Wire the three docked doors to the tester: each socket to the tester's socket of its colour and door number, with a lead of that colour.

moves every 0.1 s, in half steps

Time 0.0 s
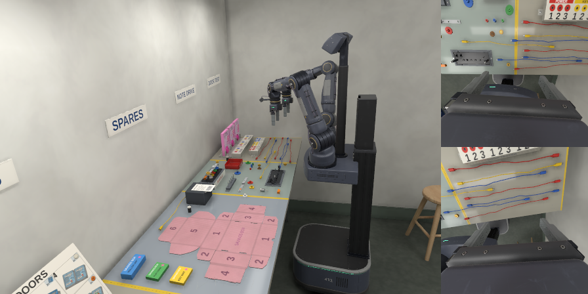C519 R609640817500600500537500593110e673559777 L577635746500600500537500593110e599559672

R500498497500500500460 L500498497
R495502491496506498460 L501500483
R487508482490514498460 L500500465
R473518470480526499500 L499500433
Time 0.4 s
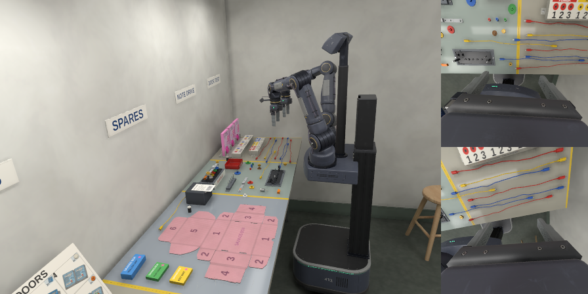C519 R607641814501600494544505590092e671559778 L577635741500600500537500593110e599559669

R459528459470540497460 L497500402
R450534451465548494460 L498500385
R444534448462550494461 L497502378
R441534448462550497500 L497502378
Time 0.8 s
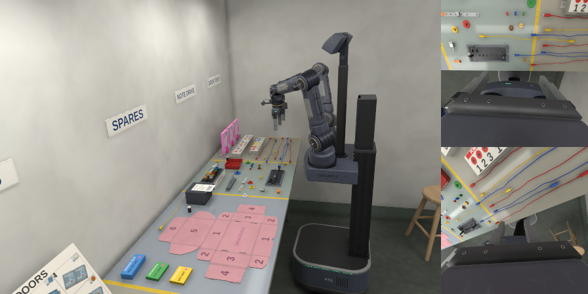C519 R596649804498595469572523566034e660561785 L576635717500600500537500593110e604556650

R443532449462550497500 L497502378
R443532449462550497500 L498502377
R443532452462550497500 L497502378
R441532451462552497500 L497500378
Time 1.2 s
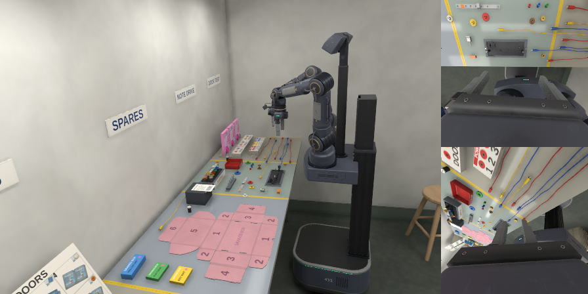C519 R583656794485583446591533526031e650565791 L575636691500600501537500593110e615559629

R441530453463550496500 L497500381
R440534455465552494500 L497502378
R438540456469552493500 L496502379
R438546456475556490500 L497502378
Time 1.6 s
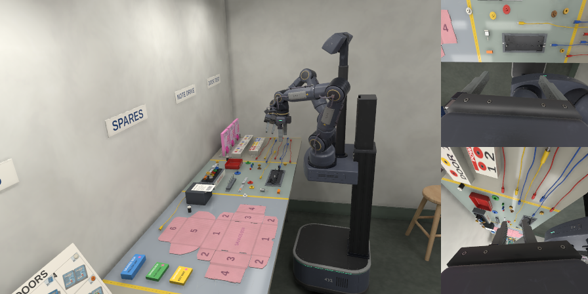C519 R570664785467570437594529482031e643570796 L575637666500600501537499593110e629565614

R435550456481558488500 L497502378e562538452
R437552457482558486500 L497500378
R437554460484558485500 L497500381
R438556462484558485500 L496500379
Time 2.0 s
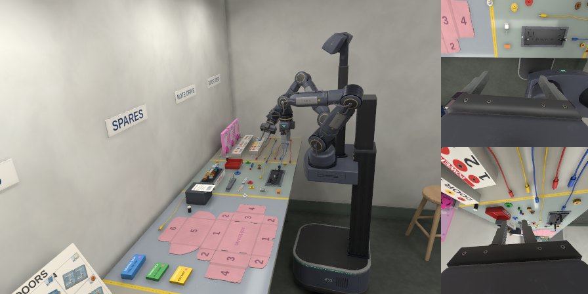C519 R556676776449566446580513441031e635574798 L574637641500600501538499593110e643573606

R438556459484556485500 L496500379
R446560465485548487500 L497500378e533522486
R459562473491536490500 L497500381e523520487
R473556482496520496500 L497500399e513514491
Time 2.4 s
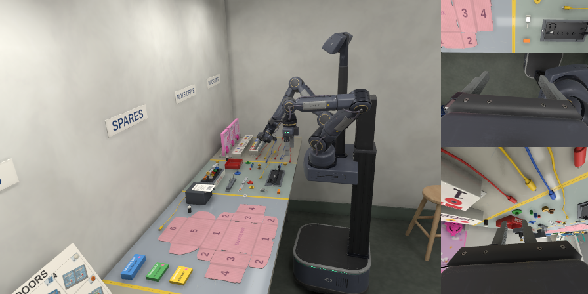C519 R545689769440567457558500418031e625583802 L574638616500600501538499593110e650578603

R486542488499508499500 L498500426
R494524497 L499498455
R500508500 L501498480
hold
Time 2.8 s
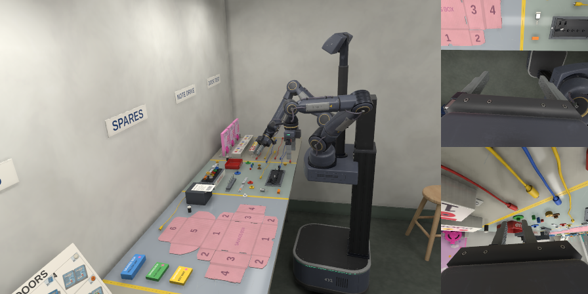C519 R544694768439567458556499417031e622590806 L573638608500600500538500593110e651579602

hold
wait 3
R503496500 L503496500
hold
hold
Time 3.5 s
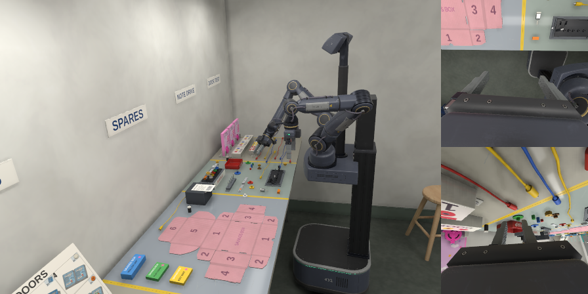C519 R544693768439567458556499417031e622589806 L573638608500600500537500593110e651579602

R501500499
R499512501
R497524503501498501500
R497534503
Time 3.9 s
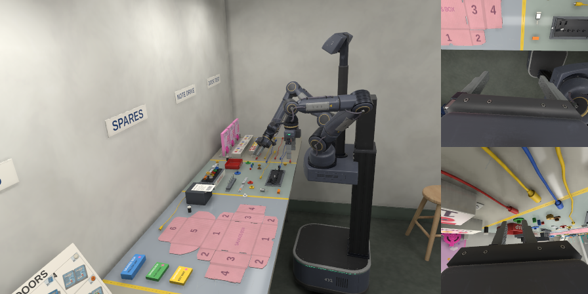C519 R543697768439567458557500418031e621592807 L573638608500600500537500593110e651579602

R499538501
R499534501
R501524501
hold
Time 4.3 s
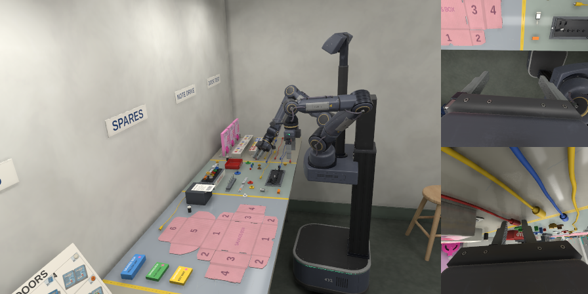C519 R543703768439567458557500418031e619599811 L573638608500600500537500593110e651579602

hold
R501502499
R501502499500500500469
hold
hold
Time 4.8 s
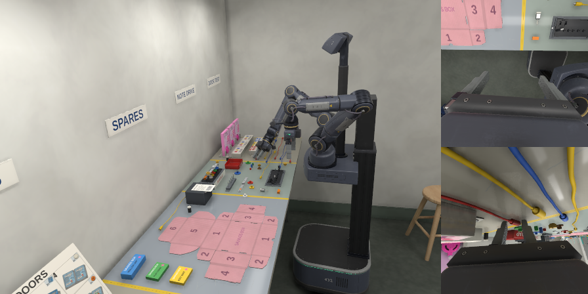C519 R543703768439567458557500418024e619599811 L573638608500600500537500593110e651579602

hold
hold
hold
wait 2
R501498501500500500510
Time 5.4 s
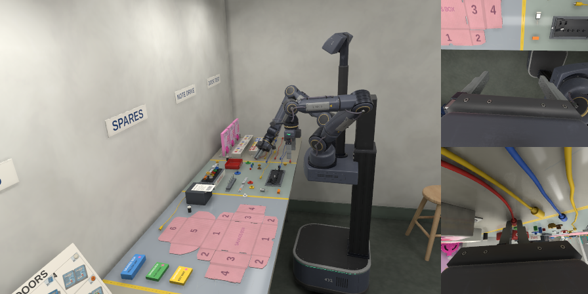C519 R543703768439567458557500418011e619599811 L573638608500600500537500593110e651579602

R504496499500500500508
R510496502
R517496506
R512500508
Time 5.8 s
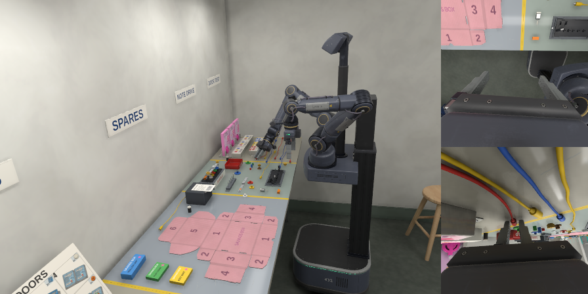C519 R545703769439567458557500418019e621599811 L573638608500600500537500593110e651579602

R506500503
hold
R503500500500500500481
hold
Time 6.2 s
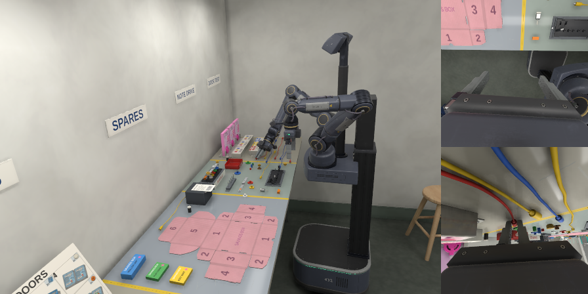C519 R545703769439567458557500418011e621599812 L573638608500600500537500593110e651579602

hold
hold
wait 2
R503480503506494500500
R503458506515486502500
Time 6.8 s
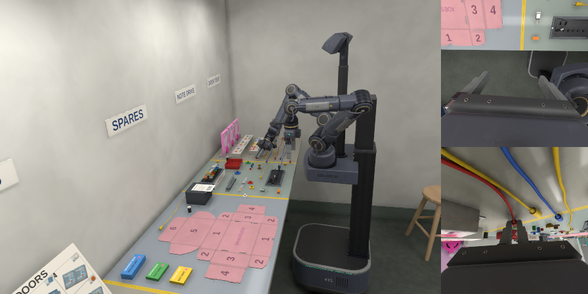C519 R545701770440568458559503420010e621597810 L573638608500600500537500593110e651579602

R504442510525476504500
R508440515535468506500
R510454520542464505500
R512470525546460506500
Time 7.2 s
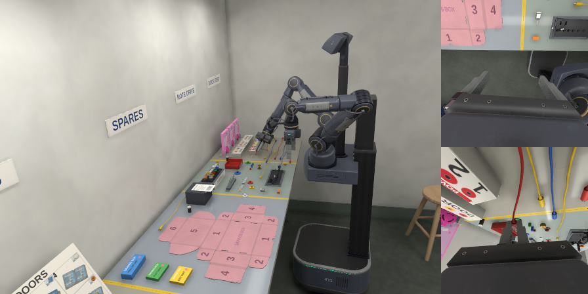C519 R547690773447576464576525440010e622582798 L573638608500600500537500593110e651579602

R512480525544460506500
R512482527546458506500
R513482529546458506500
R513484529546460506500
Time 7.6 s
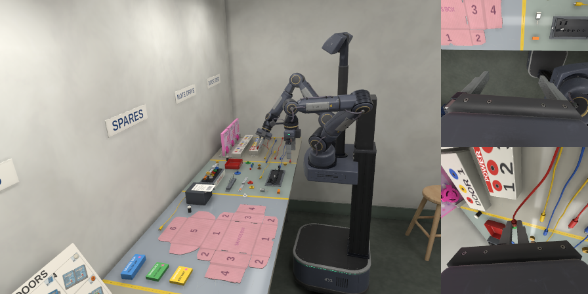C519 R549686779452584475587543477010e623575789 L573638608500600500537500593110e651579602

R512482527546460506500
R510482529544458506500
R510484529544458506500
R510490529546460506500
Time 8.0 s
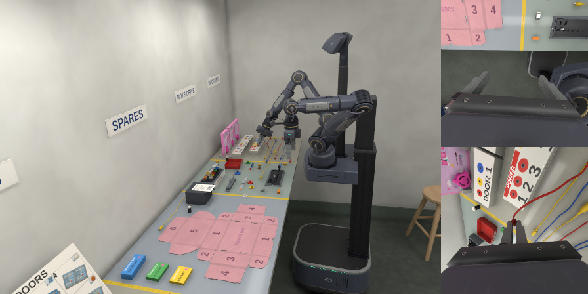C519 R551683785453588490585548520008e625570783 L573638608500600500537500593110e651579602

R510496529546460506500
R510502529546460506500
R509506530544460506500
R509508530544460506500
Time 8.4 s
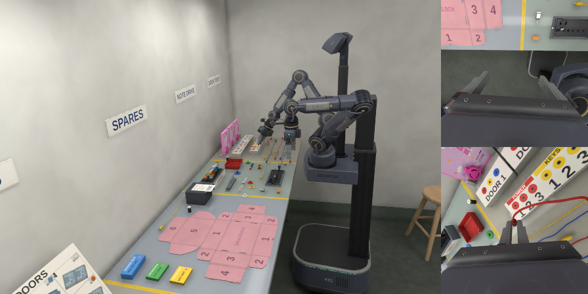C519 R552684792449586505570538560011e626569781 L573638608500600500537500593110e651579602

R509508530546458506500
R509508530546460506500
R509506530546460506500
R507506529545460508500
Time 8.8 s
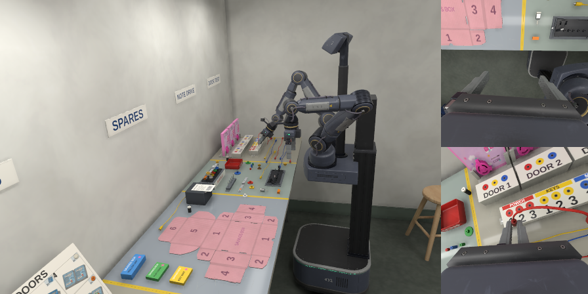C519 R554685798442580517546516587011e625570782 L573638608500600500537500593110e651579602

R499508525538466506500
R486510523528474504500
R472512520517484504500
R464512517507494502500
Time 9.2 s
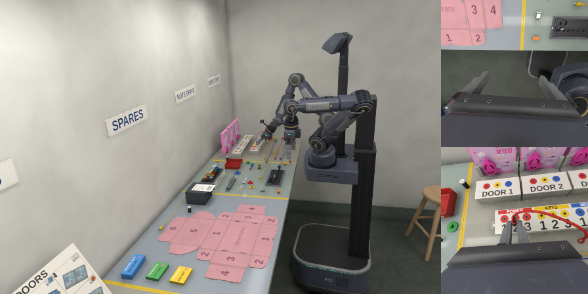C519 R550688803436574520530500595011e621573784 L573638608500600500537500593110e651579602

R467510514
R476506509
R490502504
hold
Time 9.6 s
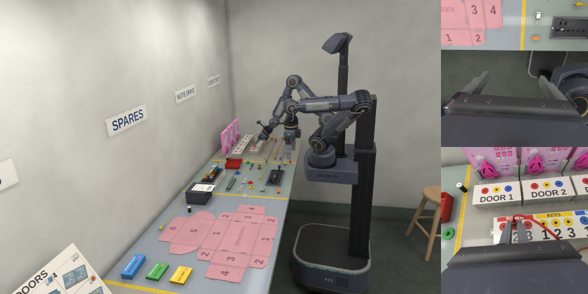C519 R545689804436574521530500595011e617576784 L573638608500600500537500593110e651579602

hold
R503500500
R501508501
R501514501
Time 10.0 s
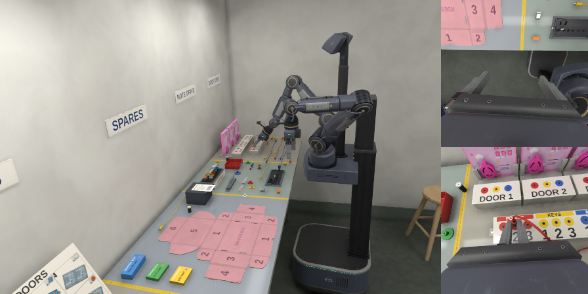C519 R545691804436574521531500595011e616576784 L573638608500600500537500593110e651579602

R501516501500498500500
R501516501
R501520499499500499500
R503524500
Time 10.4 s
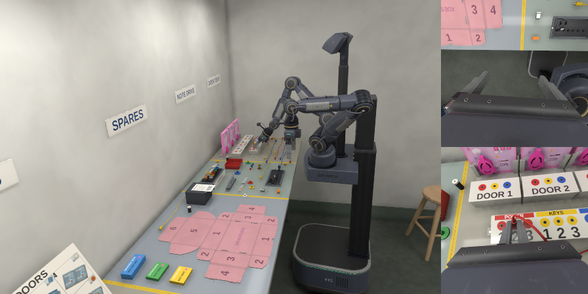C519 R545694805436574521530500595011e614579786 L573638608500600500537500593110e651579602

R504526499499500496500
R504524499
R504524499
hold
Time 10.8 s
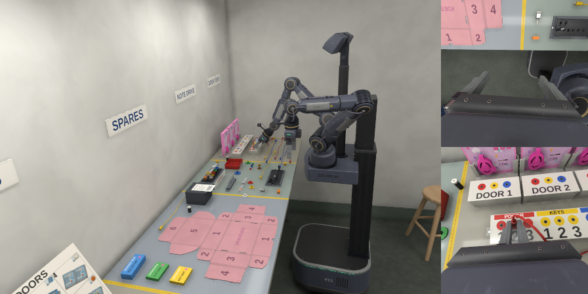C519 R545694805435573521530500595011e613580786 L574638607500600500537500593110e651579602

hold
R501510499497498494500
R501498499497498497500
R501494499
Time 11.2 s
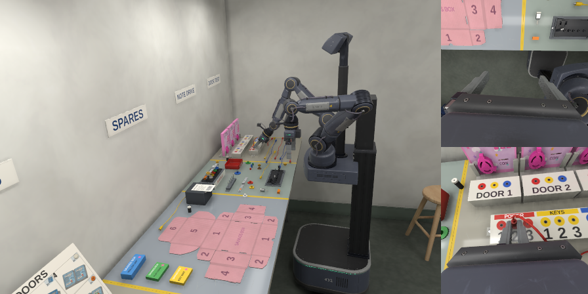C519 R545694805436574520530500595011e614580786 L573638608500600500537500593110e651579602

R501494499499500499510
R501492499500500500508
hold
hold
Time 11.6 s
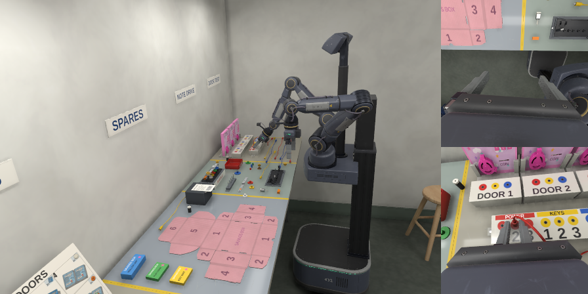C519 R545693804436574520530500595019e615579786 L573638608500600500537500593110e651579602

hold
hold
hold
hold
R511488498
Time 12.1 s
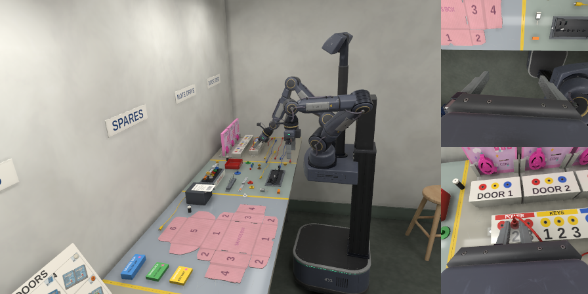C519 R545693804436574520530500595019e615579786 L573638608500600500537500593110e651579602

R523474493
R540454488
R554440488501500499509
R559432506505492490500
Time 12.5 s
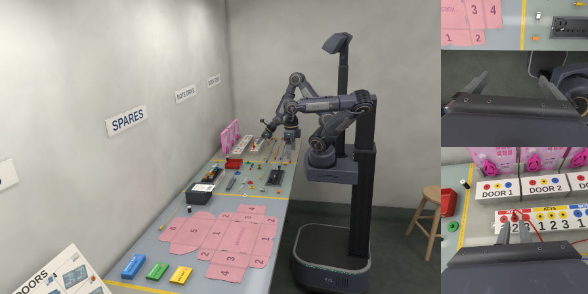C519 R552685803436574520530500595019e624571783 L573638608500600500537500593110e651579602

R555436528512484481500
R546456556518474470500
R536472570523466460500
R532490576525462453500
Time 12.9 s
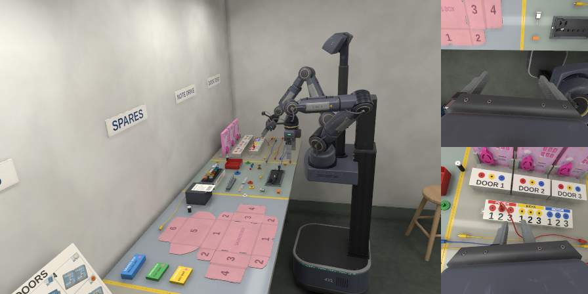C519 R562675812449584520510483598028e638565783 L573638608500600500537500593110e651579602

R528502566526462454500
R530508565526462454500
R528508564526462454500
R527506565526462454500
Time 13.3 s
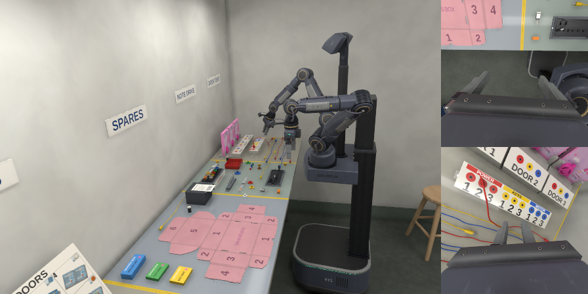C519 R568676827473593526474467591028e634567786 L573638608500600500537500593110e651579602

R525506563526464454500
R528508566526462454500
R527512565527462456500
R528516566527462456500
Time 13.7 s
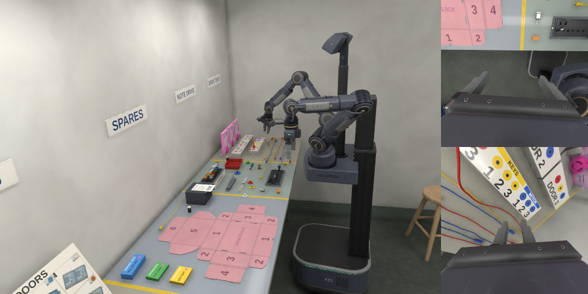C519 R574678841496592539439466572028e626572787 L573638608500600500537500593110e651579602

R527518568526462454500
R525518569525464456500
R524518568526464457500
R524518568526462457500e444540489
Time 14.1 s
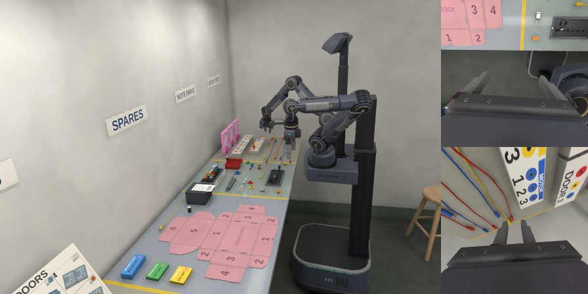C519 R579682856511581557413480545028e615579787 L573638608500600500537500593110e651579602

R521520565525464459500e444544489
R517530555521472467500
R514542544515480478500
R509542527508488488500
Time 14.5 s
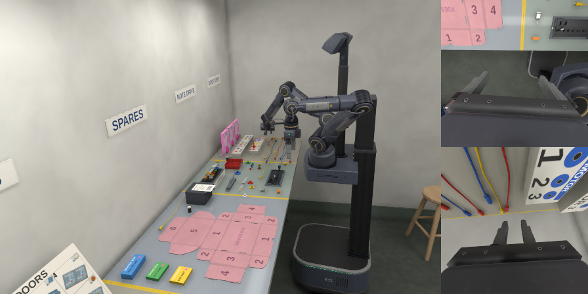C519 R582689868516568572403499523028e604589786 L573638608500600500537500593110e651579602

R506534513
R504518504
hold
hold
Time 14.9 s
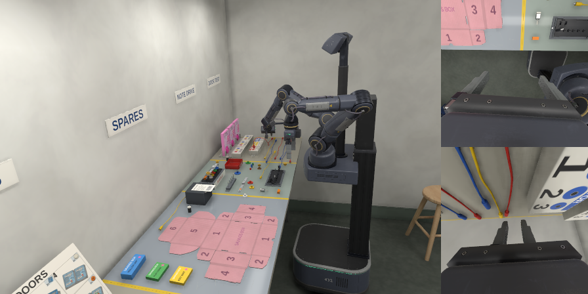C519 R583693870516567573402500521028e602593787 L573638608500600500537500593110e651579602

hold
R509502510500494500500
R520506522500486500500
R531514531500478500500
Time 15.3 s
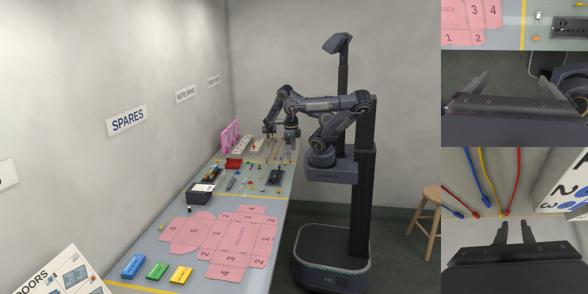C519 R585694873511567574401500515028e602593787 L573638608500600500537500593110e651579602

R532520533500476503500
R525528521499484501500
R512534508500492500500
R506532503
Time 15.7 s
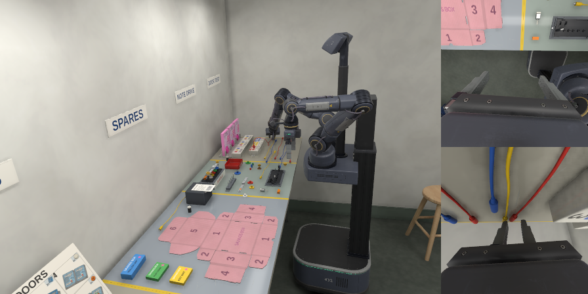C519 R589701877503567574400500504028e597599785 L573638608500600500537500593110e651579602

R503524500
R503516500500500500473
R504516502497500500500
R503514506
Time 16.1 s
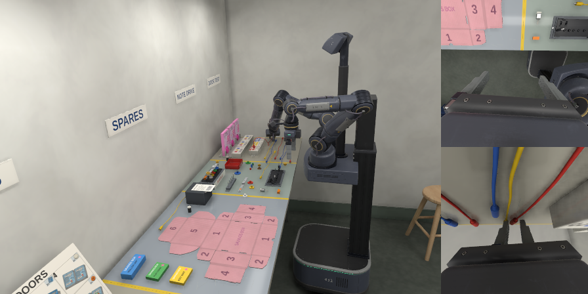C519 R590702876504566575400501504016e595602784 L573638607500600500537500593110e651579602

hold
hold
hold
hold
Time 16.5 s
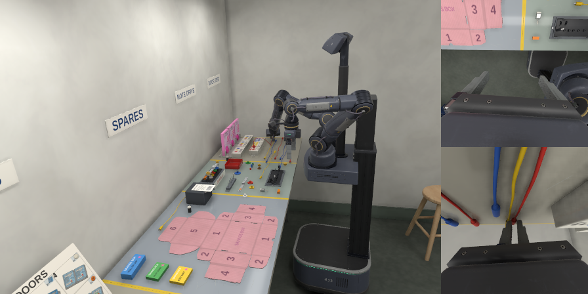C519 R590702876504566575400501505011e595602785 L573638607500600500537500593110e651579602

hold
R493492501495504507500
R487472495491510514500
R482444486485520522500
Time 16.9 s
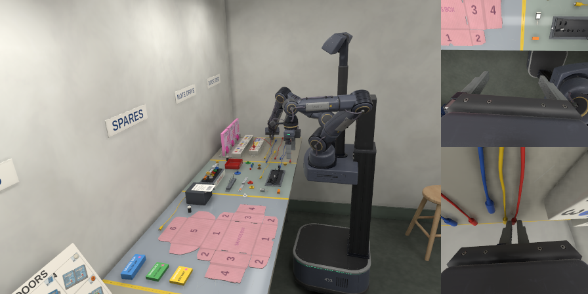C519 R588698876503570572401495510011e599598787 L573638608500600500537500593110e651579602

R476428471480528529500
R466434460474532534500
R458448454473536538500
R455454451471538540500
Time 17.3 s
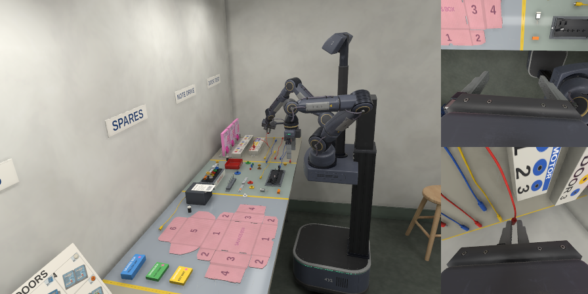C519 R580685867499582557411474537011e617582794 L573638608500600500537500593110e651579602

R454456450471540540500
R454456450471538540500
R455458451473538541500
R454456453473538541500
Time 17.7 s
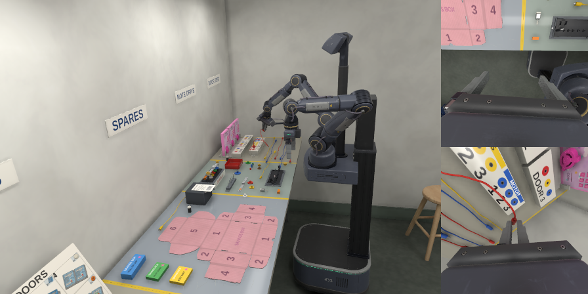C519 R570676856488590541435461566011e627577795 L573638608500600500537500593110e651579602

R451458452471538540500
R450468451471538540500
R450480451471538540500
R448490450471540543500
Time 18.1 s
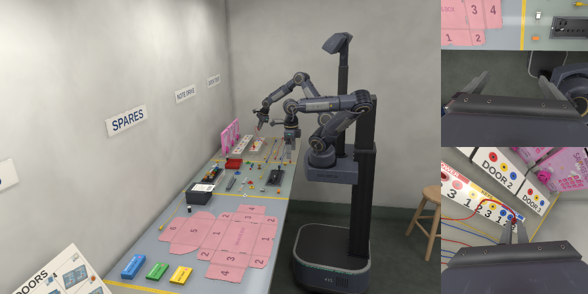C519 R559670846470591527470464588011e631574795 L573638608500600500537500593110e651579602

R450500451473538541500
R448502452473538541500
R448502452471538540500
R448502452471538540500
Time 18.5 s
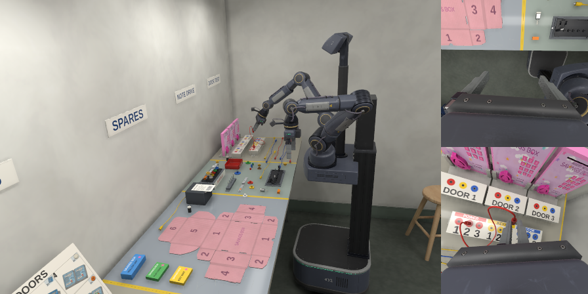C519 R547671836451585520506480598011e632574795 L573638608500600500537500593110e651579602

R448504455473536538500
R449516459479532533500
R451534467483524526500
R450558478491514517500
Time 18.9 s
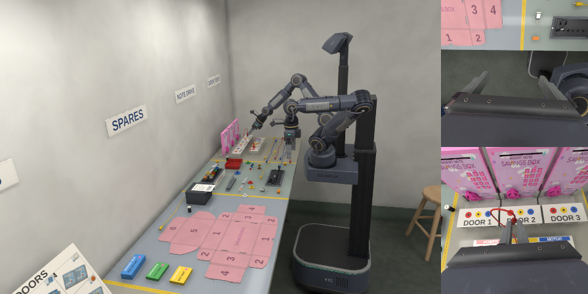C519 R536676828437575520529498596011e627577796 L573638608500600500537500593110e651579602

R452572492495506507500
R449562501
R453540508
R464518508
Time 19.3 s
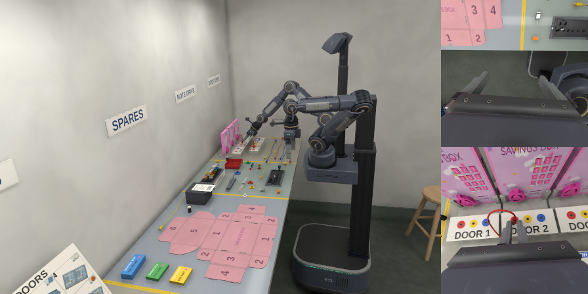C519 R525688828437575520531500595011e615588798 L573638608500600500537500593110e651579602

R478506506
R490500504
hold
hold
hold
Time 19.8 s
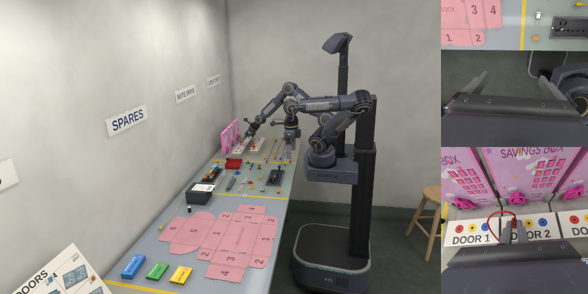C519 R523689829436575520530500595011e613590798 L573638608500600500537500593110e651579602

R519490497
R536478492
R554452491
R560430497500498500500
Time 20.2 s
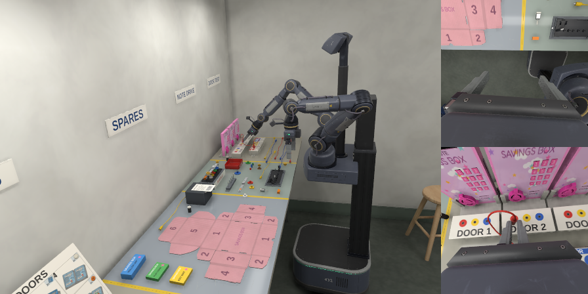C519 R530684828436574520531500595011e619584798 L573638608500600500537500593110e651579602

R559426508505492493500
R554438521511486485500
R552462534517476474500
R552484542521468464500
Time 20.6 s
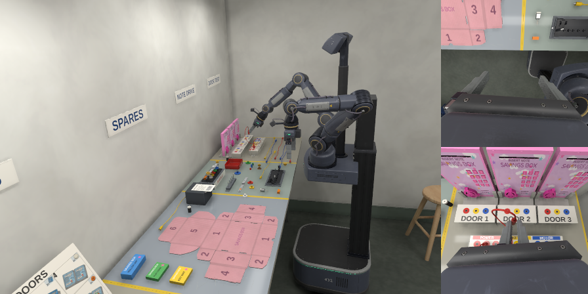C519 R541671831442579520520490598011e630575796 L573638608500600500537500593110e651579602

R554494551527462459500
R554496551527462459500
R554496551527462459500
R553498549527462459500
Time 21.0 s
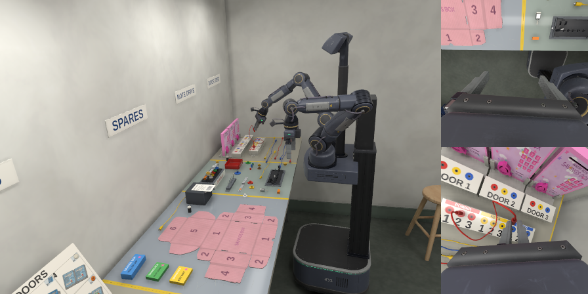C519 R552670842462590523486470594011e632575796 L573638608500600500537500593110e651579602

R553502552529462457500
R552508550527462459500
R550520549527462459500
R552534550529460457500
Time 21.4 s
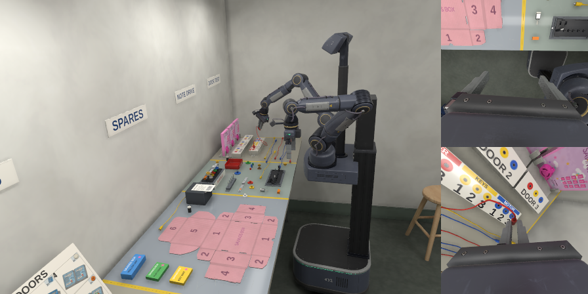C519 R563672853483592534449462577011e629577796 L573638608500600500537500593110e651579602

R549540550529462460500
R549542550529462460500
R549540550527462459500
R546540550527462459500e454526491
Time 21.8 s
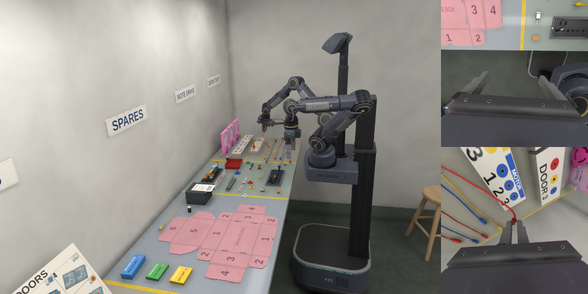C519 R573681864498587550420469551011e622581797 L573638608500600500537500593110e651579602

R546540550527460459500
R543540547527462462500
R539548543526464463500
R531552534523470468500
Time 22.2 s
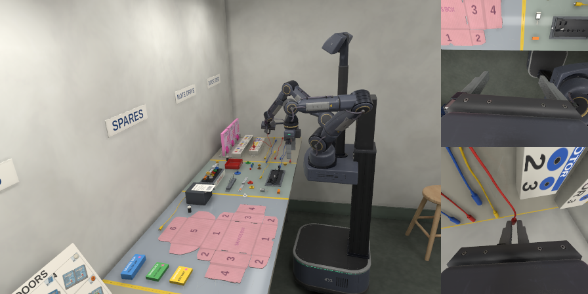C519 R582691875505575566403488521011e610589794 L573638608500600500537500593110e651579602

R523550522517478477500
R516548512512484484500
R510534505
R503518500503498497510
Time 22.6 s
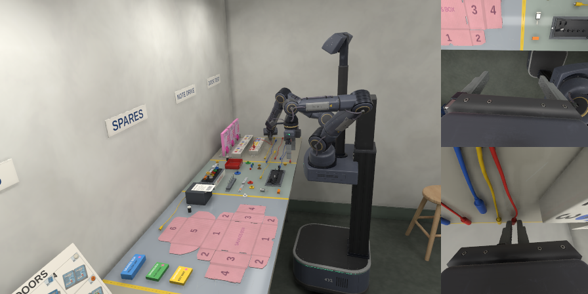C519 R585701878506567574400500508011e599600790 L573638608500600500537500593110e651579602

R503506500500500500508
R503502500
hold
hold
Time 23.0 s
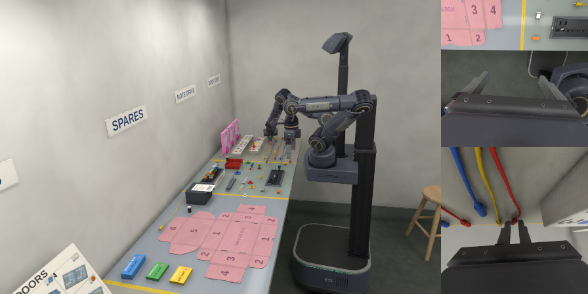C519 R585702878506567574400500508019e599601790 L573638608500600500537500593110e651579602

hold
hold
hold
R500500500500500500508
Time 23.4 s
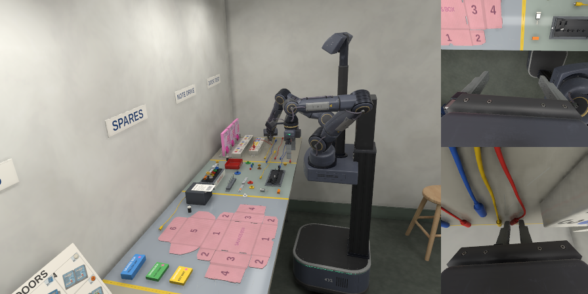C519 R585702878506567574400500508019e599601790 L573638608500600500537500593110e651579602

hold
hold
R503498500
hold
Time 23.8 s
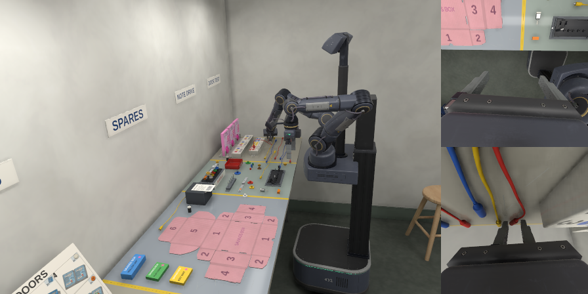C519 R585702878506567574400500508027e599601790 L573638608500600500537500593110e651579602

R501498504
R500500508
R501504507
R500508503
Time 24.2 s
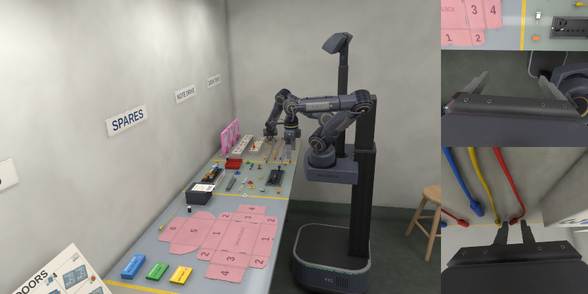C519 R585702880506567574400500508027e599601791 L573638608500600500537500593110e651579602

R500506500
hold
hold
R503500500500500500473
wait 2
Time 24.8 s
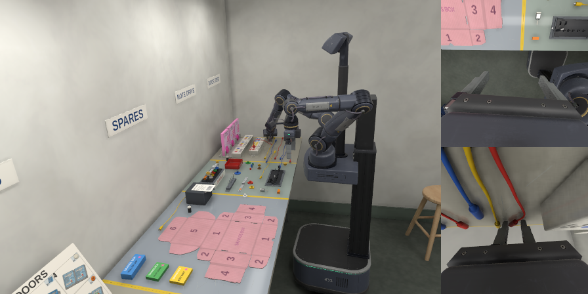C519 R585703880506567574400500508027e598602791 L573638608500600500537500593110e651579602

hold
hold
hold
hold
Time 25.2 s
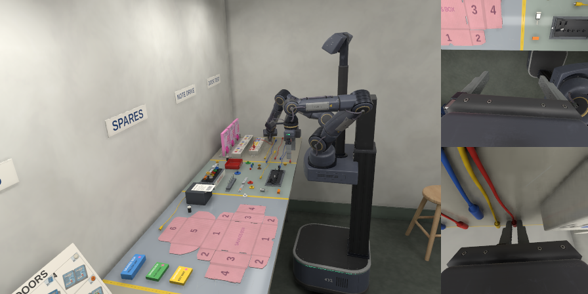C519 R585703880506567574400500508011e598602791 L573638608500600500537500593110e651579602

hold
R499480496497504506500
R493460490494510511500
R484440482486520521500
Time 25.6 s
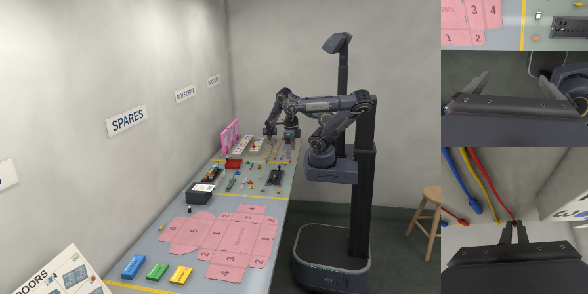C519 R584699879506569572401496511011e602598792 L573638608500600500537500593110e651579602

R476432471480528529500
R468436462477532534500
R462448453476536539500
R457456450473538541500
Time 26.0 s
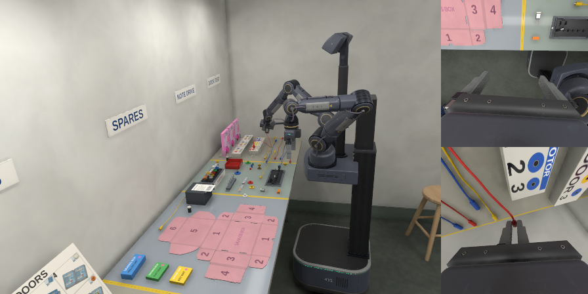C519 R577687871503581559410477536011e616585796 L573638608500600500537500593110e651579602

R457458450473538541500
R456456448473538541500
R457456447471538540500
R457456450471536540500
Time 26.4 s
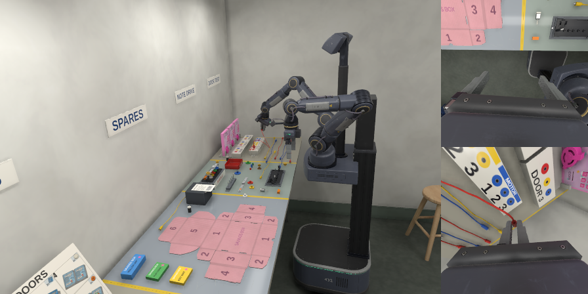C519 R568678860491590542433463565011e624579797 L573638608500600500537500593110e651579602

R454458450473538541500
R454468450474538540500
R453478448473538541500
R451492450474536540500
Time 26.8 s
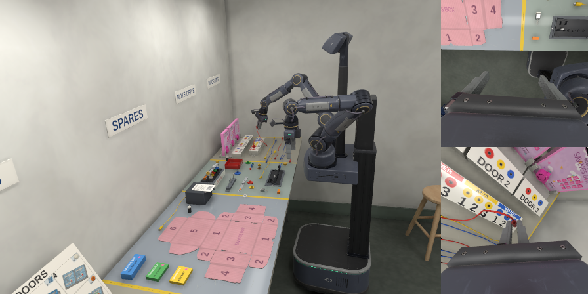C519 R557671849473592528467464587011e629576796 L573638608500600500537500593110e651579602

R451500450474536540500
R451502450474536540500
R451502450473538541500
R451500450473538541500
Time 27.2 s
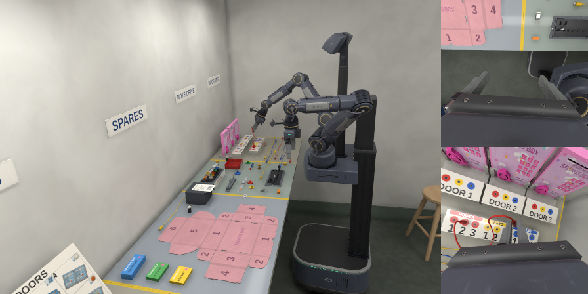C519 R546671838453586521502477597011e630575796 L573638608500600500537500593110e651579602

R451502452474536540500
R451516458477530534500
R452536465483524526500
R453560478491514517500
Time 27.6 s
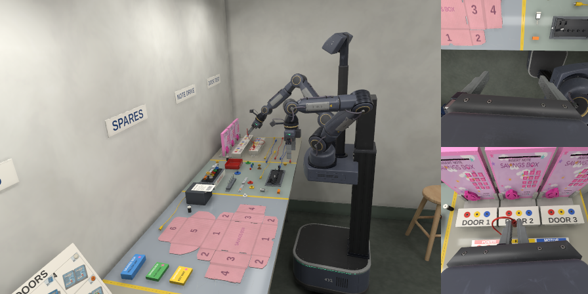C519 R536675829438576520528498596011e626578796 L573638608500600500537500593110e651579602

R452572489497504506500
R452562501
R454538506
R467516508
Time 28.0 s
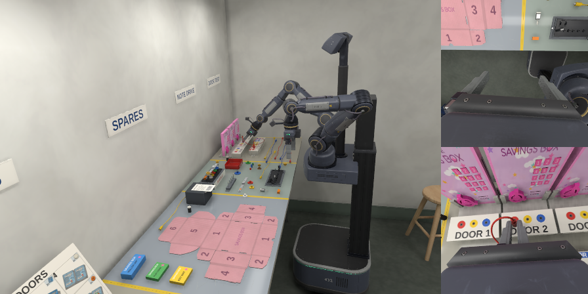C519 R525688828437575520530500595011e615588798 L573638608500600500537500593110e651579602

R476506506
hold
hold
hold
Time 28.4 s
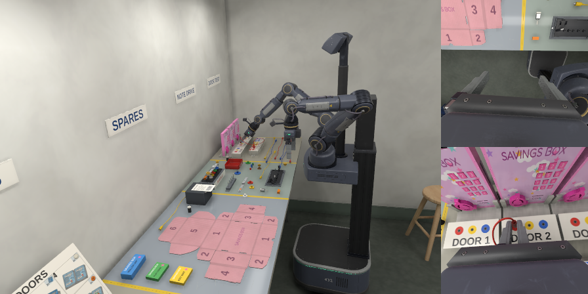C519 R522689829437575520530500595011e612591798 L573638608500600500537500593110e651579602

hold
R501504501
R501510501
R503514500
R503514500
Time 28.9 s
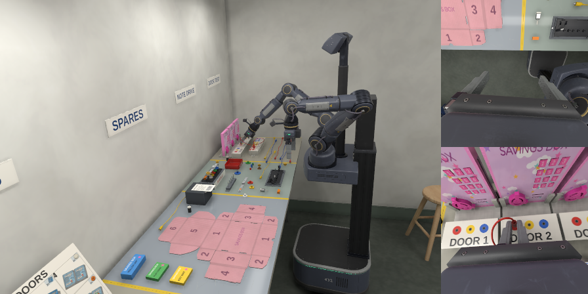C519 R522691829436575520530500595011e612592799 L573638608500600500537500593110e651579602

R503522500
R504532499499502499500
R504534499
R504536499497500494500
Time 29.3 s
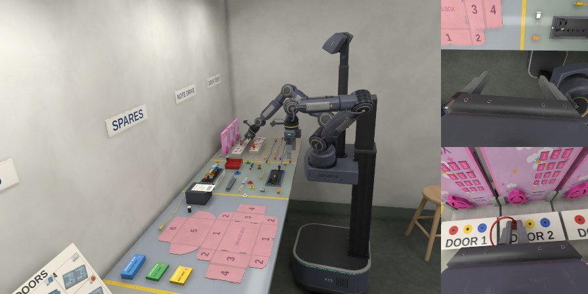C519 R522693829435573521531500595011e611594800 L574638608500600500537500593110e651579602

R506532497
hold
hold
R504514499497500494500
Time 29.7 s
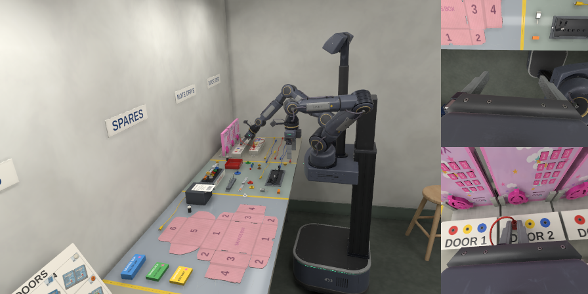C519 R522693829435573521531500595011e611594800 L574638607500600500537500593110e651579602

R503498500
R503494500497498497500
R501494499499500499510
R500494500500500500508
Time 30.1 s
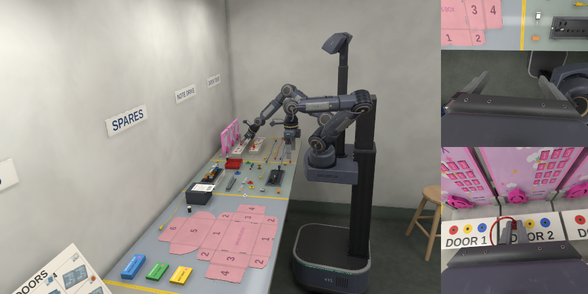C519 R522693829437575520531500595011e611593799 L573638608500600500537500593110e651579602

hold
hold
R504496499
hold
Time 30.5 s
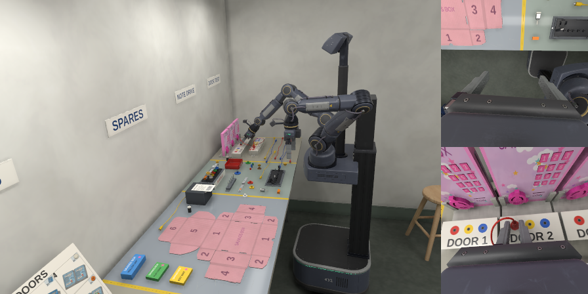C519 R522692829436575520530500595019e611593799 L573638608500600500537500593110e651579602

hold
hold
R511488498
R523474493
R540452488
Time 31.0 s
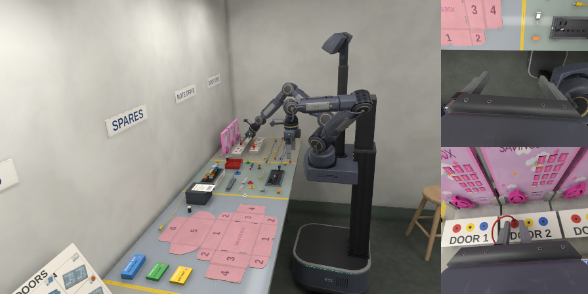C519 R524690829436575520530500595019e613590799 L573638608500600500537500593110e651579602

R557434486501498499500
R568420497505494493500
R572422513508488485500
R571428533514478474500
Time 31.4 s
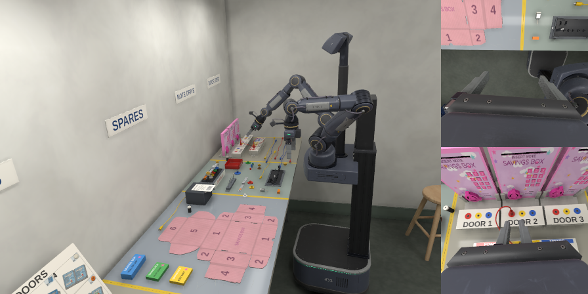C519 R537674828439577520526495596019e626577795 L573638608500600500537500593110e651579602

R570438547519470464500
R568460554522466459500
R566484554525464456500
R564496552525462453500
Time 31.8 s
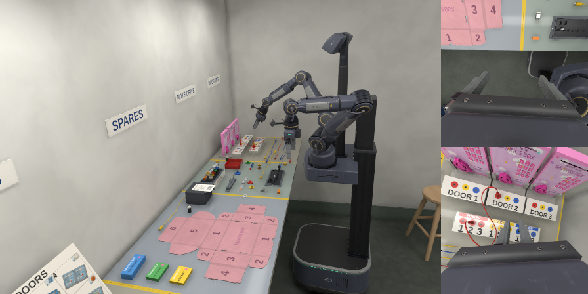C519 R551666839458588521498476597019e634572794 L573638608500600500537500593110e651579602

R564500550526462452500
R564500550526462452500
R563500551526462452500
R561508552526462454500
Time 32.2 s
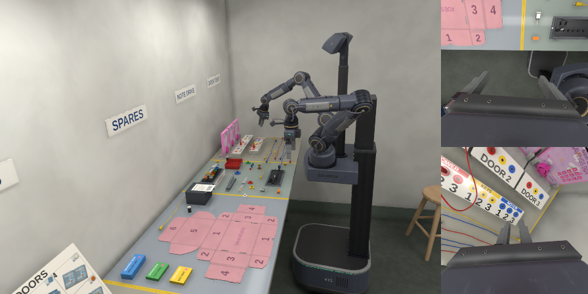C519 R564666850484594530461466585019e631573794 L573638608500600500537500593110e651579602

R563518554526462454500
R563530554525462453500
R563538554525462453500
R564546555526462452500
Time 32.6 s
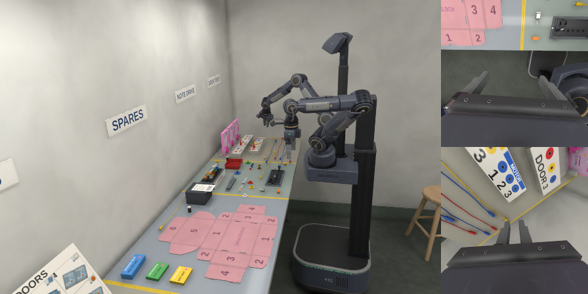C519 R578672862505589546428472563019e626576795 L573638608500600500537500593110e651579602

R563546554528462453500
R560546554526462454500
R556546552523464457500e445536490
R546552547520470466500e442544493
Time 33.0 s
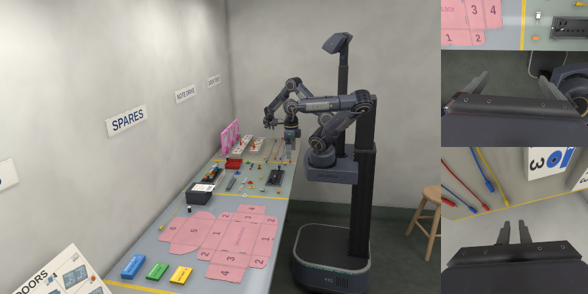C519 R590682873518574565407491535019e617583794 L573638608500600500537500593110e651579602

R532556535515478475500
R522552524
R509536513503498497500
R505518506
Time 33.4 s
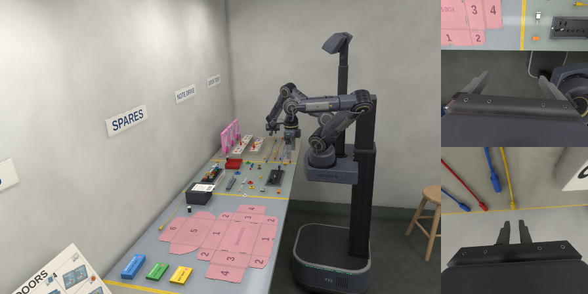C519 R595693879519567572403500526019e608592795 L573638608500600500537500593110e651579602

hold
hold
hold
hold
R500506500
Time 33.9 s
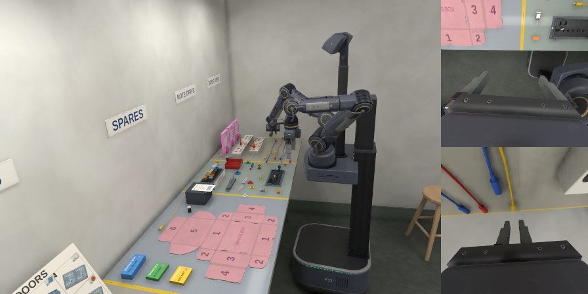C519 R595694879519567572403500526019e608593795 L573638608500600500537500593110e651579602

R500512500
R503520500
R503526500
R501530499
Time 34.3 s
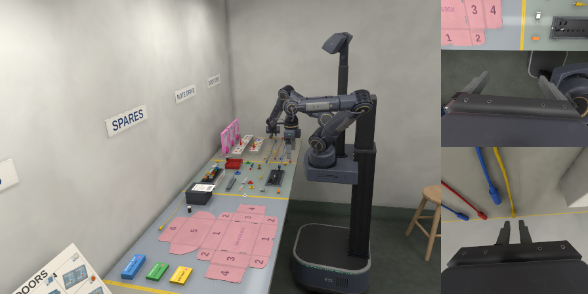C519 R595699880519567572403500526019e606596796 L573638608500600500537500593110e651579602

R501528499500502500500
R501522499
R501518499
hold
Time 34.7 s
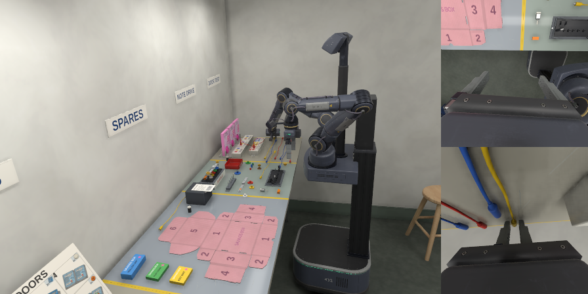C519 R594703879520567572404500527019e603600796 L573638608500600500537500593110e651579602

hold
hold
R503500500500500500481
hold
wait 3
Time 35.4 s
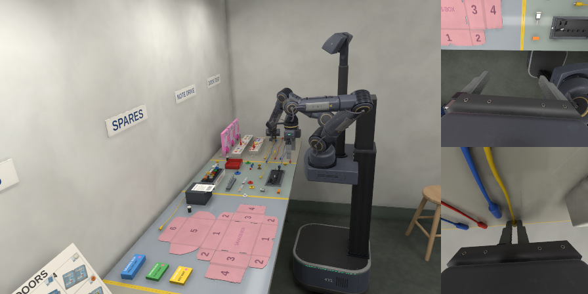C519 R595703879520567572404500527010e603600796 L573638608500600500537500593110e651579602

hold
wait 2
R499480499495506507500
R496456496492512515500
R498422491488520525500
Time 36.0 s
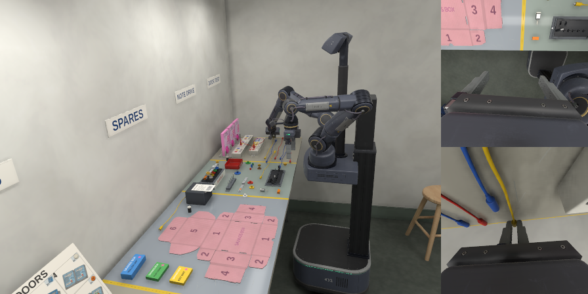C519 R594699879519570569405496531010e607596797 L573638608500600500537500593110e651579602

R495402486483526532500
R490402480480530537500
R483418469478532541500
R476438459475536544500
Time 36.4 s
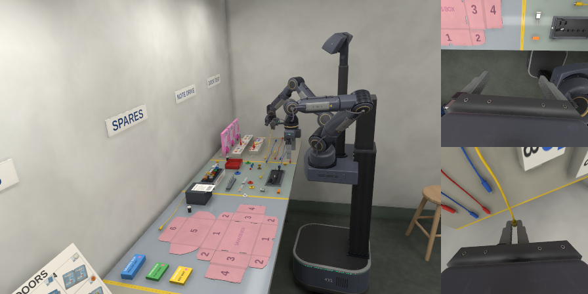C519 R591680874512583555417478552010e625580799 L573638608500600500537500593110e651579602

R473456449475538544500
R469464445474538546500
R466464442474538548500
R466464445475538547500
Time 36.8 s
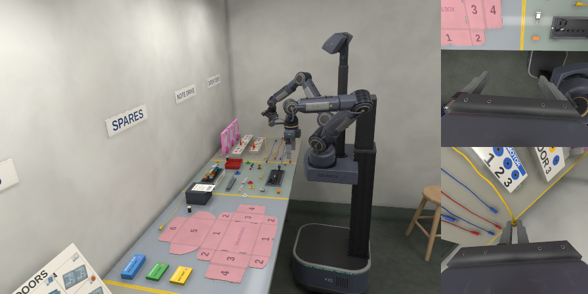C519 R585671863494593537446466577010e637573798 L573638608500600500537500593110e651579602

R466470445474538546500
R466488445475538547500
R464510443475538547500
R462536443475536547500
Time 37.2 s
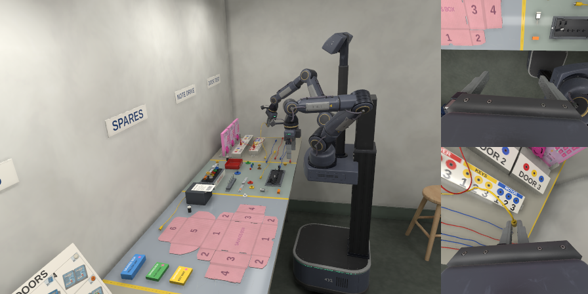C519 R577669851471592525482470594010e644570796 L573638608500600500537500593110e651579602

R459552443475536547500
R462560443475538547500
R462560443475538547500
R461554454478532541500
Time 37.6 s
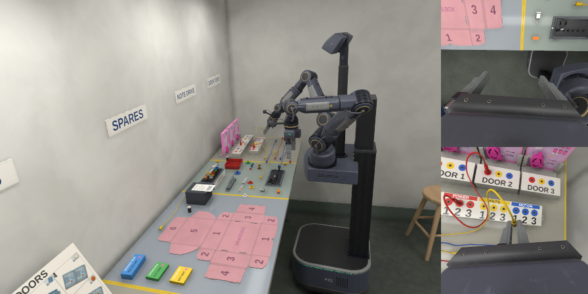C519 R568680839447582520517487598010e646574803 L573638608500600500537500593110e651579602

R459546467482526533500
R455532487489516521500
R455522501495506510500
R461512508
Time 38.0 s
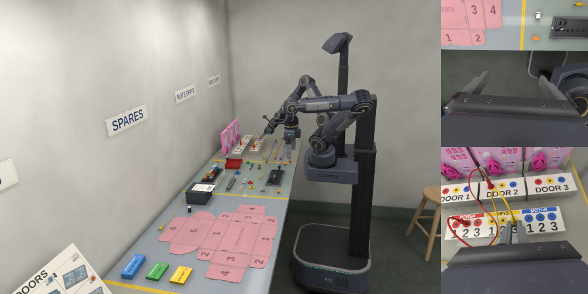C519 R559688835436574520530500595010e644584812 L573638608500600500537500593110e651579602

R474508507
R487502504
hold
hold
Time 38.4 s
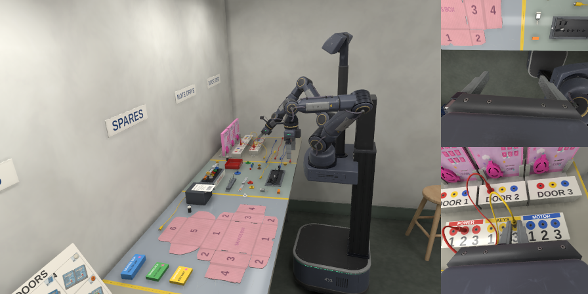C519 R555689837436574520530500595010e641586812 L573638608500600500537500593110e651579602

hold
R501506499
R501512499
R501514499
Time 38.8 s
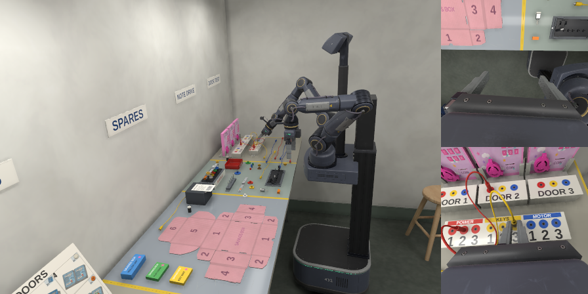C519 R555691836436574520530500595010e641587813 L573638608500600500537500593110e651579602

R503514500
R501520499499500499500
R501528499
R503530497499500496500
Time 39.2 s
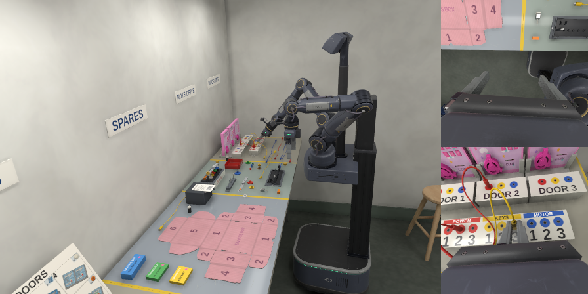C519 R555694836436574521530500595010e640589815 L573638608500600500537500593110e651579602

R503530497
hold
hold
hold
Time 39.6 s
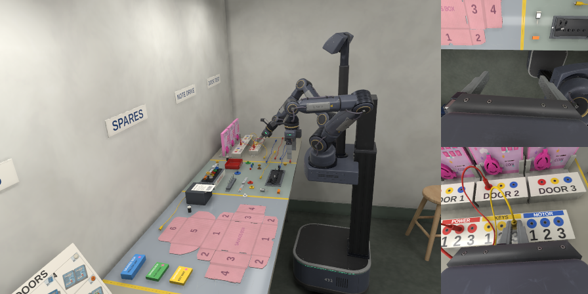C519 R555694836435573522530499595010e640590815 L574638607500600500537500593110e651579602

R503514500496500496500
R503498500
R501494499497500497500
R500494500500500500510
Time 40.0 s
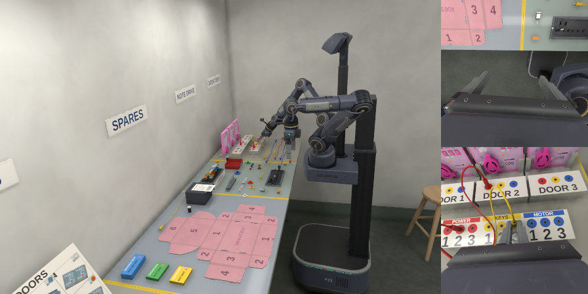C519 R555694836436574520531500595010e640589814 L573638608500600500537500593110e651579602

R500494500501500501508
hold
hold
hold
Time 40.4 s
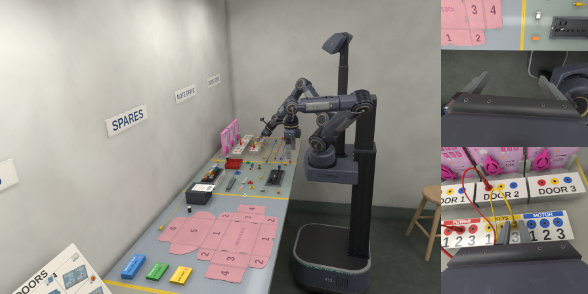C519 R555693837436574521531500595018e640588814 L573638608500600500537500593110e651579602

hold
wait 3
R512488495
R524474491
R542452486
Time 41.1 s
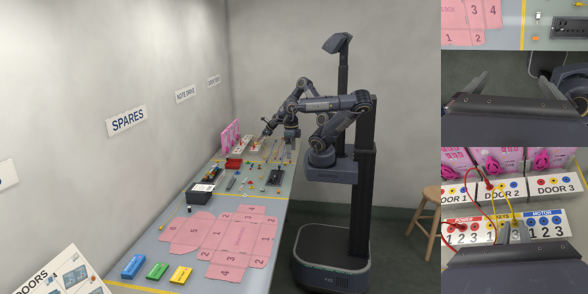C519 R557690836436574521531500595018e643586813 L573638608500600500537500593110e651579602

R552438480497500500509
R548434470487506498500
R537442458475514499500
R517456444459522497500
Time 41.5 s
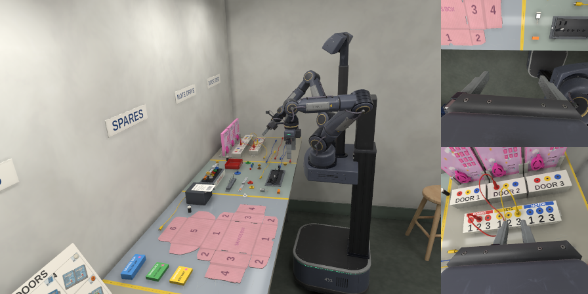C519 R567678829437576517535508593027e653574805 L573638608500600500537500593110e651579602

R501472439451528494500
R493486439445532490500
R494496443444534489500
R497502446445534488500
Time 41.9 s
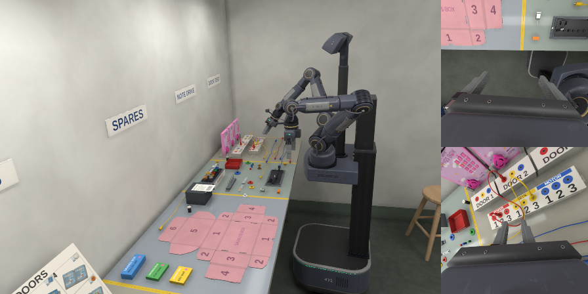C519 R566674817444583499556538573027e649569797 L573638608500600500537500593110e651579602

R497504449447532486500
R497504449444534486500
R497504449445532485500
R497504449447532486500
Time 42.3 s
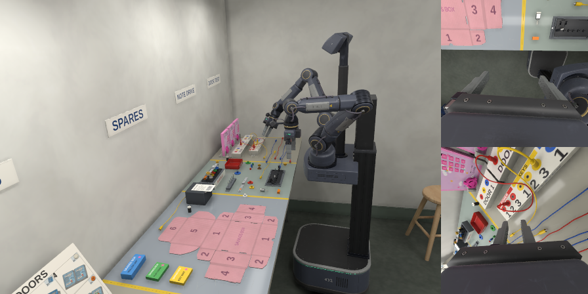C519 R565675806451584478575554538027e645570796 L573638608500600500537500593110e651579602

R495504447447534486500
R494504449448534485500
R492508447450536484500
R493514442454538480500
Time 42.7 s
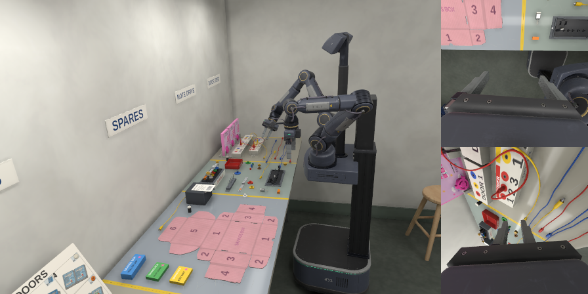C519 R564676795452578459586551496027e640573799 L573638608500600500537500593110e651579602

R493518439457542477500
R493520439459542475500
R493522439459544475500
R491524440459544475500
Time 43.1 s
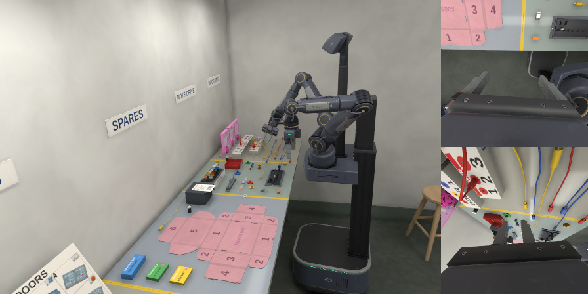C519 R562681781452572451585527455027e635575799 L573638608500600500537500593110e651579602

R490526441460540477500
R491536451470532482500
R490544463479522486500
R493542477489512494500
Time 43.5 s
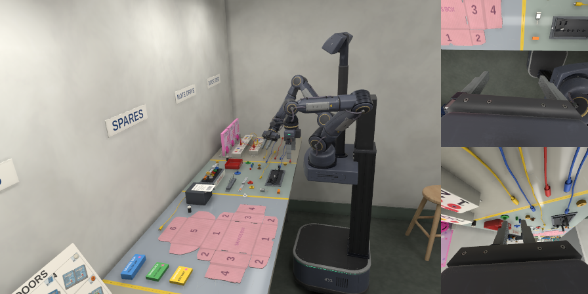C519 R559689771449568446574502432027e629581802 L573638608500600500537500593110e651579602

R495534488496504498500
R500520497
hold
hold
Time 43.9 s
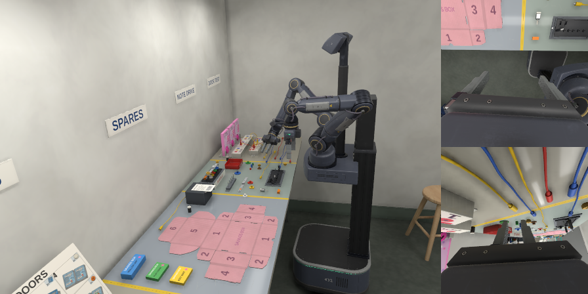C519 R559694769449567446572500431027e626586805 L573638608500600500537500593110e651579602

hold
R500504500
R500512500
R500520500500498500500
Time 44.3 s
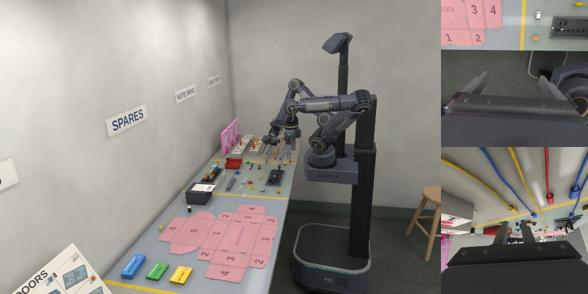C519 R558695769449567446573500431027e625587805 L573638608500600500537500593110e651579602

R500526500
R500530500500498500500
R500528500
R500524500500498500500
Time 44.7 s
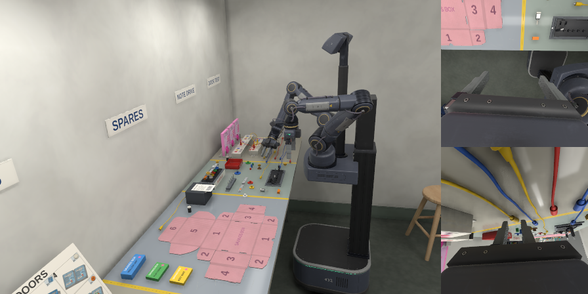C519 R558702769450567445574500432027e622592808 L573638608500600500537500593110e651579602

R500518500
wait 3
R503500500500500500473
hold
hold
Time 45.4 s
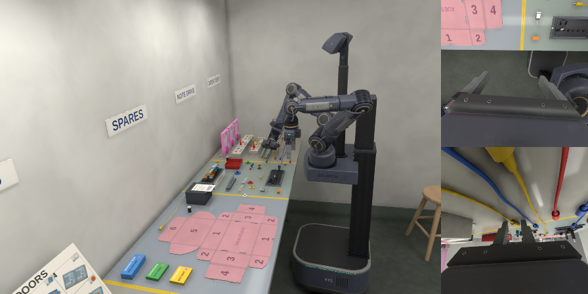C519 R558703769450567445574500433027e621594809 L573638608500600500537500593110e651579602

hold
hold
hold
R501500499
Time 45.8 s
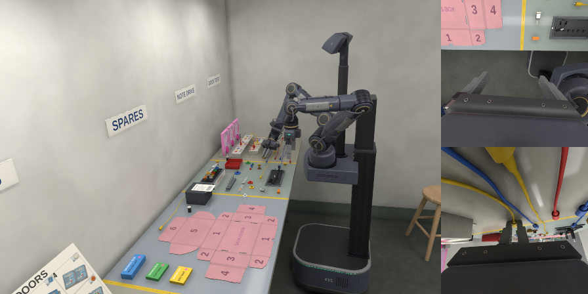C519 R558703769450567445574500433011e621594809 L573638608500600500537500593110e651579602

hold
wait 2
R500482506506494503500
R499460517514488503500
R497440535525478507500
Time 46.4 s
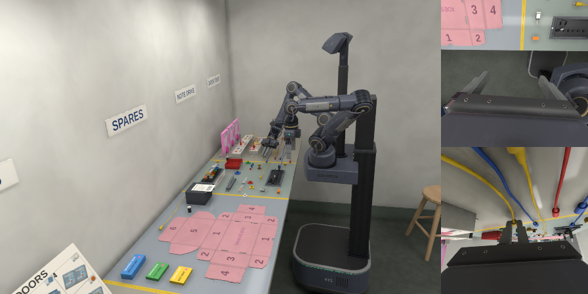C519 R558699771452569446577504436011e622590806 L573638608500600500537500593110e651579602

R496430552534470510500
R497438571541464512500
R499452582546460512500
R498458586546460512500
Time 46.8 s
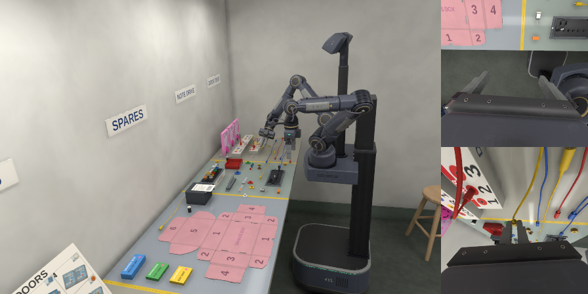C519 R557687785458579456589526461011e627578797 L573638608500600500537500593110e651579602

R497458592549458512500
R496458593549458512500
R494458592549458512500
R493460590548458513500
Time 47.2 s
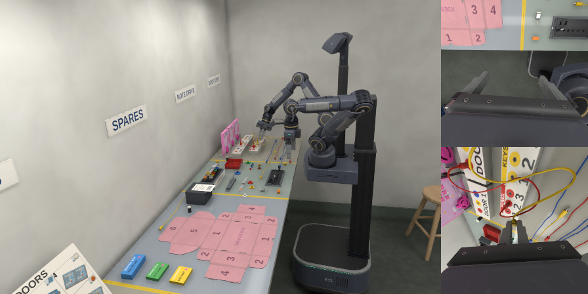C519 R555678805461588474591541503011e630574793 L573638608500600500537500593110e651579602

R494462592548460513500
R494470595548460513500
R494480592548460513500
R491490594549458512500
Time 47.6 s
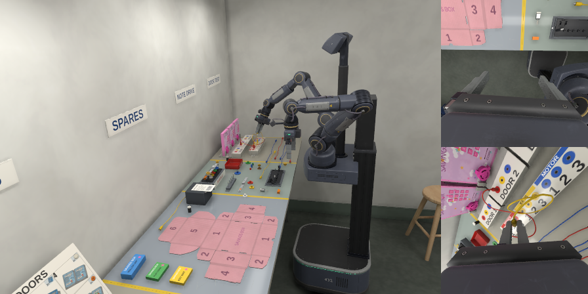C519 R554672824457590493580541544011e633573795 L573638608500600500537500593110e651579602

R491498597549458512500
R490502596548460513500
R491502597549460515500
R491502594548460513500
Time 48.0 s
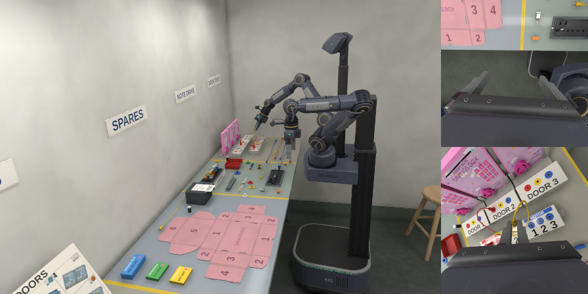C519 R551672845448585510557526578011e635578802 L573638608500600500537500593110e651579602

R490504593546460512500
R485514587541464512500
R482532578534470510500
R476556565522482507500
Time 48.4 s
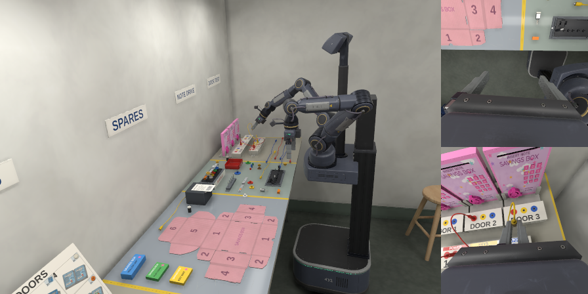C519 R548676864438576519533504594011e638589814 L573638608500600500537500593110e651579602

R468572551
R459564535
R458544525500500500500
R464522514
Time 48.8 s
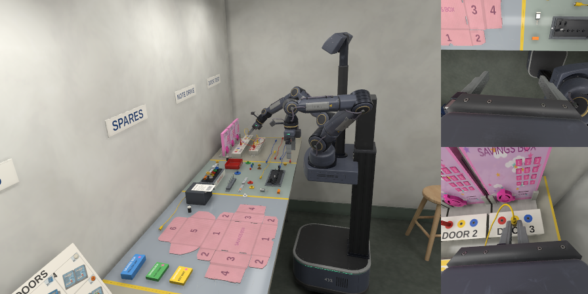C519 R540689873436575520530500595011e631605821 L573638608500600500537500593110e651579602

R476506506
R487498501
hold
hold
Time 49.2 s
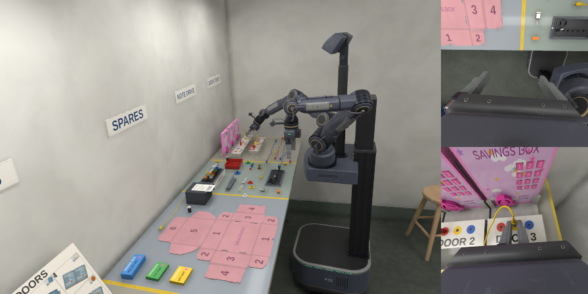C519 R536690874436575520530500595011e627608820 L573638608500600500537500593110e651579602

hold
R501504499
R501510499
R501512501
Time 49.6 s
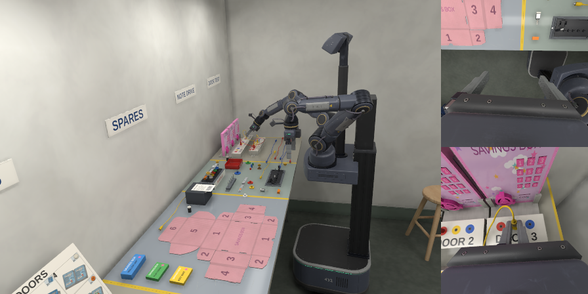C519 R536692874436575520530500595011e627609821 L573638608500600500537500593110e651579602

R501512501
R503522497
R503534497500500497500
R504538496
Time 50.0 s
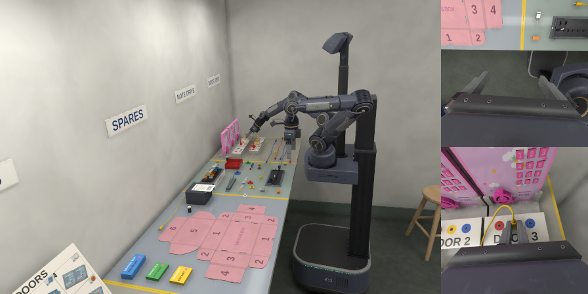C519 R536694874436574521530499595011e627611821 L574638608500600500537500593110e651579602

R504536496
R504538496
R504538496496500493500
L498498504
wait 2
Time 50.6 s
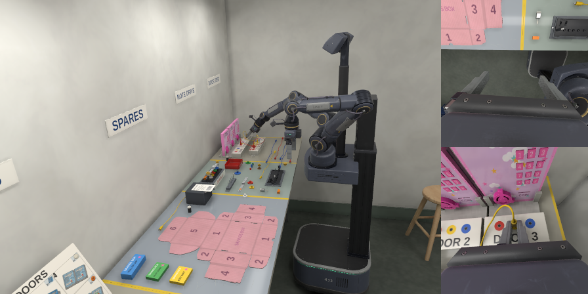C519 R536694874435573521531499595011e628612822 L574638607500600500537500593110e651579602

R503516497497498494500
R501498499
R501494499497500497500
R501492499499500499510
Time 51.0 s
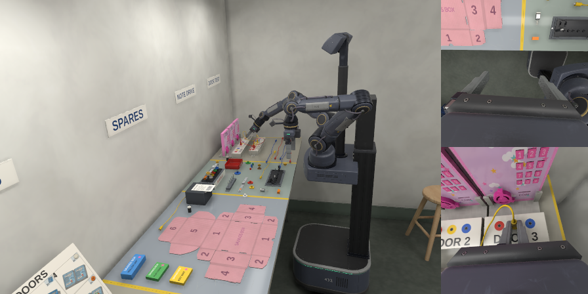C519 R536694874436574520530500595011e627611821 L573638608500600500537500593110e651579602

R501492499500500500508
hold
hold
hold
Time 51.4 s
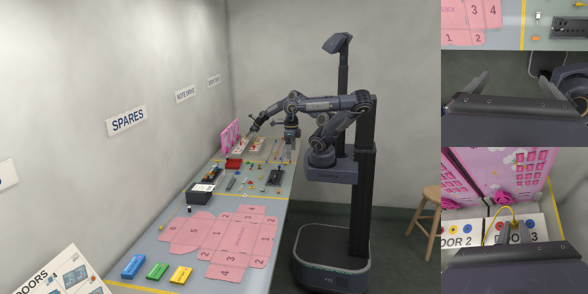C519 R536693874436575520530500595019e627610821 L573638608500600500537500593110e651579602

hold
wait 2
R510488496
R523474493
R542452486
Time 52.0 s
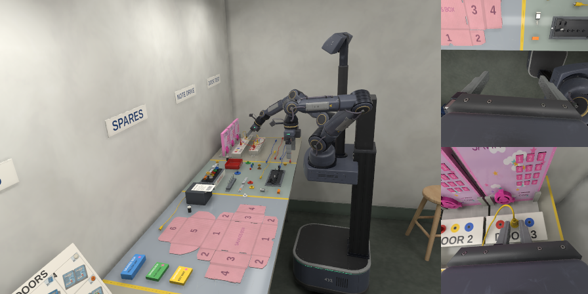C519 R538691874436574520530500595019e629607821 L573638608500600500537500593110e651579602

R556434481501498499500
R565418479505494493500
R566414478509486483500
R560418477514476471500
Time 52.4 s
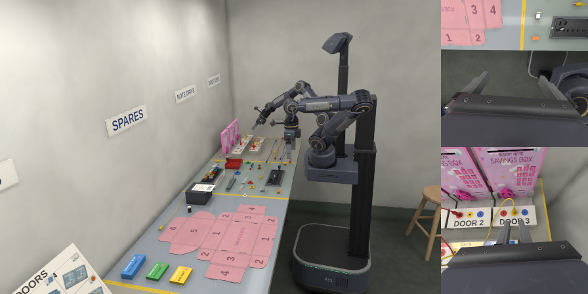C519 R551675869440577520525495597019e639591816 L573638608500600500537500593110e651579602

R556432478517470463500
R553456481522466456500
R552482485523464454500
R550498487523462452500
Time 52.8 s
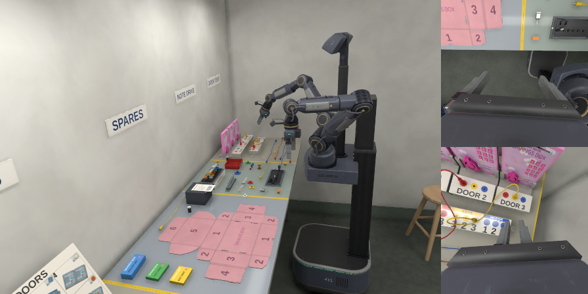C519 R562665866460589521497476597019e640580807 L573638608500600500537500593110e651579602

R549502488523462452500
R549500488525462453500
R549500488526462452500
R549506488526462452500e473484468
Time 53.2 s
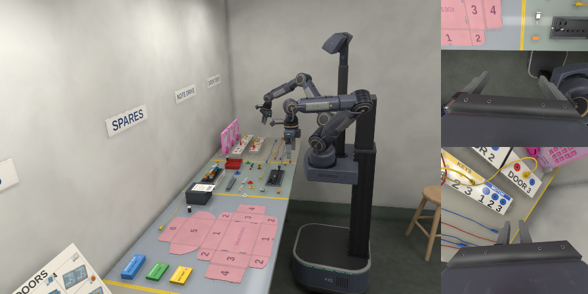C519 R572666863485594530460466585019e636577801 L573638608500600500537500593110e651579602

R549518488525464453500
R550532490525464453500
R549542491525462453500
R547546489525462453500
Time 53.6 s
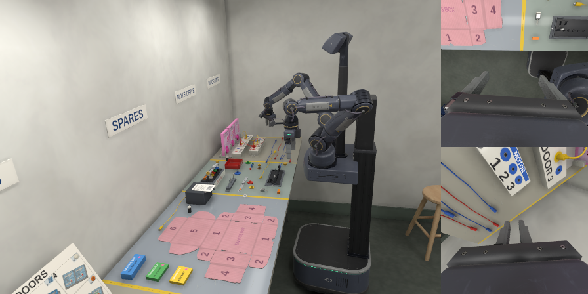C519 R582672861507588547428472564019e630575796 L573638608500600500537500593110e651579602

R547546489525464453500
R546544491523464454500
R541546492522466456500
R536552497519472464500
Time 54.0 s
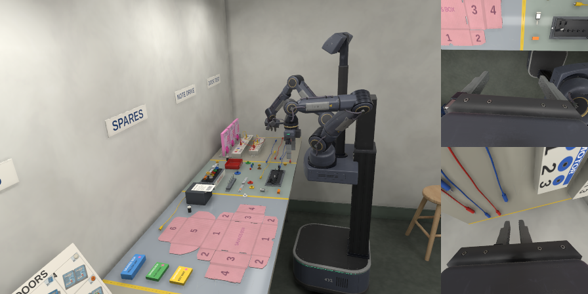C519 R592682859520574565408491538019e619578790 L573638608500600500537500593110e651579602

R527556503512480475500
R515548508508490488500
R508536509
R504520504
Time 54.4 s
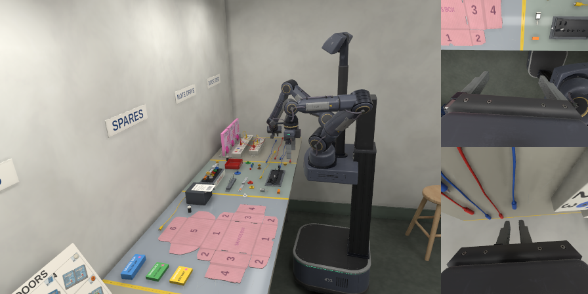C519 R595693860522567571404500529019e609586789 L573638608500600500537500593110e651579602

hold
hold
R503504500
R501512501
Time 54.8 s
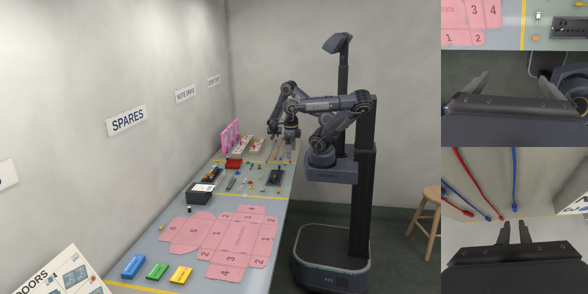C519 R596694861522567571404500529019e609587790 L573638608500600500537500593110e651579602

R501522501
R500528500
R500530500
R500528503
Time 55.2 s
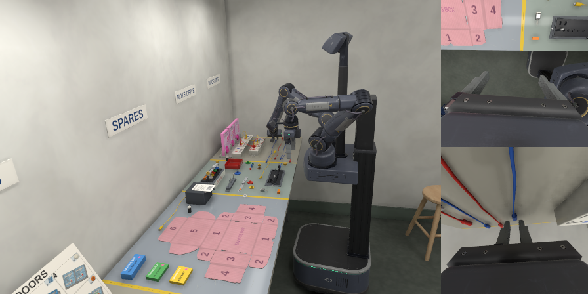C519 R595700861522567571404500529019e606591790 L573638608500600500537500593110e651579602

R500522503
R501518501500502500500
hold
R501502499
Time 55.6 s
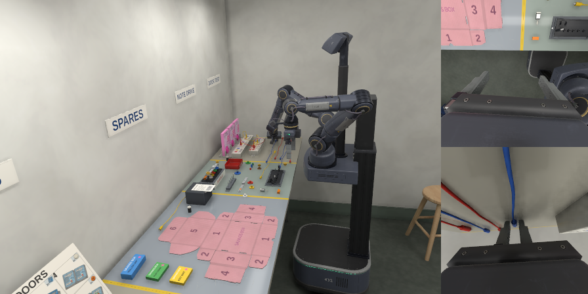C519 R595703861522567571405500530019e604594791 L573638608500600500537500593110e651579602

hold
R501500499499500501481
hold
hold
hold
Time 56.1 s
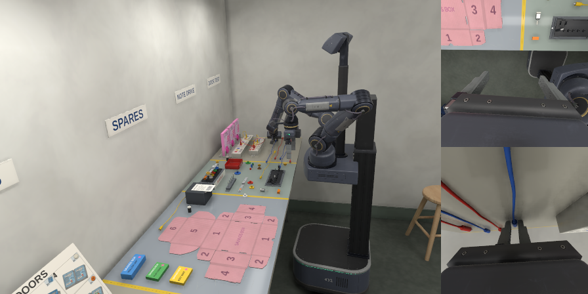C519 R595703861522567571405500530011e604594791 L573638608500600500537500593110e651579602

hold
hold
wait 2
R499480499497504506500
R496460496494510514500
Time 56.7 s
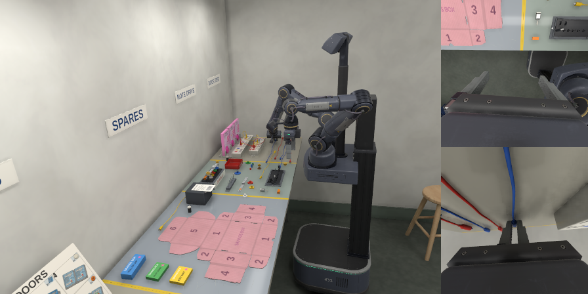C519 R594701861522569569405498532011e605593791 L573638608500600500537500593110e651579602

R493444493489518524500
R486442488483526532500
R480452483478532539500
R477468481477536546500
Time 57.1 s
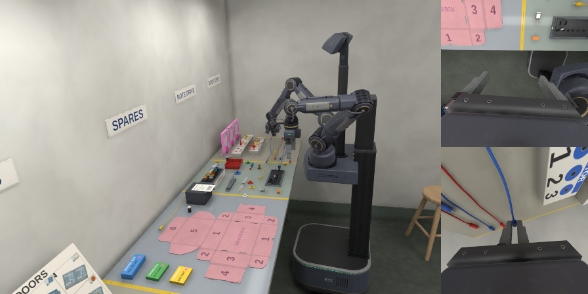C519 R591690858516582556416481552011e618582794 L573638608500600500537500593110e651579602

R475478479475536547500
R474480478475536547500
R474480478477536546500
R473480479475538547500
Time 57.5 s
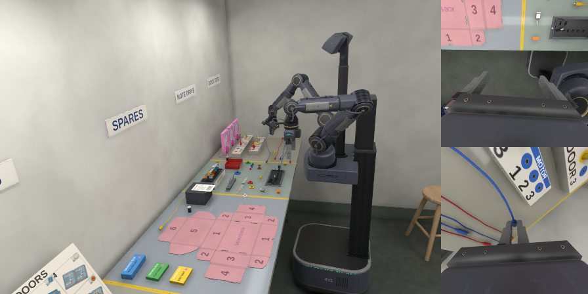C519 R585686853498592538443468576011e630577798 L573638608500600500537500593110e651579602

R473482479475538547500
R471486480475536547500
R470494479475536547500
R468502480475538547500
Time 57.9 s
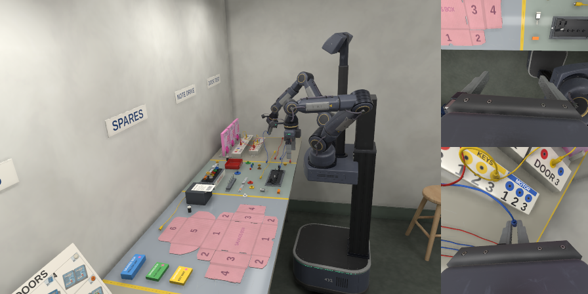C519 R578684849474593524478470593011e640575802 L573638608500600500537500593110e651579602

R470506482477536546500
R470508482478536547500
R470508482478536547500
R468508483475536547500
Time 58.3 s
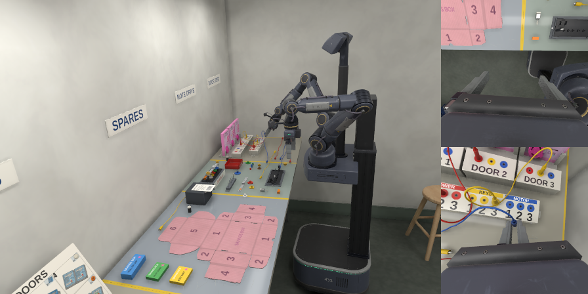C519 R571686845449584520513485598011e647578807 L573638608500600500537500593110e651579602

R468506489480530540500
R465508494483526532500
R456510502491516519500
R453512508495506510500
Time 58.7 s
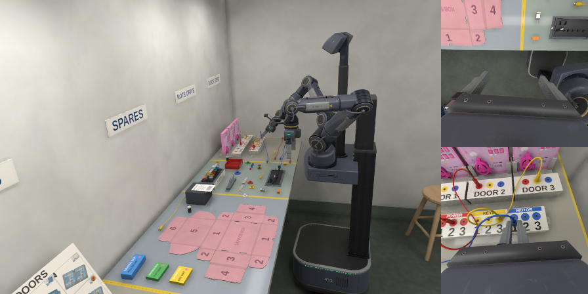C519 R563688845437575521530500595011e651586815 L573638608500600500537500593110e651579602

R463510510
R474508507
hold
hold
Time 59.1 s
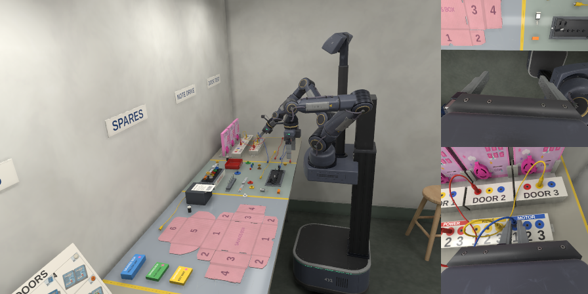C519 R558690846436574520530500595011e646589817 L573638608500600500537500593110e651579602

hold
hold
R500500500
R500504500
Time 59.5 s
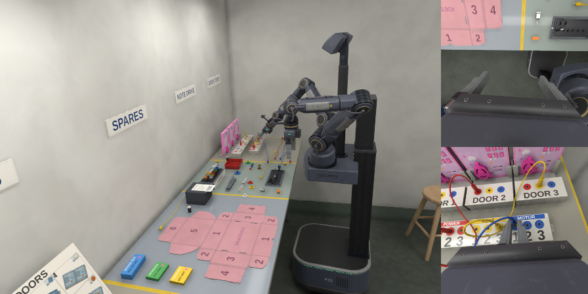C519 R558690846436574520530500595011e646589817 L573638608500600500537500593110e651579602

R500510500
R503512500
R503514500
R501520499
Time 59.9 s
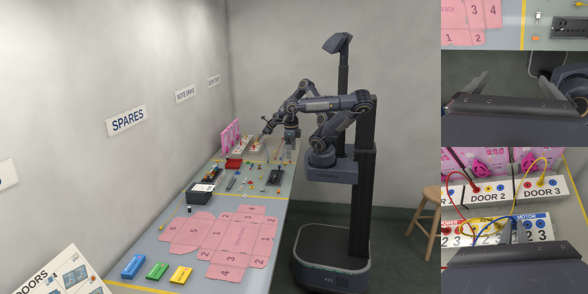C519 R558692846436574520530500595011e646591818 L573638608500600500537500593110e651579602

R503530497500500497500
R503534497497500494500
R504538499
R503532497
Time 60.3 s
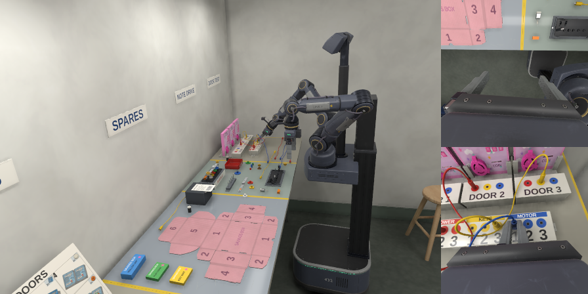C519 R558694846435573521530499595011e645592819 L574638607500600500537500593110e651579602

hold
hold
R504514499496500496500
R503498500497500497500
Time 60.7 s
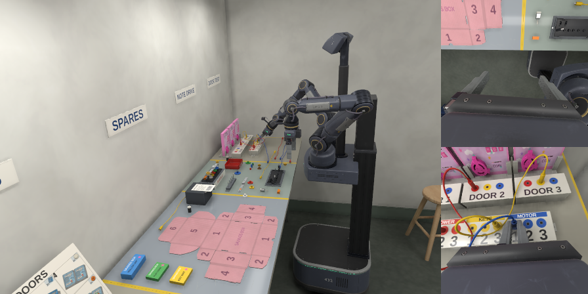C519 R558694846435573521530500595011e646592819 L573638608500600500537500593110e651579602

R501494499
R500494500499500499510
R500494500500500500508
hold
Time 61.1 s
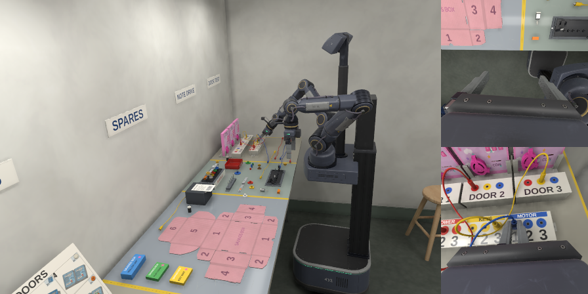C519 R558694846436574520530500595011e645592818 L573638608500600500537500593110e651579602

hold
hold
hold
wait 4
R503500497
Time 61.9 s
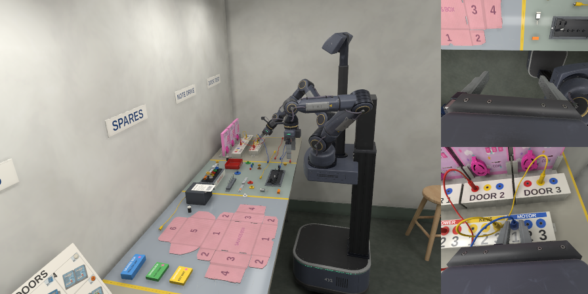C519 R558693846436574520530500595019e645591818 L573638608500600500537500593110e651579602

hold
hold
hold
R510488496
R522474494
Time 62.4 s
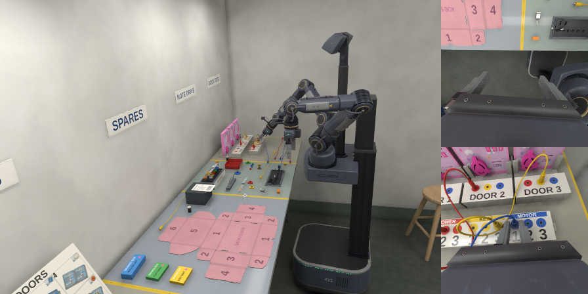C519 R558693846436574520530500595019e646591818 L573638608500600500537500593110e651579602

R540452488
R552440480499500499505
R547436460492502497500
R537442437482504492500
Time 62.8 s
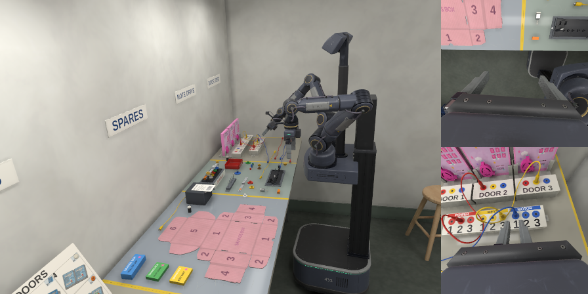C519 R568681841437575519531502595019e655580811 L573638608500600500537500593110e651579602

R517456414472510487500
R503470400463516483500
R496488398457522477500
R497500402453528472500
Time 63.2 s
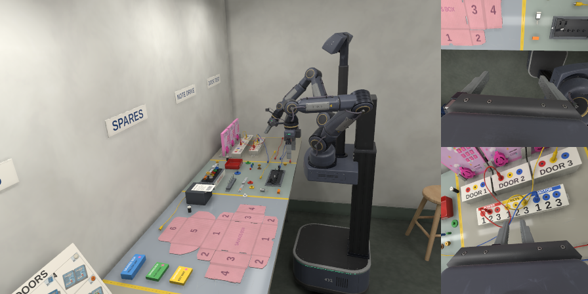C519 R570674821448585505543520588024e651569797 L573638608500600500537500593110e651579602

R499506407452532471500
R498508409453532472500
R497508408452532471500
R497508408452534471500
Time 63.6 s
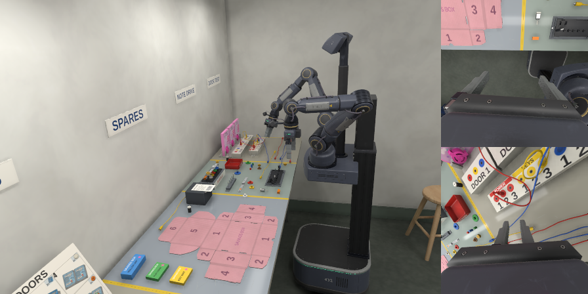C519 R569676801467593483568536564024e643568793 L573638608500600500537500593110e651579602

R497508411454536474500
R495508412456538475500
R495512421459540478500
R495514426460544480500
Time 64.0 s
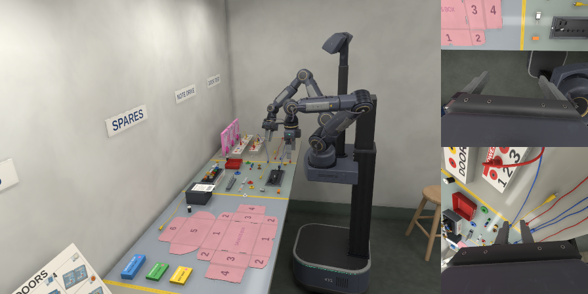C519 R568678783476589462588537530024e636570793 L573638608500600500537500593110e651579602

R494516425460548480500
R492514426463546480500
R493514428463546480500
R492514426461546481500
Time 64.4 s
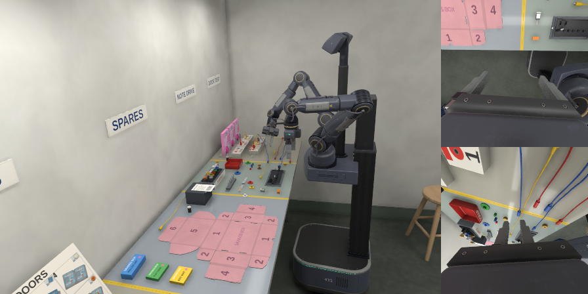C519 R566682767473580446596524488024e631574794 L573638608500600500537500593110e651579602

R492516429461546481500
R492518434464544481500
R493528444472534485500
R492540456481524491500
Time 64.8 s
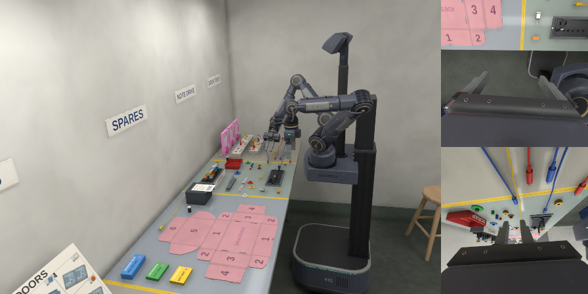C519 R564686752465569437589504455024e626580798 L573638608500600500537500593110e651579602

R494540473490512495500
R496534487
R497518497
hold
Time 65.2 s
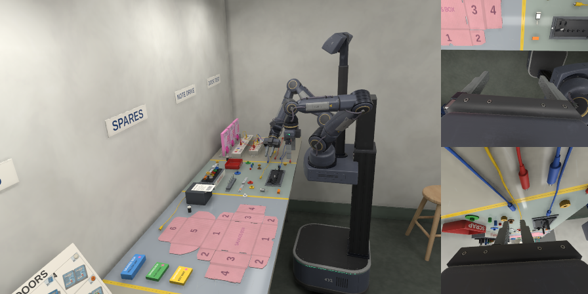C519 R563694749463567436587500450024e621587802 L573638608500600500537500593110e651579602

hold
R503498500
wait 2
R501506501
R501512501
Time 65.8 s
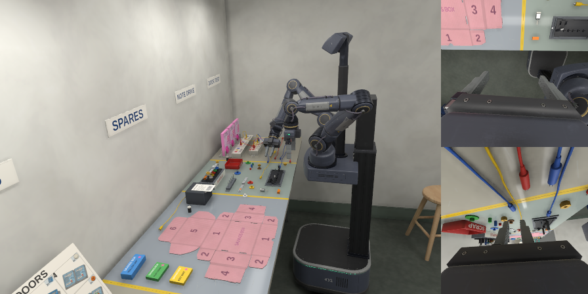C519 R563694749463567436587500450024e621587803 L573638608500600500537500593110e651579602

R499520501
R499526501499500501500
R499530501
R501528501500498500500
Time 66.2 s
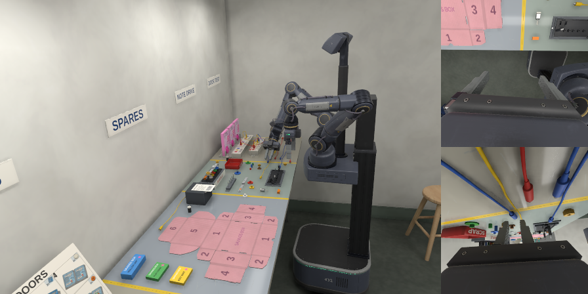C519 R562699749463567435587500450024e619593806 L573638608500600500537500593110e651579602

R501524501
R500518500
R500508500
R500504500500500500476
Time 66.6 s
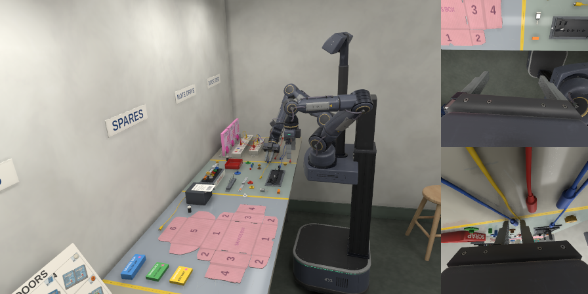C519 R562703749464567435587500451024e617596807 L573638608500600500537500593110e651579602

hold
hold
hold
hold
hold
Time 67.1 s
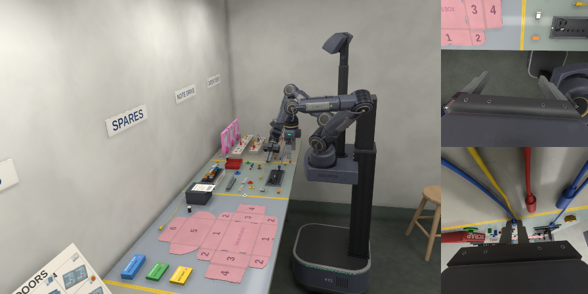C519 R562703749464566434587499452011e617596807 L573638608500600500537500593110e651579602

hold
hold
R495486507508496503500
R492464512514490506500
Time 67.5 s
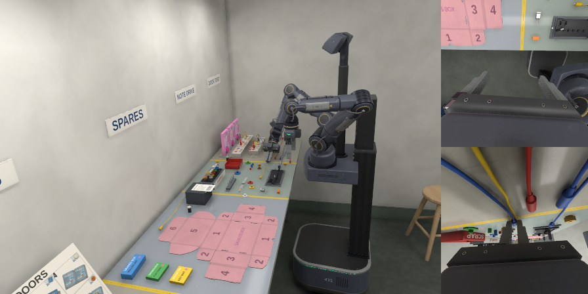C519 R562702749464568435588501452011e617594806 L573638608500600500537500593110e651579602

R491442519522482510500
R487430531533474513500
R481438542540468515500
R477450548545464516500
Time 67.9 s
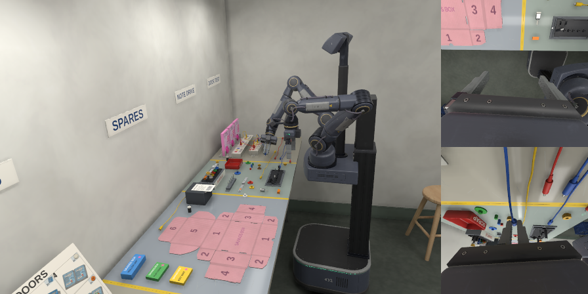C519 R559689756468578446594518471011e621579793 L573638608500600500537500593110e651579602

R474458551545462516500
R475460553545462516500
R475460553546462518500
R473458554544464519500
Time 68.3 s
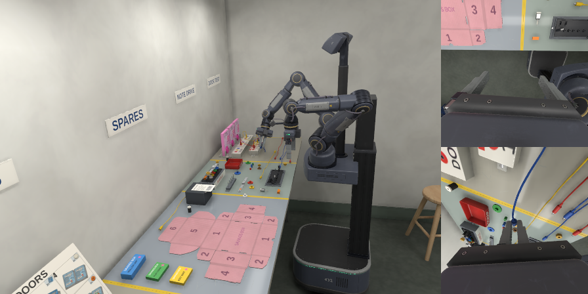C519 R552680768470590468593535511011e624570781 L573638608500600500537500593110e651579602

R472458555546462518500
R473462554546462518500
R472470553544464519500
R469480555546464518500
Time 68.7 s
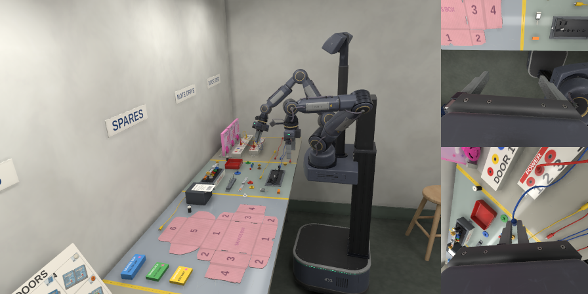C519 R546673778465593487582537544011e626567777 L573638608500600500537500593110e651579602

R468492554546464518500
R466500555546462518500
R468502557544462519500
R468502557544464519500
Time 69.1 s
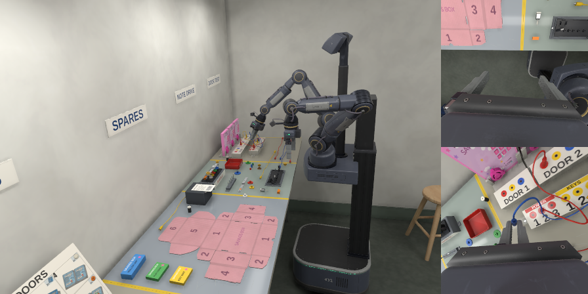C519 R539672790453588506560527575011e623568775 L573638608500600500537500593110e651579602

R469502555546464518500
R466502552543464518500
R465518548538468514500
R464536547529478511500
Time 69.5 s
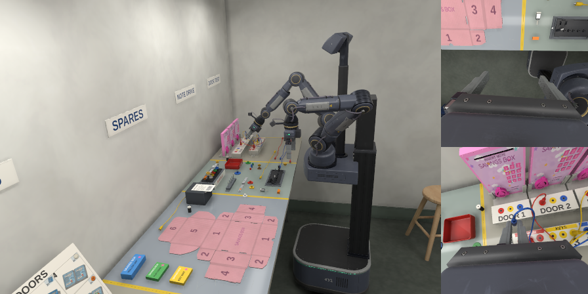C519 R531674801440578518535506593011e618571776 L573638608500600500537500593110e651579602

R463558537515488508500
R459572529
R458562525501500501500
R457540521
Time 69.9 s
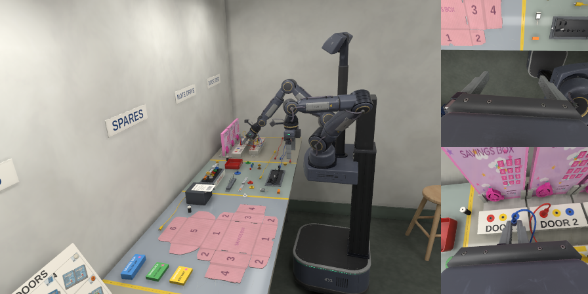C519 R522687808436574520530500595011e606583780 L573638608500600500537500593110e651579602

R467518514
R478506509
R490500504
hold
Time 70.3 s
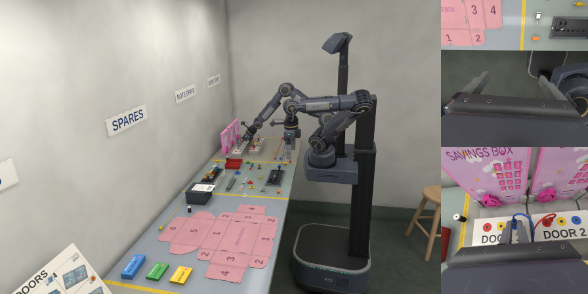C519 R516690810436574520530500595011e603588782 L573638608500600500537500593110e651579602

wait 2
R501498501
R501502501
R501506501
R501510499
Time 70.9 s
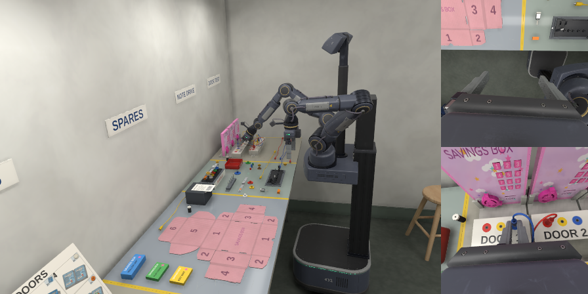C519 R516691810436574521530500595011e603588782 L573638608500600500537500593110e651579602

R503512500
R503518500
R504530499499498499500
R504534499499498496500
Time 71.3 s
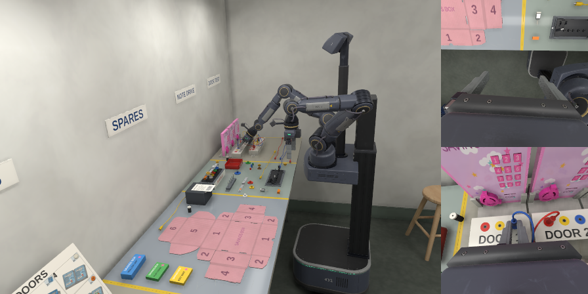C519 R516694810435573520530500595011e601590782 L573638608500600500537500593110e651579602

R504538499497500494500
R506534497
hold
hold
hold
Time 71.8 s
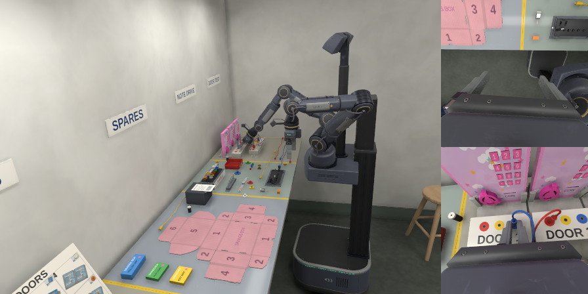C519 R516694810435573521530500595011e600591782 L574638607500600500537500593110e651579602

R504514499
R503498500497500494500
R501494499
R500494500500500500510
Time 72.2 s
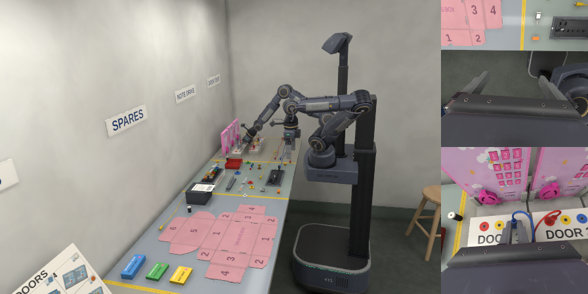C519 R516694810436575520530500595011e601590782 L573638608500600500537500593110e651579602

R500494500500500500508
hold
hold
hold
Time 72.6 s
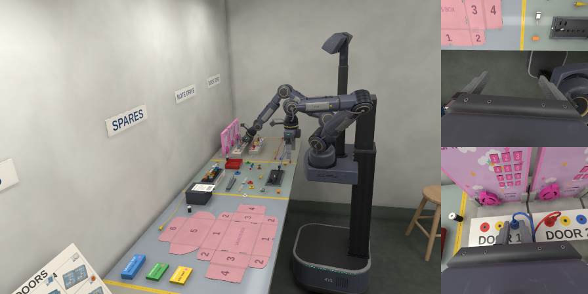C519 R516694810437575520530500595019e601590782 L573638608500600500537500593110e651579602

hold
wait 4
R504498502
hold
hold
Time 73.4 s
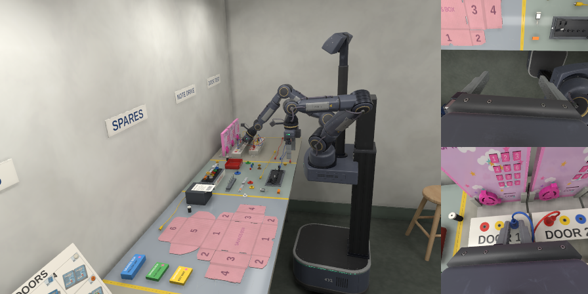C519 R516694810437575520530500595019e602590783 L573638608500600500537500593110e651579602

hold
R511488498
R523474493
R540452488
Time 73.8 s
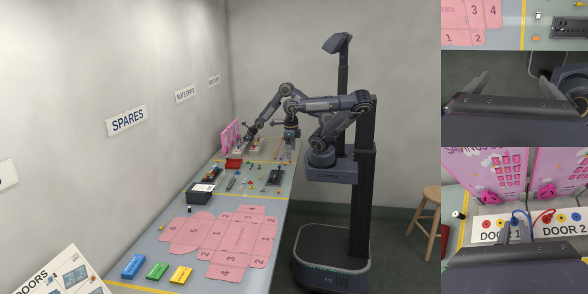C519 R519690809437575520530500595019e603587782 L573638608500600500537500593110e651579602

R555436483501498499500
R566420480505492493500
R569416478508488485500
R567420479511480474500
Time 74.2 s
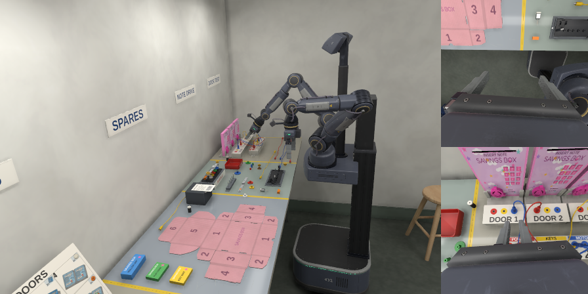C519 R533674805441578520524494597019e617573779 L573638608500600500537500593110e651579602

R563430480516472464500
R562454484520468457500
R559480484522464453500
R557496486523464452500
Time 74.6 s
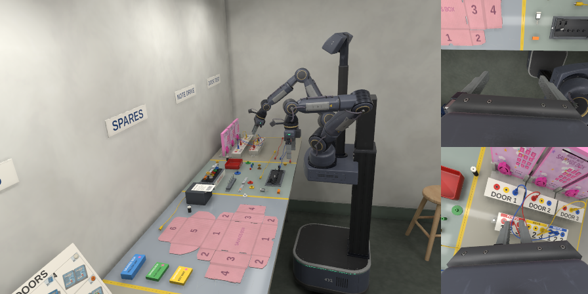C519 R545666801463591520495476597019e629566778 L573638608500600500537500593110e651579602

R556500487523464452500
R556500487523462452500
R556502487523464452500
R556508490523464452500e481506488
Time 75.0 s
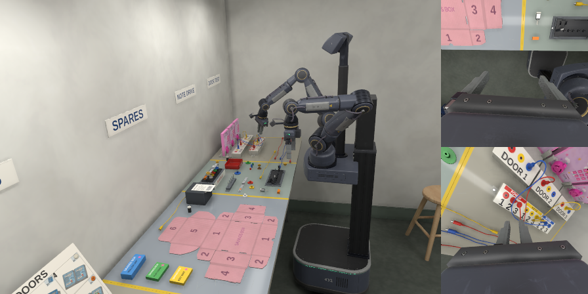C519 R557666799489595531459468585019e628565775 L573638608500600500537500593110e651579602

R556518490523464452500
R560532491523464452500
R556540490522464453500
R556544490522464453500
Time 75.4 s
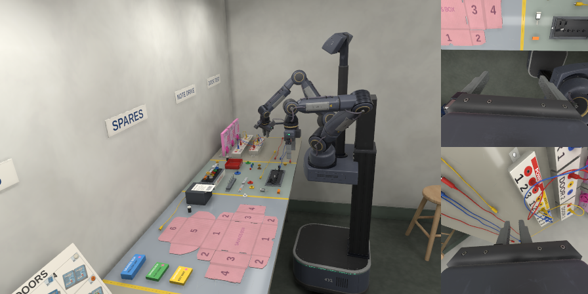C519 R569673797512588547428475564019e621568771 L573638608500600500537500593110e651579602

R556548490523464452500
R554548491525464453500
R553548492523466454500
R544552498519472464500
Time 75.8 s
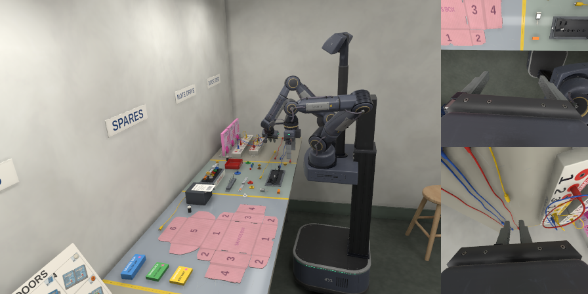C519 R580684795524571566409494540019e609575763 L573638608500600500537500593110e651579602

R531556504511482476500
R520550507505490487500
R510538508
R504520507
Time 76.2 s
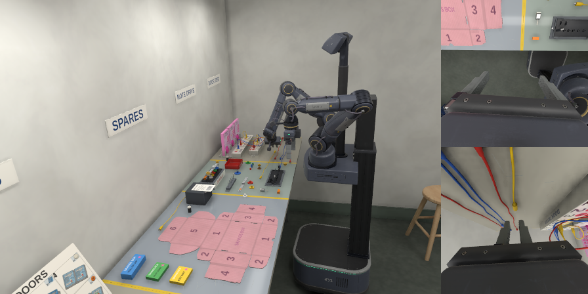C519 R583693796526567570406500534019e600582759 L573638608500600500537500593110e651579602

R503506503
hold
hold
R500512503500498500500
R498524507500496500500
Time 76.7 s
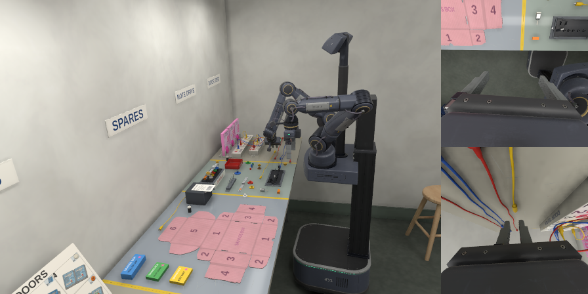C519 R583694796525567570406500534019e599583759 L573638608500600500537500593110e651579602

R500536508500496500500
R501538507
R501534504
R501522501
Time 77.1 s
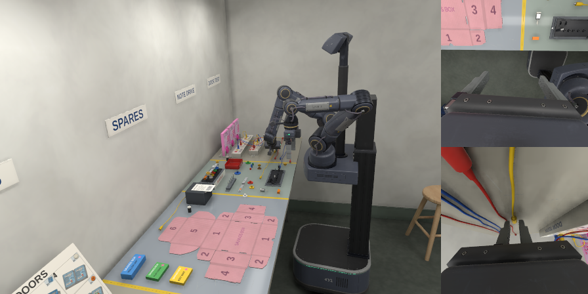C519 R582702798524567570405500532019e595589759 L573638608500600500537500593110e651579602

hold
R503502500
R503502500500498500481
hold
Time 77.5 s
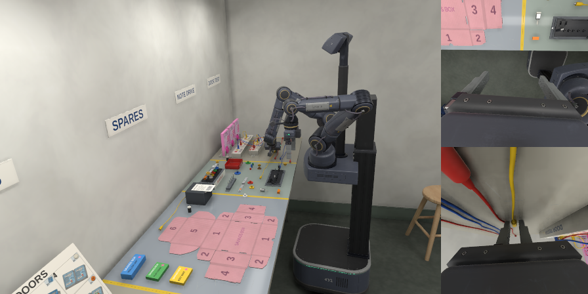C519 R582703798524567571405500532019e594590758 L573638608500600500537500593110e651579602

hold
R503502500
hold
hold
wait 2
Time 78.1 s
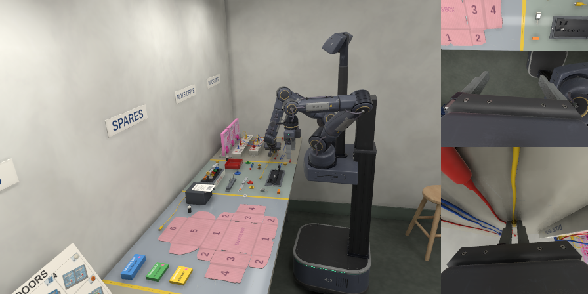C519 R582703797523566571405500531011e594590758 L573638608500600500537500593110e651579602

R503480503497504506500
R505456509492510512500
R509430522488518522500
R514414536484524530500
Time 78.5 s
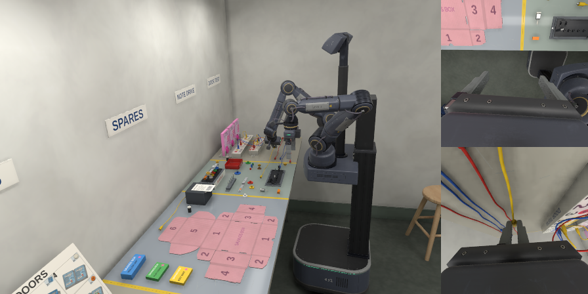C519 R583692800521574564409491540011e602581763 L573638608500600500537500593110e651579602

R520410555480530537500
R525424569478534541500
R523440576477536546500
R521454573477538548500
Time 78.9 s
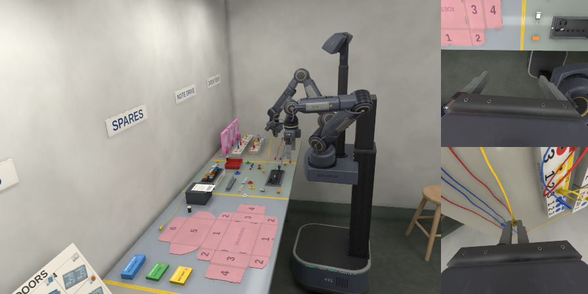C519 R587677815510588546428474564011e628566777 L573638608500600500537500593110e651579602

R518472567477538548500
R516486562477538548500
R513494559477538548500
R513494559475538550500
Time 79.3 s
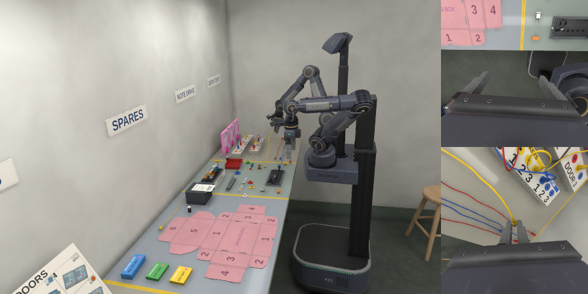C519 R590675828487595530461467586011e645563785 L573638608500600500537500593110e651579602

R513494559475538550500
R510492556477536548500
R501496548477536546500
R487502536478534544500
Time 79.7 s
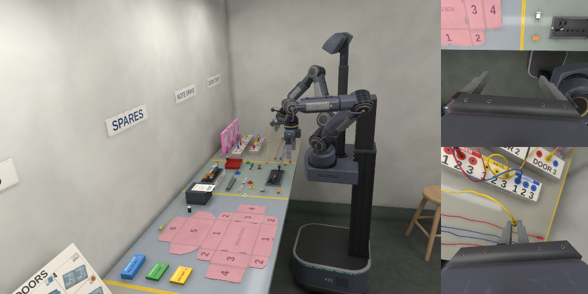C519 R591674839462590521496476597011e656565792 L573638608500600500537500593110e651579602

R459518505481530539500
R429532476483528535500
R407542452484526530500
R403542447486522529500
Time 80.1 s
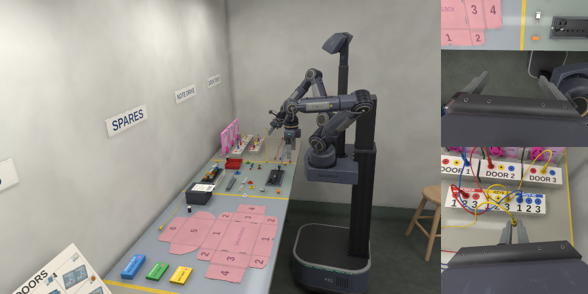C519 R575681834444581520520490597011e654571801 L573638608500600500537500593110e651579602

R405540452488518525500
R414536465489516521500
R429526484492510512500
R443520500495504507500
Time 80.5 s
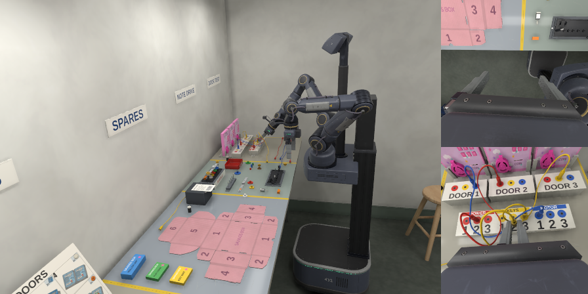C519 R558688828437575520530500595011e643581809 L573638608500600500537500593110e651579602

R459512508
R473508506
R489502502
R499500501
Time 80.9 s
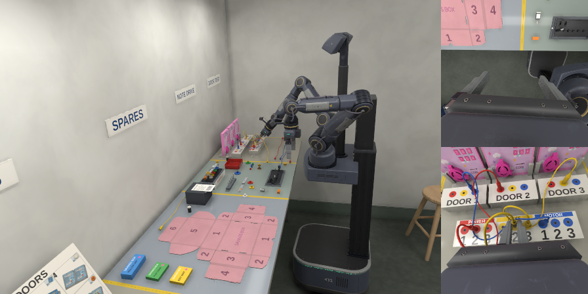C519 R553690829436574520530500595011e638584810 L573638608500600500537500593110e651579602

hold
hold
hold
hold
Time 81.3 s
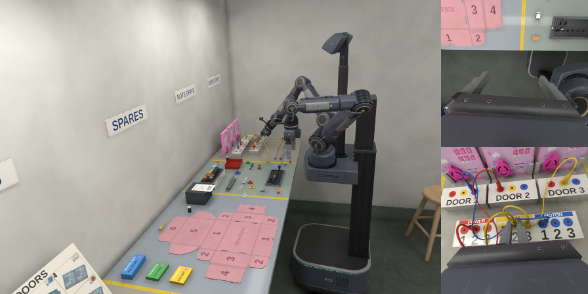C519 R553690829436574520530500595011e638584810 L573638608500600500537500593110e651579602

R501498499
hold
hold
R500498500
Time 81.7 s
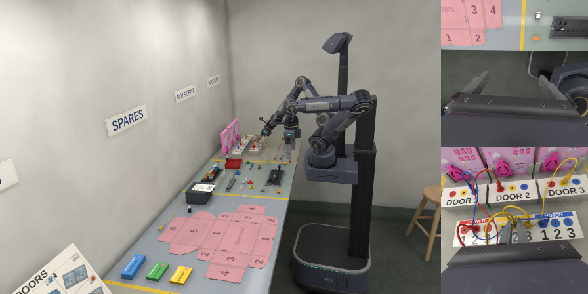C519 R553690829436574520530500595011e638584810 L573638608500600500537500593110e651579602

R500504500
R501510499
R501512499
R501514499
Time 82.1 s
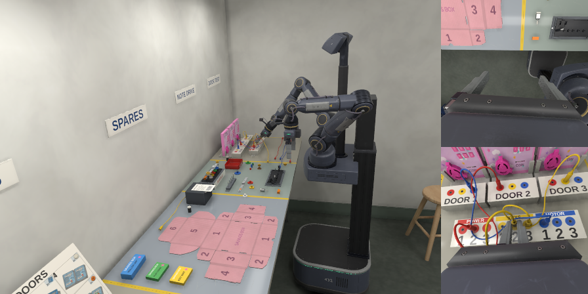C519 R553692829436574520530500595011e637586811 L573638608500600500537500593110e651579602

R501520499501500499500
R501530499500500497500
R503532497
R504532499496500496500
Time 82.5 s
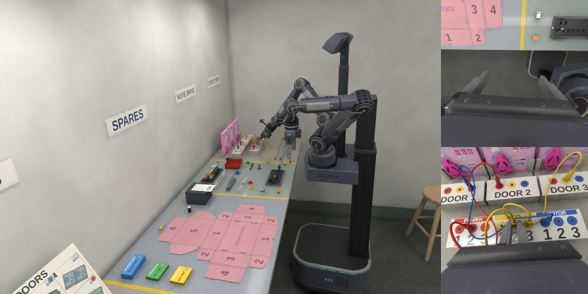C519 R552694829435573521530499595011e637588813 L574638608500600500537500593110e651579602

R504532499
hold
hold
R503514500496500496500
R503498500
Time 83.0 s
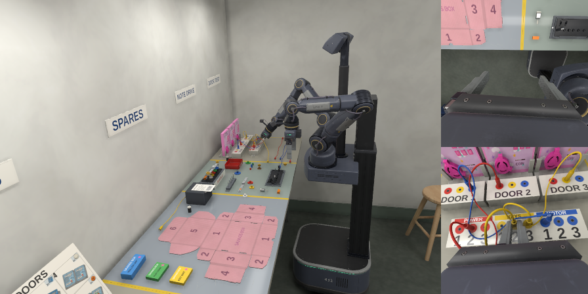C519 R553694829435573521530499595011e637588813 L574638608500600500537500593110e651579602

R500494500497500497500
R500494500499500499510
R500494500501500501508
hold
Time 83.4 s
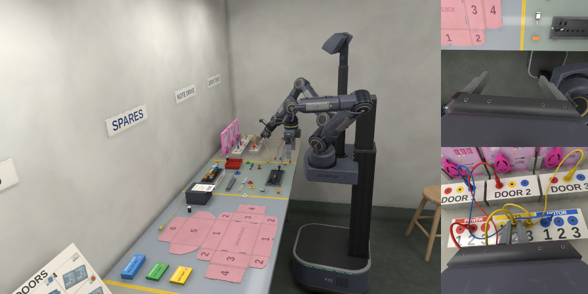C519 R552693829436575520530500595011e636587812 L573638608500600500537500593110e651579602

hold
hold
hold
hold
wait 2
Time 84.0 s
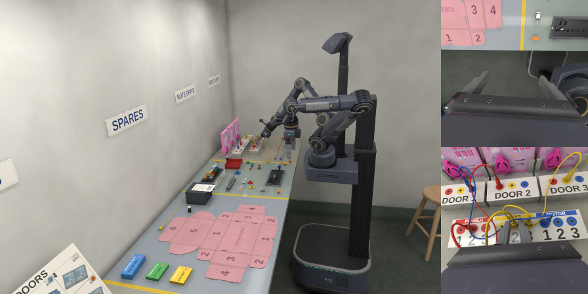C519 R552693829436574520530500595019e637587812 L573638608500600500537500593110e651579602

R504500499499500499481
hold
R503498500500500500500
hold
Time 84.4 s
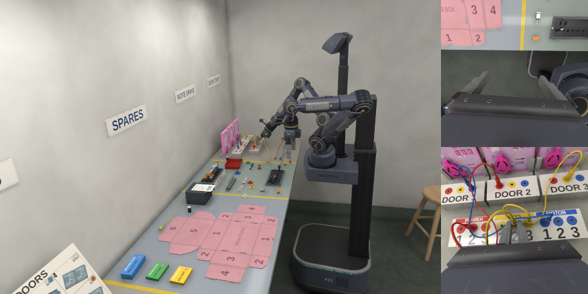C519 R553693829436575520530500595011e637587812 L573638608500600500537500593110e651579602

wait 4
R500500500
R500502500
R500494500
R500484500
R500478500
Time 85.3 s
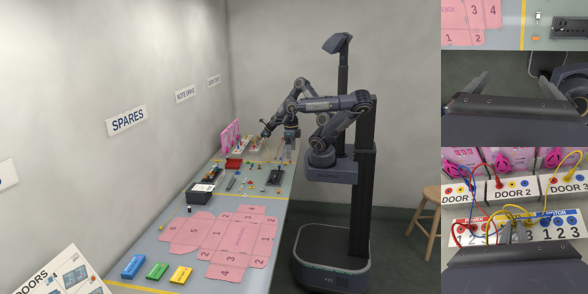C519 R553693829437575520530500595011e637586811 L573638608500600500537500593110e651579602

R503474500
R509480498
R519498494
R524502491
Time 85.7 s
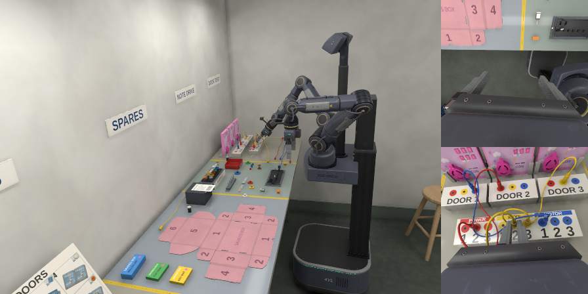C519 R554689829436574520530500595011e639584810 L573638608500600500537500593110e651579602

R526502490
R522506494
R513506496
R507504499
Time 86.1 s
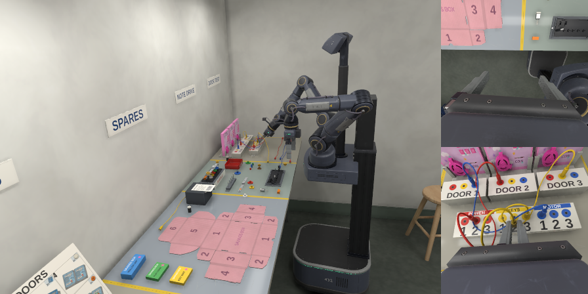C519 R558691827436574520530500595011e642584811 L573638608500600500537500593110e651579602

hold
R501500499
hold
R501500499
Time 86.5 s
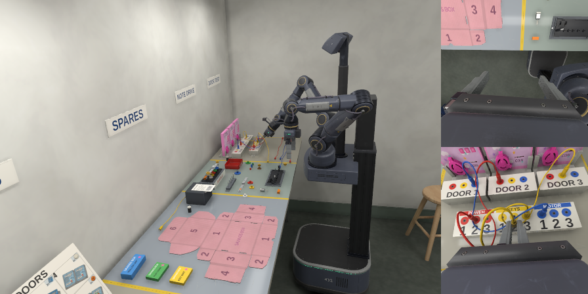C519 R558691827436574520530500595011e642584811 L573638608500600500537500593110e651579602

hold
hold
R496500501
R487500504
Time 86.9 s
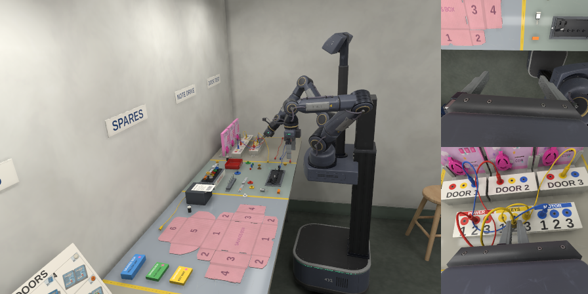C519 R558691827436574520530500595011e642584811 L573638608500600500537500593110e651579602

R481498506
R480498508
R481498506
R486498505
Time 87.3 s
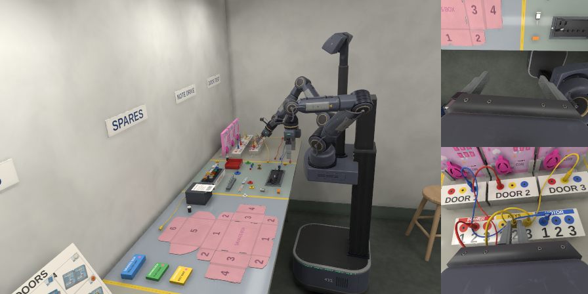C519 R553691829436575520530500595011e638585811 L573638608500600500537500593110e651579602

R493498504
hold
R501498499
hold
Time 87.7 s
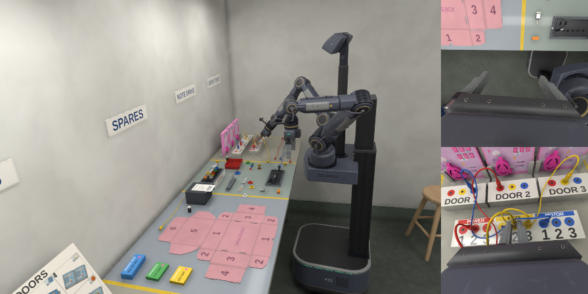C519 R553691829436574520530500595011e637585810 L573638608500600500537500593110e651579602

hold
hold
R506488497
R513474496
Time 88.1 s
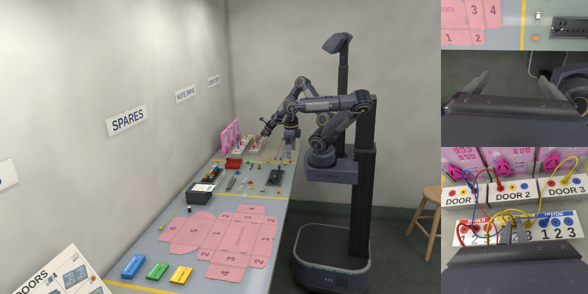C519 R553689829436574520530500595011e637584810 L573638608500600500537500593110e651579602

R526456493
R534440490
R524428491
R504430499
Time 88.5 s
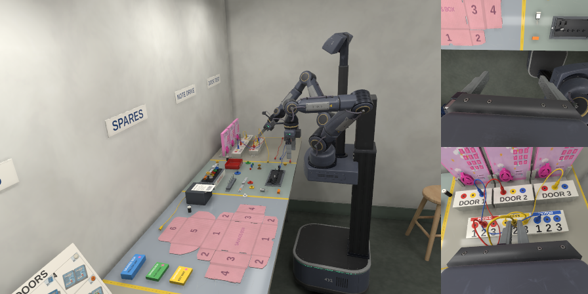C519 R558677827436574520530500595011e644575803 L573638608500600500537500593110e651579602

R483444505
R471462510
R480482508
R494494503
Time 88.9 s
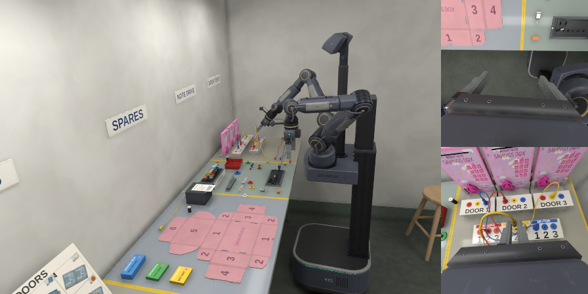C519 R554670829436575520530500595011e643571797 L573638608500600500537500593110e651579602

R500498500501500501500
hold
hold
hold
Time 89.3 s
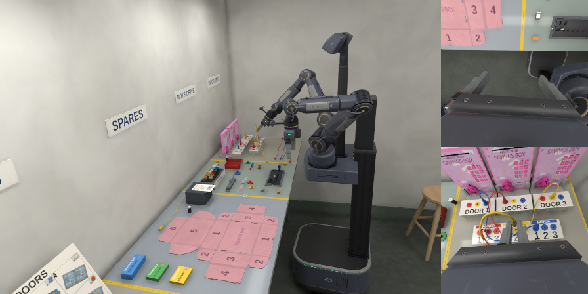C519 R554670829436574520530500595011e643571797 L573638608500600500537500593110e651579602

hold
hold
hold
hold
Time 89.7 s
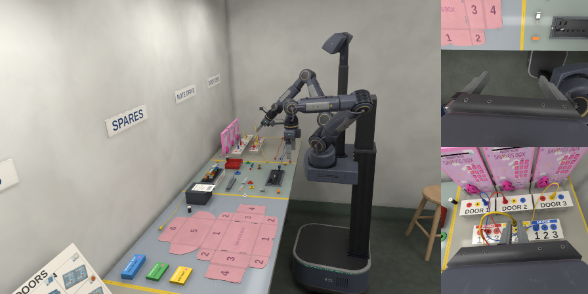C519 R554670829436574520530500595011e643571797 L573638608500600500537500593110e651579602

hold
R484498506
R465502513
R457516515
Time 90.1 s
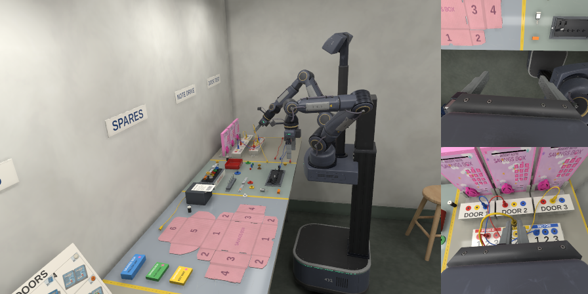C519 R549670830436574520530500595011e639572797 L573638608500600500537500593110e651579602

R460530512
R478550506
R500562500
R517564495
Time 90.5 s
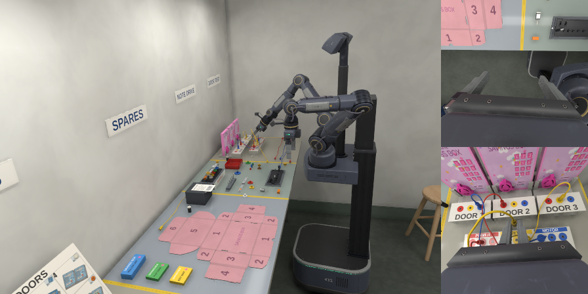C519 R545682831436574520530500595011e633579802 L573638608500600500537500593110e651579602

R526556493
R530540491
R530524491
R526514493
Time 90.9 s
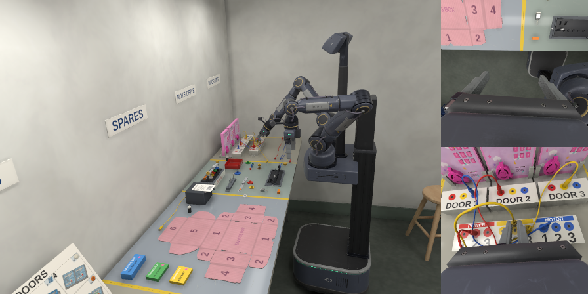C519 R551690830436574520530500595011e635584809 L573638608500600500537500593110e651579602

R519506494
R510502496
R506500497
hold
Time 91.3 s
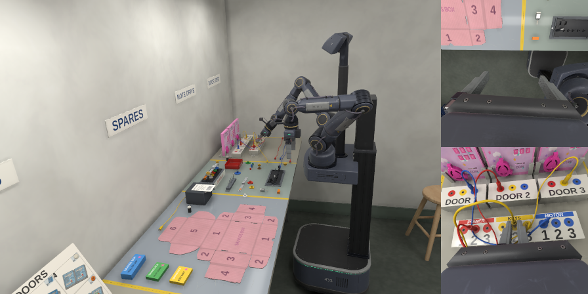C519 R552690829436574520530500595011e637585810 L573638608500600500537500593110e651579602

hold
hold
R501502499
R503504500
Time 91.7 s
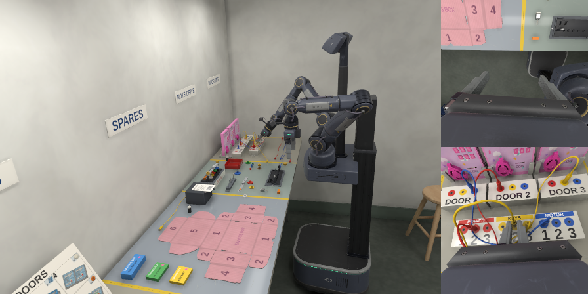C519 R553691829436574520530500595011e637585810 L573638608500600500537500593110e651579602

R503508500
R501512499
R501522499499500499500e495518513
R501530499e491520514
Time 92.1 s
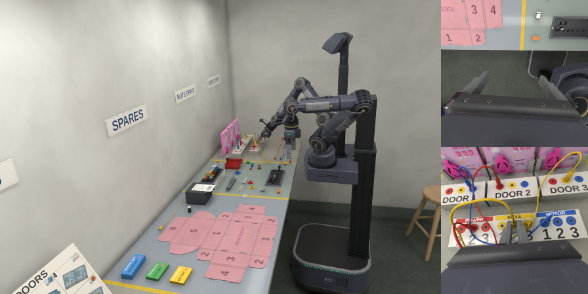C519 R553693829436574520530500595011e637587812 L573638608500600500537500593110e651579602

R503532497499500496500e488520511
R504530499
R506530497
R506530497496500493500
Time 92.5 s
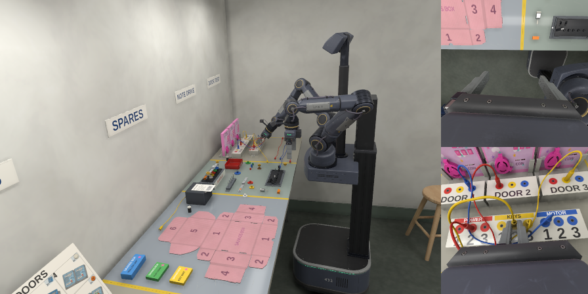C519 R553694829435573521530499595011e637589814 L574638607500600500537500593110e651579602

hold
hold
R504514499496500496500
R503500500
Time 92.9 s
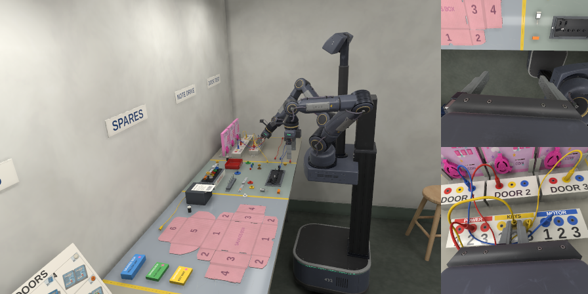C519 R553694829435573521530500595011e637588813 L573638608500600500537500593110e651579602

R501496499497500497500
R501494499499500499510
R501494499500500500508
hold
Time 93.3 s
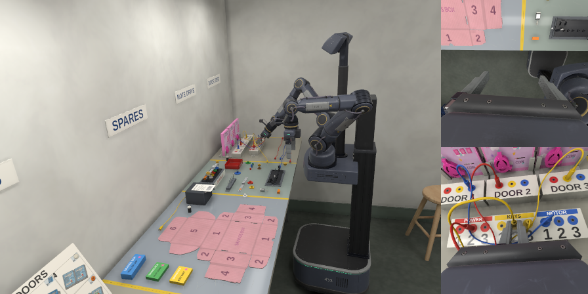C519 R552694829437575520530500595011e637587812 L573638608500600500537500593110e651579602

hold
hold
hold
hold
hold
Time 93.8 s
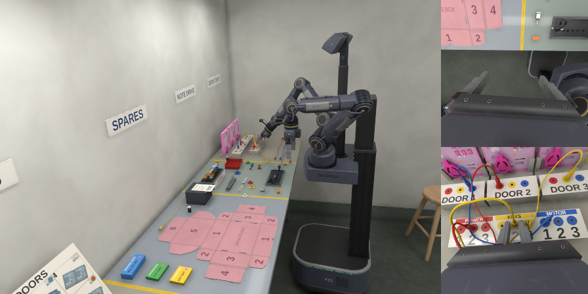C519 R553693829436575520530500595018e637587812 L573638608500600500537500593110e651579602

R511490498
R522476494
R540454488
R552438480499500501509
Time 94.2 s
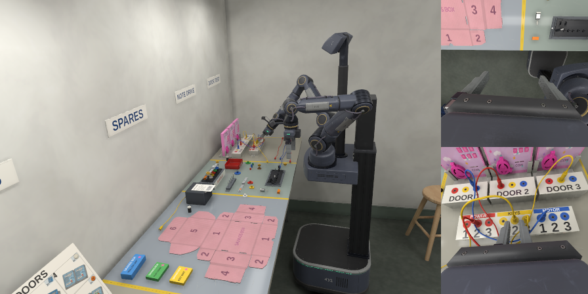C519 R558686827436574520530500595019e641582810 L573638608500600500537500593110e651579602

R551436467489506499500
R540444455478512496500
R523456439465518494500
R508468428452526492500
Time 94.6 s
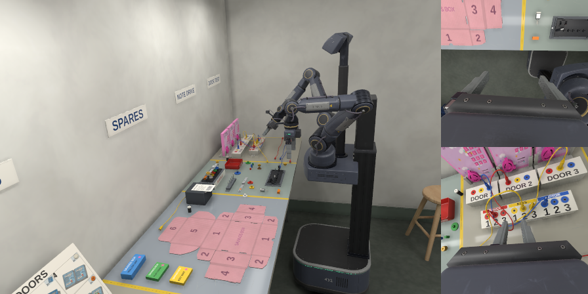C519 R565676816440579512540517590028e649570798 L573638608500600500537500593110e651579602

R499484428447530489500
R499494431447530486500
R500502435447530483500
R501506439447530483500
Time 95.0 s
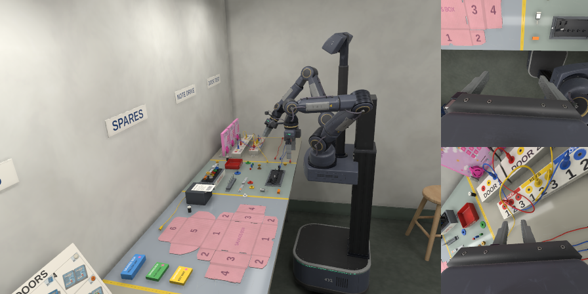C519 R565674802450586491562543566028e643565788 L573638608500600500537500593110e651579602

R500506441447530483500
R500504441447530483500
R500504438446530482500
R500502438448530482500
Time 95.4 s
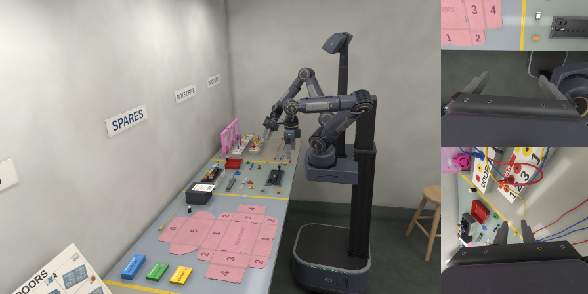C519 R565676789456584468580553530028e638566787 L573638608500600500537500593110e651579602

R499504436450530481500
R499508433453532481500
R498516429454536477500
R498520429459538473500
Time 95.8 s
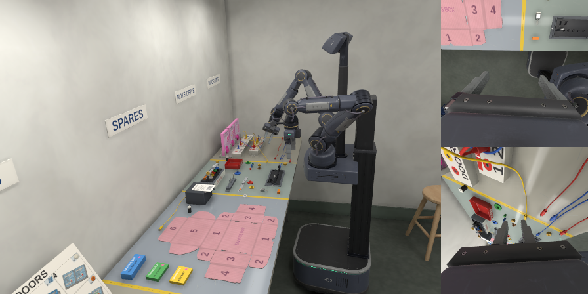C519 R564678774459577451590542491028e633569788 L573638608500600500537500593110e651579602

R498522426460540471500
R498522426462540470500
R498522426462538470500
R498524429463536474500
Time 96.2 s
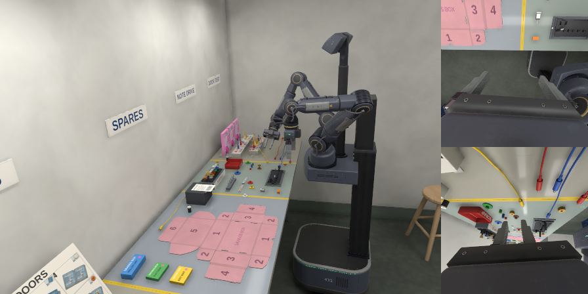C519 R563683758460571441589514456028e625573788 L573638608500600500537500593110e651579602

R496534442471530480500
R495544459481520485500
R494542476490510492500
R496534487
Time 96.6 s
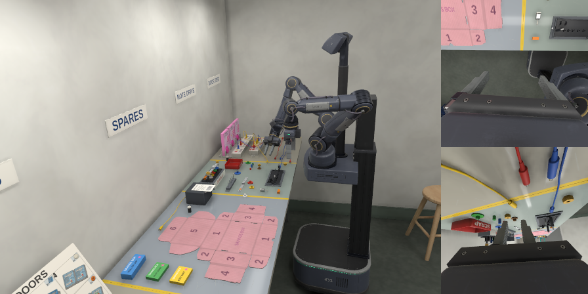C519 R562692750459567438583499444028e617580790 L573638608500600500537500593110e651579602

R500518497
R501506499
hold
hold
R500510500500496500500
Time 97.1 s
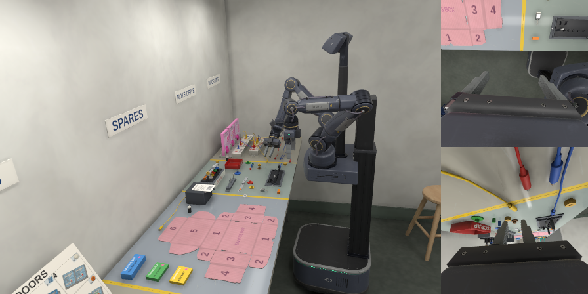C519 R562694750459567438583500444028e615582791 L573638608500600500537500593110e651579602

R497524500500494500500
R497536500500494500500
R497538500500494500500
R500532500
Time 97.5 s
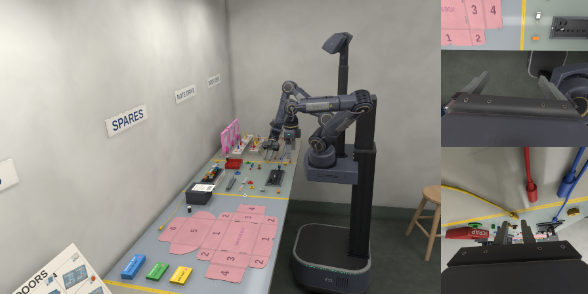C519 R561700749462567437586500448028e610588793 L573638608500600500537500593110e651579602

R500522500
R503510500
hold
R501502501500500500472
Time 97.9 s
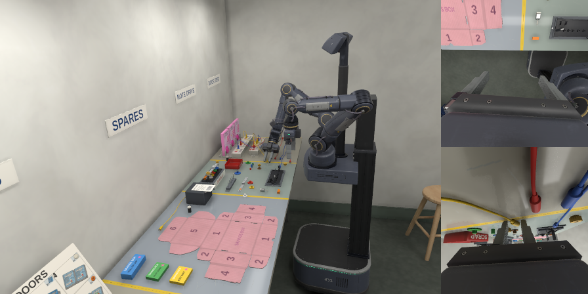C519 R561703750462567436586500449027e609590794 L573638608500600500537500593110e651579602

hold
hold
hold
hold
R504502499500500500500
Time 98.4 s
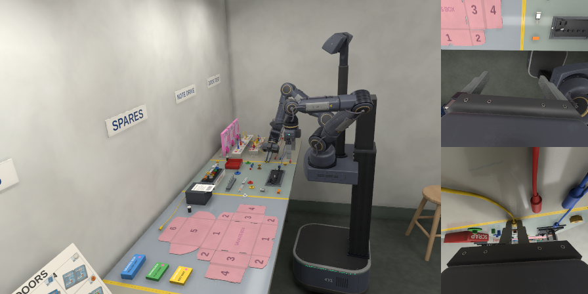C519 R560703750462567436586500449010e609590794 L573638608500600500537500593110e651579602

hold
hold
hold
hold
R501482504507496502500
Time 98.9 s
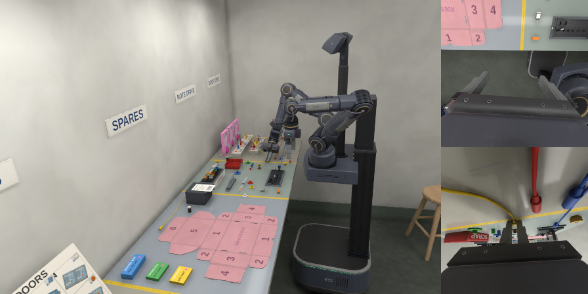C519 R561703750462567436586500449010e609591794 L573638608500600500537500593110e651579602

R498462513513490505500
R493440528524480508500
R491432546532472511500
R487438560538468514500
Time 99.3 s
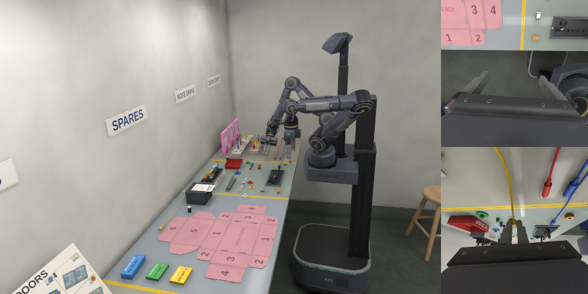C519 R559691757466576444592515464010e615579787 L573638608500600500537500593110e651579602

R484448571545464516500
R484458577547462516500
R484460577546462518500
R484458580546462518500
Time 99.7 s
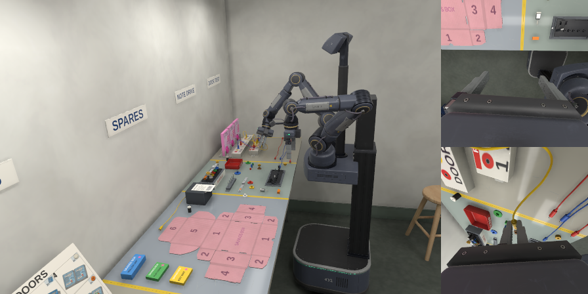C519 R555682773469587463594533499009e621571779 L573638608500600500537500593110e651579602

R484458577545462516500
R481458577546462518500
R481460577546462518500
R482470578546462515500
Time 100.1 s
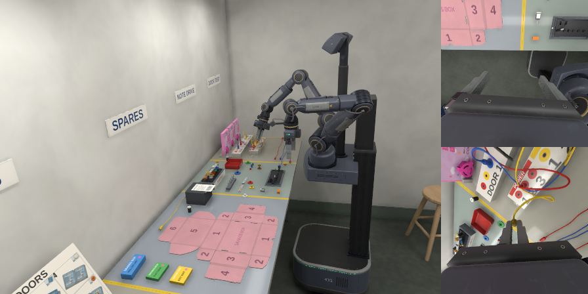C519 R550673790465592484584539538010e625567777 L573638608500600500537500593110e651579602

R479482581547462516500
R477494581546464518500
R478500583546462518500
R479502581545462516500
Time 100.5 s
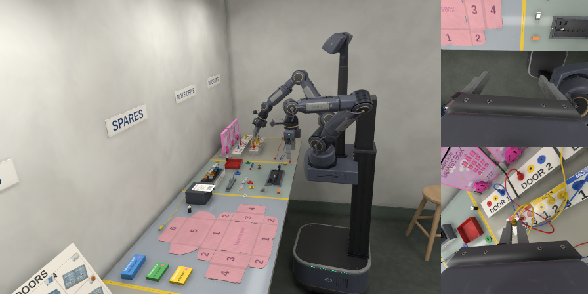C519 R545672807455589504564529572010e625568779 L573638608500600500537500593110e651579602

R475500582546462518500
R475500580544464519500
R477504578543464518500
R475518574538468514500
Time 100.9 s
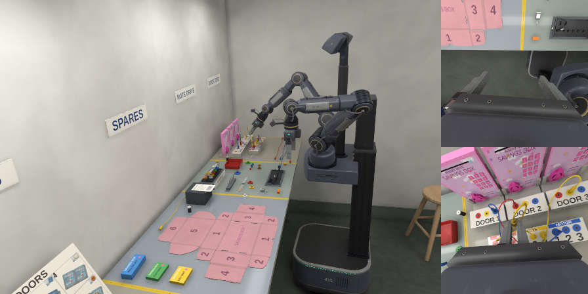C519 R539673824441579517539508592010e627573789 L573638608500600500537500593110e651579602

R472536564529476511500
R466558552518486508500
R463570539
R459560529
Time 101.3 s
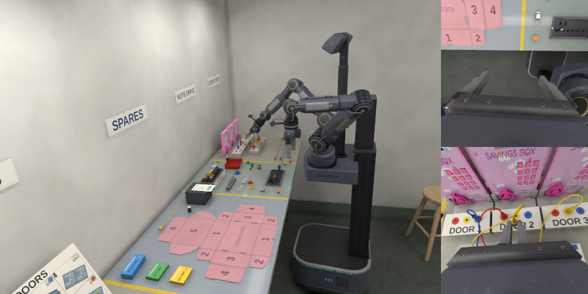C519 R531686835436575520530500595010e623586802 L573638608500600500537500593110e651579602

R458542522
R467518514
R477506507
R489498502
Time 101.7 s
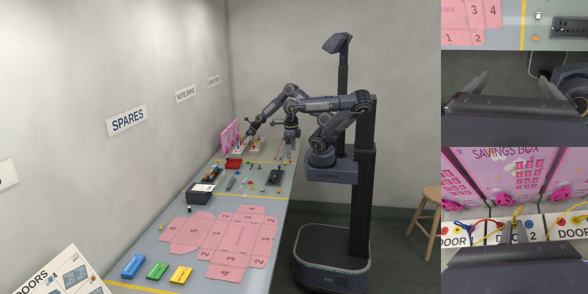C519 R525690838436574520530500595010e616593804 L573638608500600500537500593110e651579602

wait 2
R503500500
hold
R503506500
R501512499
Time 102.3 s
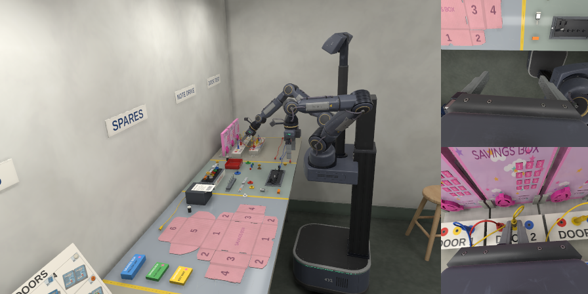C519 R525690838436574520530500595010e616594804 L573638608500600500537500593110e651579602

R501514499
R503514500
R503524500
R504536499500500497500
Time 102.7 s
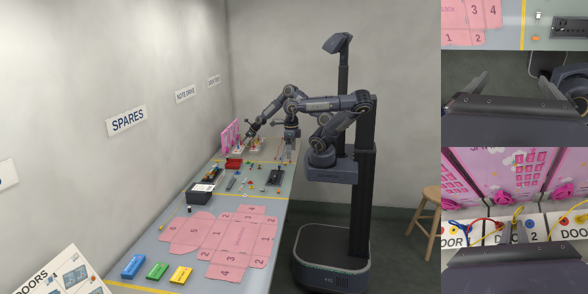C519 R525693838436574521531500595010e615596806 L573638608500600500537500593110e651579602

R504540499499500496500
R504542496496498493500
R506536497496498493500
hold
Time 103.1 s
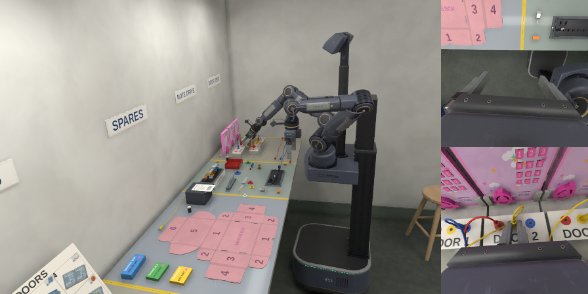C519 R524694838435573521531500595010e615597806 L574638607500600500537500593110e651579602

hold
R504516499497500494500
R503500500499500496500
R503494500
R503494500499498499510
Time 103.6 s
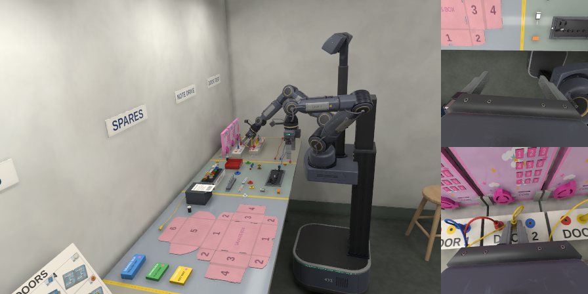C519 R524694838436574520530500595010e615596805 L573638608500600500537500593110e651579602

R501494501500500500508
hold
hold
hold
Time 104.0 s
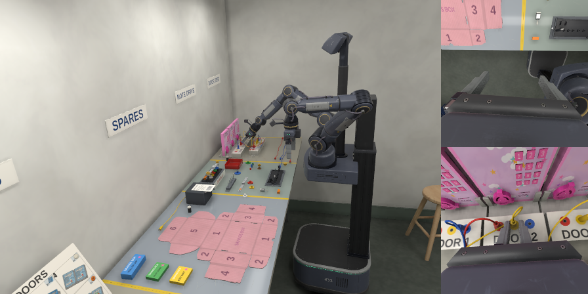C519 R524694838436574521531500595018e615596805 L573638608500600500537500593110e651579602

R503500497
hold
hold
hold
R510486496
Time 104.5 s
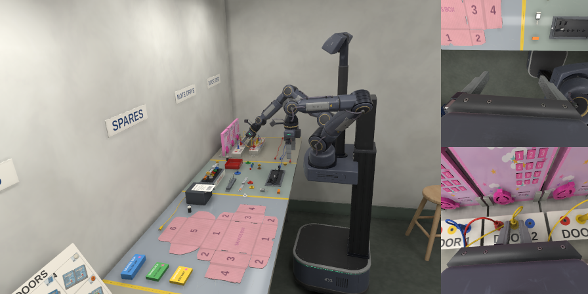C519 R525694838437574520531500595018e615596805 L573638608500600500537500593110e651579602

R523472493
R542450486
R555436480
R561422469492504497500
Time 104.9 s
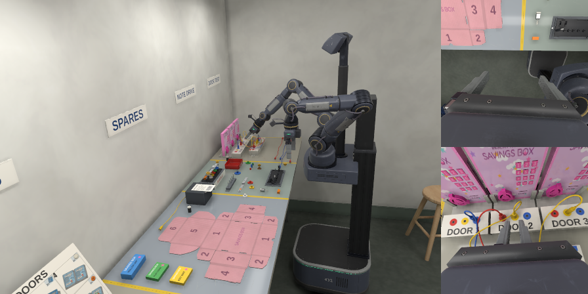C519 R534682834437575520531500595018e622586803 L573638608500600500537500593110e651579602

R562418455485512492500
R555422442475520488500
R548430431468526483500
R547454430460530480500
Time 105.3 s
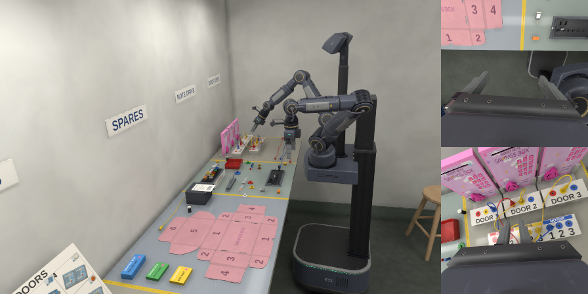C519 R545667822447584514546514588018e631570789 L573638608500600500537500593110e651579602

R546476428454534477500e503470443
R547494430452538474500e496482460
R543500428452538474500e496490474
R543502428452538474500
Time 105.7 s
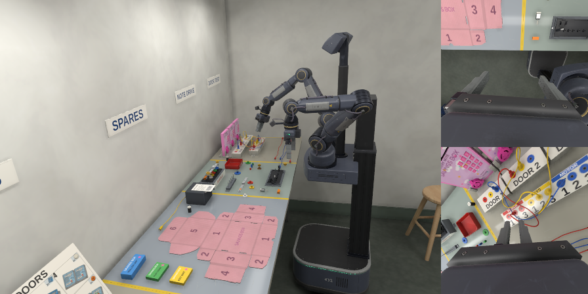C519 R555666807464593495571530564018e632565780 L573638608500600500537500593110e651579602

R544502427450538475500
R544508427449538474500
R543516428452538474500
R542528427452538474500
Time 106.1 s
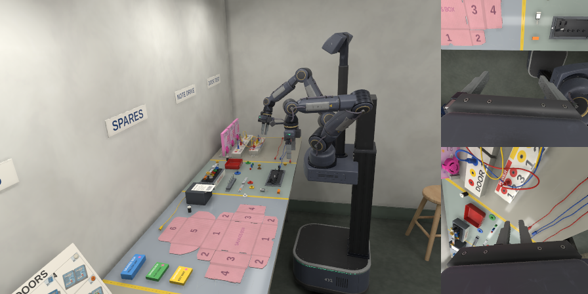C519 R564668791477592469591532528018e631565779 L573638608500600500537500593110e651579602

R544540424450538475500
R542546427452536477500
R542548427453536475500
R540548425452538474500
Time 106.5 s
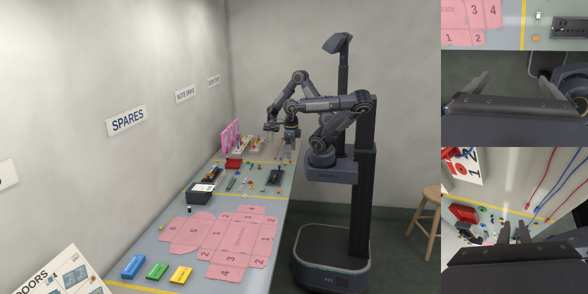C519 R572678775482581444598517493018e627569783 L573638608500600500537500593110e651579602

R537546431454536477500
R530552440463530483500
R519556456475520488500
R508552471486510494500
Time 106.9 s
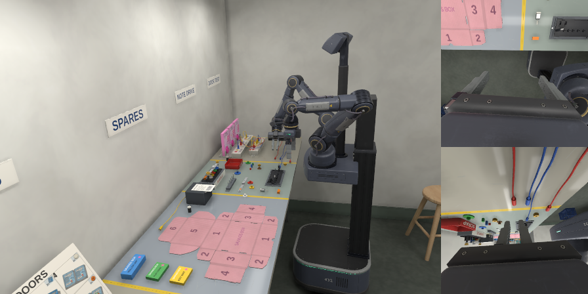C519 R578690764479568429596500471018e620577790 L573638608500600500537500593110e651579602

R502538485
R500520494
R501506499
hold
hold
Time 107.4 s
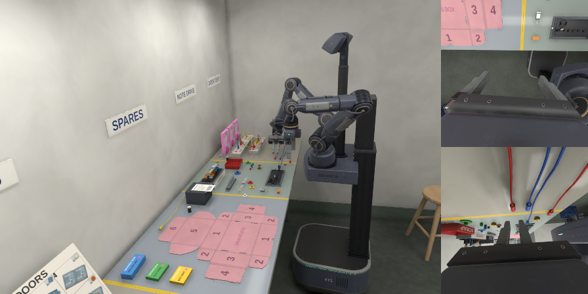C519 R577693762478567429596500471018e617581792 L573638608500600500537500593110e651579602

R501506501
R501512501
R501520501
R500526500
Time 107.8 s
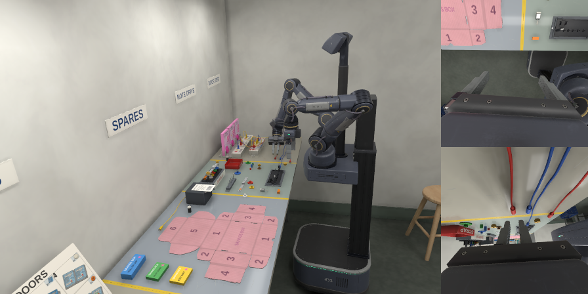C519 R577696762478567429596500471018e615583793 L573638608500600500537500593110e651579602

R500530500
R501530501
R503524500
R501516499
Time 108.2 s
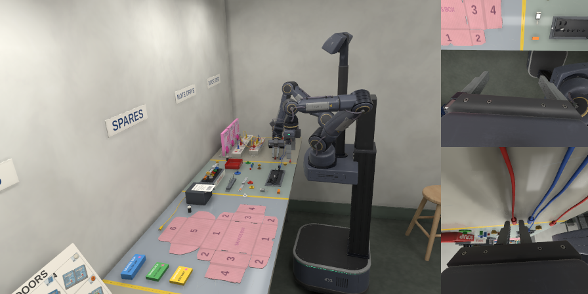C519 R577702762478567429596500471018e612588796 L573638608500600500537500593110e651579602

hold
R501502501
R501500501500500500482
hold
hold
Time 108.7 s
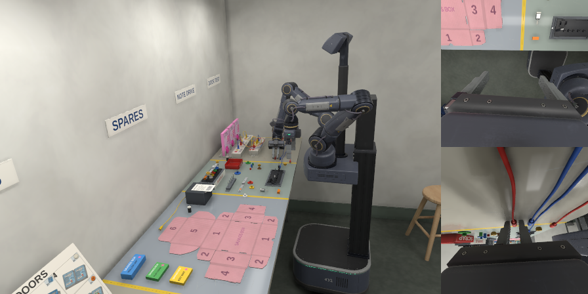C519 R577703762479567429596500471016e612589796 L573638608500600500537500593110e651579602

hold
hold
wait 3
R500480503508496503500e507478480
R500458506514490506500e520452466
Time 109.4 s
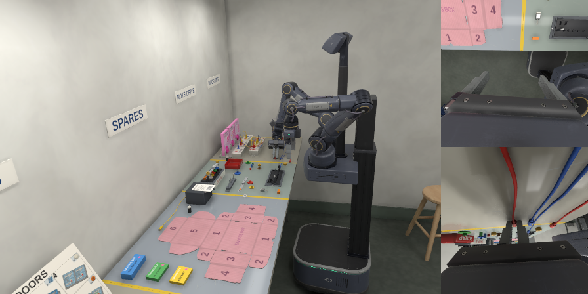C519 R577702763479568430596501472011e612588795 L573638608500600500537500593110e651579602

R498430510522482512500e540428452
R496414520532474517500
R493426531539470519500
R488448541541466522500
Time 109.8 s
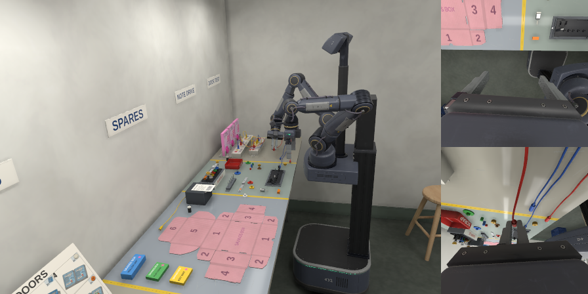C519 R576687767481580443598516491011e623572784 L573638608500600500537500593110e651579602

R482462549546464523500
R481470553546462523500
R481472553547462525500
R481472553547464525500
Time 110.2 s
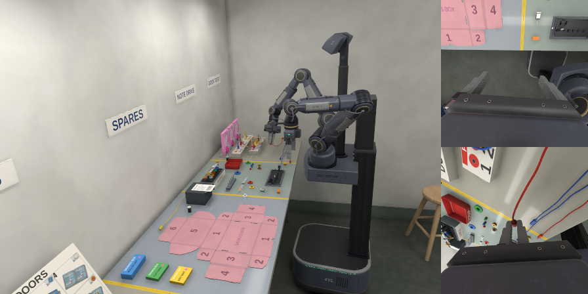C519 R572680778479592466592531526011e630565778 L573638608500600500537500593110e651579602

R479474554547464525500
R479478554547464525500
R478494556547462525500
R478512556547464525500
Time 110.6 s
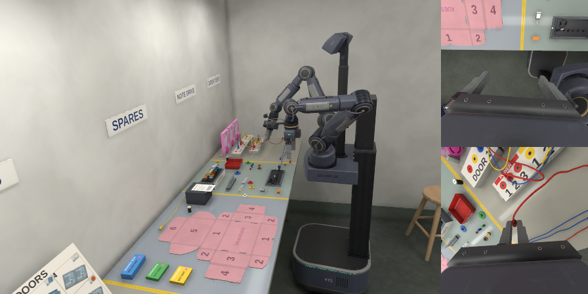C519 R567676789467594491574532560011e635562775 L573638608500600500537500593110e651579602

R476526557547464525500
R476530557547464525500
R475530555547464525500
R475530553546466523500
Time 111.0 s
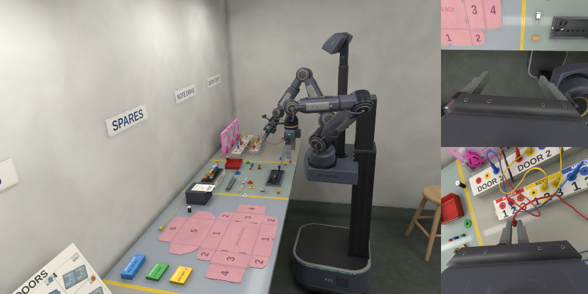C519 R560683802447584513546514588011e632568786 L573638608500600500537500593110e651579602

R471528548539470522500
R466526542532474517500
R459520532518484511500
R457516521508494506500
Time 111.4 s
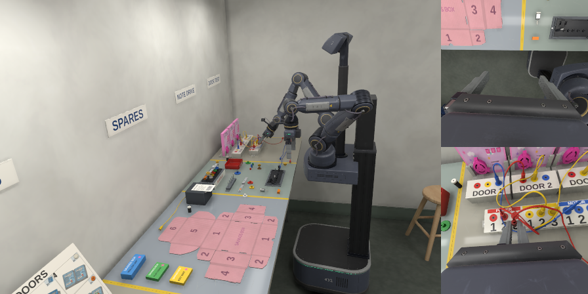C519 R553688810437575519530501595011e628575794 L573638608500600500537500593110e651579602

R465510513
R477506507
R488502505
hold
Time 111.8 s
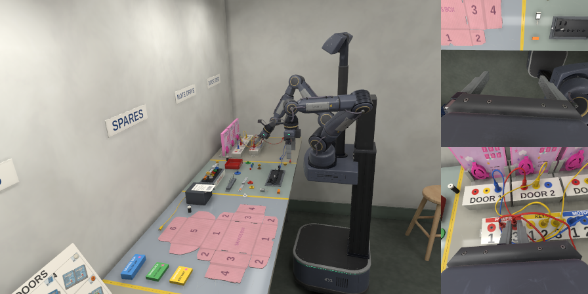C519 R547689812436574520530500595011e623578794 L573638608500600500537500593110e651579602

hold
hold
R503504500
R503510500
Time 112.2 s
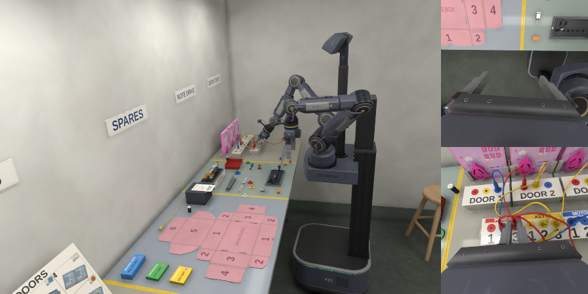C519 R547690812436574520530500595011e623578794 L573638608500600500537500593110e651579602

R501514501
R501514501
R503522500500500497500
R504530499
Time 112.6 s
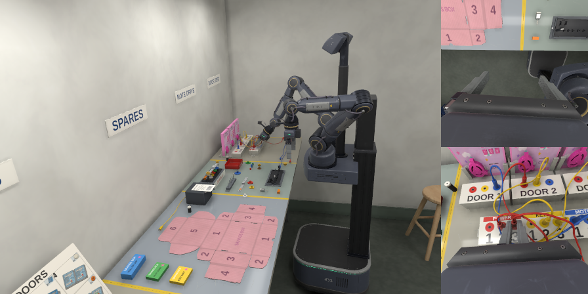C519 R547693812436574520530500595011e621580795 L573638608500600500537500593110e651579602

R504530499499500496500
R504528499
hold
hold
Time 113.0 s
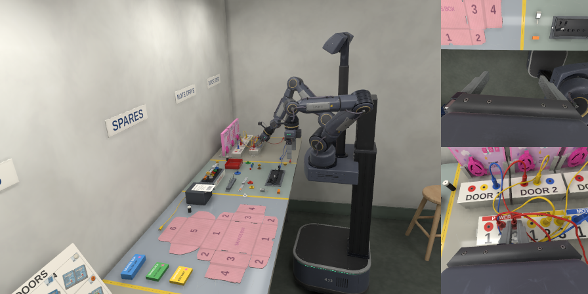C519 R547694812435573521530500595011e621582796 L574638607500600500537500593110e651579602

hold
R504512499497500494500
R503498500
R503496500499500496500
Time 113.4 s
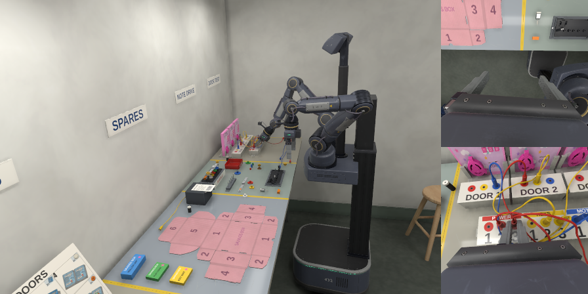C519 R547694812436574520530500595011e621581796 L573638608500600500537500593110e651579602

R503494500499500499510
R503494500500500500508
hold
hold
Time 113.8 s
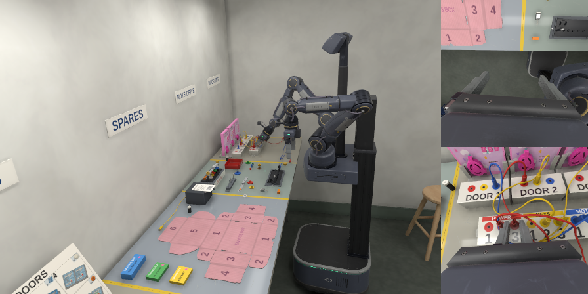C519 R547693812437575520530500595019e621580795 L573638608500600500537500593110e651579602

hold
hold
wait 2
R510488496
R523474493
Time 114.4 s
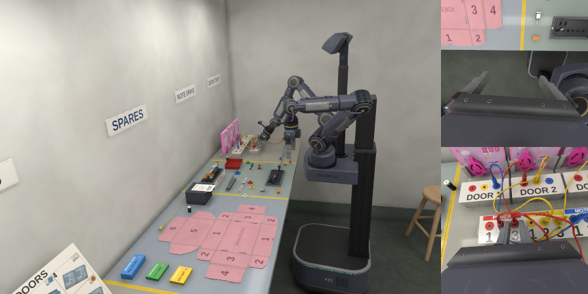C519 R549692812437575520530500595019e622579795 L573638608500600500537500593110e651579602

R540454488
R556438487500498500500
R565434503505492493500
R568442524509486483500
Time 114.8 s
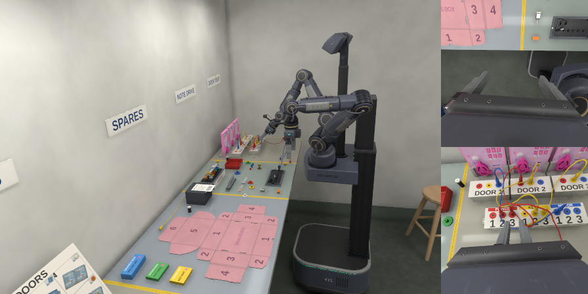C519 R560679811438576520526496596019e635570791 L573638608500600500537500593110e651579602

R569456548516476470500
R566474564520468460500
R562490571523464454500
R556502568525464453500
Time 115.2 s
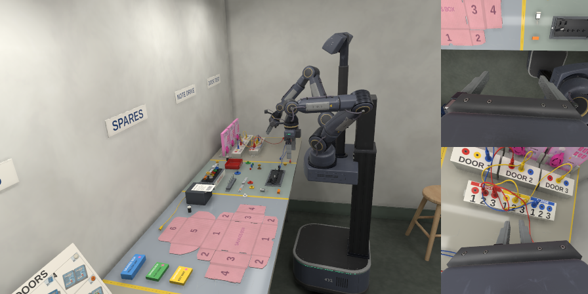C519 R574674824458589520499478597019e646565788 L573638608500600500537500593110e651579602

R552508563525464453500
R552508560525462453500
R554508562526462454500
R552508563526462454500
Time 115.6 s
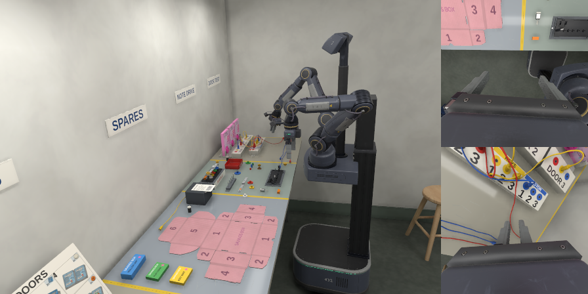C519 R585676838483594529463466587019e642566789 L573638608500600500537500593110e651579602

R552508563525464453500
R552512563525464453500
R551516565526462454500
R551518567525462456500
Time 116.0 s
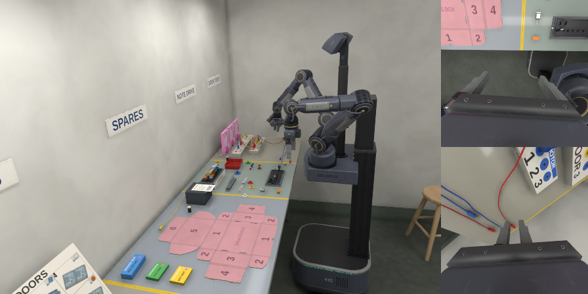C519 R596679852504589545430471565019e634569790 L573638608500600500537500593110e651579602

R552518566525464456500
R554518568525464453500
R549518566526462454500
R544520563525466459500e425542490
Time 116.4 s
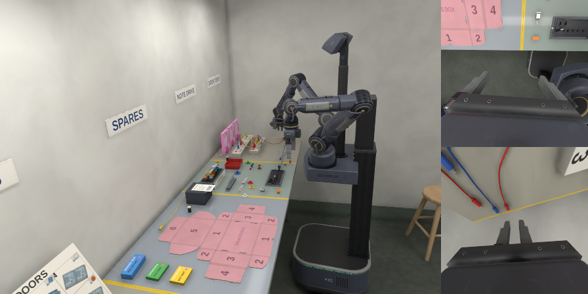C519 R606683866517576563409489539019e623575790 L573638608500600500537500593110e651579602

R537532553518472467500
R528542542514480477500
R517542528508490488500
R508534515
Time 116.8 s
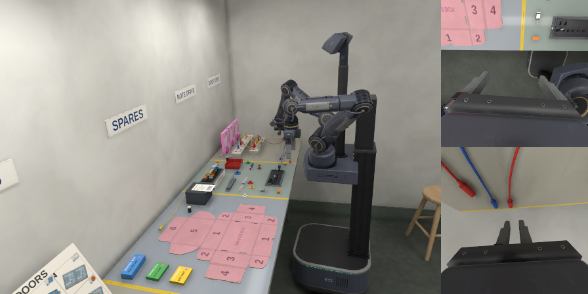C519 R611692874520567571404500527019e609586790 L573638608500600500537500593110e651579602

R504520504
hold
hold
hold
R504510496500502500500
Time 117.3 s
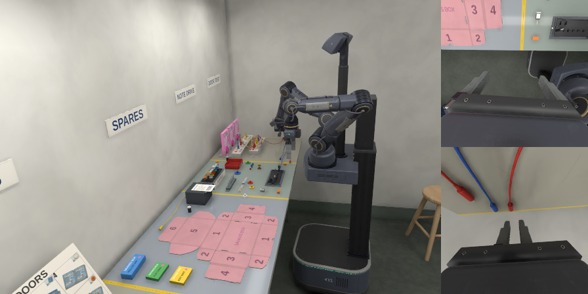C519 R611693875520567571404500527019e607589790 L573638608500600500537500593110e651579602

R507524493500504500500
R509536495500504500500
R507540496
R506534497500502500500
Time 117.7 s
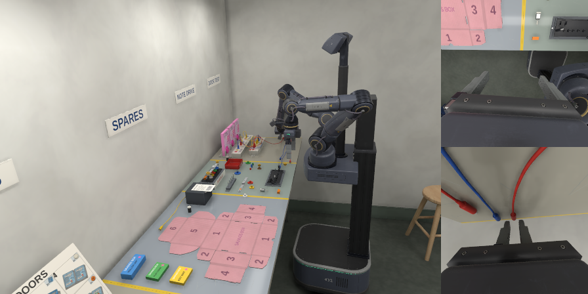C519 R612700873522567571404500529019e603595791 L573638608500600500537500593110e651579602

R501522499
hold
R501502499
hold
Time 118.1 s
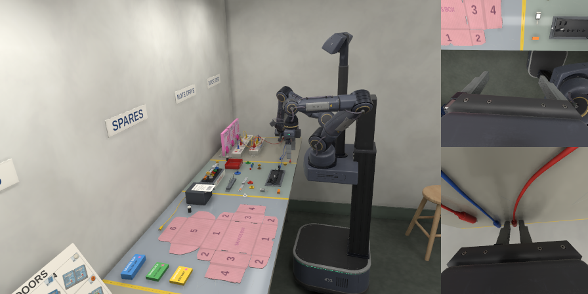C519 R612703873522567571405500530018e602597791 L573638608500600500537500593110e651579602

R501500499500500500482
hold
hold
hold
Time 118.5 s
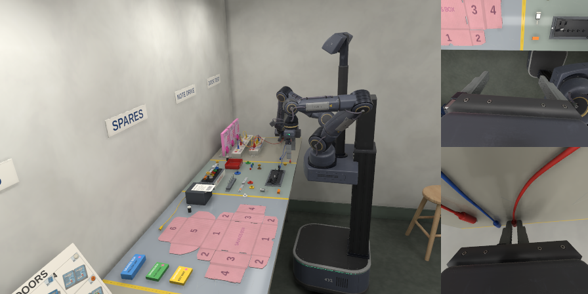C519 R612703873522567571405500530010e602597791 L573638608500600500537500593110e651579602

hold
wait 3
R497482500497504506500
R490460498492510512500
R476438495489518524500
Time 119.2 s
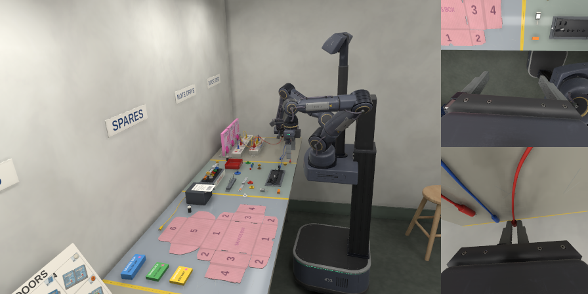C519 R611698873522570568406495535010e606592792 L573638608500600500537500593110e651579602

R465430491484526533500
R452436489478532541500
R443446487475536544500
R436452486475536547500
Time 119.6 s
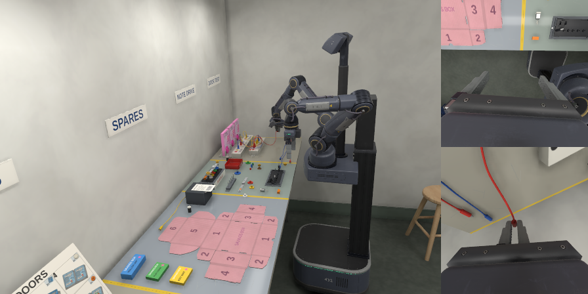C519 R600685870513585551422477558012e625580798 L573638608500600500537500593110e651579602

R434454484475536547500
R436452486477538548500
R434452487475538550500
R434458487475536547500
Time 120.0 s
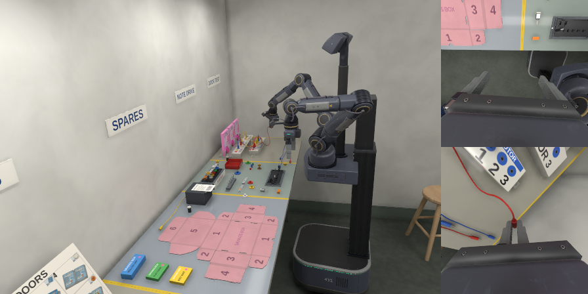C519 R585675868492594534452467581010e635577801 L573638608500600500537500593110e651579602

R433464486475536547500
R430480485475538547500
R430492488475538547500
R428500490477538548500
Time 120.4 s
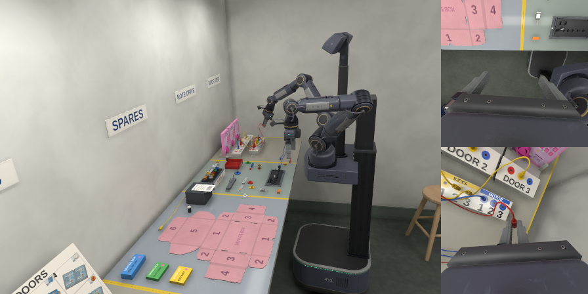C519 R570672865468592522488473595010e638579805 L573638608500600500537500593110e651579602

R428500490478536547500
R428500490478536547500
R430502491477536546500
R432516494478532541500
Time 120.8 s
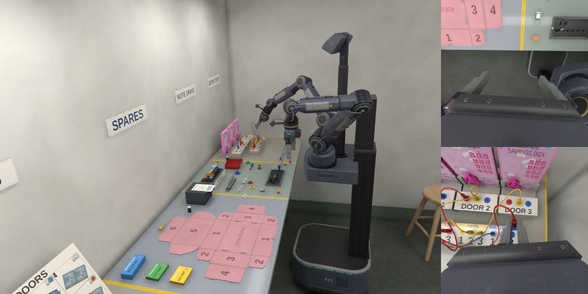C519 R554672863444581519520491597010e639583809 L573638608500600500537500593110e651579602

R435532497484524533500
R439556501492514521500
R445572505497506508500
R449564509
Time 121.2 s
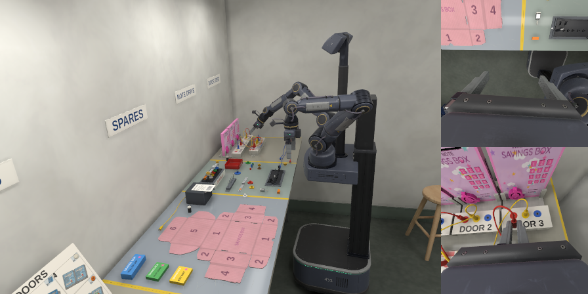C519 R541685864436575520530500595010e633595816 L573638608500600500537500593110e651579602

R450540510
R461520508501500501500
R473508506
hold
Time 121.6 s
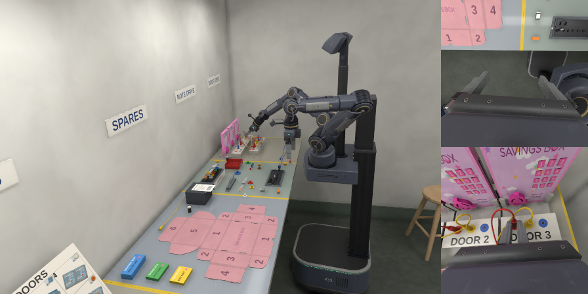C519 R533690866436574520530500595010e626603817 L573638608500600500537500593110e651579602

hold
hold
R500504500
R500510500
R503514500
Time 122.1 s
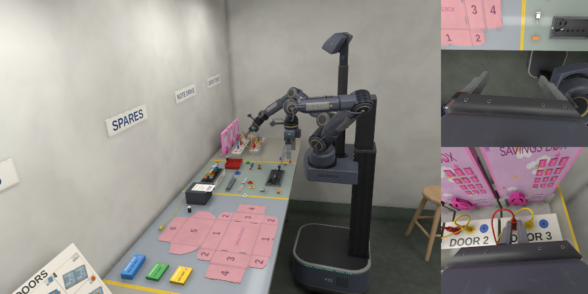C519 R533691866436574520530500595010e625604817 L573638608500600500537500593110e651579602

R503514500
R503524497499500499500
R503538497
R507546496496500493500
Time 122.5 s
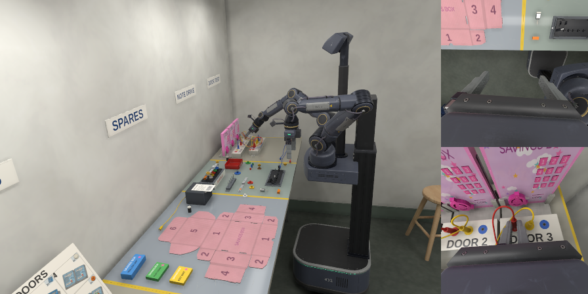C519 R532692866434572522531499595010e625606818 L573638608500600500537500593110e651579602

R513550494
R515546492
hold
hold
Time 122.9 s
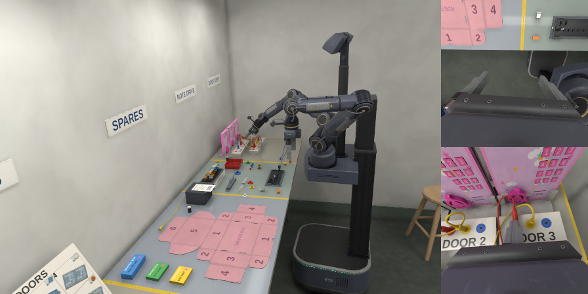C519 R533694866436574521531499595000e624607818 L574638607500600500537500593110e651579602

hold
hold
hold
R501502501500500500500
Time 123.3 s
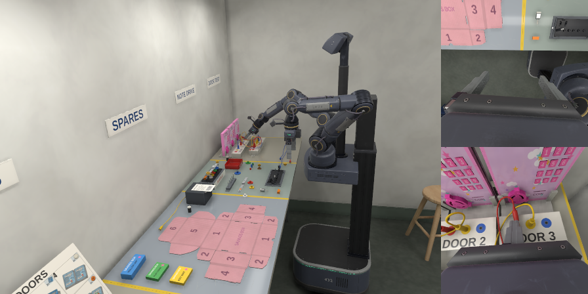C519 R533694866436573521531499595000e624607818 L573638608500600500537500593110e651579602

hold
hold
hold
hold
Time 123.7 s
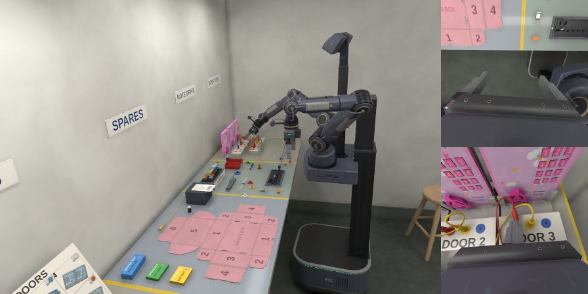C519 R533694866435573521531499595000e625607818 L573638608500600500537500593110e651579602

R501500499497500497500
R503498500497500497524
R509494498
R512490495
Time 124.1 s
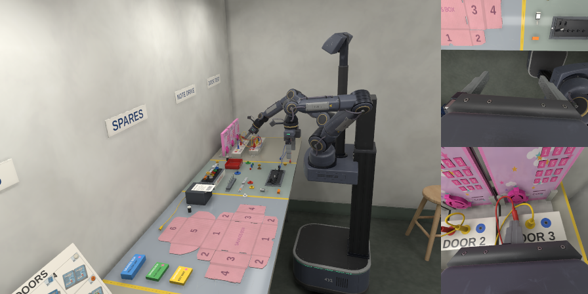C519 R533694866436574520531500595000e624606818 L573638608500600500537500593110e651579602

hold
R504496499
hold
hold
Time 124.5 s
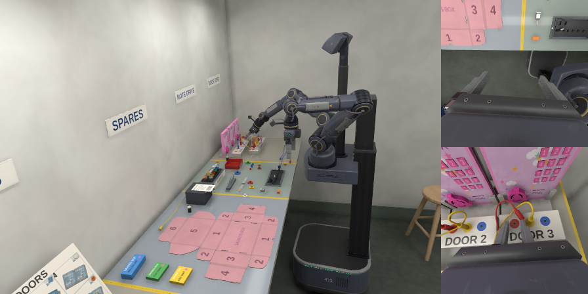C519 R534693865436574520531500595024e625605818 L573638608500600500537500593110e651579602

hold
R506488497499498496500
R510480496496498490506
R507470499495500483500
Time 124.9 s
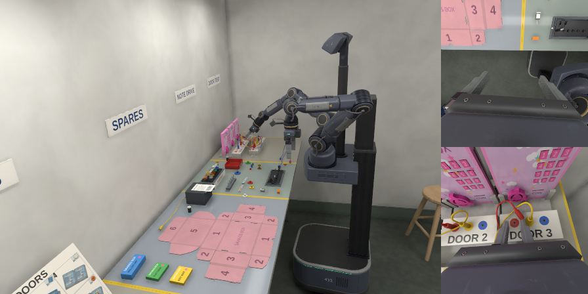C519 R535691865439577519530500595024e624603816 L573638608500600500537500593110e651579602

R501468501491500476500
R491466505490500468500
R487474509490500466500
R485478508491500473500
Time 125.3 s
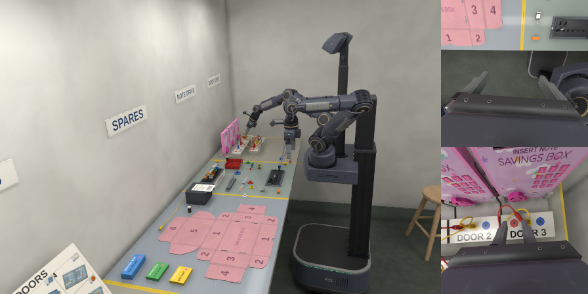C519 R533685866457589513530500595030e614605810 L573638608500600500537500593110e651579602

R493484504494500481500
hold
R499496499500500497500
hold
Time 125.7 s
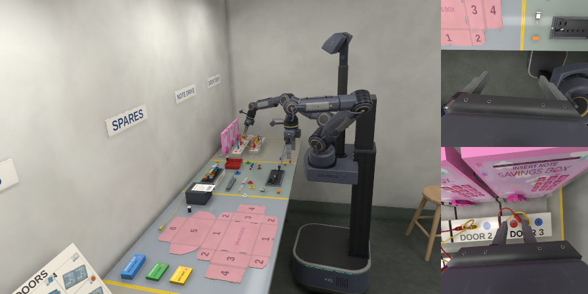C519 R532683867465593511530500595030e609611809 L573638608500600500537500593110e651579602

hold
hold
R503502500501496499491
R501504501506488497500
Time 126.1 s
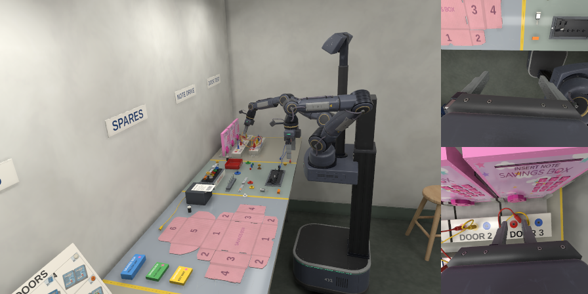C519 R532684867465593511528499596030e609611809 L573638608500600500537500593110e651579602

R501506504511480498500
R501508504516474496500
R500508503517470495500
R497510503517468495500
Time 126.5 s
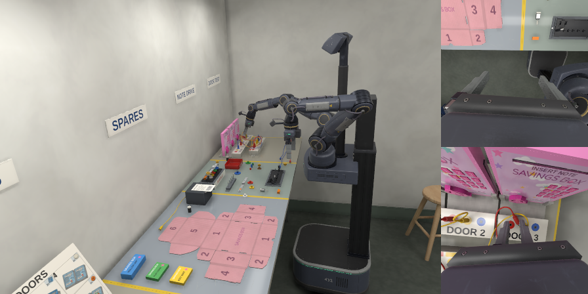C519 R532686868465593515508487599021e609611809 L573638608500600500537500593110e651579602

R498510504517470495500
R500510506517472495500
R497512506513478496500
R496518504509486498500
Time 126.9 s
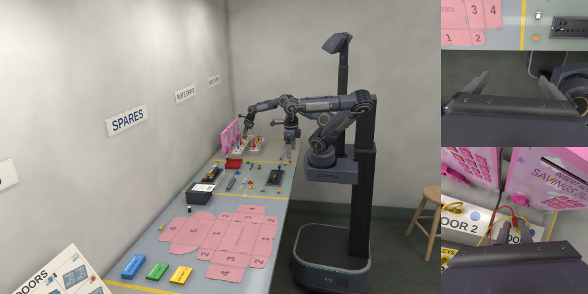C519 R531689869465592518489477597021e608613809 L573638608500600500537500593110e651579602

R494524505
R491524505
R493520504
R497514503
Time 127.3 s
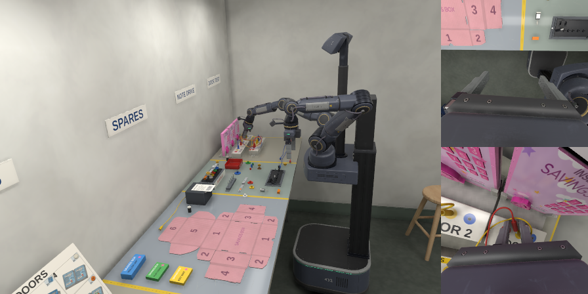C519 R529693870465592519488476596021e606618809 L573638608500600500537500593110e651579602

hold
hold
hold
R497500500497498500496
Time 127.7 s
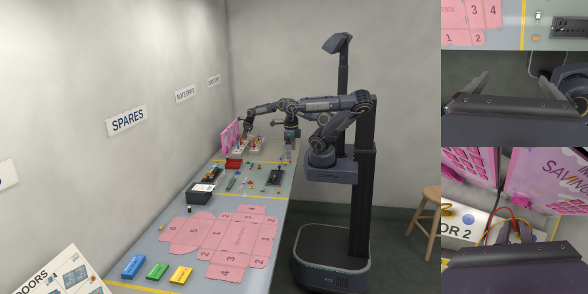C519 R529694870465592518488476596021e606619810 L573638608500600500537500593110e651579602

R496502498493496498500
R494502500492494500500
R494502500493496501504
R499502499
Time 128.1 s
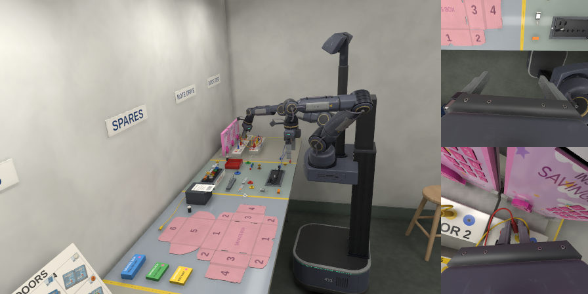C519 R528695870465593512484481597015e605628810 L573638608500600500537500593110e651579602

hold
R500500497500498500493
R501500499500498500485
hold
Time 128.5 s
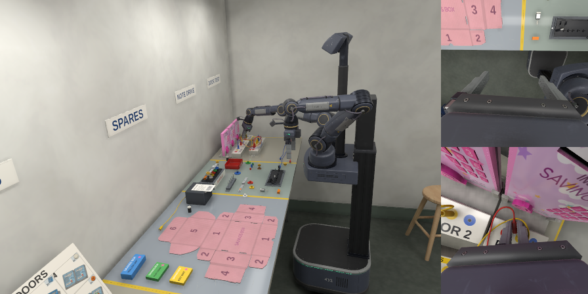C519 R527695870465593512484481597011e605629810 L573638608500600500537500593110e651579602

R503500500
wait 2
R504488499
R507476496
R510454496
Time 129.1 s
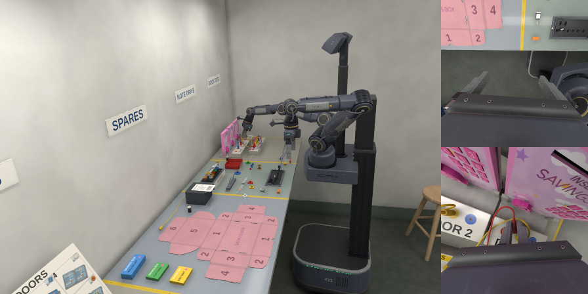C519 R528693870465593512484481597010e606625811 L573638608500600500537500593110e651579602

R517442495
R533436494502494496500
R548438497500488492500
R565438500502482487500
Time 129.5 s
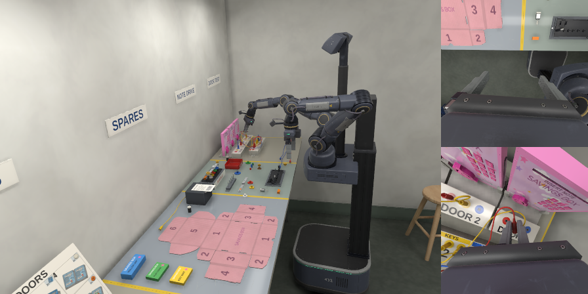C519 R534680869467594512479481596010e610611810 L573638608500600500537500593110e651579602

R576448501503478486500
R586464500504472483500
R593480499504468480500
R596496499504466478500
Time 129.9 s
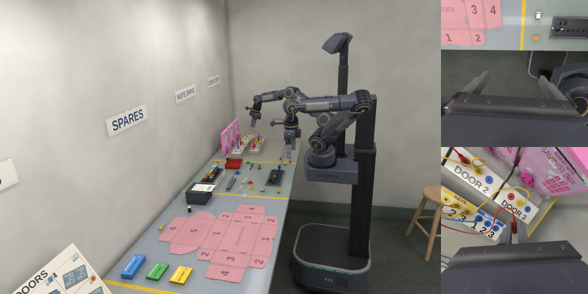C519 R552672870477597509458482589010e620598811 L573638608500600500537500593110e651579602

R602506499504464475500
R601512497504462475500
R601514497505462476500
R591524498505468479500
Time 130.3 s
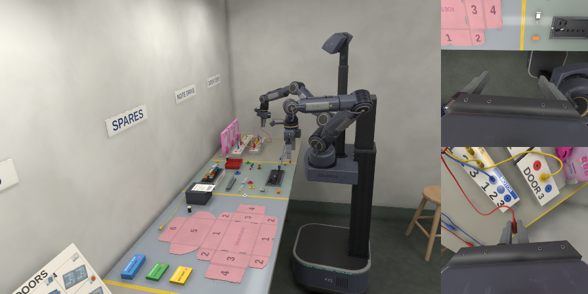C519 R573675870492599508433488573010e628591811 L573638608500600500537500593110e651579602

R586538500505472482500
R579552501502478485500
R575560499502480487500
R569562499503482489500
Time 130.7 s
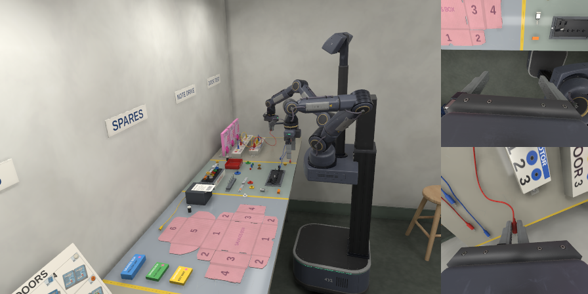C519 R590685870502599510420496560010e633589812 L573638608500600500537500593110e651579602

R564562499503484489500
R551558499502488493500
R534550499502492496500
R518542499500496497500
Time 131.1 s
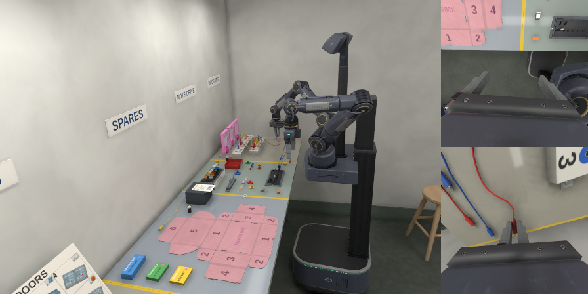C519 R601698870507599512414499552010e635591814 L573638608500600500537500593110e651579602

R504536499
R501528499
R501518499501500501511
R501508499
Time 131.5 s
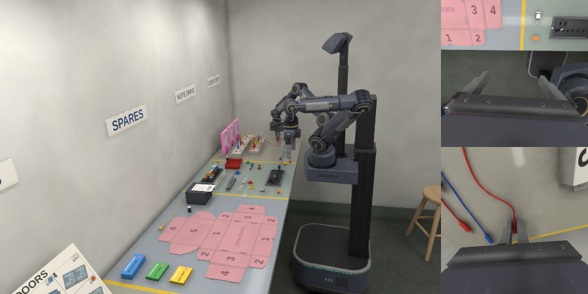C519 R601704870507599512414500551011e633594816 L573638608500600500537500593110e651579602

hold
hold
hold
hold
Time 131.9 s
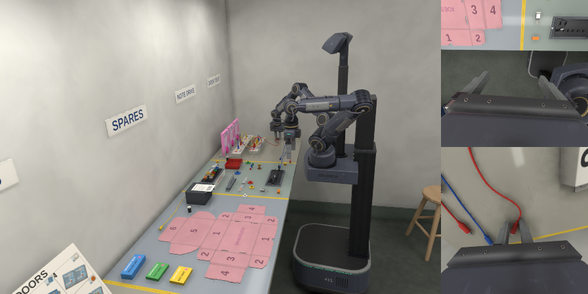C519 R601705870507599512414500551021e633595816 L573638608500600500537500593110e651579602

hold
L501500499
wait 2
R504498504512502492500
R507498510525504483500
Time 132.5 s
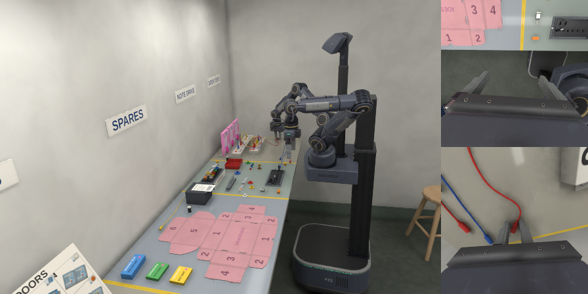C519 R602705870509598515414500552021e632594815 L573638608500600500537500593110e651579602

R505496509531504480500e434492457
R507494510532504479500
R505494509534504477500
R505496506535504479500
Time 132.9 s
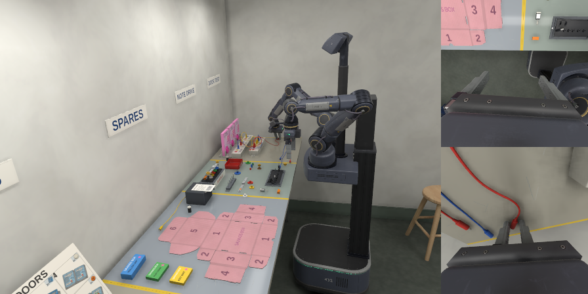C519 R603704872524590537416501554021e617594806 L573638608500600500537500593110e651579602

R504496502535502479500
R501496499534502477500
R500496497532502479500
R500496497529502481500
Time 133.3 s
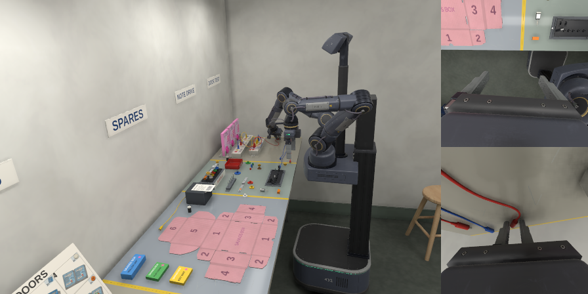C519 R603703873538573557417500556021e601600793 L573638608500600500537500593110e651579602

R500498497517502489500
R501502499506502495479
hold
hold
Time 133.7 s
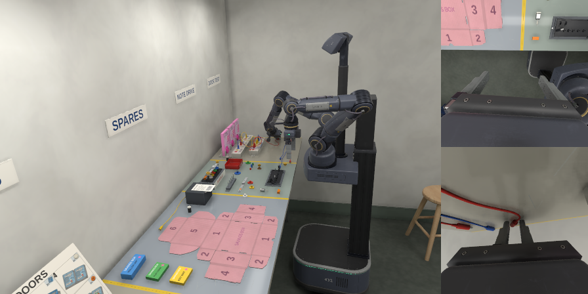C519 R602703872542566562417500556021e596604789 L573638608500600500537500593110e651579602

hold
hold
hold
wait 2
R497482500498502507500
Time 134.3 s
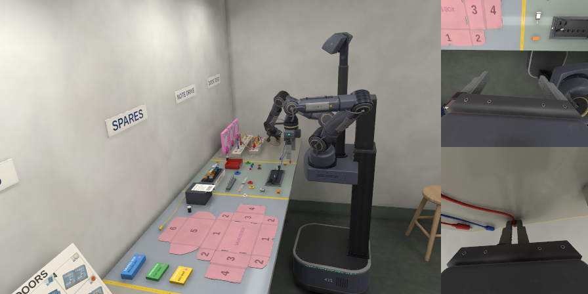C519 R602703872542566562417500556011e596604789 L573638608500600500537500593110e651579602

R490460498495508515500
R476436495492516527500
R465426491487524536500
R451428488482530546500
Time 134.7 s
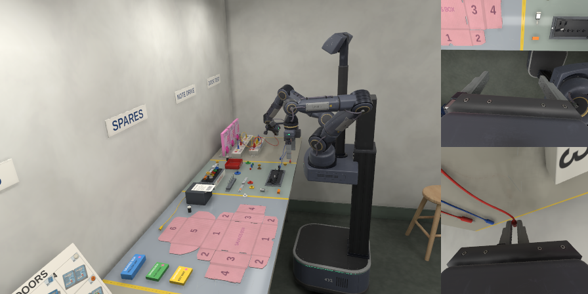C519 R597692871535577553425489566011e606592792 L573638608500600500537500593110e651579602

R445442485482532552500
R441448486482534554500
R438448486482534554500
R438448486482532554500
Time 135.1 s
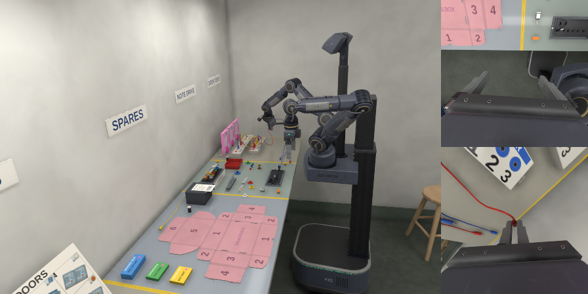C519 R585680868513593535451475584011e619583797 L573638608500600500537500593110e651579602

R438450486482532554500
R437462487481532553500
R435474489482534554500
R433488488480534556500
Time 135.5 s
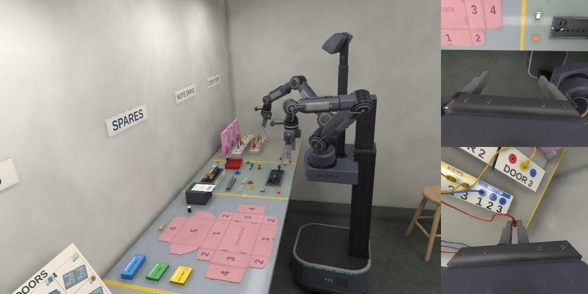C519 R571672865482596523484474595011e628580800 L573638608500600500537500593110e651579602

R433498488480534556500
R434502490482534554500
R432504491482534554500
R435512494485528549500
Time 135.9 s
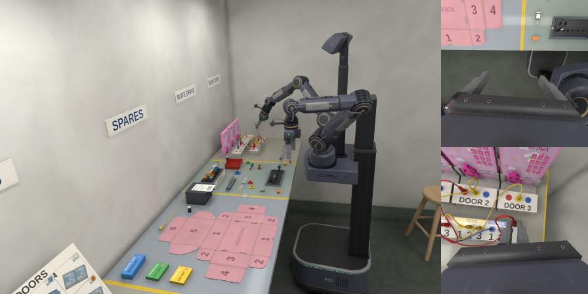C519 R556672863451585518516488598011e633582805 L573638608500600500537500593110e651579602

R436528496488524541500
R442556499492516527500
R446576503497508511500
R449568509
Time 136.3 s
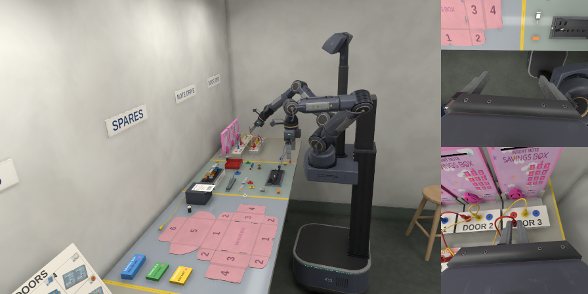C519 R543682863437575520530500595011e630592813 L573638608500600500537500593110e651579602

R450546510
R460524510
R474510507
R489500502
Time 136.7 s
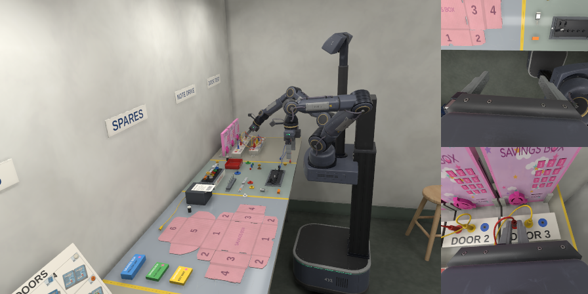C519 R534689865437575520530500595011e622601814 L573638608500600500537500593110e651579602

hold
hold
R503504500499500501500
R501510501
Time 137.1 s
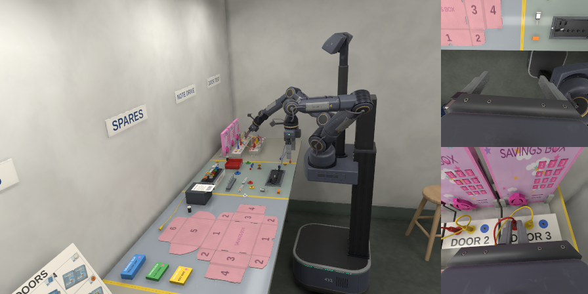C519 R533690866436575520530500595011e622602814 L573638608500600500537500593110e651579602

R500514500
R500514497
R503524497501500499500
R503534497500500497500
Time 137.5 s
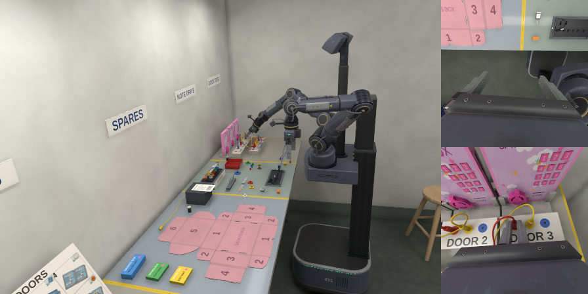C519 R533693865436574521530500595011e622604815 L573638608500600500537500593110e651579602

R504538496
R504536496
R504538496496500493500
hold
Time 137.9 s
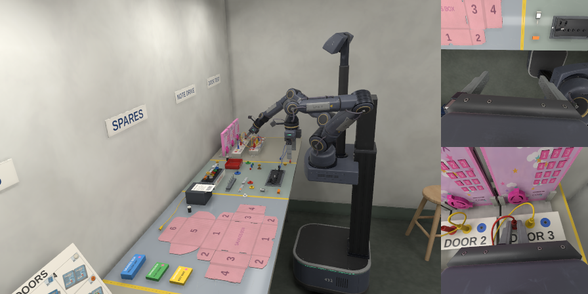C519 R533693866435573522531499595011e622605816 L574638607500600500537500593110e651579602

hold
R504536496496498493500
hold
hold
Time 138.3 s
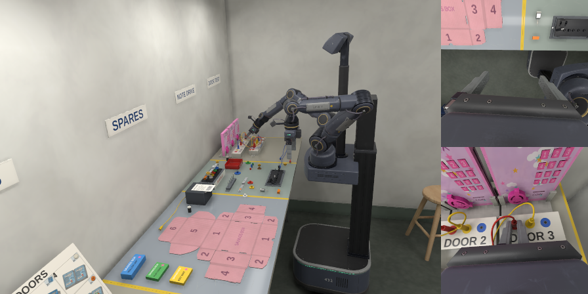C519 R533693866435573521531499595011e622605816 L574638607500600500537500593110e651579602

R503516497497500494500
R501498499497500497500
R501494499
R501494499499498499510
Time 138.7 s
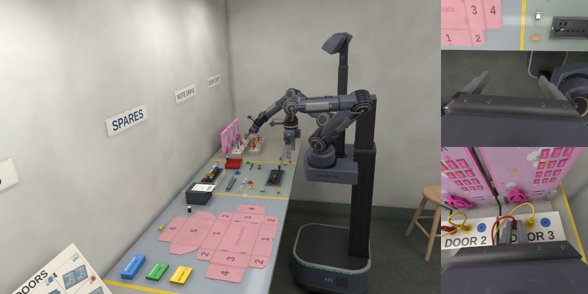C519 R533693866436574520530500595011e622604815 L573638608500600500537500593110e651579602

R501494499500500500508
hold
hold
R503498500
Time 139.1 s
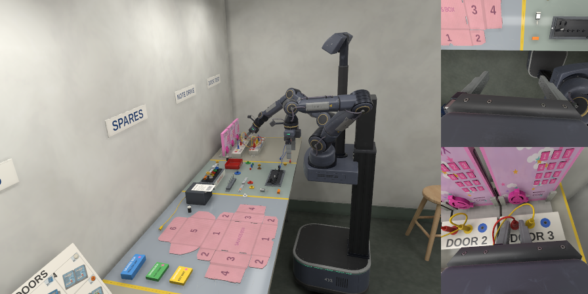C519 R533693865436574520531500595019e622604815 L573638608500600500537500593110e651579602

hold
hold
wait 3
R510486496
R523472493
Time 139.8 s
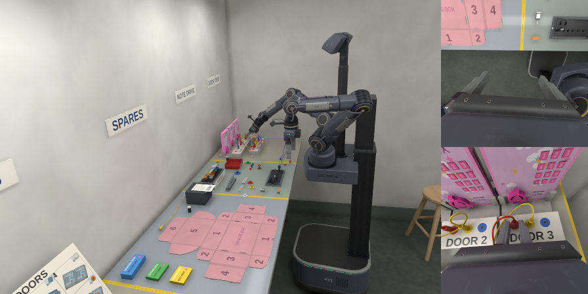C519 R534692865436574520531500595019e623603815 L573638608500600500537500593110e651579602

R542450486500498500500
R557434483501498499500
R569422483505494493500e545420467
R577418486508488485500
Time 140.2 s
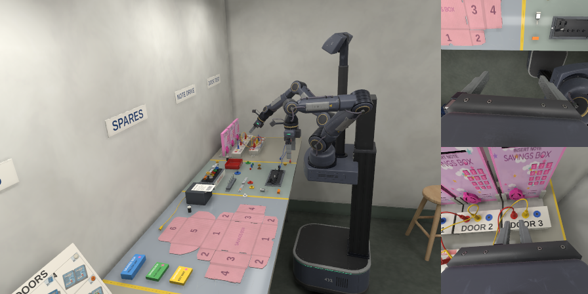C519 R545679863437575521529498596019e632589811 L573638608500600500537500593110e651579602

R581426491511478474500
R585436498516472464500
R586458503520468457500
R581482502523464454500
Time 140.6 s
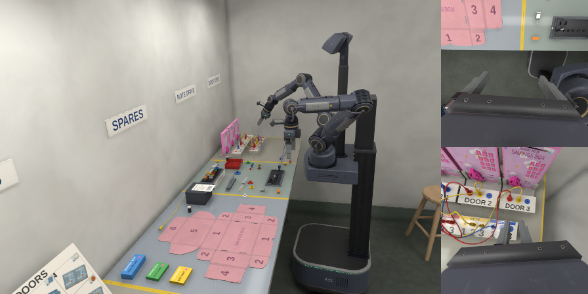C519 R562666862452586520508482598019e638576802 L573638608500600500537500593110e651579602

R579496504523462452500
R580500505525462450500
R580502505525462450500
R580500505525462450500
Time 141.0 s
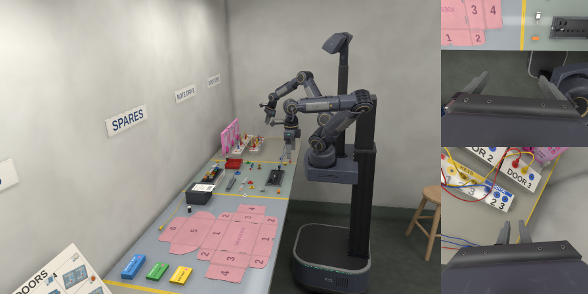C519 R579666863478594526472468590019e638572797 L573638608500600500537500593110e651579602

R578506505525462453500
R579516506526462452500
R579530509525462450500
R579542509525462450500
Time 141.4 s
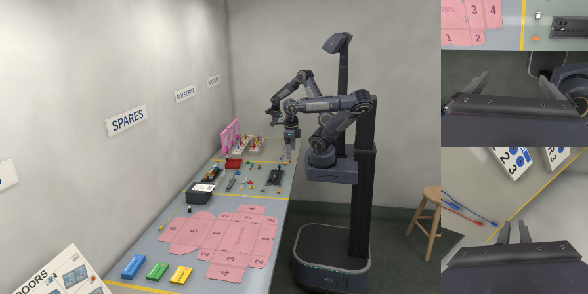C519 R596669865502591541437469571019e636570792 L573638608500600500537500593110e651579602

R579546506523462452500
R576546506525462453500
R578548508526462452500
R570548509525464456500e379552451
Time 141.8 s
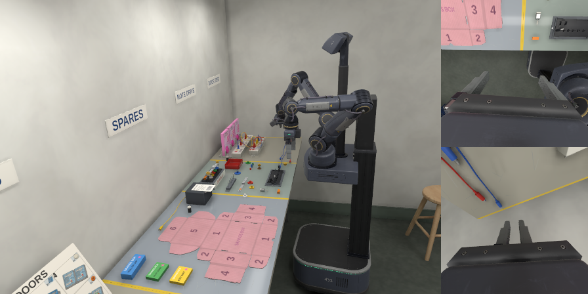C519 R612680866518578560412485545019e623573787 L573638608500600500537500593110e651579602

R555548510519472464500e368576447
R538546512512482475500e367604446
R528546513508490485500e368630439
R517538509503496494500e392636438
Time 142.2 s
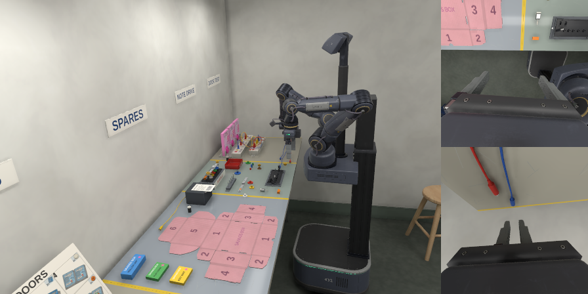C519 R621690869522567570405500530019e595594775 L573638608500600500537500593110e651579602

R508528506e431608457
Re475548485
hold
hold
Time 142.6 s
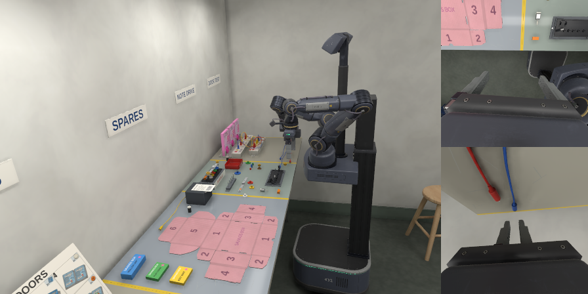C519 R622693870522567571405500530019e586608769 L573638608500600500537500593110e651579602

hold
hold
R500506500
R500514500
R500522500
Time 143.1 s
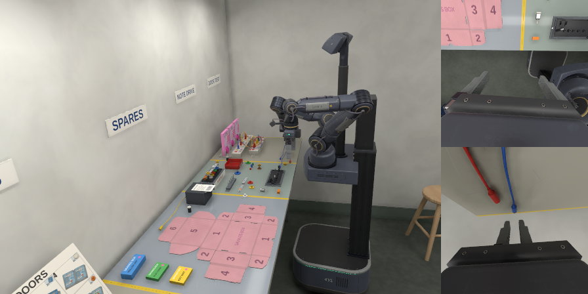C519 R621695869522567571405500530019e586610769 L573638608500600500537500593110e651579602

R501526501
R501530501
R500530500
R500524500
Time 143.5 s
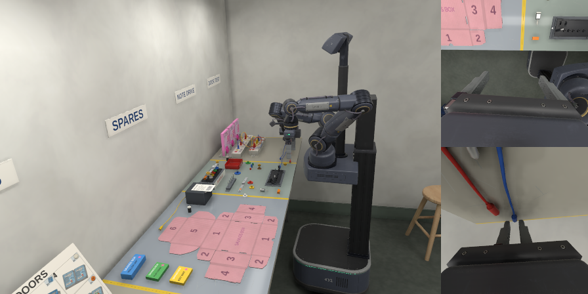C519 R621701870522567571405500530019e583619768 L573638608500600500537500593110e651579602

R501516501
R501508501
hold
R500502500500500500482
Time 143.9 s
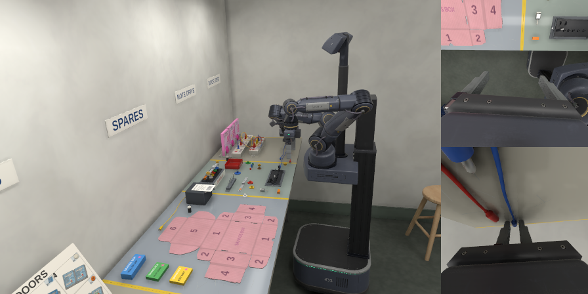C519 R621703870522567571405500530018e582622768 L573638608500600500537500593110e651579602

hold
hold
hold
hold
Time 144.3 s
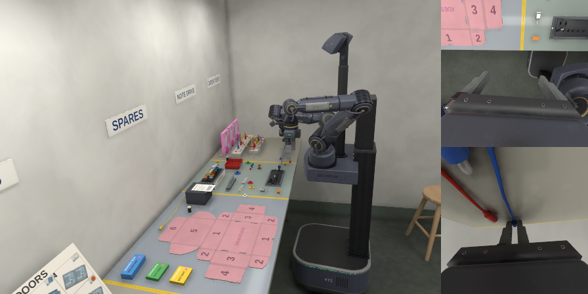C519 R621703870522567571405500530011e582622768 L573638608500600500537500593110e651579602

hold
R504486499497504506500
R504474496494508508500e547388552
R500468497494510511500e590338583
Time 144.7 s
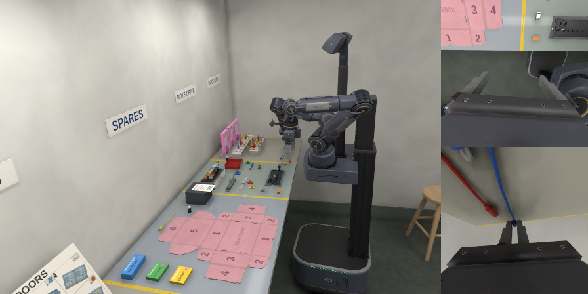C519 R621700869522569568406497534011e586611772 L573638608500600500537500593110e651579602

R493464498494510514500e622342592
R487458498494510514500e619378570
R490460495494510514500
R492464494492510515500
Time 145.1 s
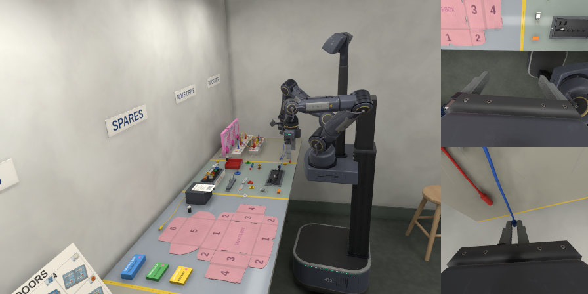C519 R618692869520575564409489541011e609585787 L573638608500600500537500593110e651579602

R488468492489514518500
R475468488486524529500
R458468481480532540500
R449470476477536546500
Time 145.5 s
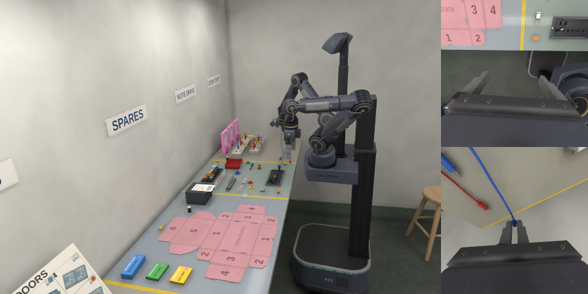C519 R611685866512585551423476559011e627575793 L573638608500600500537500593110e651579602

R446472476474538548500
R446474476474538548500
R446476476475536547500
R443478476477538548500
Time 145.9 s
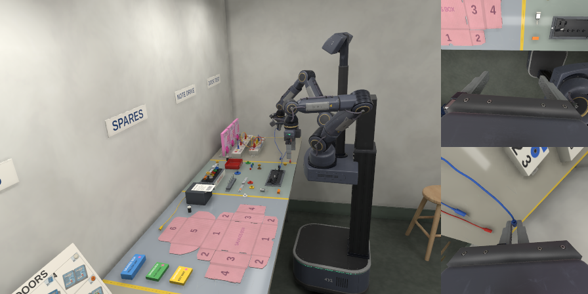C519 R600680860492594533453467582011e641572797 L573638608500600500537500593110e651579602

R442484478477538548500
R442498478477536548500
R442512478475536547500
R440520479475538547500
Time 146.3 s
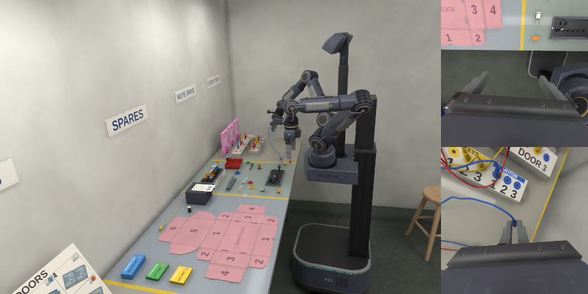C519 R587680856467592522489473596011e647573801 L573638608500600500537500593110e651579602

R439522480475538547500
R440524479477536548500
R441522480478534544500
R443520487481530539500
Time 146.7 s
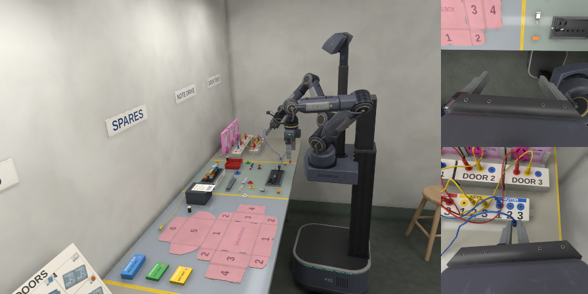C519 R573685852443580519521492597011e652580810 L573638608500600500537500593110e651579602

R444518495484522530500
R447516505492514518500
R451514509
R463510507
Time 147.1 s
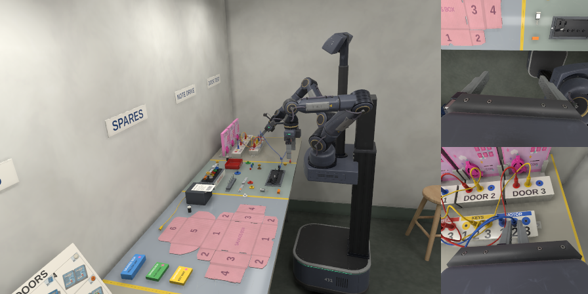C519 R562689853436574520530500595011e651589817 L573638608500600500537500593110e651579602

R477506505500500500500
R491502502
hold
hold
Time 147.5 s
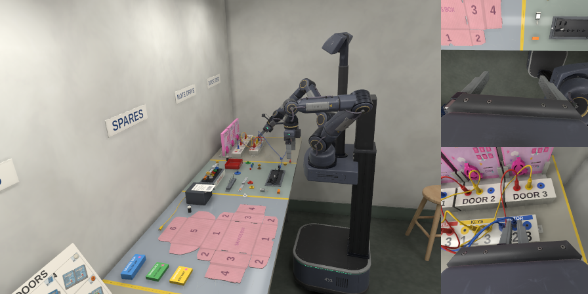C519 R560689853436575520530500595011e647590818 L573638608500600500537500593110e651579602

hold
hold
hold
R503504500
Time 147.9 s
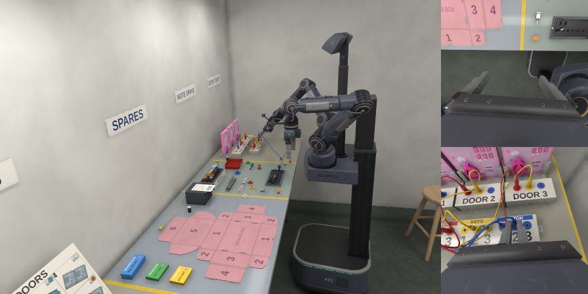C519 R560689853437575520530500595011e647590818 L573638608500600500537500593110e651579602

R503510500
R501514499
R501514499
R501520499
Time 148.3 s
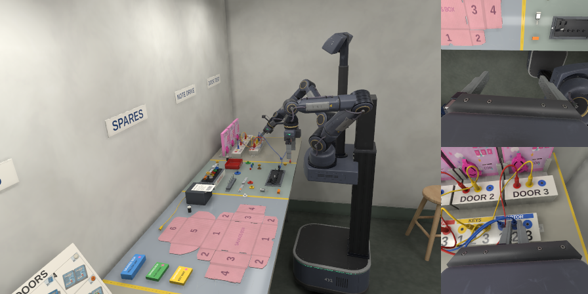C519 R560692853436574520530500595011e648592819 L573638608500600500537500593110e651579602

R501530499499500499500
R503534497497500497500
R503532497
hold
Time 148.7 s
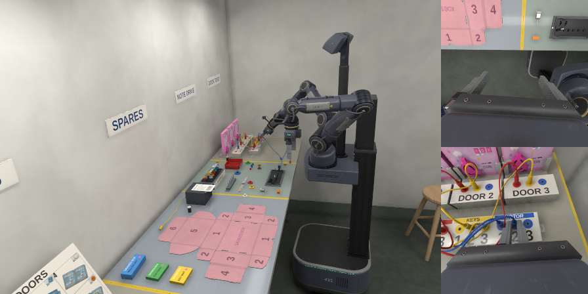C519 R560694853435573521530499595011e649595821 L574638607500600500537500593110e651579602

R504530499496500493500
hold
hold
R504512499496500496500
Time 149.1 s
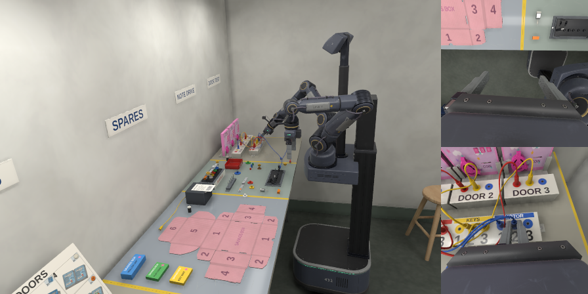C519 R560694853435573521530499595011e648595821 L574638607500600500537500593110e651579602

R503498500497500497500
R503494500
R501494499500500500510
R501494499500500500508
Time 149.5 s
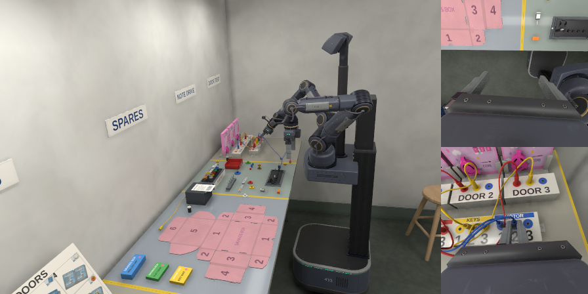C519 R560694853436574520530500595011e648594820 L573638608500600500537500593110e651579602

hold
hold
R503494500501500501500
hold
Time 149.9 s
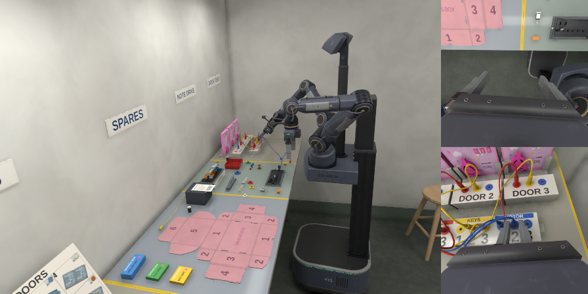C519 R560693854436574520530500595019e648593820 L573638608500600500537500593110e651579602

hold
hold
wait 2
R510488496
R522474491
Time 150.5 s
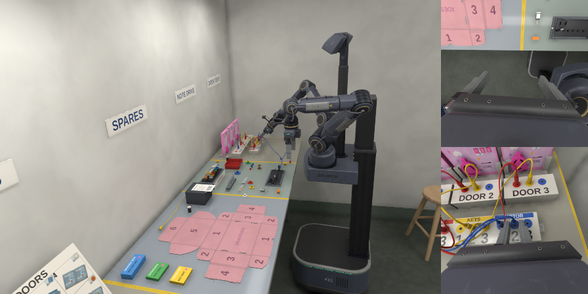C519 R561692853436574520530500595019e649593820 L573638608500600500537500593110e651579602

R539454486
R552438480497500500505
R554434461489504497500
R547442441478510493500
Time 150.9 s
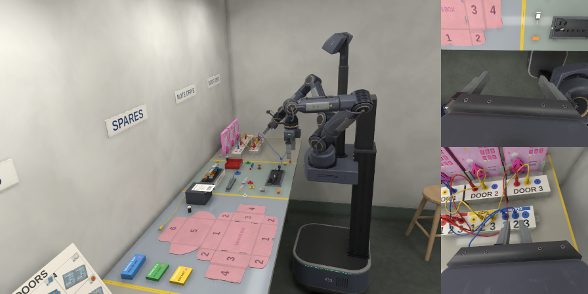C519 R571681848437575519531503595021e657581812 L573638608500600500537500593110e651579602

R533458421464516490500
R524472408451522485500
R518486405446526479500
R517496409446526476500
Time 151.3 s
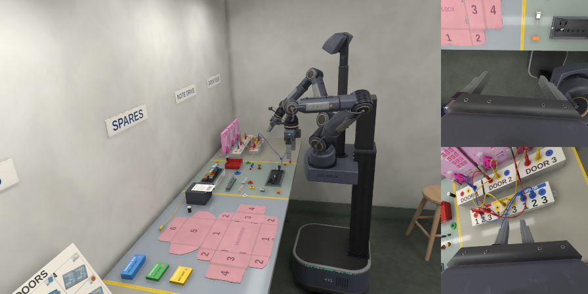C519 R576674830447585502547527584024e654570799 L573638608500600500537500593110e651579602

R517504412445526475500
R517508414446526473500
R515508416446524473500
R514504417447524475500
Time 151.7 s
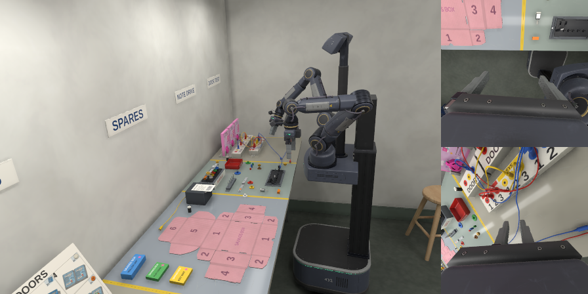C519 R580676812461589476567545559024e650569796 L573638608500600500537500593110e651579602

R514504414447526472500
R515506413449526471500
R517512409455528468500
R517518406460530466500
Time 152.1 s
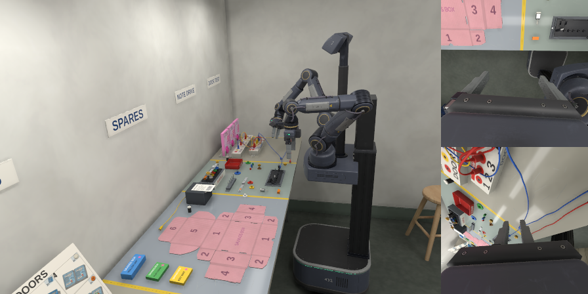C519 R583677794473583451586544526024e645570797 L573638608500600500537500593110e651579602

R517522400462532461500
R517524400465532459500
R516524402465532459500
R516526407468532462500
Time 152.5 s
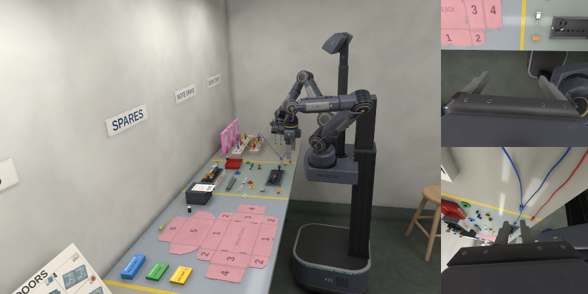C519 R586682772483574435598519495024e637573797 L573638608500600500537500593110e651579602

R512536421475526469500
R507544439481516479500
R503542465491508490500
R502534485
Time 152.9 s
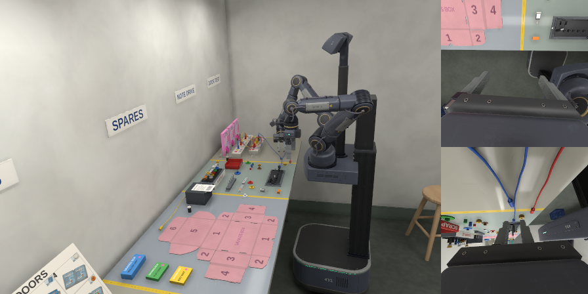C519 R588691759486567427598499480024e628580800 L573638608500600500537500593110e651579602

R502518496
hold
hold
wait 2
R500506500
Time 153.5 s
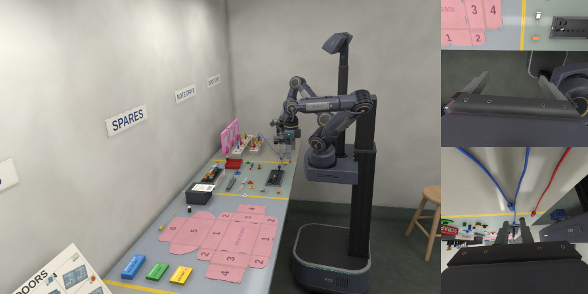C519 R588693758485567427598500480024e627582801 L573638608500600500537500593110e651579602

R500514500499502501500
R499522501499506501500
R497526503500508500500
R499528501500506500500
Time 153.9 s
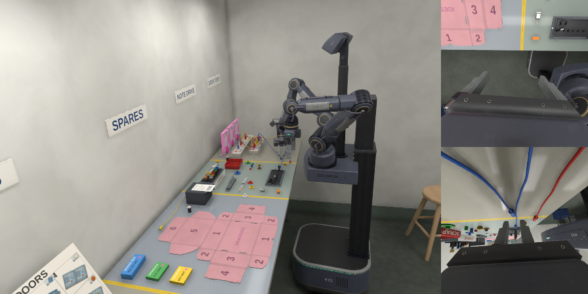C519 R587698759483567428597500477024e625585804 L573638608500600500537500593110e651579602

R499528501500506500500
R499524501501506501500
R499518501501506501500
hold
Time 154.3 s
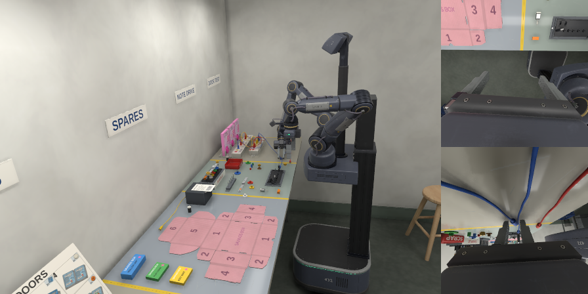C519 R587703759479567429596500473024e624590807 L573638608500600500537500593110e651579602

hold
R501502499500500500476
hold
hold
hold
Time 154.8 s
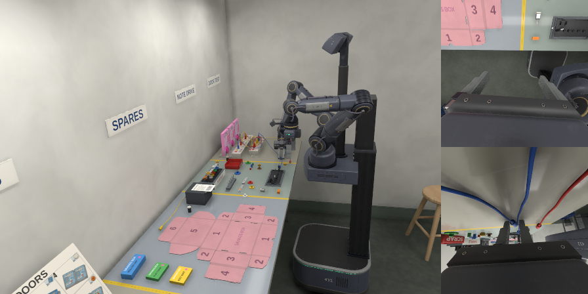C519 R587703759479567428596500472013e624590807 L573638608500600500537500593110e651579602

hold
hold
hold
hold
R494482505506496503500
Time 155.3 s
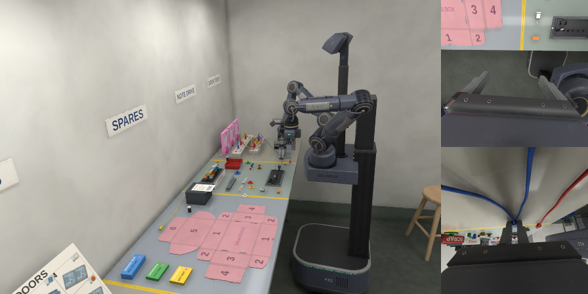C519 R587703759479567428596500472010e624590807 L573638608500600500537500593110e651579602

R489462515512490508500
R483438532522482512500
R477430548530476516500
R469434567540468520500
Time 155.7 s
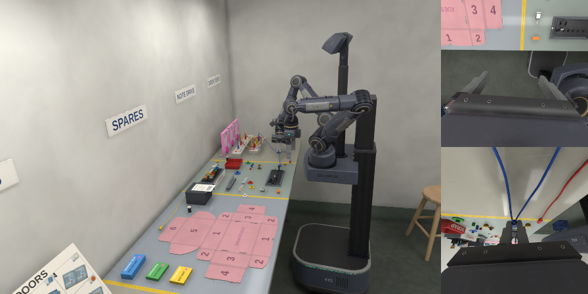C519 R583692765481575437598512485010e629578798 L573638608500600500537500593110e651579602

R463448578546464523500
R458452584547464525500
R458454587547464525500
R458454584546464523500
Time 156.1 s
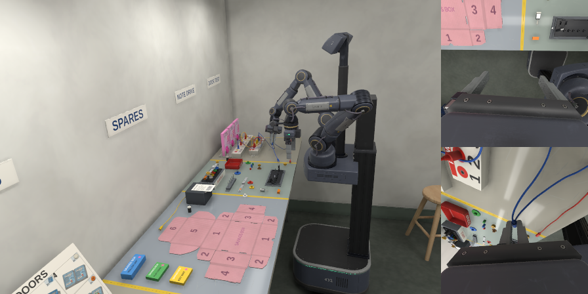C519 R574681783480590460594529518010e634570790 L573638608500600500537500593110e651579602

R455454587547464525500
R455458587547464525500
R456466586547464525500
R452478590547464525500
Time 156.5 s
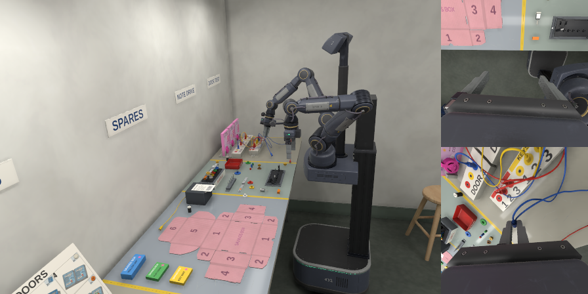C519 R564673801471595486578532553010e637567788 L573638608500600500537500593110e651579602

R449490590547464525500
R449500590546464526500
R449502590546464526500
R449502590547464525500
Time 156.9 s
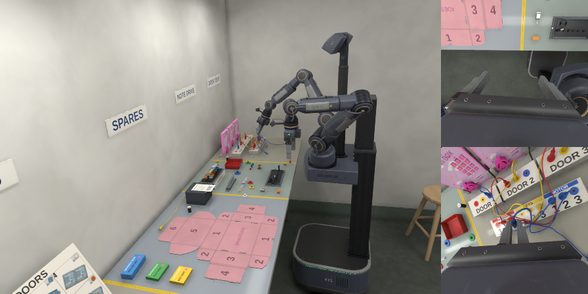C519 R553672820455589507555522581010e635570792 L573638608500600500537500593110e651579602

R448504588547464525500
R448518580540468523500
R450534573530476518500
R454558556518488511500
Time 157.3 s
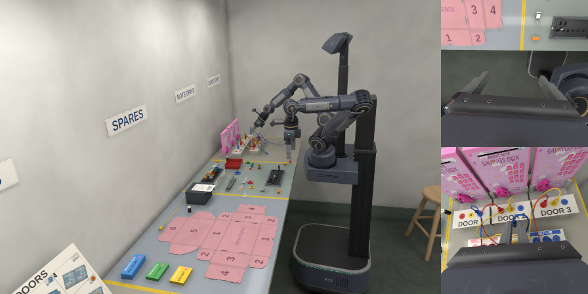C519 R541675838439577519532503595010e633580804 L573638608500600500537500593110e651579602

R453574543508496506500
R452566530
R454542521
R464522514
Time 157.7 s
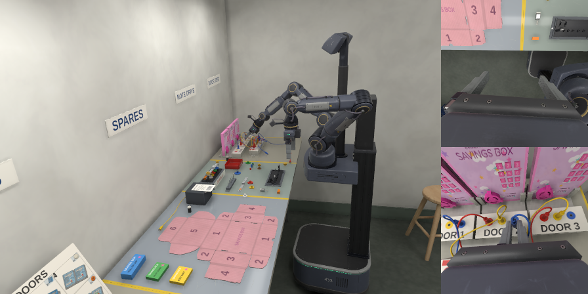C519 R531688845436574520530500595010e624594811 L573638608500600500537500593110e651579602

R477510507500500500500
R489502502
hold
hold
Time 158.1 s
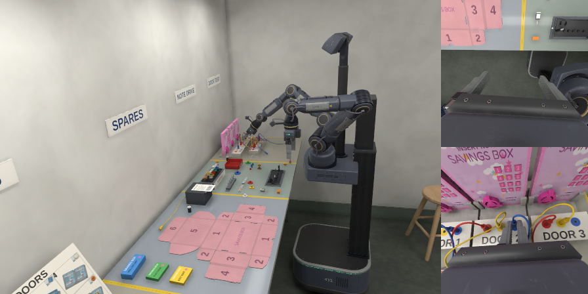C519 R527690846436574520530500595010e621597811 L573638608500600500537500593110e651579602

hold
R501504499
R501510499
R501514501
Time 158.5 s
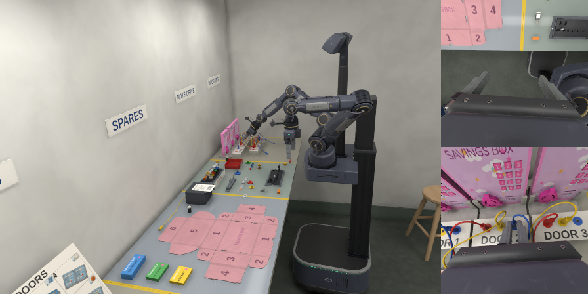C519 R527691846436574520530500595010e621598811 L573638608500600500537500593110e651579602

R501514501
R504522499499500499500
R503536497
R504540496497500494500
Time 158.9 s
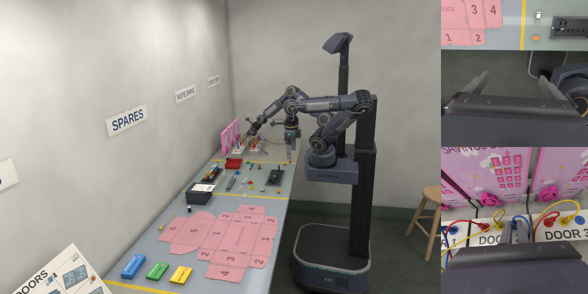C519 R527693846435573521530500595011e620600812 L574638608500600500537500593110e651579602

R504544496
hold
hold
hold
R506516497496498496500
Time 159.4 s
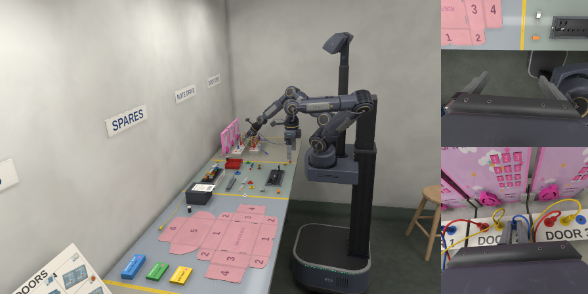C519 R527694847435573522531499595010e620600812 L574638607500600500537500593110e651579602

R504500499
R501494499
R501494499499500499510
R501494499500500500508
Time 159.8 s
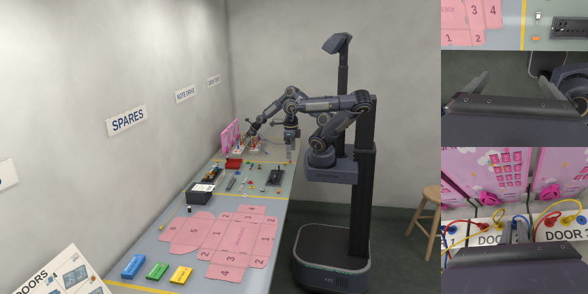C519 R527694847436575520530500595010e620600812 L573638608500600500537500593110e651579602

hold
hold
hold
hold
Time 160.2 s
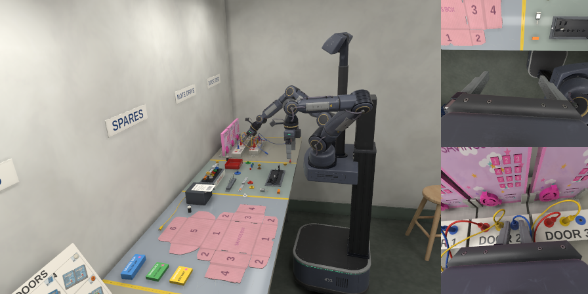C519 R527693846436575520530500595018e620599812 L573638608500600500537500593110e651579602

hold
hold
R510488496
R522474494
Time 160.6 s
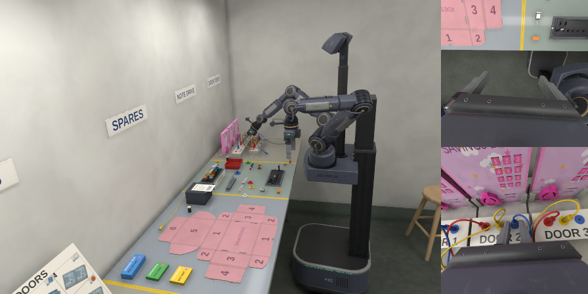C519 R528692846436575520530500595018e621599811 L573638608500600500537500593110e651579602

R539456489
R550442484
R560428477
R565426470499500496500
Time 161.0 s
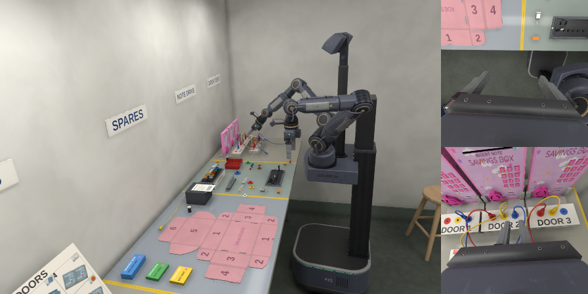C519 R539679842436575520530500595018e630587809 L573638608500600500537500593110e651579602

R568424465496500490500
R570426458496500487500
R574446451495500486500
R585464444495500486500
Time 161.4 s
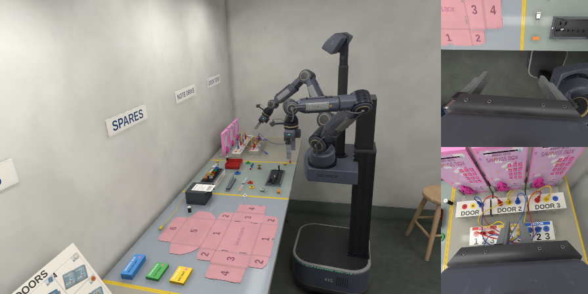C519 R555666833444581518530500595018e642572798 L573638608500600500537500593110e651579602

R592482440494500484500
R592494438494500484500
R596498436495500483500
R592498440495498483500
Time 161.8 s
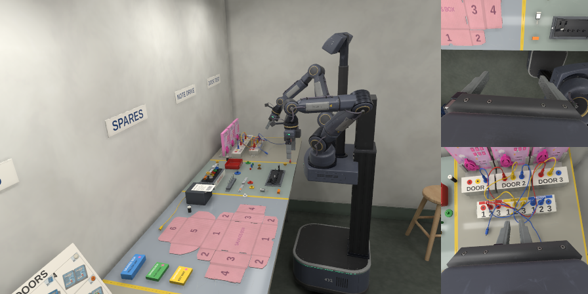C519 R574664820453587515530500595018e655563788 L573638608500600500537500593110e651579602

R573500452495498486500
R550500468496500490500
R525500483
hold
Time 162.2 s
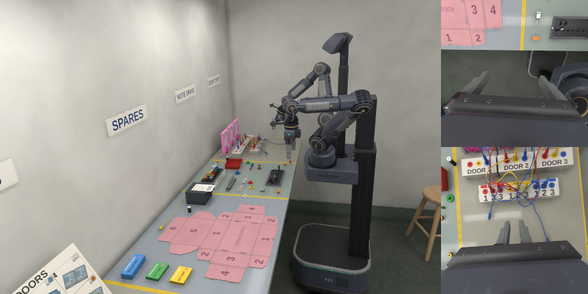C519 R583664814458590513530500595018e662560783 L573638608500600500537500593110e651579602

hold
hold
R501500501
R503500503
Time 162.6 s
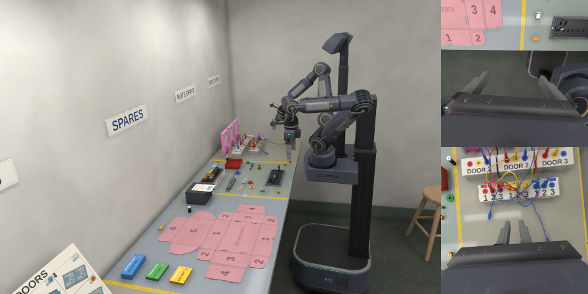C519 R583664814458590513530500595018e662560783 L573638608500600500537500593110e651579602

R510506508499498490500
R519514515495496477500
R533524524492492461500
R547532533491490449500
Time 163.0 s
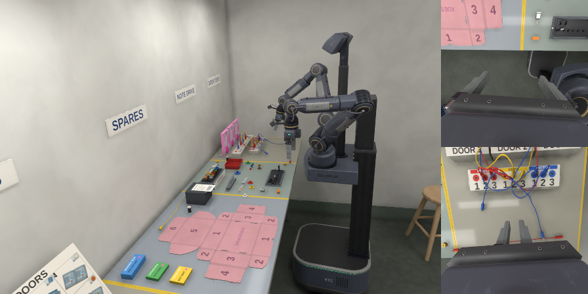C519 R589668818478597508526498597018e658562785 L573638608500600500537500593110e651579602

R552534539491490443500
R553534541490490442500
R554532538489490440500
R553532538490488439500
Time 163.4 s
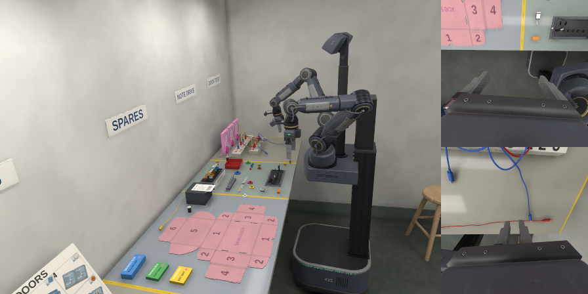C519 R600675826521598500516496599018e642568792 L573638608500600500537500593110e651579602

R553534538490488439500
R551532538490490442500
R549532536490490442500
R548534535491488443500
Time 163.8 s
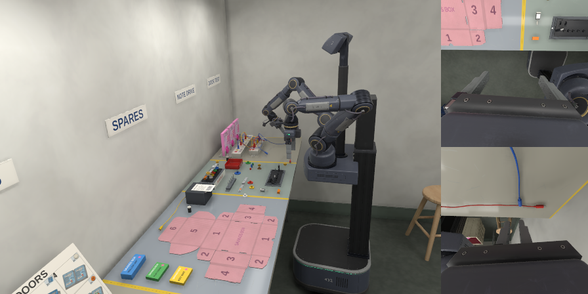C519 R610682835560580497507499600018e624582799 L573638608500600500537500593110e651579602

R540542526493490457500
R533550518496494471500
R524544508498498486500
R515534502
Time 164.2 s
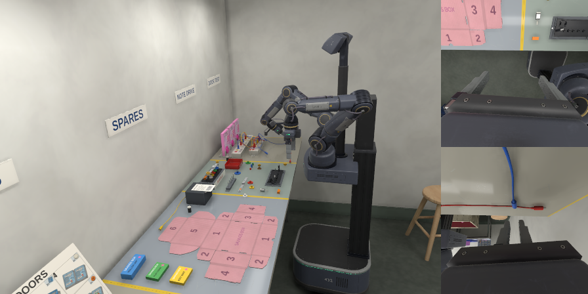C519 R616692838574567497503501600018e613596804 L573638608500600500537500593110e651579602

R506518500
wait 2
R501498499
hold
R501504499
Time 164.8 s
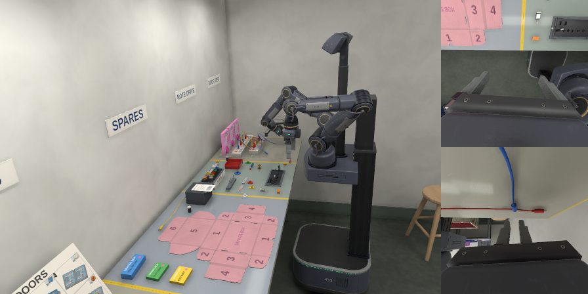C519 R616694838574567497503501600018e613597804 L573638608500600500537500593110e651579602

R503512500500498500500
R501522501
R503528503500498500500
R503530503501498501500
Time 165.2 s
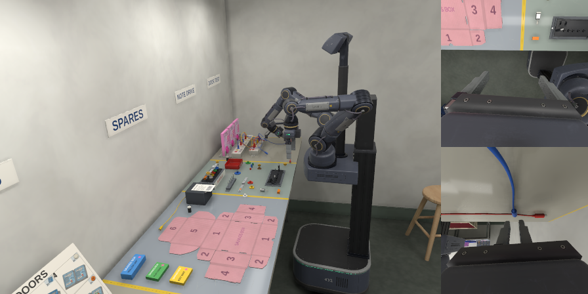C519 R616698838574567498502501600018e612600805 L573638608500600500537500593110e651579602

R501528501501496501500
R503524500
R503516500
R503508500
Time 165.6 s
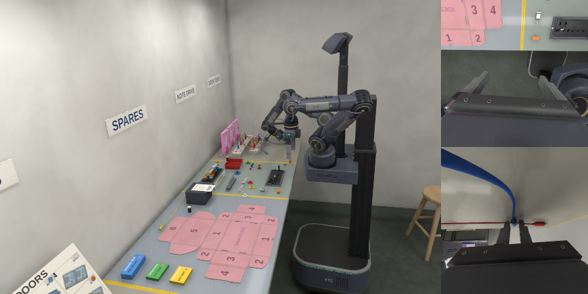C519 R616703839574567500500500600018e610603806 L573638608500600500537500593110e651579602

hold
hold
R500500500500500500482
hold
hold
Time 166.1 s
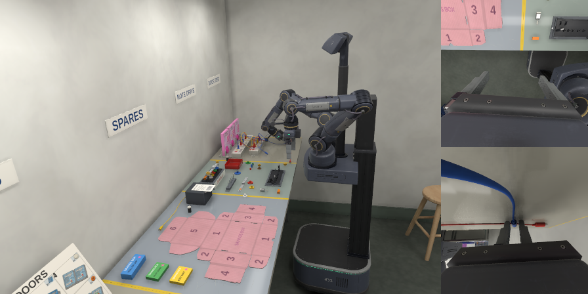C519 R616703839575567500500500600018e610604806 L573638608500600500537500593110e651579602

hold
hold
hold
hold
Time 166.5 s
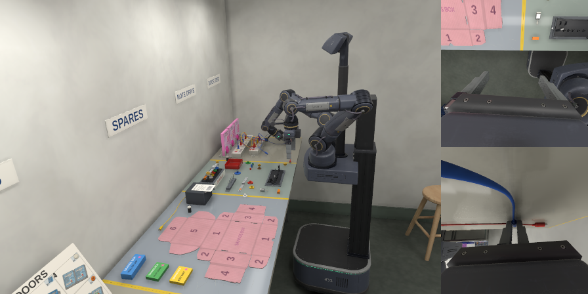C519 R616703839575567500500500600010e610604806 L573638608500600500537500593110e651579602

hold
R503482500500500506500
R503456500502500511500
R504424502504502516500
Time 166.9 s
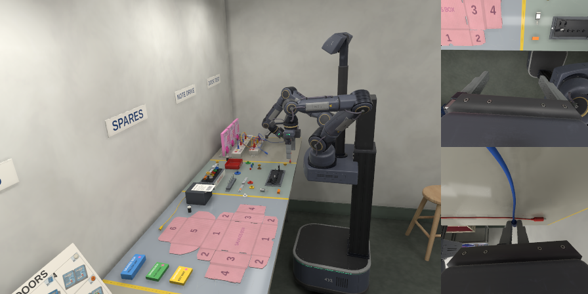C519 R616697839571571501500499600010e613599805 L573638608500600500537500593110e651579602

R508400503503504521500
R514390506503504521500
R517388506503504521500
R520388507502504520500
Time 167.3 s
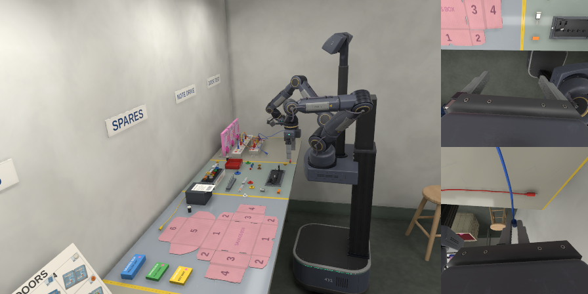C519 R619674840558581501503497600012e628579800 L573638608500600500537500593110e651579602

R521392508503504521500
R521408508503504527500
R519430509505506536500
R518460511508508547500
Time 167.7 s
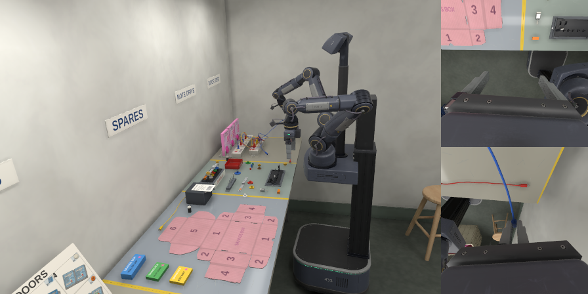C519 R623656842537593502508495600010e647567792 L573638608500600500537500593110e651579602

R516482512509508557500
R515494513509510560500
R514494512509510560500
R514494512510510561500
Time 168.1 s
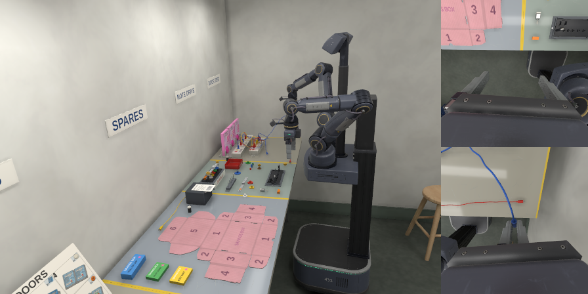C519 R626655845494600507518494598010e666561784 L573638608500600500537500593110e651579602

R509494513510510561500
R491504517509508554500
R467516517508506544500
R435536518506506530500
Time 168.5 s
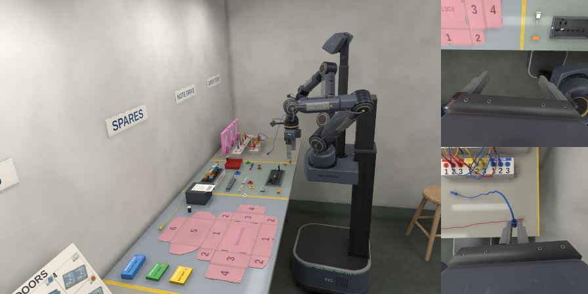C519 R622657848460590514525496597010e671559780 L574638608500600500537500593110e651579602

R413552520503504521500
R399560519503502519500
R397560518502502517500
R397558518502502517500
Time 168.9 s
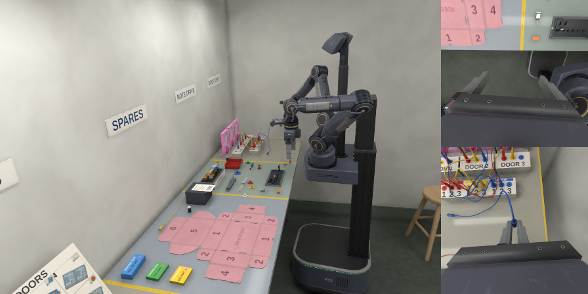C519 R601669853449584516528498596010e661565792 L573638608500600500537500593110e651579602

R397558518505502517500
R397560518505502517500
R399558517502502517500
R406550518501502516500
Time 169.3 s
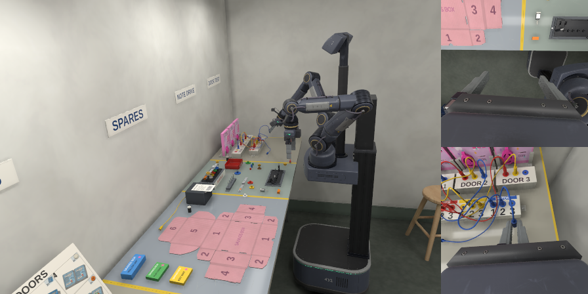C519 R580682857440577519530500596010e652576807 L573638608500600500537500593110e651579602

R413542517501502513500
R427532515
R439520513501500504500
R456510511
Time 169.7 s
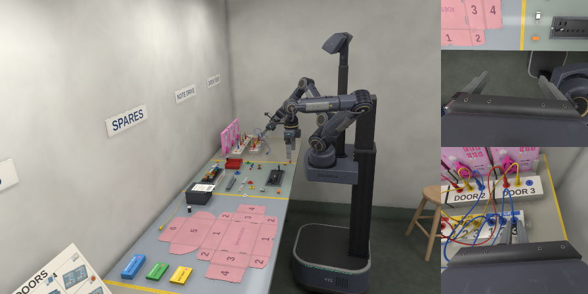C519 R565689860436574520530500595010e645587815 L573638608500600500537500593110e651579602

R471506507
R486500502
hold
R501498499
hold
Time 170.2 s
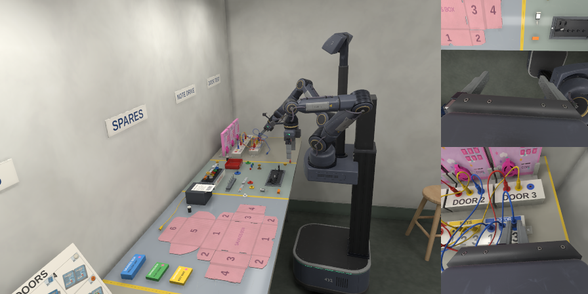C519 R563689861436574520530500595010e642589815 L573638608500600500537500593110e651579602

R501500499501500501500
R500502500502500509500
R499504499504500516500
R501504499506498519500
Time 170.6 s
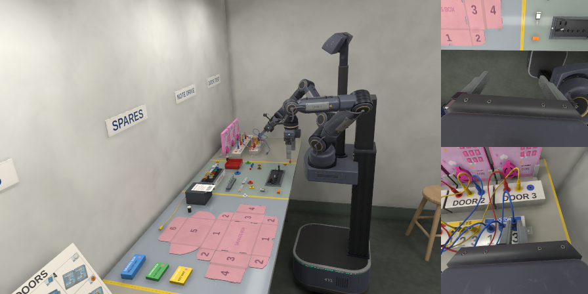C519 R562690861432570521530500595010e648592819 L573638608500600500537500593110e651579602

R503500500506498519500
R503500503504500513500
R500502500
R497506497
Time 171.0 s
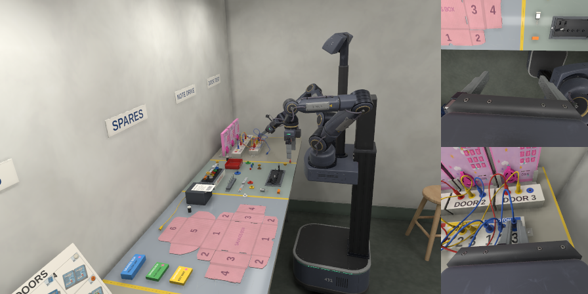C519 R563691861426563523530500595010e661603827 L573638608500600500537500593110e651579602

R499512499
R501522499
R501530499500500497500
R503532497
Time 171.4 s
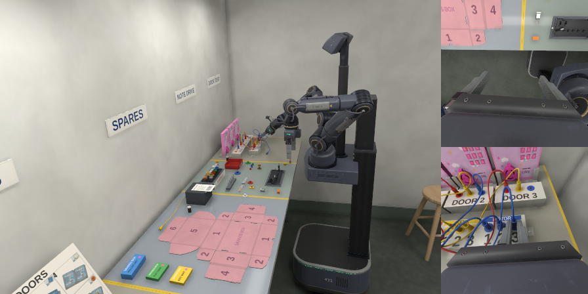C519 R562694861426563523530500595011e663607829 L573638608500600500537500593110e651579602

R503528497499500496500
R503530497
hold
hold
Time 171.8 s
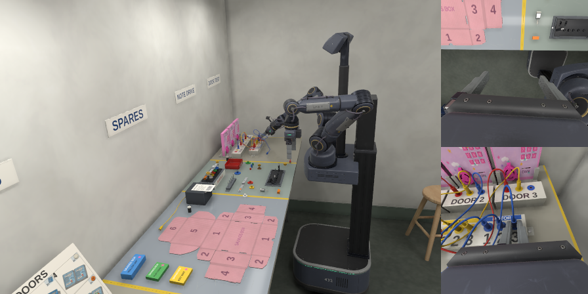C519 R562694861426562524530499595011e664609829 L574638607500600500537500593110e651579602

R501514499
R503500500497500497500
R500496500
R500494500500502500510
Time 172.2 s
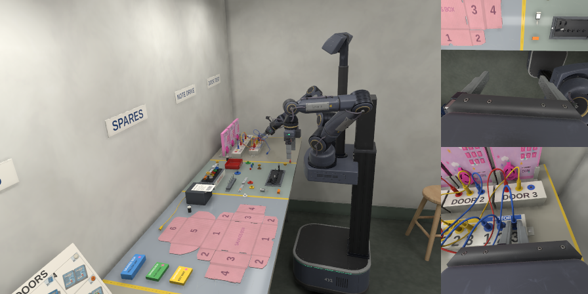C519 R562694861426563523530501596011e663606828 L573638608500600500537500593110e651579602

R500494500501502499508
R500494500500500500500
hold
hold
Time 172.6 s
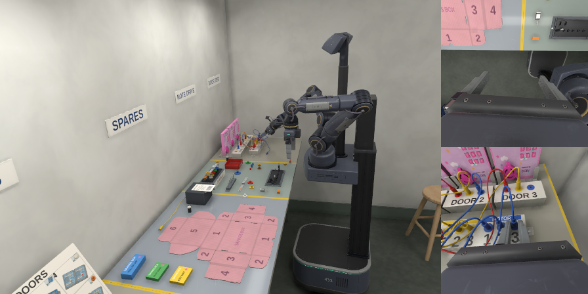C519 R562693861426564523530500595019e662605828 L573638608500600500537500593110e651579602

hold
hold
hold
R512488495
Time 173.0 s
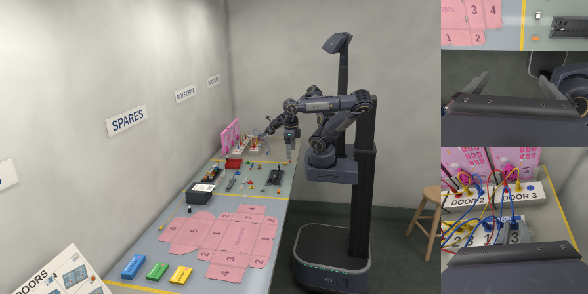C519 R563693861426564523530500595019e662606828 L573638608500600500537500593110e651579602

R523474493
R540454488
R551440478499500501512e526426460
R550436468489506499500e504404442
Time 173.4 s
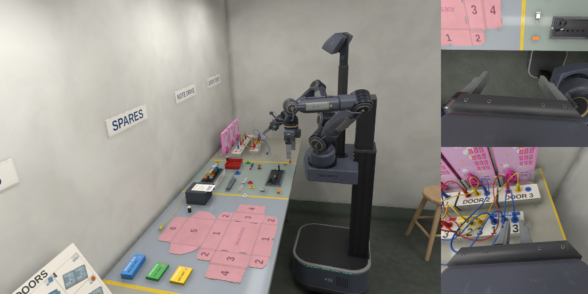C519 R571683858426564523531502595019e668596823 L573638608500600500537500593110e651579602

R533440459477512499500e475400431
R515452445462520500500
R503466441450526499500
R497478440445530496500
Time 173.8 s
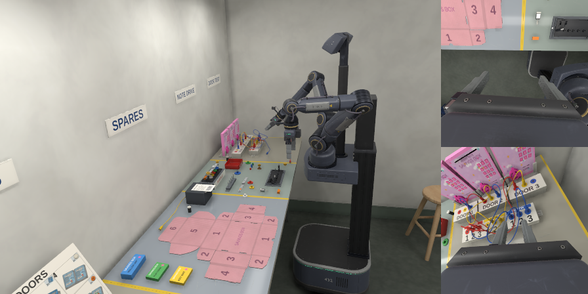C519 R574674846430570514545528585031e660577808 L573638608500600500537500593110e651579602

R494490446445532493500
R495500447444532492500
R497504449442532490500
R497506452442532490500
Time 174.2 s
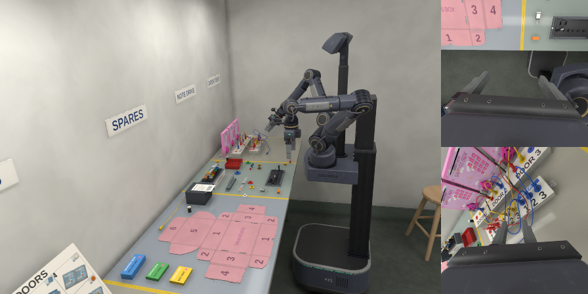C519 R573674835436577499565554554031e651571801 L573638608500600500537500593110e651579602

R495506450442532490500
R495506450445532490500
R495504450445532490500
R495504450444532492500
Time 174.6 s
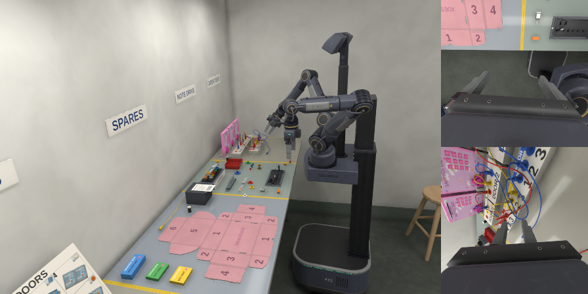C519 R572675824440578482577562513031e646571799 L573638608500600500537500593110e651579602

R495504450445534490500
R494506449448536488500
R491510443450536486500
R491518440451538485500
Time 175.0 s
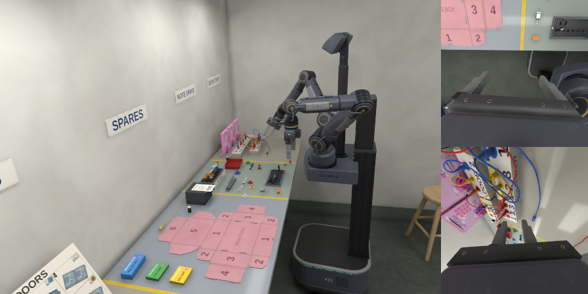C519 R570677813440574469580552470031e642573799 L573638608500600500537500593110e651579602

R494520440454540482500
R493520439453542481500
R491520440454542482500
R493522442456540481500
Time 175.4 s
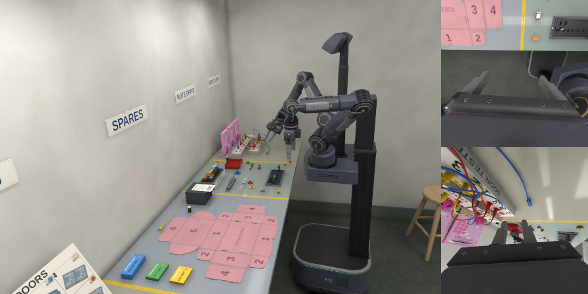C519 R568682800440570462570524432031e638574799 L573638608500600500537500593110e651579602

R491524443457538482500
R490534450465530486500
R489544464476522492500
R491544481489512497500
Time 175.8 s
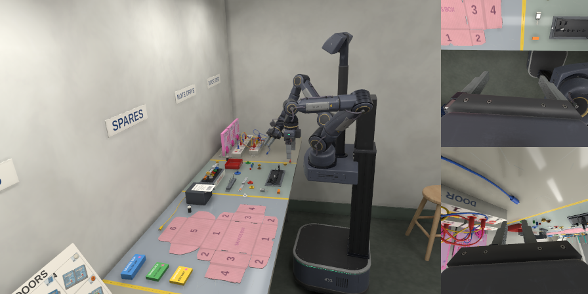C519 R566690791438567459555501417031e633578802 L573638608500600500537500593110e651579602

R493534490496504498500
R497518497
hold
hold
hold
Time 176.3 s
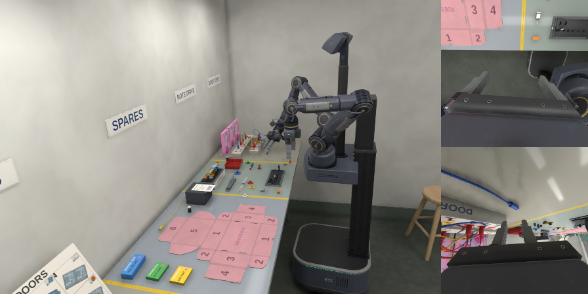C519 R565693790438567459555500416031e630582804 L573638608500600500537500593110e651579602

R501506501
R501514501
R501522501500502500500
R503526500500504500500
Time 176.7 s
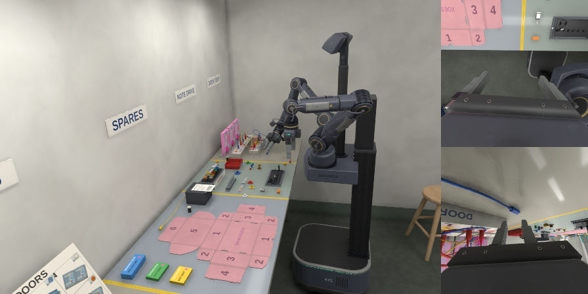C519 R565697791438567460554500416031e629584806 L573638608500600500537500593110e651579602

R503530500500504500500
R501528501501504501500
R501522501
R503516500500502500500
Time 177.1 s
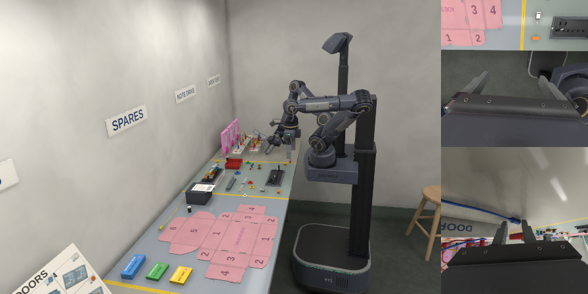C519 R565703791437567461552500415031e628589809 L573638608500600500537500593110e651579602

R503508500
hold
R501502501500500500469
hold
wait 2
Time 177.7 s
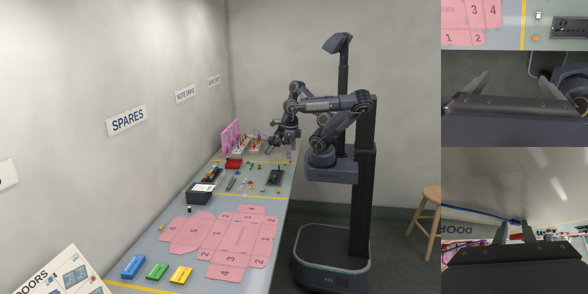C519 R565703791436567461552500415030e627590810 L573638608500600500537500593110e651579602

hold
hold
hold
hold
R501500499501500499508
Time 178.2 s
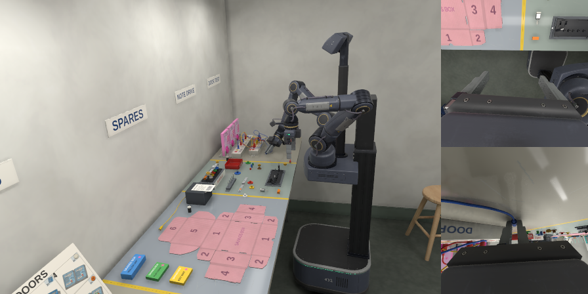C519 R565703791436567461552500415011e627590810 L573638608500600500537500593110e651579602

R503498500
R504498502500500500500
R508498503
R506500503
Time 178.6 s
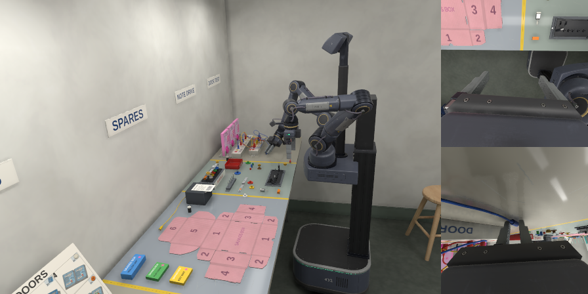C519 R566703791437567461552500415019e628590810 L573638608500600500537500593110e651579602

hold
R500500500500500500481
hold
hold
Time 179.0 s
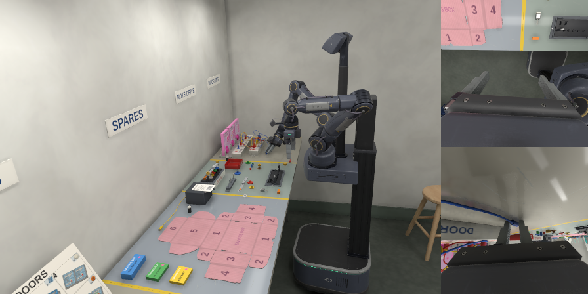C519 R566703791437567461552500415012e628590810 L573638608500600500537500593110e651579602

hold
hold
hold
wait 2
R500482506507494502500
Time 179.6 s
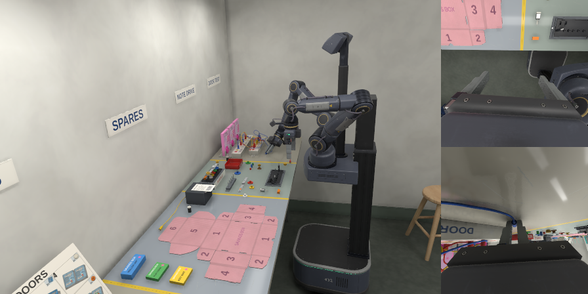C519 R566703791437567461552500415011e628590810 L573638608500600500537500593110e651579602

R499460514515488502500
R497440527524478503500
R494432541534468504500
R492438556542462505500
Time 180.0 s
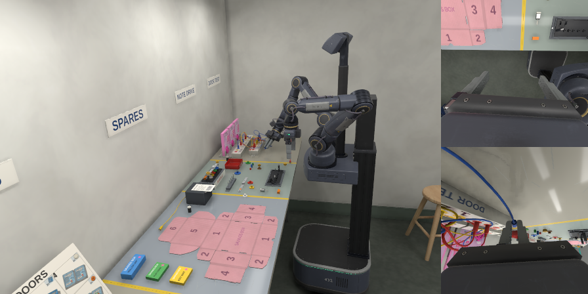C519 R565692797441572464564515425011e631580803 L573638608500600500537500593110e651579602

R493452566545458505500
R494460568545458505500
R491460570548458505500
R491462570548458505500
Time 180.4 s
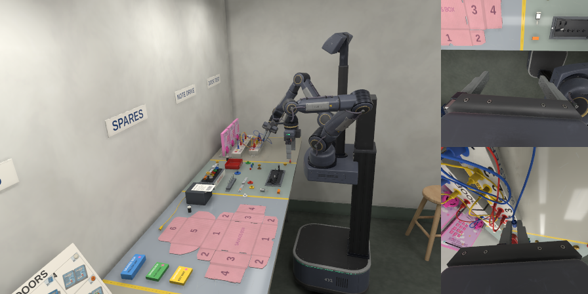C519 R563683811448581473582539457010e633575797 L573638608500600500537500593110e651579602

R492462572546456506500
R491462570545458505500
R491460573546458506500
R491462570546458506500e499496493
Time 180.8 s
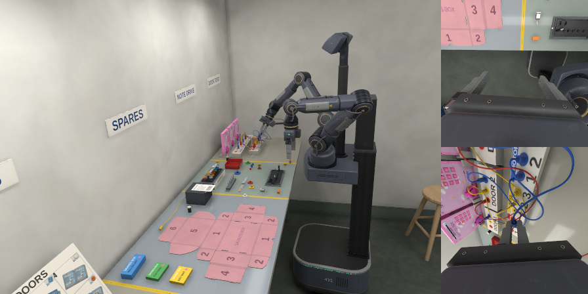C519 R561675827451586485587549501010e633573795 L573638608500600500537500593110e651579602

R490468572546458506500e499500499
R487482572547458504500
R490494575545460505500
R488500576546460506500
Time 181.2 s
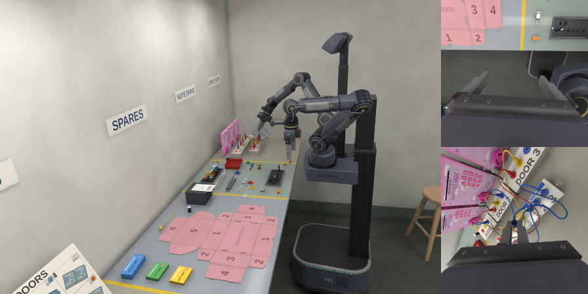C519 R558670843450587500578545544010e633575797 L573638608500600500537500593110e651579602

R487502577546458506500
R487502577546458506500
R488502576546458506500
R487500574546458506500
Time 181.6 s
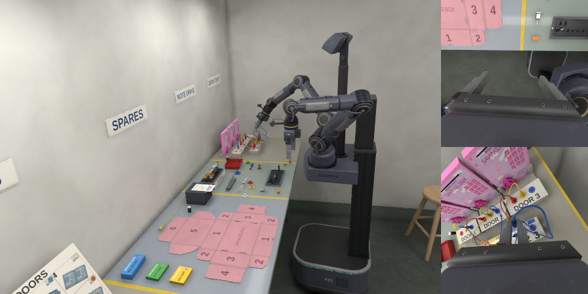C519 R555671859444582512556527578010e633581805 L573638608500600500537500593110e651579602

R487502572546458506500
R483516570541464506500
R479534563531472504500
R471558551518484502500
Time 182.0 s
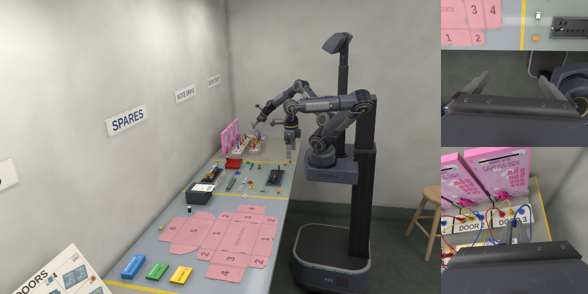C519 R551675874437575519532503595010e635591814 L573638608500600500537500593110e651579602

R466572539507494502500
R460564531
R456540524501500501500
R464518514
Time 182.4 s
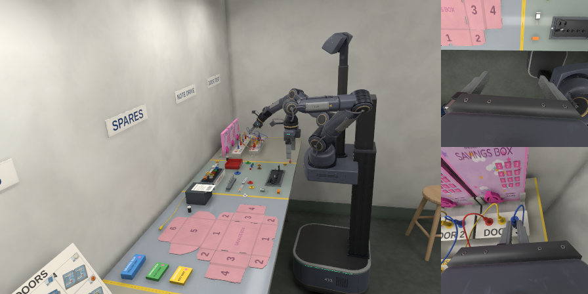C519 R542688882436574520530500596010e627607820 L573638608500600500537500593110e651579602

R476506506
R489498502
R497498500
hold
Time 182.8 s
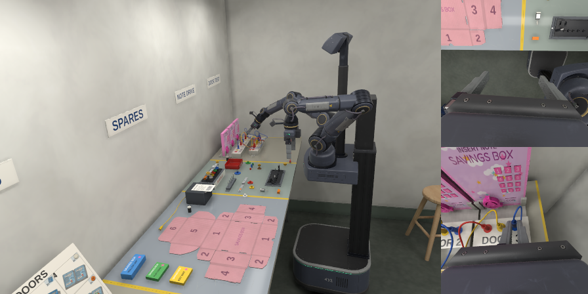C519 R539689883436574520530500595010e624611820 L573638608500600500537500593110e651579602

hold
R500502497501500507500
R499504499504500513500
R501504501504500510500
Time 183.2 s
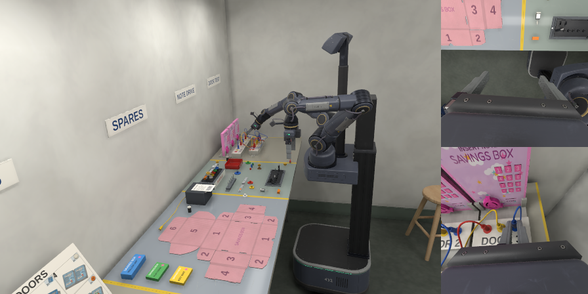C519 R538690883432570521530500595010e626611821 L573638608500600500537500593110e651579602

R503504500
R501508499501500501500
R500512497
R501524499
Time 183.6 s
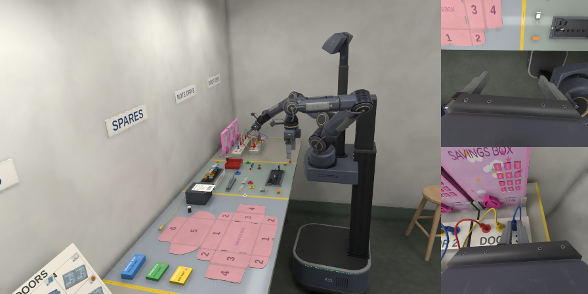C519 R539691883431569522530500595010e628612822 L573638608500600500537500593110e651579602

R503538497500500497500
R503542494497500494500
R503548494
hold
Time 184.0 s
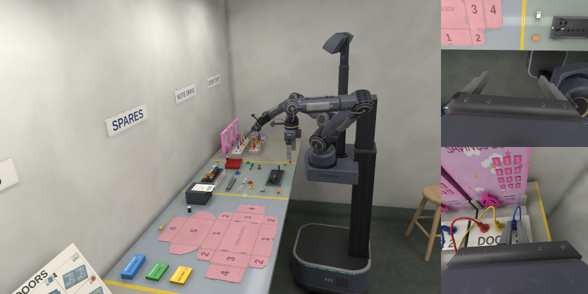C519 R538693883430568523530499595011e628614823 L574638607500600500537500593110e651579602

hold
hold
R503516497497500494500
R501498499496498496500
R501494499497498497500
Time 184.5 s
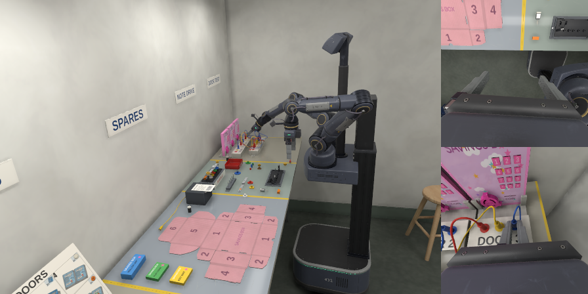C519 R538693883431569522530500595011e628614823 L573638608500600500537500593110e651579602

R501492499499500499510
R501492499500500500508
hold
hold
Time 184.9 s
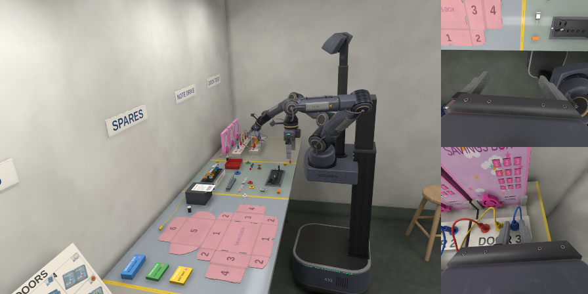C519 R538692883431569521530500595021e627613822 L573638608500600500537500593110e651579602

hold
hold
hold
hold
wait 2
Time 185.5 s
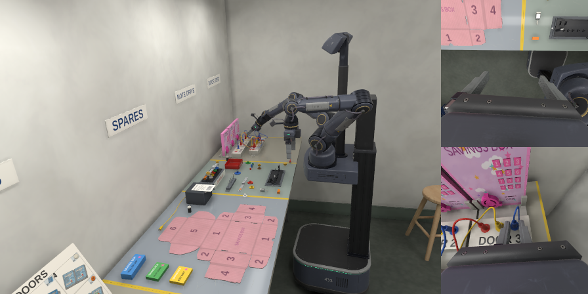C519 R538693883431570521530500595019e628613823 L573638608500600500537500593110e651579602

R510488496
R523474493
R542452486
R556434481501500499505
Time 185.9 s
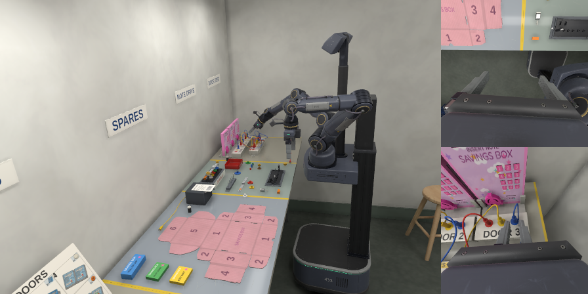C519 R544686881431569522530500595019e632607822 L573638608500600500537500593110e651579602

R566422475503496492500
R575418472506490483500
R578424467510482475500
R581434467514476465500
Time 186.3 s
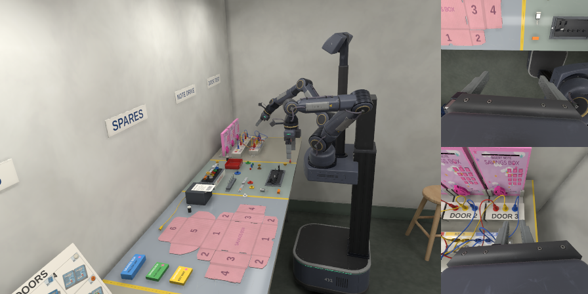C519 R560670875440577520520490597024e641588815 L573638608500600500537500593110e651579602

R579456465518472457500
R576480468518470451500
R578494470519468447500
R579500471521466446500
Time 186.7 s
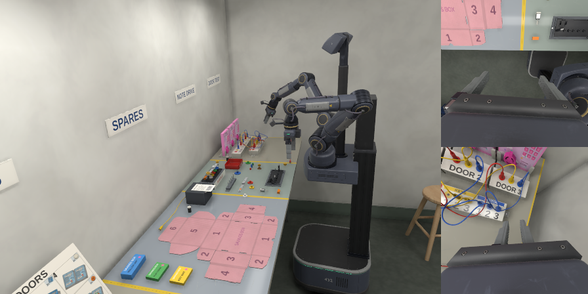C519 R577665868465591522492474596024e642576804 L573638608500600500537500593110e651579602

R578502472522466447500e485470457
R579502474522466447500
R579508474521466446500
R580516475521466446500
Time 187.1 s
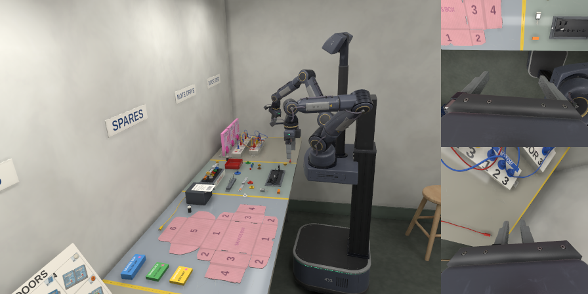C519 R593667863494595531458469585024e641570795 L573638608500600500537500593110e651579602

R578530475521468446500
R579540474522466447500
R578546475522466447500
R578548475522468447500
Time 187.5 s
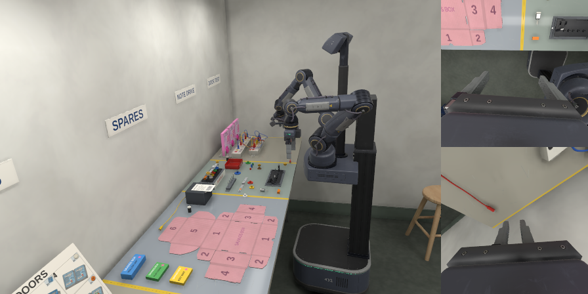C519 R610676858519585548428479566024e634569789 L573638608500600500537500593110e651579602

R575548475521468449500
R573548476519468450500
R559550487516474461500
R543554496511482474500
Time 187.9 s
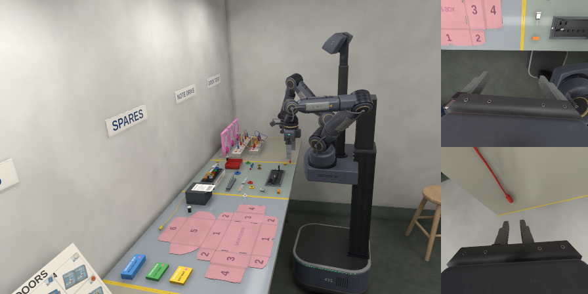C519 R623687854533570564412497548024e616575781 L573638608500600500537500593110e651579602

R524550503506492486500
R513538505
R504520504
R501506501500500500500
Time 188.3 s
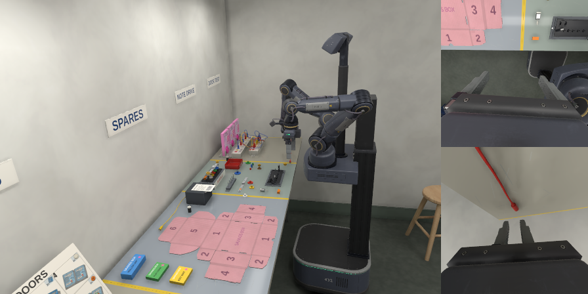C519 R625693855534567566411500546024e606584781 L573638608500600500537500593110e651579602

hold
hold
R503506500
R501514501
R500522500
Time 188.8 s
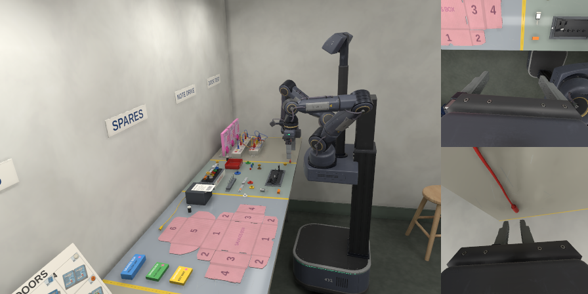C519 R625695855534567566411500546024e605586781 L573638608500600500537500593110e651579602

R499526501500498500500
R499530501
R499530501
R499524501
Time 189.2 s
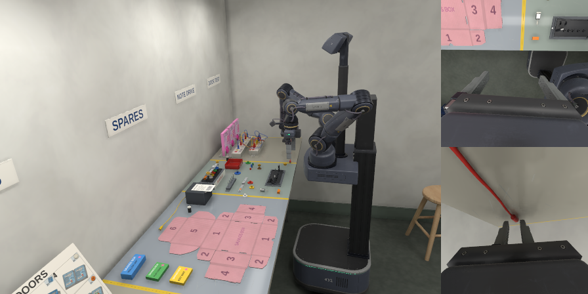C519 R625701855534567566411500545024e600592782 L573638608500600500537500593110e651579602

R500516500
R501508499
hold
hold
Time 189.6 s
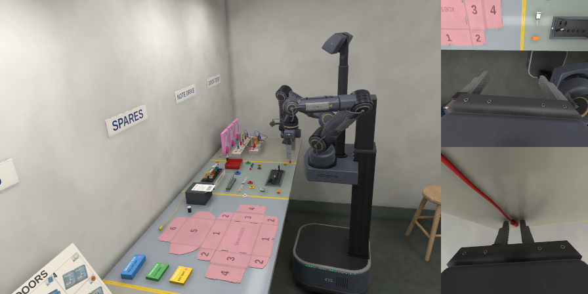C519 R625703855534566567411500545023e599594782 L573638608500600500537500593110e651579602

R501502499499500501477
hold
hold
R500502500
hold
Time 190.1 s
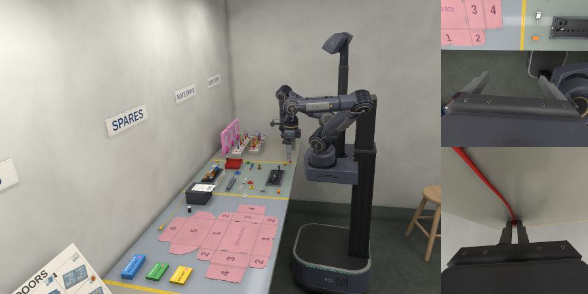C519 R625703855534567566411500545011e599594782 L573638608500600500537500593110e651579602

hold
hold
hold
R497482500495504507500
R493456495492510515500
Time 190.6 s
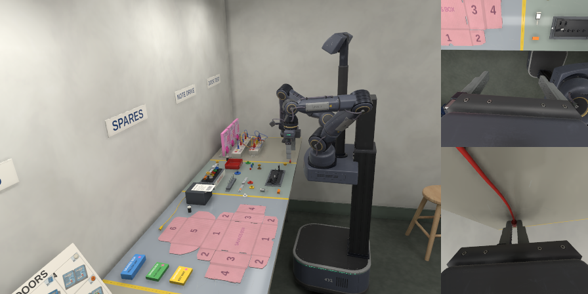C519 R624701855533569564412498547010e600592783 L573638608500600500537500593110e651579602

R491422490490518525500
R485402484487522533500
R473400473483528540500
R458416460482530543500
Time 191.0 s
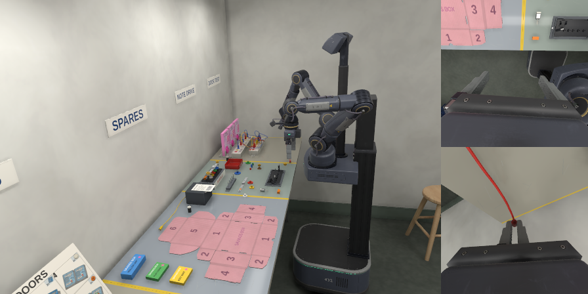C519 R619682850524582551424483563010e627570785 L573638608500600500537500593110e651579602

R435434443481534547500
R417452427478536550500
R412462421478536550500
R409462421479536551500
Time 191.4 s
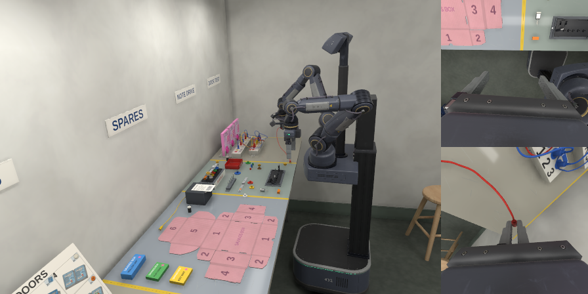C519 R602671835502594534452471583010e645562782 L573638608500600500537500593110e651579602

R407466422478536553500
R409474424478534550500
R410498425479532549500
R411522427481532547500
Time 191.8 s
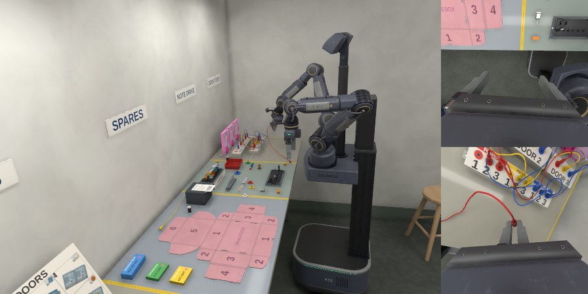C519 R582668818474594523486473595010e650560780 L573638608500600500537500593110e651579602

R411544427481532547500
R414554430481530544500
R413560428480530546500
R413558431481530544500
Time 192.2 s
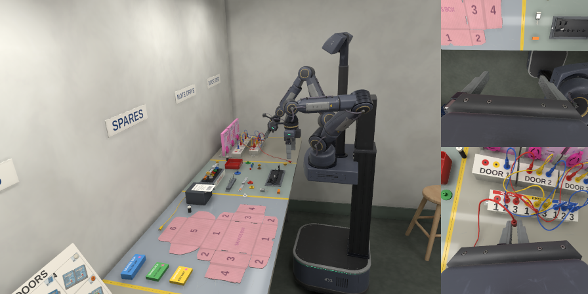C519 R563679803449584519515487598010e636563778 L573638608500600500537500593110e651579602

R419552441484528539500
R424546456487522533500
R434536481492512521500
R445526502497506508500
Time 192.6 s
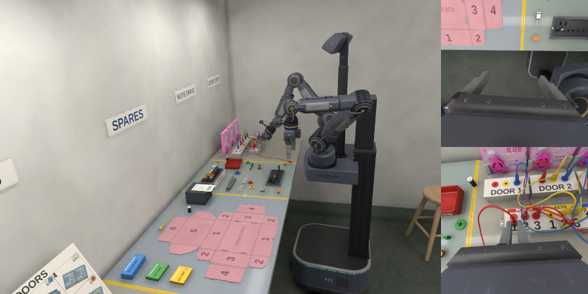C519 R548688796437575520530500596010e617572774 L573638608500600500537500593110e651579602

R460516510500502503500
R476510506
R490504504
R499500501
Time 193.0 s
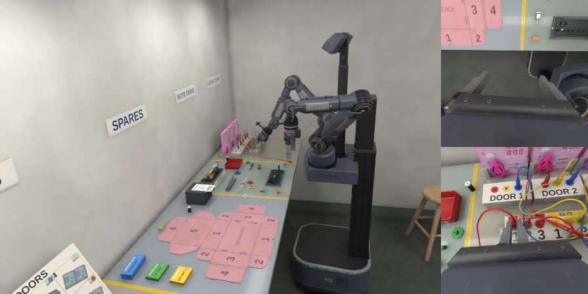C519 R543690797436574521530500595010e612575774 L573638608500600500537500593110e651579602

hold
hold
hold
hold
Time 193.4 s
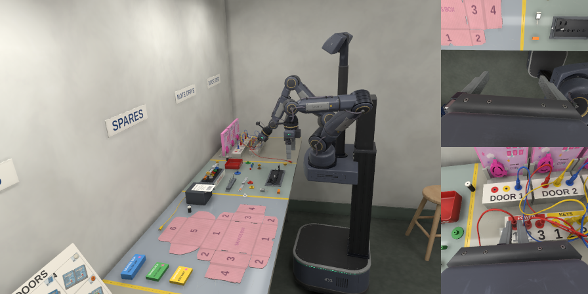C519 R543690797436574520530500595011e612575774 L573638608500600500537500593110e651579602

hold
hold
R501504501
R501510501
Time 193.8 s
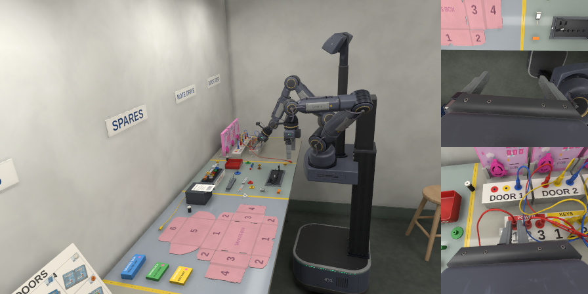C519 R543690797436574520530500595011e612576774 L573638608500600500537500593110e651579602

R503512500
R503512500
R503522500499500499500
R504532499497500497500
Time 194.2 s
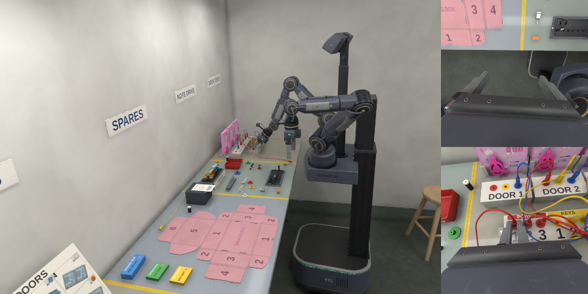C519 R542692797435573521530500595011e610577775 L573638608500600500537500593110e651579602

R506534500497500494500
R506538500
hold
hold
hold
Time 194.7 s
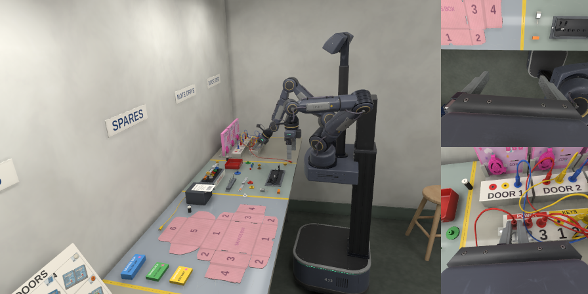C519 R542694797435573521530500595010e608579775 L574638607500600500537500593110e651579602

R504512499497498494500
R503498500
R501496499499500496500
R501494499499500499510
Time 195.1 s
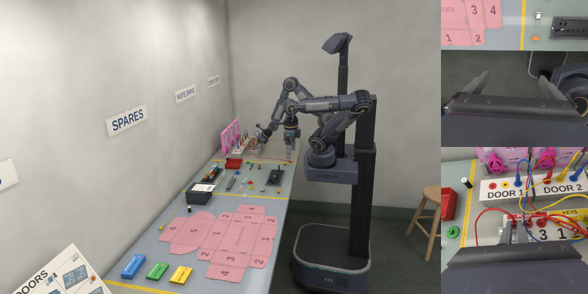C519 R542694797436574520530499595011e609578775 L573638608500600500537500593110e651579602

R501494499500500500508
hold
hold
hold
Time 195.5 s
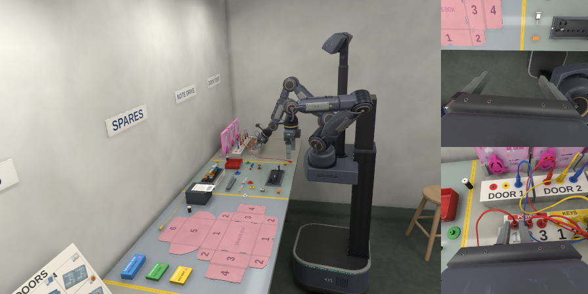C519 R542693797436574520530499595019e609578775 L573638608500600500537500593110e651579602

hold
hold
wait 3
R504500502
hold
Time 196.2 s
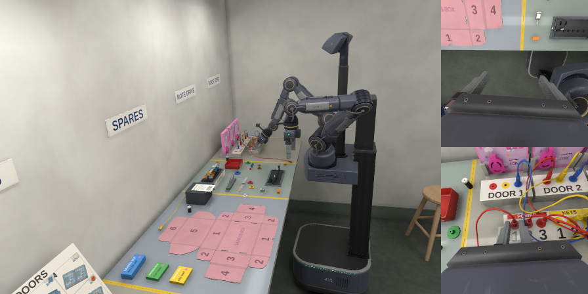C519 R543693797437575520530500595019e610578775 L573638608500600500537500593110e651579602

hold
hold
R511488498
R523474495
R540452488
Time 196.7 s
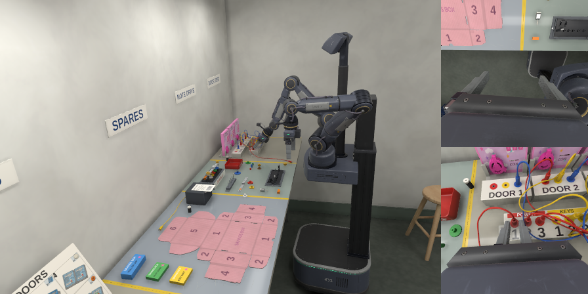C519 R545691797436574520530500595019e612575775 L573638608500600500537500593110e651579602

R555438480497500500500
R567434466492504491500
R571440457487506480500
R572458440479510465500
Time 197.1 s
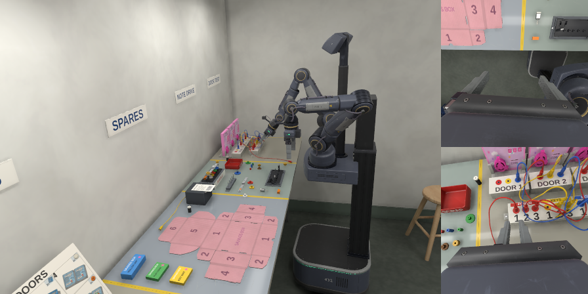C519 R558678790442579518532502595019e629563769 L573638608500600500537500593110e651579602

R568480432471514453500
R561496433467516449500
R559506438466516447500
R559512440466516445500
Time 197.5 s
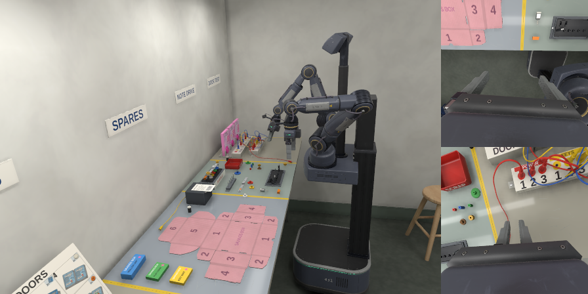C519 R571676776474597502544510589019e635559762 L573638608500600500537500593110e651579602

R558512439466516445500
R558514436464518446500
R558516436464518446500e441528497
R558520436464516446500
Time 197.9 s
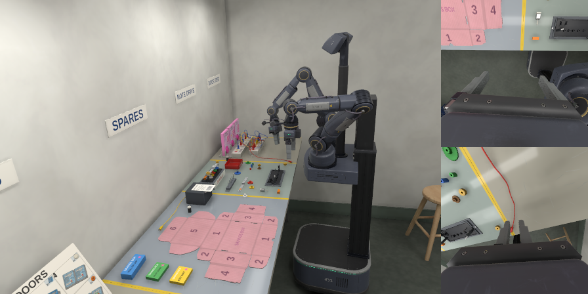C519 R584679763512597478559510580019e626563761 L573638608500600500537500593110e651579602

R558524436464516446500
R558526436466516447500
R554526440468514450500
R546534450475512461500
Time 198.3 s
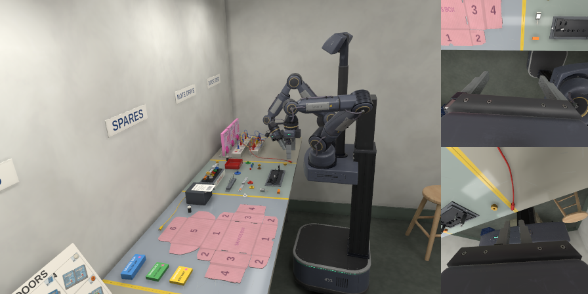C519 R596684749543577453571503571019e611573763 L573638608500600500537500593110e651579602

R533542462481508474500
R522542477491504487500
R512536489
R507520496
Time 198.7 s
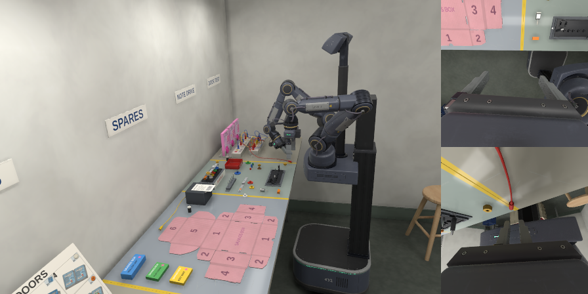C519 R600693744551567446573500568019e601582764 L573638608500600500537500593110e651579602

hold
hold
hold
hold
R500512500500510500500
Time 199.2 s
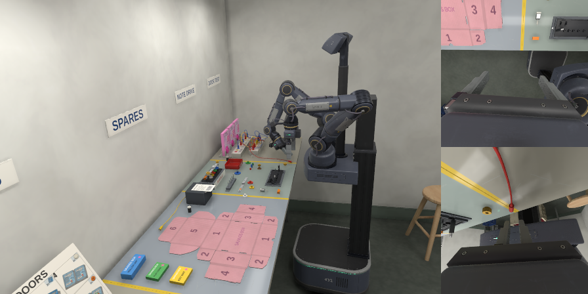C519 R601694743550567446574500568019e601583765 L573638608500600500537500593110e651579602

R497524497500518500500
R499534496499520501500
R500538497499516501500
R501532499
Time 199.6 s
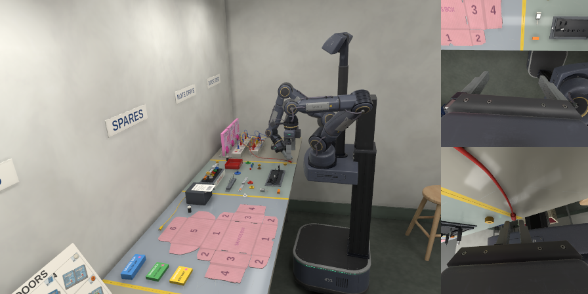C519 R600700743543567439582500558019e598587768 L573638608500600500537500593110e651579602

R500522500e485518498
R500510500
hold
hold
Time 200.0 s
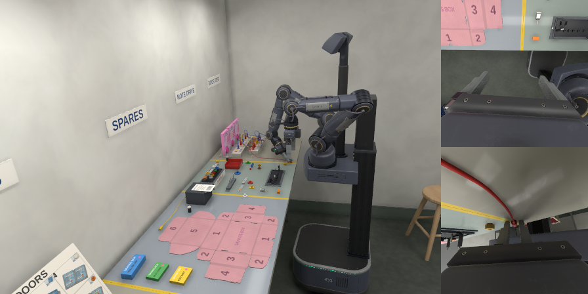C519 R600703743543567439582500557019e596589768 L573638608500600500537500593110e651579602

R503502500500502500481
hold
hold
hold
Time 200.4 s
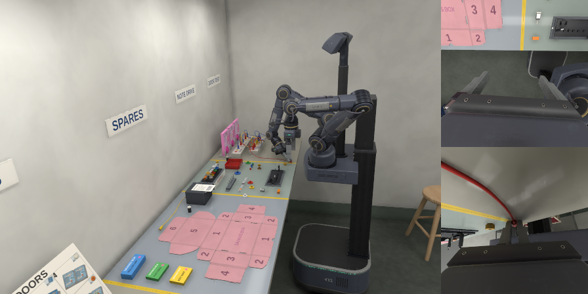C519 R600703743542566438583500556011e596590769 L573638608500600500537500593110e651579602

hold
hold
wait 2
R496484504504498504500
R487464509508494512500
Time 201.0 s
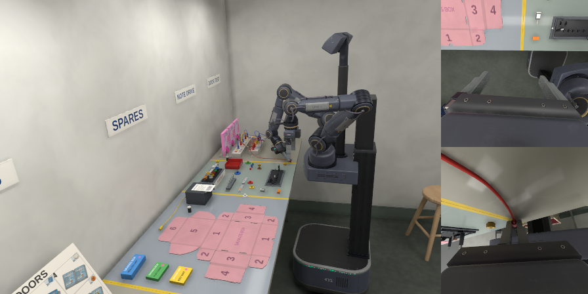C519 R599701743541569440582501557010e597588768 L573638608500600500537500593110e651579602

R472440520516490521500
R456428532521488529500
R436430542528486537500
R421440553531484542500
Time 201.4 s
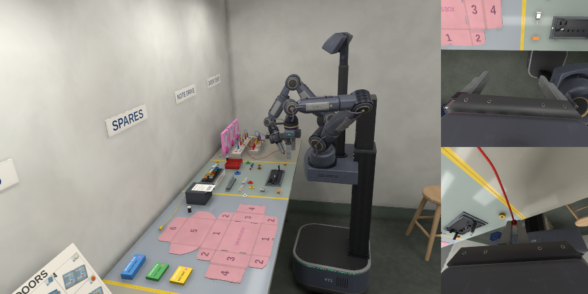C519 R587687750528586457575509565010e610573763 L573638608500600500537500593110e651579602

R414444557533482545500
R414446557535480547500
R410446558536480548500e547470471
R410452558535482547500
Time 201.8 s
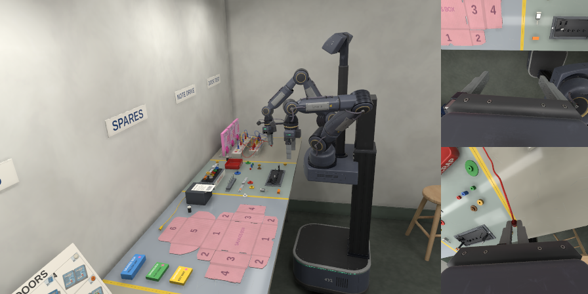C519 R568676763500598482561514578010e622565758 L573638608500600500537500593110e651579602

R408464557536482546500
R405476559535482547500
R404490561535480547500
R404500561535482547500
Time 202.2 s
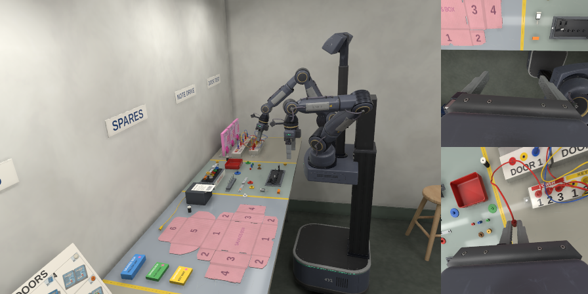C519 R547672775467594505544511589010e623564756 L573638608500600500537500593110e651579602

R404504558535482547500
R405506557533482545500
R414522551527486538500
R423542546521490529500
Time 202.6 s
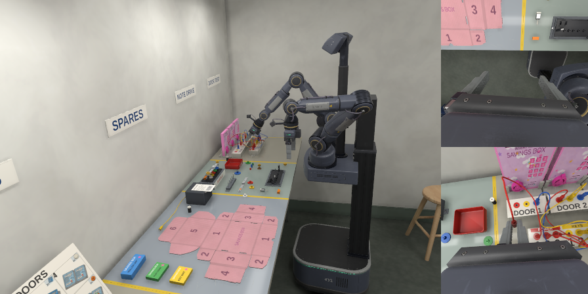C519 R527674786440578518532502595010e615569759 L573638608500600500537500593110e651579602

R436564537512494516500
R445576529
R452562522
R455542519
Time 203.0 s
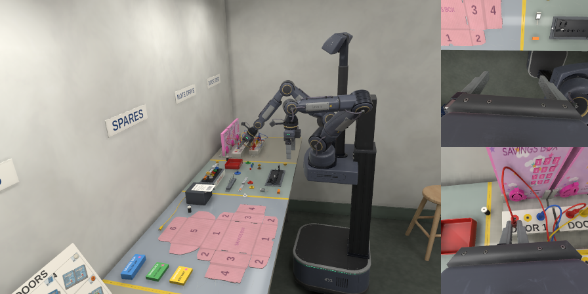C519 R515687792436574520530500595010e601582765 L573638608500600500537500593110e651579602

R467520514
R477510507
R490504504
hold
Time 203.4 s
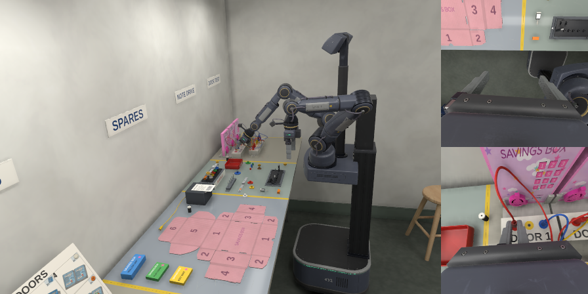C519 R510689793436574520530500595010e598587766 L573638608500600500537500593110e651579602

hold
hold
R501504501
R501510501
R503512500
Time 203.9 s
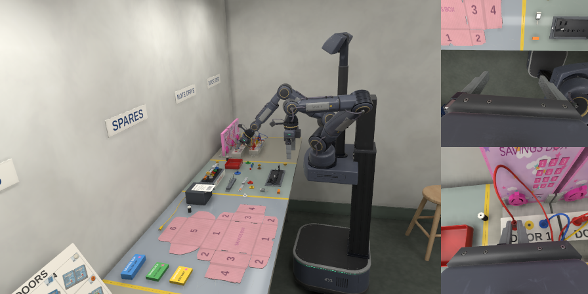C519 R510691793436575520530500595010e597588766 L573638608500600500537500593110e651579602

R503514500
R503522500
R506532500499500499500
R506536500499500496500
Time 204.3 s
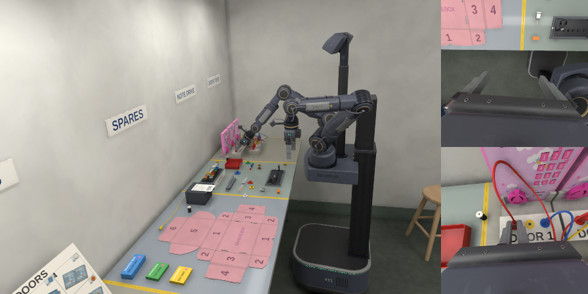C519 R510693793435574520530500595010e596590767 L573638608500600500537500593110e651579602

R506534500497500494500
hold
hold
hold
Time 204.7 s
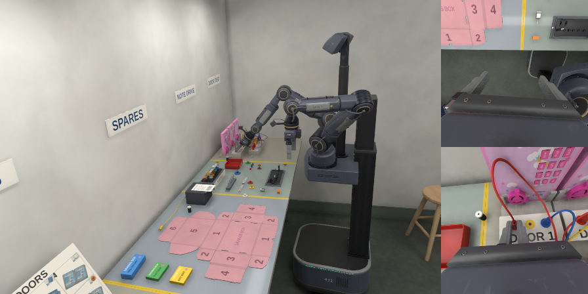C519 R510694793435573521530500595010e595590767 L574638607500600500537500593110e651579602

R506514500497500494500
R503498500
R503494500
R503494500499500499510
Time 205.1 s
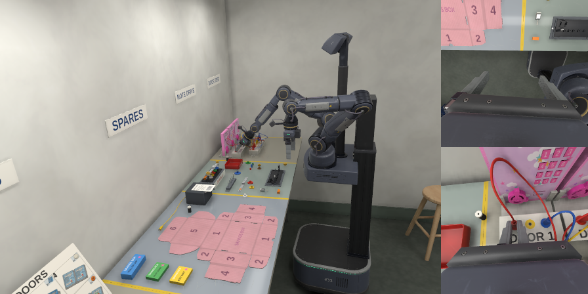C519 R510693793437575520530500595010e596590766 L573638608500600500537500593110e651579602

R503494500500500503508
hold
R503494500500500500500
hold
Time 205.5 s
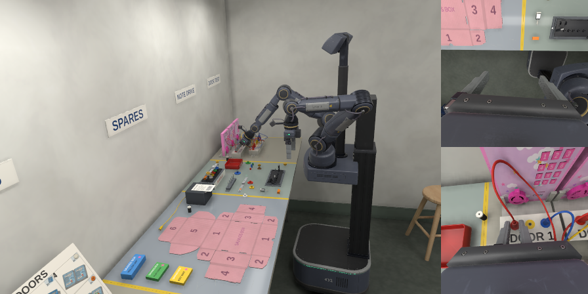C519 R510693793436574520530500595018e596589766 L573638608500600500537500593110e651579602

hold
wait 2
R511488498
R522476494
R537454490
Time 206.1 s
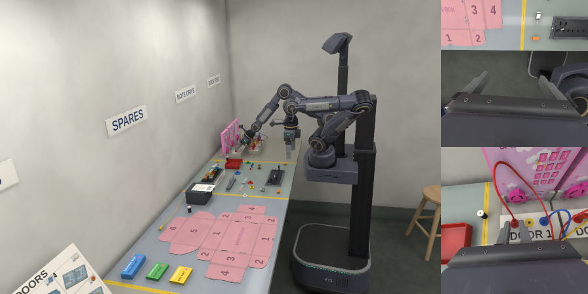C519 R512690793436574520530500595018e598587766 L573638608500600500537500593110e651579602

R552440485
R563430483
R569426483500500497500
R576424485497500494500
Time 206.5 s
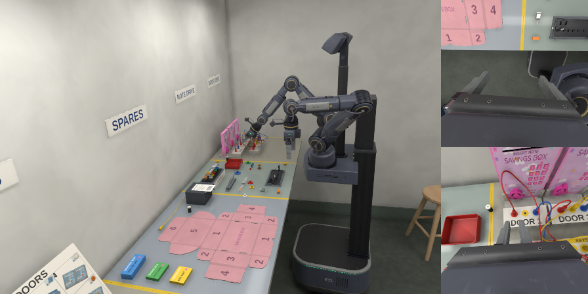C519 R524677789436575520530500595018e610573762 L573638608500600500537500593110e651579602

R583430487496500493500
R595446489498500491500
R604458486498500491500
R607468486498500491500
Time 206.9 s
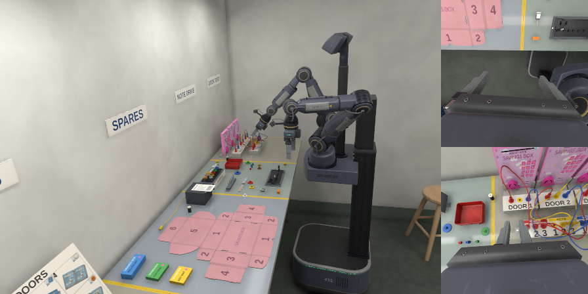C519 R544664786441578518530500595018e630561759 L573638608500600500537500593110e651579602

R602474488498500491500
R585482490498500491500
R558488493
R530494497499500496500
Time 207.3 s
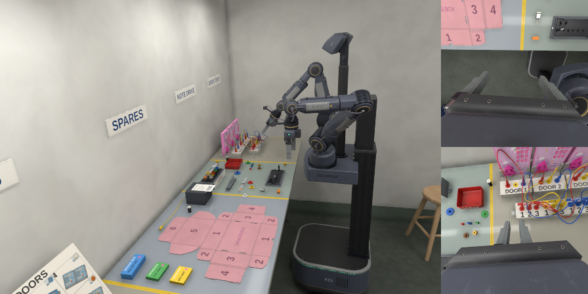C519 R561660784444581517530500595018e645556758 L573638608500600500537500593110e651579602

hold
hold
hold
hold
hold
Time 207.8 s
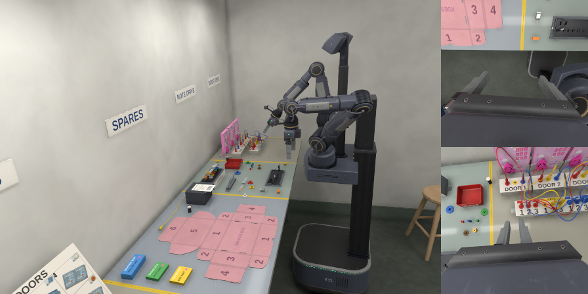C519 R562660784445582517530500595018e646556758 L573638608500600500537500593110e651579602

R501498501
hold
hold
R500498500
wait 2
R501494501 L501494501
R501482501e497482497 L501482501e500482500
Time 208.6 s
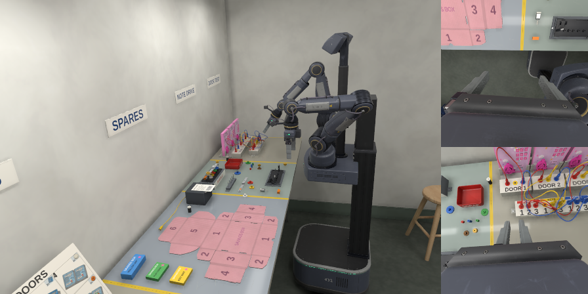C519 R562659784445582517530500595018e647556757 L573637608500600500537500593110e651579602

R501468501e496464498 L503466500e500464500
R501462501e494458500 L503462500e500458500
R504470502e499468501 L503470500e500468500
R503482500e500482500 L501482501e500482500
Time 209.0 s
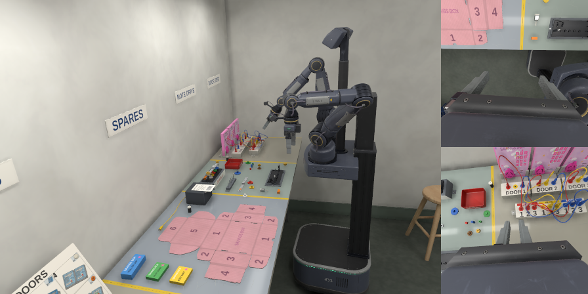C519 R562652784445582517530500595018e646548757 L573631608500600500537500593110e651571602

R501494501e500496500
hold
hold
hold
hold
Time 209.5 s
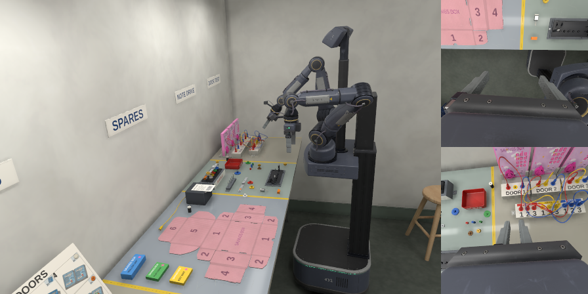C519 R562652784445582517530500595018e646548757 L573630608500600500537500593110e651571602

B501505501
B502514503
B504526505
B506537508
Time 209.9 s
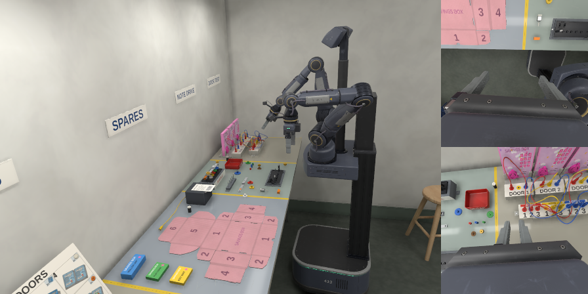C519 R559652779445582516529501596018e643548752 L572629603500600500537500593110e649571597

B508547510
B509555512
B510561513
B511565514
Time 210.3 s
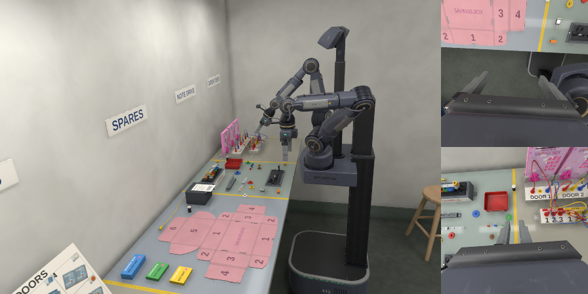C519 R544652756445582514526501597018e629548732 L563630580500600500534500594110e641571578

B511566514
B510564514
B510562513
B509555512
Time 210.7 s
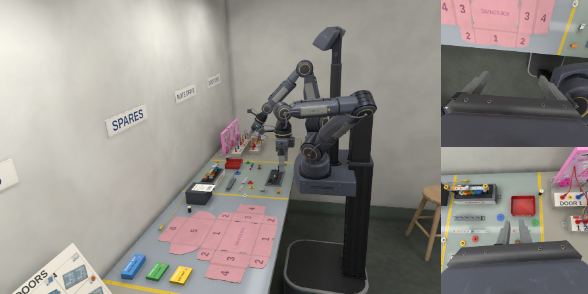C519 R527652726444582512522500598018e614548707 L553630552500600500530500596110e631571553

B508547510
B506538508
B505527506
B502515503
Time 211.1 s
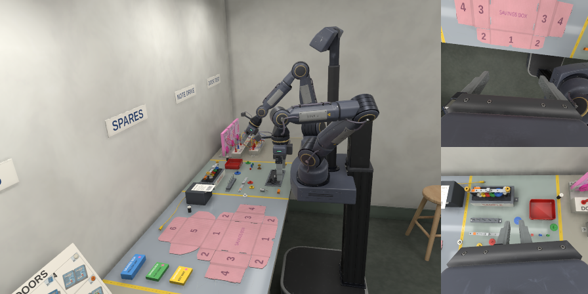C519 R518652708444582511519500598018e605548691 L548630534500600500527500596110e626571538

R504500505
hold
B501501501
B501503501
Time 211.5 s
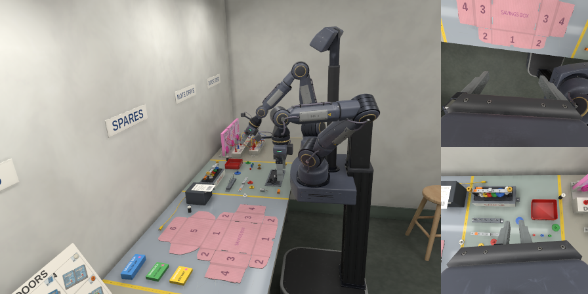C519 R518652708444582511519501598018e604548690 L548630534500600500527500596110e626571536

B501504501
B501504501
B501505501
B501506501
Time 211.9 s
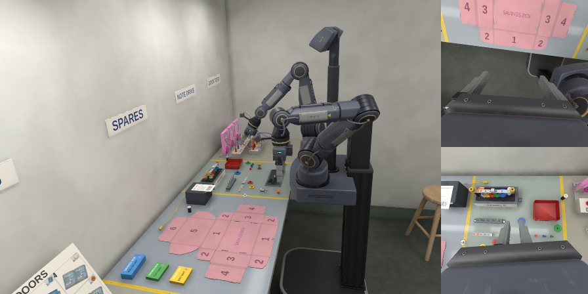C519 R516652705444582510519500598018e603548688 L547630532500600500527500596110e625571535

B501507501
B501508502
B501508502
B502509502
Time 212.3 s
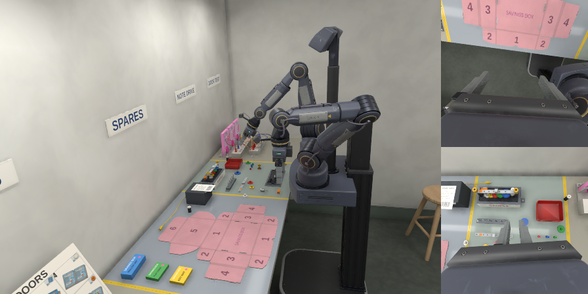C519 R514652702444582510518500598018e601548685 L546630528500600500526500596110e624571532

B502510502
B502510502
B501510502
B502510502
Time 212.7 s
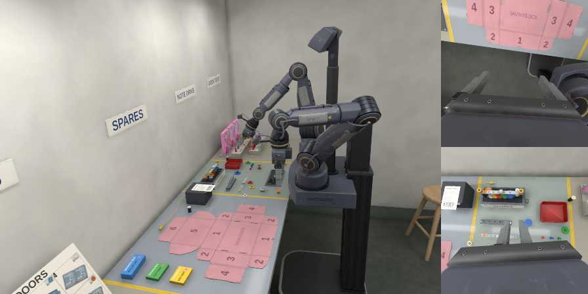C519 R512652697444582510518500598018e599548681 L545630524500600500526500597110e623571528

B502511502
B502511502
B502511502
B502510502
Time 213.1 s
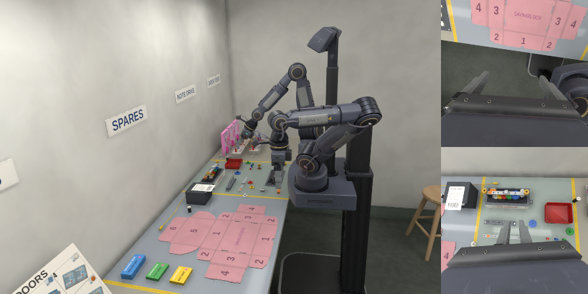C519 R510652692444582510517500599018e597548677 L544630519500600500525500597110e622571524

B502510503
B502511503
B502511502
B501510502
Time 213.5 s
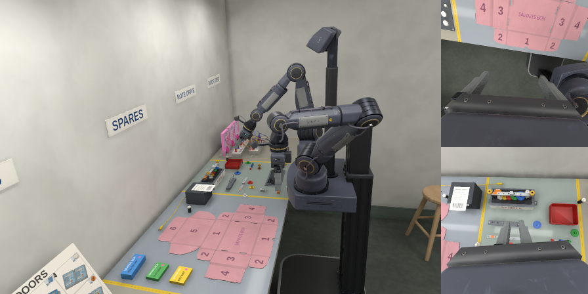C519 R507652687444582509516500599018e594548672 L542630514500600500524500597110e621571520

B501509502
B501508502
B502508501
B502508502
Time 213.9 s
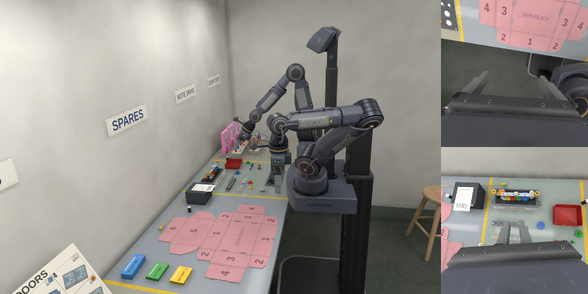C519 R506652683444582509516500599018e593548669 L542630511500600500524500597110e620571516

B501507502
B501506501
B501505501
B501504501
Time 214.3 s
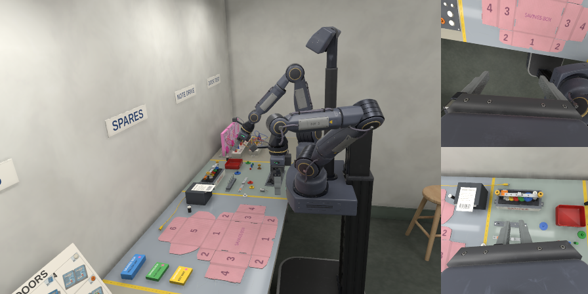C519 R504652680444582509516500599018e591548666 L541630508500600500523500597110e619571514

B500504501
hold
B500502500
hold
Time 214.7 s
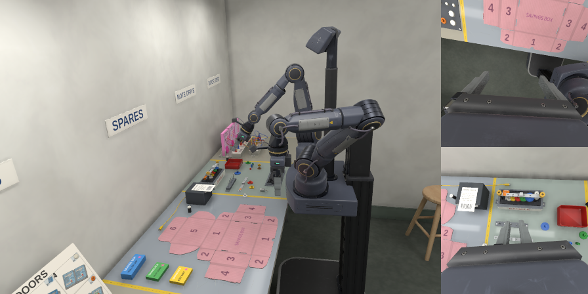C519 R504652679444582509515500599018e591548665 L541630506500600500523500597110e619571513

hold
hold
hold
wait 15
B499506500
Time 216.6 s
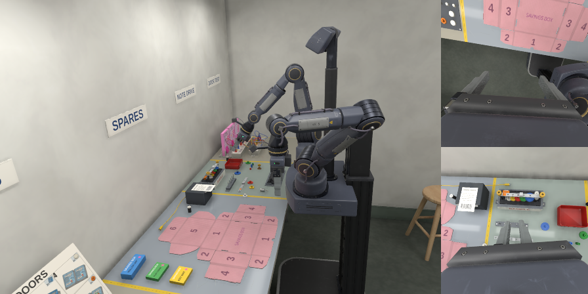C519 R504652679444582509515500599018e591548665 L541630506500600500523500597110e619571512

B496518500
B492532500
B489544500
B488553500
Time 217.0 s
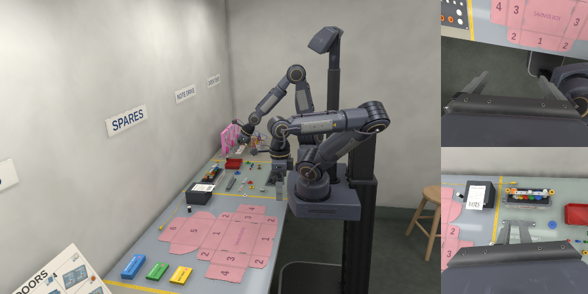C519 R504652667443582508515501599018e591548652 L541630494500600500523500597110e619571500

B487558499
B487557499
B487554500
B489546500
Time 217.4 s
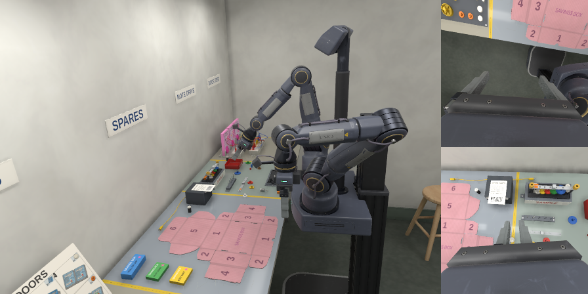C519 R503652641444582509516500599018e591548627 L540630469500600500523500597110e618571475

B492534500
B495520500
B499508501
B505510503
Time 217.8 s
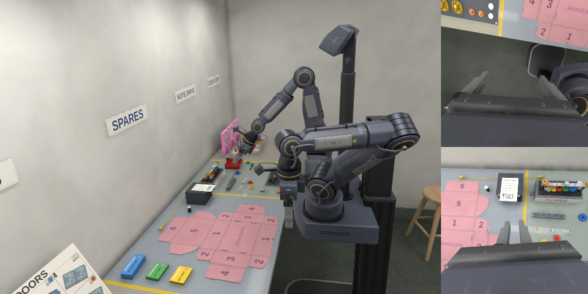C519 R503651631443582509516500599018e591548617 L540630458500600500523500597110e618571465

B511521507
B516535512
B521546516
B524552517
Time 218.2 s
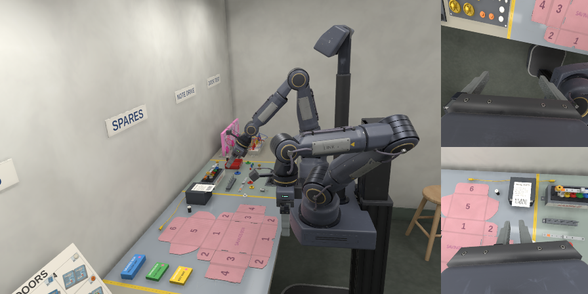C519 R492652616443582507512500599018e580548605 L535630445500600500520500598110e612571454

B526556519
B525555519
B524553518
B521546515
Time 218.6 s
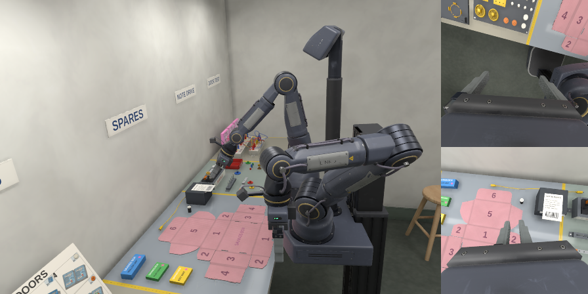C519 R473652589443582504507500600018e561548583 L525630420500600500515500599110e602571433

B517536512
B511524509
B505511504
hold
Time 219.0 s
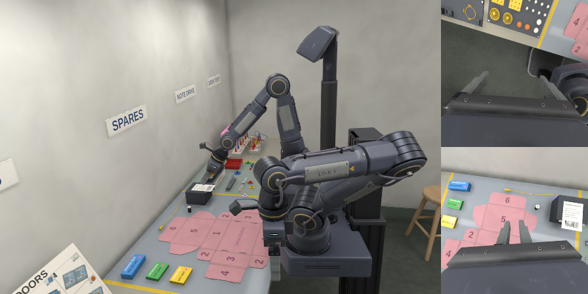C519 R465652575443582502504500600018e553548572 L521630408500600500512500599110e598571423

hold
hold
hold
hold
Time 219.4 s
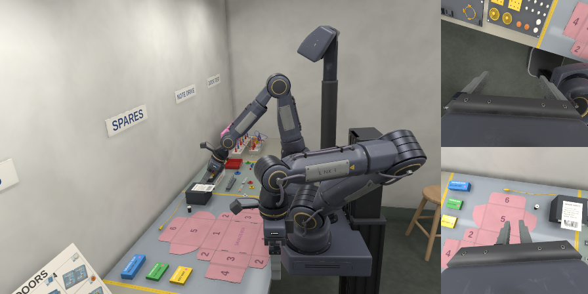C519 R465652576443582502504500600018e553548572 L521630409500600500512500599110e598571423

hold
hold
R494502501494508497504
R482506500484518490500
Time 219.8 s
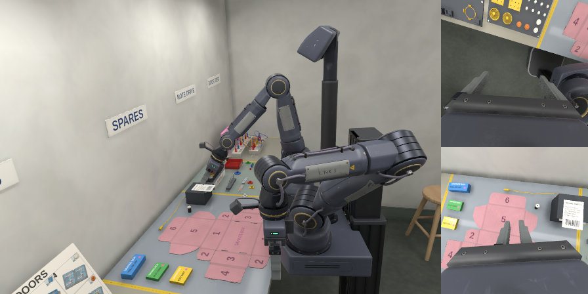C519 R464652576445583502509504600018e552548571 L521630409500600500512500599110e598571423

R468510499472530485500
R456512498464538483500
R452514498460542480500
R451514496459544478500
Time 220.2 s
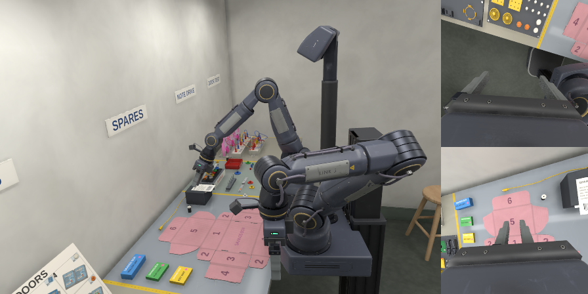C519 R454655575456590493538525589022e541551572 L521630409500600500512500599110e598571423

R453512495459544478500
R450512495457546477500
R449512497458546479500
R451510496459544478500
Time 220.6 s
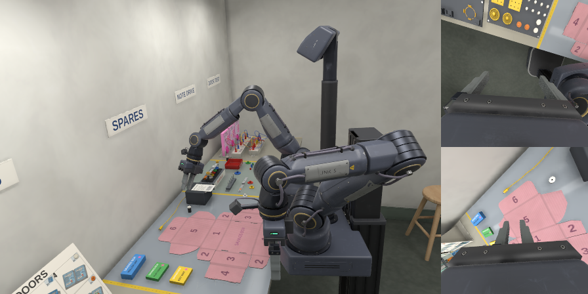C519 R443658574467592478570539560022e527558572 L521630409500600500512500599110e598571423

R450510495459544478500
R450514495460544480500
R451520496460544480500
R451526496458544479500
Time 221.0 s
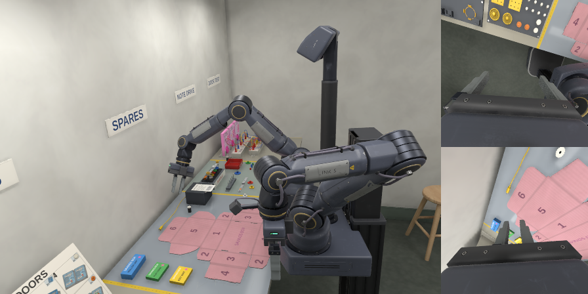C519 R432662572472588461590538521022e514568574 L521630409500600500512500599110e598571423

R452530494458544479500
R453532495459546478500
R451532496460546480500
R451532496460546480500
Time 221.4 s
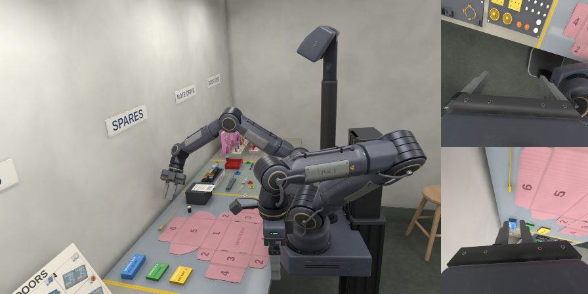C519 R421669571470578446595523480022e503581580 L521630409500600500512500599110e598571423

R451532496460544480500
R453534495461540482500e465566518
R462546497470532486500
R475558495482522491500
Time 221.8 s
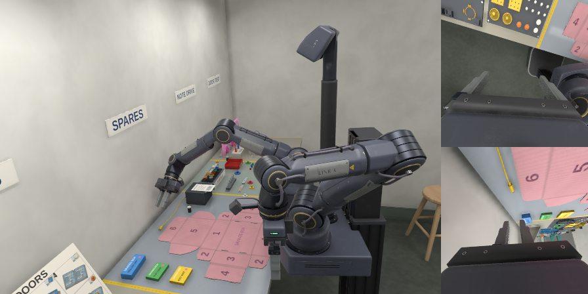C519 R412678570464568437588502452022e496595584 L521630409500600500512500599110e598571423

R486570494491512496500
R494572492
R497560495
R499538498
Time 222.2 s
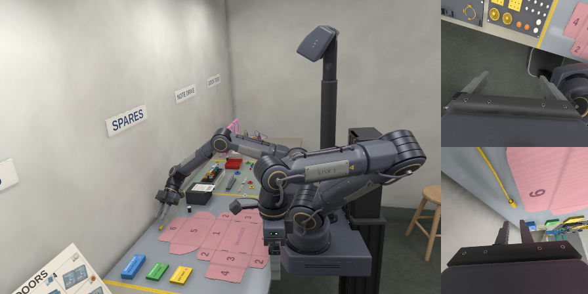C519 R410692569462567436586500449022e492606585 L521630409500600500512500599110e598571423

R502518499
hold
hold
hold
hold
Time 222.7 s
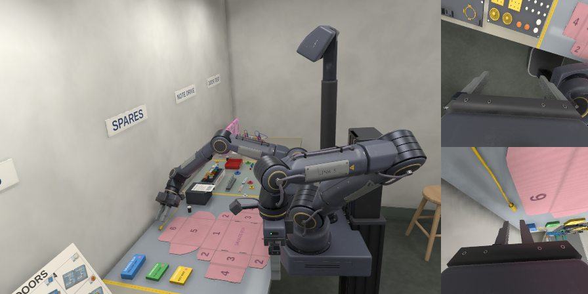C519 R410693568462567436586500449022e492607586 L521630409500600500512500599110e598571423

R500512500500494500500
R500526500500488500500
R501538502500486500500
R501536502498490501500
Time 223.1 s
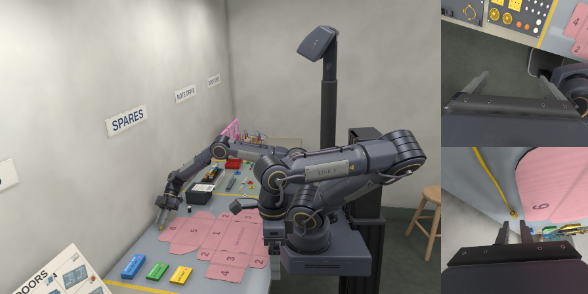C519 R409699568467567433590500456022e490614587 L521630409500600500512500599110e598571423

R500532500
R500522500500498500500
R501508502
hold
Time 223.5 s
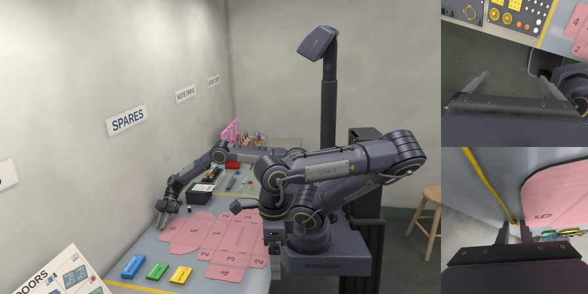C519 R409703568469567433591500458022e489620587 L521630409500600500512500599110e598571423

hold
R503500501500500500478
hold
hold
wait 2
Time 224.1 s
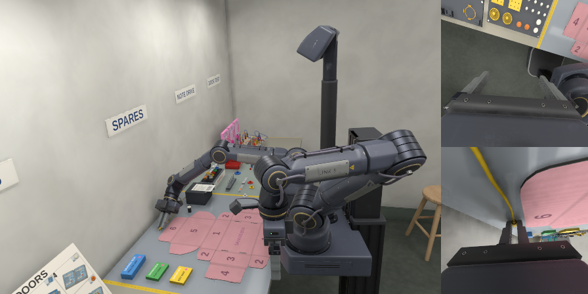C519 R409703568469567433591500458011e489620587 L521630409500600500512500599110e598571423

hold
hold
hold
R503480501505496506500
R504454500512488514500
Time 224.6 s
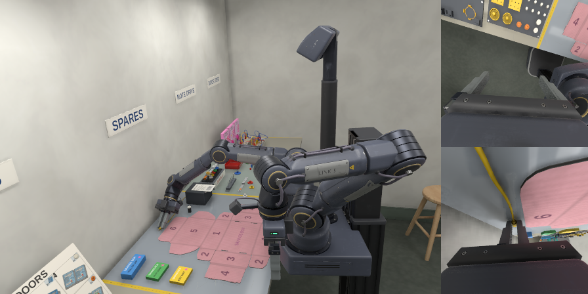C519 R410702568468567433591502459011e490618587 L521630409500600500512500599110e598571423

R507422501518478522500e511426483
R511406503526470529500e518412477
R512406505532466535500e525408478
R511414508533464537500e529418483
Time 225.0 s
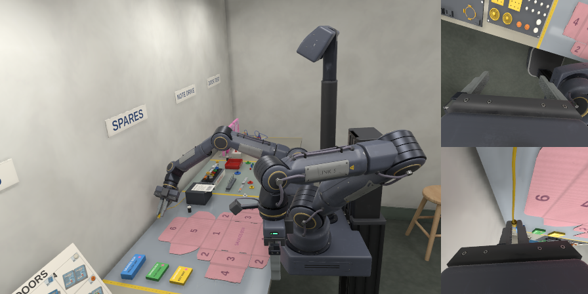C519 R411685569466572439594527480011e493600583 L521630409500600500512500599110e598571423

R513420511534462539500
R513422511536460540500
R513422511536460540500
R510420511534462539500
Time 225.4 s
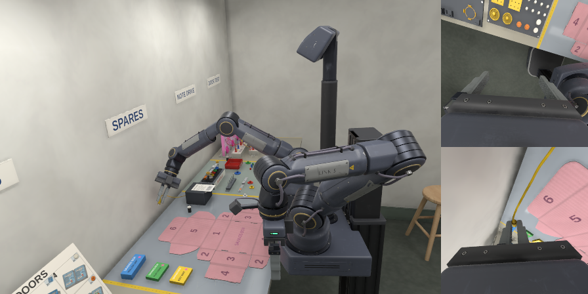C519 R413668571461576448583554517011e501584581 L521630409500600500512500599110e598571423

R511420512534462539500
R512422510535462541500
R510420511535460541500
R510418511536460540500e547452500
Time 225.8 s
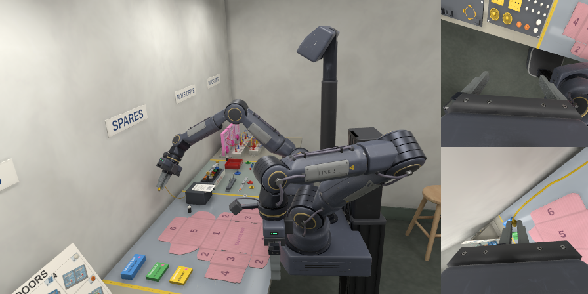C519 R415651573452575455554566552011e511572582 L521630409500600500512500599110e598571423

R513414511536462538500e550454501
R514406511534462539500e556454507
R516398514533464537500
R515384517534464539500
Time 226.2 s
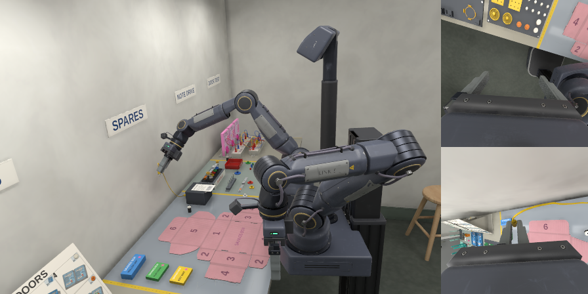C519 R418631576442571459517559579011e523562583 L521630409500600500512500599110e598571423

R517382516533464537500
R519376515533462537500
R519376515531464538500
R519376515531464538500
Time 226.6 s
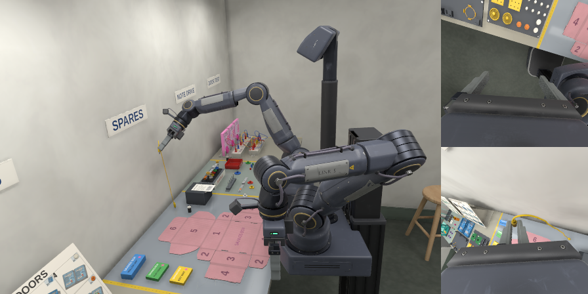C519 R421606579435563459480538590011e535556588 L521630409500600500512500599110e598571423

R519378515533464537500
R523382513532466535500
R537400510526470532500
R556424504519478524500
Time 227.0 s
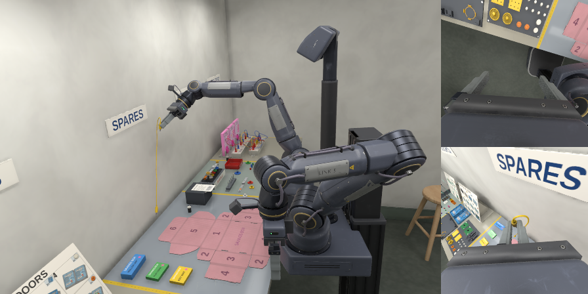C519 R426581582430555455451508587011e544553591 L521630409500600500512500599110e598571423

R585458499512486514500
R609486493
R619504490
R616508489
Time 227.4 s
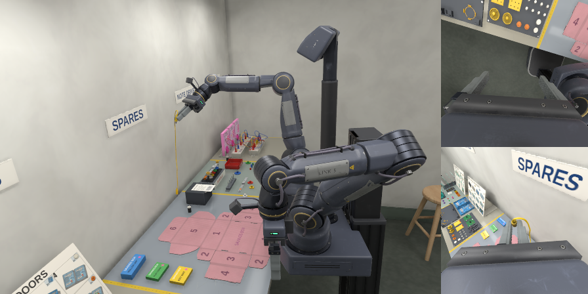C519 R447576581429553454446500584011e566550596 L521630409500600500512500599110e598571423

R590506491
R563504495
R532504497
hold
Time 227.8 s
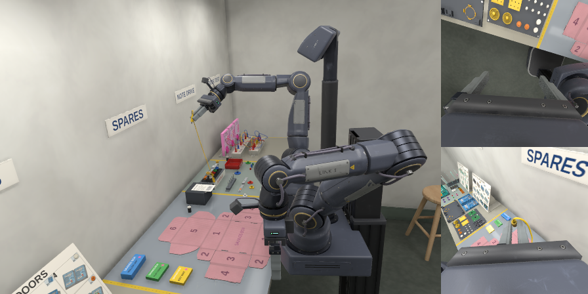C519 R461578579429553454446501584011e581552599 L521630409500600500512500599110e598571423

hold
hold
R501498502501500502500
hold
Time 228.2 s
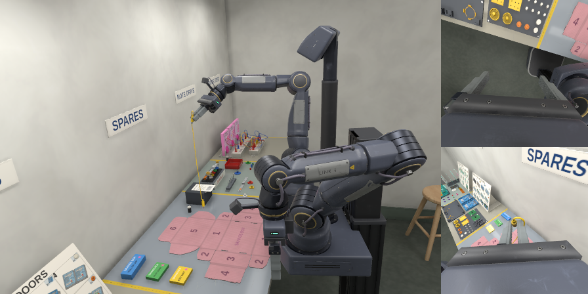C519 R461578579429553454445500584011e581552599 L521630409500600500512500599110e598571423

hold
R500500500
hold
hold
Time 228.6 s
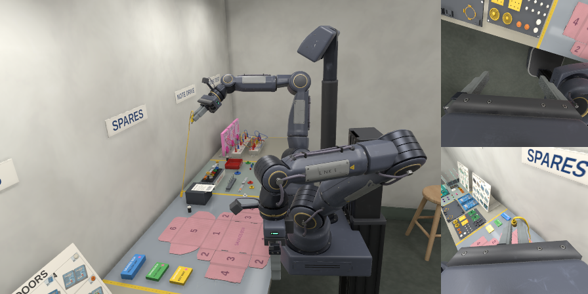C519 R461578579429553454445500584011e581552599 L521630409500600500512500599110e598571423

hold
B498497499
B492489495
B484477489
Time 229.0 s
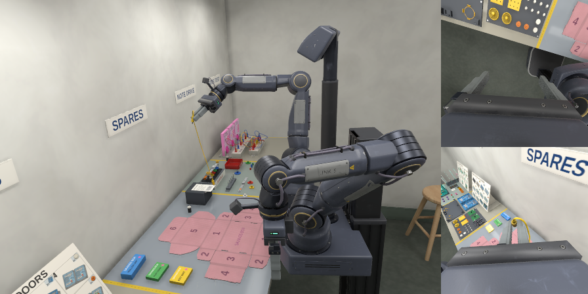C519 R462578581429553454446500584011e583552601 L521630410500600500513500599110e599571425

B476465484
B471456481
B468452479
B467452478
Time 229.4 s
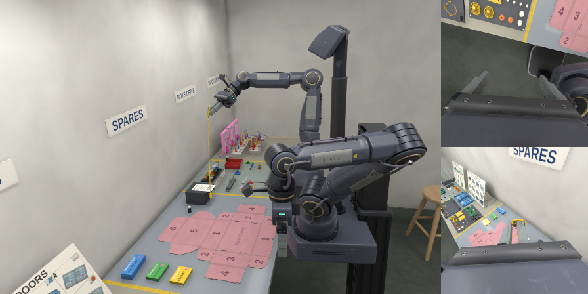C519 R481578604426553458451500587011e601552616 L531630430500600500518500598110e608571440

B467454478
B471459481
B478468485
B485479490
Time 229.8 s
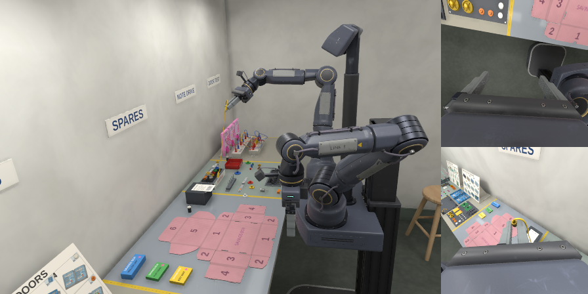C519 R501577625424553462455500590011e621552631 L541629449500600500524500597110e618571454

B494490496
B499495500
B500492500
B498484499
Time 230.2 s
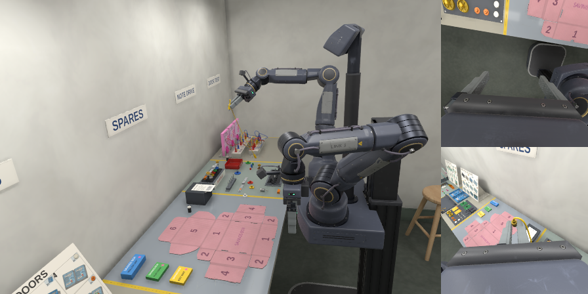C519 R503578628424553463456500590011e624552634 L541630452500600500524500597110e620571457

B497476499
B496470499
B496464499
B496458498
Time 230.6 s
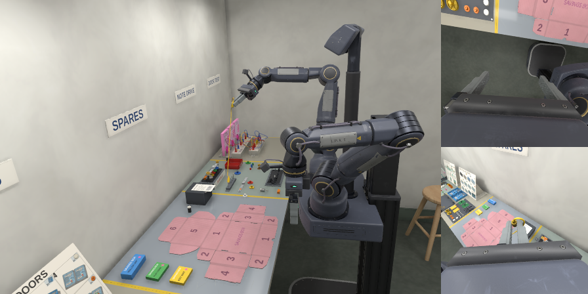C519 R508578641424553463457500590011e629552645 L546630464500600500525500597110e624571469

B495452498
B494448498
B494442498
B493439498
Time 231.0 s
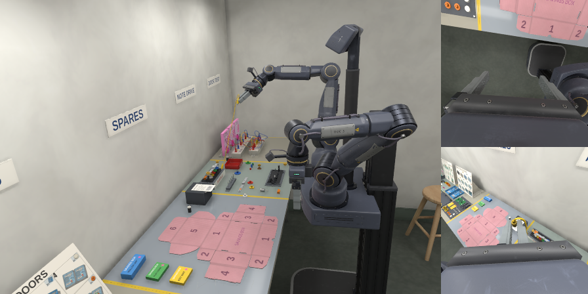C519 R516578662423553464457500590011e637552666 L553630485500600500525500597110e631571489

B493434498
B493432497
B492429497
B492427497
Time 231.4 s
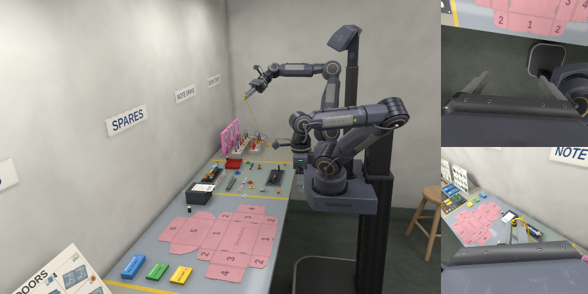C519 R527578690423553464458500591011e648552693 L562630513500600500526500597110e641571516

B492426497
B492426497
B492427497
B492428497
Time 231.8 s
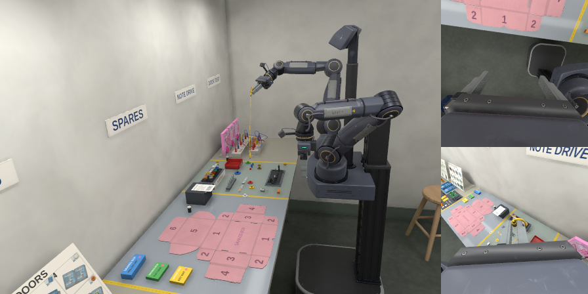C519 R539578721423553465458500591011e660552722 L573630543500600500527500596110e651571546

B492428497
B492431498
B492435498
B493438498
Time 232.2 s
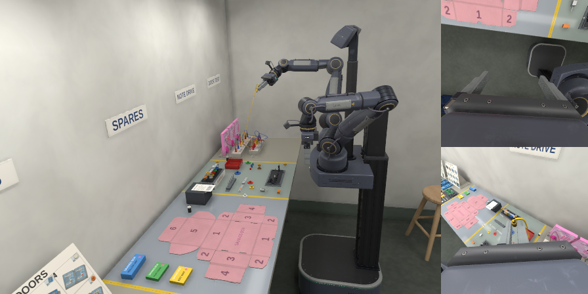C519 R551578749423553465459500591011e672552750 L584630572500600500528500596110e662571574

B494442497
B494447498
B495450498
B496457498
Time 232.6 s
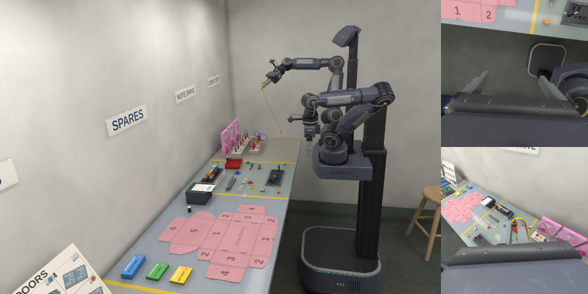C519 R561578772422553466460500592011e682552772 L592630594500600500528500596110e670571596

B496463498
B496470499
B497475499
B498482499
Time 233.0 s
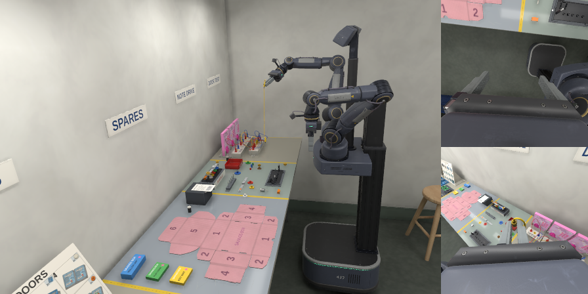C519 R567578785422553466460500592011e688552785 L597630607500600500529500596110e675571608

B499488500
hold
hold
hold
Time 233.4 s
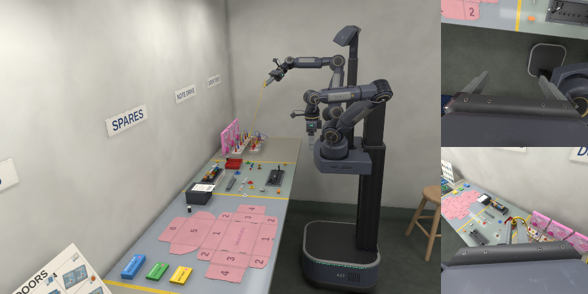C519 R568578788422553466460500592011e689552788 L598630610500600500529500596110e676571611

hold
hold
hold
hold
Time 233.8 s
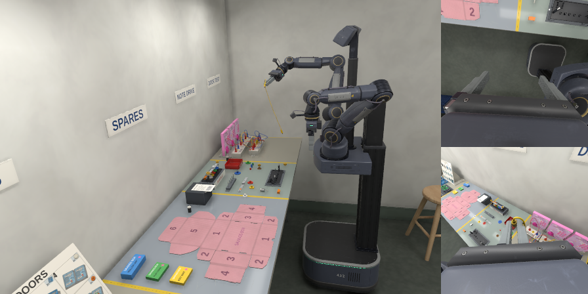C519 R568578788422553466460500592011e689552788 L598630610500600500529500596110e676571611

hold
hold
hold
hold
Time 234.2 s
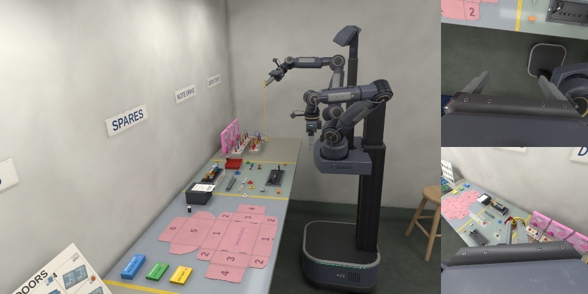C519 R568578788422553466460500592011e689552788 L598630610500600500529500596110e676571611

hold
hold
hold
R513502518500502500500
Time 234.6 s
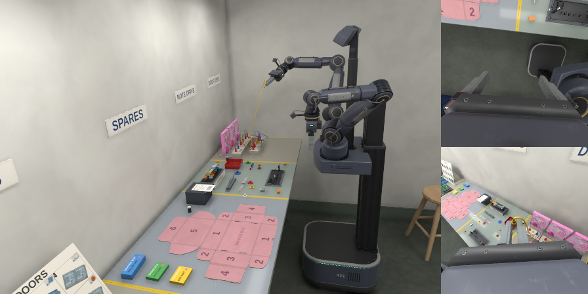C519 R568578788422553466460500592011e689552788 L598630610500600500529500596110e676571611

R527506539500506497500
R545510566499508496500
R558512587499510496500
R565514596501512494500
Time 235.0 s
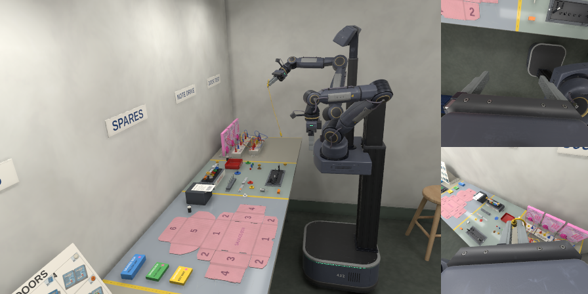C519 R576580801422555470465501594011e694553787 L598630610500600500529500596110e676571611

R565514596501514494500
R566514598501514494500
R566514598501512494500
R568516599501512494500
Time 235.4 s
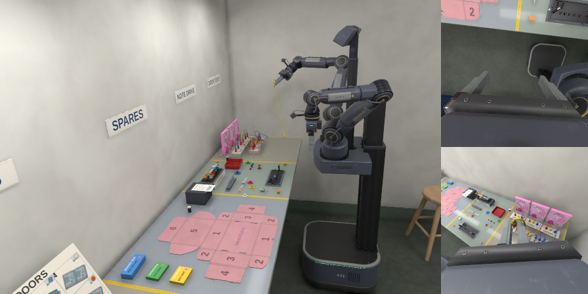C519 R590583822421558478475502597011e697553786 L598630610500600500529500596110e676571611

R565516596501514494500
R565516599501514494500
R564516597501514494500
R564518595501514494500
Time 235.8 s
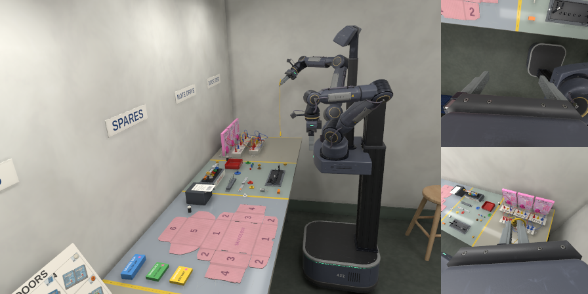C519 R604586843422561486484502599011e693552785 L598630610500600500529500596110e676571611

R560524585501514494500
R547542565501514494500
R533560543501514494500
R521574524501514494500
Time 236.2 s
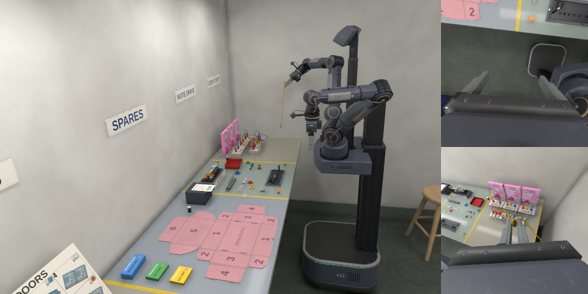C519 R614595857424564494494503600011e684551787 L598630610500600500529500596110e676571611

R507576510500514493500
R482564489500514493500
R457546473501512494500
R437532457501512494500
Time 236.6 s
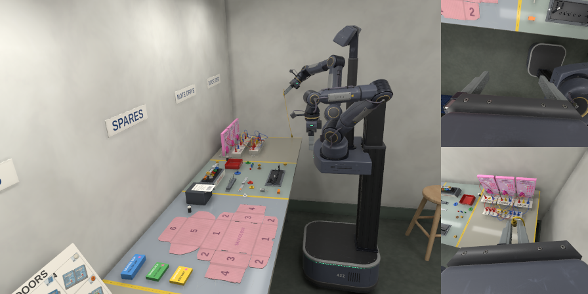C519 R611609856426567501504503600011e687551786 L598630610500600500529500596110e676571611

R427526450501512494500
R423522448499512496500
R423526448499512496500
R420536448500512497500
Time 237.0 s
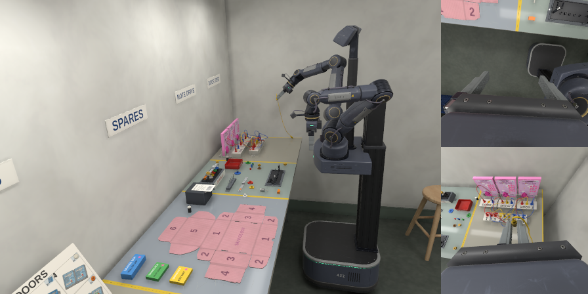C519 R595615845429570508514503599011e688551786 L598630610500600500529500596110e676571611

R423544448500510497500
R421554445500510497500
R422558446500510497500
R419562446499510496500
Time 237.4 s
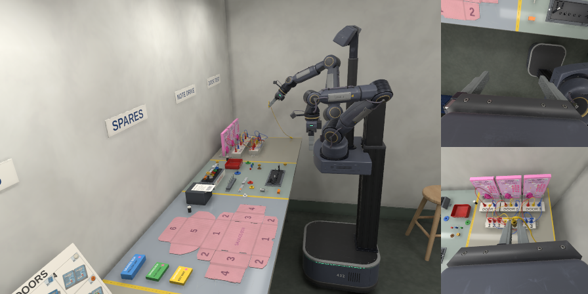C519 R578626833432572514521502598011e678550788 L598630610500600500529500596110e676571611

R420562448501510494500
R421562445500508497500
R423562445500508497500
R426566448
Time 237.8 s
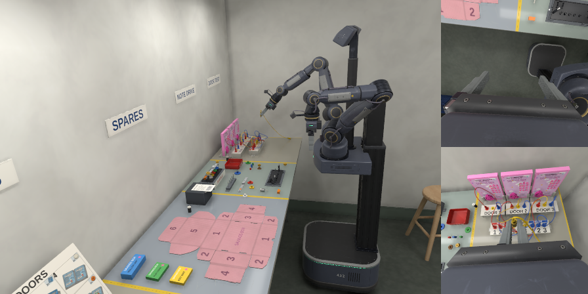C519 R560640821435574518528501596011e657551785 L598630610500600500529500596110e676571611

R428568452500504500500
R433572455
R431578452
R432578454
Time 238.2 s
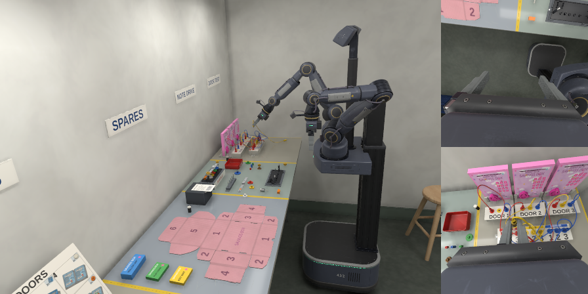C519 R545656811436574519530501596011e636558781 L598630610500600500529500596110e676571611

R433576455500500500500
R432578456
R431576459
R434574469
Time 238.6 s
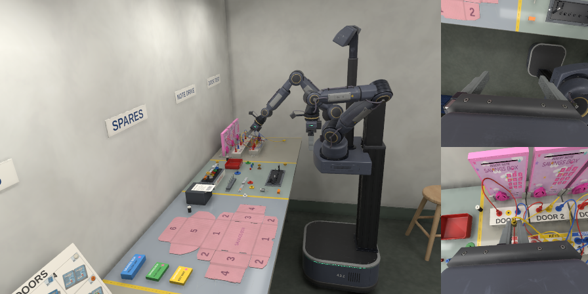C519 R530673801436575519530501595011e617570775 L598630610500600500529500596110e676571611

R444564482
R465546494
R483526500
R494510502
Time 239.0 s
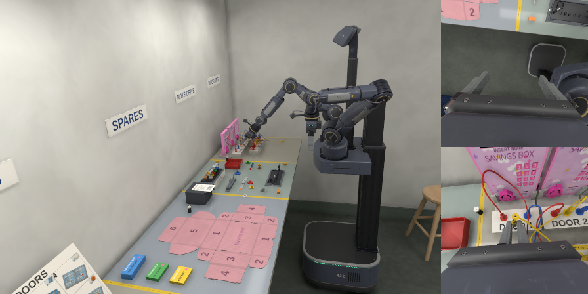C519 R521684799436575519530501596011e608580773 L598630610500600500529500596110e677571611

R500502503
hold
hold
hold
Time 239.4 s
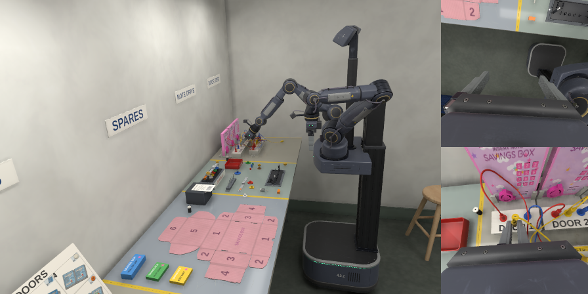C519 R520684799436574519530501596011e607581774 L598630610500600500529500596110e677571611

R498514504
R493530508
R483530510
R475518514
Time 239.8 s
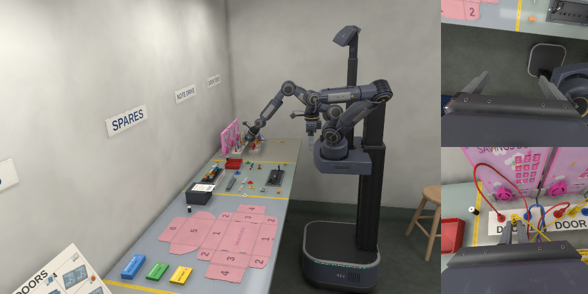C519 R518689800436575519530501596011e605585775 L598630610500600500529500596110e676571611

R474506509
R479502508
R489502506
R498508504
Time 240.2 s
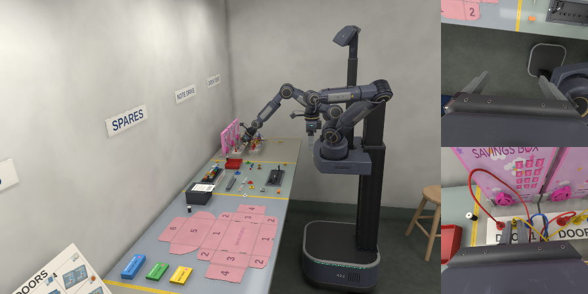C519 R514690802436575519529501596011e602589775 L598630610500600500529500596110e677571611

R501510502
R503512500
R504522499
R506534501500500497500
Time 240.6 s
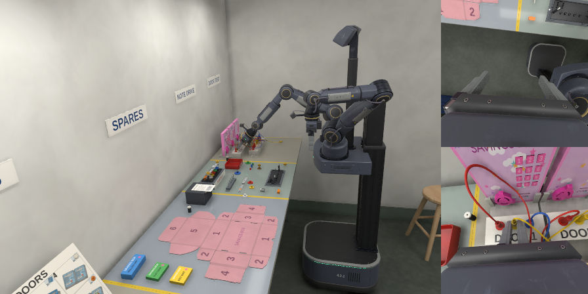C519 R513692802435574519530501596011e602591776 L598630609500600500529500596110e677571611

R506536501498500494500
R507540502
R508534501
hold
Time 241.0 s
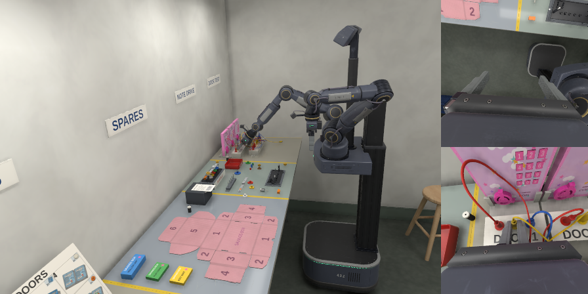C519 R513694802434573520530501596011e601592777 L599630609500600500529500596110e676571611

hold
R508514501500500493500
R506498501498500494500
R504494502
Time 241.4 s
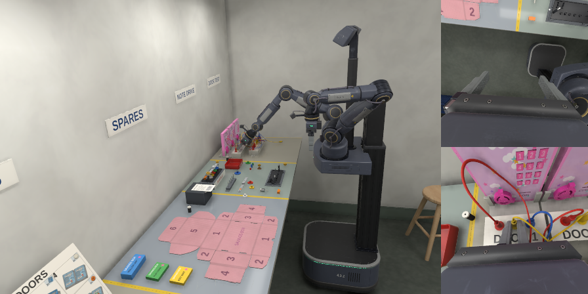C519 R513694802435574520529500596011e601592776 L598630610500600500529500596110e676571611

R504494502499500498510
R504494502500500500508
hold
hold
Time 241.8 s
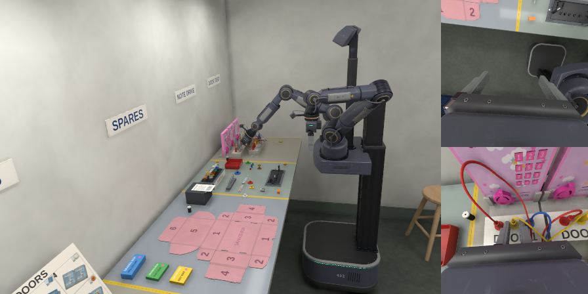C519 R513693802436575519529501596019e601591776 L598630610500600500529500596110e677571611

hold
hold
hold
R510486497
R522472493
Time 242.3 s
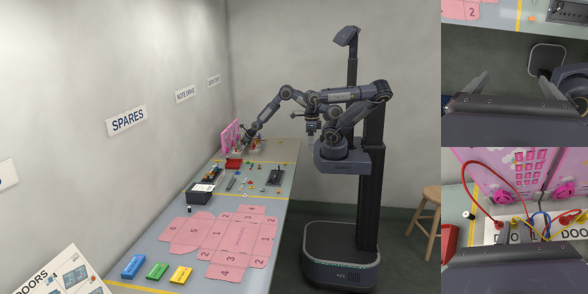C519 R514692802436575519529501596019e602590776 L598630610500600500529500596110e677571611

R542452489
R558436487502500499500
R568424496502498493500
R573422510502494486500
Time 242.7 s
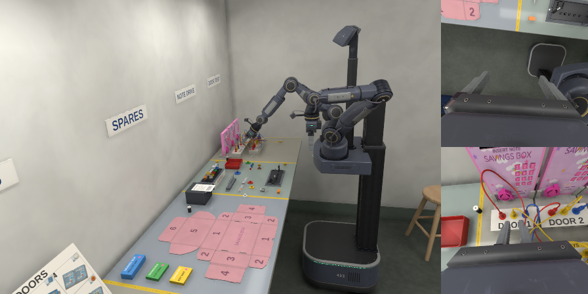C519 R525680799437575519529499596019e611576773 L598630610500600500529500596110e677571611

R577426532502490476500e561434491
R579436548503488468500
R584456554505484456500
R589476558506480448500
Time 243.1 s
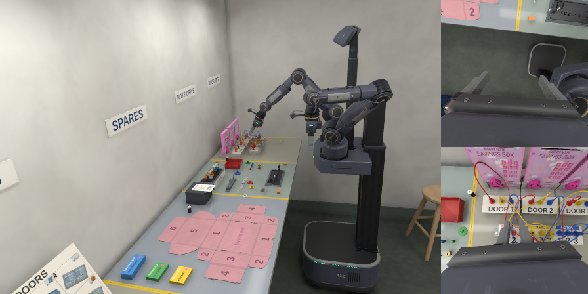C519 R541667808454587516519491598019e622565772 L598630610500600500529500596110e676571611

R591492561504478442500
R597500565506478438500
R597504565506476438500
R597506565507476437500
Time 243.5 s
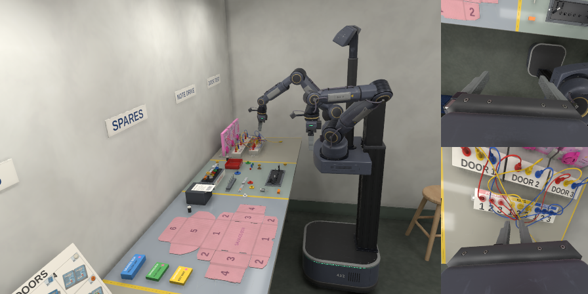C519 R560666821492598516497484599019e621567775 L598630610500600500529500596110e676571611

R599518568507476437500
R598534566506476438500
R599548568506476438500
R598554569507476440500
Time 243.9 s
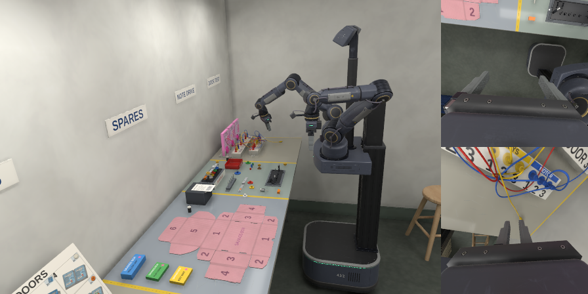C519 R581673835533592522472487595019e612577779 L598630610500600500529500596110e676571611

R592554566507478442500e446578511
R591554564507478442500e447586510
R573556553505482456500e458580511
R557560539503488470500
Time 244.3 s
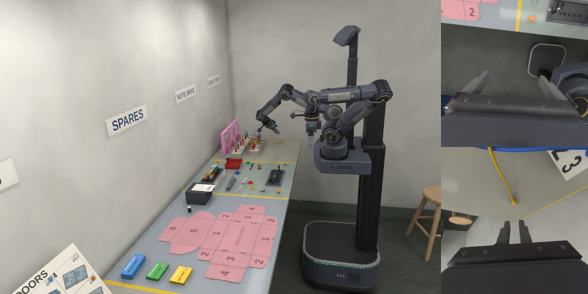C519 R599685848561572533455498589019e602594782 L598630610500600500529500596110e677571611

R535552523504494485500
R517538510
R504518502500500500500
hold
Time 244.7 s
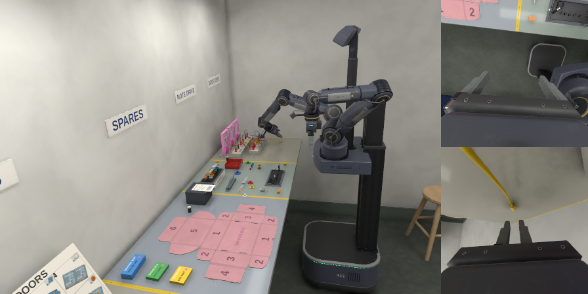C519 R603693851566567536452500588019e599601783 L598630610500600500529500596110e677571611

hold
hold
hold
R503512500500492500500
R504526499500484500500
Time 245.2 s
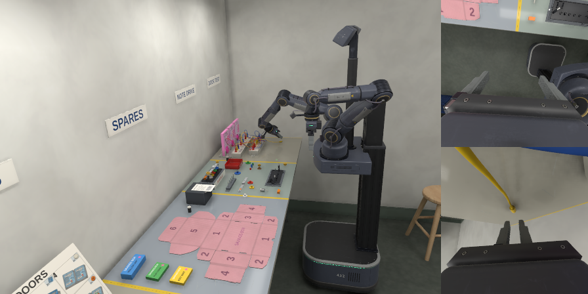C519 R604695851564567538449500586019e599602783 L598630610500600500529500596110e677571611

R503536498500482500500
R502538499501484502500
R500532500
R501522502
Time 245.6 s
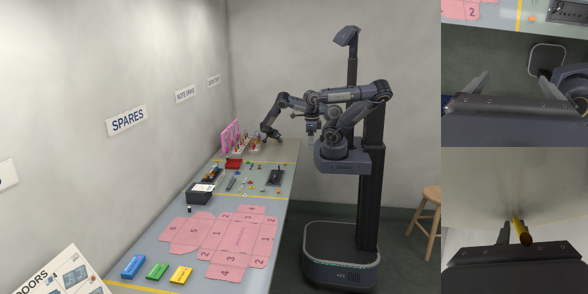C519 R604702851560567544442500581019e597605781 L598630610500600500529500596110e676571611

R501512502
hold
hold
R502502499498500501481
hold
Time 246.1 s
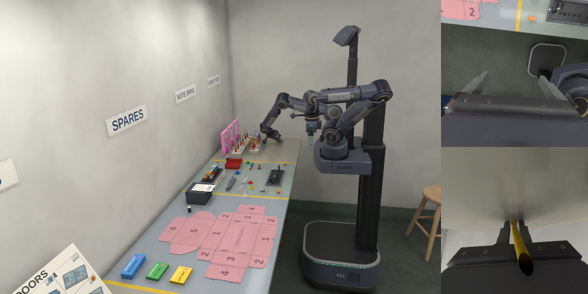C519 R604703851560567544442500581019e597606781 L598630610500600500529500596110e676571611

hold
hold
hold
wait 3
R498482501498502507500
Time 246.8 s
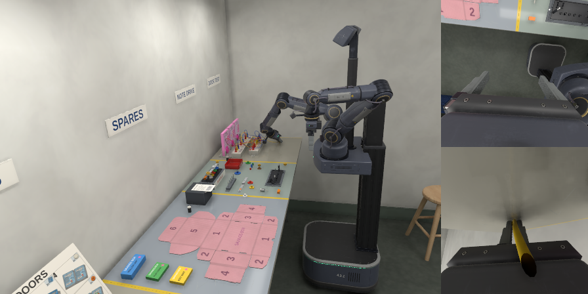C519 R604703851560567543442500581010e597606781 L598630610500600500529500596110e676571611

R497460500498506514500
R494428495497510525500
R491408492494514532500
R486406488495516539500
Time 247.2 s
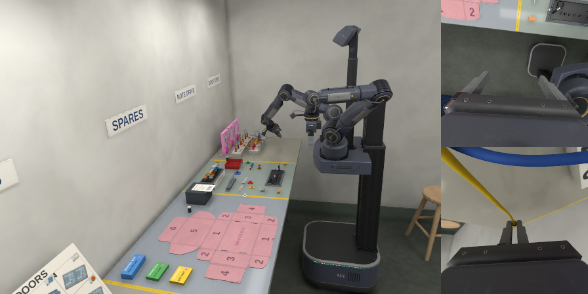C519 R602690850551577538448493585010e604589783 L598630610500600500529500596110e677571611

R479420486495516544500
R471440482497514550500e569416495
R465460477498512554500e566428495
R462470473499512558500e570436500
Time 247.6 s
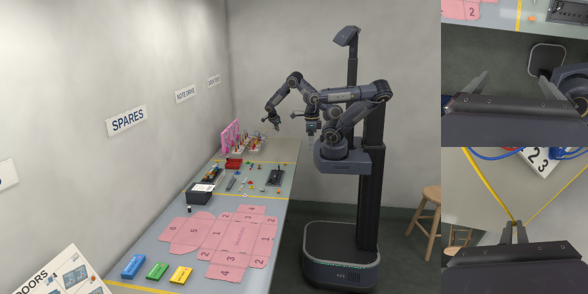C519 R595677846523592531462479590010e619571782 L598630610500600500529500596110e676571611

R461472475499512561500e574442504
R459472473499512561500
R459470473500510560500
R458470474500510560500
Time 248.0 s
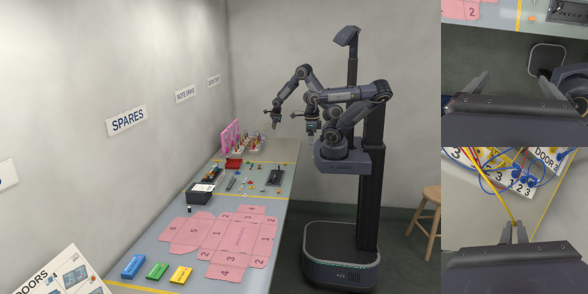C519 R587671840484594531483467593010e635559783 L598630610500600500529500596110e676571611

R458470474497512560500
R459476473495512556500
R457486470493514553500
R452516463487516542500
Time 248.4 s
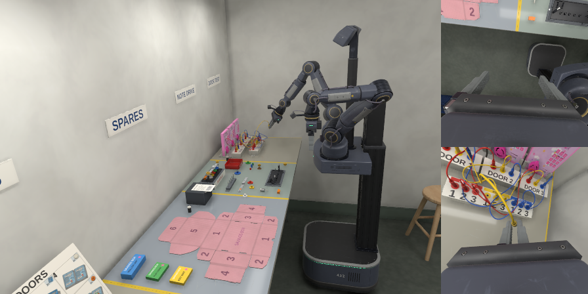C519 R577666834450581531506467594010e647556791 L598630610500600500529500596110e676571611

R447548457479518531500
R444572449470518523500
R443578448467518520500
R442572456472516516500
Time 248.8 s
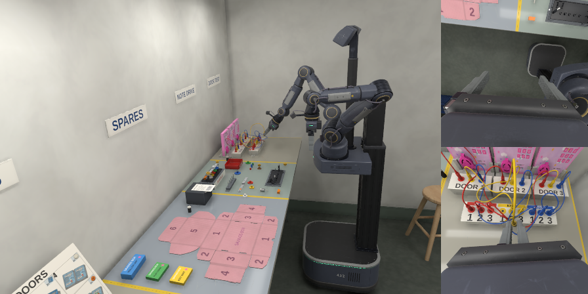C519 R566679824439576524524489596010e639567803 L598630610500600500529500596110e676571611

R445558471478512511500
R449540489488506507500
R454522505
R464512509
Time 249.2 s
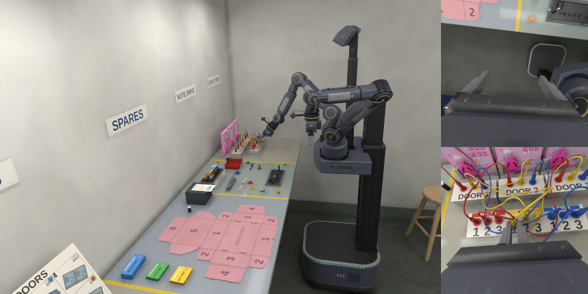C519 R554689821436574520530500595010e630577808 L598630610500600500529500596110e676571611

R476508508
hold
R498498501
hold
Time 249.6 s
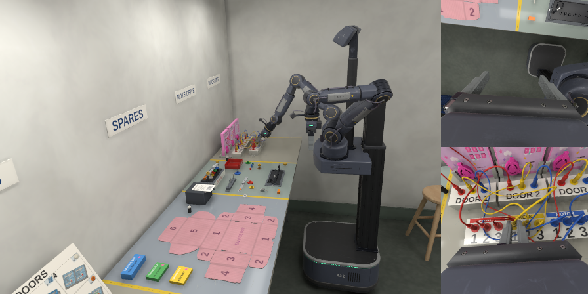C519 R551690822436574520530500596010e628579808 L598630610500600500529500596110e676571611

hold
hold
R499504498
R497510500
R497514500
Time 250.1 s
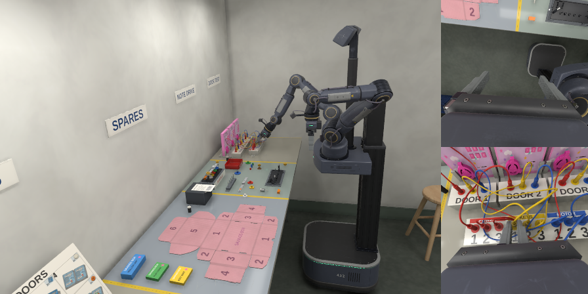C519 R550691822436574520530500596010e627579808 L598630610500600500529500596110e676571611

R500516500
R503520500499500498500
R504532499
R504540499496500495500
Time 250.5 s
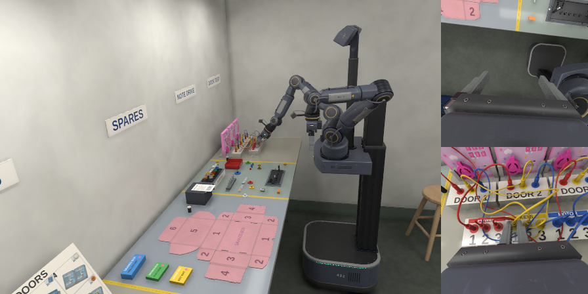C519 R550692822435573520530500596011e627581809 L599630609500600500529500596110e676571611

R503542500
R504530499497500492500
hold
hold
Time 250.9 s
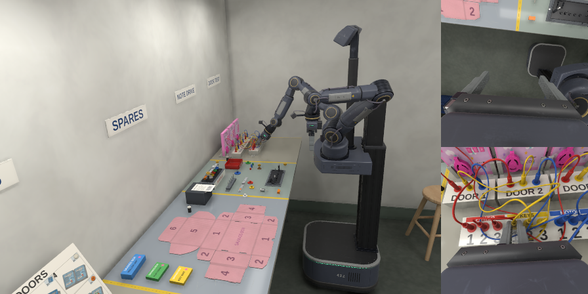C519 R550694822436574521530499596010e625583809 L599630609500600500529500596110e676571611

R503512500498500497500
R503498500496500498500
R501496502
R501494502498500501510
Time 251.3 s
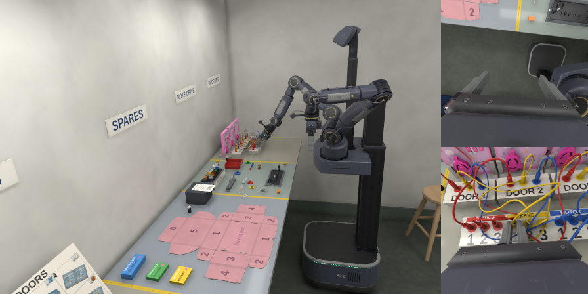C519 R550694822437575519529500596010e626582809 L598630610500600500529500596110e676571611

R500494500501500502508
hold
hold
hold
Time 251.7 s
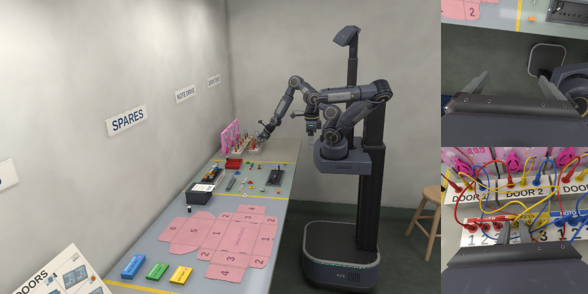C519 R550693822436574520529500596018e626581809 L598630610500600500529500596110e676571611

hold
R503500500
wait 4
R504500499
hold
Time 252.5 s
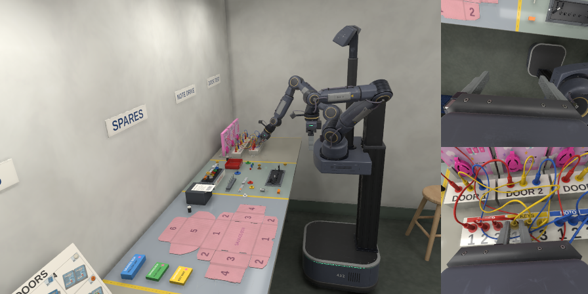C519 R550694822436574520529500596018e626582809 L598630610500600500529500596110e676571611

hold
hold
R510490497
R521476494
R537456489
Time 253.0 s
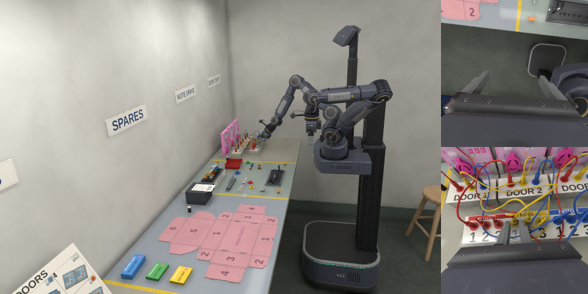C519 R552691821436574520529500596018e628579809 L598630610500600500529500596110e676571611

R549440485
R554426482
R550416480500500500540
R542408476499500498540
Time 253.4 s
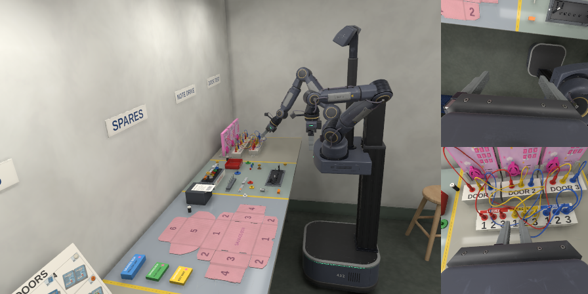C519 R562677818436574520530500596018e640566803 L598630610500600500529500596110e676571611

R535406473498500497540
R529422473498500494540
R529440473498500494540
R528450471498500494540
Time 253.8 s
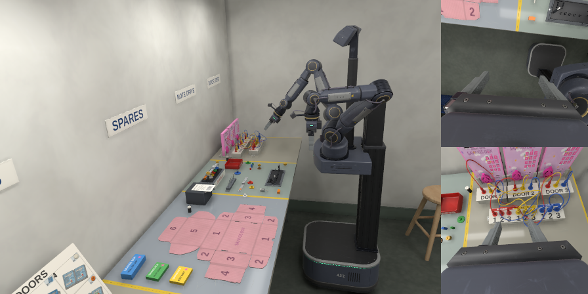C519 R569660812439577519530500596058e652554788 L598630610500600500529500596110e676571611

R528454474499500496540
R525462476499500496540
R518474484498500497538
hold
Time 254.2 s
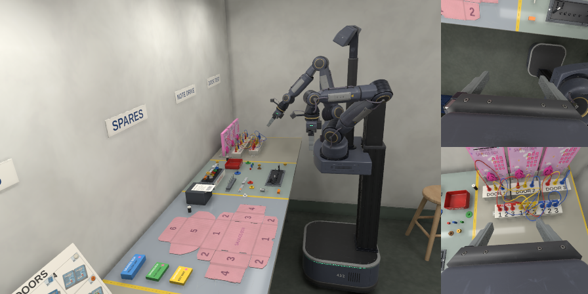C519 R574652807441579518530501596098e659549777 L598630610500600500529500596110e676571611

hold
hold
hold
hold
hold
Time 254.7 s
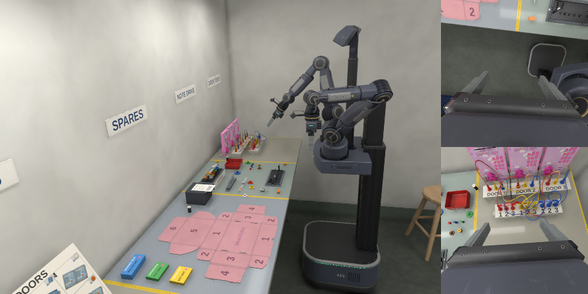C519 R574652807441579518530501596110e659549777 L598630610500600500529500596110e676571611

hold
hold
R500500500
hold
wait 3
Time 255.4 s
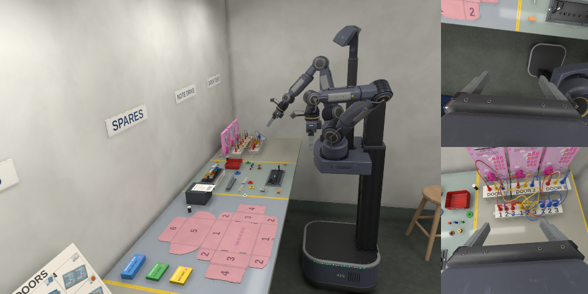C519 R574652807441579518530501596110e659549777 L598630610500600500529500596110e676571611

hold
hold
hold
hold
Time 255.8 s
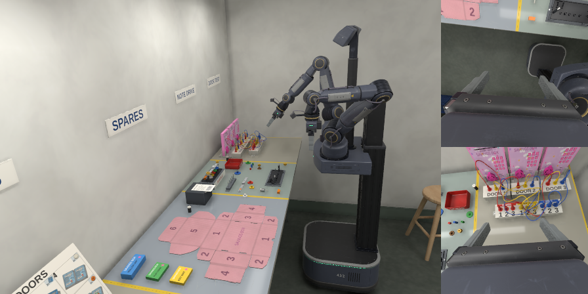C519 R574652807441579518530501596110e659549777 L598630610500600500529500596110e676571611

done
